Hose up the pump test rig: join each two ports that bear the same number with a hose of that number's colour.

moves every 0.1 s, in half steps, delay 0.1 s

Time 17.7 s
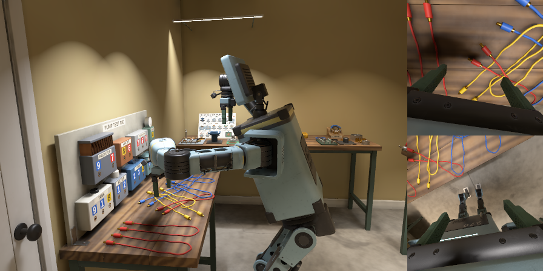C511 R530555629500600500534500594110e558520698 L449627568501600501534499594110e475573495

hold
B504498506
B515492521
B529485539
B540480553
B545478558
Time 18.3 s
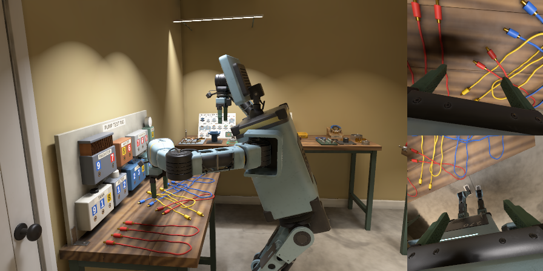C511 R521554631500600500526500597110e547520701 L445627564500600501527499596110e476572494

B542479554
B531484541
B516492522
hold
hold
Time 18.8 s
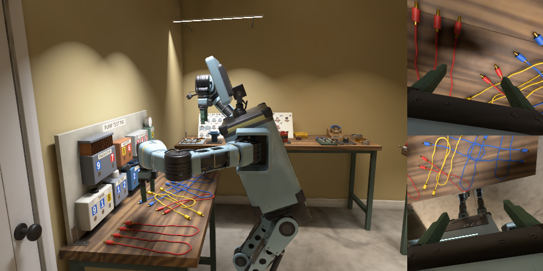C511 R499555635501600500511500599110e512520708 L434628557501600501512499599110e477573491

hold
hold
hold
hold
hold
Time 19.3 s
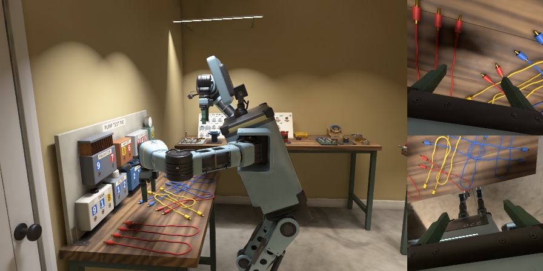C511 R500555634500600500512500599110e513520707 L435628556500600501513499599110e478573491

hold
hold
R498502502498500498460 L500500500500498498460
R498506502492502490460 L504492499507492495460
R495512503483506481460 L509484498516486489460
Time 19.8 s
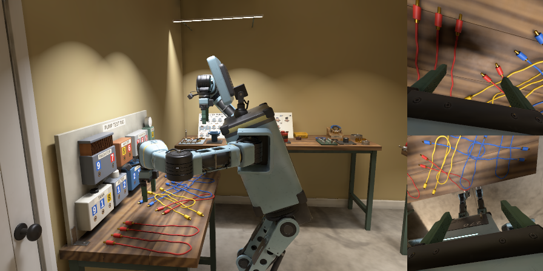C511 R500555634502600499512501599093e513521708 L435627556501600501511498599103e477573491

R489520506468512465460 L517470495532472480460
R484528511452520450461 L523460494544458472460
R480530510444526443500e503596572 L525452497551452467465
R480524508444530443500 L524450501554450463500
R478518508442534442500 L524452502554448461500
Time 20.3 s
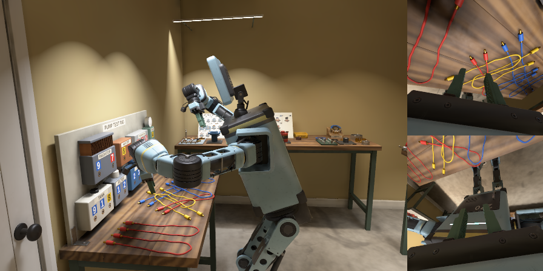C511 R497561636536584459534529589032e511538721 L440617556517590539475465590032e485575481

R474512507443538445500 L519456506552448461500
R466508510445544445500 L513458508550446461500
R461502513447548445500e554572547 L506460509549444458500
R452498517451550446500e561558542 L498466510545444458500
R443496522455552447500 L492468509543444455500
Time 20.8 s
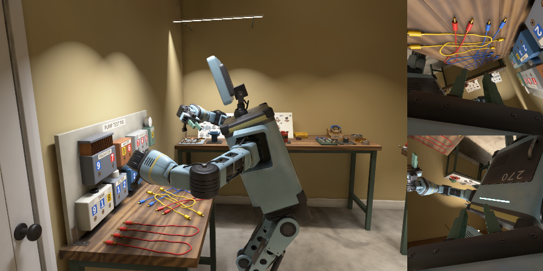C511 R488562639539528412581535548032e521562736 L444605557512555583423453542032e500579469

R436498529459554448500 L486474510541444453500
R428500535461554448500 L478476506539444452500
R425504543465554447500 L473480503537444452500
R420508548469556447500 L469482500538444450500
R419514554473556446500 L468486496535448454500
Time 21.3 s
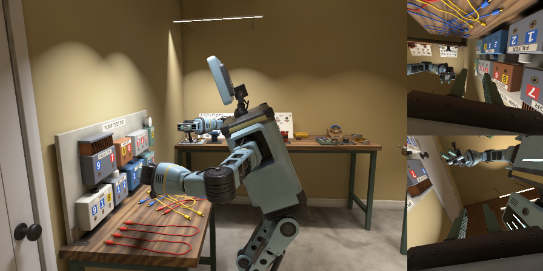C511 R469562648493484402600495493032e536574743 L438599559481522596402490482032e512580463

R420522558477554447500 L471490494530454459500
R425526561481550452500 L477492494522466470500
R436526557484544456500 L485494495512480482500
R455522542490532468500 L493498497506490491500
R473514525493520480500 L498500500
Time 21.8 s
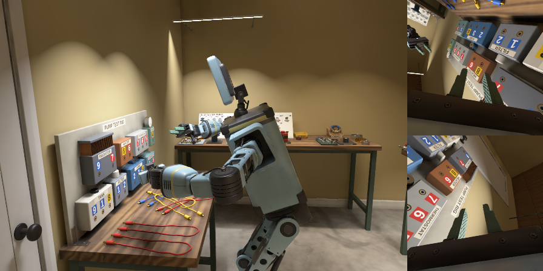C511 R449569663443482420575449458032e547577746 L432597557456513589415524454032e517580461

R488506512
R495502503500502498500
hold
hold
R492502513499506496500 L491500496503492494500
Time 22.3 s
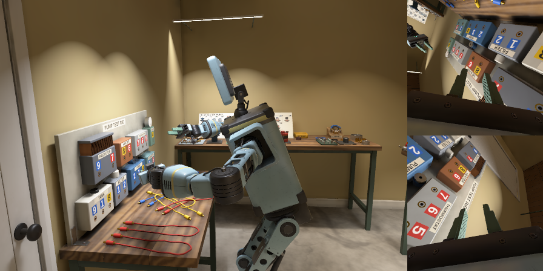C511 R447570665437485424569444454032e548577746 L432597557455512589415525454032e517580461

R480504531496516489500 L481498490511482486500
R463510558492528478500 L466498485522466472500
R452518581490540468500 L455502481528454460500
R452526595487548459500 L453508479533446453500
R461534597487550453500 L457512478534444451500
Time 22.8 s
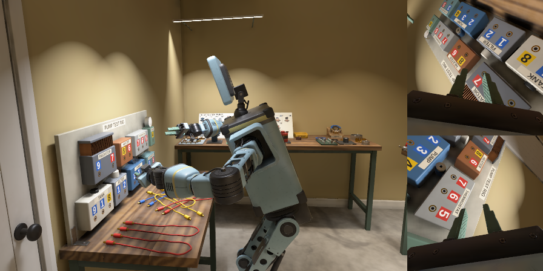C511 R438573679419495442545430444032e551576746 L424597554435512575439551439032e517580461

R474542595485550448500 L464518475532444447500e482510509
R489548593484548444500 L471518472533444445500e478506510
R501556590482546442500 L480520466531446441500e475498512
R510558589483542440500 L485512459530448440500
R518558589481538439500 L492510454530452438500
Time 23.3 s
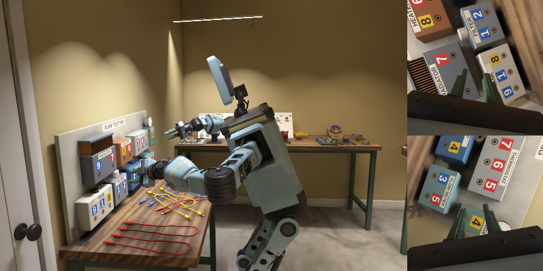C511 R434586704409534478480416450032e555574747 L416602546416534542507584446032e512581463

R525556586477536437500 L496508446532454437500
R530552587471534438500 L501504441537458436500
R533546584465530438500 L507506442538460436500
R536544580457528439500 L515510444538460436500
R537542572450526442500 L522518447537462436500
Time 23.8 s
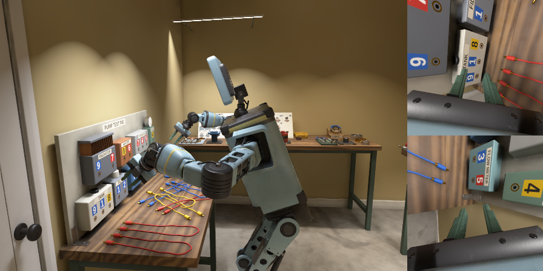C511 R442600727437577487425436485032e552573747 L417604531433570527569571488032e510577464

R543544563447526445500 L528528450535462435500
R549546552445524445500 L535534456531462435500
R553546541449522448500 L540538461524466435500
R552544526456518453500 L539538467517470442500
R542532514470512466500 L531530477510478457500
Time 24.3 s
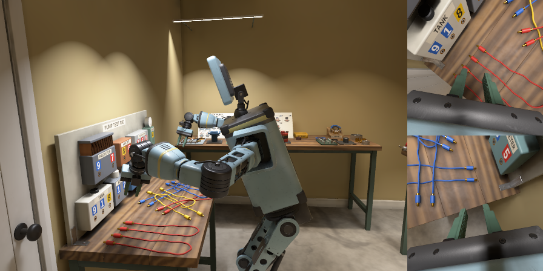C511 R454611741473586456404483524032e543575745 L426612519472590533594518530032e508576464

R527520507482506478500 L521518488505488472500
R514510503492502488500 L509508494502496488500
L502502498501498496500
hold
L500500500
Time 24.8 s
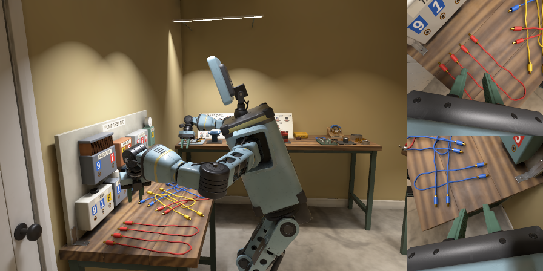C511 R459615742484583446404501529032e539577744 L430615517486593534592500539032e507577465

L500500502
L501502516e500496500
L506504536502498502500e491496504
L510508567502496502500e486502508
L512512596504496501500e472510517
L515514613504496501500e463510524
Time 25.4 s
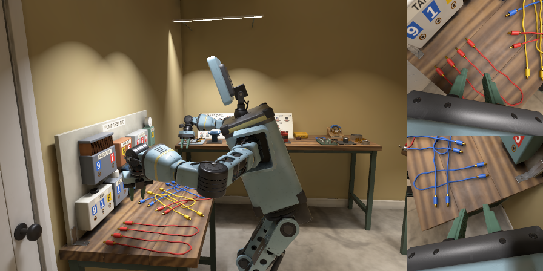C511 R459615742484583447404500529032e539577744 L431616524484592535592501540032e505577466

L517516617504494501500e456512530
L517514617506494503500e453514534
L518512619506494503500e450514539
L519512617506492503500
L517512617506492503500
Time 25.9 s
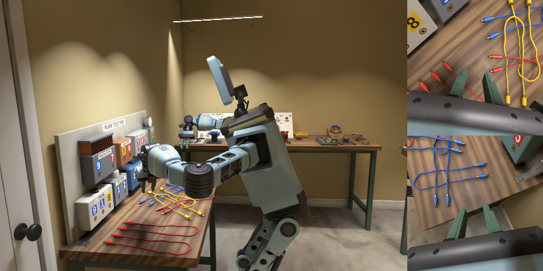C511 R459615742484583447404500529032e539577744 L435620555481591537589501545032e493580474

L517516615506492501500
L517514617506492503500
L515514617506492503500e445514577
L517516617506492503500e448514584
L517516617506492503500e452518591
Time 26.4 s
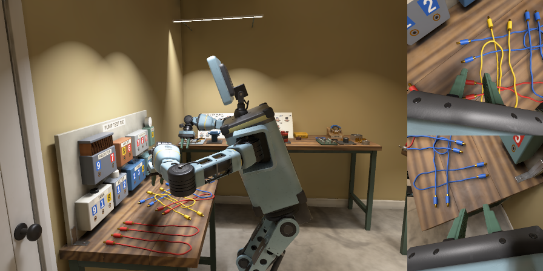C511 R459615742484583447404500529032e539577744 L440623587475589539586501552032e478585492

L517518617506490503500e458522596
L515516615506490503500e465518599
L515518615506492503500e470518604
L513518614504494503500e478518606
L515522615504494503500e486518609
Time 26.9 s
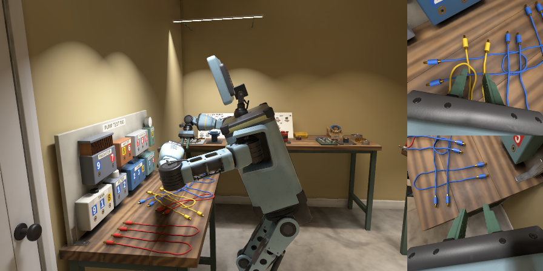C511 R459615743484583447404500529032e539577744 L444628618469586541581501559032e467590519

L513524614504494503500e496516609
L510530612504494503500e504518609
L505534605504494503500e512518600
L500536587504494503500e515518584
L495532560
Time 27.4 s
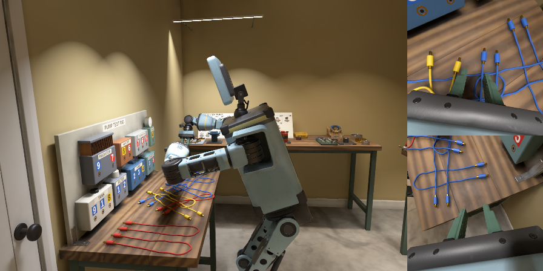C511 R459615743484583447404500529032e539577744 L447635648465584541577501564032e466595548

L494526533502498500500
L494514511
hold
hold
hold
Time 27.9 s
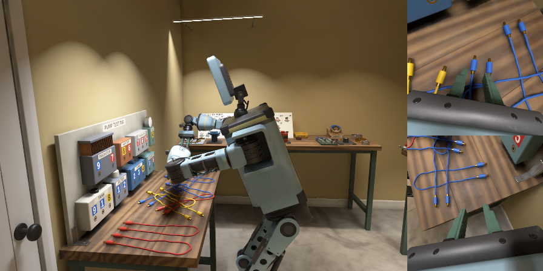C511 R459615742484583447404500529032e539577744 L446641657464584541576500565032e468597557

L495510503498502500500
L491520506496504497500
L486532510495506495500
L483540513495506495500
L485544515496504497500
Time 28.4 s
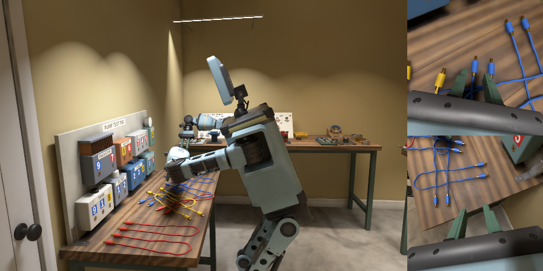C511 R459615743484583447404500529032e539577744 L444646659467586540578500563032e470599560

L487540516
L490528512
L493516507500500500500
L498508502
hold
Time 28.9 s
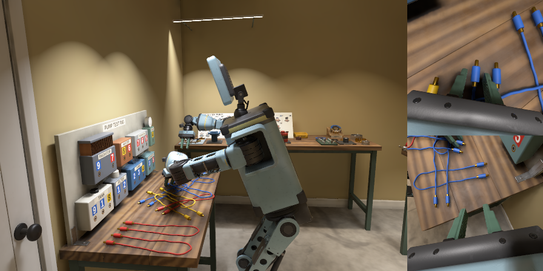C511 R459615743484583447404500529032e539577744 L441653662469586540579500562032e472602564

hold
L500502500500500500476
hold
hold
hold
hold
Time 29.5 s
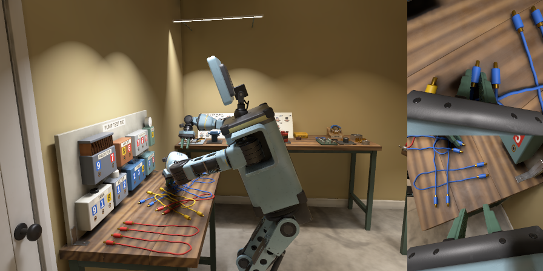C511 R459615743484583447404500529032e539577744 L442654662469586540579500562015e472602564

hold
L496486501
L491464504
L488430512500498500500e490456512
L482410507500496500500
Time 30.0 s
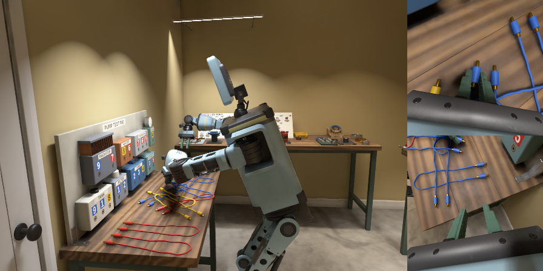C511 R459615742484583447404500529032e539577744 L440646663468586539578500562015e471598565

L474406475500488500500
L469420437502480500500
L464436410504476501500
L468450398502474500500e479478417
L469460392502472500500e484480413
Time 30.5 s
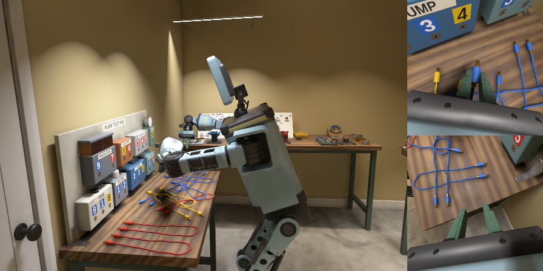C511 R459615742484583447404500529032e539577744 L432628649462585536568500573015e466590556

L472468391502470500500e490486413
L470480389502468502500e496496414
L470486387502468502500e502498415
L470496387502470502500e508504416
L470508387501470504500e514508417
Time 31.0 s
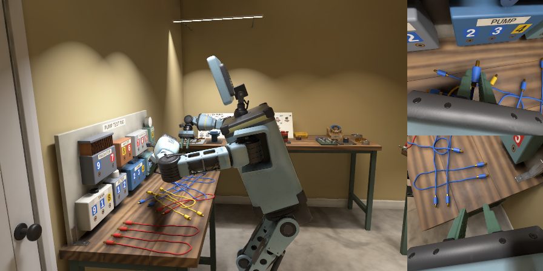C511 R459615743484583447404500529032e539577744 L425621620452584525545499589015e464587533

L468522388501472504500e517514420
L465532394501476504500e520516424
L462544397499478504500e525520431
L463552406499480504500e528522440
L461558417499484504500e525522452
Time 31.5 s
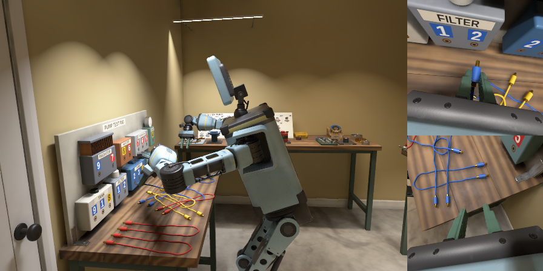C511 R459615742484583447404500529032e539577744 L415629591444582513523500597015e469591511

L462558432499486504500e521522465
L468540455499490504500
L476526475500492502500
L487512492
hold
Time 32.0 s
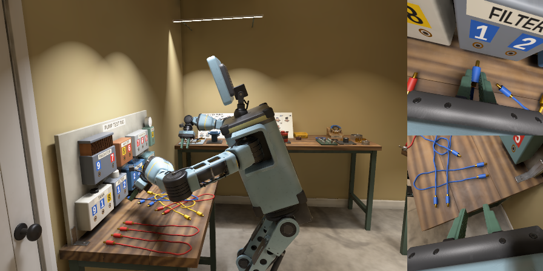C511 R459615743484583447404500529032e539577744 L407640577441580507512500599015e474596504

hold
hold
L480490498
L464482495
L466484496
L478496500
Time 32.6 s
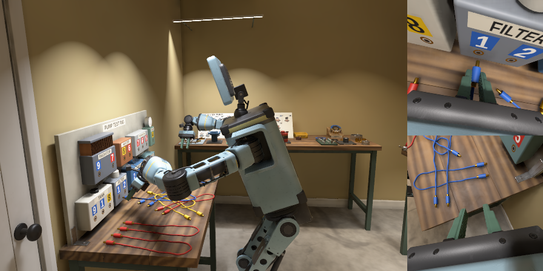C511 R459615743484583447404500529032e539577744 L403638577441580507512500599015e473595505

L481500503
L481500503
L486500501
hold
hold
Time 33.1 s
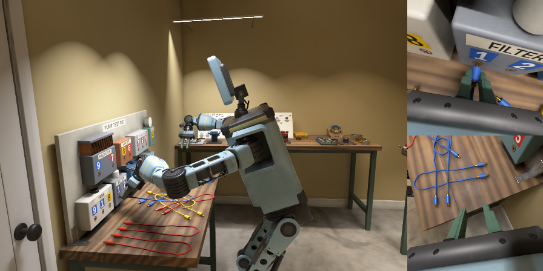C511 R459615742484583447404500529032e539577744 L399638577441581507512500599015e472594508

hold
L479500502
L465500504
L458500504
L452500505
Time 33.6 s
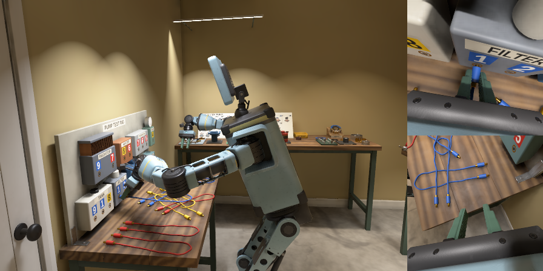C511 R460614742484583447404500529032e539577744 L397638577443582507512500599015e471594510

L458500504
L461500503
L475500501
L492500500e504496491
L498500500e504496489
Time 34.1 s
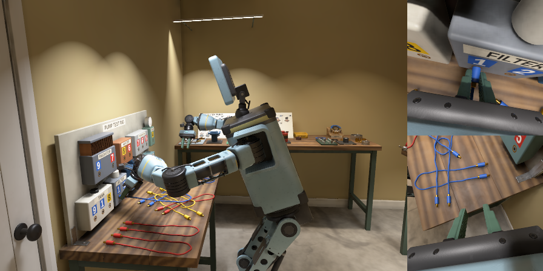C511 R460614742484583447404500529032e539577744 L397638578443582507512501599015e471594510

L502500500
L502500500
hold
hold
L502500500500498500512
L502496500
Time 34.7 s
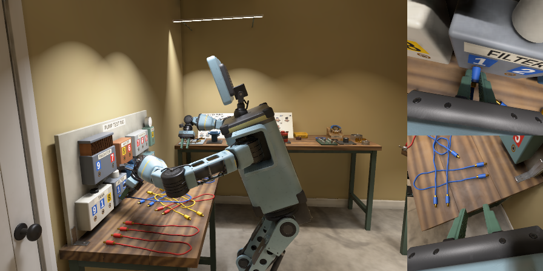C511 R459615743484583447404500529032e539577744 L397638578441581507512500599015e471594508

L511484498
L524470502500502500500
L547458521500512500500
L564454547500524500496
L573464575500530498500e492484509
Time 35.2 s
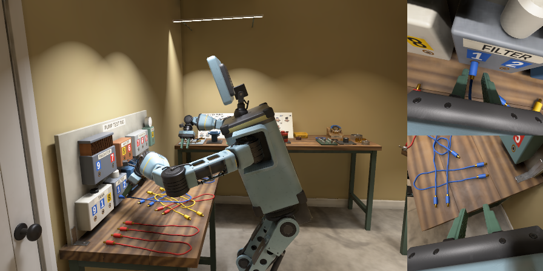C511 R459615742484583447404500529032e539577744 L402632579441581509515500599027e472592506

L572480595498534498496
L567492608498538498500
L564498612498542498496
L561500609499544496500e483500556
L559504609499546496496e483496558
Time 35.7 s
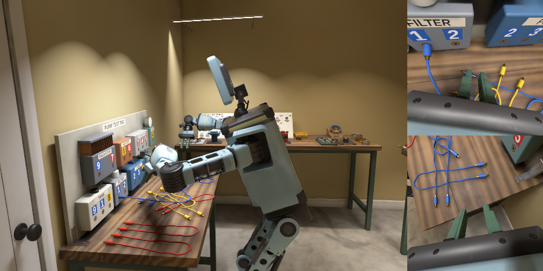C511 R459615743484583447404500529032e539577744 L421626604449581527547500588015e468591514

L557504610498546498500e486498564
L557508610498546498500e489502571
L557508610498546498500e492502576
L557514610498544498500e495504582
L554516612498540500500
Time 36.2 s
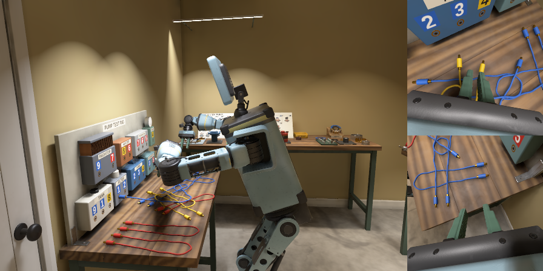C511 R459615743484583447404500529032e539577744 L437628633466584543579500561011e465590533

L552522612496536499503
L546530602496532499500
L534534588498526500496
L519532563500518500500
L506526534500512500500
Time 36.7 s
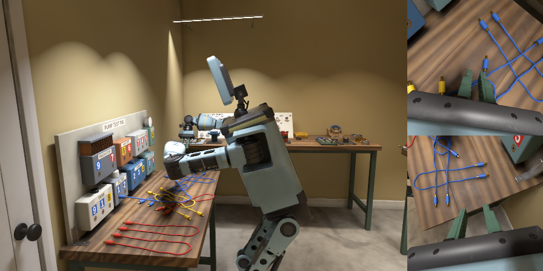C511 R459615743484583447404500529032e539577744 L449635661483585549595500533010e467593557

L500516512
hold
hold
L500500500
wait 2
L512532512494490497521e508504522
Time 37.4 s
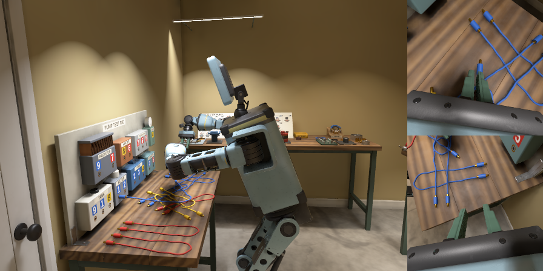C511 R459615743484583447404500529032e539577744 L450638666485585550596500528006e469595562

L522558522491480496500e519512542
L517546519493484497500
L505516507
hold
hold
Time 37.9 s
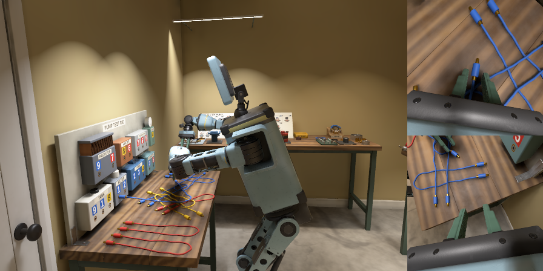C511 R459615743484583447404500529032e539577744 L453647669483588545593500537027e472596568

hold
hold
L496514509
L493530517
L495532517
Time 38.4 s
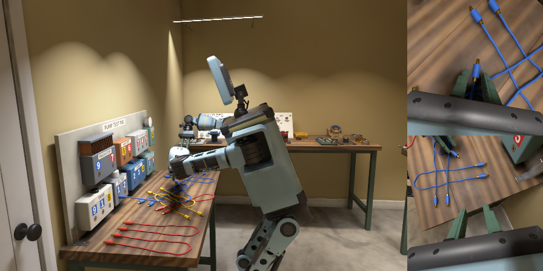C511 R459615742484583447404500529032e539577744 L453650671483588545593500537027e473598570

L496522511
L499512506
hold
hold
L500498500500500500481
hold
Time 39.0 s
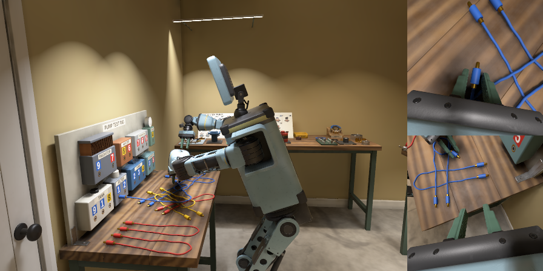C511 R459615742484583447404500529032e539577744 L452653673483588545593500537027e474599572

hold
hold
hold
hold
L501486492
L499466484
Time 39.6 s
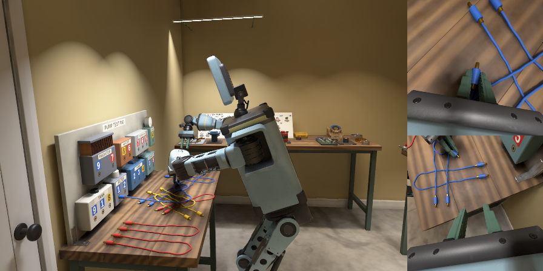C511 R459615743484583447404500529032e539577744 L452652672483588545593500537015e474599571

L473446481500494502500
L448434476500488500500
L440426450502482500500e473458458
L448426421502478502500e467460429
L455432404502478502500e469468415
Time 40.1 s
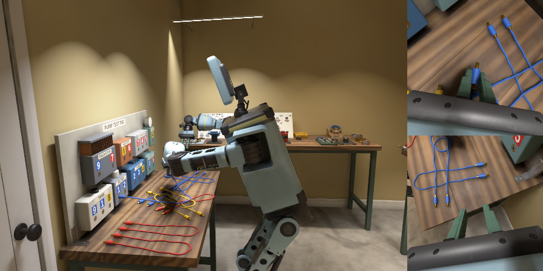C511 R459615743484583446404500529032e539577744 L442636663477587543589500546015e469592565

L461438395502476502500e476474410
L463444393502474502500e483476407
L465452392500474502500e489478408
L467462386500472502500e495482407
L467464382502472502500e503484407
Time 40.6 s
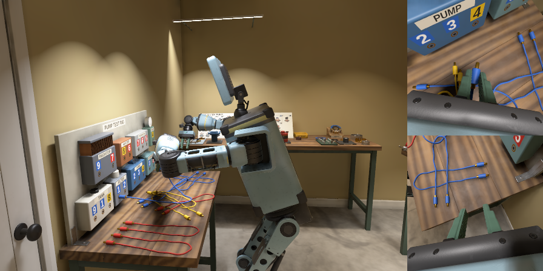C511 R459615743484583446404500529032e539577744 L432621635465586537576502566015e463585541

L467472382502470502500e509488408
L468480380502470502500e515492411
L466488380500470502500e521498412
L468492380502472502500e526498415
L468502378502472502500e530500414
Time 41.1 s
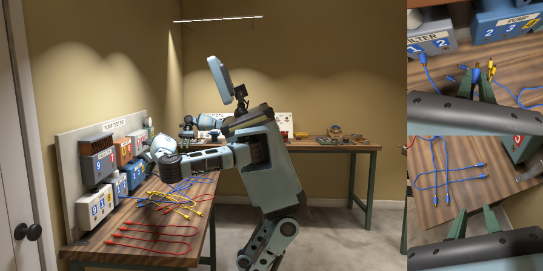C511 R459615743484583447404500529032e539577744 L423615603454584528555503584015e466582515

L466508378502472502500e536504419
L466516380502474502500e539506424
L465524382502476502500e545508425
L465536384502478502500e545512433
L463538385502478502500e546512441
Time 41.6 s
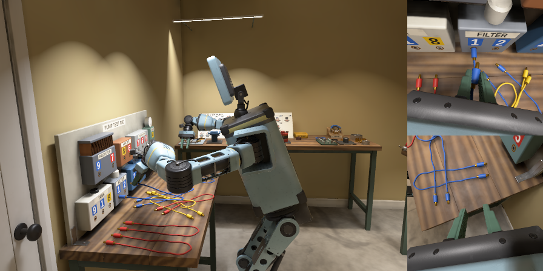C511 R459615743484583447404500529032e539577744 L414619570446583517533502594015e476584494

L464552389502480502500e544516449
L463556395502482502500e538516458
L460560407502484502500e530516471
L462558422502484502500
L467542449500488502500
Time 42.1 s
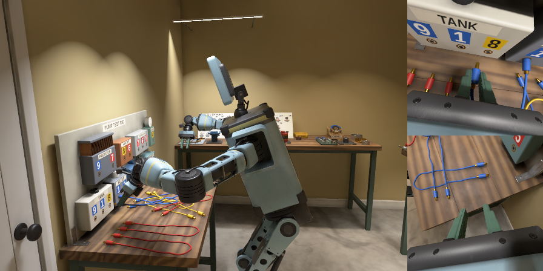C511 R459615742484583447404500529032e539577744 L403634543443581509516500599015e487588481

L477526473500492502500
L487510492500496502500
L496504497
hold
hold
L489494494
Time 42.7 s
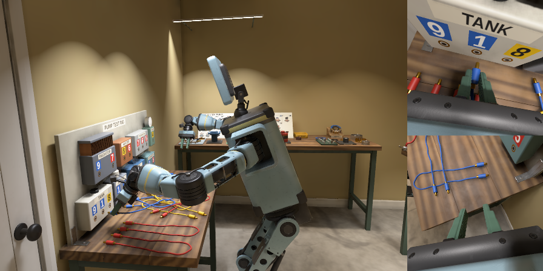C511 R459615743484583447404500529032e539577744 L399639538441581506510500599015e488590481

L478488490500498500500
L477488492
L482496499
L481500503
L479500502
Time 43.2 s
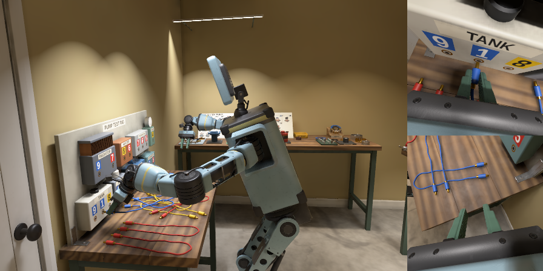C511 R459615743484583447404500529032e539577744 L395637536441581505509500600015e486589483

L484498501
hold
hold
hold
L480500500
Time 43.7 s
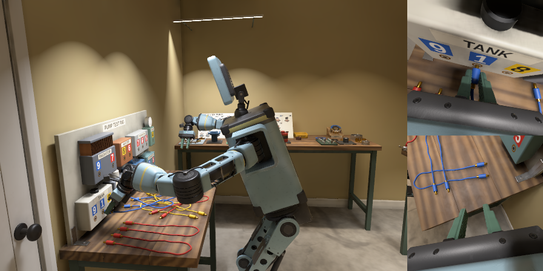C511 R459615742484583447404500529032e539577744 L393637537442581506509500600015e485590485

L465500502
L459500502
L455502504
L461500503
L463502501
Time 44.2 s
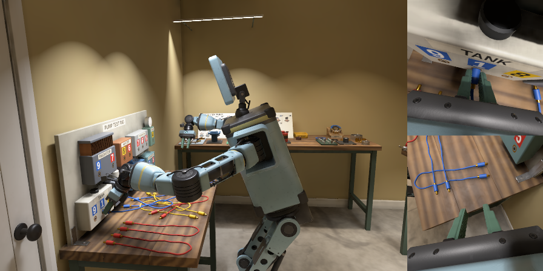C511 R460614742484583447404500529032e539577744 L391637537444583505510500600015e483590487

L478500500
L492500499
L500500498e508496487
L502500498
L502500500
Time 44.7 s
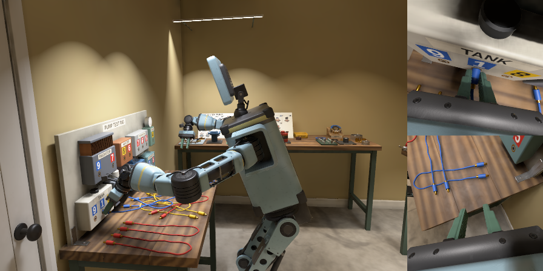C511 R459615743484583447404500529032e539577744 L391637537442582506510500600015e484589486

L502500500
hold
hold
L502500498500500500512
L502498498
L511486498
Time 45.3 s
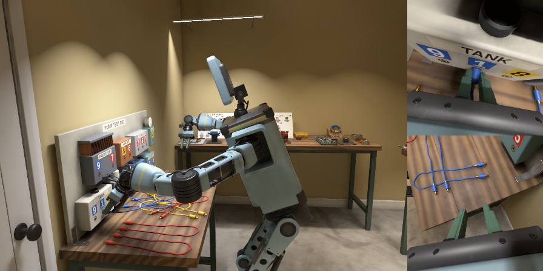C511 R459615743484583447404500529032e539577744 L391637537441581506509500600015e484589485

L522470502
L538454523500494498500
L551446554501488496500
L549456587501484494500
L543476608500480490505e449492564
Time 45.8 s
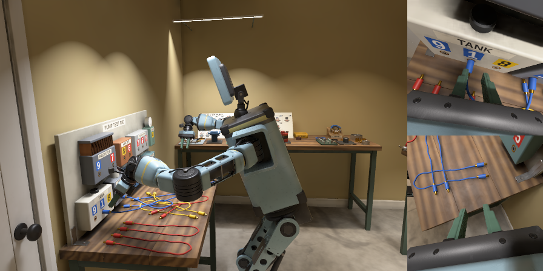C511 R459615742484583447404500529032e539577744 L399628542442581503505500600027e484587484

L533494618500478488500e439496586
L526504621500476490500e440502601
L522520620502476490500e449512610
L515530617502478490500e458516614
L503554594502482490500e473524601
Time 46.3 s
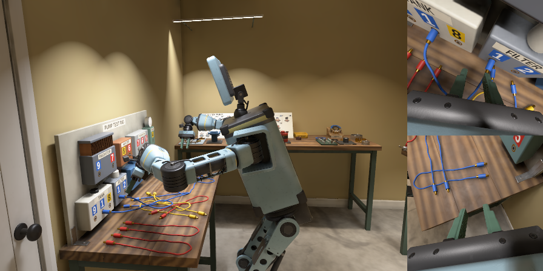C511 R459615743484583447404500529032e539577744 L408627575451587492483499598032e468588514

L491566570501486492500
L485556538501490496500
L486538512
L492520500
hold
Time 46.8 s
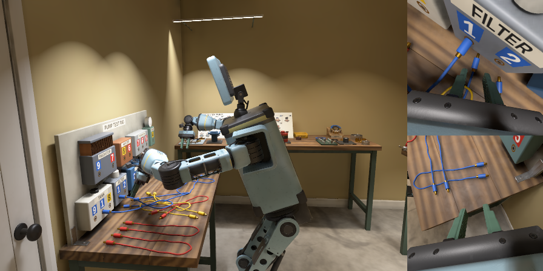C511 R459615743484583447404500529032e539577744 L406640588456589487473501596032e466593526

L500500500
hold
L498500498
L496508497500502500500
L492520499500506502500
L486532497499512504500
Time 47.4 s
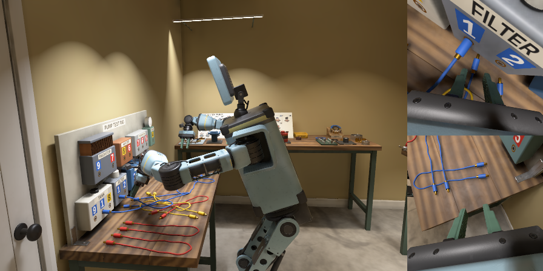C511 R459615743484583447404500529032e539577744 L405641588456589488474500596032e466594526

L481540494499514506500
L479544494
L479540494500504502500
L484528497
L492518499
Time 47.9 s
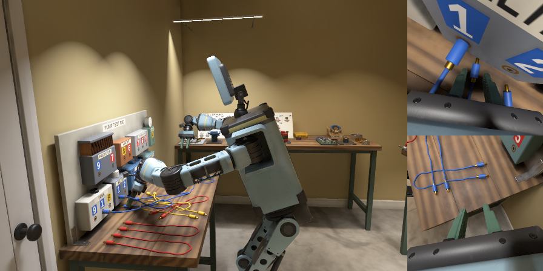C511 R459615742484583447404500529032e539577744 L400651587452587491482500598032e468598526

L496508501
hold
hold
L500500500500500500476
hold
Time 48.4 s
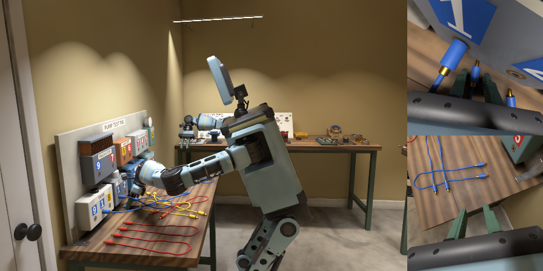C511 R459615743484583447404500529032e539577744 L399654587452587491482500598032e468599527

hold
hold
hold
hold
L517494497e501492486
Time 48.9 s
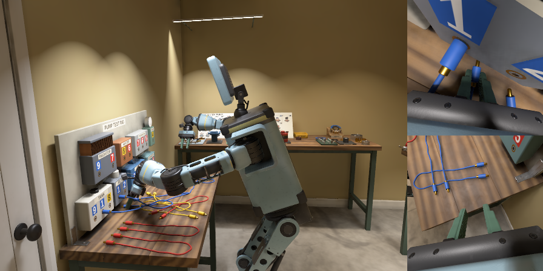C511 R459615743484583447404500529032e539577744 L399654587452587491482500598015e468599527

L537484497
L563464502500506500500
L573448514498516498500
L542440534498532498500
L503444551499542496500
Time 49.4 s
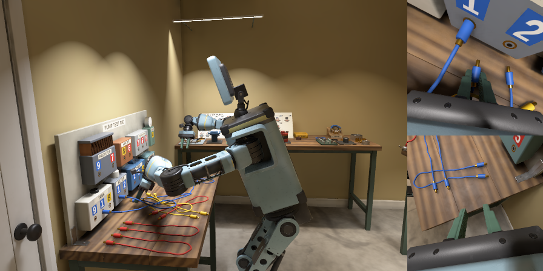C511 R459615742484583447404500529032e539577744 L412645588451587495491500600015e469597520

L477468545501534496500
L473488525502520498500
L482498509
hold
L498500500
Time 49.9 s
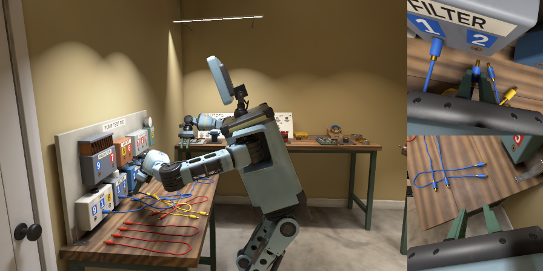C511 R459615742484583447404500529032e539577744 L408639596453588506512500599015e467593523

hold
L498500500
L489492494e496486499
L480486488498500498500
L478488490
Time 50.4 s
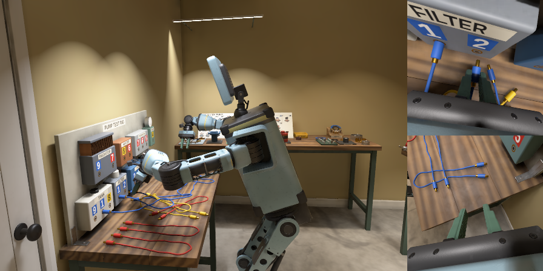C511 R459615743484583447404500529032e539577744 L406638595453588506512500599015e466592523

L482496497
L481498503
L479500502
L486500501
hold
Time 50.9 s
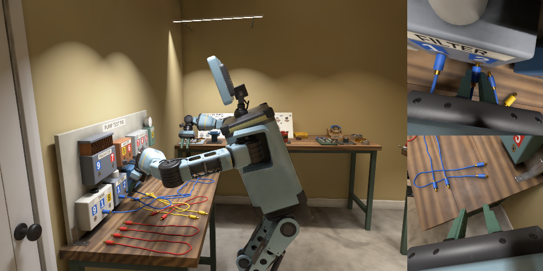C511 R459615742484583447404500529032e539577744 L401637595455589505512500599015e466590525

hold
hold
L479500502
L465500504
L458500504
L458500504
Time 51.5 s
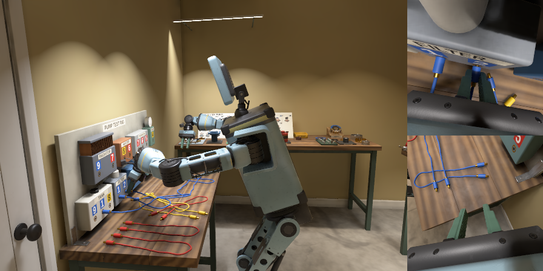C511 R459615742484583447404500529032e539577744 L400637595456590505512500599015e465590527

L459500502
L461500503
L475500501
L492500499
L498500500
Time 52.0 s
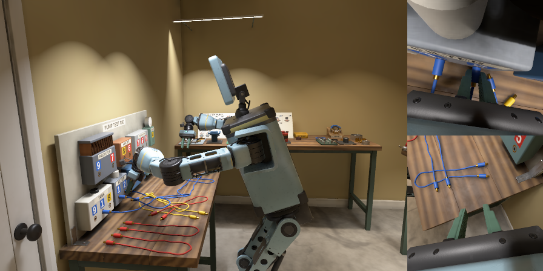C511 R459615742484583447404500529032e539577744 L399637595457590505512501599015e465590527

L502500500
L502500500
hold
hold
L502498500500500502512
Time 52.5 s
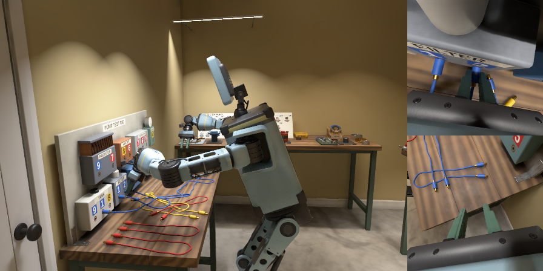C511 R459615743484583447404500529032e539577744 L399637595454589505512500599015e465591526

L502496500
L508486500
L516472499500496500500
L532458512500486500500e495478503
L545456529500474500505e491476525
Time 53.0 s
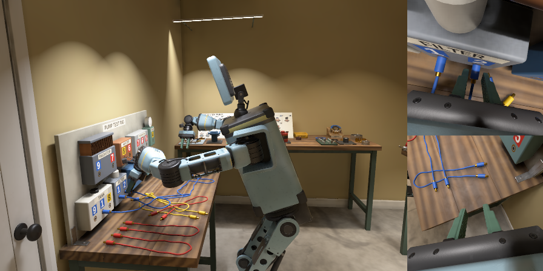C511 R459615742484583447404500529032e539577744 L402633595453588504510500600027e465588525

L548480550500460500500e491490559
L543514563500450500500
L529542562500452500500
L515556550500458500500
L503548527500472500500
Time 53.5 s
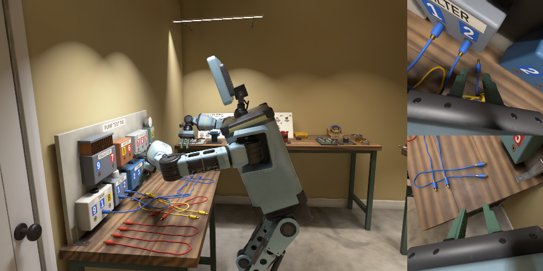C511 R459615743484583447404500529032e539577744 L412635609455588486472501596032e465591546

L496532509500486502500
L494516501
hold
hold
L500500500
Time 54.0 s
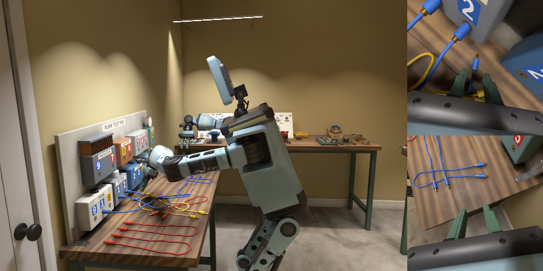C511 R459615742484583447404500529032e539577744 L412640611456588482462500593032e466593549

L500502500
L496510497
L491520496500500498500
L485532495502502498500
L481542494
L479544492500502500500
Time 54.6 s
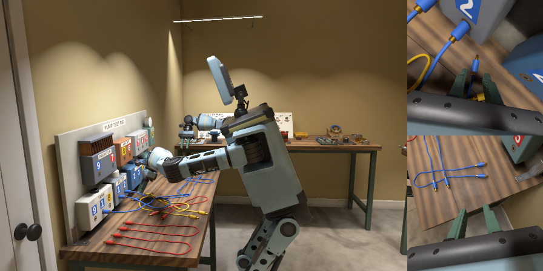C511 R459615743484583447404500529032e539577744 L410646610456588483463500593032e467596549

L481538494e503508507
L487528495e503504505
L491516496e502502502
L496508499
hold
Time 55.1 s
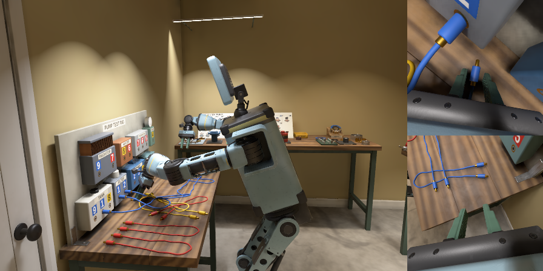C511 R459615743484583447404500529032e539577744 L406653609456588483464500593032e467597551

hold
L500500500500500500476
hold
hold
hold
hold
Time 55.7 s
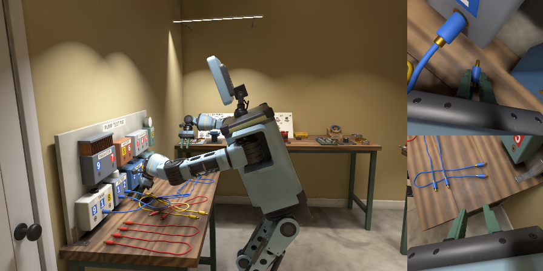C511 R459615743484583447404500529032e539577744 L406654609456588483464500593015e467597551

hold
L516494499
L533486500500502500500
L551468512500510502500
L560450530497522504500
L543436553497538504500
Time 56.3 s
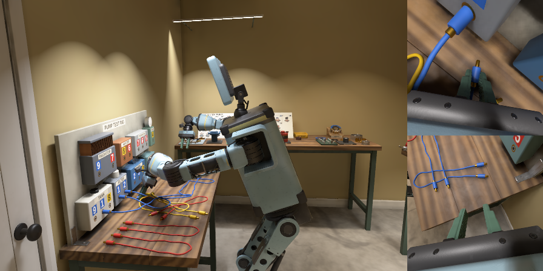C511 R459615742484583447404500529032e539577744 L412650610455588484467500594015e467597547

L518436568498548502500
L492456574500546498500e494466529
L475482569501540494500
L471502547501528494500
L475510524502516498500
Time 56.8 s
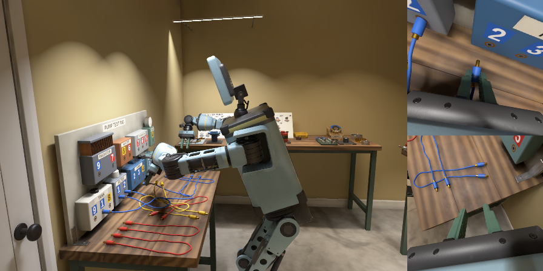C511 R459615743484583447404500529032e539577744 L415638626453588501504501600015e465590552

L484508507502508500500
hold
L500500500
hold
hold
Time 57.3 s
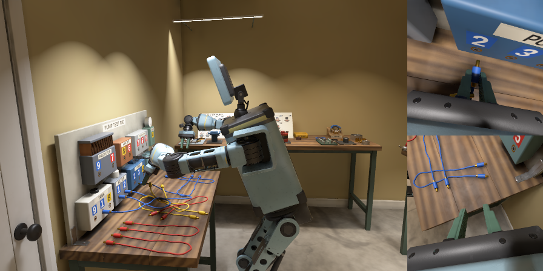C511 R459615742484583447404500529032e539577744 L412639629454588506512500599015e466591554

hold
L489492492
L478484486
L476486489
L482494497
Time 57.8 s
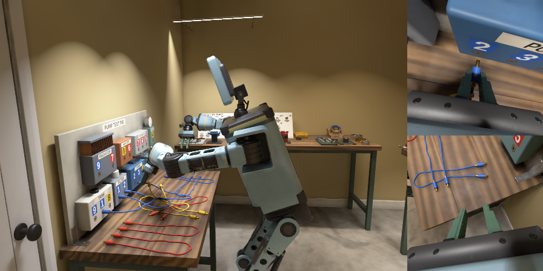C511 R459615743484583447404500529032e539577744 L409638628454588506512500599015e466590553

L483500503
L481500503
L486500499
hold
hold
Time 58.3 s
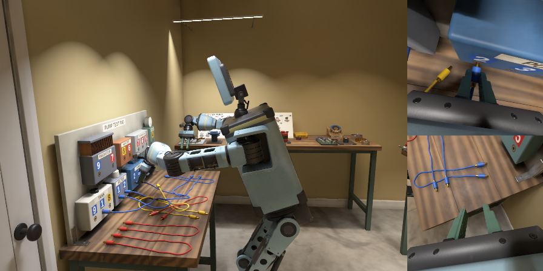C511 R459615742484583447404500529032e539577744 L406637628454589506512500599015e466589556

hold
L477500502
L465500504
L459502502
L455502502
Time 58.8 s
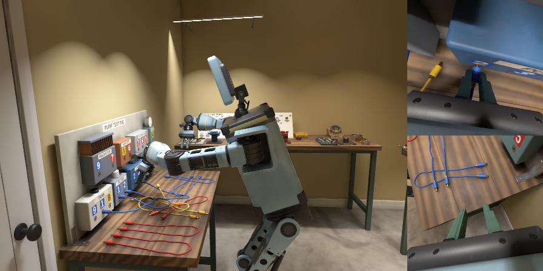C511 R460614742484583447404500529032e539577744 L404637628456590506512500599015e467588559

L459502502501500506500
L461502501
L476502499
L492502499
L498500498
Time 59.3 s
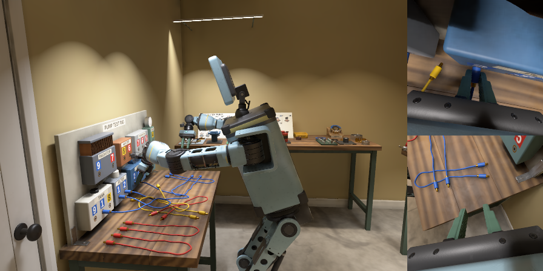C511 R459615742484583447404500529032e539577744 L404637628456590505512500599015e466588558

L502500498e496496487
L502500498
hold
hold
hold
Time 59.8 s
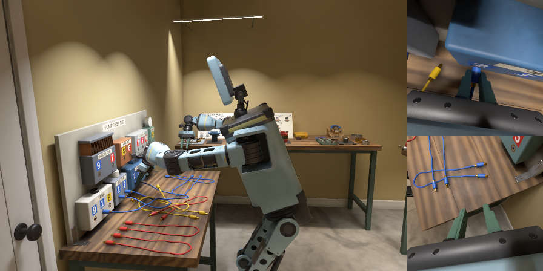C511 R459615743484583447404500529032e539577744 L404637628454589506513500599015e466588557

R500502488500510500500 L502500498500500500512
R495506475502522500500 L502498498
R480510456504538499500 L509484498
R463514438507552497500 L517468495
R459514427509558496500 L527450475500508500500
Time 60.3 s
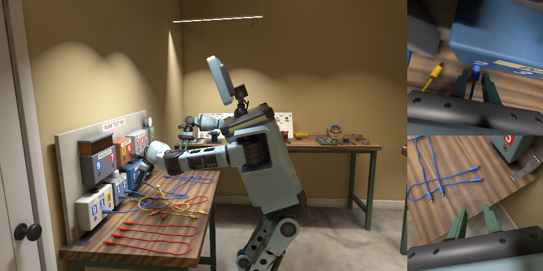C511 R456617736474584453413500549032e545577745 L405635628454589506513500599027e466588556

R463510428509562496500 L536440450498516500500
R476506430507564495500 L535446421498520498500
R489506437505564495500 L532460404501524496500e498488382
R501506443503564493500 L526474395499526496500e507490375
R508506447501566492497 L524478393499528496503e517494377
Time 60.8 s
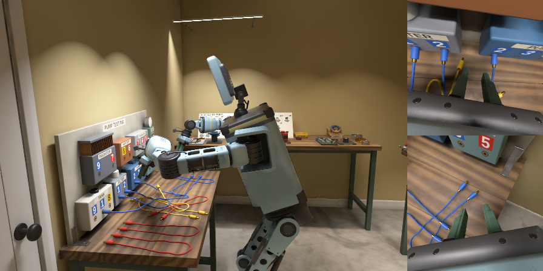C511 R449620717459589480453499588032e547577746 L413622610456589513529500596027e464584534

R518508448499570494500 L523486386499532496500e530498375
R525506452499572496500 L524486382499536496500
R533508455499574496500 L523490380497538495500
R536512458499572496500 L523496380497538495500
R540510463498572498500 L522496382496538497500
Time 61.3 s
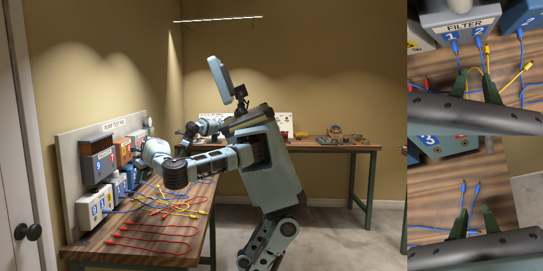C511 R456622705460591508516499599029e542577745 L419618579466591524557500582030e472583501

R544510463496572497500e459506488 L522494382496536497500
R547512464498574500500e454506485 L523496380496536497500
R549516465500574500500 L523496378496534497500
R553520465500572502500 L523498380496532497500
R555522468500572502500e453518477 L523498380496530499500e568482444
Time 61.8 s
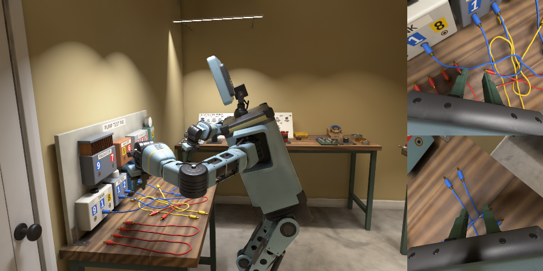C511 R468625695473591530574499567029e531580741 L426617547477592532581500559030e490581477

R559528468502572502500e453504477 L521494386496526499500
R560532471504570501500e453490477 L520492396496522499500
R557540476502568500500e461484480 L516494415498518500500
R548550485502564500500e470490484 L511496443498512500500
R531544496500550500500e485500491 L505496472498506500500
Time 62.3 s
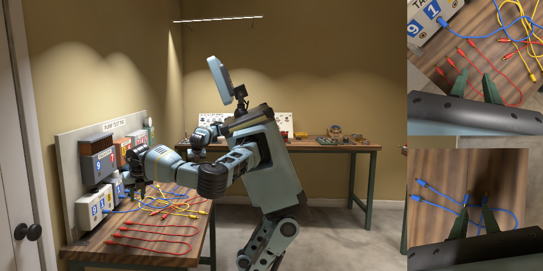C511 R485635688498590544600500504029e518580734 L431616519485593534592500540030e507577465

R516532503498532500500e498508498 L500498492
R507520503498516500500e502508500
R502508502500506500500
hold
hold
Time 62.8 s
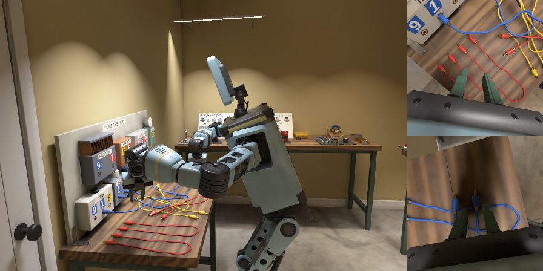C511 R487640688505590543599500488029e517582734 L431615518485593534592500539030e507577465

R500502500
R501514506496502501500
R499528514492504500500
R500544520492504500500
R502554523494502501500
R502546521
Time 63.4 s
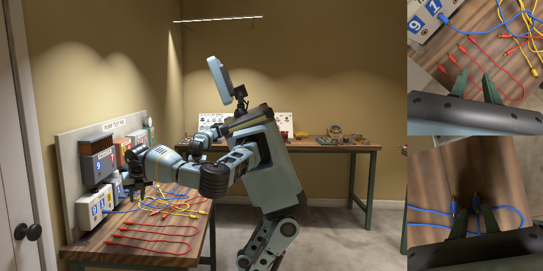C511 R487646691506592539599500486029e521583736 L431615518485593534592500539030e507577465

R502528513
R501512504
hold
R500500500
R500500500500500500479
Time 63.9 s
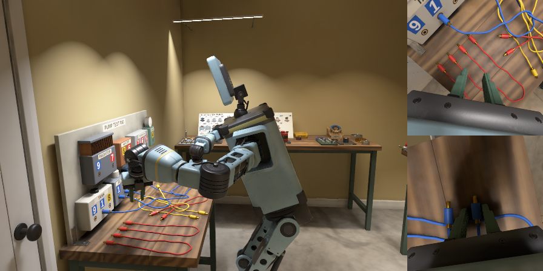C511 R487653693505592538599500486029e524586737 L431615518485593534592500539030e507577465

hold
hold
hold
hold
hold
R498482498
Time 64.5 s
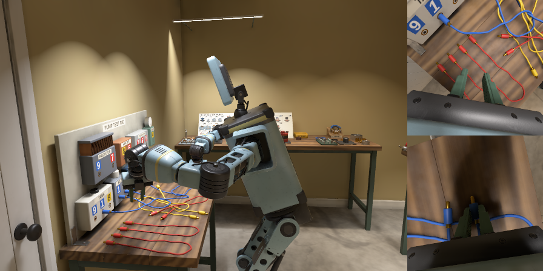C511 R487653693505592538599500486016e524586737 L431615518485593534592500539030e507577465

R493462493500498502500
R474438487500482502500
R450420484500462500500e477464492
R428418484500448500500e470456486
R417428486502442500500e472460487
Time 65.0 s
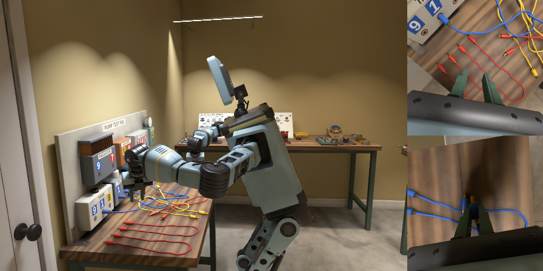C511 R480638691497593538600501505016e522581737 L431615518485593534592500539030e507577465

R412438490502438502500e478470488
R410448491502434502500e483474491
R408460493502430502500e489480494
R408472493502432502500e491486494
R403488496504430503500e489494492
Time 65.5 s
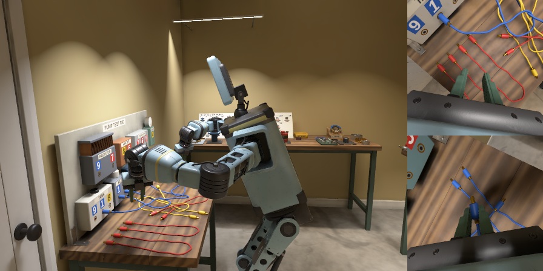C511 R456624688475592530580501561016e516573734 L431615518485593534592500539030e507577465

R402508500504432503500e487504492
R400532504504434503500e484514489
R401550506504440503500e480522486
R409560507504448503500e477526481 L500498500
R423562508502458502500e479528482
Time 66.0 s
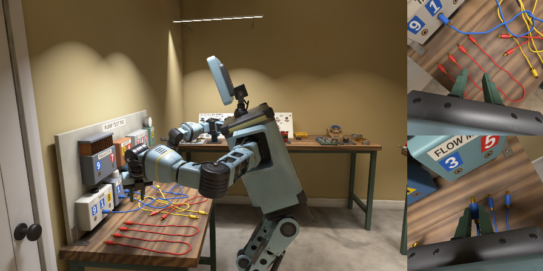C511 R427632688460591512529500596016e510576729 L431615518485593534592500539030e507577465

R444548508500468502500e483522485
R466530506500480502500
R485514503
hold
hold
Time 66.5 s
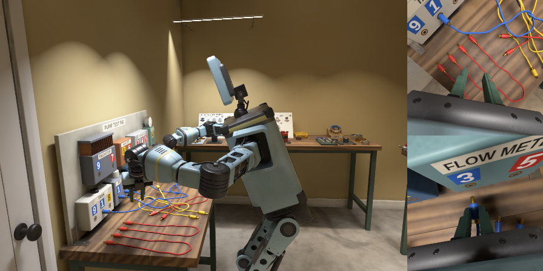C511 R419639689457590505513500599016e507579727 L431615518485593534592500539030e507577465

R500500500
R498498502
R489490504500498500500
R478484508
R478488506502498498500
R481496505
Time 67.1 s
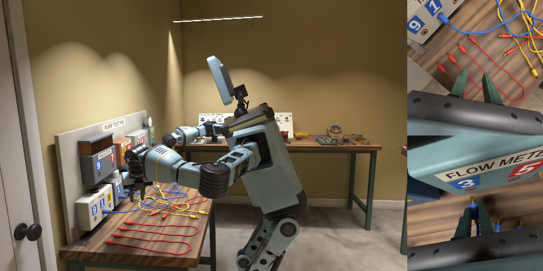C511 R416637690457590505512500599016e505578725 L431615518485593534592500539030e507577465

R481500503
R479500502
R487500502
R491500502500500502500
hold
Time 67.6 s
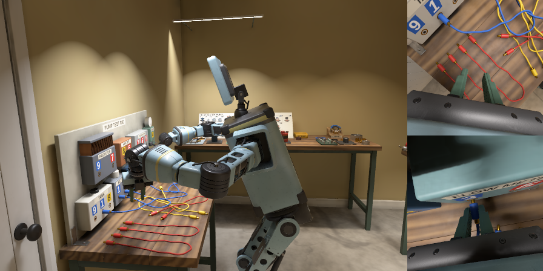C511 R412636691458591506512499599016e503578723 L431615518485593534592500539030e507577465

hold
R481500503
R466500506
R460500507
R460500507
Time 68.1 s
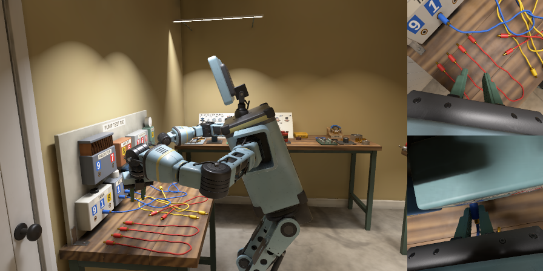C511 R410636691460591505512500599016e502579722 L432615518485593534592500539030e507577465

R460500507
R464500507
R478500506
R493500503e512494512
R500500500
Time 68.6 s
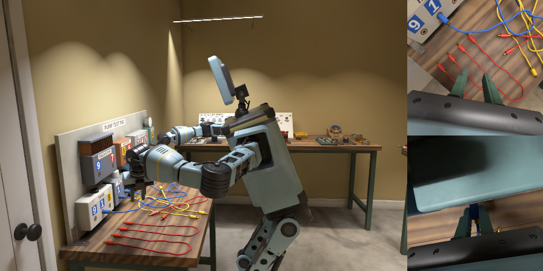C511 R410636691460591505512499599016e501579721 L431615518485593534592500539030e507577465

R502500498
R502500498
hold
hold
R502500498500500500512
R502496500
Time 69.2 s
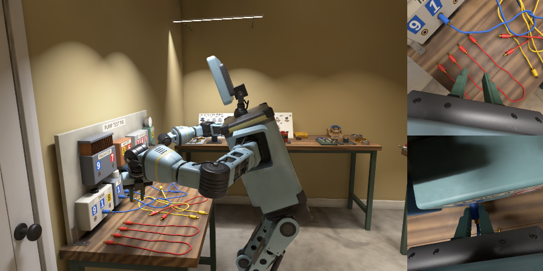C511 R410637691457590505512500599016e503578723 L431616518485593534592500539030e507577465

R508484500
R514468499
R531442496498506500500
R548420495498516498500
R561410491499524496500e523454521
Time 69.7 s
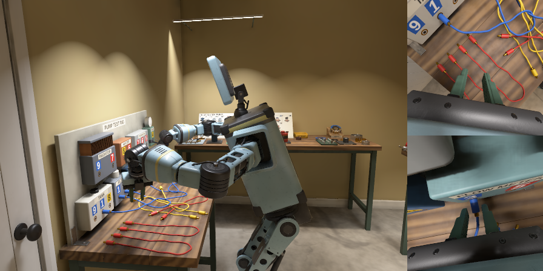C511 R416627690458590506515500599028e506573726 L431615518485593534592500539030e507577465

R569412491497532493505e519454516
R573414491497538493500e518456512
R575416490497542493500e515456507
R577418490497544493500
R577420490497542493500
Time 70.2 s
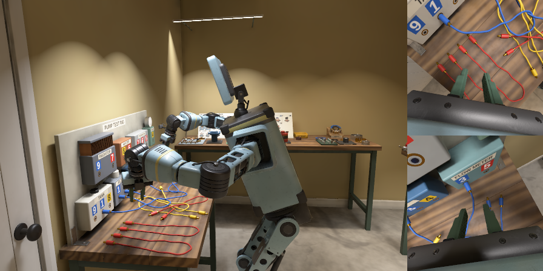C511 R432606688465592516542500591033e511564729 L431615518485593534592500539030e507577465

R571420491497534493500
R562428493497526495500
R546446494498518498500
R527468495498510498500
R513486498
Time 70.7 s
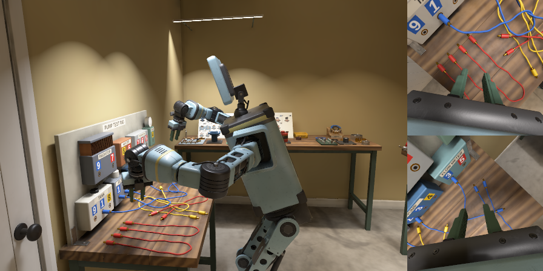C511 R450587687473594523566500576033e514556730 L431615518485593534592500539030e507577465

hold
hold
R500500500
hold
B500505500
B499514499
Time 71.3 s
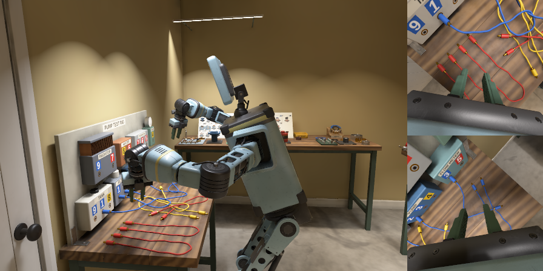C511 R451585686474594523567500574033e514555730 L431615518485593534592500539030e507577465

B499522499
B499526499
B499525499
B499521498
B499513499
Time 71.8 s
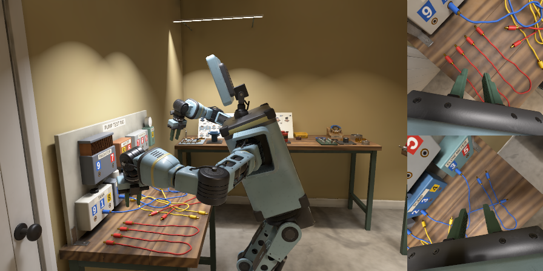C511 R451585674475594523567500574033e514555720 L430616506485593534592500539030e506577454

hold
hold
hold
hold
hold
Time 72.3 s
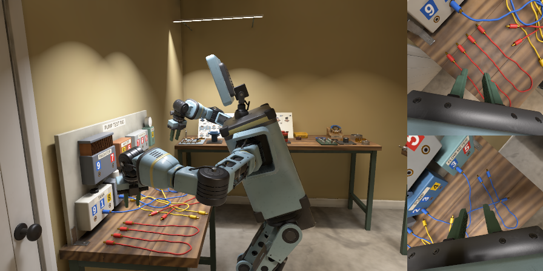C511 R451585673475594523567500574033e514555717 L429615505485593534592500539030e506577451

hold
hold
hold
R505514505500506500500
R515530509502514500500
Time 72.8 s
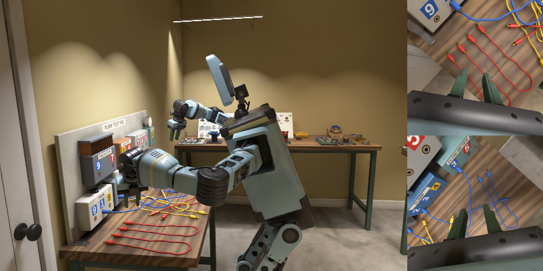C511 R451585673475594523568500574033e514555716 L429615505485593534592500539030e506577451

R523552517502528502500
R530568524504542503497
R534576527504554501500e510514510
R532574522504560501500e505504505
R531568520506560503500e498506500
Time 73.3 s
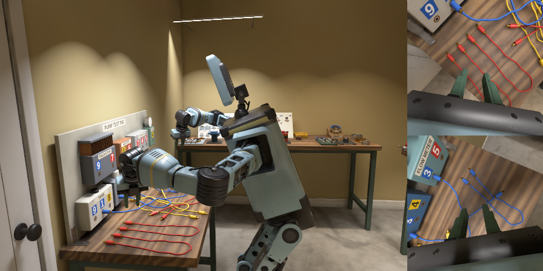C511 R458602679483593533589500545030e516560719 L429615505485593534592500539030e506577451

R529568520506562501500e493506497
R527566519504562501500e493506497
R527568521504562501500
R528570524504560501500
R530576524504558499500
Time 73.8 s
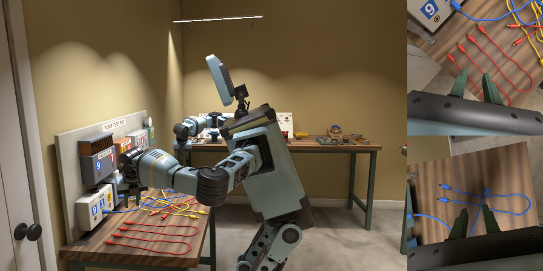C511 R465620684505591542599500489030e515562719 L429615505485593534592500539030e506577451

R527576528504552499500
R523574527502544498500
R516554521502528500500
R510534514502516500500
R505516505500508500500
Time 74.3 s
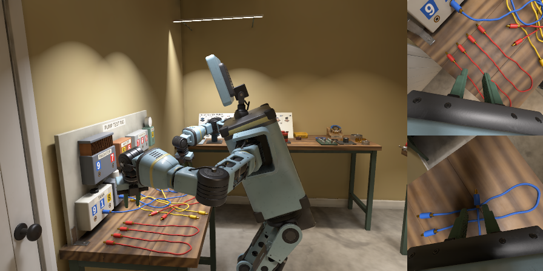C511 R471638690521590539588500452030e515572720 L429615505485593534592500539030e506577451

hold
hold
hold
R501508504e504496503
R505520507e506500503
R508532512500498502500e509508506
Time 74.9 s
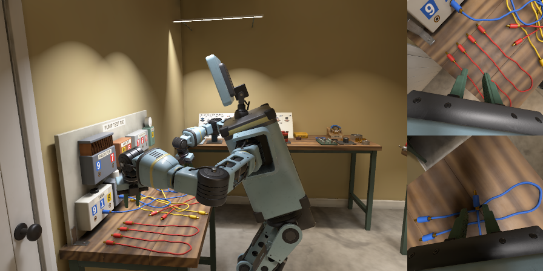C511 R472640691522590538587500450030e516572720 L429615505485593534592500539030e506577451

R511542516
R513546517
R509538516
R506530513
R504518509
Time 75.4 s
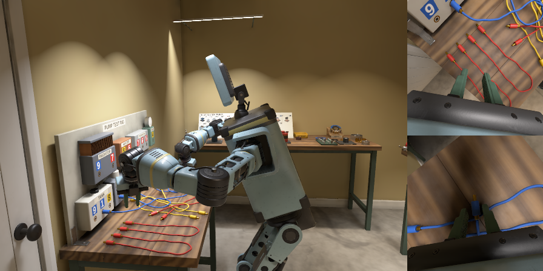C511 R474650695521590538587500451030e519576722 L429615505485593534592500539030e506577451

R502508502
hold
hold
R500500500498500500479
hold
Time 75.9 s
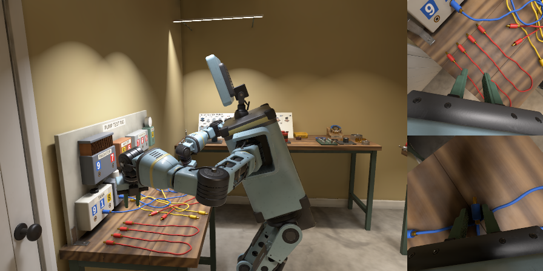C511 R475652696521590538587500451030e519577722 L429615505485593534592500539030e506577451

R500500500500500500500
hold
hold
hold
R504482503
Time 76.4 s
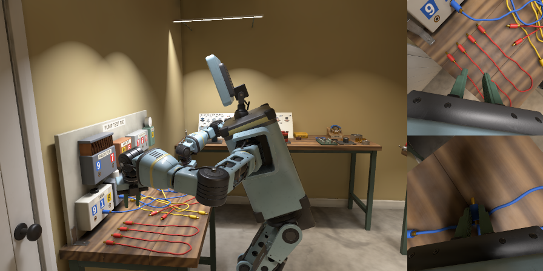C511 R475652696521590538587500451016e519577722 L429615505485593534592500539030e506577451

R505460507500498500500
R506428511500492500500
R504406509500482500500e526460513
R481404484502464500500e498458498
R455418457502448500500e472464485
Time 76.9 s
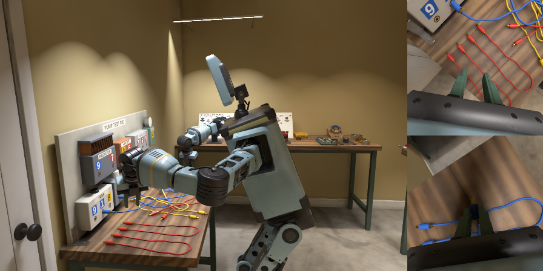C511 R476636698517590540592501460016e524572725 L429615505485593534592500539030e506577451

R438440438504440501500e452472473
R429452432504436503500e447474466
R428464429502434502500e450478464
R428474429500434502500e457482468
R427484431502434502500e459490468
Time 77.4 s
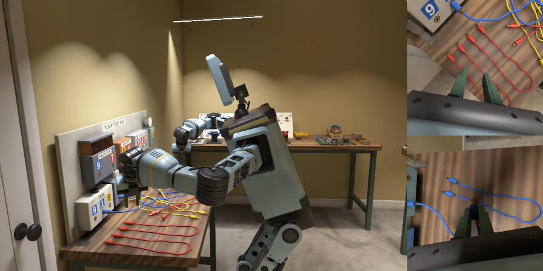C511 R459622680491589544599502517016e513564717 L429615505485593534592500539030e506577451

R425490431502434502500e463490469
R425500431502432502500e467494469
R425504431502434502500
R424518429502436500500
R422528428504436501500
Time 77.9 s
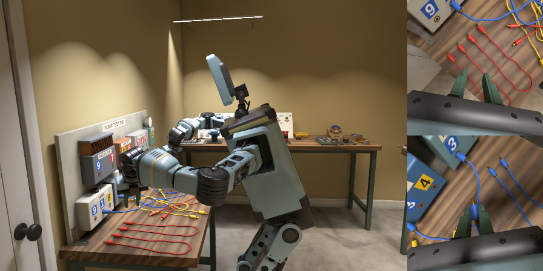C511 R439621662465588532571502571016e502562708 L430615505485593534592500539030e506577451

R420540430504440503500
R419550434504444503500e461526456
R425560443502450500500e465528457
R434560453502458500500e472532462
R451544470500470502500e482526474
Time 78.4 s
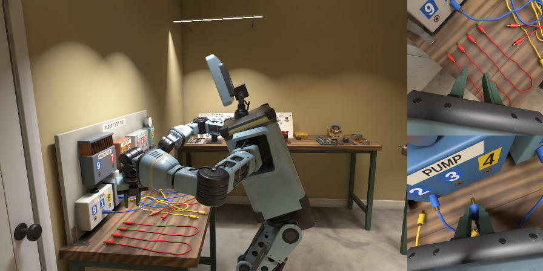C511 R418633644453587513526500596016e492568697 L429615505485593534592500539030e506577451

R470528486500480502500
R486512497
R498504502500498500500
hold
R500500500
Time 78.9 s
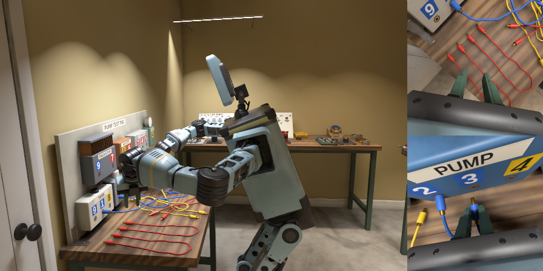C511 R412638641451587507514500599016e489572693 L429615505485593534592500539030e506577451

R498500502
R492492509500500500500
R485486515500498500500
R481488513
R482496507
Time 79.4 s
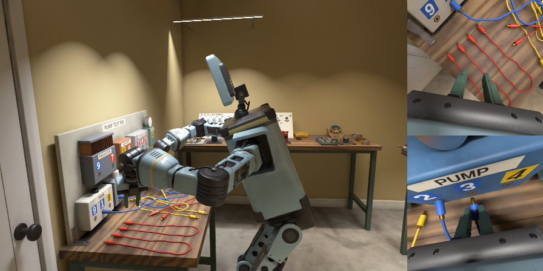C511 R410636643451587506513500599016e490571693 L429615505485593534592500539030e506577451

R481500503
R481500503
R487498504
hold
hold
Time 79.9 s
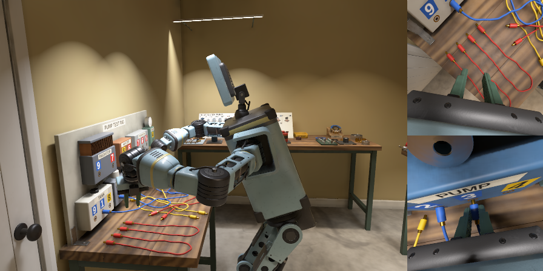C511 R407636644452587506513500599016e489572691 L430615505485593534592500539030e506577451

R475500505
R462500507
R460500509
R453500510
R455500510
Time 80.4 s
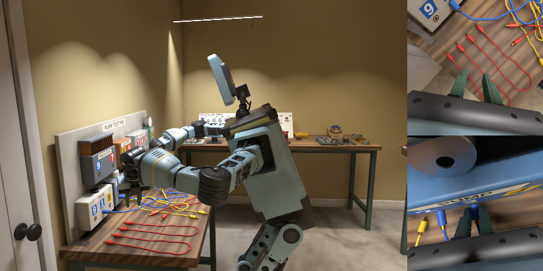C511 R404636644454589506513500599016e487572689 L431615505485593534592501539030e506577451

R464500507
R478500506
R493500505e506492511
R500500502
R504498501
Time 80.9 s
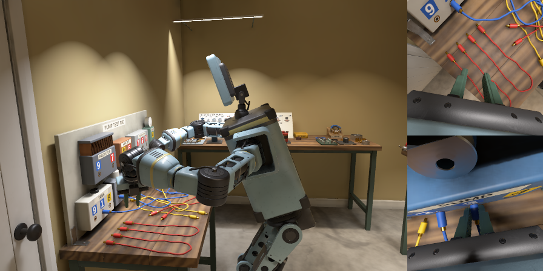C511 R404636644452588506513500599016e488572690 L429615505485593534592500539030e506577451

R504498501
hold
hold
R502498500500502500512
R502496500
R508484500
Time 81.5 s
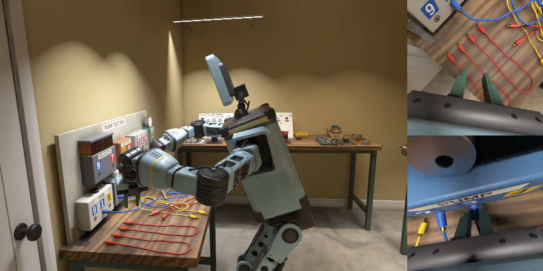C511 R404636644452587506513500599025e488572691 L429615505485593534592500539030e506577451

R517468497500500502500
R534442490
R550420481e518452524
R559410468e517444517
R565410459500500502505e516444511
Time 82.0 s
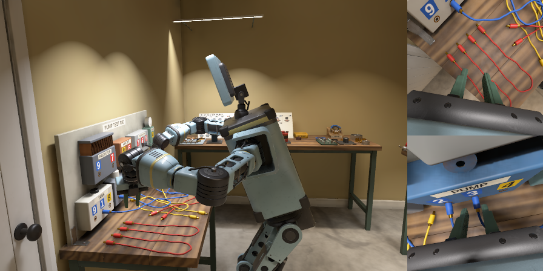C511 R411624642450587506513500599028e491565695 L429615505485593534592500539030e506577451

R566412449
R567414445500500502500
R570420444
R568418444500500502500
R563422447e502446476
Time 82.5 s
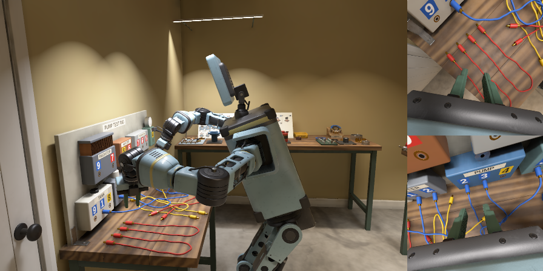C511 R431599628448585506513501599033e494549694 L429616505485593534592500539030e506577451

R555432455502502502500e504450476
R540450469e504462480
R524468482500500500500
R512484492
hold
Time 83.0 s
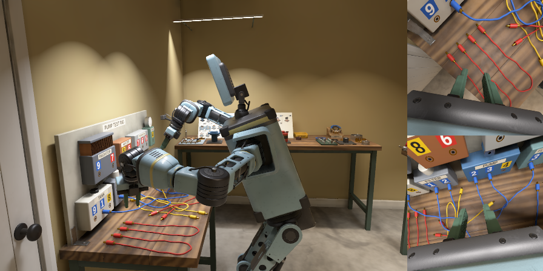C511 R442585620447584507514500599033e495541690 L429615505485593534592500539030e506577451

hold
hold
B500501500
B500505500
B500510500
B500516500
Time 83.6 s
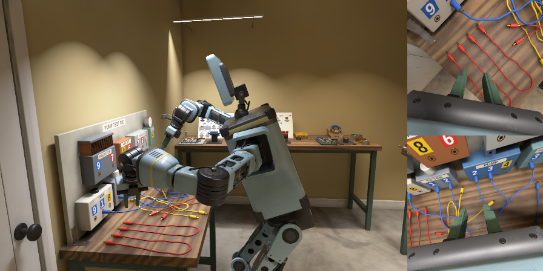C511 R443585618447585507513500599033e494541689 L429615504485593534592500539030e506577450

R499500496 B499521500
B499526501
B499530501
B500533500
B500534500
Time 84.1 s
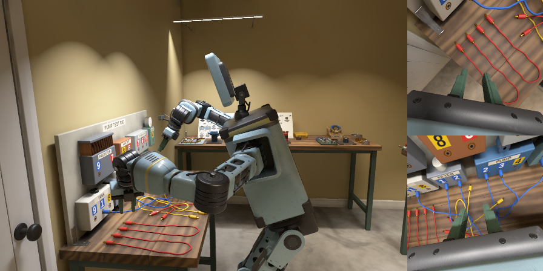C511 R441585603447585507513500599033e493541673 L428615489485593534592500539030e504577435

B499536501
B499537501
B499536500
B499535500
B499533500
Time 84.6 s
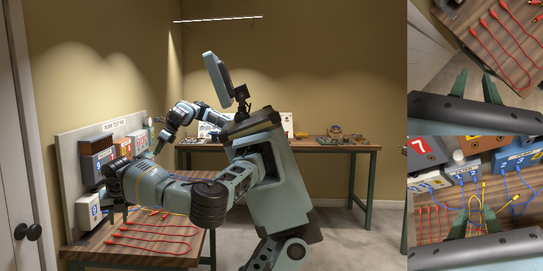C511 R439585585447585507513500599033e491541657 L426615471485593534592500539030e503577419

B500530501
B500527501
B500522500
B499517500
B499512500
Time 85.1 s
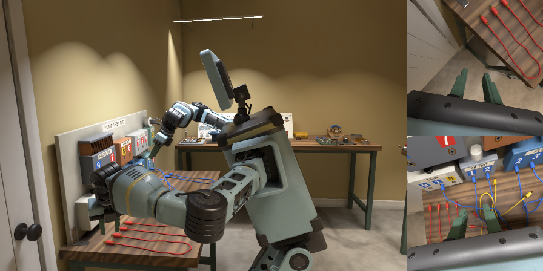C511 R437585570447585507513500599033e489541642 L424616456485593534592500539030e501577404

B500507500
hold
hold
hold
hold
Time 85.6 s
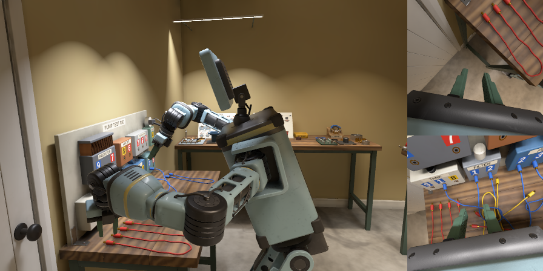C511 R437585568447585507513500599033e489541638 L424616454485593534592500539030e501577400

hold
hold
hold
hold
R496512489
R491530474
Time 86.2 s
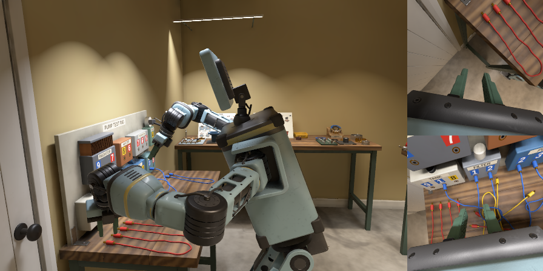C511 R437585568447585507513500599033e489541639 L424615454485593534592500539030e501577400

R485554450
R478574433
R476586422500502500500e456536422
R475590418e459542417
R475590418e465544416
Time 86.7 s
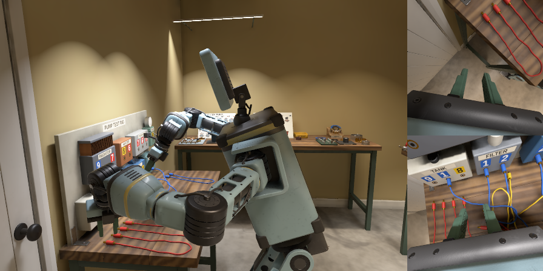C511 R433601554448585507514500599033e480547625 L424616454485593534592500539030e501577400

R475592418500502500500
R472594421
R471594427
R466592441500502502500
R465584459e497554440
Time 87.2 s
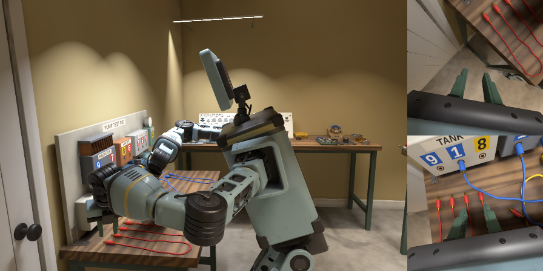C511 R426625533448585508515500599033e472562602 L424615454485593534592500539030e501577400

R472562478e499540461
R479538492e501524482
R488518500
hold
hold
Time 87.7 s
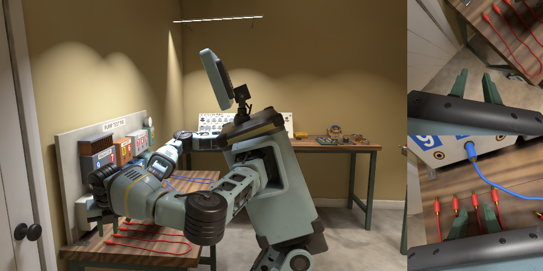C511 R419640527448585509516500599033e472572592 L424615454485593534592500539030e501576400

hold
R485526505500490492500
R470548507499482486500
R476540508498486487500
R491512502
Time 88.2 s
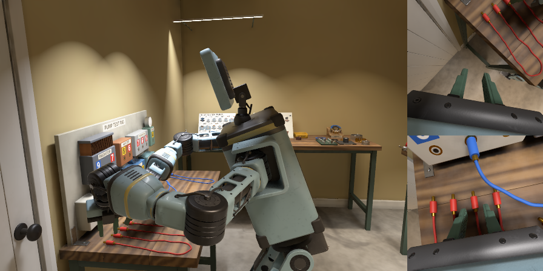C511 R416645527452588505510500600033e472576593 L424615454485593534592500539030e501577400

hold
hold
R492514499
R482528499
R484530501
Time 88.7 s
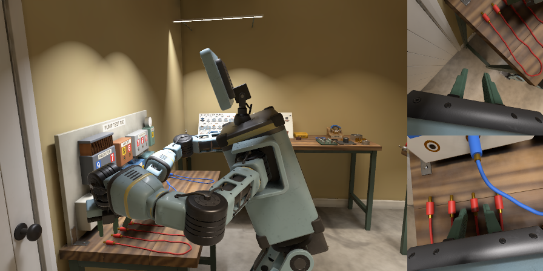C511 R414647528454589503507500600033e472578593 L424615454485593534592500539030e501577400

R488520500
R494512499
hold
hold
R500498502500500500476
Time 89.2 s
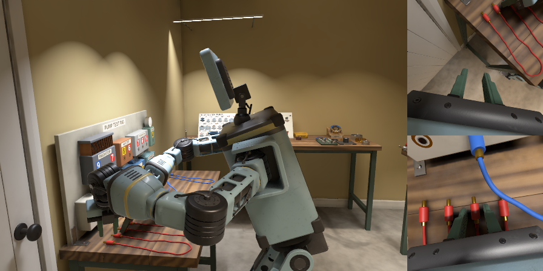C511 R412653527454589503507500600033e473582590 L424615454485593534592500539030e501577400

hold
R500500500
hold
hold
hold
hold
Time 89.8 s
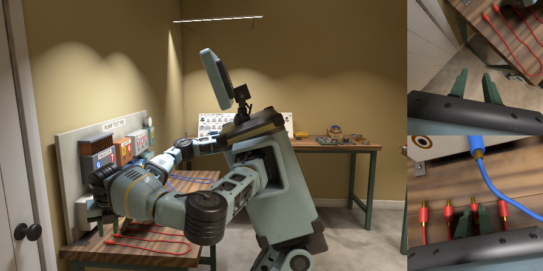C511 R411652528454589503507500600015e473581591 L424615454485593534592500539030e501577400

R509486498
R520468493e497472507
R537450476e496460499
R552438461e498456489
R556416474e499446506
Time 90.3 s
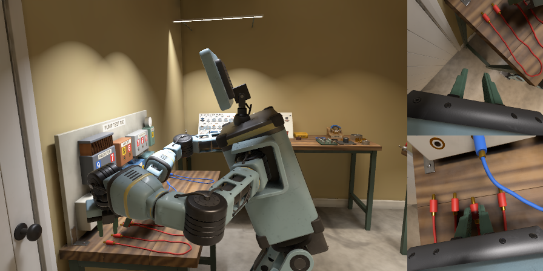C511 R419643523454589503507500600015e472574591 L424616454485593534592500539030e501577400

R549392501500502500500e500432531
R545384521498502500500e502428543
R543384529e506430544
R540386534500502500500e512430547
R539386540e515432548
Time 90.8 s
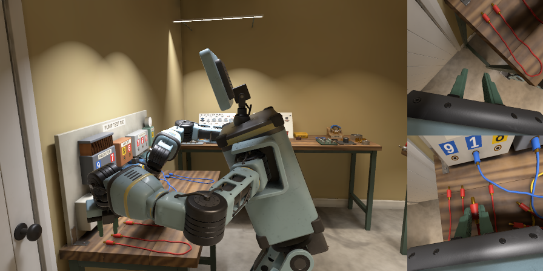C511 R430616526453588503508501600015e473559598 L424615454485593534592500539030e501577400

R535388549e520440559
R531392561500502498500e523444561
R525396572e527448570
R522402579e535452576
R519402583
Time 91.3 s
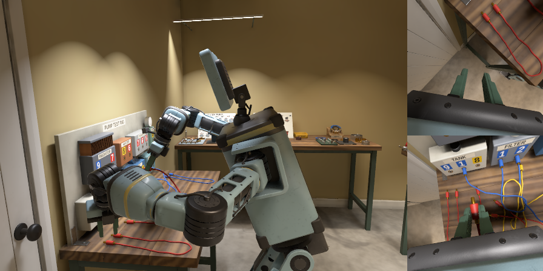C511 R439588542453588503509501600015e478543614 L424615454485593534592500539030e501577400

R520406587
R519416591498502498500
R518420597
R517430605e553484577
R518440609e557492578
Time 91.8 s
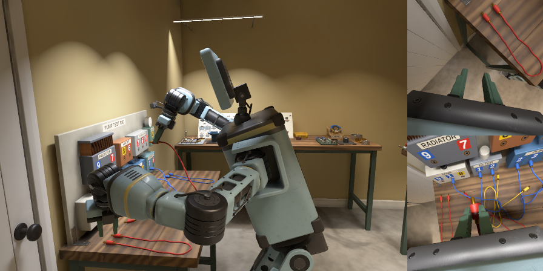C511 R444564566453588503509502600015e489535635 L424615454485593534592500539030e501576400

R519450614e559502578
R518458619e561510577
R518468623
R517476625502502498500
R518478623
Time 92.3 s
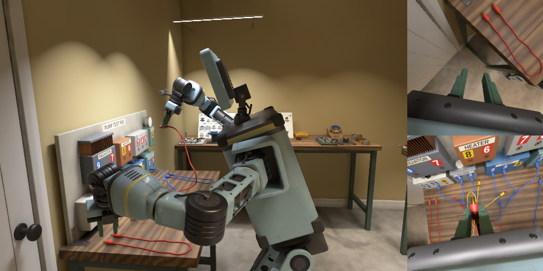C511 R449553598453588503509501600015e506537656 L424616454485593534592500539030e501577400

R516478623
R516482623e564526549
R515484627e563524542
R513488627e555526535
R509494626e549528530
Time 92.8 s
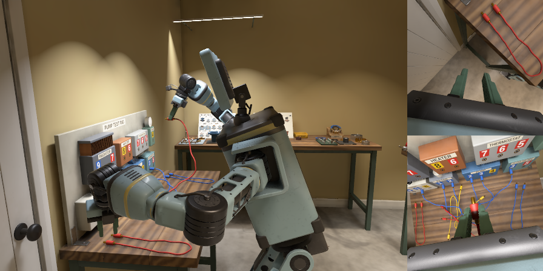C511 R454547635454589504510501600015e526546673 L424615454485593534592500539030e501577400

R503504625500502498500e542528524
R499512626e535526519
R493520625e530526516
R489528624502502500500e524524513
R487532624
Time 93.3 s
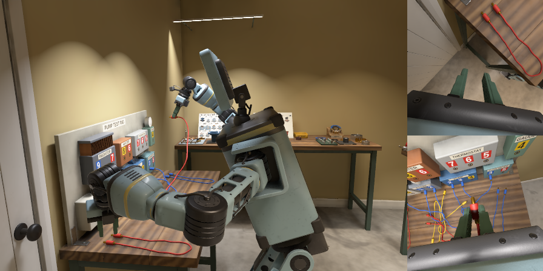C511 R453550665455589503510502599015e534552677 L424615454485593534592500539030e501577400

R484536617
R471560590502500502500
R453584554
R440598515502498502500
R431602489502498502500
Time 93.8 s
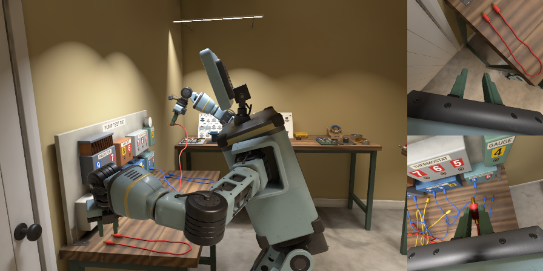C511 R445566689454589504511502599015e535558679 L424615454485593534592500539030e501577400

R428600472502500502500e474516497
R425596466502502500500
R424582469502504500500
R425568476
R441542487500502500500
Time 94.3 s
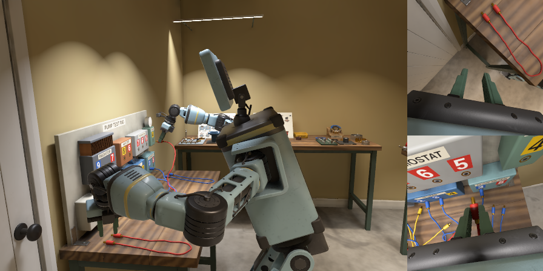C511 R425591682453588505512500599015e527563677 L424615454485593534592500539030e501577400

R460520495
R480506498
R494502499502500500500
hold
hold
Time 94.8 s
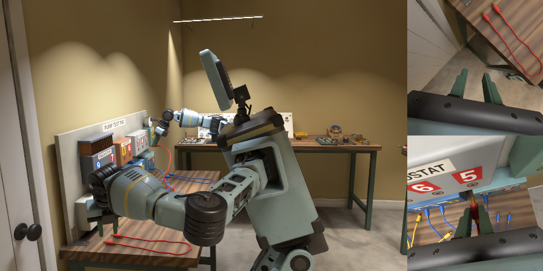C511 R417595681453588506513500599015e518564674 L424615454485593534592500539030e501577400

R488490508
R475484514498500498500
R476488510
R481494505
R481498503
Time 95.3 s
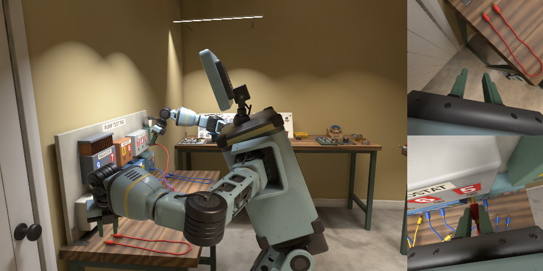C511 R413593682455589506513500599015e513563671 L424616454485593534592500539030e501577400

R481498505
R487500502
hold
R494500501
hold
hold
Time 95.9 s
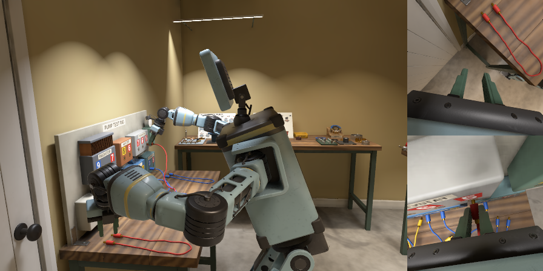C511 R411593683455589505512500599015e509562668 L425615454485593534592500539030e501577400

R481500503
R467500504
R462500505
R460500507
R464500507
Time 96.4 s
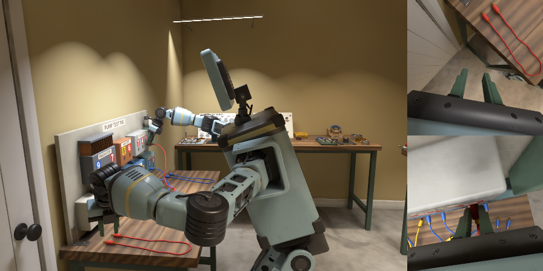C511 R409593683457590505512501599015e505562665 L425615454485593534592500539030e501577400

R468500506
R483500505
R498500502
R504500499
R509500498e523498517
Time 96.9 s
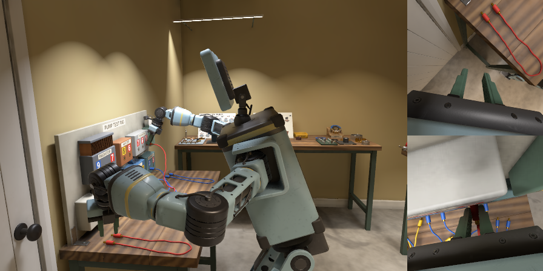C511 R408593683456590505512500599015e506562666 L425615454485593534592500539030e501577400

hold
hold
hold
hold
R504498499500500498512
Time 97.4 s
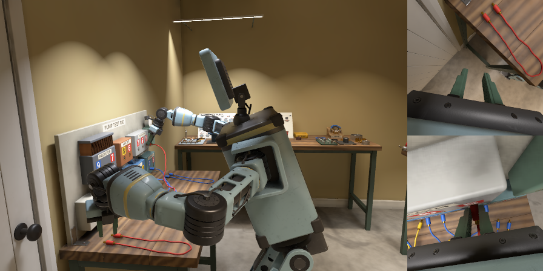C511 R408593683454588506513500599015e508562668 L424616454485593534592500539030e501577400

R502496498
R508484500
R518474501498500500500
R543470512498502500500
R567474523
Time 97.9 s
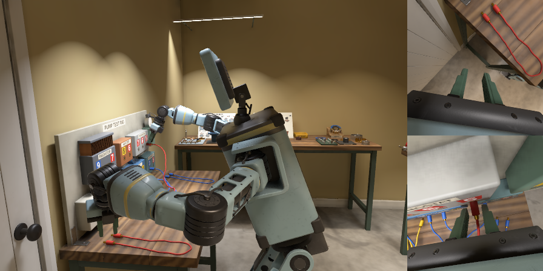C511 R411589683454589506513500599027e510561668 L424616454485593534592500539030e501577400

R581506534498504498500
R582546538499504496503
R569580531499506496500
R555594521498512498500
R541602510500516500500e556526519
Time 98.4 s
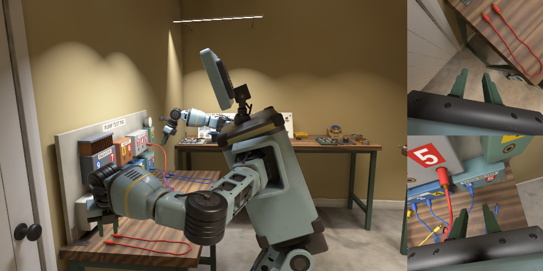C511 R431599692457590508518500598030e528566678 L424615454485593534592500539030e501577400

R534606504499518504500e552522514
R532606504501520504500
R531606508503522505503
R525602509503518505500
R516588511501514504500
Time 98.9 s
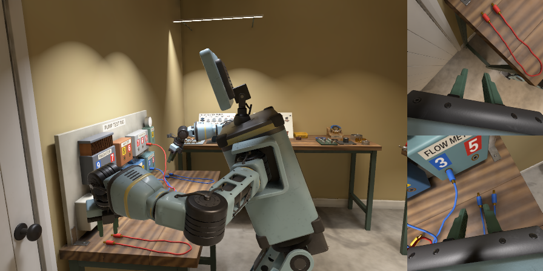C511 R440627694456588517536500593033e541573681 L424615454485593534592500539030e501577400

R506562511
R499540508500504500500
R497518504
hold
hold
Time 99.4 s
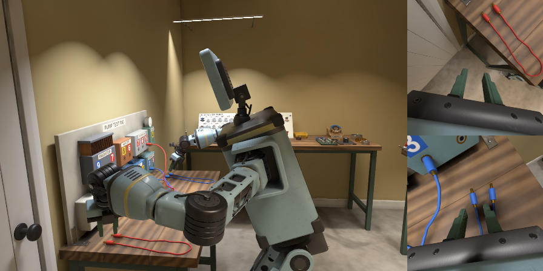C511 R441640696456588520541500591033e541576681 L424615454485593534592500539030e501577400

hold
R494508501500498500500
R487520504
R480534507500498498500
R476542510500496498500
R474544509
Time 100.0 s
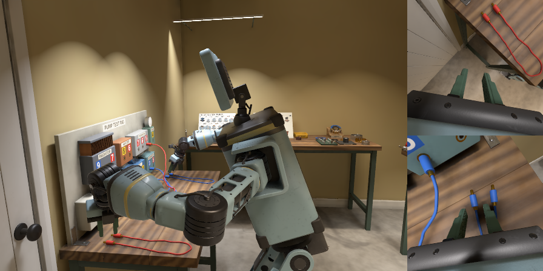C511 R438645697456588519540500592033e536578680 L424615454485593534592500539030e501577400

R478540508
R485528505e475504493
R491518502
hold
hold
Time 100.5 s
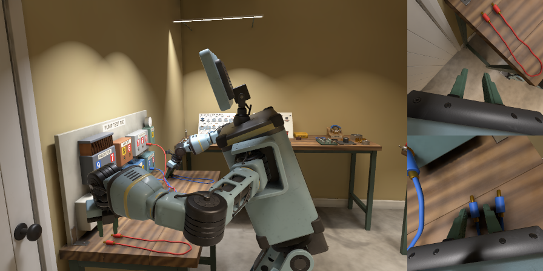C511 R433653698456588519539500592033e530580679 L424616454485593534592500539030e501577400

R500500502
R500502502500500500475
hold
R500500500
hold
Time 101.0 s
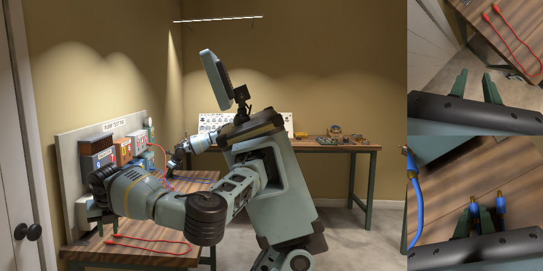C511 R433653698456588518539500592016e530580678 L424615454485593534592500539030e501577400

hold
hold
R504484499
R510462500498498498500
R520428504495496493500
R529404508492492488500
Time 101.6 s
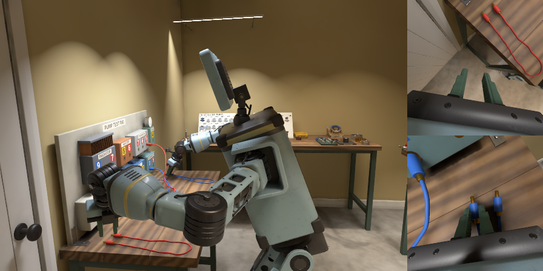C511 R435648698457589517538500593015e532579679 L424615454485593534592500539030e501577400

R537388511490488486500
R539384511491486484500
R539382509491486482500
R538384501491486482500e498464500
R539384485493488484500
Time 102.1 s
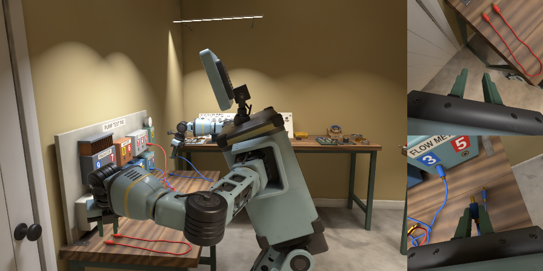C511 R445617701468594506527503596015e538572681 L424615454485593534592500539030e501577400

R539386467494490489500
R537398444496494491500
R534408427495496493500
R531416412
R528422404
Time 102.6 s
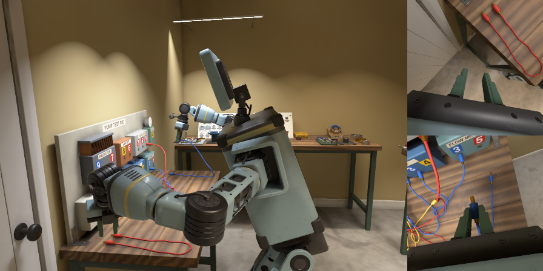C511 R456587685476597500520505598015e540564681 L424615454485593534592500539030e501577400

R525432397498498500500
R521442388496498501500
R512454380496496501500e487478492
R505466375496496501500
R500480372494494501500
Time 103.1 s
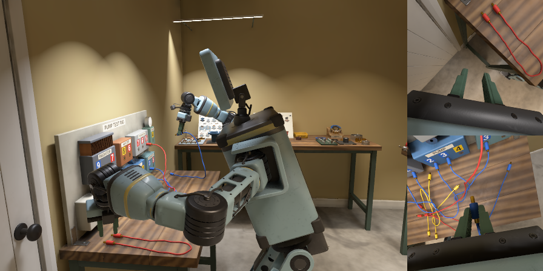C511 R461574659475597498518507598015e539561680 L424615454485593534592500539030e501577400

R496490371494494501500
R492498370494494501500
R492502370494492501500e447476478
R489504372492492500500e444474473
R488504371492494500500e437470466
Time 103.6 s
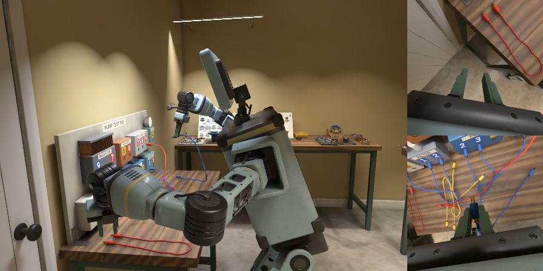C511 R460572622474596491511512599015e524553674 L424615454485593534592500539030e501577400

R487506373494494501500
R484504371493494503500
R477504374491494502500
R472502377491496502500e428478440
R466500378491498504500e430474430
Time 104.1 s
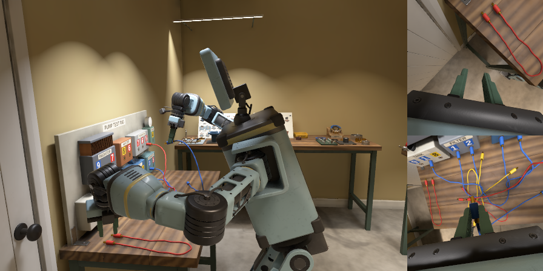C511 R455574591473595485507517598015e509548664 L424616454485593534592500539030e501576400

R459498382491498506500e434478427
R450496385489500506500e438482421
R444496388489502506500
R440500387489504506500
R439494389488504508500
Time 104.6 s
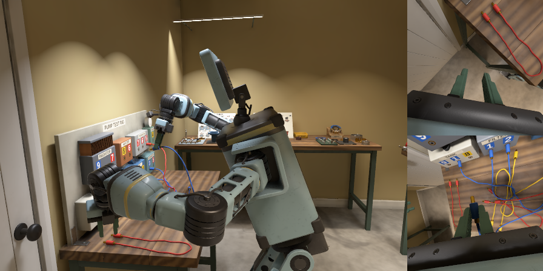C511 R443573560470592477506526596015e491543644 L424616454485593534592500539030e501577400

R439494391490504508500
R436500394490504508500e465494406
R427524413496504509500
R416550437504506513500
R408572469510508514500
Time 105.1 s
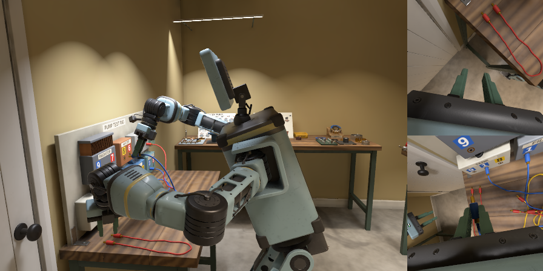C511 R426576533463589473508532594015e480543619 L424615454485593534592500539030e501577400

R404578492511510516500
R407572509511512516500
R416560515510510512500e489530461
R434538514507506507500e494518468
R455518512505504505500
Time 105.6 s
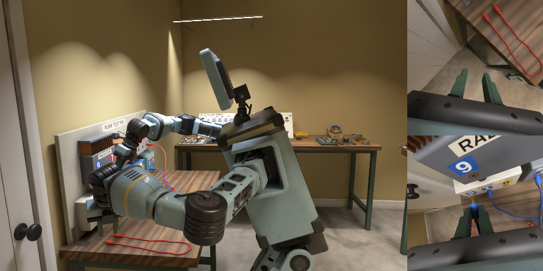C511 R403594531451586484512525596015e474552604 L424615454485593534592500539030e501577400

R476506510
hold
hold
R500500502
hold
hold
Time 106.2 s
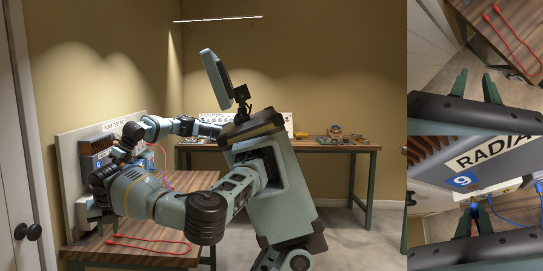C511 R399595532449585486513524596015e474554601 L424615454485593534592500539030e501577400

R494496509
R486492518
R483492515498498500500
R484498507
R483500503500500500500
R482498501
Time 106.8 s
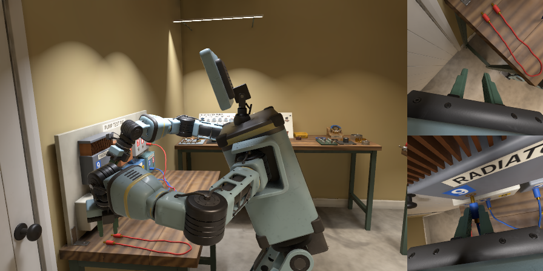C511 R396594534450585485512525596015e474554601 L424615454485593534592500539030e501577400

R483500503
hold
R493502503
hold
R491502502
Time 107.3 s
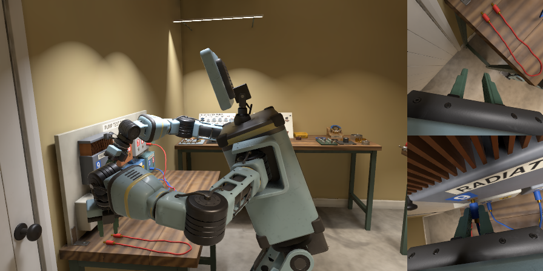C511 R394594534450585485512524596015e474555599 L425615454485593534592500539030e501577400

R479502504
R466502506
R460502507
R456502508
hold
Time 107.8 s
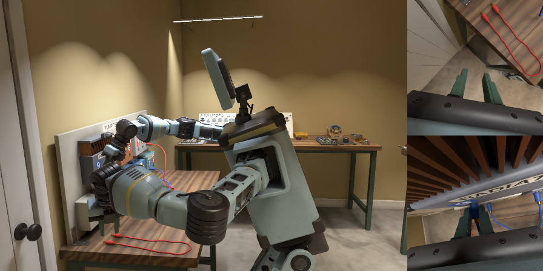C511 R392594534452587485513524596016e474556594 L426615454485593534592501539030e501577400

R464502507
R478502506
R493502503
R502502502
R506502501
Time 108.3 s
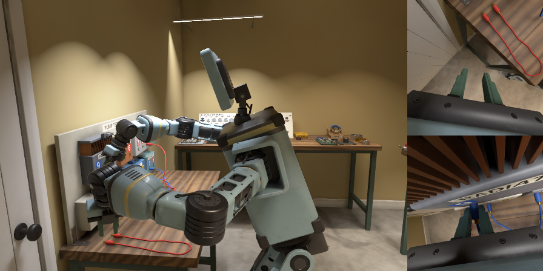C511 R392594534451586485512524596015e473556596 L424615454485593534592500539030e501577400

hold
hold
R504502501500502500512
R504498501
R507484503
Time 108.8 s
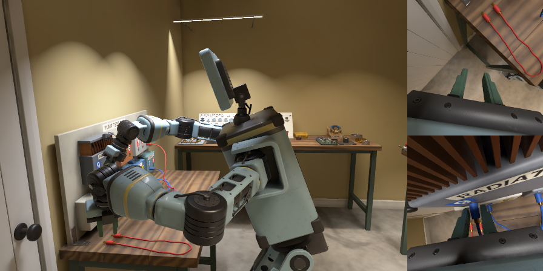C511 R392594535449585485513525596027e473556598 L424616454485593534592500539030e501577400

R519470508e505474517
R542456524503496496500e512462547
R564446547503492494500e516458576
R577452565503490493500e523466596
R583464579504490491500e529474603
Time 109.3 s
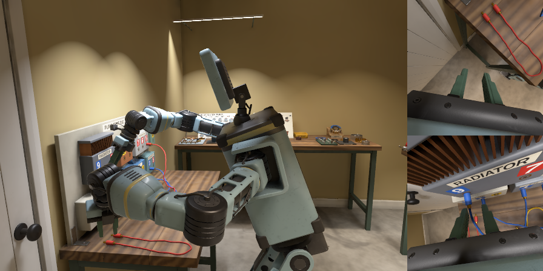C511 R405583544452587485509522597027e477547614 L424615454485593534592500539030e501577400

R586470585504488491500e537478607
R585478589504488489503
R585480589506486489500
R585478589508486489500
R585482591508486489500
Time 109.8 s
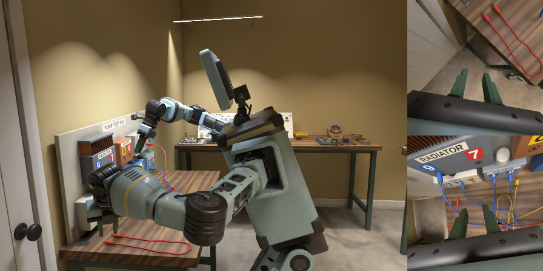C511 R425577565460590484500518598030e486544636 L424615454485593534592500539030e501577400

R585482591508486487500e562494581
R585482591508486487500
R584482593508486487500
R584482593508488487500
R584482593510490490503
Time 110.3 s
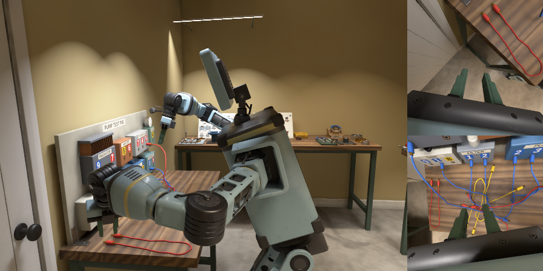C511 R447572590471595487489511599030e502544657 L424615454485593534592500539030e501577400

R582482593510490490500
R582482593510490490500e576512551
R584480593510492490500e581512548
R583480591508492491500e580516541
R577478586507492493500
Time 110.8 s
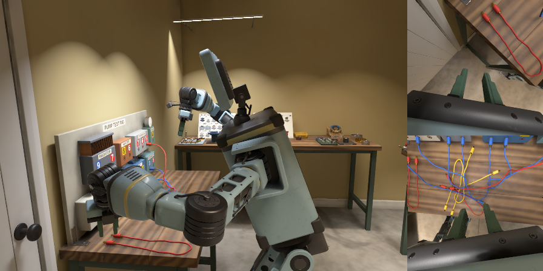C511 R469567614479597493482503598033e522547671 L424615454485593534592500539030e501577400

R571482576505494493500
R551486554505496495500
R530490534
R514494515
R505498505
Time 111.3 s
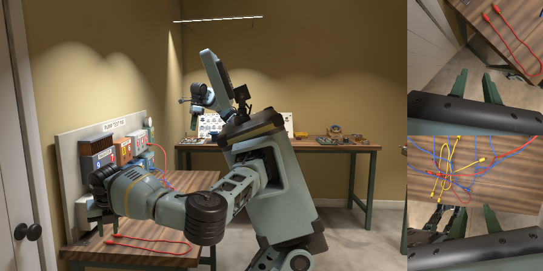C511 R483563629482598496478500598033e536552678 L424615454485593534592500539030e501577400

hold
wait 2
B499496500
B497489500
B494481499
R503502507 B492474499
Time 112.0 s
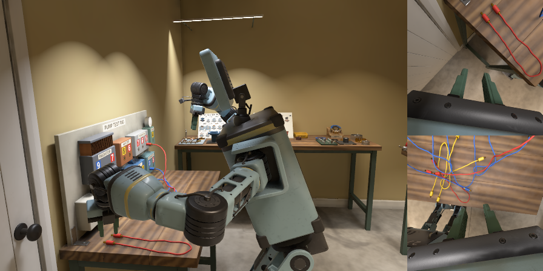C511 R484563630483598496478500598033e538552680 L425616455485593534592500539030e502577402

B491470499
B490468499
B490468499
B491470499
B492474500
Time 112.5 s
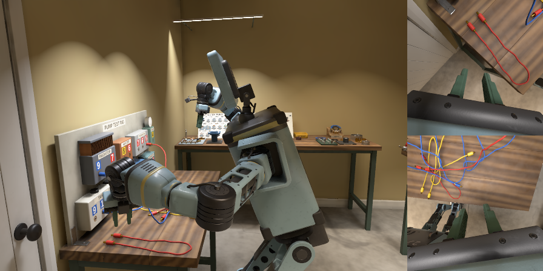C511 R492563648483598496478500598033e546552698 L432615473485593534592500539030e509577420

B494481500
B496488500
hold
hold
L500502500 B500500500
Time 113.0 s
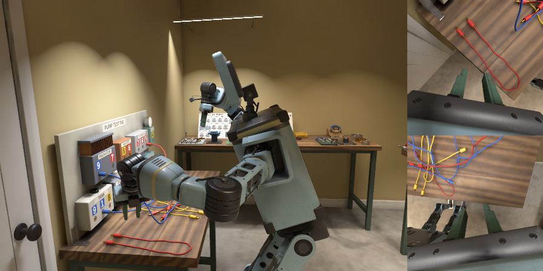C511 R495563656483598496478500598033e549552704 L436615480485593534592500539030e512577426

L505502515500502500500
L513504537502506500497
L522508567504510501500
L530512591504512501497
L535514606504516503500
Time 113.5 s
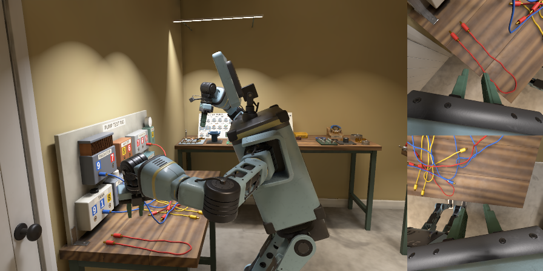C511 R495563655483598496478500598033e549552704 L438616488486592536594500535027e511578427

L536514611506518503497
L537514615506518501500e460512527
L537516615506520501500
L538514613506522501500
L538516611508522501495
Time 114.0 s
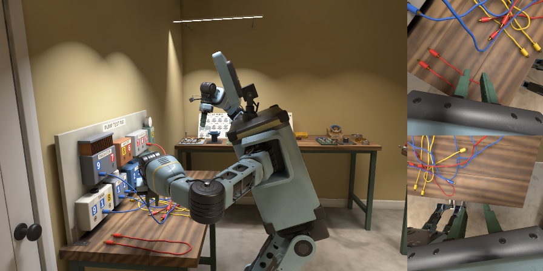C511 R495563655483598496478500598033e549552704 L448620517491590542598501520022e500582434

L538516613508524501500
L538516613508524500500e446520561
L537514615508524500500
L538514613508526500495
L538516611508526500500
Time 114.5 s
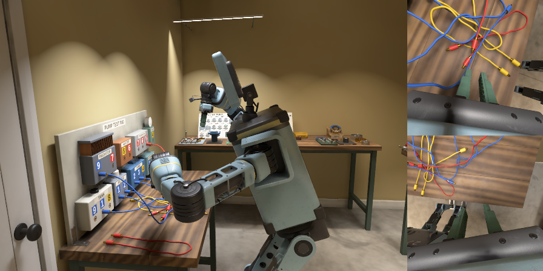C511 R495563655483598496478500598033e549552704 L458624548500587549600501498017e486588449

L538518611508524500500
L536518611506522499500e463520591
L536518611506522499497e466518593
L538520613507522497500e473520599
L539522609507520497500e482524598
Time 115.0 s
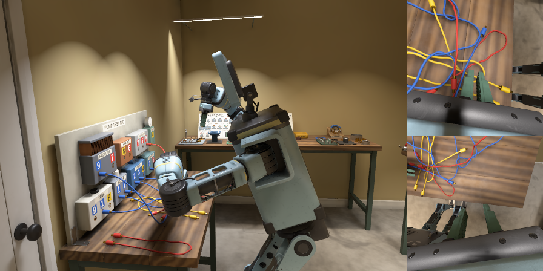C511 R495563655483598496478500598033e549552704 L469629578513584553597501475008e475594473

L538522611506518499500e487520601
L539528607504518499500e495522603
L534530598504516499500e503520594
L531532585504514499500e509520581
L523532559504510499500e510520557
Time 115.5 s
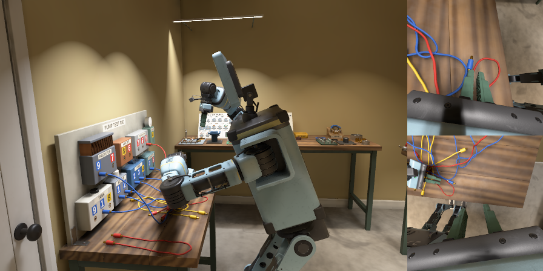C511 R495563655483598496478500598033e549552704 L479636607524581553591500459008e472600500

L514524533504506499500
L504512513
L502504502500500500500
hold
hold
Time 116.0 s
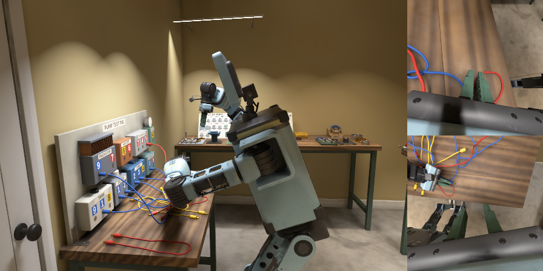C511 R495563655483598496478500598033e549552704 L482641615528580554589500454008e474603509

L492520509475494512511
L487538516457490520500
L491526515466492518500
hold
L498500498
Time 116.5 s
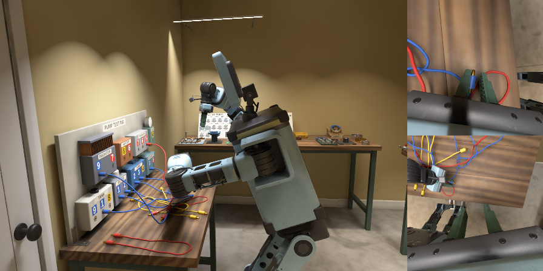C511 R495563656483598496478500598033e549552704 L481646618517591537591500458019e474597520

hold
hold
hold
hold
hold
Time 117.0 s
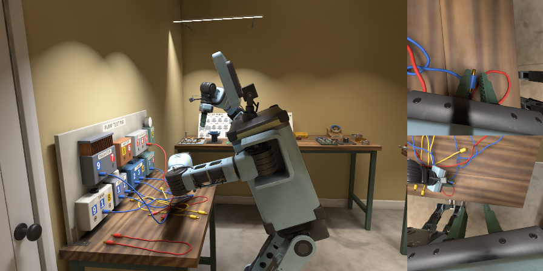C511 R495563655483598496478500598033e549552704 L481646618516592536591500459019e474597520

L501516506
L504530513
L506532513
L504522509500500500525
L501512504
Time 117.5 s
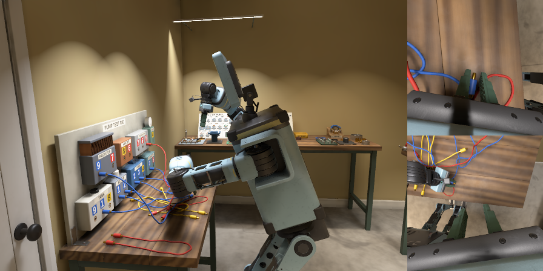C511 R495563655483598496478500598033e549552704 L482651620516592536591500459019e475599522

L500504502
hold
L502502500500500500481
hold
hold
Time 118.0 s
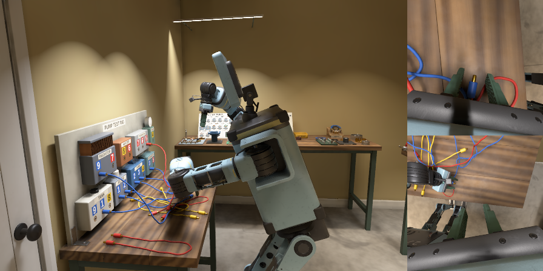C511 R495563655483598496478500598033e549552704 L482652620516592536591500458041e476600523

hold
L498500500
L495500493
L492502486
L488502477
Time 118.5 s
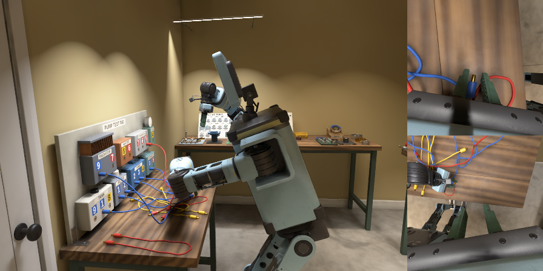C511 R495563655483598496478500598033e549552704 L482652620516592536591500459025e476600522

L485502471
L487502471
L490502478e493492480
L494502489498500500500e496492491
L497502495
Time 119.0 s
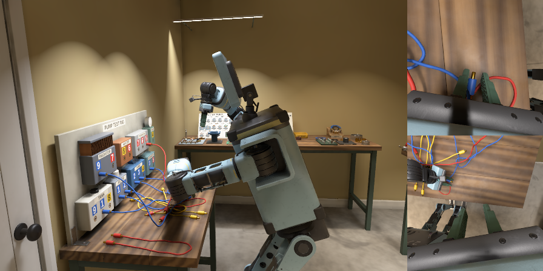C511 R495563655483598496478500598033e549552704 L479652614516592536591500459025e474600516

hold
hold
L497502493
L494502487
L490502480
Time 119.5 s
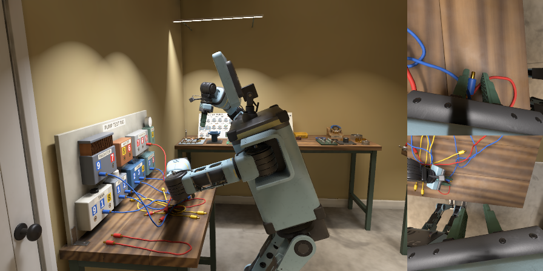C511 R495563655483598496478500598033e549552704 L479652613517592536591500459025e474600516

L488502475
L490502478
L493502482
L496502491
hold
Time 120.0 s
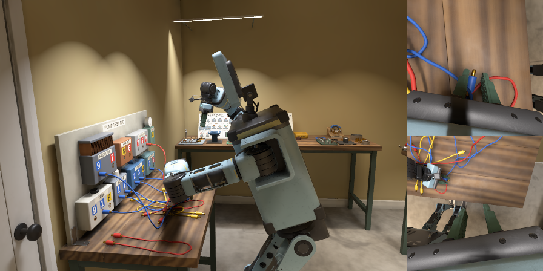C511 R495563655483598496478500598033e549552704 L476652608517592536591500459025e473600511

hold
L498502498500500502483
hold
hold
hold
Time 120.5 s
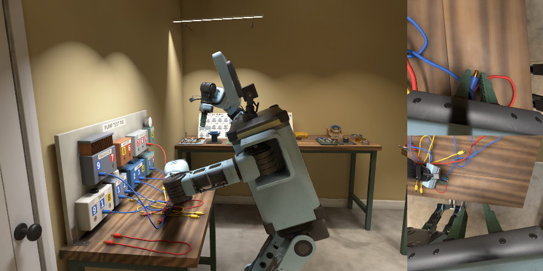C511 R495563655483598496478500598033e549552704 L476652608516592536591500459016e473600510

hold
hold
L500500500500500500500
hold
hold
hold
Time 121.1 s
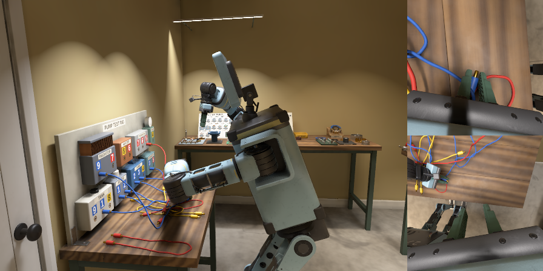C511 R495563655483598496478500598033e549552704 L476652608516592536591500458015e473600510

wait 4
L500500500500500500510
hold
hold
hold
L500502500
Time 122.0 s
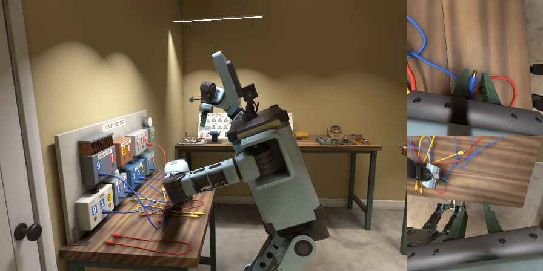C511 R495563655483598496478500598033e549552704 L477652608516592536591500458025e473600510

L498508502
L498512502500500500483
L498512502
hold
hold
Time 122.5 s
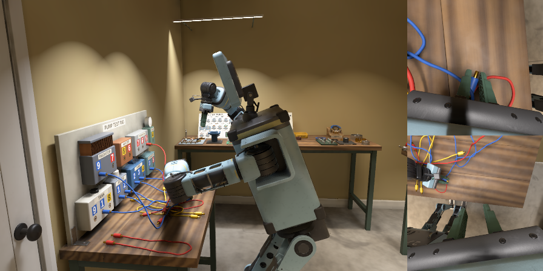C511 R496563655483598496478500598033e549552704 L477652608517592536591499458016e473600511

hold
hold
L498496510
L504480521
L529462542500498502500
L545448551500498500500
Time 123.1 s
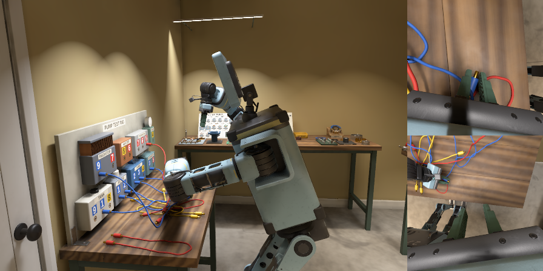C511 R495563655483598496478500598033e549552704 L478650611516592536591500459016e473599512

L532422524502496498500
L501398482503490496500
L483390452503486494500e477446449
L479396439503484494500
L480410425503478494500
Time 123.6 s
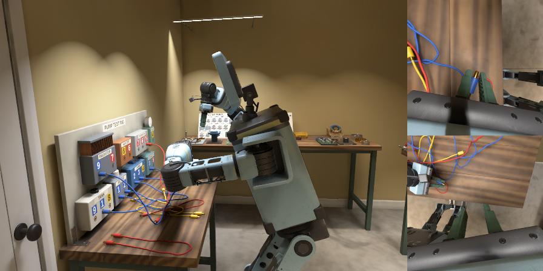C511 R495563655483598496478500598033e549552704 L481626609515591539594499467016e470590513

L480422413501472494500
L480434401501466494500
L481444397501464496500
L480448392501462496500e512472392
L482452391501460494500e520472392
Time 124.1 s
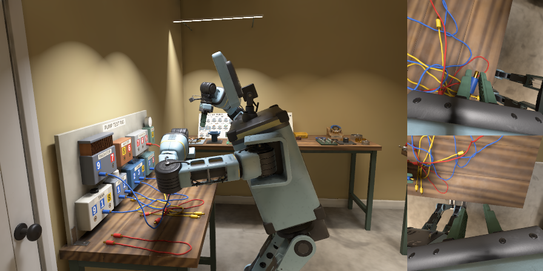C511 R495563655483598496478500598033e549552704 L475606581505589544600495499016e469580483

L482458391503460494500e531478392
L480464388503462496500
L479472384502462498500
L477484384500462500500
L475496381500464502500
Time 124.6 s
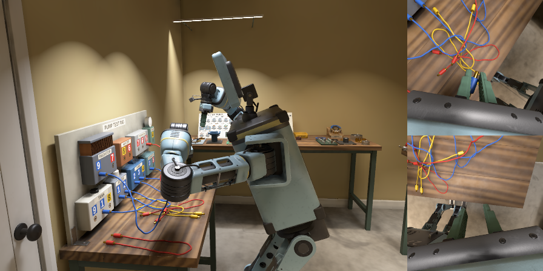C511 R495563655483598496478500598033e549552704 L470597554491588546595493531016e478576459

L475504381499466504500
L475512381499466506500
L474516381497466506500e595492416
L466522388497464507500e593492430
L454530396499462508500e583498446
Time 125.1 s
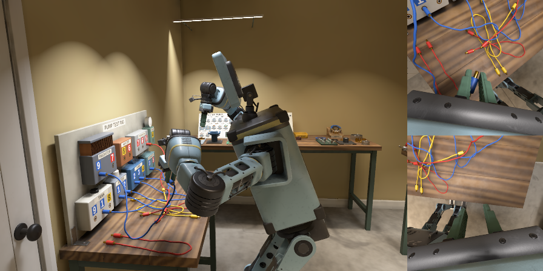C511 R495563655483598496478500598033e549552704 L462600519471588539578498563016e506575430

L436544417501462506500e557506466
L418552440501460506500
L404560470502462509500
L400564493504464509500
L398566503504466509500
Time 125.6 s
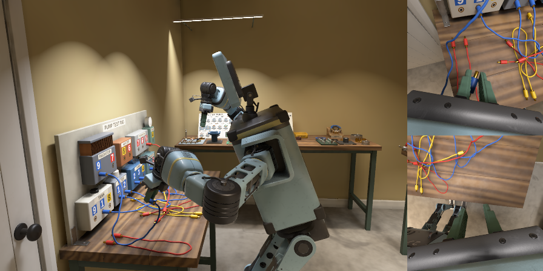C511 R495563655483598496478500598033e549552704 L440615506454584527551500586016e509580428

L397566509502468509500
L397564517502472509500e440538550
L399562530502474509500e438538560
L400552546504472513500e433542573
L405542560505470515500e433542585
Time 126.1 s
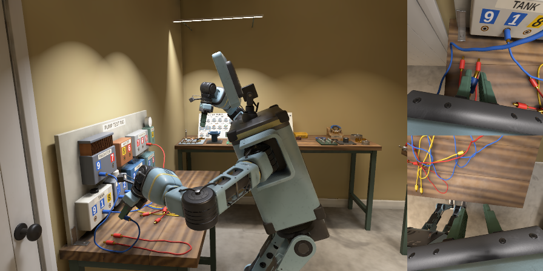C511 R495563655483598496478500598033e549552704 L415630510443581517529501596016e497588438

L409536560504472513500
L415524553504478511500
L436518537503486507500
L458508519501492504500
L480500508
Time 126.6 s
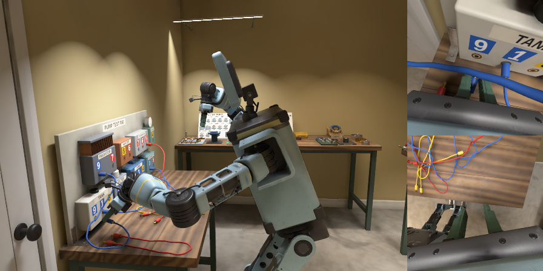C511 R495563655483598496478500598033e549552704 L395638521434575506509500600016e483597459

hold
hold
hold
L500500502
hold
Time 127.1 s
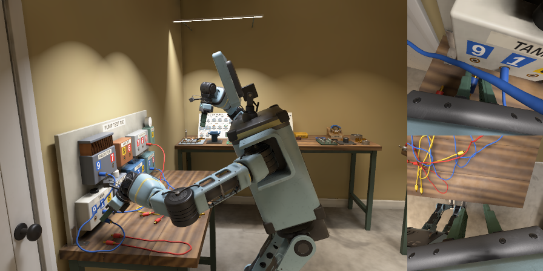C511 R495563655483598496478500598033e549552704 L393638522433574506508500600016e482598461

hold
hold
hold
hold
hold
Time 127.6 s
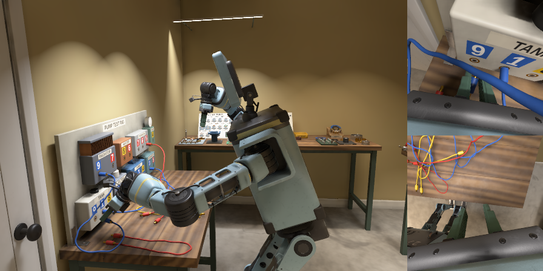C511 R495563655483598496478500598033e549552704 L393638522433574506508500600016e482598461

hold
hold
L514500501
L532498502
L559498501
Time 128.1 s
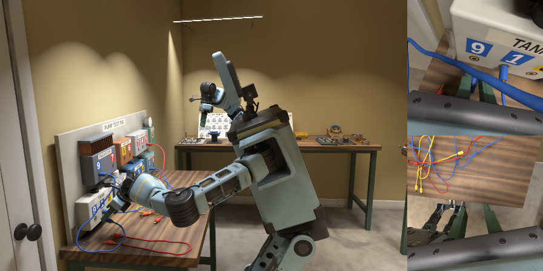C511 R495563655483598496478500598033e549552704 L395638522433574506509500600016e482598460

L583500501e524500460
L596506508e525502462
L599514517e524510472
L598524522e521518484
L593534524e518524491
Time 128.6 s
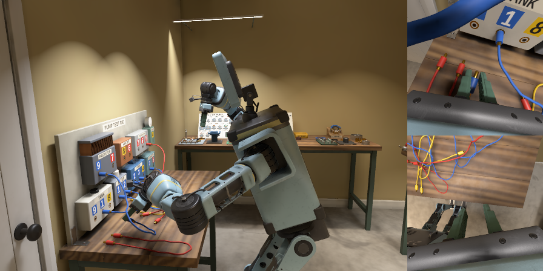C511 R495563655483598496478500598033e549552704 L418639525433574506509500600016e488599452

L575544522
L552554518
L528546513
L513536507500502500511
L502518502
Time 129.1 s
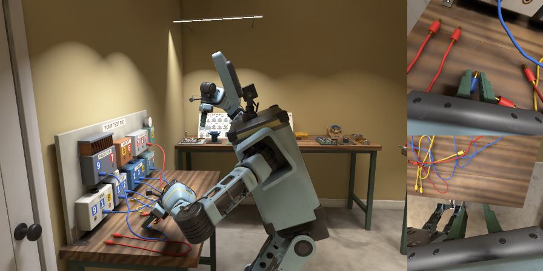C511 R495563655483598496478500598033e549552704 L433650529433574506509500600016e492607452

hold
hold
hold
L504500499499500496500
L511502498498502489500
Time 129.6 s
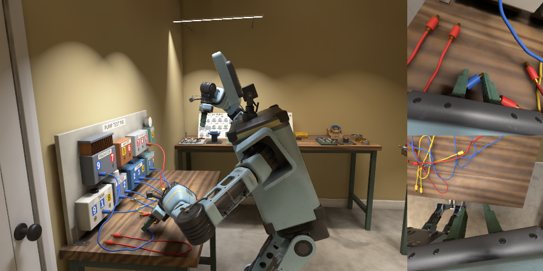C511 R495563655483598496478500598033e549552704 L433652529433574506509500600027e493608452

L516506499497504481500
L521508498498504477500
L519510497498504477500
L515510497497502483500
L509510498498502489500
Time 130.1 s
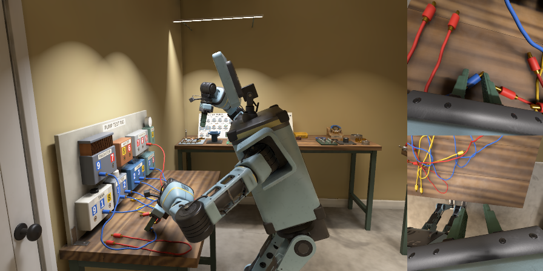C511 R495563655483598496478500598033e549552704 L437652529446584507512500599027e491605452

hold
hold
L502506498498510500500
L504506499498522500500e505486485
L506504501498534498500
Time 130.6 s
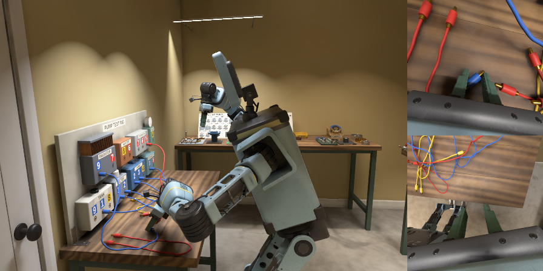C511 R495563655483598496478500598033e549552704 L438653529449585511521500598027e492604450

L506500501498544498500
L506498499498550500497
L506498499500550500496
L507500497500550498500
L507502495498548498500
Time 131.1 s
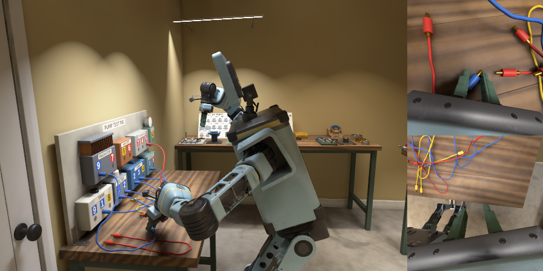C511 R495563655483598496478500598033e549552704 L440653529458586529557500582023e495599444

L505500497498540500500
L504500499498530500500
hold
L500500498500504500503
hold
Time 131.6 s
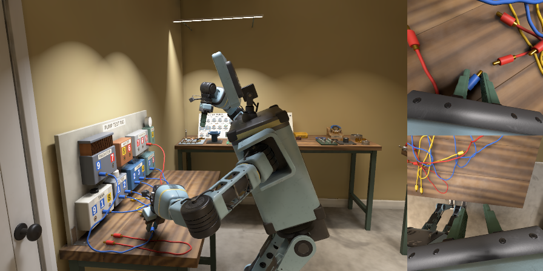C511 R495563655483598496478500598033e549552704 L441653529468587538577500564026e497596440

hold
hold
hold
hold
L500500500500500500516
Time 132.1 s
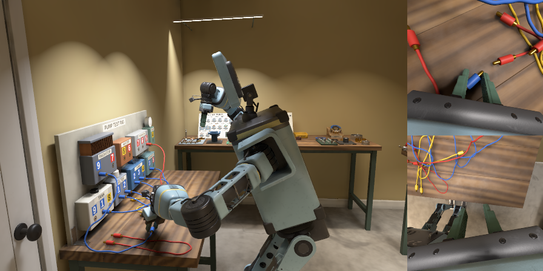C511 R495563655483598496478500598033e549552704 L441653529468587538577500564026e497596440

hold
hold
hold
L500498498
L505486493
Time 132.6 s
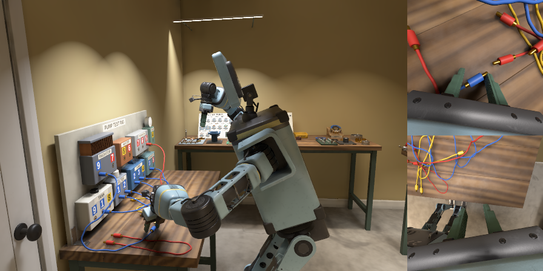C511 R495563655483598496478500598033e549552704 L441653529468587539577500564042e497596440

L511470486500506500500
L516458481498520500500
L519456475498534500496e517462475
L519462477498548500500
L514472478496556499496
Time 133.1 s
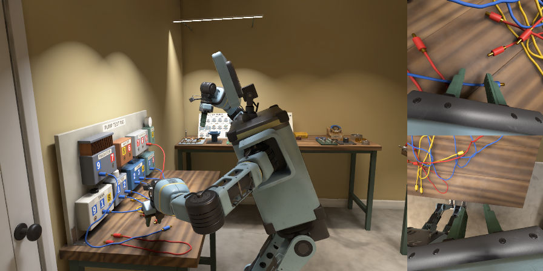C511 R495563655483598496478500598033e549552704 L445644524475587543587500549038e500590436

L512476480496560499500
L512476480498560500500
L514478480498560500500
L512480482496556499497
L508484487496544499500
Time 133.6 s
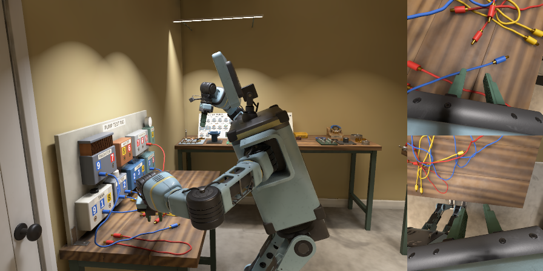C511 R495563655483598496478500598033e549552704 L449637518501588548600500497032e501586435

L506490491498528500500
L503496494500512500500
L502498498500504500500
hold
hold
L506500511500508500500
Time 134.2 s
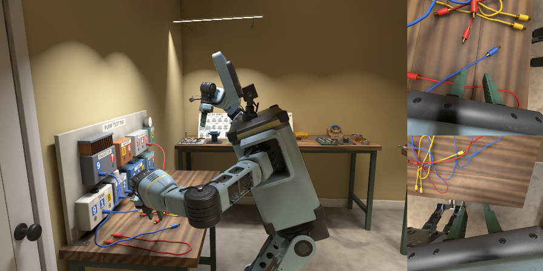C511 R495563655483598496478500598033e549552704 L450635517510588546598500479032e499586436

L514500521500518502500
L519500530502534502500
L522502535502548500500e468502531
L520506534500558500500
L517508530500560500500
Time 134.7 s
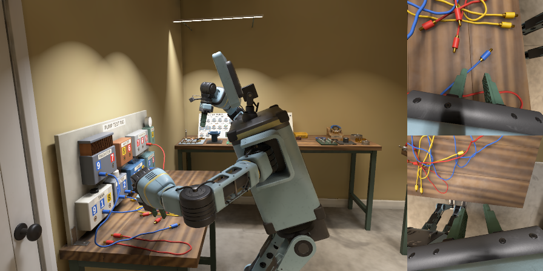C511 R495563655483598496478500598033e549552704 L454635522520588543590501456032e494587440

L518516526498558500500
L518522524498550500500
L515522517498536500500
L510520510498522500500
L506512503
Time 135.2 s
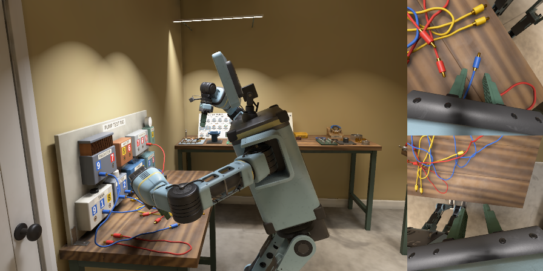C511 R495563655483598496478500598033e549552704 L458639529538588528559500420032e485590452

L502504500500502500500
hold
L500500500
L500502500
L504510503
L509520506
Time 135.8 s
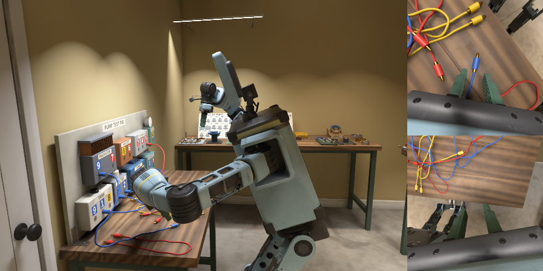C511 R495563655483598496478500598033e549552704 L459641529539588526556500417032e484591453

L517532509500500498500
L518540512502500498500e504514503
L520542512e504514503
L518538512e501514504
L515530509500500498500
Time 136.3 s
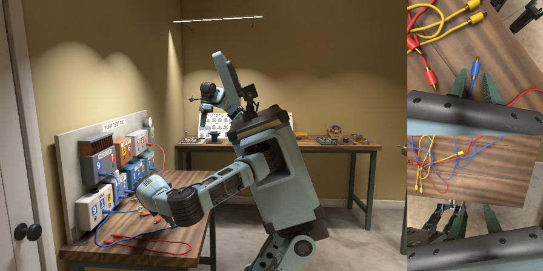C511 R495563655483598496478500598033e549552704 L463650532540588527556500417032e485595454

L509518506
L504508503
hold
L500502500500500500476
hold
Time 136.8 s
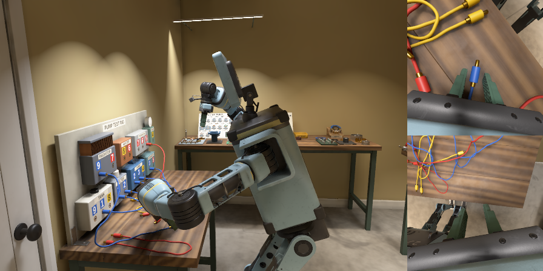C511 R495563655483598496478500598033e549552704 L465653533541587527556500417032e485596454

L500502502
hold
hold
hold
hold
L498486500
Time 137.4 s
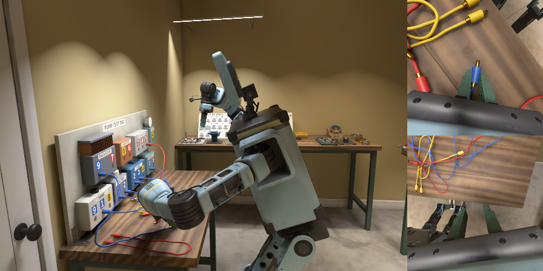C511 R495563655483598496478500598033e549552704 L465653533541587527556500417015e485596454

L493468497500498500500
L479446492500478502500
L466434487500456500500
L452430485502444500500
L441438487502440500500
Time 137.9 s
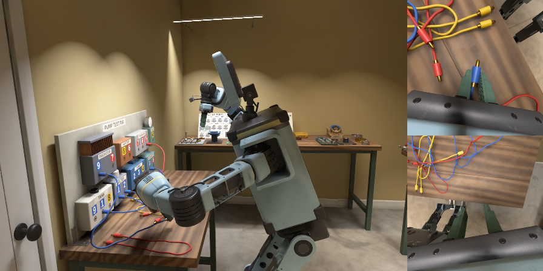C511 R495563655483598496478500598033e549552704 L459641531533587535572500431015e487592450

L437446488502436502500e513470474
L437452488500434502500
L439458487500434502500
L441464489502434500500
L441470489502432500500
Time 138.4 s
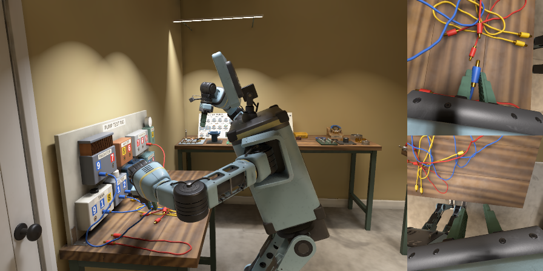C511 R495563655483598496478500598033e549552704 L443628528507588547599501484015e490585444

L441476489500432500500
L441484489500432500500e498484500
L441488491500432500500e493484505
L439496491500434500500e488492512
L437504490500432500500e482498519
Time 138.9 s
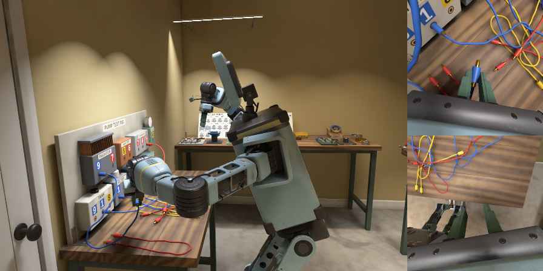C511 R495563655483598496478500598033e549552704 L427623525477588542589501545015e490582443

L437514490502432498500e479502525
L435524490502434498500
L435536490502434500500
L434546492500436500500
L438552492500442500500
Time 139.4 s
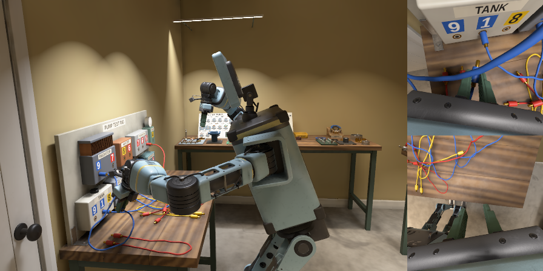C511 R495563655483598496478500598033e549552704 L410630523458588522547500588015e484583450

L444552494500448500500
L458538496500462500500
L474520499500476500500
L488508500
hold
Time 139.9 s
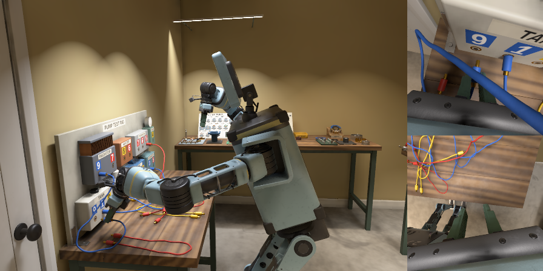C511 R495563655483598496478500598033e549552704 L398639522453588505512501599015e478588463

hold
hold
hold
hold
hold
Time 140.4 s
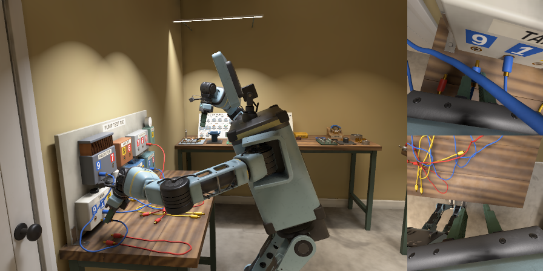C511 R495563655483598496478500598033e549552704 L398640522453588505512501599015e478588463

hold
hold
hold
hold
hold
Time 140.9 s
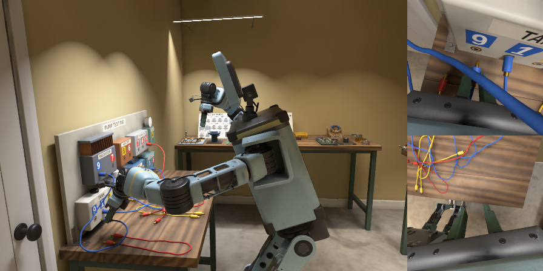C511 R495563655483598496478500598033e549552704 L398640522453588505512501599015e478588463

L487492492500498498500
L476486485
L477488492500500498500e494486509
L482496499
L481498503
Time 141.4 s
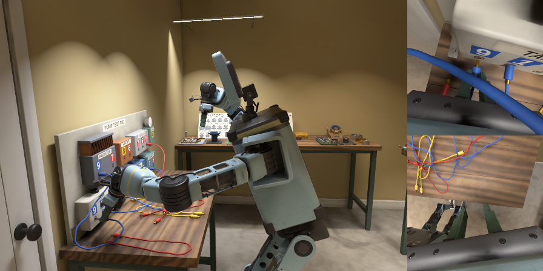C511 R495563655483598496478500598033e549552704 L394637520453588505512500599015e477586465

L479502502
L486500499
hold
hold
L476500499
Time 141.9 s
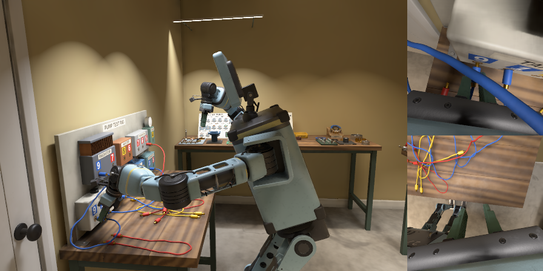C511 R496563655483598496478500598033e549552704 L392637520454589506512500599015e476586467

L461500503
L459500502
L453502503
L459502502
L463502501
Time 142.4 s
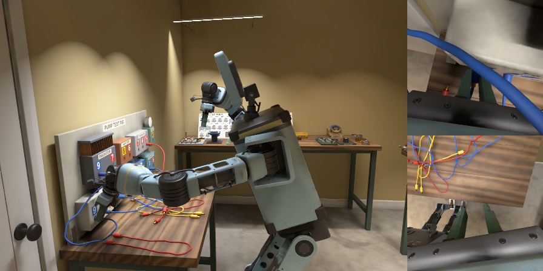C511 R497563655482598496478500598033e549552704 L390637521457590505512500599015e474586472

L478502500
L492502499
L500502498
L502500498
L504500499
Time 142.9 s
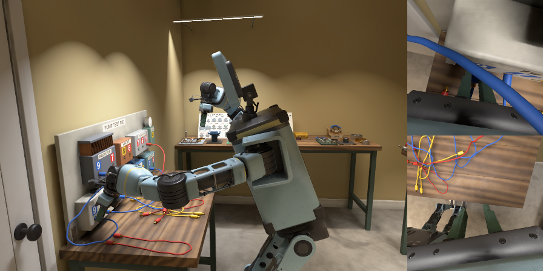C511 R495563655483598496479500598033e549552704 L390637521454589506512500599015e475587468

hold
hold
hold
R496510487500496500496 L502500498500498500512
R487522469500490502493 L502498498
R474540442499482504500 L509484498500500500500
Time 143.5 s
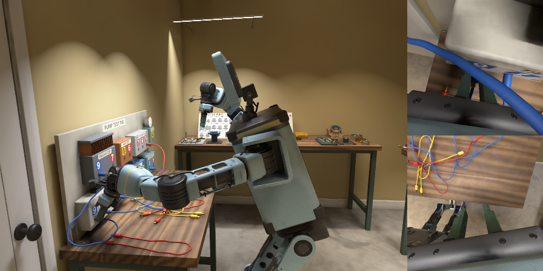C511 R495564654483598496477500597029e549552704 L390637521453588506512500599023e475587468

R462556422499474504497 L519466497
R454566408499470504500 L540438495e511466465
R455568404497466506496 L560416495
R455568402497464506500 L583410491
R455568404497460506497e427508468 L600420490500500498503
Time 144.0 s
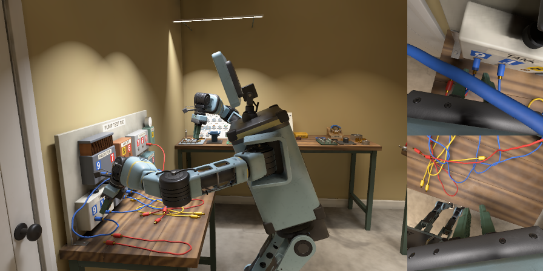C511 R484580631481598490452500588019e531553698 L400623519453588506512500599027e479580457

R455568404495458507500e430512462 L609430484500502498500
R455568406495456507497e430522460 L613444474498510498500
R455568406495454507500e429528456 L604448456499526496500
R455568406495454505497e430534452 L589448439499542494500
R456570408493456505500e433538447 L571454426498554491500
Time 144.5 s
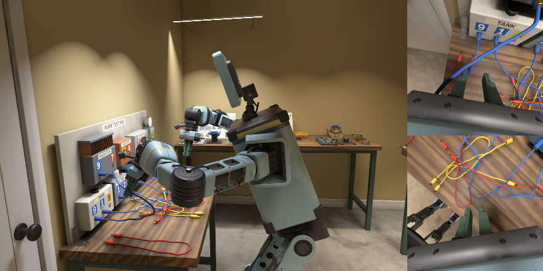C511 R473597608482596479424500565013e516557689 L425607513454588510521500598030e490574443

R456568408493456505500e436536439 L558450421497562493500
R456572408493456505500 L554454421495566493500
R456574408493458505500 L550454420495566495500
R456580408495462503500 L547460423495562495500
R457578413495466503503 L539462434495554495503
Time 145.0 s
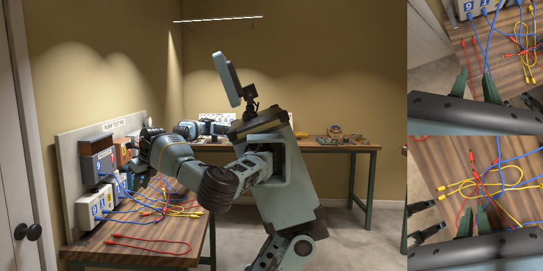C511 R462616583491594468405501530010e498569672 L442594493470591528569500572030e511570427

R464578420496470501500 L529472453496538497500
R472576434496474501495e472542434 L518484471496524499500
R484558456498482502500 L509492485498512500500
R492536478498490502500
R496516491498496502500
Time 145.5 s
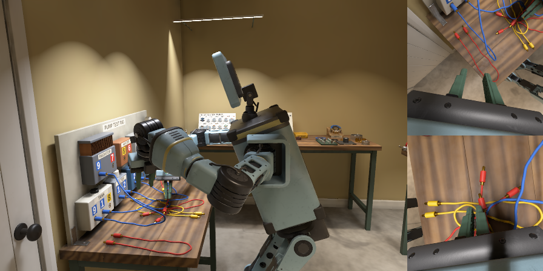C511 R455636563500593463400501503006e489582653 L448588481482592534589500546033e517569424

R498506498
hold
hold
hold
hold
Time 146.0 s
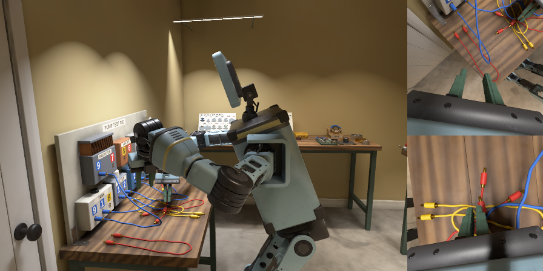C511 R454637563500592462400500502006e489582653 L448588481482592534588500547033e517569424

hold
hold
hold
R488520508504496501521
R479536514506492501500
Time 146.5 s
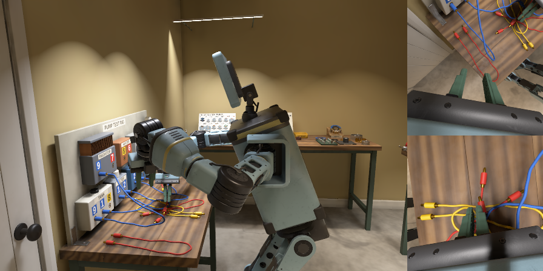C511 R454637563499593462400500502006e489582653 L448588481482592534588500547033e517569424

R484528511
hold
hold
hold
hold
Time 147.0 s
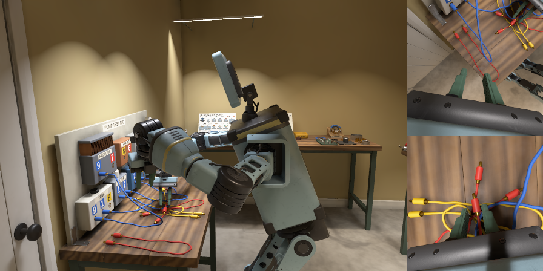C511 R451642565500593464400500499027e489584652 L448588481482592534588500547033e517569424

hold
hold
hold
R499516494
R500532488
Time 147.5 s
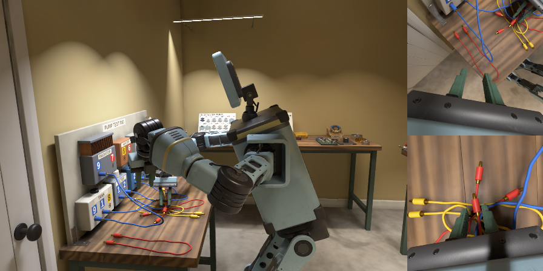C511 R451642565500593464400500499027e489585651 L448588481482592534588500547033e517569424

R501534486
R500522490
R501512496
R500504498
hold
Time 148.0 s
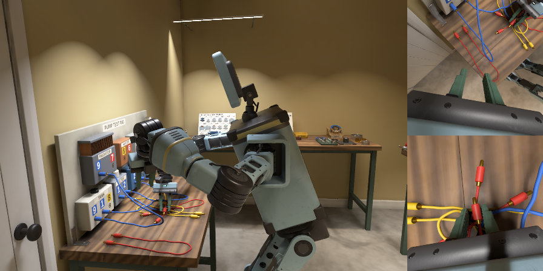C511 R451649562500593464400500499027e489588649 L448588481482592534588500547033e517569424

R500500500500500500481
hold
hold
hold
hold
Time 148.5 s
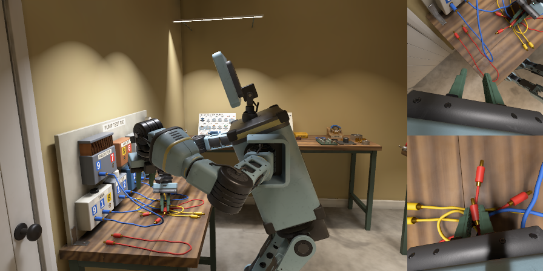C511 R451649562500593464400500499016e489588649 L448588481482592534588500547033e517569424

hold
R499484506
R500464510
R504436513501504496500e498460512
R506416513504508491500e496448509
R495398526505512487500e498444512
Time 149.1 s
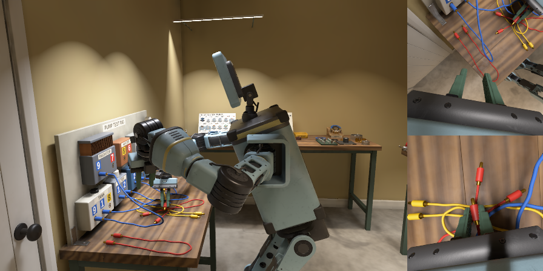C511 R452639564501594465400502501015e488581651 L448588481482592534588500547033e517569424

R488396543503514484500e503448519
R496404566502520488500e516448546
R515420584503524493500
R533438598505526497500
R542446603506528501500
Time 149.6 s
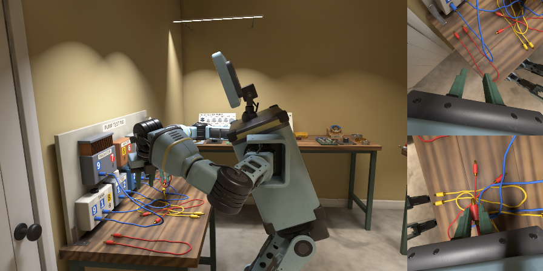C511 R452616578505594467402511516015e492570661 L448588481482592534588500547033e517569424

R547458605506530501500e564472591
R549462605506530501500e573470587
R549468607508528501500
R546470610508528501500
R542476612508528500500
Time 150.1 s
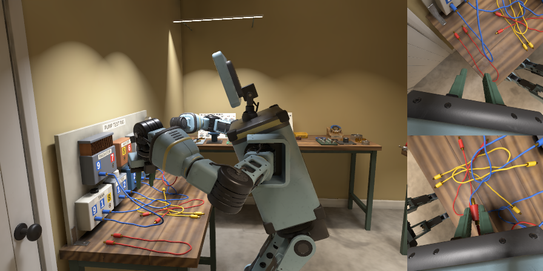C511 R464604606494596472410507542015e510563685 L448587481482592534588500547033e517569424

R537480615508528500500
R531488618509526498500e584498550
R524494623507526495500e583504544
R518500623507524493500e575506534
R511504624509524494500
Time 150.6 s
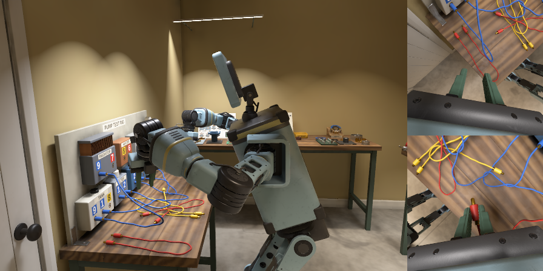C511 R473600637490598481423504564015e533563700 L448588481482592534588500547033e517569424

R507510623509522494500
R505514625507522493500
R503516623507522493500
R501516624507522493500
R497518624505522493500
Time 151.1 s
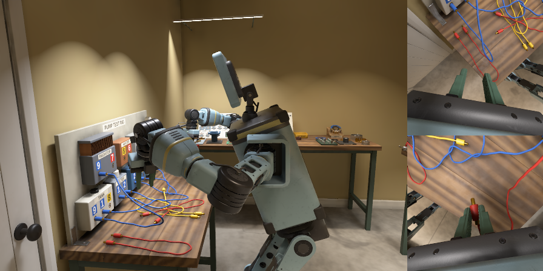C511 R475602670492599489439504579015e548566706 L448588481482592534588500547033e517569424

R491520622505524495500
R480526618504530499500e504502501
R467532610501534504500e492500499
R446540594500538512500e480504496
R429550574500540520500e474510495
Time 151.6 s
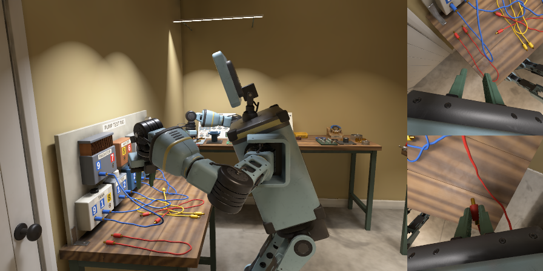C511 R469609705492599493464504593015e549568706 L448588481482592534588500547033e517569424

R416554559501542525500
R409554550503542527500
R404558533507532528500
R402562514513522527500
R404562482521518528500
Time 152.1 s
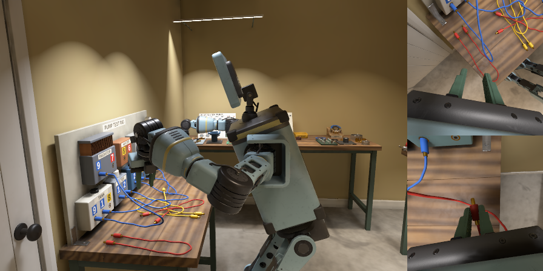C511 R449622718471596500495499600015e541572704 L448588481482592534588500547033e517569424

R407558456527516529500e456518484
R410548447526512525500
R415536454523510521500
R434524471514506513500
R456514488507502505500
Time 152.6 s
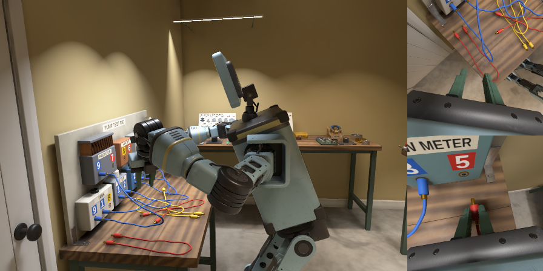C511 R426637710453585524512479597015e528577698 L448588481482592534588500547033e517569424

R478504496504500503500
hold
hold
hold
hold
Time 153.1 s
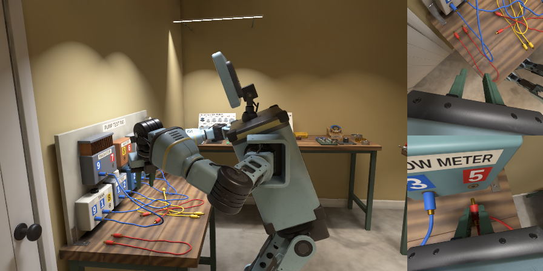C511 R420638708451583528513476596015e523579695 L448588481482592534588500547033e517569424

R486492508
R475484514500502500500
R476486510
R481494503
R481498503
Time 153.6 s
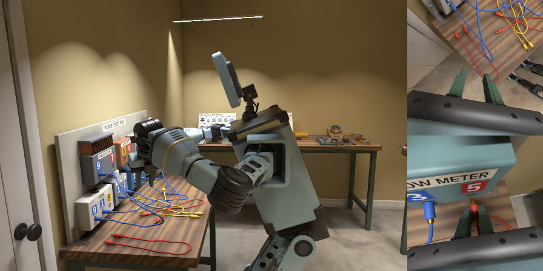C511 R416636710451583528514476596015e519579692 L448588481482592534588500547033e517569424

R479500502
R487500502
hold
hold
hold
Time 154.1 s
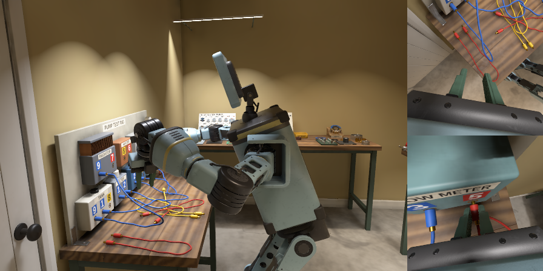C511 R413636710452583528514476596015e516579690 L449588481482592534588500547033e517569424

R479500504
R466500506
R460500507
R458502508
R462500507
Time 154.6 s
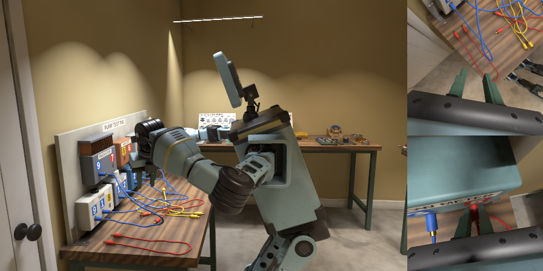C511 R411636711454584527513476596016e512580687 L449587481482592534588500547033e517569424

R466500508
R478500506
R495500503e523492521
R502500500
R504500499
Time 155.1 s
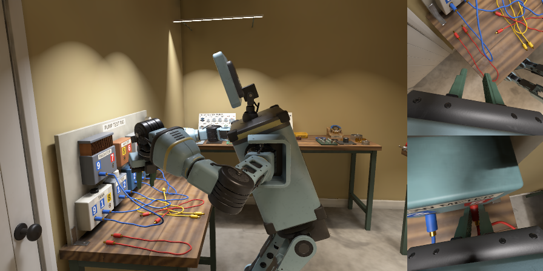C511 R411636711454584527513476596015e513579688 L449587481482592534588500547033e517569424

hold
hold
hold
hold
R502498500500500500512
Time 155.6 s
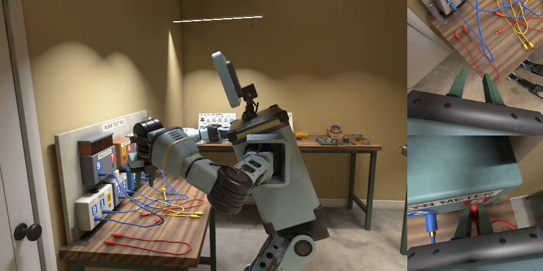C511 R411636711451583528514476596015e514579689 L448588481482592534588500547033e517569424

R502496498
R511484496
R518468489
R534442482
R550420471
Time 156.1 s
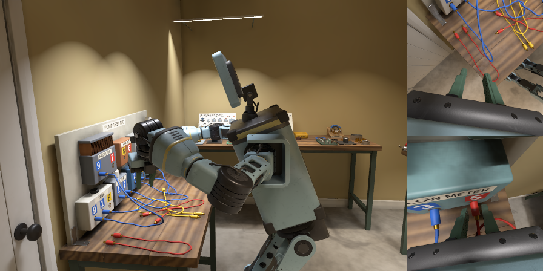C511 R414631709451583528514475596027e517577691 L448588481482592534588500547033e517569424

R571414469
R589424470498500500500e581466544
R604444477e594476542
R612464476498496500500
R598472457498482500500
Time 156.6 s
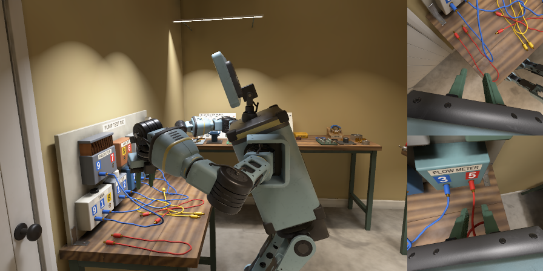C511 R436612702451583529514475596027e536569702 L448588481482592534588500547033e517569424

R576480429496466499500
R549482401496454499500
R532486384496446501500
R526490375496442501500
R524492374496440501500
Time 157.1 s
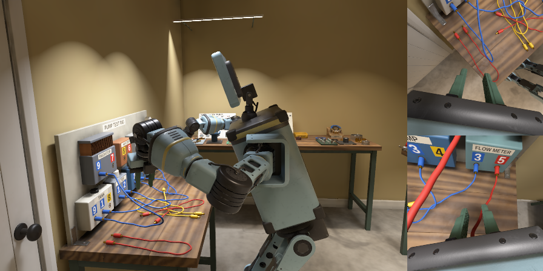C511 R451608681447584510483478596027e551569707 L448588481482593534588500547033e517569424

R522498374496438501500e494494499
R532492364495430503500
R545484356499426508500
R519486497504506503500 B500500500
hold
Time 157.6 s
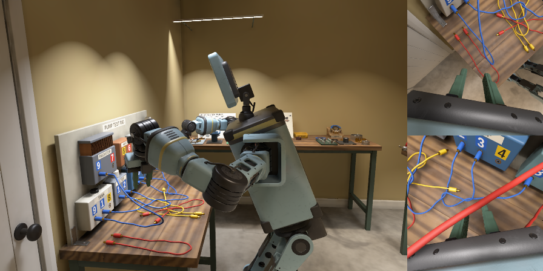C511 R449612660458588478445495583027e545569705 L445588483483593533588499547033e517569424

B500500500
R517484530523524519500 B501500500
hold
R520480504
R510488488
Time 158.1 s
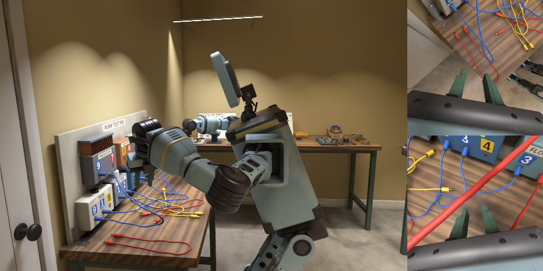C511 R450611666455588486456491589027e546569705 L447588482483593533588500547033e517569424

R511486486
R511486486
R510486488
R508488487
R508488487
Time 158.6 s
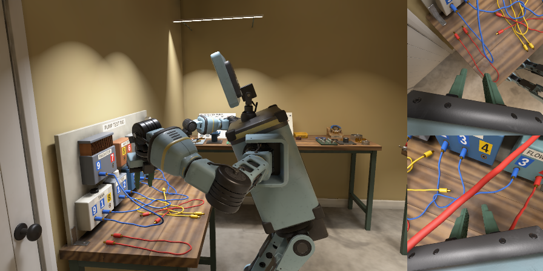C511 R450611666454588488456489589027e546569706 L447588482483593533588500547033e517569424

R506490489
hold
R508490489
hold
R505492495507500507500
R501492506507504507500
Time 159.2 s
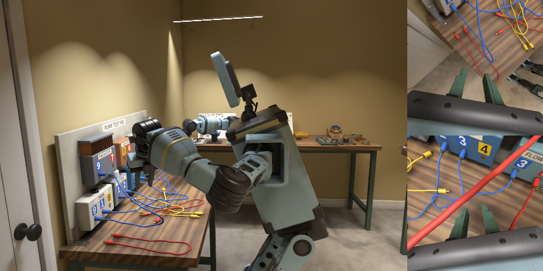C511 R449611667453587488456488589027e546569706 L447588482483593534588500547033e517569424

R491492527507512505500
R479494555509520506500
R469496576511528506500
R465500587509532504500
R470496592512530502500e485490495
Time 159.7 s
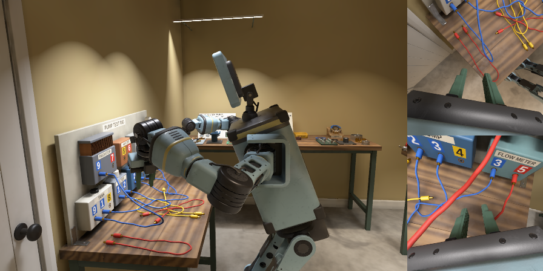C511 R445610679449586502472481594027e545569705 L448588481482592534588500547033e517569424

R480492594514528501500
R489486593516528501500
R495486593518528499500
R499482593519526497500
R501476594517524497500
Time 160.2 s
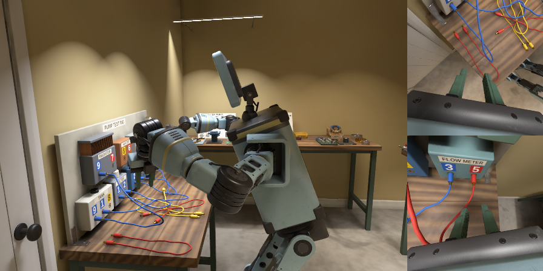C511 R440608704453584527497468595027e542568704 L448588481482592534588500547033e517569424

R504464586514520499500
R511448573511514498500
R518432556e502476500
R523420539498500500500e510472502
R526416525496496499500
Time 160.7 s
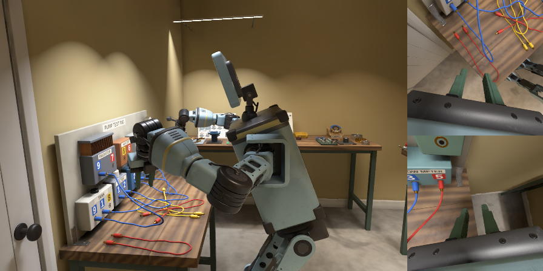C511 R443594724459582540508460591027e541565704 L448588481482593534588500547033e517569424

R523420519496494499500
R518438514496494499500
R511458508
R506478503498498500500
R502490500
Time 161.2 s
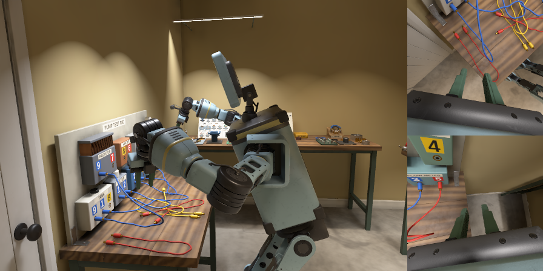C511 R448578728458584535504463593027e543560704 L448588481482592534588500547033e516569424

hold
hold
R490500486500500502500
R480498468496502501503
R463494438491502502500
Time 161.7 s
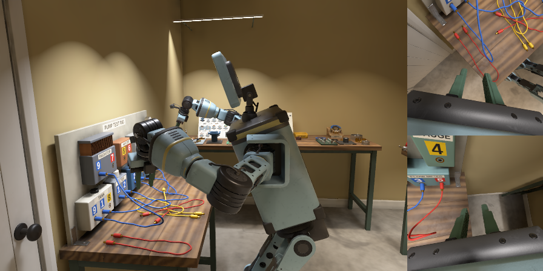C511 R447577726457584534504464593027e543560704 L448588482482592534588500547033e516569424

R449490413485504505500e458480484
R442490398478504506500
R439488393474506507500
R436498394472506509500
R434502396472504509500
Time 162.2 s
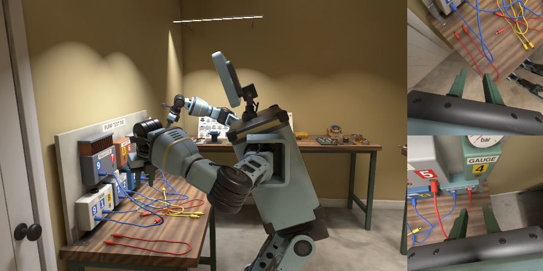C511 R433575701454586521509481598030e531556698 L448588481482593534588500547033e516569424

R435516412477504506500
R438526429480502507500e453500471
R453532459489502504500e473506481
R472526485493500503500
R490518498
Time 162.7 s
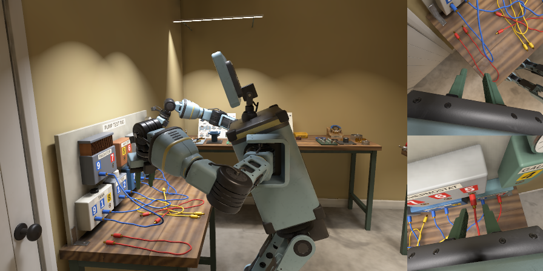C511 R418580683451587507513499599030e518556691 L448588481482593534588500547033e517569424

R498502502500500502500
hold
R500500500
R498502500
R494514499
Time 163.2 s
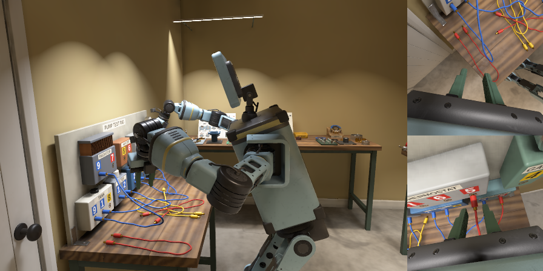C511 R417582683450586507513500599030e517557690 L448588481482592534588500547033e516569424

R488528500
R481542503
R475548503
R479540502
R486526499
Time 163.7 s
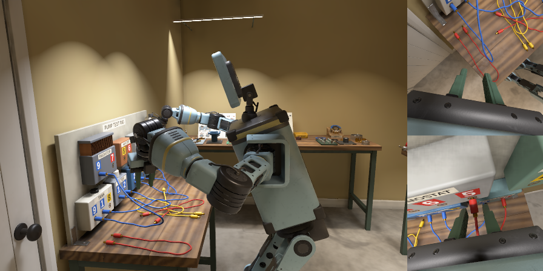C511 R412591683450586507513500599030e515561689 L448588481482592534588500547033e516569424

R494510501
hold
R500500500
R500500500500500500478
hold
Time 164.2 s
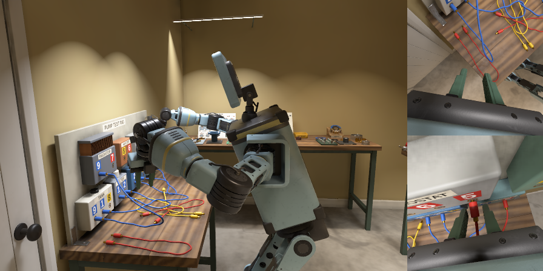C511 R411593683450586506513500599030e514562689 L448588481482592534588500547033e516569424

hold
hold
hold
hold
R486500501500502500500
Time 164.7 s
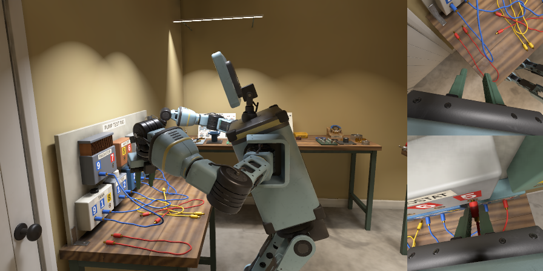C511 R411593683450586506513500599016e514562689 L448588481482592534588500547033e516569424

R471500503500504500500
R460500505
R458502506501502504500
R460502507
R464500507
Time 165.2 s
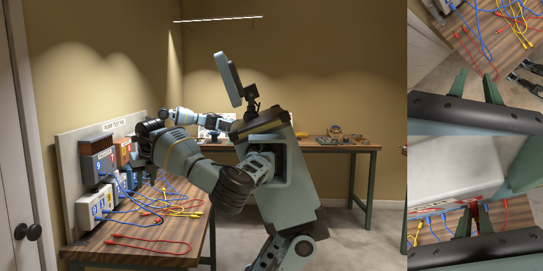C511 R410593683454589506514500599016e509562684 L450587481482592534589500547033e516569424

R478502506
R493502503
R500500500
R502500498
R502500498e509496508
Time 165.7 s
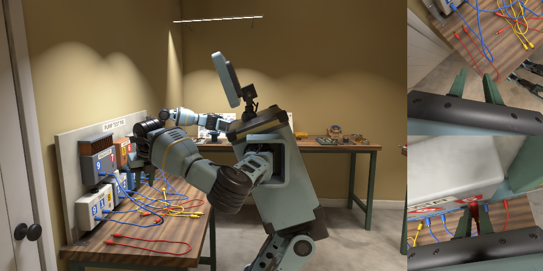C511 R410593683452587507514500599016e512562687 L448588481482592534588500547033e516569424

hold
hold
hold
R487498502499500496500
R473498503499498494500
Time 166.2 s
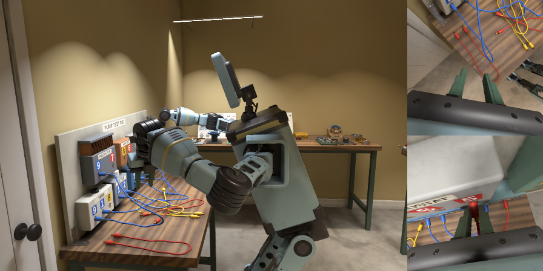C511 R410593683452588507514500599016e511562687 L448587481482592534588500547033e516570424

R464500506
R458502508
R456502508
hold
hold
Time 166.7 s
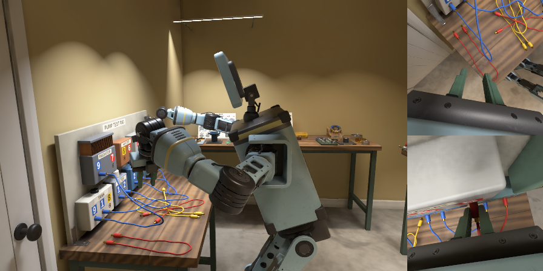C511 R410593683458590505513500599016e507561682 L450587481482592534589500546033e516570424

R462500507
R477500506
R493500503
R500500500
R502500498
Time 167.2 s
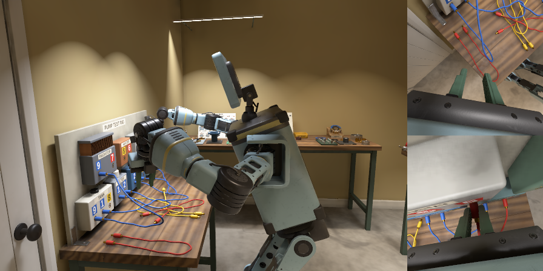C511 R410593683455589506513500599016e509561684 L448588481482592534588500547033e516570424

R502500498
hold
hold
R486498501499500496500
R471498503500500492500
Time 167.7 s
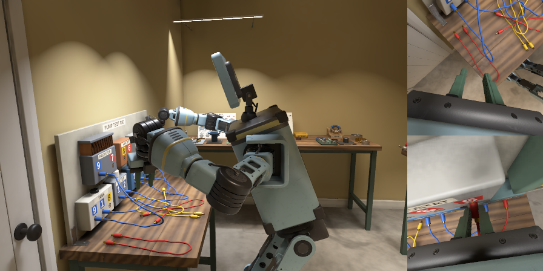C511 R410593683453588506513500599016e511562686 L448588481482592534588500547033e516570424

R462500505
R456500508
R456500508501502506500
hold
R458500508
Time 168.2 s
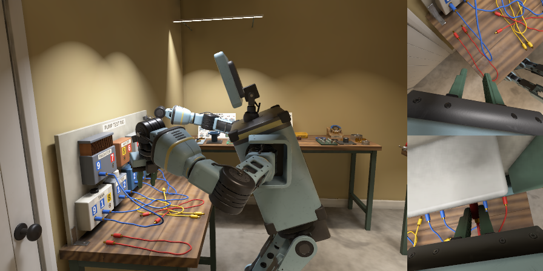C511 R409593683462592505513500599016e504561678 L450587481482592534589500547033e516570424

R462500507
R477500504
R494500501e534500535
R502500500
R504500499
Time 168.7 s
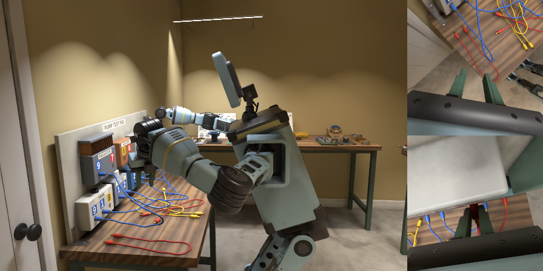C511 R409593683459591506513500599016e506560682 L448587481482592534588500547033e516569424

R504500499
hold
hold
R509500498
R513500498
R515498497
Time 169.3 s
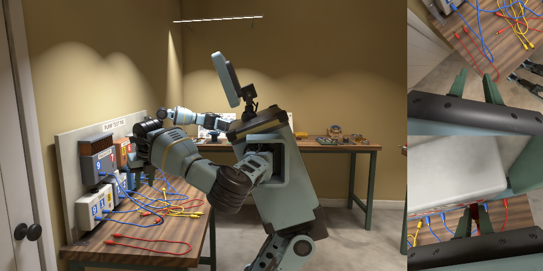C511 R409593683456590506513500599016e509561685 L448588481482593534588500547033e517569424

R519498497
hold
R519500497498500498500
hold
hold
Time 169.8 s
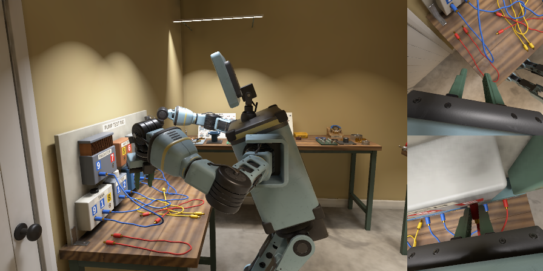C511 R409593683455589506513500599016e510561685 L447588482483593534588500547033e517569424

R511500498499500496512
R504496499
R508484500
R513468494500498498500
R529462475500482498500
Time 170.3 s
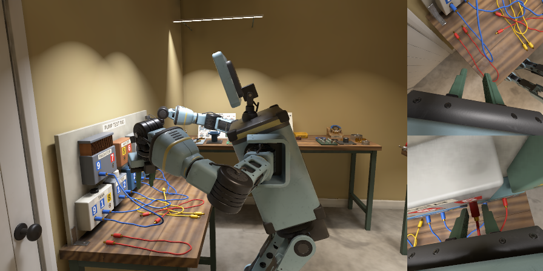C511 R411592683456589506513500599028e510560685 L448588481482592534588500547033e517569424

R544460449500464500500
R555474425500452502500e537494531
R554498406498448500500
R550514397498446500500
R546526397498446500500
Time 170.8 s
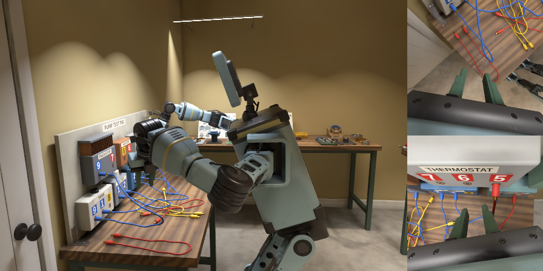C511 R422584668456589492481500598028e518559691 L448587481482592534588500547033e517569424

R546528399498444500500
R545532401500440500500e498512502
R542532404500440500500
R540532406498440500500
R537532409498438500500
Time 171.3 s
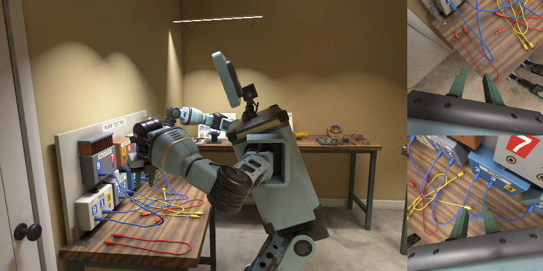C511 R434592642466589471434499575028e519564693 L448588481482593534588500547033e516569424

R537534411498436500500
R537536413498436500500
R537536413500436500500e465516471
R538536416500436500500e462514466
R538538416500436500500e458518462
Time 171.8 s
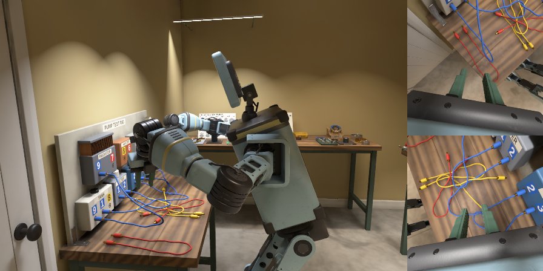C511 R445601618488589456403500526028e512569688 L448588481482592534588500547033e517569424

R538542416498436498500e456524455
R536538419500438500500
R536540417500438500500
R538544416500440500500
R541544414500440500500
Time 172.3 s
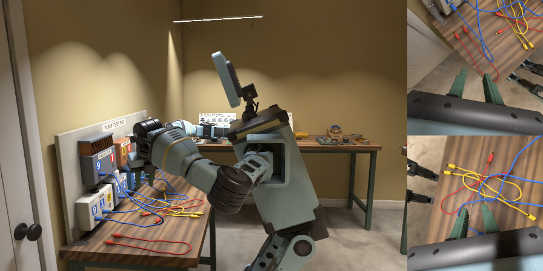C511 R455611596515589456405500467028e500575675 L448588481482592534588500547033e516569424

R540544416500442500500e457520425
R541548414500442500500e461520417
R543550412500444500500e466522412
R545554413500448500500e472524409
R545558415500450500500e477528408
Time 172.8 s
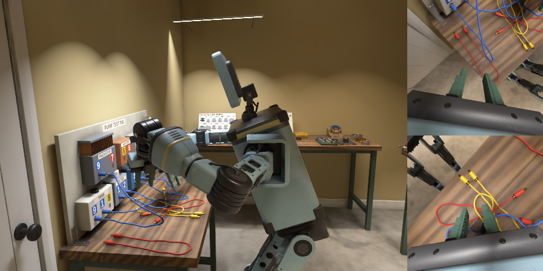C511 R466624573536588471436500423028e489581653 L448587481482592534588500547033e517569424

R542556427500454500500e485528416
R540556438500458500500e492528425
R529540463500468502500
R519530483500480500500
R507512495498490500500
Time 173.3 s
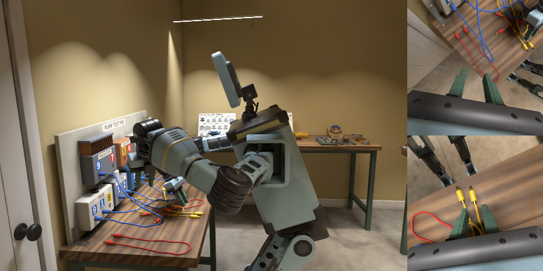C511 R477638555545588487472501404028e485588632 L448588481482593534588500547033e516569424

hold
hold
hold
R506510499
R513520496500502500500
R521532496
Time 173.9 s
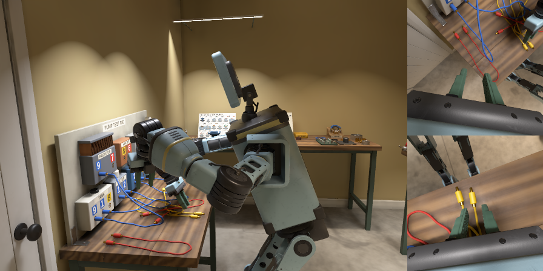C511 R478641554546588489476500403028e485590631 L448588481482592534588500547033e516569424

R525538497500502498500
R525542495
R521540496
R517530497
R511518498
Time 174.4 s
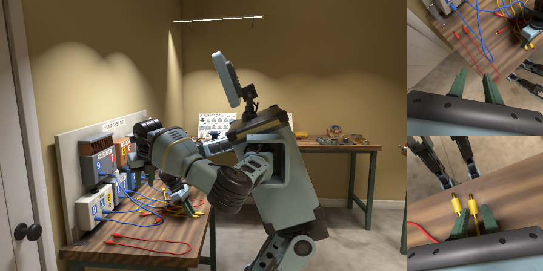C511 R485651553547588488475500403028e487597632 L448588481482592534588500547033e516569424

R504508499
hold
R502504498500500500481
hold
hold
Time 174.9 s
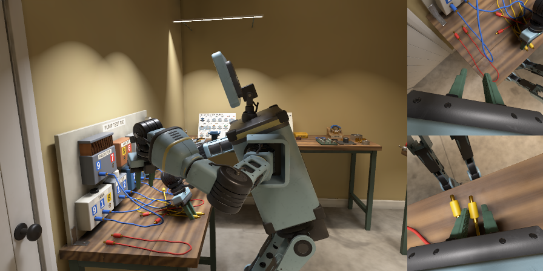C511 R485652553546588488475500403019e487597632 L448588481482592534588500547033e516569424

hold
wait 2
R504490499e498488502
R507472497
R501440494498506500500
R494420491496514499500
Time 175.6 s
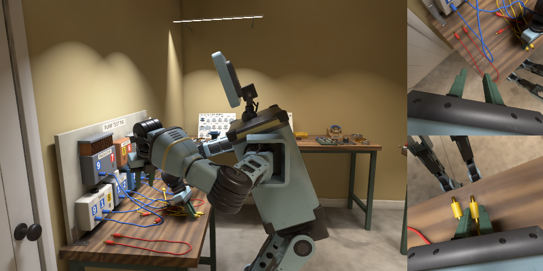C511 R486648553546588488475500403015e487594632 L448588481482592534588500547033e517569424

R472414489494526501500
R450418484491536502500e494460519
R438418482489542504500e494458519
R443418479489540504500e495460515
R457410478489534506500e495460513
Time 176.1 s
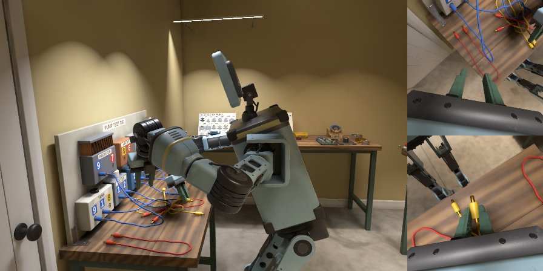C511 R477628549540587472451494413015e485586636 L448588481482592534588500547033e517569424

R472402474488528508500e496454509
R485400473488520510500
R493400472490516510500
R499398471490514510500
R501398472490512510500e500444490
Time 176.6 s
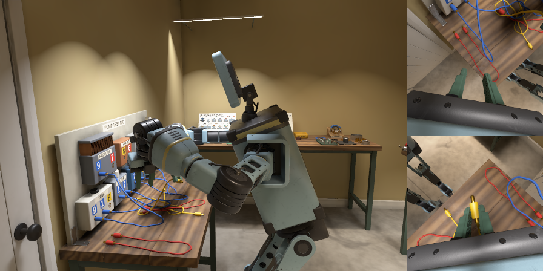C511 R470603543524586455433481428015e484574638 L448588481482592534588500547033e516569424

R501398472490510510500e502440488
R501398474492510511500e505440487
R500396480492510511500e507440487
R496398487492510511500e510442492
R491396494492510509500e512442492
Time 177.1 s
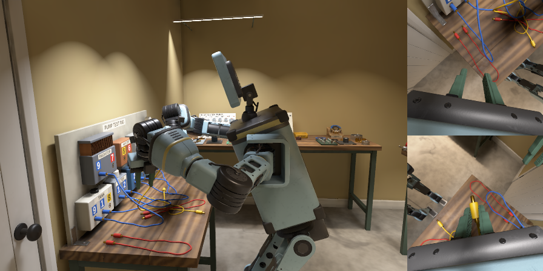C511 R471573535510583445428468438015e486555634 L448588481482592534588500547033e517569424

R489396502492508509500e513446494
R486396510494506509500e514448490
R483396517495506507500e516446493
R479402523495504505500e520448493
R476402528495504505500e522448494
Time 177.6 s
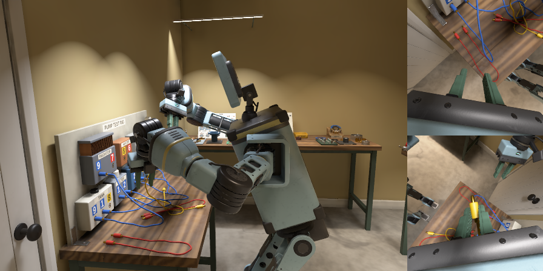C511 R467545537500580440427459445015e490540632 L448588481482592534588500547033e516569424

R476404532497506506500
R477404538497508506500
R478414551497510504500
R480420563498514502500
R483432578498520498500
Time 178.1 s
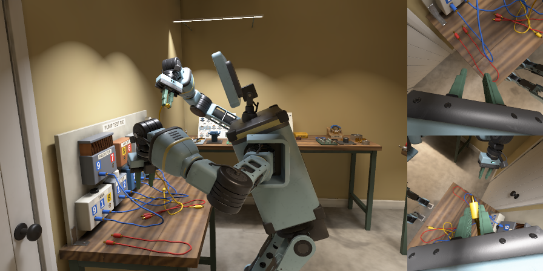C511 R461520548493578438425455452015e496528631 L448588481482592534588500547033e516569424

R486444587499524496500e527468540
R489458593499528494500e524472547
R490466598501530492500e523482549
R491476600500530490500e521490553
R493480600498530489500e522494557
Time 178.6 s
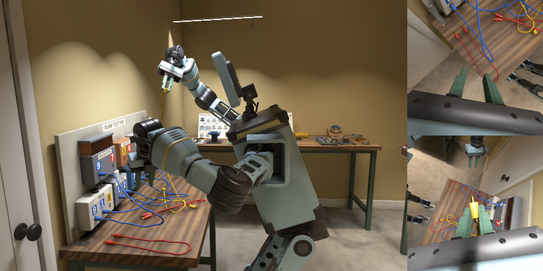C511 R458508570483578440414458470015e501523641 L448588481482592534588500547033e517569424

R493484602498530489500e523494553
R495484603498532491500
R493488602498532489500
R495484601498532489500
R495484603496532491500
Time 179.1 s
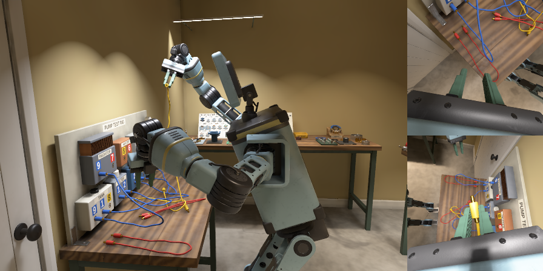C511 R456503597474579444406466497015e507522655 L448588481482592534588500547033e517569424

R495486603496532491500
R494488597496528491500e527490528
R494488584495526493500
R497490560497520495500
R497494536498512498500
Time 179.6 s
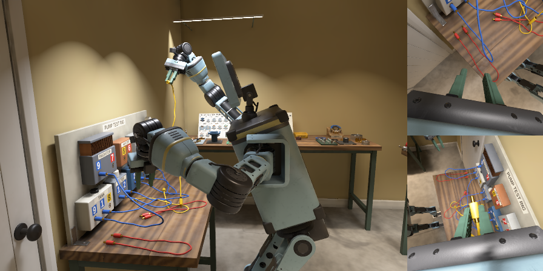C511 R454499625465579449407475527015e515520665 L448588481482592534588500547033e517569424

R499498516
hold
hold
hold
hold
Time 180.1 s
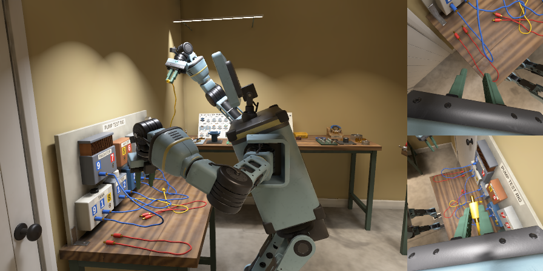C511 R454499628464579450408476530015e515520665 L448588481482592534588500547033e517569424

hold
hold
R500500498
hold
hold
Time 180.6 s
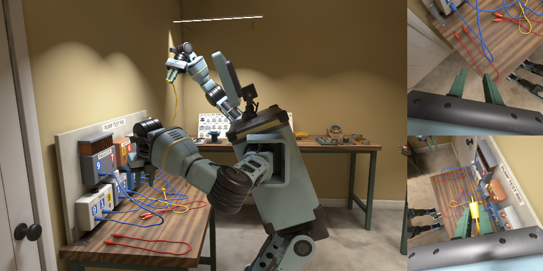C511 R454499628464579450408476530015e515520665 L448588481482592534588500547033e516569424

hold
hold
hold
hold
hold
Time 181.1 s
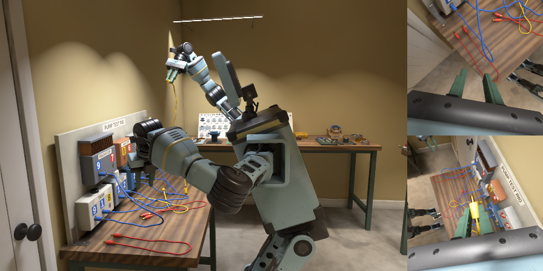C511 R454499628464579450408476530015e515520665 L448588481482592534588500547033e516569424

hold
hold
hold
hold
hold
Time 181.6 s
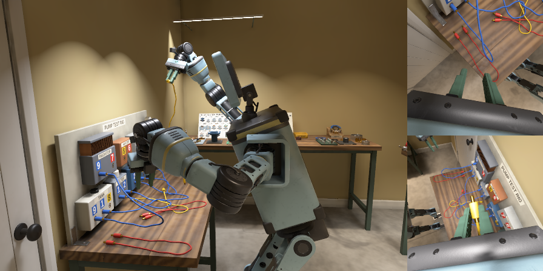C511 R454499628464579450408476530015e515520665 L448588481482592534588500547033e516569424

hold
hold
hold
hold
hold
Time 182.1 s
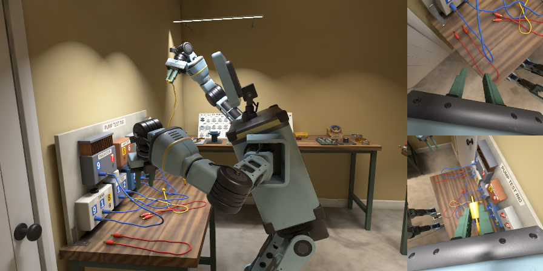C511 R454499628464579450408476530015e515520665 L448588481482592534588500547033e516569424

hold
hold
hold
hold
hold
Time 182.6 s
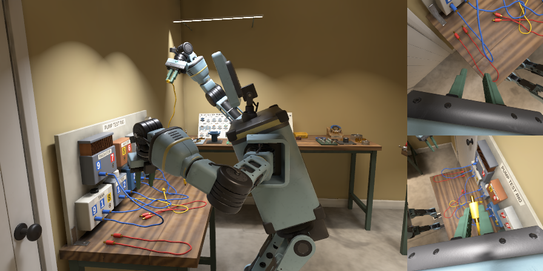C511 R454499628464579450408476530015e515520665 L448588481482592534588500547033e516569424

hold
hold
R508502514500506500500
R517504530500512502500
R532506555497518506500
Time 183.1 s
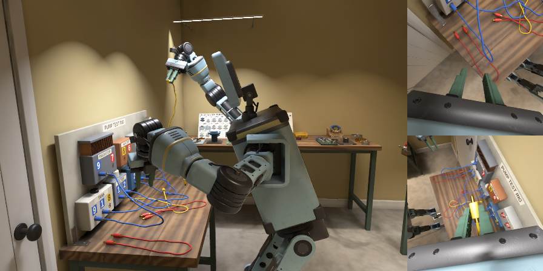C511 R454499629463579451408476531015e516521666 L448588481482592534588500547033e517569424

R543510575497524506500
R548520590497530506500e558538582
R546530592497530506500e562542579
R536544590499528504500
R523560586502526500500
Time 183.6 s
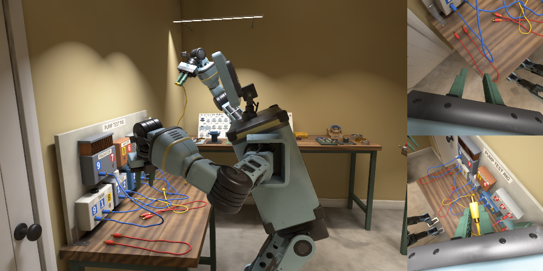C511 R465504649448575459419472552015e528530686 L448588481482592534588500547033e517569424

R513572582503526496500
R508578579503524494500
R504580576503522494500
R504582574503522496500
R502582574501522496500e555546531
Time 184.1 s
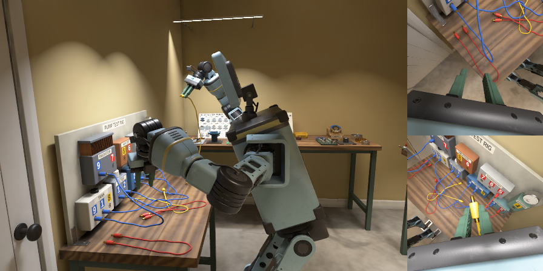C511 R468523670441577474433472569015e540545699 L448588481482592534588500547033e516569424

R502582574501522494500e550544526
R497580571503522494500e541544520
R485582566503522496500e534536515
R469588559501524494500e525530509
R456584549501528496500
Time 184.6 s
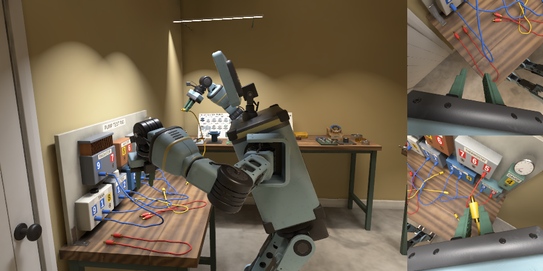C511 R467545690440579487448473581015e553557706 L448588481482592534588500547033e517569424

R446580541501532496500
R442582538501534494500
R438582537501536494500
R436580535501538494500
R437580533501538494500
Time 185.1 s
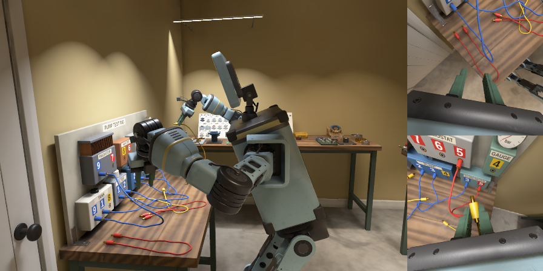C511 R453567701443582505473475593015e550562706 L448588481482592534588500547033e516569424

R435580531501536494500
R433578530501532496500
R429574529501528496500
R428564527501524496500e428506470
R431550522500520498500e431500467
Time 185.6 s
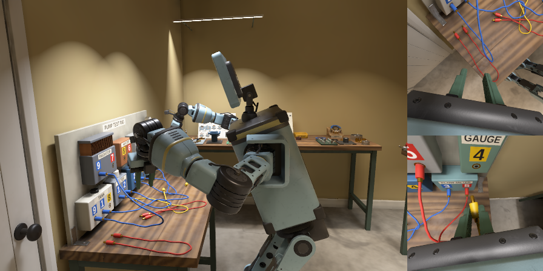C511 R435589710452585522501476597015e535565702 L448588481482593534588500547033e516569424

R446530514500514498500
R464514507500508498500
R483502503502504500500
hold
hold
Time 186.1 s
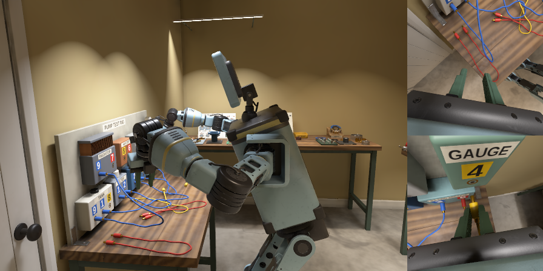C511 R422596713456586528512475596015e522565695 L448588481482593534588500547033e517569424

hold
hold
R484488507498500498500
R473480513497502495500
R474484509499502496500
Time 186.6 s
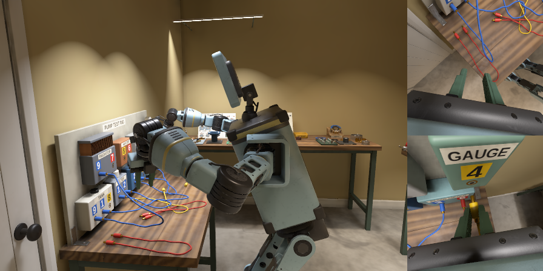C511 R421596714456586527512476596015e521565694 L448588481482592534588500547033e517569424

R481494503
R483500503
R481500505
hold
R491500502
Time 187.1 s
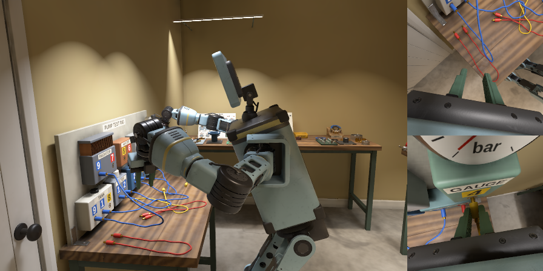C511 R416594715459587527512476596015e513563688 L448588481482592534588500547033e517569424

hold
hold
R478500506
R464500507
R460500509
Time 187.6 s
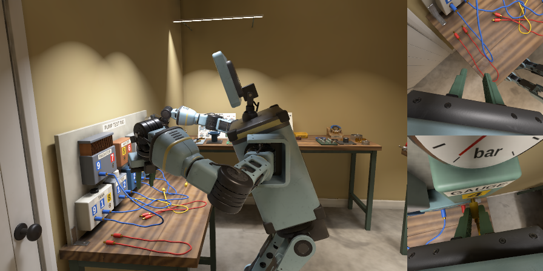C511 R415594715459587526512476596015e510562686 L449587481482592534588500547033e517569424

R455502510
R457502510
R466502508
R480502507
R495502503
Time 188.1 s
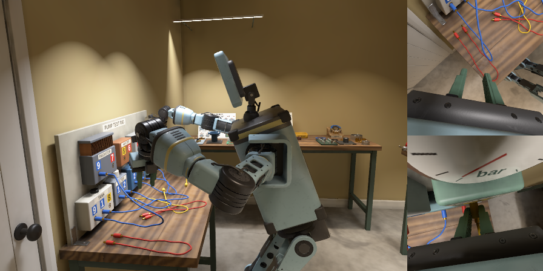C511 R413593715462589526512477597015e505561679 L449587481482592534589500547033e517569424

R502502502
R504500501
R504500499
hold
hold
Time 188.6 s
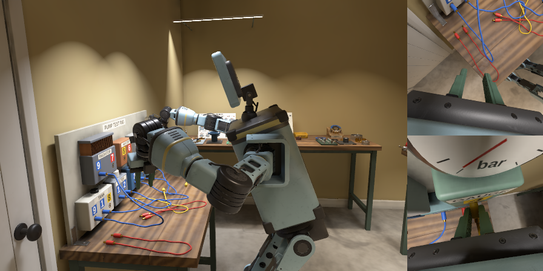C511 R413594716458587527513476596015e511563686 L448588481482592534588500547033e517569424

R502500500500500500512
R502498500
R507484495
R516470489498498498500
R548462481496488497500e552484538
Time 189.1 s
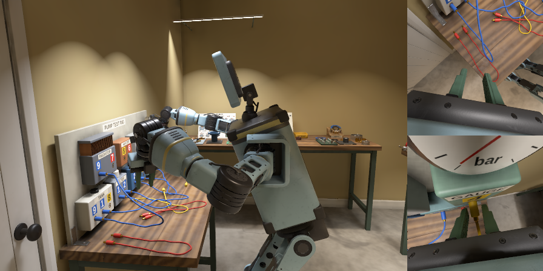C511 R414593715458586527513476596027e511563687 L448588481482592534588500547033e517569424

R582464475493476495497
R607470473491468494500
R613480470489462492500
R613486464490458490500
R608494457490456488500
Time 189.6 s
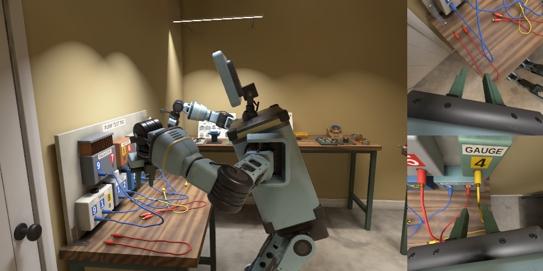C511 R436584709457589513490481598027e532562700 L448588482482592534588500547033e517569424

R600510446490452486500
R589522435491448484491
R575536427491446484500
R566544421489446484500
R560552420491446482500
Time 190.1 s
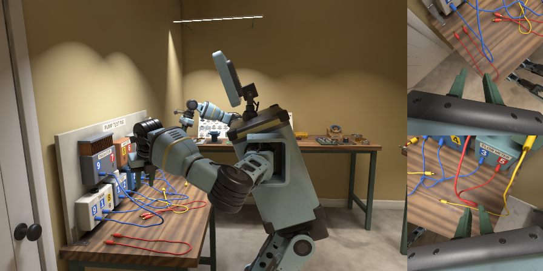C511 R461587694467594490447491585015e550566706 L448588481482592534588500547033e517569424

R553556423493446484495
R545568425494444489500e509506504
R535578431495444493500
R523590443494448499500
R511598451491450504500
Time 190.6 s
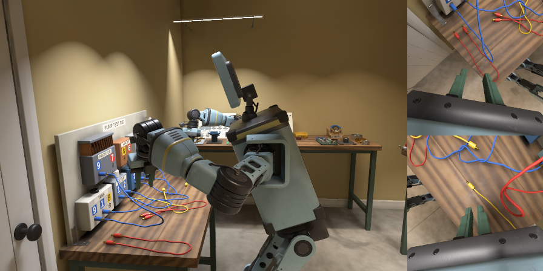C511 R474604674488596473412503548010e554569707 L448588481483593534588500547033e516570424

R504608458489452506500
R501606460489456506503
R499600463491462504500
R498590465493470505496
R499566473497484504500
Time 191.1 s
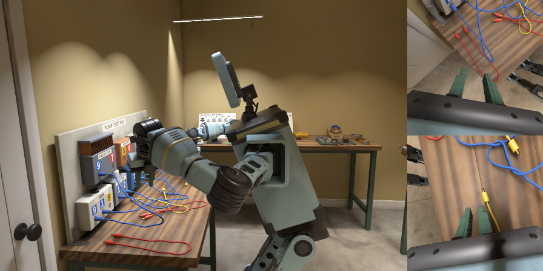C511 R476631662498592462400501507013e550576707 L448588481482592534588500547033e516570424

R501542484
R501518492
hold
hold
hold
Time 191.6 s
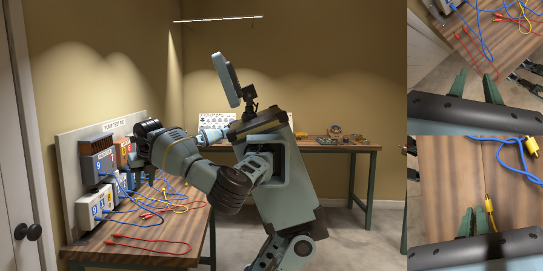C511 R476641658500592460400500501007e548579706 L448588481482592534588500547033e516570424

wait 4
R500500502
hold
hold
hold
R469520513498500500525
R445538522496500499500e452512485
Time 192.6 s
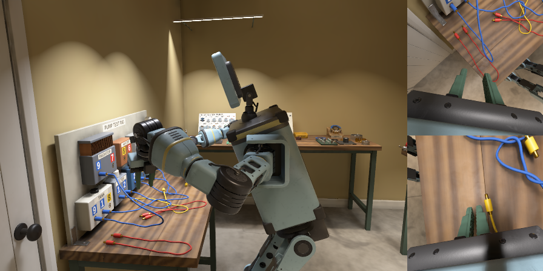C511 R476641659500592460400500501007e548579706 L448588481482592534588500547033e516570424

R457530514
hold
hold
hold
hold
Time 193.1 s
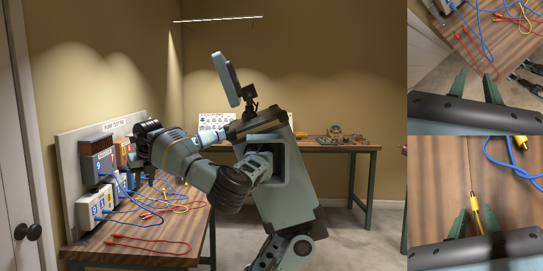C511 R468646661500591458400500501032e541581704 L448588481482592534588500547033e517569424

hold
R500518492500498500500
R499532484
R499534484
R498524487
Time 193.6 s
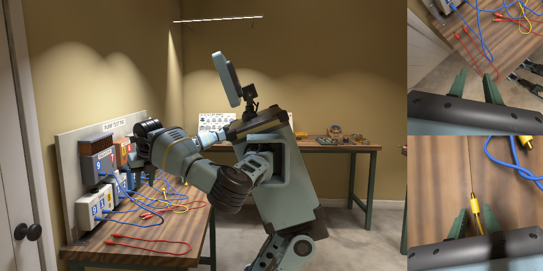C511 R468650660500591458400500500032e540582703 L448588481482592534588500547033e517569424

hold
hold
R500502500498500502476
hold
R500502500500500500500
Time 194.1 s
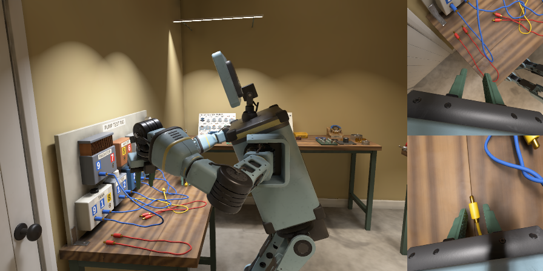C511 R467653658500591458400500500032e539583703 L448588481482592534588500547033e517569424

hold
hold
hold
hold
R501486506
R506470509500502500500
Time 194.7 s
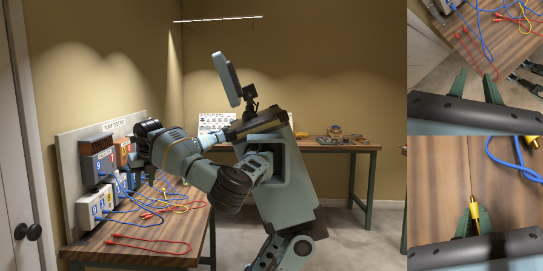C511 R468653658500591458400500499015e540583703 L448588481482592534588500547033e517569424

R534460494500506500500
R555454476502514500500
R528440469500534502500
R481428472498550502500
R445436479498560502500
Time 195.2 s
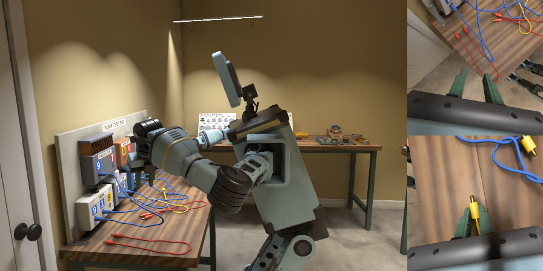C511 R475641655494591459401499513015e549579706 L448588481482592534588500547033e517569424

R427454488500564500500e471486494
R421472497500566500500e459488490
R418482501500566502500
R422492504500566502500
R421500508500568500500
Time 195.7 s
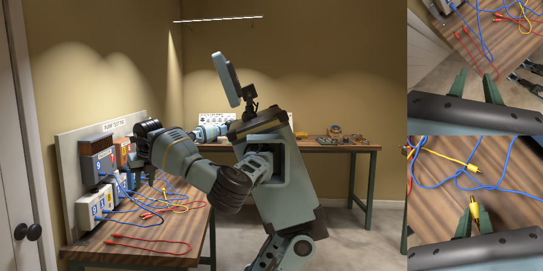C511 R457630652472591469424499565015e541576704 L448588481482592534588500547033e516569424

R419508509500568500500
R416516513500566500500
R412522514498564500500e430504462
R410526516498560500500e427506456
R412526516500552500500e428510450
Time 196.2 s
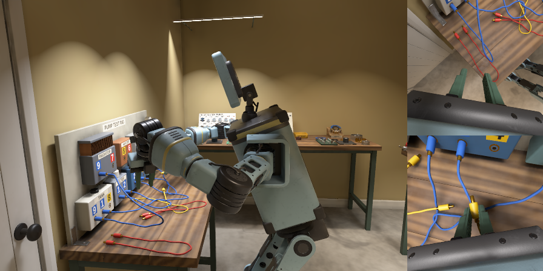C511 R432634655459591492481500598015e520578694 L448588481482593534588500547033e516569424

R418526515500544500500e433512447
R437518511500532502500
R460512507500520502500
R483506505500510500500
hold
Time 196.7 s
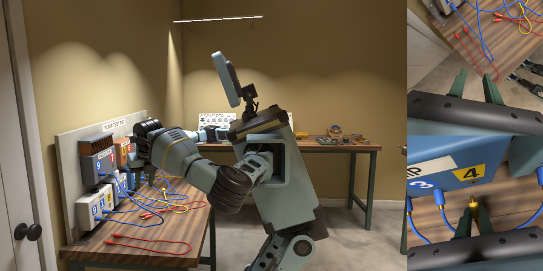C511 R415638658459591505511500599015e509580685 L448588481482593534588500547033e516569424

hold
hold
hold
R490492508
R483484515
R481486513
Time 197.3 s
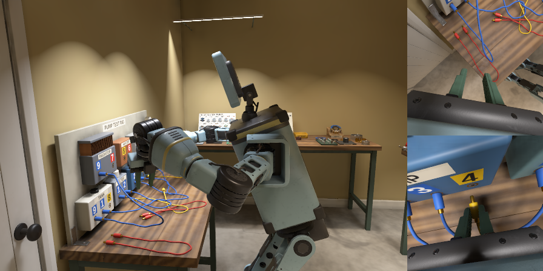C511 R414638659459591505513500599015e508580684 L448588481482592534588500547033e517569424

R485496505
R481500503
R479502502
R486500501
hold
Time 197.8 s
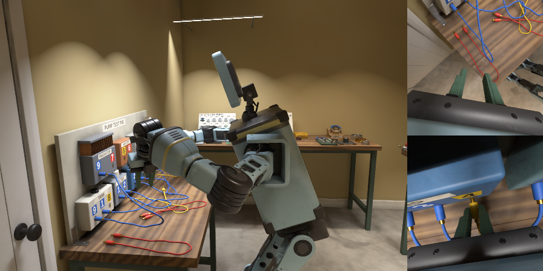C511 R409636661459591505513500599015e505580681 L448588481482592534588500547033e517569424

hold
R477500504
R462500505
R460502507501502504500
R454502508
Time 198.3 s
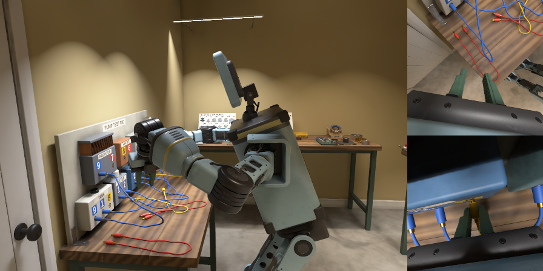C511 R408636661461592505512500599015e503580678 L449587481482592534588500547033e516569424

R460502507
R464502507
R479502504
R493502503
R502500500
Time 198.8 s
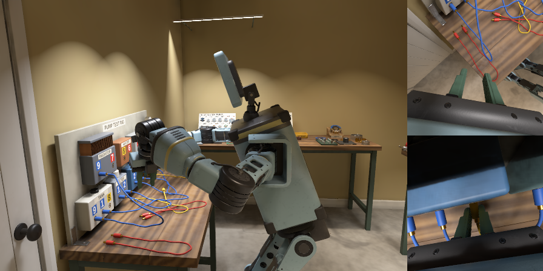C511 R407636661461592505513500599015e502580677 L449587481482592534588500547033e517569424

R504500499e510494514
R504500499
hold
hold
hold
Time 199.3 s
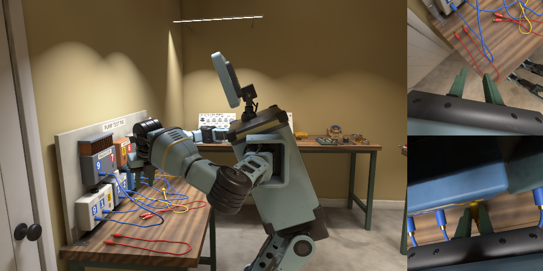C511 R407636661458591506513500599015e504579680 L448588481482592534588500547033e516569424

R502500500500500500512
R502496500
R508482500
R514466492500498500500
R524450468500492502500
R535442435500486502496
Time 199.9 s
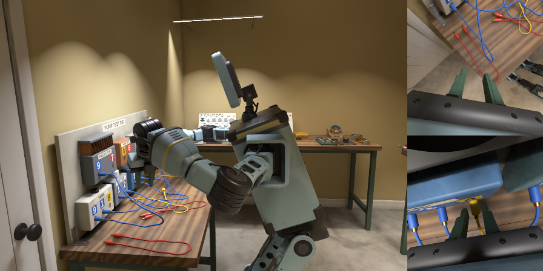C511 R409632660458591505512500599027e506577682 L448588482482592534588500547033e516569424

R536452405499480504500e507476507
R534472386499478504496e497484495
R531488378499476506500e488494488
R532496374499474506496
R533502376499472506500
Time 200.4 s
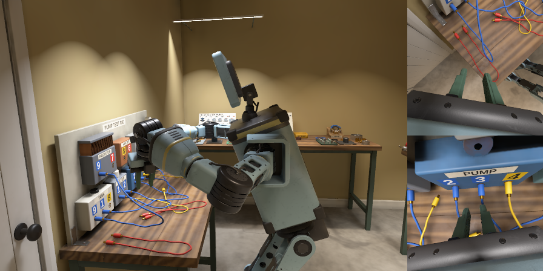C511 R418623635454589497495500600021e506573682 L448588481482592534588500547033e517569424

R535504376499468506497
R536510374499466506500e475506469
R533512376497466506497e471506462
R533516378497466506500e471512458
R535522376497464504500e470518454
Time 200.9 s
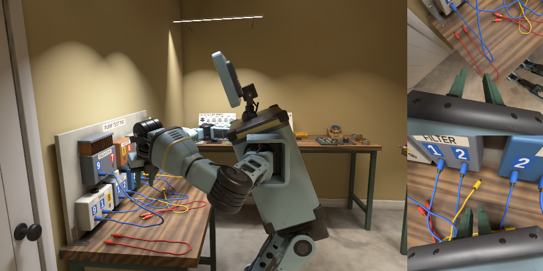C511 R427624602452586483466500594011e500575674 L448588481482592534588500547033e516569424

R535522376497466506500e469518447
R535528378497468504500e468522441
R530530382497470504500e469522435
R526536383497470504503e471526427
R518542392497474504500e475528428
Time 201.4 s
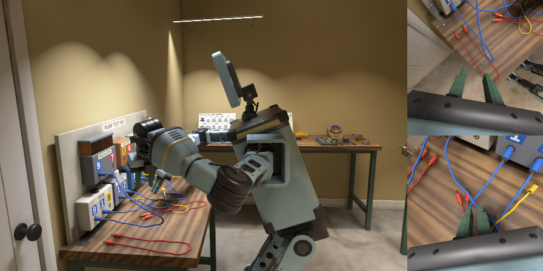C511 R437631570456584467439500580011e491580659 L448588481482593534588500547033e516569424

R507544408498478502495
R500538437498484502500
R494528464498492502500
R496516487
R498504498500498500500
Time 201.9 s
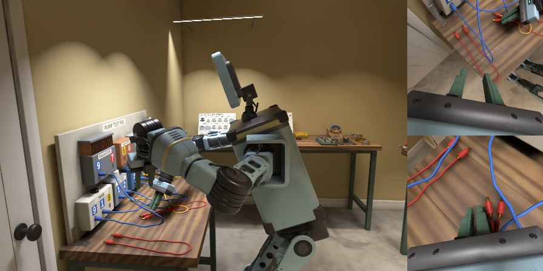C511 R439641549461582458427500568007e487587644 L448588481482592534588500547033e516569424

hold
hold
R497512495498504502500
R491522494497506504500
R475522505497504504500
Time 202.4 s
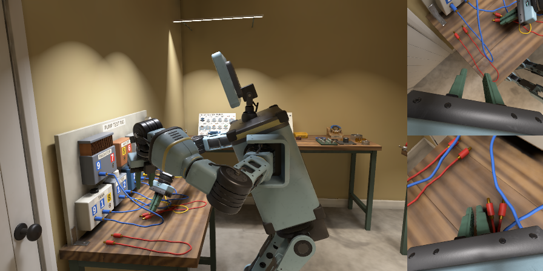C511 R438642548461582458427500568007e487588643 L448588481482592534588500547033e516569424

R458512519498504502500
R461508521
R475502516500500500506
R488500510
R493502503
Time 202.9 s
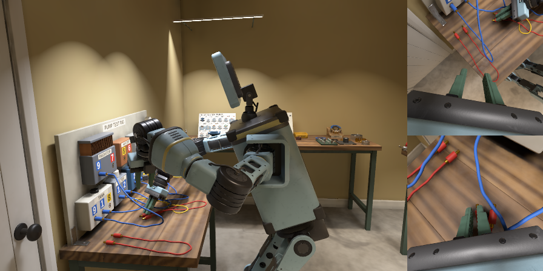C511 R430646551459581458428500570013e487591643 L448588481482592534588500547033e516569424

R493514493
R488526486
R486528485e498508477
R490520488500500502531
R495512495
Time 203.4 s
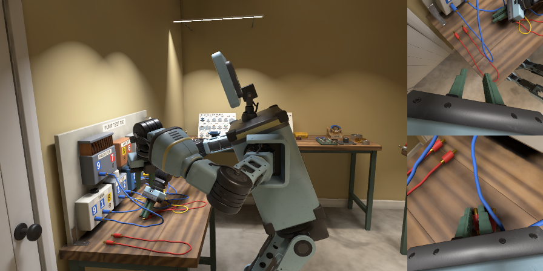C511 R428650549459581457428500570014e487593639 L448588481482592534588500547033e516569424

R498504500500500500500
hold
hold
R500500498500500500481
hold
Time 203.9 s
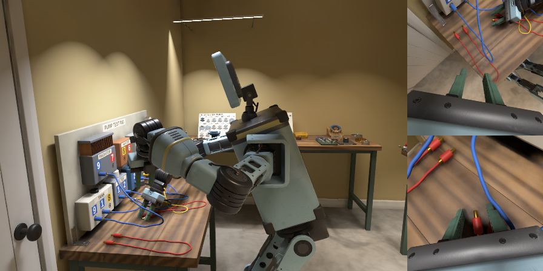C511 R427651549459581458428500570044e487593638 L448588481482592534588500547033e516569424

hold
hold
R502500502
R505500505
R510502512
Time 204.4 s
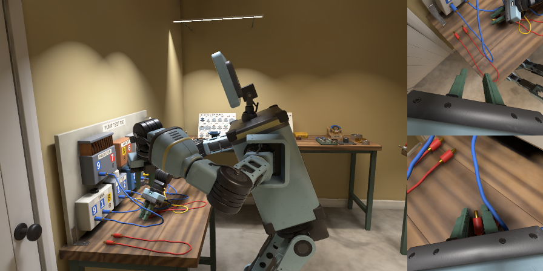C511 R427651548459580457428500570025e487593638 L448588481482592534588500547033e516569424

R519502520
R522502522
R521502520
R514502515
R509500508
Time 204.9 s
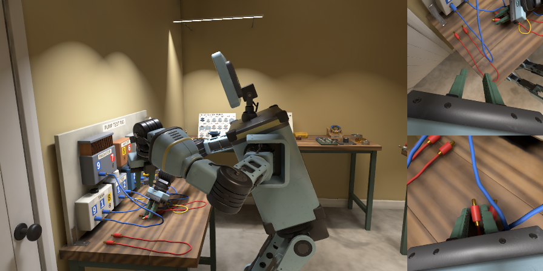C511 R431652553458580458428500570025e488594644 L448588481482592534588500547033e516569424

hold
hold
hold
R500500500500500500483
hold
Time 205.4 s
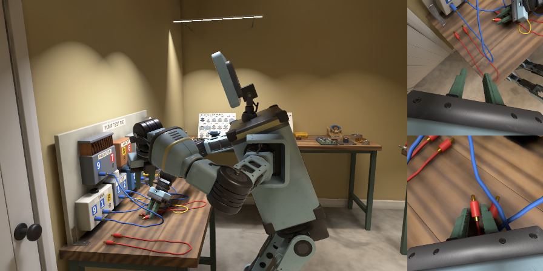C511 R432652554459580458428500570025e489594646 L448588481482592534588500547033e516569424

hold
hold
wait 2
R505488505
R513472505
R521458477
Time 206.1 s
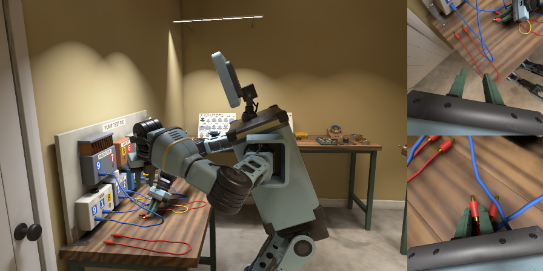C511 R433650555458580458428500570015e489593646 L448588481482592534588500547033e516569424

R529450444498498498500e486474469
R530426438496496497500e484460468
R527404454495494495500e487450481
R526394468495492495500e491448492
R525392474495492495500e493446493
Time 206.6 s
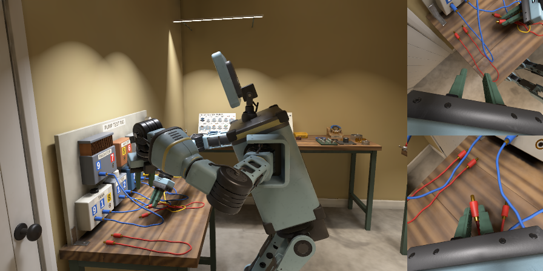C511 R441631543462580454426503567015e486585642 L448588481482592534588500547033e516569424

R522392478495492495500e495448493
R522390482495494495500e497446495
R520390490497494495500e498446498
R516388499497494495500e500444498
R513386507497494495500e504444501
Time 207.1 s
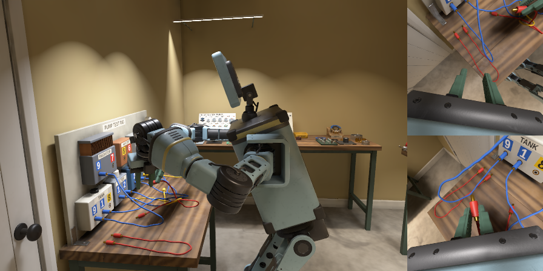C511 R447601539468580449422509562015e485570641 L448588481482592534588500547033e517569424

R512388512499494496500e506444501
R509388518501496496500e508444501
R508390524501496496500e510446502
R507388528501496496500e513446505
R507390530501496496500e514446501
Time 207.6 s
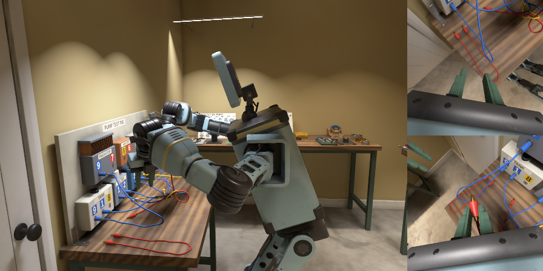C511 R450571544474581447420512558015e487555642 L448588481482592534588500547033e517569424

R505394529e515446497
R504392531501498496500e517446495
R507390536501498496500e520448493
R507396540501498496500e523448496
R507400550501500496500
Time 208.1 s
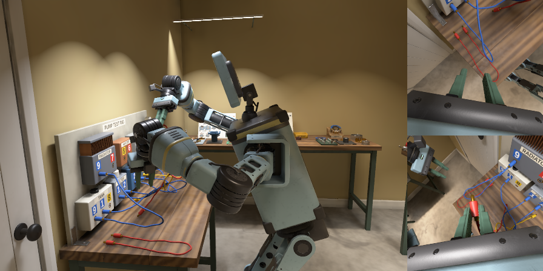C511 R451542553478582447418515556015e491541641 L448588481482592534588500547033e517569424

R507404560499504496500
R507412571499508496500
R507422581497510495500
R507432593497512495500
R508444599497514495500
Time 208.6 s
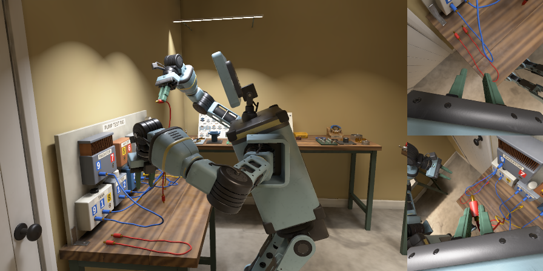C511 R453519571478581446422519560015e498529643 L448588481482592534588500547033e517569424

R507458603497516495500e529484550
R506466607495518495500e530490557
R506470611495518495500e530494555
R508472611495518495500e531496553
R508478611497520495500e532496549
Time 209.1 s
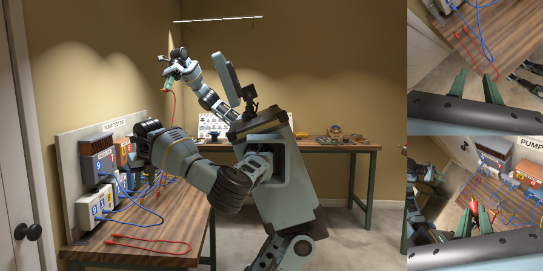C511 R455508600473580446433525570015e505526657 L448588481482592534588500547033e516569424

R510482612496520497500
R509494614496520497500
R513500612498522500500
R514518610500522502500
R517534605501522504500e547540576
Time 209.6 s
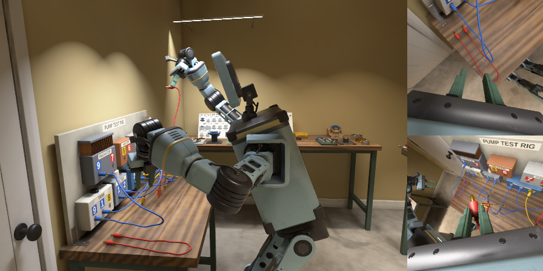C511 R457506629464578450448528581015e514528672 L448588481482592534588500547033e517569424

R518552599503520505500
R520564589505520505500
R519576583507520507500
R520580577509518508500
R522582575509518508500
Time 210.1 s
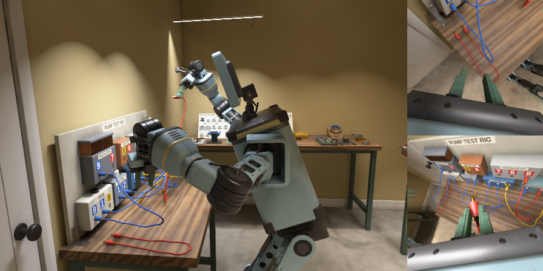C511 R462523654450577461463522590015e527542692 L448588481482592534588500547033e517569424

R523582573509518508500
R520586575509518506500
R511586569507516503500e577548533
R488590544506514499500e553536520
R461596521507512497500e523526508
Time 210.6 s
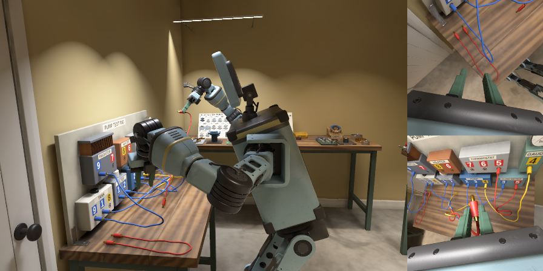C511 R466545673440576475478514596015e547559705 L448588481482592534588500547033e517569424

R439594499507512495500
R432588485507514495500
R429586476507516493500
R428580474507516493500
R424578473507518493500
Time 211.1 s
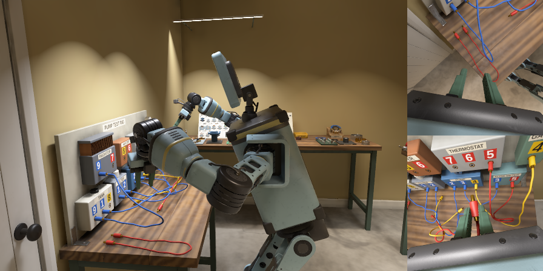C511 R447572670442581489492508599015e541565704 L448588481482592534588500547033e516569424

R422578473507518493500
R419576475507518493500
R421568479507516495500
R420560483507514497500e432506461
R425546490505510497500
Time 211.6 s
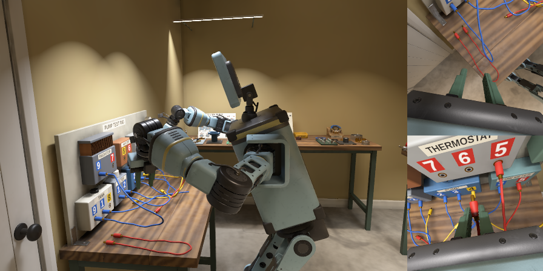C511 R427590664446584502507502600015e525568697 L448588481482593534588500547033e516569424

R442526495502506498500
R463514501502504498500
R483504503
hold
hold
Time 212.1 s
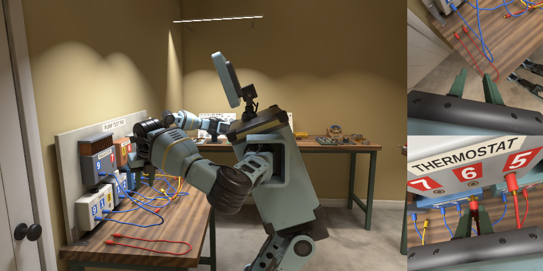C511 R416595663448585506512500599015e514569689 L448588481482592534588500547033e516569424

hold
R490490508
R481484517500502500500
R479486512
R483496505
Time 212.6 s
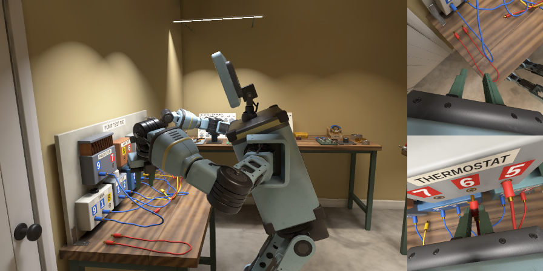C511 R414593665447585506513500599015e513568688 L448588481482592534588500547033e516569424

R483500503
R481500505
R486500501
hold
hold
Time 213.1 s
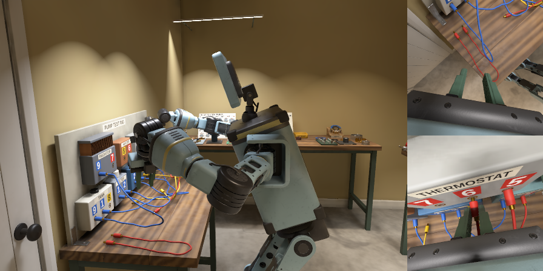C511 R410593666448585506513500599015e509568685 L448588481482592534588500547033e516569424

R495500503
R493500503
R481500505
R466500506
R460500507
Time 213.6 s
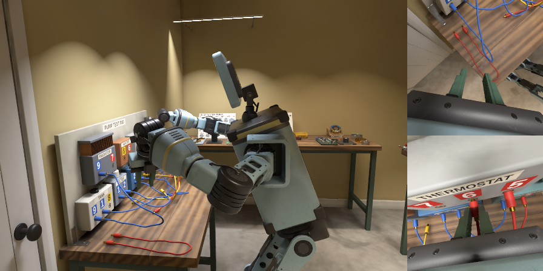C511 R409593666449586506512500599015e507567683 L449587481482592534588500547033e516569424

R458502508
hold
R466500508
R482500507
R497500504
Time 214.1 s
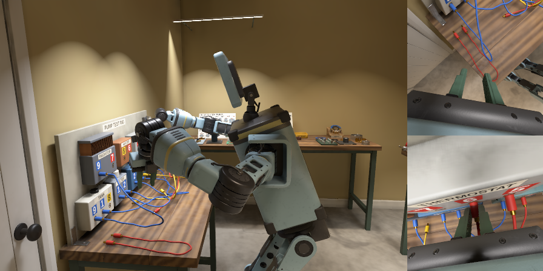C511 R408593666451587506512500599015e505567681 L449587481482592534588500547033e516569424

R504500501
R508500500
hold
hold
R506500499500500500500
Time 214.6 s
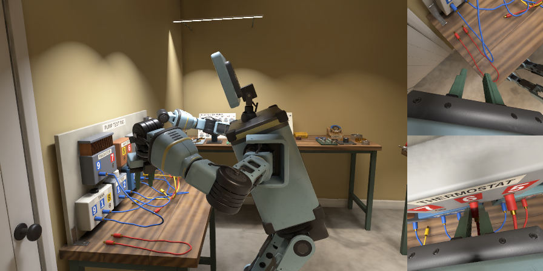C511 R408593666447585507513500599015e508568685 L448588481482592534588500547033e516569424

R508500500500500500512
R506500501e504492503
R502496500
R504486499
R513476494
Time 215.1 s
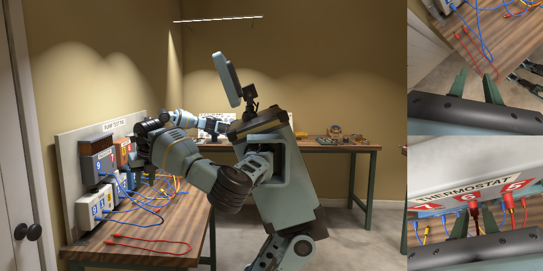C511 R409592666447584507513500599027e509567685 L448588481482592534588500547033e516569424

R532462471500492500500
R550458440500482498500
R553478410501476496500
R546502387501472496500
R537528379501470496500e491506492
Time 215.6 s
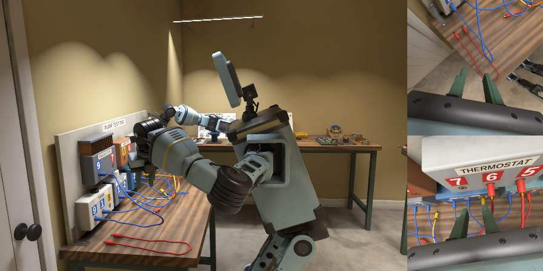C511 R419585652448585500499499600027e512565687 L448588481482592534588500547033e516569424

R533538378502468498500
R530544382502466498500
R526550383501464496500
R521554386501462496500
R521560386501460496500e468522465
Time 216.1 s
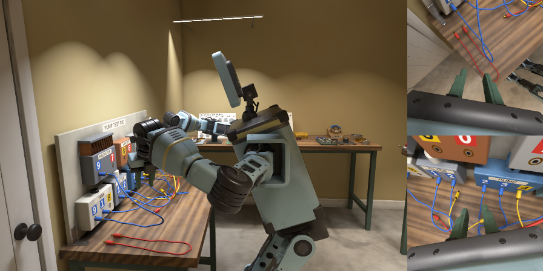C511 R428598617453587484465498594027e505570681 L448588481482593534588500547033e517569424

R521564390501460496500
R518566392501460496500
R516572393500460498500
R514574395500464498500
R511574396500466498500e467534439
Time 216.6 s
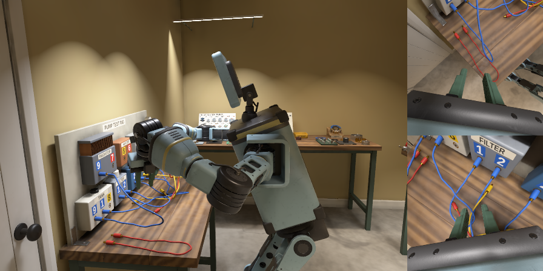C511 R433616588464588470434498575027e496579668 L448588481482593534588500547033e516569424

R509578396500468498500e468534433
R506576405500474498500e474536434
R504572415500476498500
R499552441500482498500
R496538465500488498500
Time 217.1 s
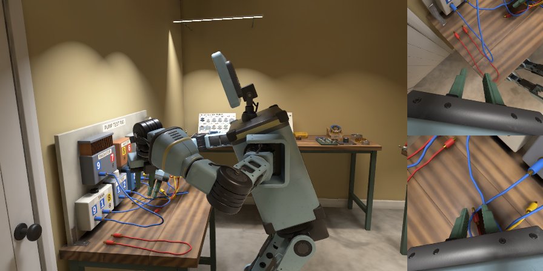C511 R435635564474589463418500557027e489588651 L448588481482593534588500547033e516569424

R495518485
hold
hold
R502510490500498500500
R504522478500496500500
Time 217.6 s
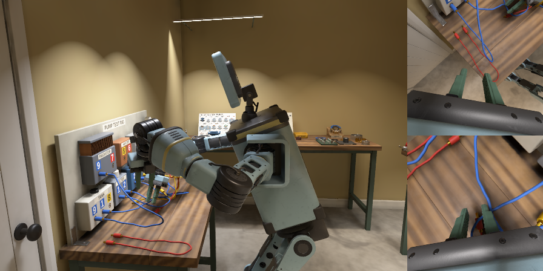C511 R434638562475589462417500555027e489589649 L448588481482592534588500547033e516569424

R503534474500496500500
R498542479
R496548487
R499546496
R499534504
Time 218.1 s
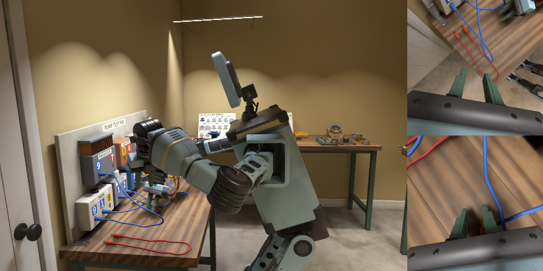C511 R434648557476589462415500553027e488594644 L448588481482592534588500547033e516569424

R500520510
R501510518
R505506525e505496525
R510502532
R516500534
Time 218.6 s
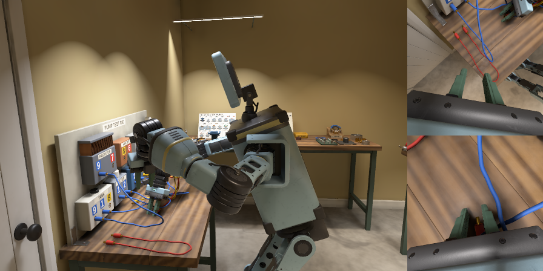C511 R435652561476589461415500553027e490597646 L448588481482592534588500547033e516569424

R518500532
R519500528
R516500523
R511500518
R506500511
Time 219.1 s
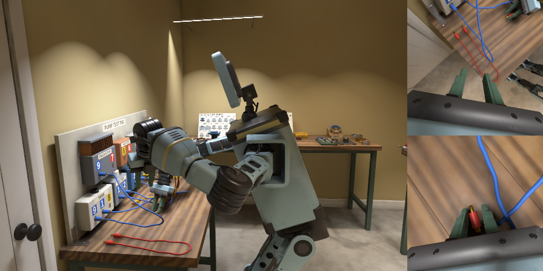C511 R439652569476589461415500553027e493597655 L448588481482592534588500547033e516569424

hold
hold
hold
R505500507
R510500512
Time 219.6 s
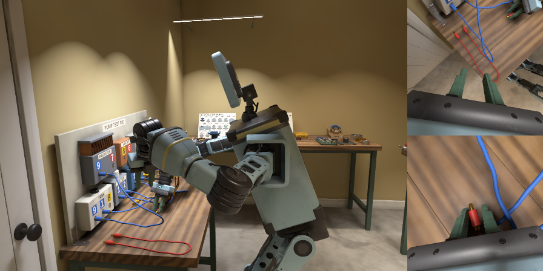C511 R440652570476589462415500553027e493597656 L448588481482592534588500547033e516569424

R513500517
R512500514
R506500509
hold
hold
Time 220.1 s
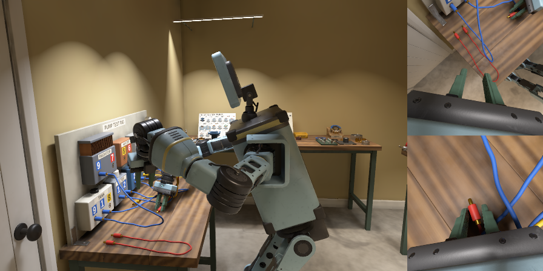C511 R442652573476589462415500553027e495597660 L448588481482592534588500547033e516569424

R502500502
R503500505500500500481
hold
hold
hold
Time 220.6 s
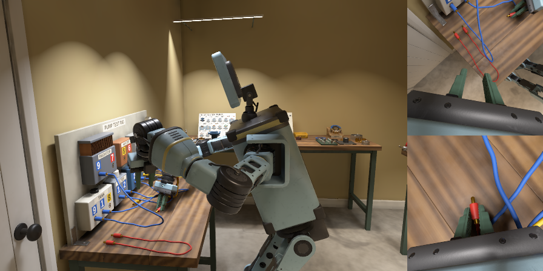C511 R442652573476589462415500553016e495597661 L448588481482592534588500547033e516569424

hold
hold
R498498487
R495498473500498500500
R492494448500494500500
R491490429500490500500e475492440
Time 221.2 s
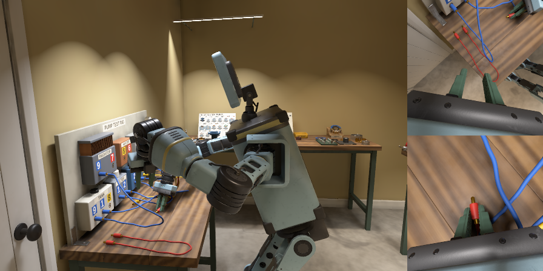C511 R442652571476589461415500553016e494597658 L448588482482592534588500547033e516569424

R505488418502486500500e474488434
R524486417502480500500e479490437
R539488422504476499500e482494442
R546484427504472499500e486490446
R559482436505472497500
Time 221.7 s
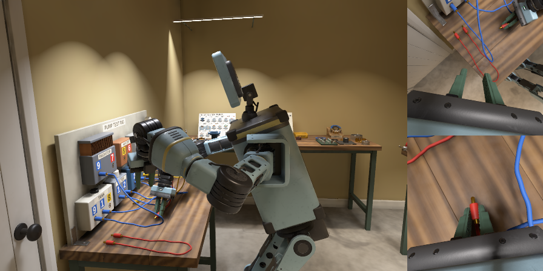C511 R446649550483590460408499539016e488595642 L448588481482592534588500547033e517569424

R566476443504474499500
R568478452502478498500
R558480460502480498500
R542486471502484498500
R528492483502490500500
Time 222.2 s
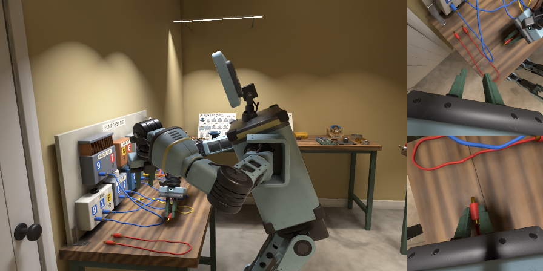C511 R462644536493592461401500517016e486593632 L448588481482592534588500547033e517569424

R514496492500496500500
hold
hold
hold
hold
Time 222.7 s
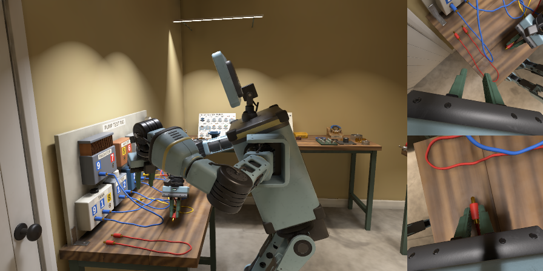C511 R466643534495592461401500512016e486592631 L448588481482592534588500547033e517569424

hold
hold
hold
hold
hold
R495484503500508500500
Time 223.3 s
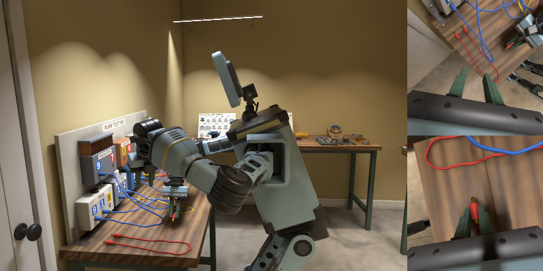C511 R466643534495592461401500512016e486592631 L448588481482592534588500547033e517569424

R490466508498516500500
R485438515496530501500e494464521
R478416522493542503500e493452527
R472402529493548503500
R468400539493550503500
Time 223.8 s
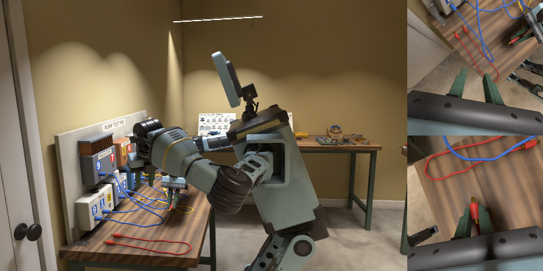C511 R462630537486591460406499533016e485586635 L448588481482592534588500547033e517569424

R462406550493550503500
R456416559493550505500
R455422569493548505500
R453424575495548505500e509452540
R451426578497548506500e511452539
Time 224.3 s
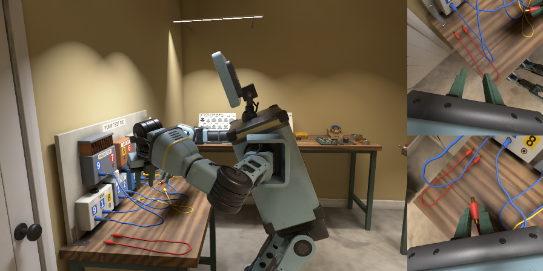C511 R452606551465587466430500571016e486574644 L448588481482592534588500547033e517569424

R451430578497548506500e512456533
R449430578497548506500
R448434580497546506500
R447448588499536506500
R445470598499528506500
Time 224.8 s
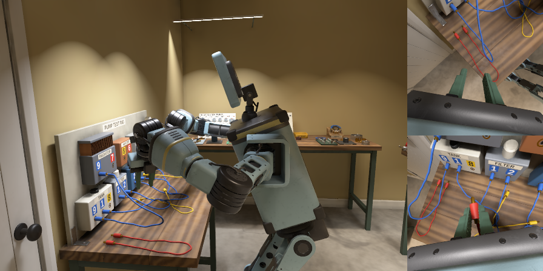C511 R439587572449584482467500594016e489563653 L448588481482592534588500547033e517569424

R446498604501526504500
R446524604501528504500e520510544
R444540601501530506500
R443542597499532506500
R440542582499528504500
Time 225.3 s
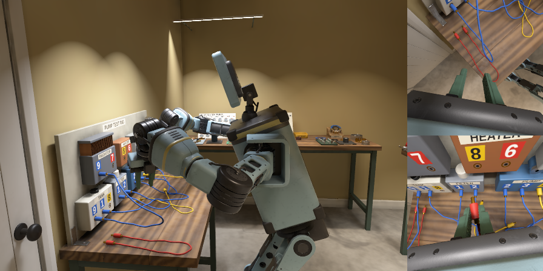C511 R424588599442582497493499600015e494564665 L448588481482592534588500547033e517569424

R439534566500522502500
R449524541500514500500
R464512520502508500500
R481502505502502502500
hold
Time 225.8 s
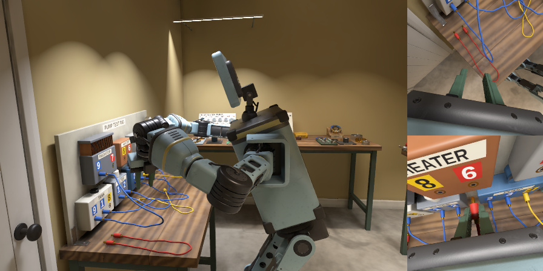C511 R409596614441581507512500599015e494569665 L448588481482592534588500547033e517569424

hold
hold
hold
R493494507
R485488515500502498500
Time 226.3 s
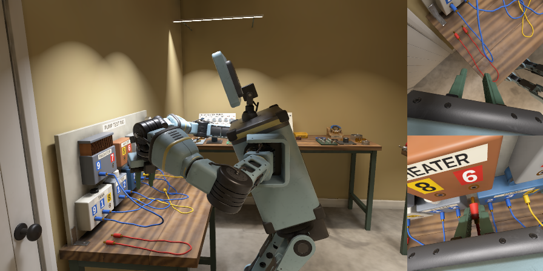C511 R409596614441580507511500599015e494569665 L448588481482592534588500547033e517569424

R481488513
R485494505
R482498501
R479500502
R486500501500500502500e497494495
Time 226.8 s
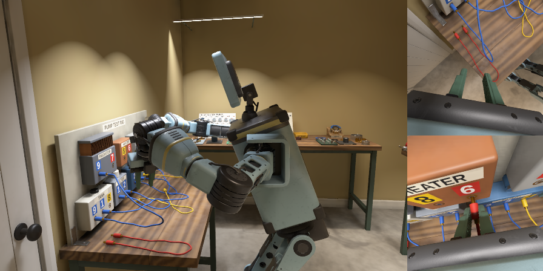C511 R404594616442581507512500599016e492568662 L448588481482592534588500547033e517569424

hold
hold
hold
R477502506
R462502507
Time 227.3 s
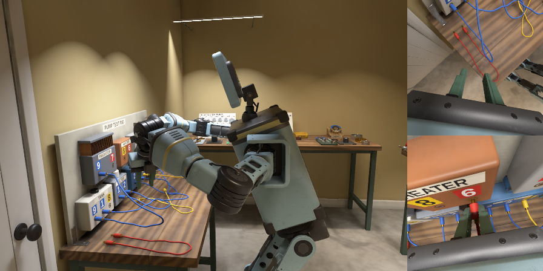C511 R404594616442581507512500599015e492567662 L448587481482592534588500547033e516569424

R458502506
R451502509
hold
R464502507
R478502506
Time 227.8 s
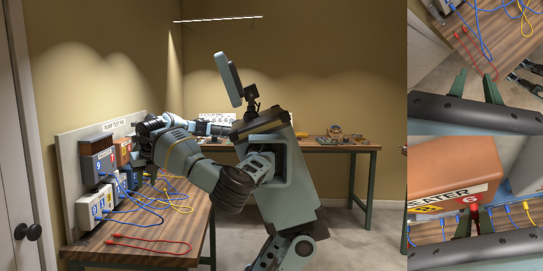C511 R401594616444583507512500599015e491567658 L450587481482592534588500547033e516569424

R493502503
R500502502
R504500501
R504500499
hold
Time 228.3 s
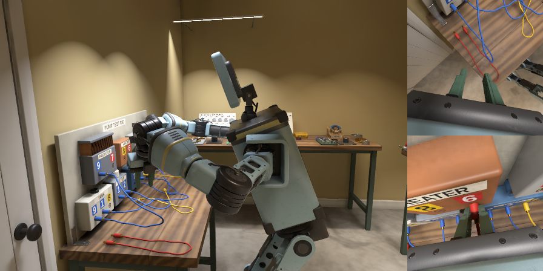C511 R401594617441581507512500599015e491567661 L448588481482592534588500547033e516569424

hold
R502500500500500500512 L507508516500502500497
R502498500 L514516533498506500496
R510488500 L525530562498512500500
R523474498 L530542587496516499500
R546458503499498496500e516474525 L536550600496520497500
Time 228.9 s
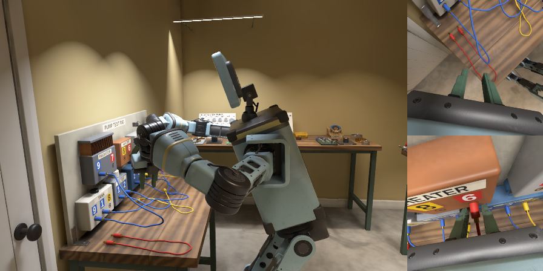C511 R402593617441580507512500599027e492567661 L451591488484593534590500543029e515570424

R571448511498494491500e527468542 L539552607496522497497
R593454524498492487500 L541552607496524499500
R604472534499490486500 L541552607494526499500
R608486541499488484500 L539552607494528499500e428514556
R608492545499488482503 L539550605494528499497e427514566
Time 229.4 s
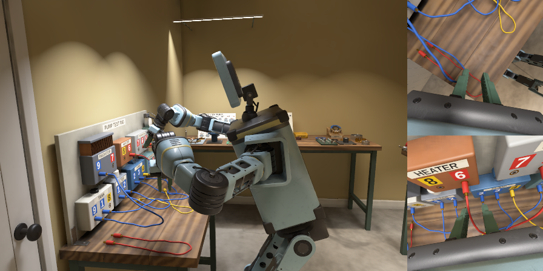C511 R422582621447585503507500600027e500562674 L461605516492595532597500523026e501574433

R610496545500486480500 L540550603494528499500e427518574
R609498547500484480504 L539554605494528499500e430524582
R607498549500486480500 L537554605494528501500
R607502549500486480504 L538556603494526501500
R607504549502486480500 L538560601494522501500
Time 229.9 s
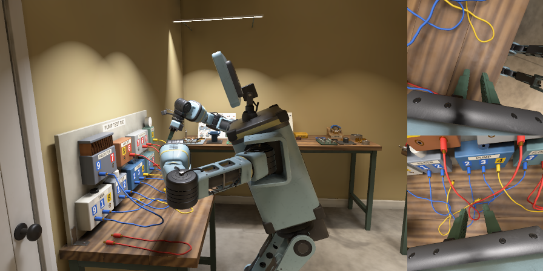C511 R451581633461592498494500600031e516562690 L472619545500596527600500497023e481579454

R608500551502486480500 L536562598494520501500
R608500553501488482500e581502544 L533564586496518499500
R604500554501490484500e586500541 L526564570498516500500e482530576
R598498551503490486500 L516554546498510502500
R585496546502492488500 L508534524500506502500
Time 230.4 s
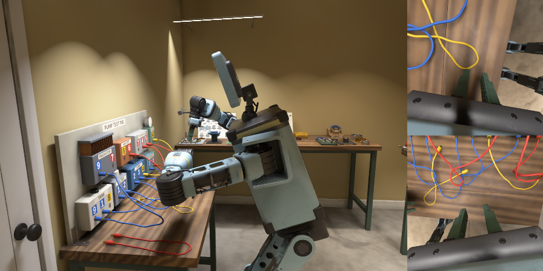C511 R479581647476597496483500598033e536563702 L481636568505598521598499478023e471589480

R560496536502494490500 L502516509
R536498523 L500506500
R516500511 L500502498500500500500
R505500505 L500500500
R500500502500500498500
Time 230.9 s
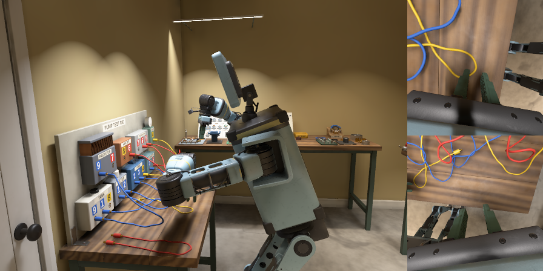C511 R493580656482598496478500598033e549565706 L482641572505598521597500476023e471591483

R500500500
L500502500
R500500500 L500510500500496500500
L502520502500490500500
L503532505500486500500
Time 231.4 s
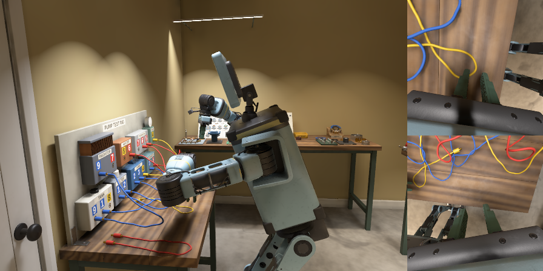C511 R493580656483598496478500598033e549564706 L482642572505598521597500477023e471592483

L503540507500486500500
L502544509500490500500
L502542509500494500500
L501532506
L500518502
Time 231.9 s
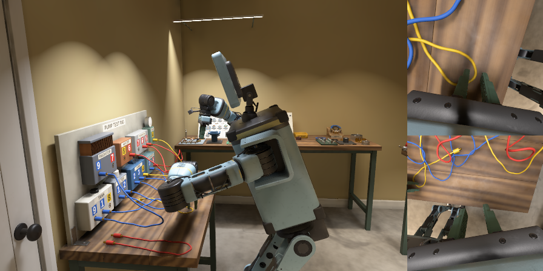C511 R493580656483598496478500598033e549565706 L483652574503598521599500487023e473598485

L500508500
hold
L500504500500500500483
hold
hold
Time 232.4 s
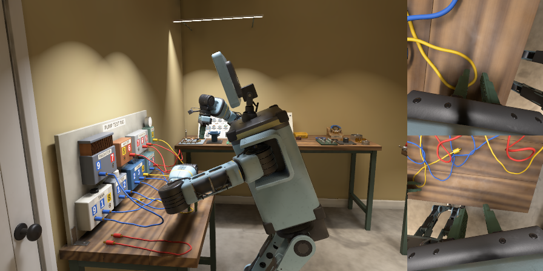C511 R493580656483598496478500598033e549564706 L483654574503598521599500487018e473599485

hold
hold
hold
hold
L507498495500502502500
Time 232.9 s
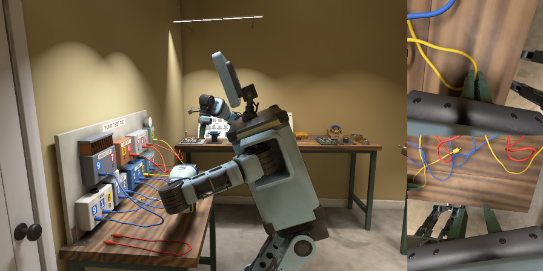C511 R493580656483598496478500598033e549565706 L483654574503598521599500487006e473599485

L519490487500506500500
L541476475500510500500
L558464464502514500500
L565454457502518498500e502476466
L559448456503520496500e501470464
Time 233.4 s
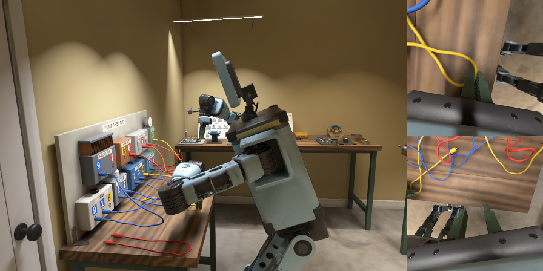C511 R493580656483598496478500598033e549564706 L493648568504597522598501479006e473598481

L547438456505524497500e504464458
L532430457507526497500
L520422459509528496500
L514420460509528494500
L505418462509526494500
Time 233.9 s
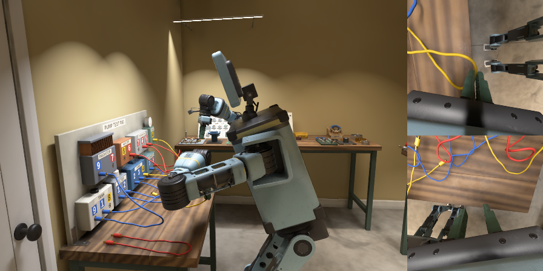C511 R493580656483598496478500598033e549564706 L502630556512596526590500457005e475588469

L500416465507526495500
L498416469507524495500
L493414472507524495500
L488412475505522495500
L486412479505520493500
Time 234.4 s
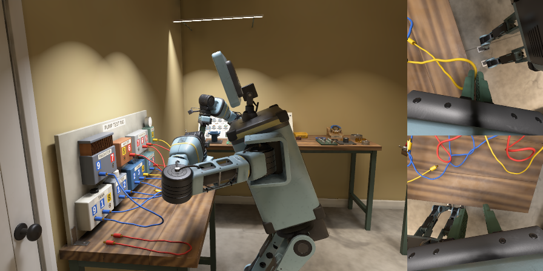C511 R493580656483598496478500598033e549564706 L501607548522593529578501437005e479577458

L485418481505518493500e506464491
L487426483505516495500
L492446488503512496500
L497468493500508498500
L498486498
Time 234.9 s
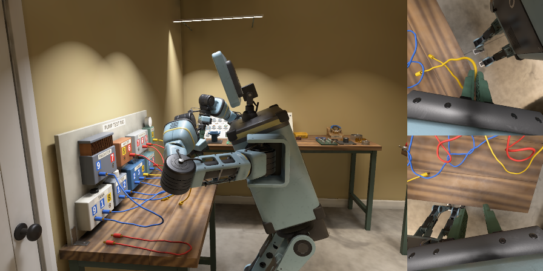C511 R493580656483598496478500598033e549564706 L498588543531591529568500427005e480569456

L498496500
hold
hold
hold
hold
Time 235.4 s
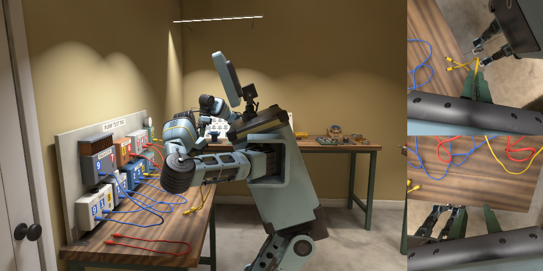C511 R493580656483598496478500598033e549564706 L498587543531591528568500427005e480568456

hold
hold
hold
L492506490500498500500
L484514479500496502500
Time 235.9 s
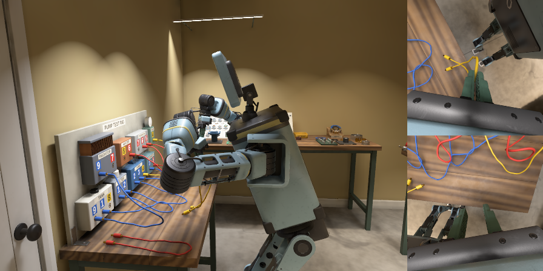C511 R493580656483598496478500598033e549564706 L497587543531591528568500427005e480568456

L469526460497492506500
L460536444493490507500
L455546435491488506500
L455554435490486508500
L461562436490486508500
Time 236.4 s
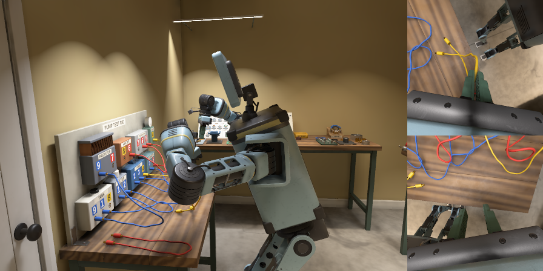C511 R493580656483598496478500598033e549564706 L488597530524593527574500433005e487573446

L468568441490486508500
L476572445491486506500
L478576445491486506500e548512462
L479578447491486506500
L481578450491486506500
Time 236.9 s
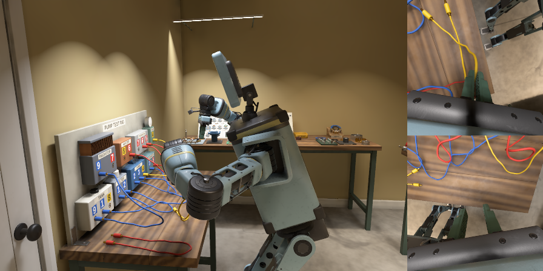C511 R493580656483598496478500598033e549564706 L480618513515597521583499444005e503579432

L480580454493484507500
L481582458493484507500
L483584460493482505500
L486580465493482505500
L489572471493486503500
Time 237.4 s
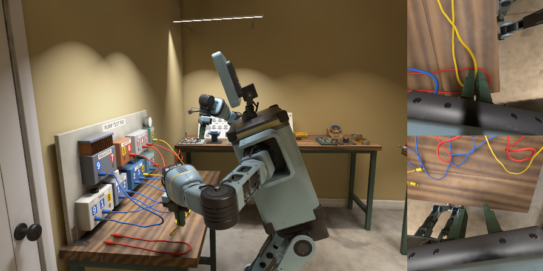C511 R493580656483598496478500598033e549564706 L476638503508598516590500456005e510583428

L490558478495488503500
L493540484496492501500
L496524489498494502500
hold
hold
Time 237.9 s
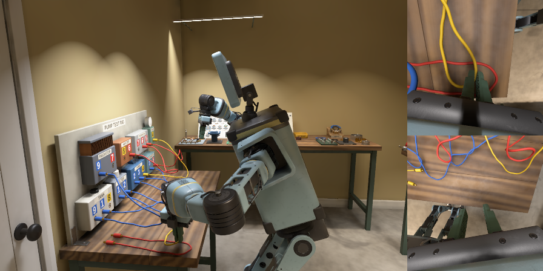C511 R493580656483598496478500598033e549564706 L474650498505599513593500464005e513586427

L500500500
hold
L500500498
L502500490
L504500480
L506502467
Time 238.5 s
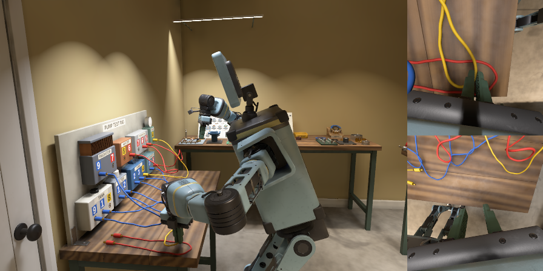C511 R493580656483598496478500598033e549564706 L474650497505599513593500464005e514585426

L508502457
L507502463
L503500472498500500535
L501500486
hold
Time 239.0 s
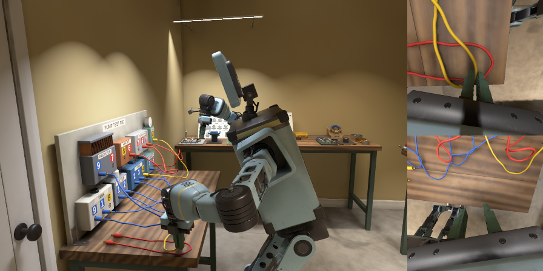C511 R493580656483598496478500598033e549564706 L476650488505599513593500464014e521582422

hold
hold
hold
L500498500
L500484498
L499462496
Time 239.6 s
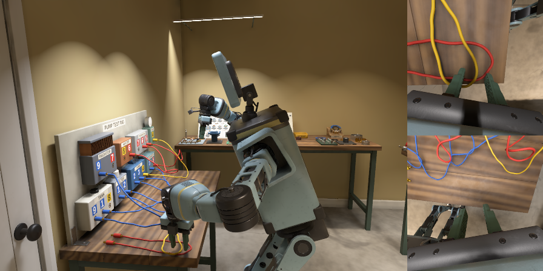C511 R493580656483598496478500598033e549564706 L476650488505599513593500464040e521581422

L496432501502498500500
L495410515504494499500
L496412552507486497500e467490512
L497430589511478496497
L498446609513474494500
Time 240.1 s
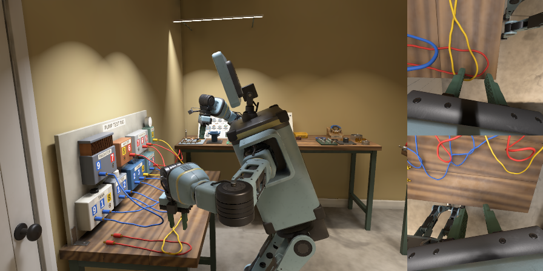C511 R493580656483598496478500598033e549564706 L475631495505599517596500471040e520578422

L499454614515474495497
L500458608515476497500
L500464596514478499500e439502543
L499474569510484500500
L500484543506490499500
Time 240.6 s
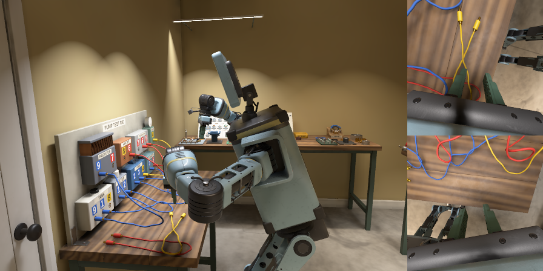C511 R493580656483598496478500598033e549564706 L475619522502596529600500493034e501581434

L501494518504494499500
L499498506502498500497
L500500500
hold
hold
hold
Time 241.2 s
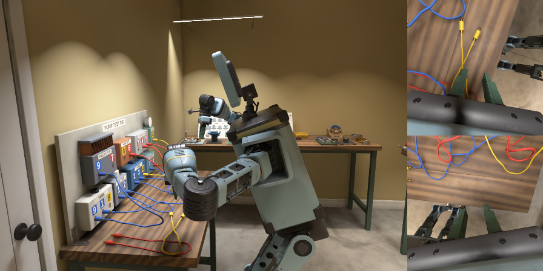C511 R493580656483598496478500598033e549564706 L475618526501595531600500496031e497581437

L494508511502498500500
L485516528502496500500
L470530549506490499500
L461542568513484498500
L457550577516478501500
L457554579518474503500
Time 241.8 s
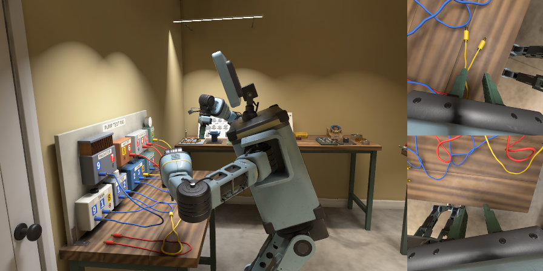C511 R493580656483598496478500598033e549564706 L469624536500593536600499503031e491585443

L462558570516476503500
L470560560514480503500
L482548541507488503500e491528525
L489532524504494503500e493514515
L494514509
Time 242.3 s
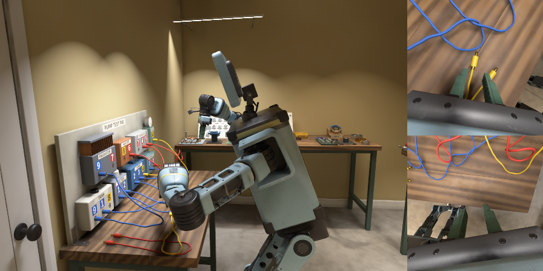C511 R493580656483598496478500598033e549564706 L461639553490589546598499521031e486597453

L500506502502498500500
hold
L500500498500500500500
L500502500
L499510504500502500500
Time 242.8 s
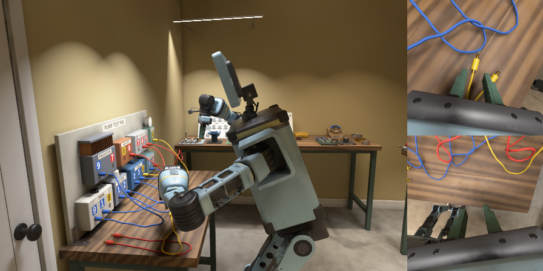C511 R493580656483598496478500598033e549564706 L460640554489588546597500523031e486597454

L498520510500504500500
L497532516500506500500
L496540520500508500500
L496542520
L494538519
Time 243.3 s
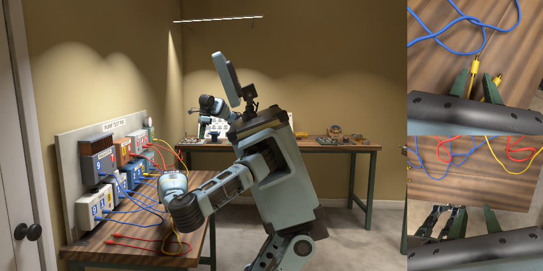C511 R493580656483598496478500598033e549564706 L459647557491588547598500519031e485601457

L497530514
L498518510
L499508504500500500500
L500502502
hold
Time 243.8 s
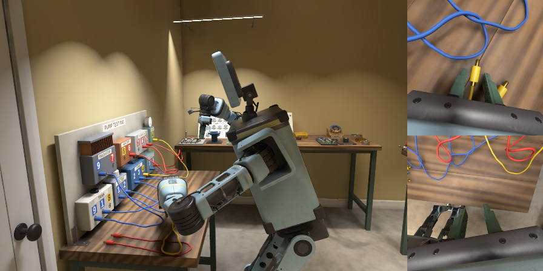C511 R493580656483598496478500598033e549564706 L459654561492588547598500518031e485604460

L500500500500500500477
hold
hold
hold
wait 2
L498484498500498500500
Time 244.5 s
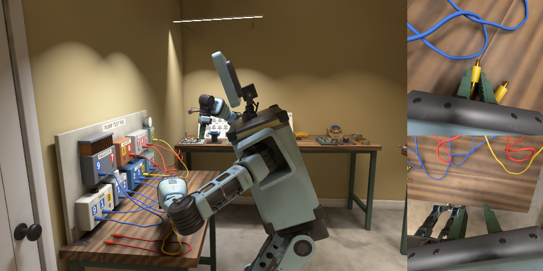C511 R493580656483598496478500598033e549564706 L459654561492588547598500518015e485604460

L493464495500494500500
L473440493500476500500
L453426491500458500500
L438418492500446500500e477462512
L430416493500442500500
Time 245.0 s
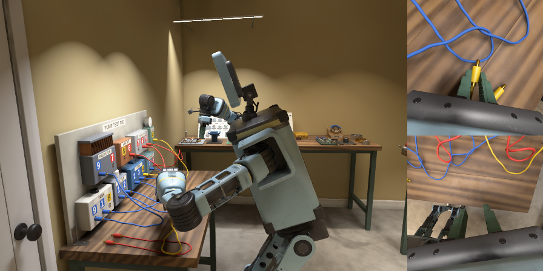C511 R493580656483598496478500598033e549564706 L453642559484588545594500534015e483600460

L424420492500444500500
L419432489502446500500
L409472487502446500500
L401514485500444502500
L405542486500440502500
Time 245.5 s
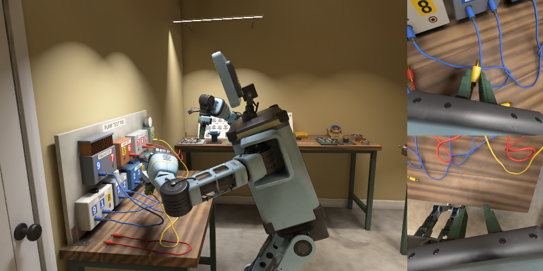C511 R493580656483598496478500598033e549564706 L432625556464588531564499577015e476592467

L411554487500440500500e486514550
L416556490500448500500
L420548493500458500500
L437536498500472500500
L459518500500484500500
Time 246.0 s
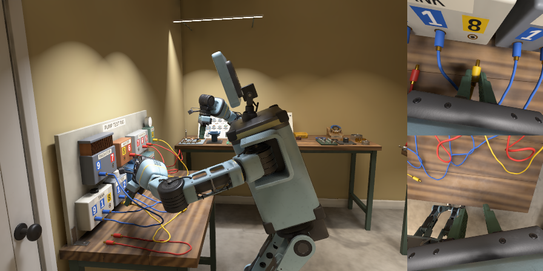C511 R493580656483598496478500598033e549564706 L408637554454588509520500598015e473595482

L480508500
hold
hold
hold
hold
hold
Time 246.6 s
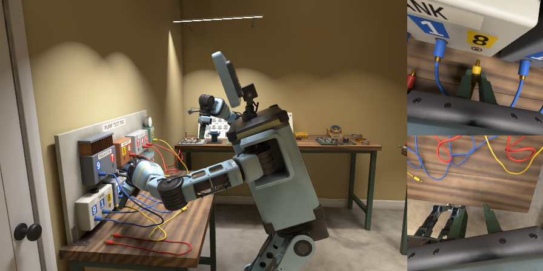C511 R493580656483598496478500598033e549564706 L402639554453588506513500599015e472596486

L489492494500498502500
L480486488
L477488492
L482496499
L481498503
L479498502
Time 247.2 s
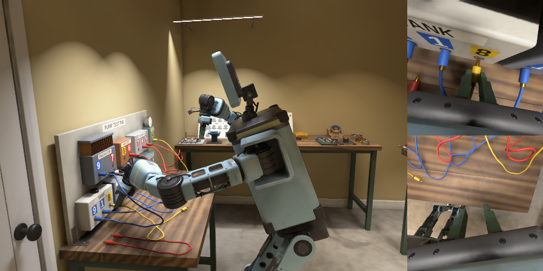C511 R493580656483598496478500598033e549564706 L398638552453588506512500599015e471595488

L486500501
hold
hold
hold
L479502502
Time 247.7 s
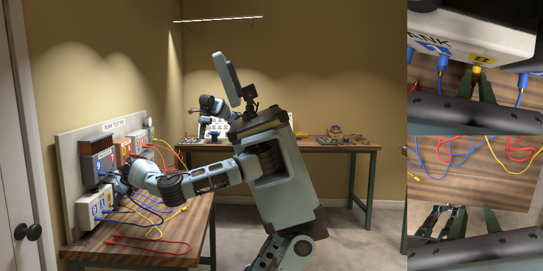C511 R493580656483598496478500598033e549564706 L396637553453588506512500599015e471594490

L465502504
L458502504
L458502504
L458502504
L463502503
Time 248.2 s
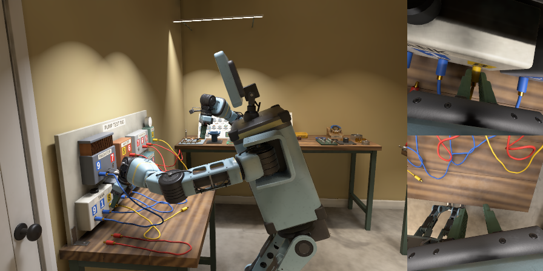C511 R495580655483598496478500598033e549564706 L394637553456590505512500599015e470593494

L477502502
L492502500e502500478
L500502500
L504502501
L504500501
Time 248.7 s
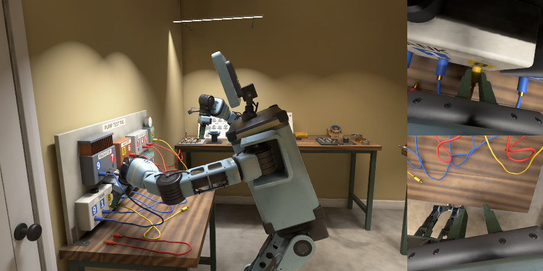C511 R493580656483599496478500598033e549564706 L394637553453588506512500599015e470593491

hold
hold
L502500500500500500512
L502498500
L506486499
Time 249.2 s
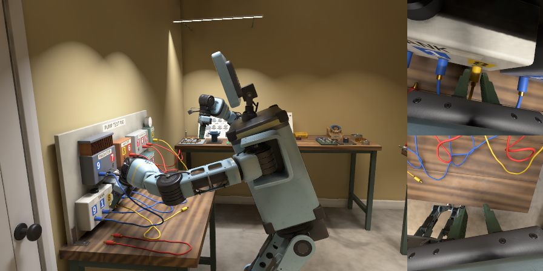C511 R493580656483598496478500598033e549564706 L394637553453588506512500599027e470593490

L516470501500502500500
L535454509500518500500
L553446520500538502500
L567456531500554502500
L574474538500560502500
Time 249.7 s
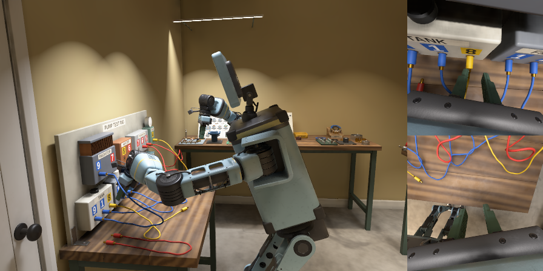C511 R493580656483598496478500598033e549564706 L403627556453587514530500595027e471591485

L575490536502564502500e512502459
L573498532502568502503e512502459
L571502524502568502500
L570508519502568500500
L568506515502568500500
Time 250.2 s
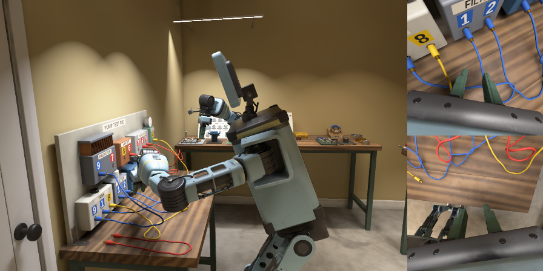C511 R493580656483599496478500598033e549564706 L423625564469586540580501561030e474592474

L569510511502566500500
L568512507502566500500
L568514505502568500500
L573518503504568501500
L575522502502568498500
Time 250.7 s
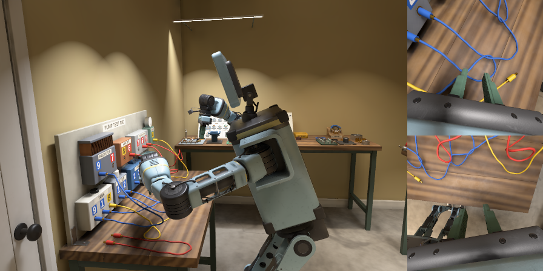C511 R493580656483598496478500598033e549564706 L442628566498585553600501502030e477595469

L579526501502566498500
L581532501502564498500e503516505
L577540504502558498500
L568544509502550498500
L547538511500536500500
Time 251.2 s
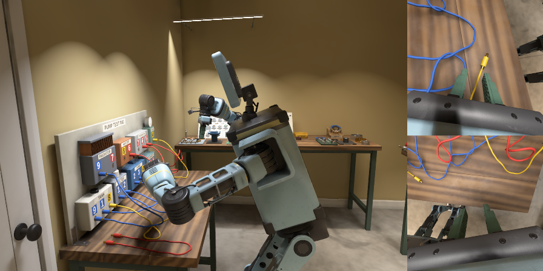C511 R493580656483598496478500598033e549564706 L462636566529583548585500448030e478600470

L525526509500522500500
L509514504
hold
L498500500500500500500
hold
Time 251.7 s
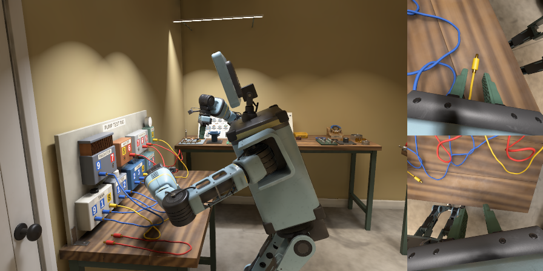C511 R493580656483598496478500598033e549564706 L468641568536583543577500436030e478604473

hold
L503508505
L508520510
L514532515500498500500
L517538517
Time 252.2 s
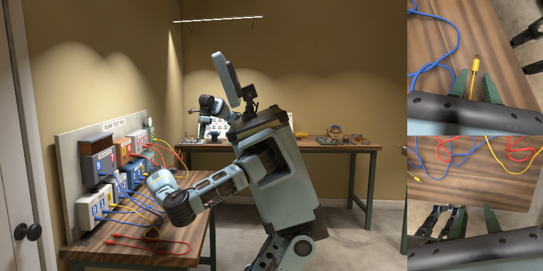C511 R493580656483598496478500598033e549564706 L469644569536583543577500436030e478605474

L519540520502498498500
L517536519
L512526514500500500500
L507516507
L504508503
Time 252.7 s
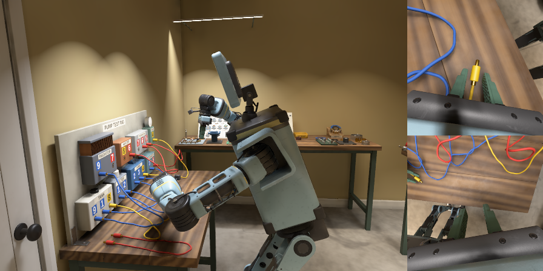C511 R493580656483598496478500598033e549564706 L473653574536582544578500437030e480610477

hold
L500502500500500500478
hold
hold
hold
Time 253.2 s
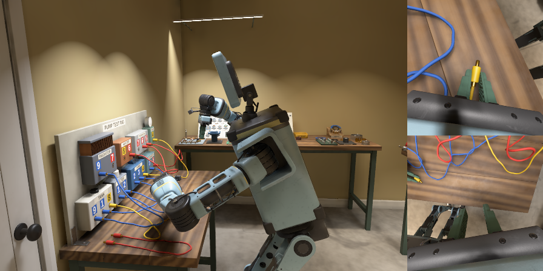C511 R493580656483598496478500598033e549564706 L473653574536582544578500437015e480610477

L500502502
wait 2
L498484500
L493464497500496500500e493478493
L480438500500478498500e488466486
L466420506499460496500
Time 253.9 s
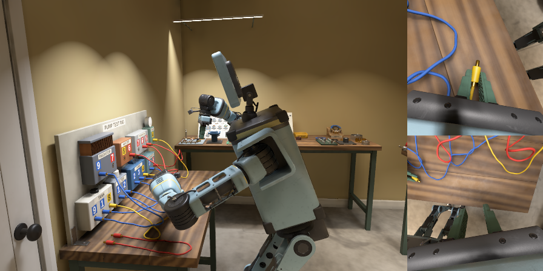C511 R493580656483598496478500598033e549564706 L472648574535582545580500439015e479609476

L452418517497448493500
L440420527499442494500
L437430533499438494500
L439438533499436494500
L441444534501434492500
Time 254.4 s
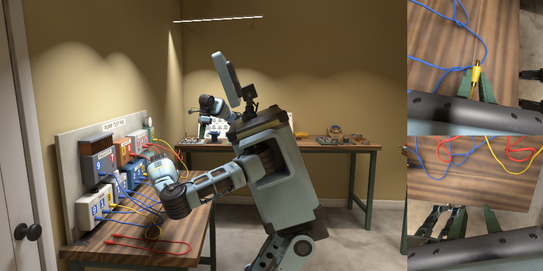C511 R493580656483598496478500598033e549564706 L457628580513582556599494486015e475599476

L441448532503432493500
L443450532503432493500
L443450532503432493500e483464537
L443452532503432493500
L441452532503432493500
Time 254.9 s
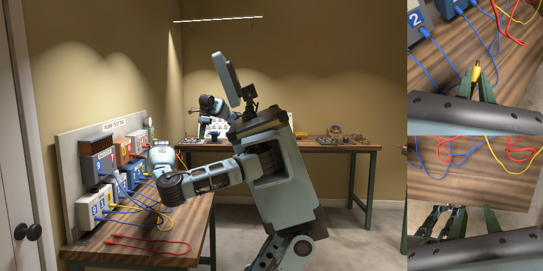C511 R493580656483598496478500598033e549564706 L442614588482581556588487547015e471591484

L439452533505432493500
L434450534507434493500
L431452534507436495500
L424452535507438495500
L423460532507444497500e503450584
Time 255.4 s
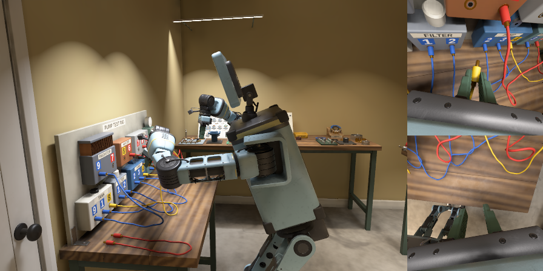C511 R493580656483599496478500598033e549564706 L424601598457581540544480587015e468582502

L423470528505452497500
L440484517504464499500
L464496507502478500500
L482500501502490500500
L494500499
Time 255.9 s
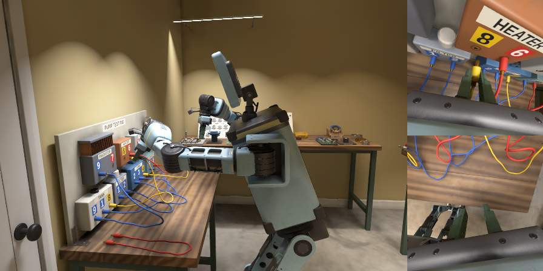C511 R493580656483599496478500598033e549564706 L409596603447580526512476596015e470573520

hold
hold
hold
hold
L489496492
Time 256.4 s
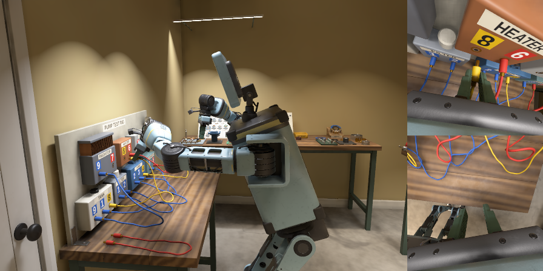C511 R493580656483598496478500598033e549564706 L409596603447580527512476596015e470573520

L478490486
L476492489
L482498497
L483500503
L481498503
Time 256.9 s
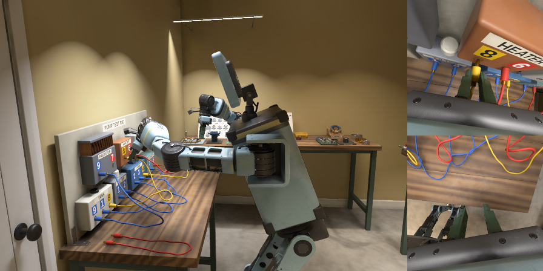C511 R493580656483598496478500598033e549564706 L404595601447580527512476596015e470572521

L486500501
hold
L492500500
hold
L490500500
L479500502
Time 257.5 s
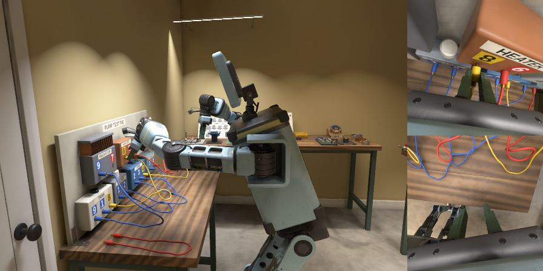C511 R493580656483598496478500598033e549564706 L402595601447581527512476596015e470571523

L467500504
L458500504
L456500506501498506500
L458500504
L460500505
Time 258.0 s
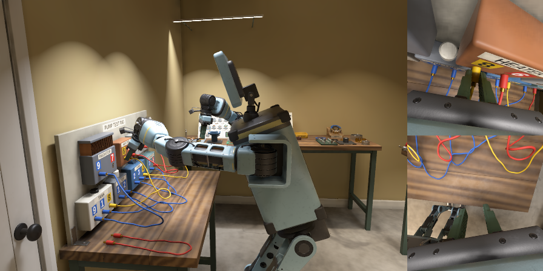C511 R494580655483598497478500598033e549564706 L400595601450582526512477597015e472569528

L475500503
L492500500
L500500500
L504500501
L506500501
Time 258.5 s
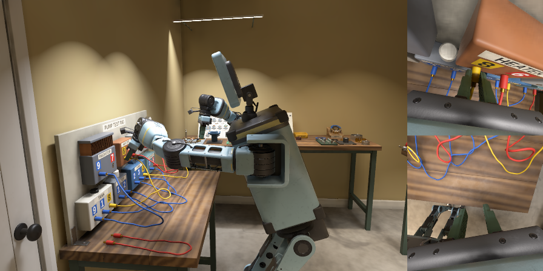C511 R493580656483598496478500598033e549564706 L400595601447581526512476596015e471570525

hold
hold
L504500501500500498512
L502498500
L509486496
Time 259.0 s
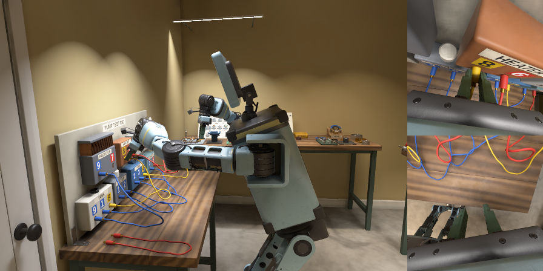C511 R493580656483599496478500598033e549564706 L400595601446580527512476596019e471571524

L521474488498502500500
L543466465497510495500e486488444
L566466443496518491500
L576486423494522489500
L576510410492524486500
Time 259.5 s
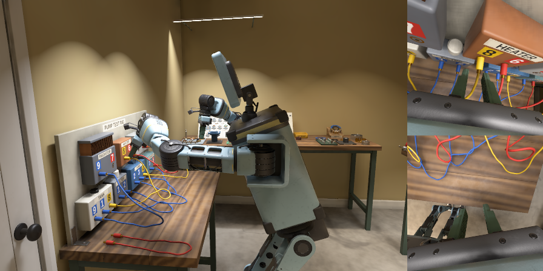C511 R493580656483598496478500598033e549564706 L409588595451582529517477596027e468569513

L573528404491526484500
L569536403489528484497
L567542401488530486500e513530401
L565546402486532485500e520526404
L565548402485534483500
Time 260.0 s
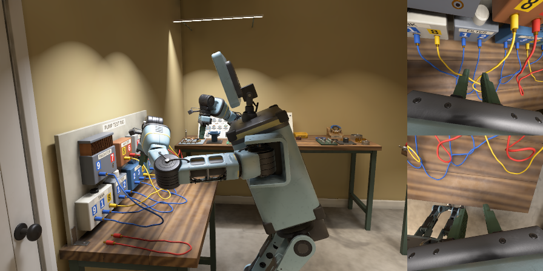C511 R493580656483598496478500598033e549564706 L430595567470590531540482590024e470579481

L563550404483536485500
L562552406482536486500
L562552408482536486500
L564552408482536488500
L566554409481536490500
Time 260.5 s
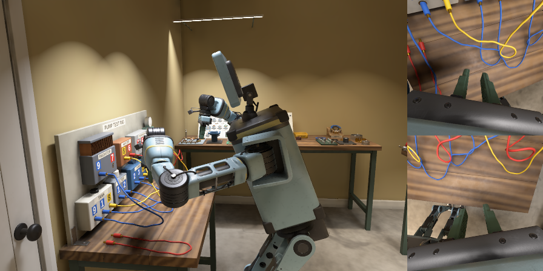C511 R493580656483598496478500598033e549564706 L444607544488596525563488577024e476584464

L568554409481536492500
L568556409481536492497
L572554412481532494500
L573554416482530497500
L574556420484528499500e566496433
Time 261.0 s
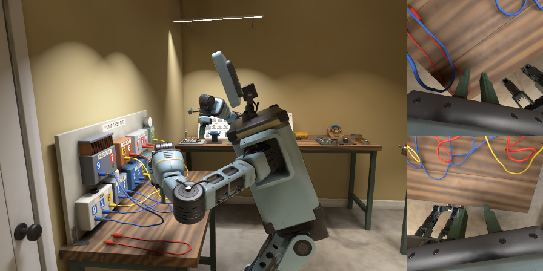C511 R493580656483598496478500598033e549564706 L463621520500599510584494554021e490588445

L574558422486524499500
L568558429486522499500
L560556442488520498500
L542548463492514499500
L520534481494508499500
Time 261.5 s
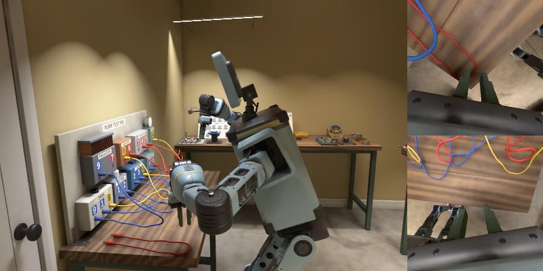C511 R493580656483598496478500598033e549564706 L481637501502600497594499534021e508587430

L507518493496506499500
hold
hold
hold
L498510500500494500500
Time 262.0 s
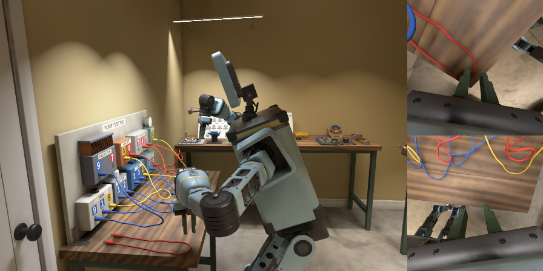C511 R493580656483598496478500598033e549564706 L484641498502600495595500530021e510588428

L498522498500488500500
L501534496502484500500
L501540496502484500500
L501544496500488500500
L500542498
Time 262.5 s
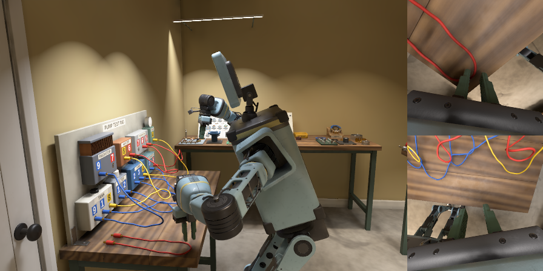C511 R493580656483598496478500598033e549564706 L484649497502600495591500541021e512590428

L500532498
L500520500
L500508500
hold
L500504500
L500504500500500500485
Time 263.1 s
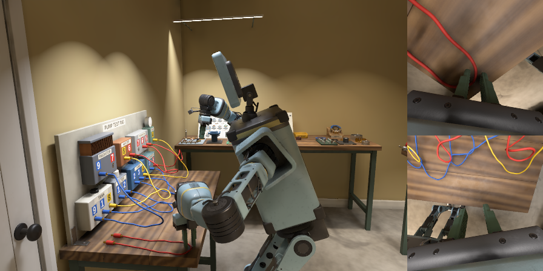C511 R493580656483598496478500598033e549564706 L484655497502600495591500542021e512592428

hold
hold
hold
hold
hold
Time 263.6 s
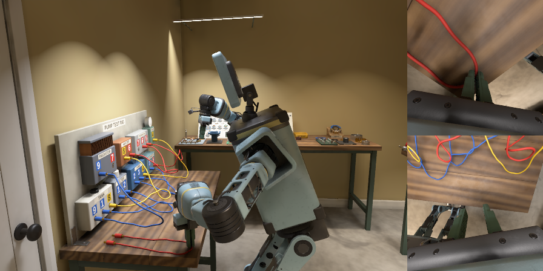C511 R493580656483598496478500598033e549564706 L485655497503600496591499541005e512592428

L498500510500496502500
L501494527500494502500
L508484554500490500500
L514474578500484500500e437530551
L518468591500482500500
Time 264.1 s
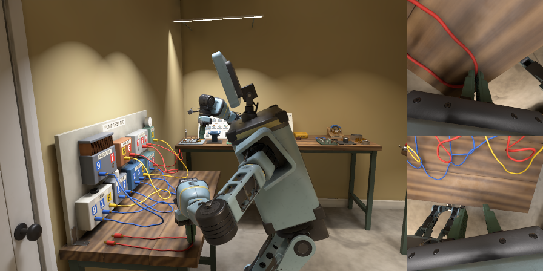C511 R493580656483599496478500598033e549564706 L486652505502600496588500547005e508596432

L517466593500480500500
L516466590502478500500
L515464592504476501500e427498584
L513462592504476501500e423464583
L511460592504474501500e427448586
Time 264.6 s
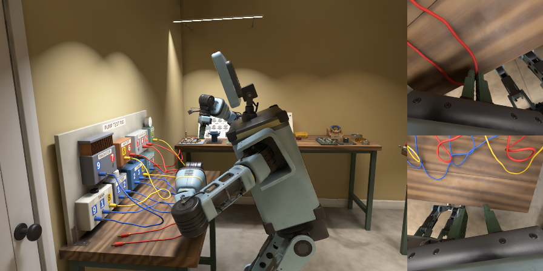C511 R493580656483598496478500598033e549564706 L490643530502600497577501563005e488602453

L511462592504472501500e438460592
L511464594504472503500e445460596
L509470595504474503500e457468598
L507476595506474503500e471482600
L506484597506472503500e480490598
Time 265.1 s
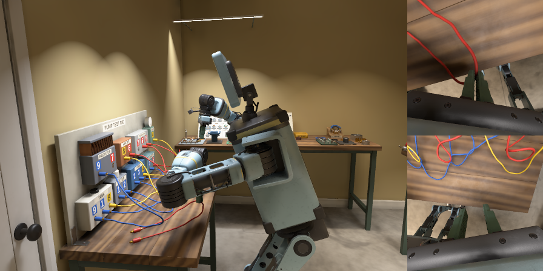C511 R493580656483598496478500598033e549564706 L492634555500600500559501580005e472590479

L504486598505472505500e482470598
L502492598503474505500e490468598
L502500596503474505500e498486595
L501518592503474507500
L496536587503476507500
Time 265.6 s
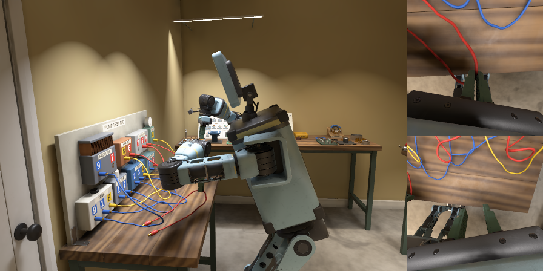C511 R493580656483599496478500598033e549564706 L493632581495600502537500593005e468585506

L493554578503478505500
L489566567503480505500
L489566557503484505500
L492554545502488502500
L494538531502492502500
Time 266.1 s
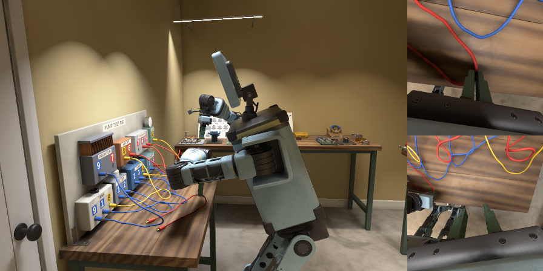C511 R493580656483598496478500598033e549564706 L491648601490600501518500598005e474594526

L496524520502494502500
L499512508
hold
hold
L500500500500500500535
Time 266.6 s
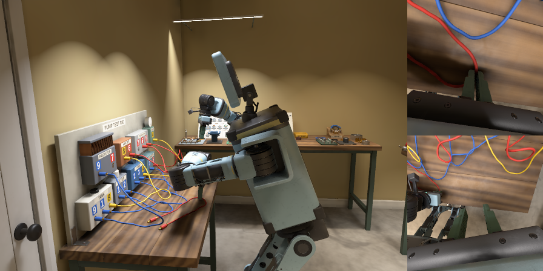C511 R493580656483598496478500598033e549564706 L491651603489599502515500599005e475595528

hold
hold
hold
hold
hold
L500496500
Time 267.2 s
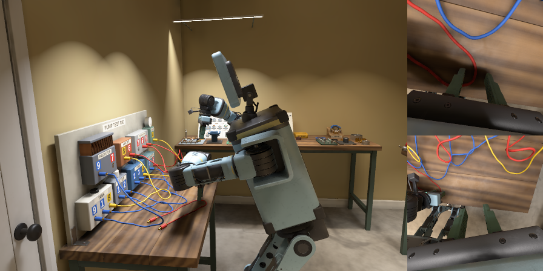C511 R493580656483598496478500598033e549564706 L491651604489599502515500599040e475595528

L502482498
L504462499e494476501
L505430493500502500500e490458498
L505404483500504500500e485450491
L494398454500510502500e478448463
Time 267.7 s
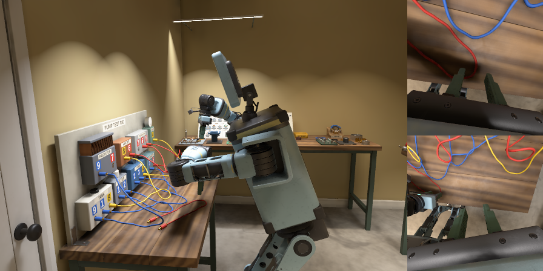C511 R493580656483598496478500598033e549564706 L492640602489599502516500599040e474591528

R498502498 L483412426499514504500e472448434
R493506484500498502500 L475420408501518506500e470428409
R484516466500494502500 L472428399501520506500e477432394
R471530438499490504500 L471430397501520506500
R459544413497488506500 L469436394501520506500
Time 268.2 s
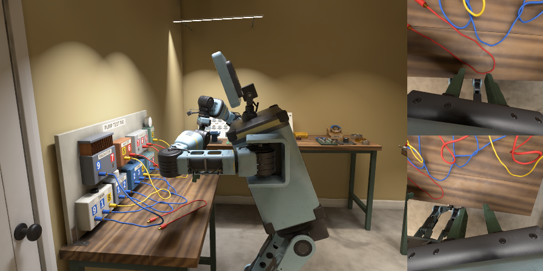C511 R491583651482598496475500597033e547564706 L487617581485599505531500595040e468574509

R450552397497486507500 L467438392501522506500
R449552395497484507500 L467440394503522507500
R451552395496482509500e413512455 L465444392503522507500
R451554395496480509500e417516452 L462450389501522506500
R451552393496478511500e420524448 L460456391503522507500
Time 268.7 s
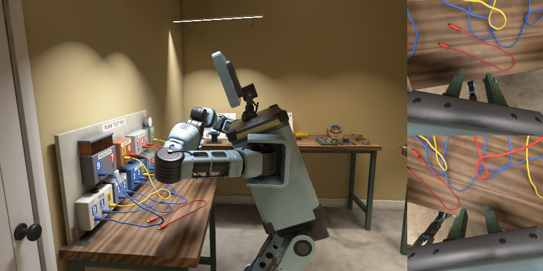C511 R478597624476597490462500592033e525567697 L478601553481597512550499587040e471568476

R451554393494476511500e425530443 L458460390503522507500
R451554395494476511500e430532438 L454470388503522507500
R449552395494478511500e435532435 L452476387503522507500
R449556395494478511500e442536432 L448482386503524507500
R450556397492478511500e448538429 L448484386503524507500
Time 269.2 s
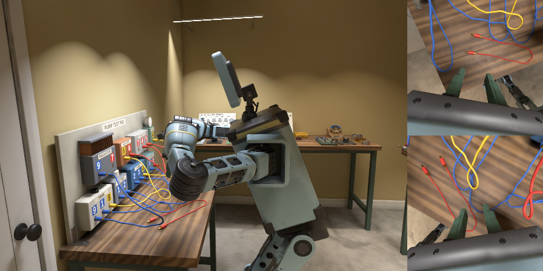C511 R465611595471593479443501582033e505575681 L466592523479596520566500575040e489569444

R450556399492478509500e454538430 L448486388505524507500
R448560399494480509500e457540425 L450486389505524505500
R446560398494482509500e464540420 L451484395505522505500
R447564403494484509500e470540421 L457490406503520505500
R453564416495486507500e479538429 L469494435501514504500
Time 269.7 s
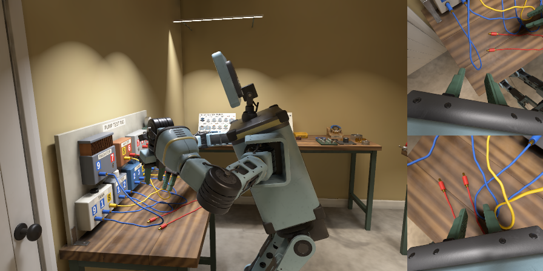C511 R452627567469590468429501570033e492585660 L452588494480593530581499559040e510571427

R456564429495488505500e486538436 L481496460500508502500
R468548453495490505500e494526456 L491496482500504502500
R480534476e498518477
R489516492
R496506499500500500500
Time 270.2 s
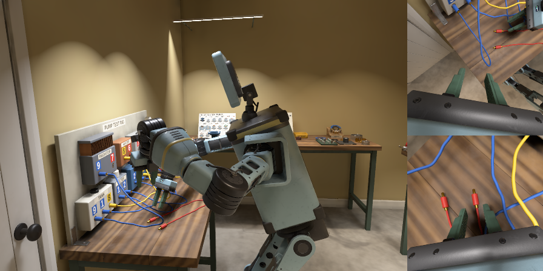C511 R443640553469587462423500564033e489593646 L449588486480593532584500554040e514571425

hold
hold
R496510497
R493522493502502500500
R488534486502504498500 L500500500
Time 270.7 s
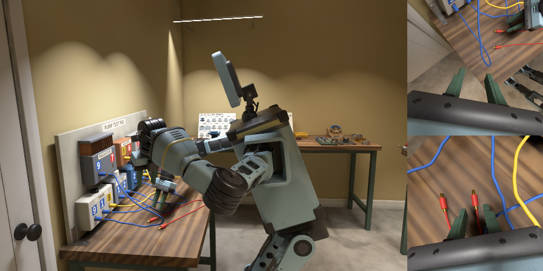C511 R443641552469587462423500564033e489594645 L449588486480593531584500554040e514571425

R485538483502504498500
R485542483
R486540487
R490530490
R493518493
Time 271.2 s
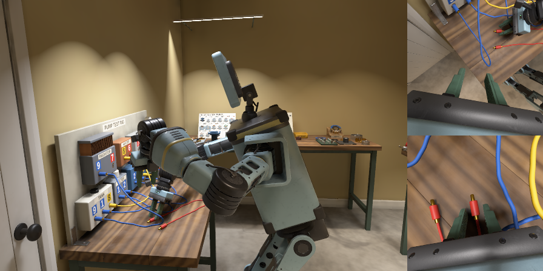C511 R439651548469588464424500565033e489599638 L449588486480593531584500554040e514571425

hold
hold
R500502500500502500476
hold
hold
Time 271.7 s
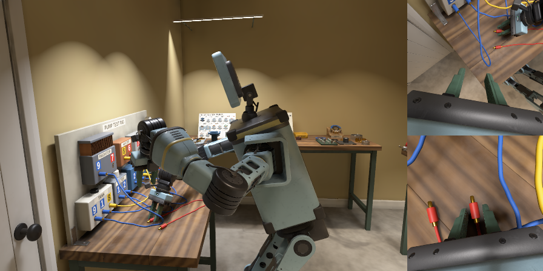C511 R439653547469588464425500566023e489600637 L449588486480593531584500554040e514571425

hold
hold
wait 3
R494486499
R493464497
R499430496500502500500
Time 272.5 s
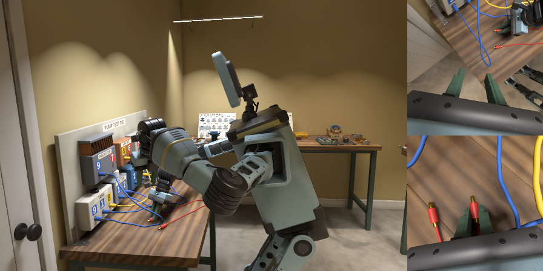C511 R438651547469588464425500566016e489599637 L449588486480593531584500554040e514571425

R509406504500506500500e487450514
R525392519500510500500e490442531
R540396534500514500500e496446542
R547398543500516500500e502448545
R546402549500518498500e504450545
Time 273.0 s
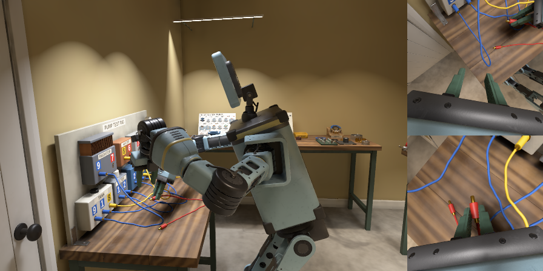C511 R444625552465588467431500572016e486587642 L449588486480593531584500554040e514571425

R540406560500520498500e509452550
R533412573500522498500e514454556
R527416584500522500500e521456563
R519426593500524498500e526460566
R514430598500524498500
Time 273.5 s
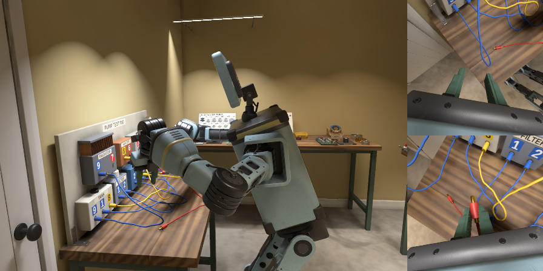C511 R453601571460588474446500584016e490574657 L449588486480593531584500554040e514571425

R509432601500524498500
R509436603500524500500
R507436605500526500500
R507438603500526498500
R505440603500524498500e549470554
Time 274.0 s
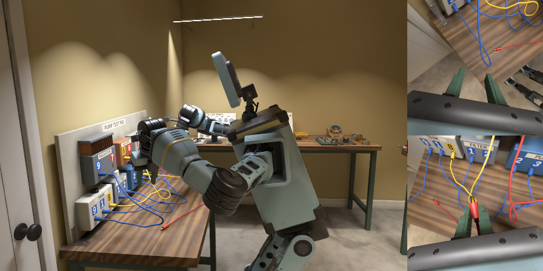C511 R456584598455588484466500594016e500566674 L449588486480593531584500554040e514571425

R493452604500520500500e551478552
R476468603500518500500
R452502595500518500500
R429530584500518500500
R417550576500520500500
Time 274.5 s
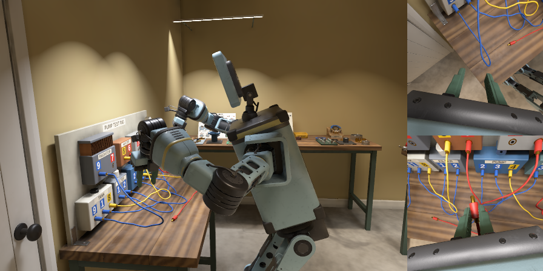C511 R449576625453588492484501599016e511563687 L449588486480593531584500554040e514571425

R414554567500522500500
R412556559502524500500
R408558554502524500500e479516482
R410552546502520502500
R418540537502514502500
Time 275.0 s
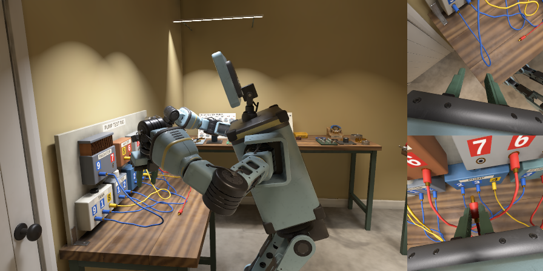C511 R423592643453588502506501600016e508570684 L449588486480593531584500554040e514571425

R437526521502508502500
R458514508502506500500
R480506500
hold
hold
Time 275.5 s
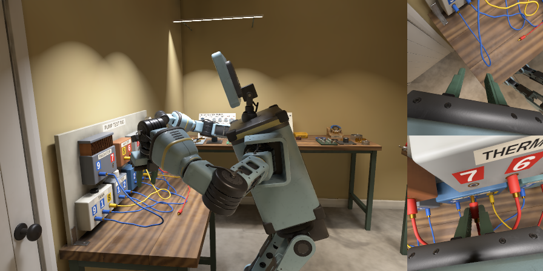C511 R413596646453588505511500599016e503571679 L448588486480593531584500554040e514571425

R500500500
R498498502
R490490508
R483484513500502502500
R482488511
R482496507
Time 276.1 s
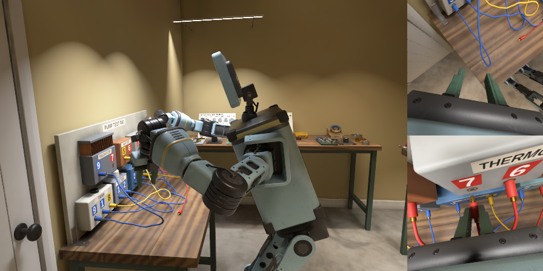C511 R411594647453588505512500599016e503570678 L449588486480593531584500554040e514571425

R481498505
R481500503
R487500502
hold
hold
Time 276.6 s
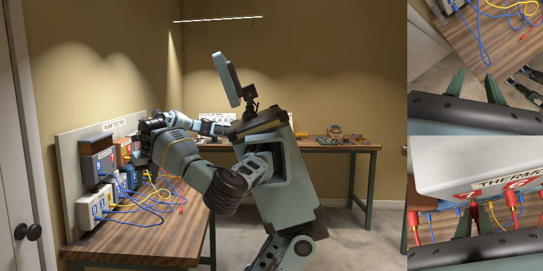C511 R408594648453588505512500599015e500570675 L449588486480593531584500554040e514571425

hold
R479500502
R465500504
R460500505
R460502507501500504500
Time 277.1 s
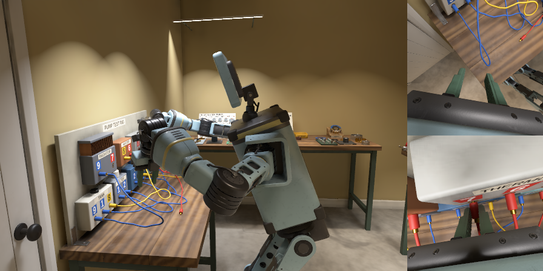C511 R406594649454589505512500599015e498569673 L449587486480593531584500554040e514571425

R460502507
R464502506
R479502504
R496502501
R502502500e518502526
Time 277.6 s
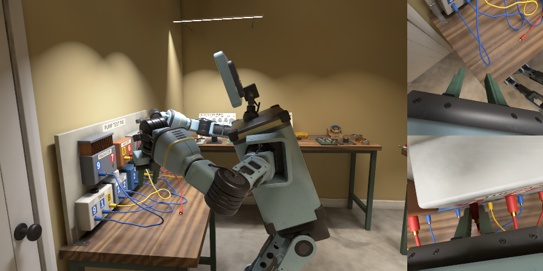C511 R405594649456590505512500599015e497569671 L450587486480593531584500554040e514571425

R504502499
R505500497
R505500497
hold
hold
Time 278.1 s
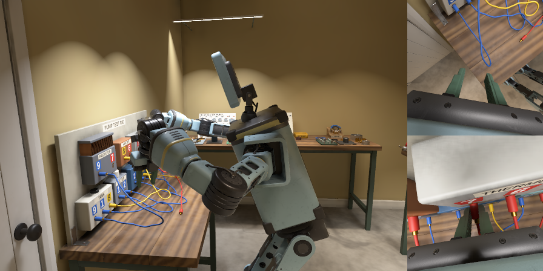C511 R405594649452588506512500599015e499569675 L448588486480593531584500554040e514571425

R504500499500500498512
R502498498
R509484498
R520470493500496500500
R545460478500484502500
R567462458500470502500
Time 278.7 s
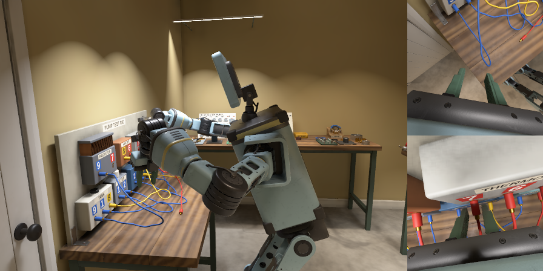C511 R409589647452588505509500600027e502567677 L448588486480593531584500554040e514571425

R581486440499460504500
R585516424497454504500e539520542
R583540418498450502500
R579546417497446504503
R574554418497444504500
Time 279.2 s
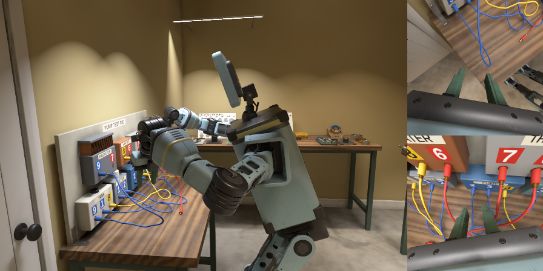C511 R428589632451586488475500597027e510571686 L449588486480593531584500554040e514571425

R570554422497442504500
R563558422498440502500
R563562422498440502500
R559562424495440503500
R557564425495442503503e501534494
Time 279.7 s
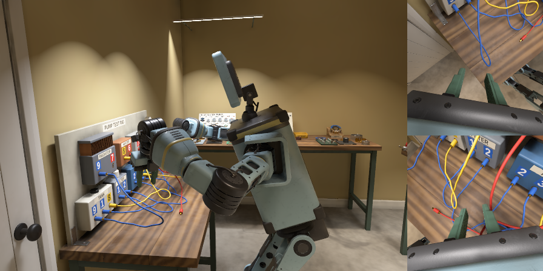C511 R446604611462584462429500570030e514581689 L449588486480593531584500554040e514571425

R555568425496442501500
R553572424496444501500
R551578422496448501500
R547580423498452502500
R540578428498456500500
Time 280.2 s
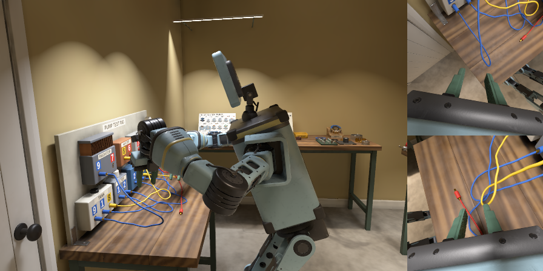C511 R461623591485582444403500525033e512593684 L449588486480593531584500554040e514571425

R531572435498464500500
R517554454498474500500
R507534473498484500500
R502516488
hold
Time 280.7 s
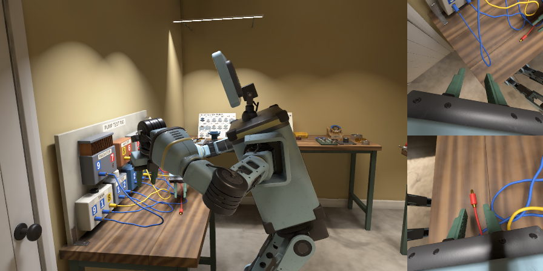C511 R468639576503580441400500496033e507603674 L449588486480593531584500554040e514571425

hold
hold
R501508494504500501500
R503518486508502501500e486498487
R504530476510504502500e482500478
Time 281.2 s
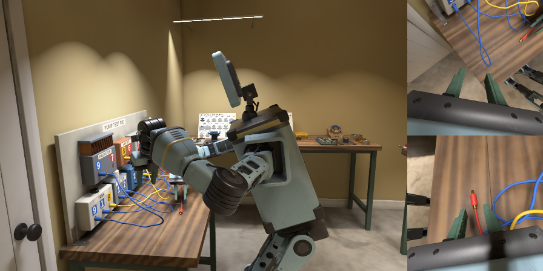C511 R469642574502582443400500496033e506603673 L449588486480593531584500554040e514571425

R503538472510504502500
R503540472508502500500
R502540476504502499500
R501530482
R500518490
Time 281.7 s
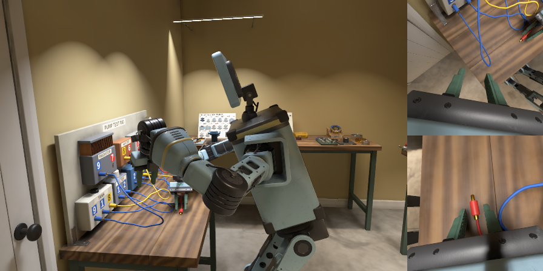C511 R469652568501585447400500498033e503607666 L449588486480593531584500554040e514571425

R499508494
hold
hold
R500502498500500500475
hold
hold
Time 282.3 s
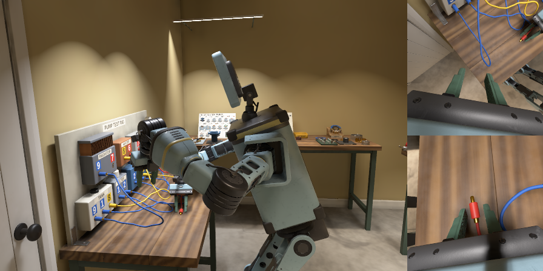C511 R469652567501585447400500498023e503607665 L449588486480593531584500554040e514571425

R498502500
hold
hold
R497486504500502500500
R495464503500506500500
R490434498498524498500
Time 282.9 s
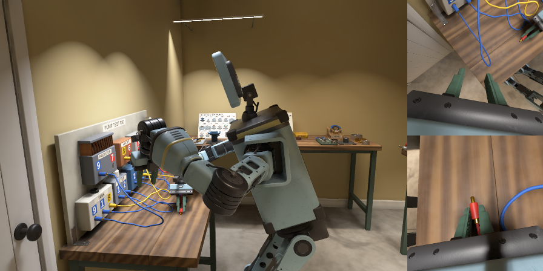C511 R469650567501585447400500499015e502606666 L449588486480593531584500554040e514571425

R483414493499542496500
R478402488497552493500
R477400483495556493500e476456489
R477402483493558493500e473454483
R476400485493560493500e470454476
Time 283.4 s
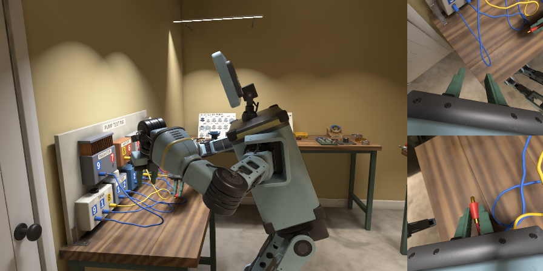C511 R465630565485584449406504535015e499598665 L449588486480593531584500554040e514571425

R476402485493560493500e469454470
R474400485493558495500e470448464
R462404485493552497500e471444460
R445412488493548497500
R420438493492544499500
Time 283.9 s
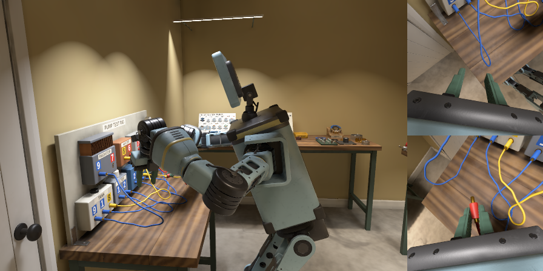C511 R457603561464583457437512577015e491584657 L449588486480593531584500554040e514571425

R396462499492544500500
R389486506492548500500
R389494508492552500500
R388502510494552501500e487482449
R388504510494550501500e488480443
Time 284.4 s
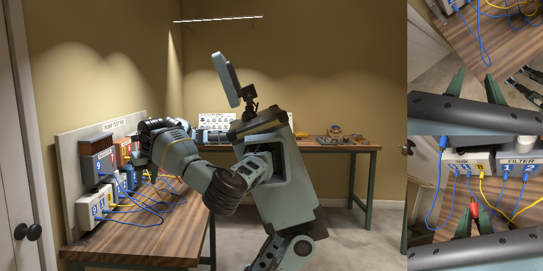C511 R431593561449581471476520595015e486578644 L449588486480593531584500554040e514571425

R394506511495542503500e491486441 L500500500
R402510512495534503500e493488442
R427510511498522502500
R454508508500512502500
R479506504500504502500
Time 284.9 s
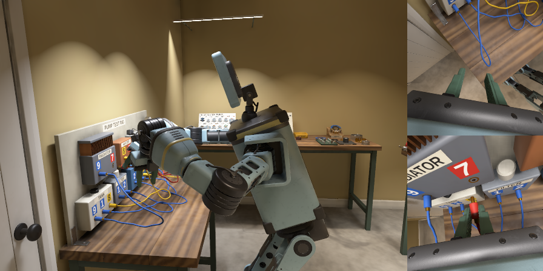C511 R405595563441580487510524597015e483573629 L448588486480593531584500554040e514571425

hold
hold
hold
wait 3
R500500498
hold
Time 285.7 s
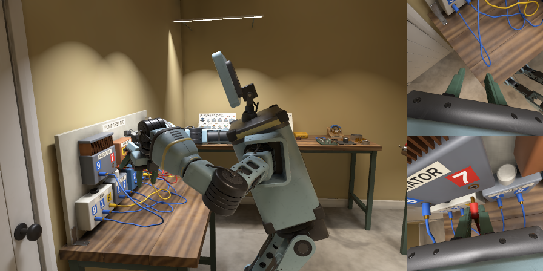C511 R403595564440579487512524596015e483573628 L449588486480593531584500554040e514571425

hold
R500500500
hold
R497498506500502500500
R489492516
R482490519
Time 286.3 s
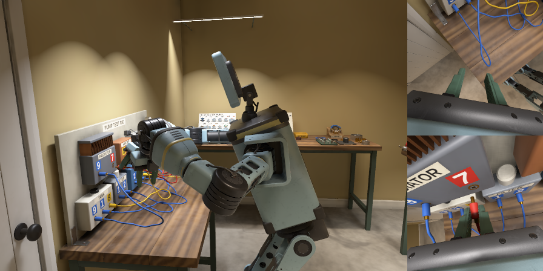C511 R402595564440579488512524596015e483573627 L449588486480593531584500554040e514571425

R484494511
R483498503
R481498503500502500500
R483500503
hold
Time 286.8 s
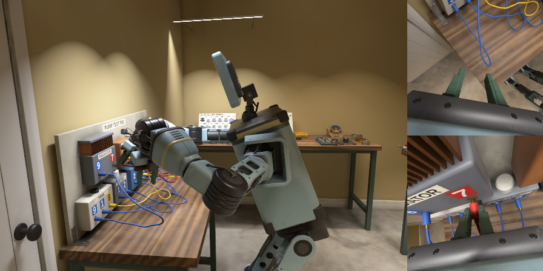C511 R398594566441580488513524596015e483572626 L449588486480593531584500554040e514571425

hold
R491502502
hold
hold
R477502504
R462500507
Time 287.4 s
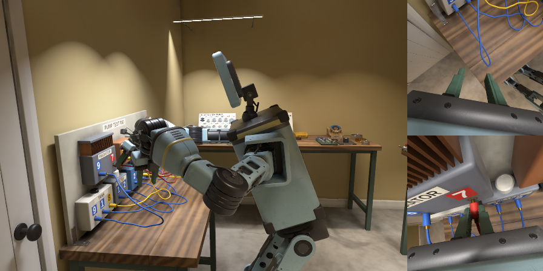C511 R397594566441580488513524596015e483571625 L449588486480593531584500554040e514571425

R458500506
R454502508
R460502507
R462502507
R477502506
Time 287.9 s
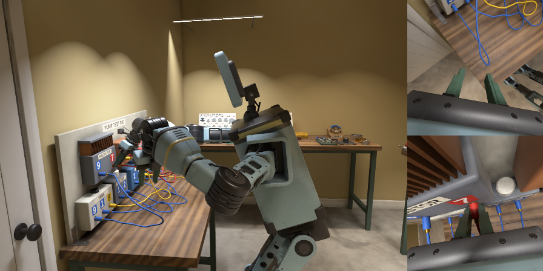C511 R396594567443582488513523596015e484569619 L450587486479593531584500554040e514571425

R491502502
R500502500
R504502501
R504500501500500502500
hold
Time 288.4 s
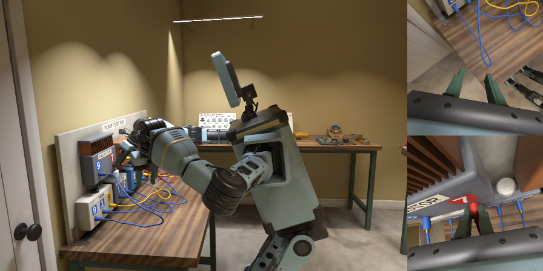C511 R396594567440579488513524596015e483571624 L448588486480593531584500554040e514571425

hold
R502500500500500500512
R502498500
R510486502
R523472506
R551456522503498496500e503480549
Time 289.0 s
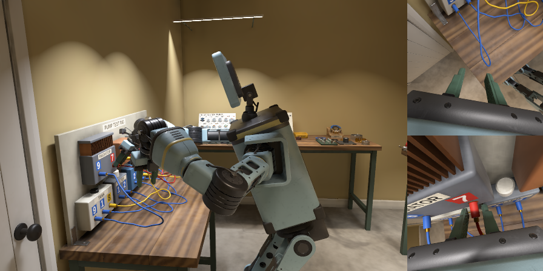C511 R397593567440579488513524596027e483571625 L449588486480593531584500554040e514571425

R577448537504494491504e505480568
R594454554504490489500e510486585
R599470567507490487505e517496595
R602476576507488487500e521498592
R603484578509488483505e526500586
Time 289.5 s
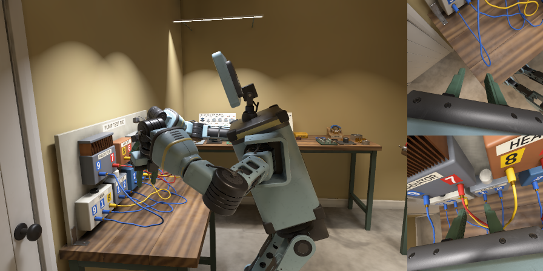C511 R416581578446583488509520598036e486568643 L449588486480593531584500554040e514571425

R603486580509488483500e531496583
R601490580509486483504e539478585
R601488582510486481500e552458591
R601488582510488481505e561452589
R599490582509488483500e568456584
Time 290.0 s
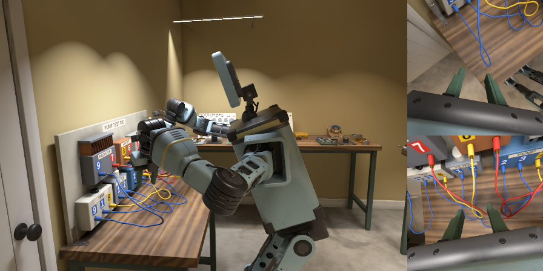C511 R443577600459590489499511599045e496563668 L448588486480593531584500554040e514571425

R598490584509488483500e573464579
R600488586509490485500e582464574
R598490586508490487500e586476571
R591488580508492489500
R580490572506494489500
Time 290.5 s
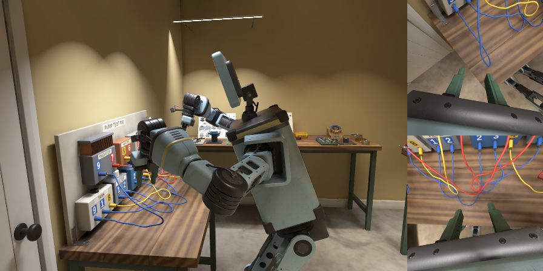C511 R469575622471595494490503599050e516554689 L449588486480593531584500554040e514571425

R557492552503496493500e556496535
R536494533503496494500e543488522
R517496515e521490510
Re506496503
hold
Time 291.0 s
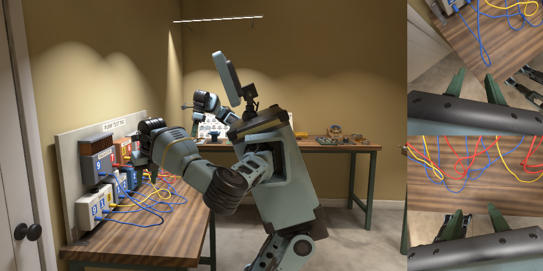C511 R483573634476597497486500599050e530553697 L449587486480593531584500554040e514570425

hold
hold
hold
R500498500
hold
hold
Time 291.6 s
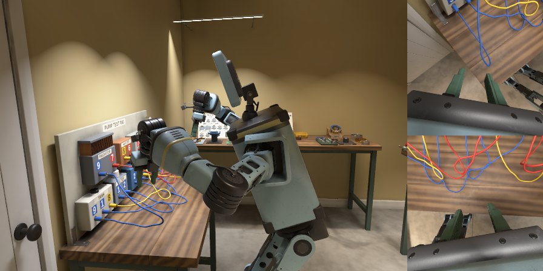C511 R483573634476597497486500599050e529553697 L449588486480593531584500554040e514571425

hold
hold
hold
hold
hold
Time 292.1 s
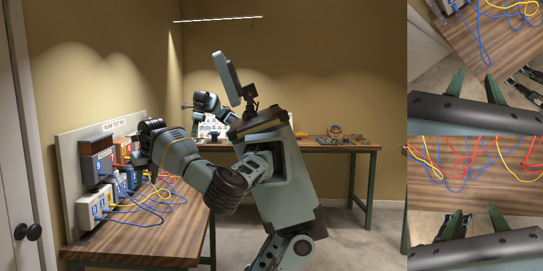C511 R483573634476597497486500599050e529553697 L449588486480593531584500554040e514571425

hold
hold
hold
hold
hold
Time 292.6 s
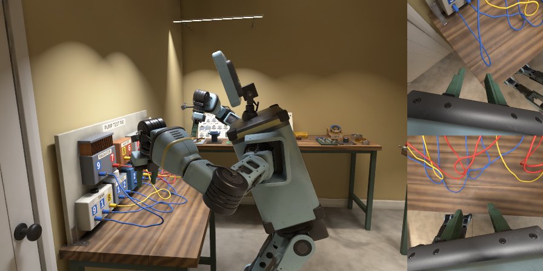C511 R483573634476597497486500599050e529553697 L449588486480593531584500554040e514571425

done
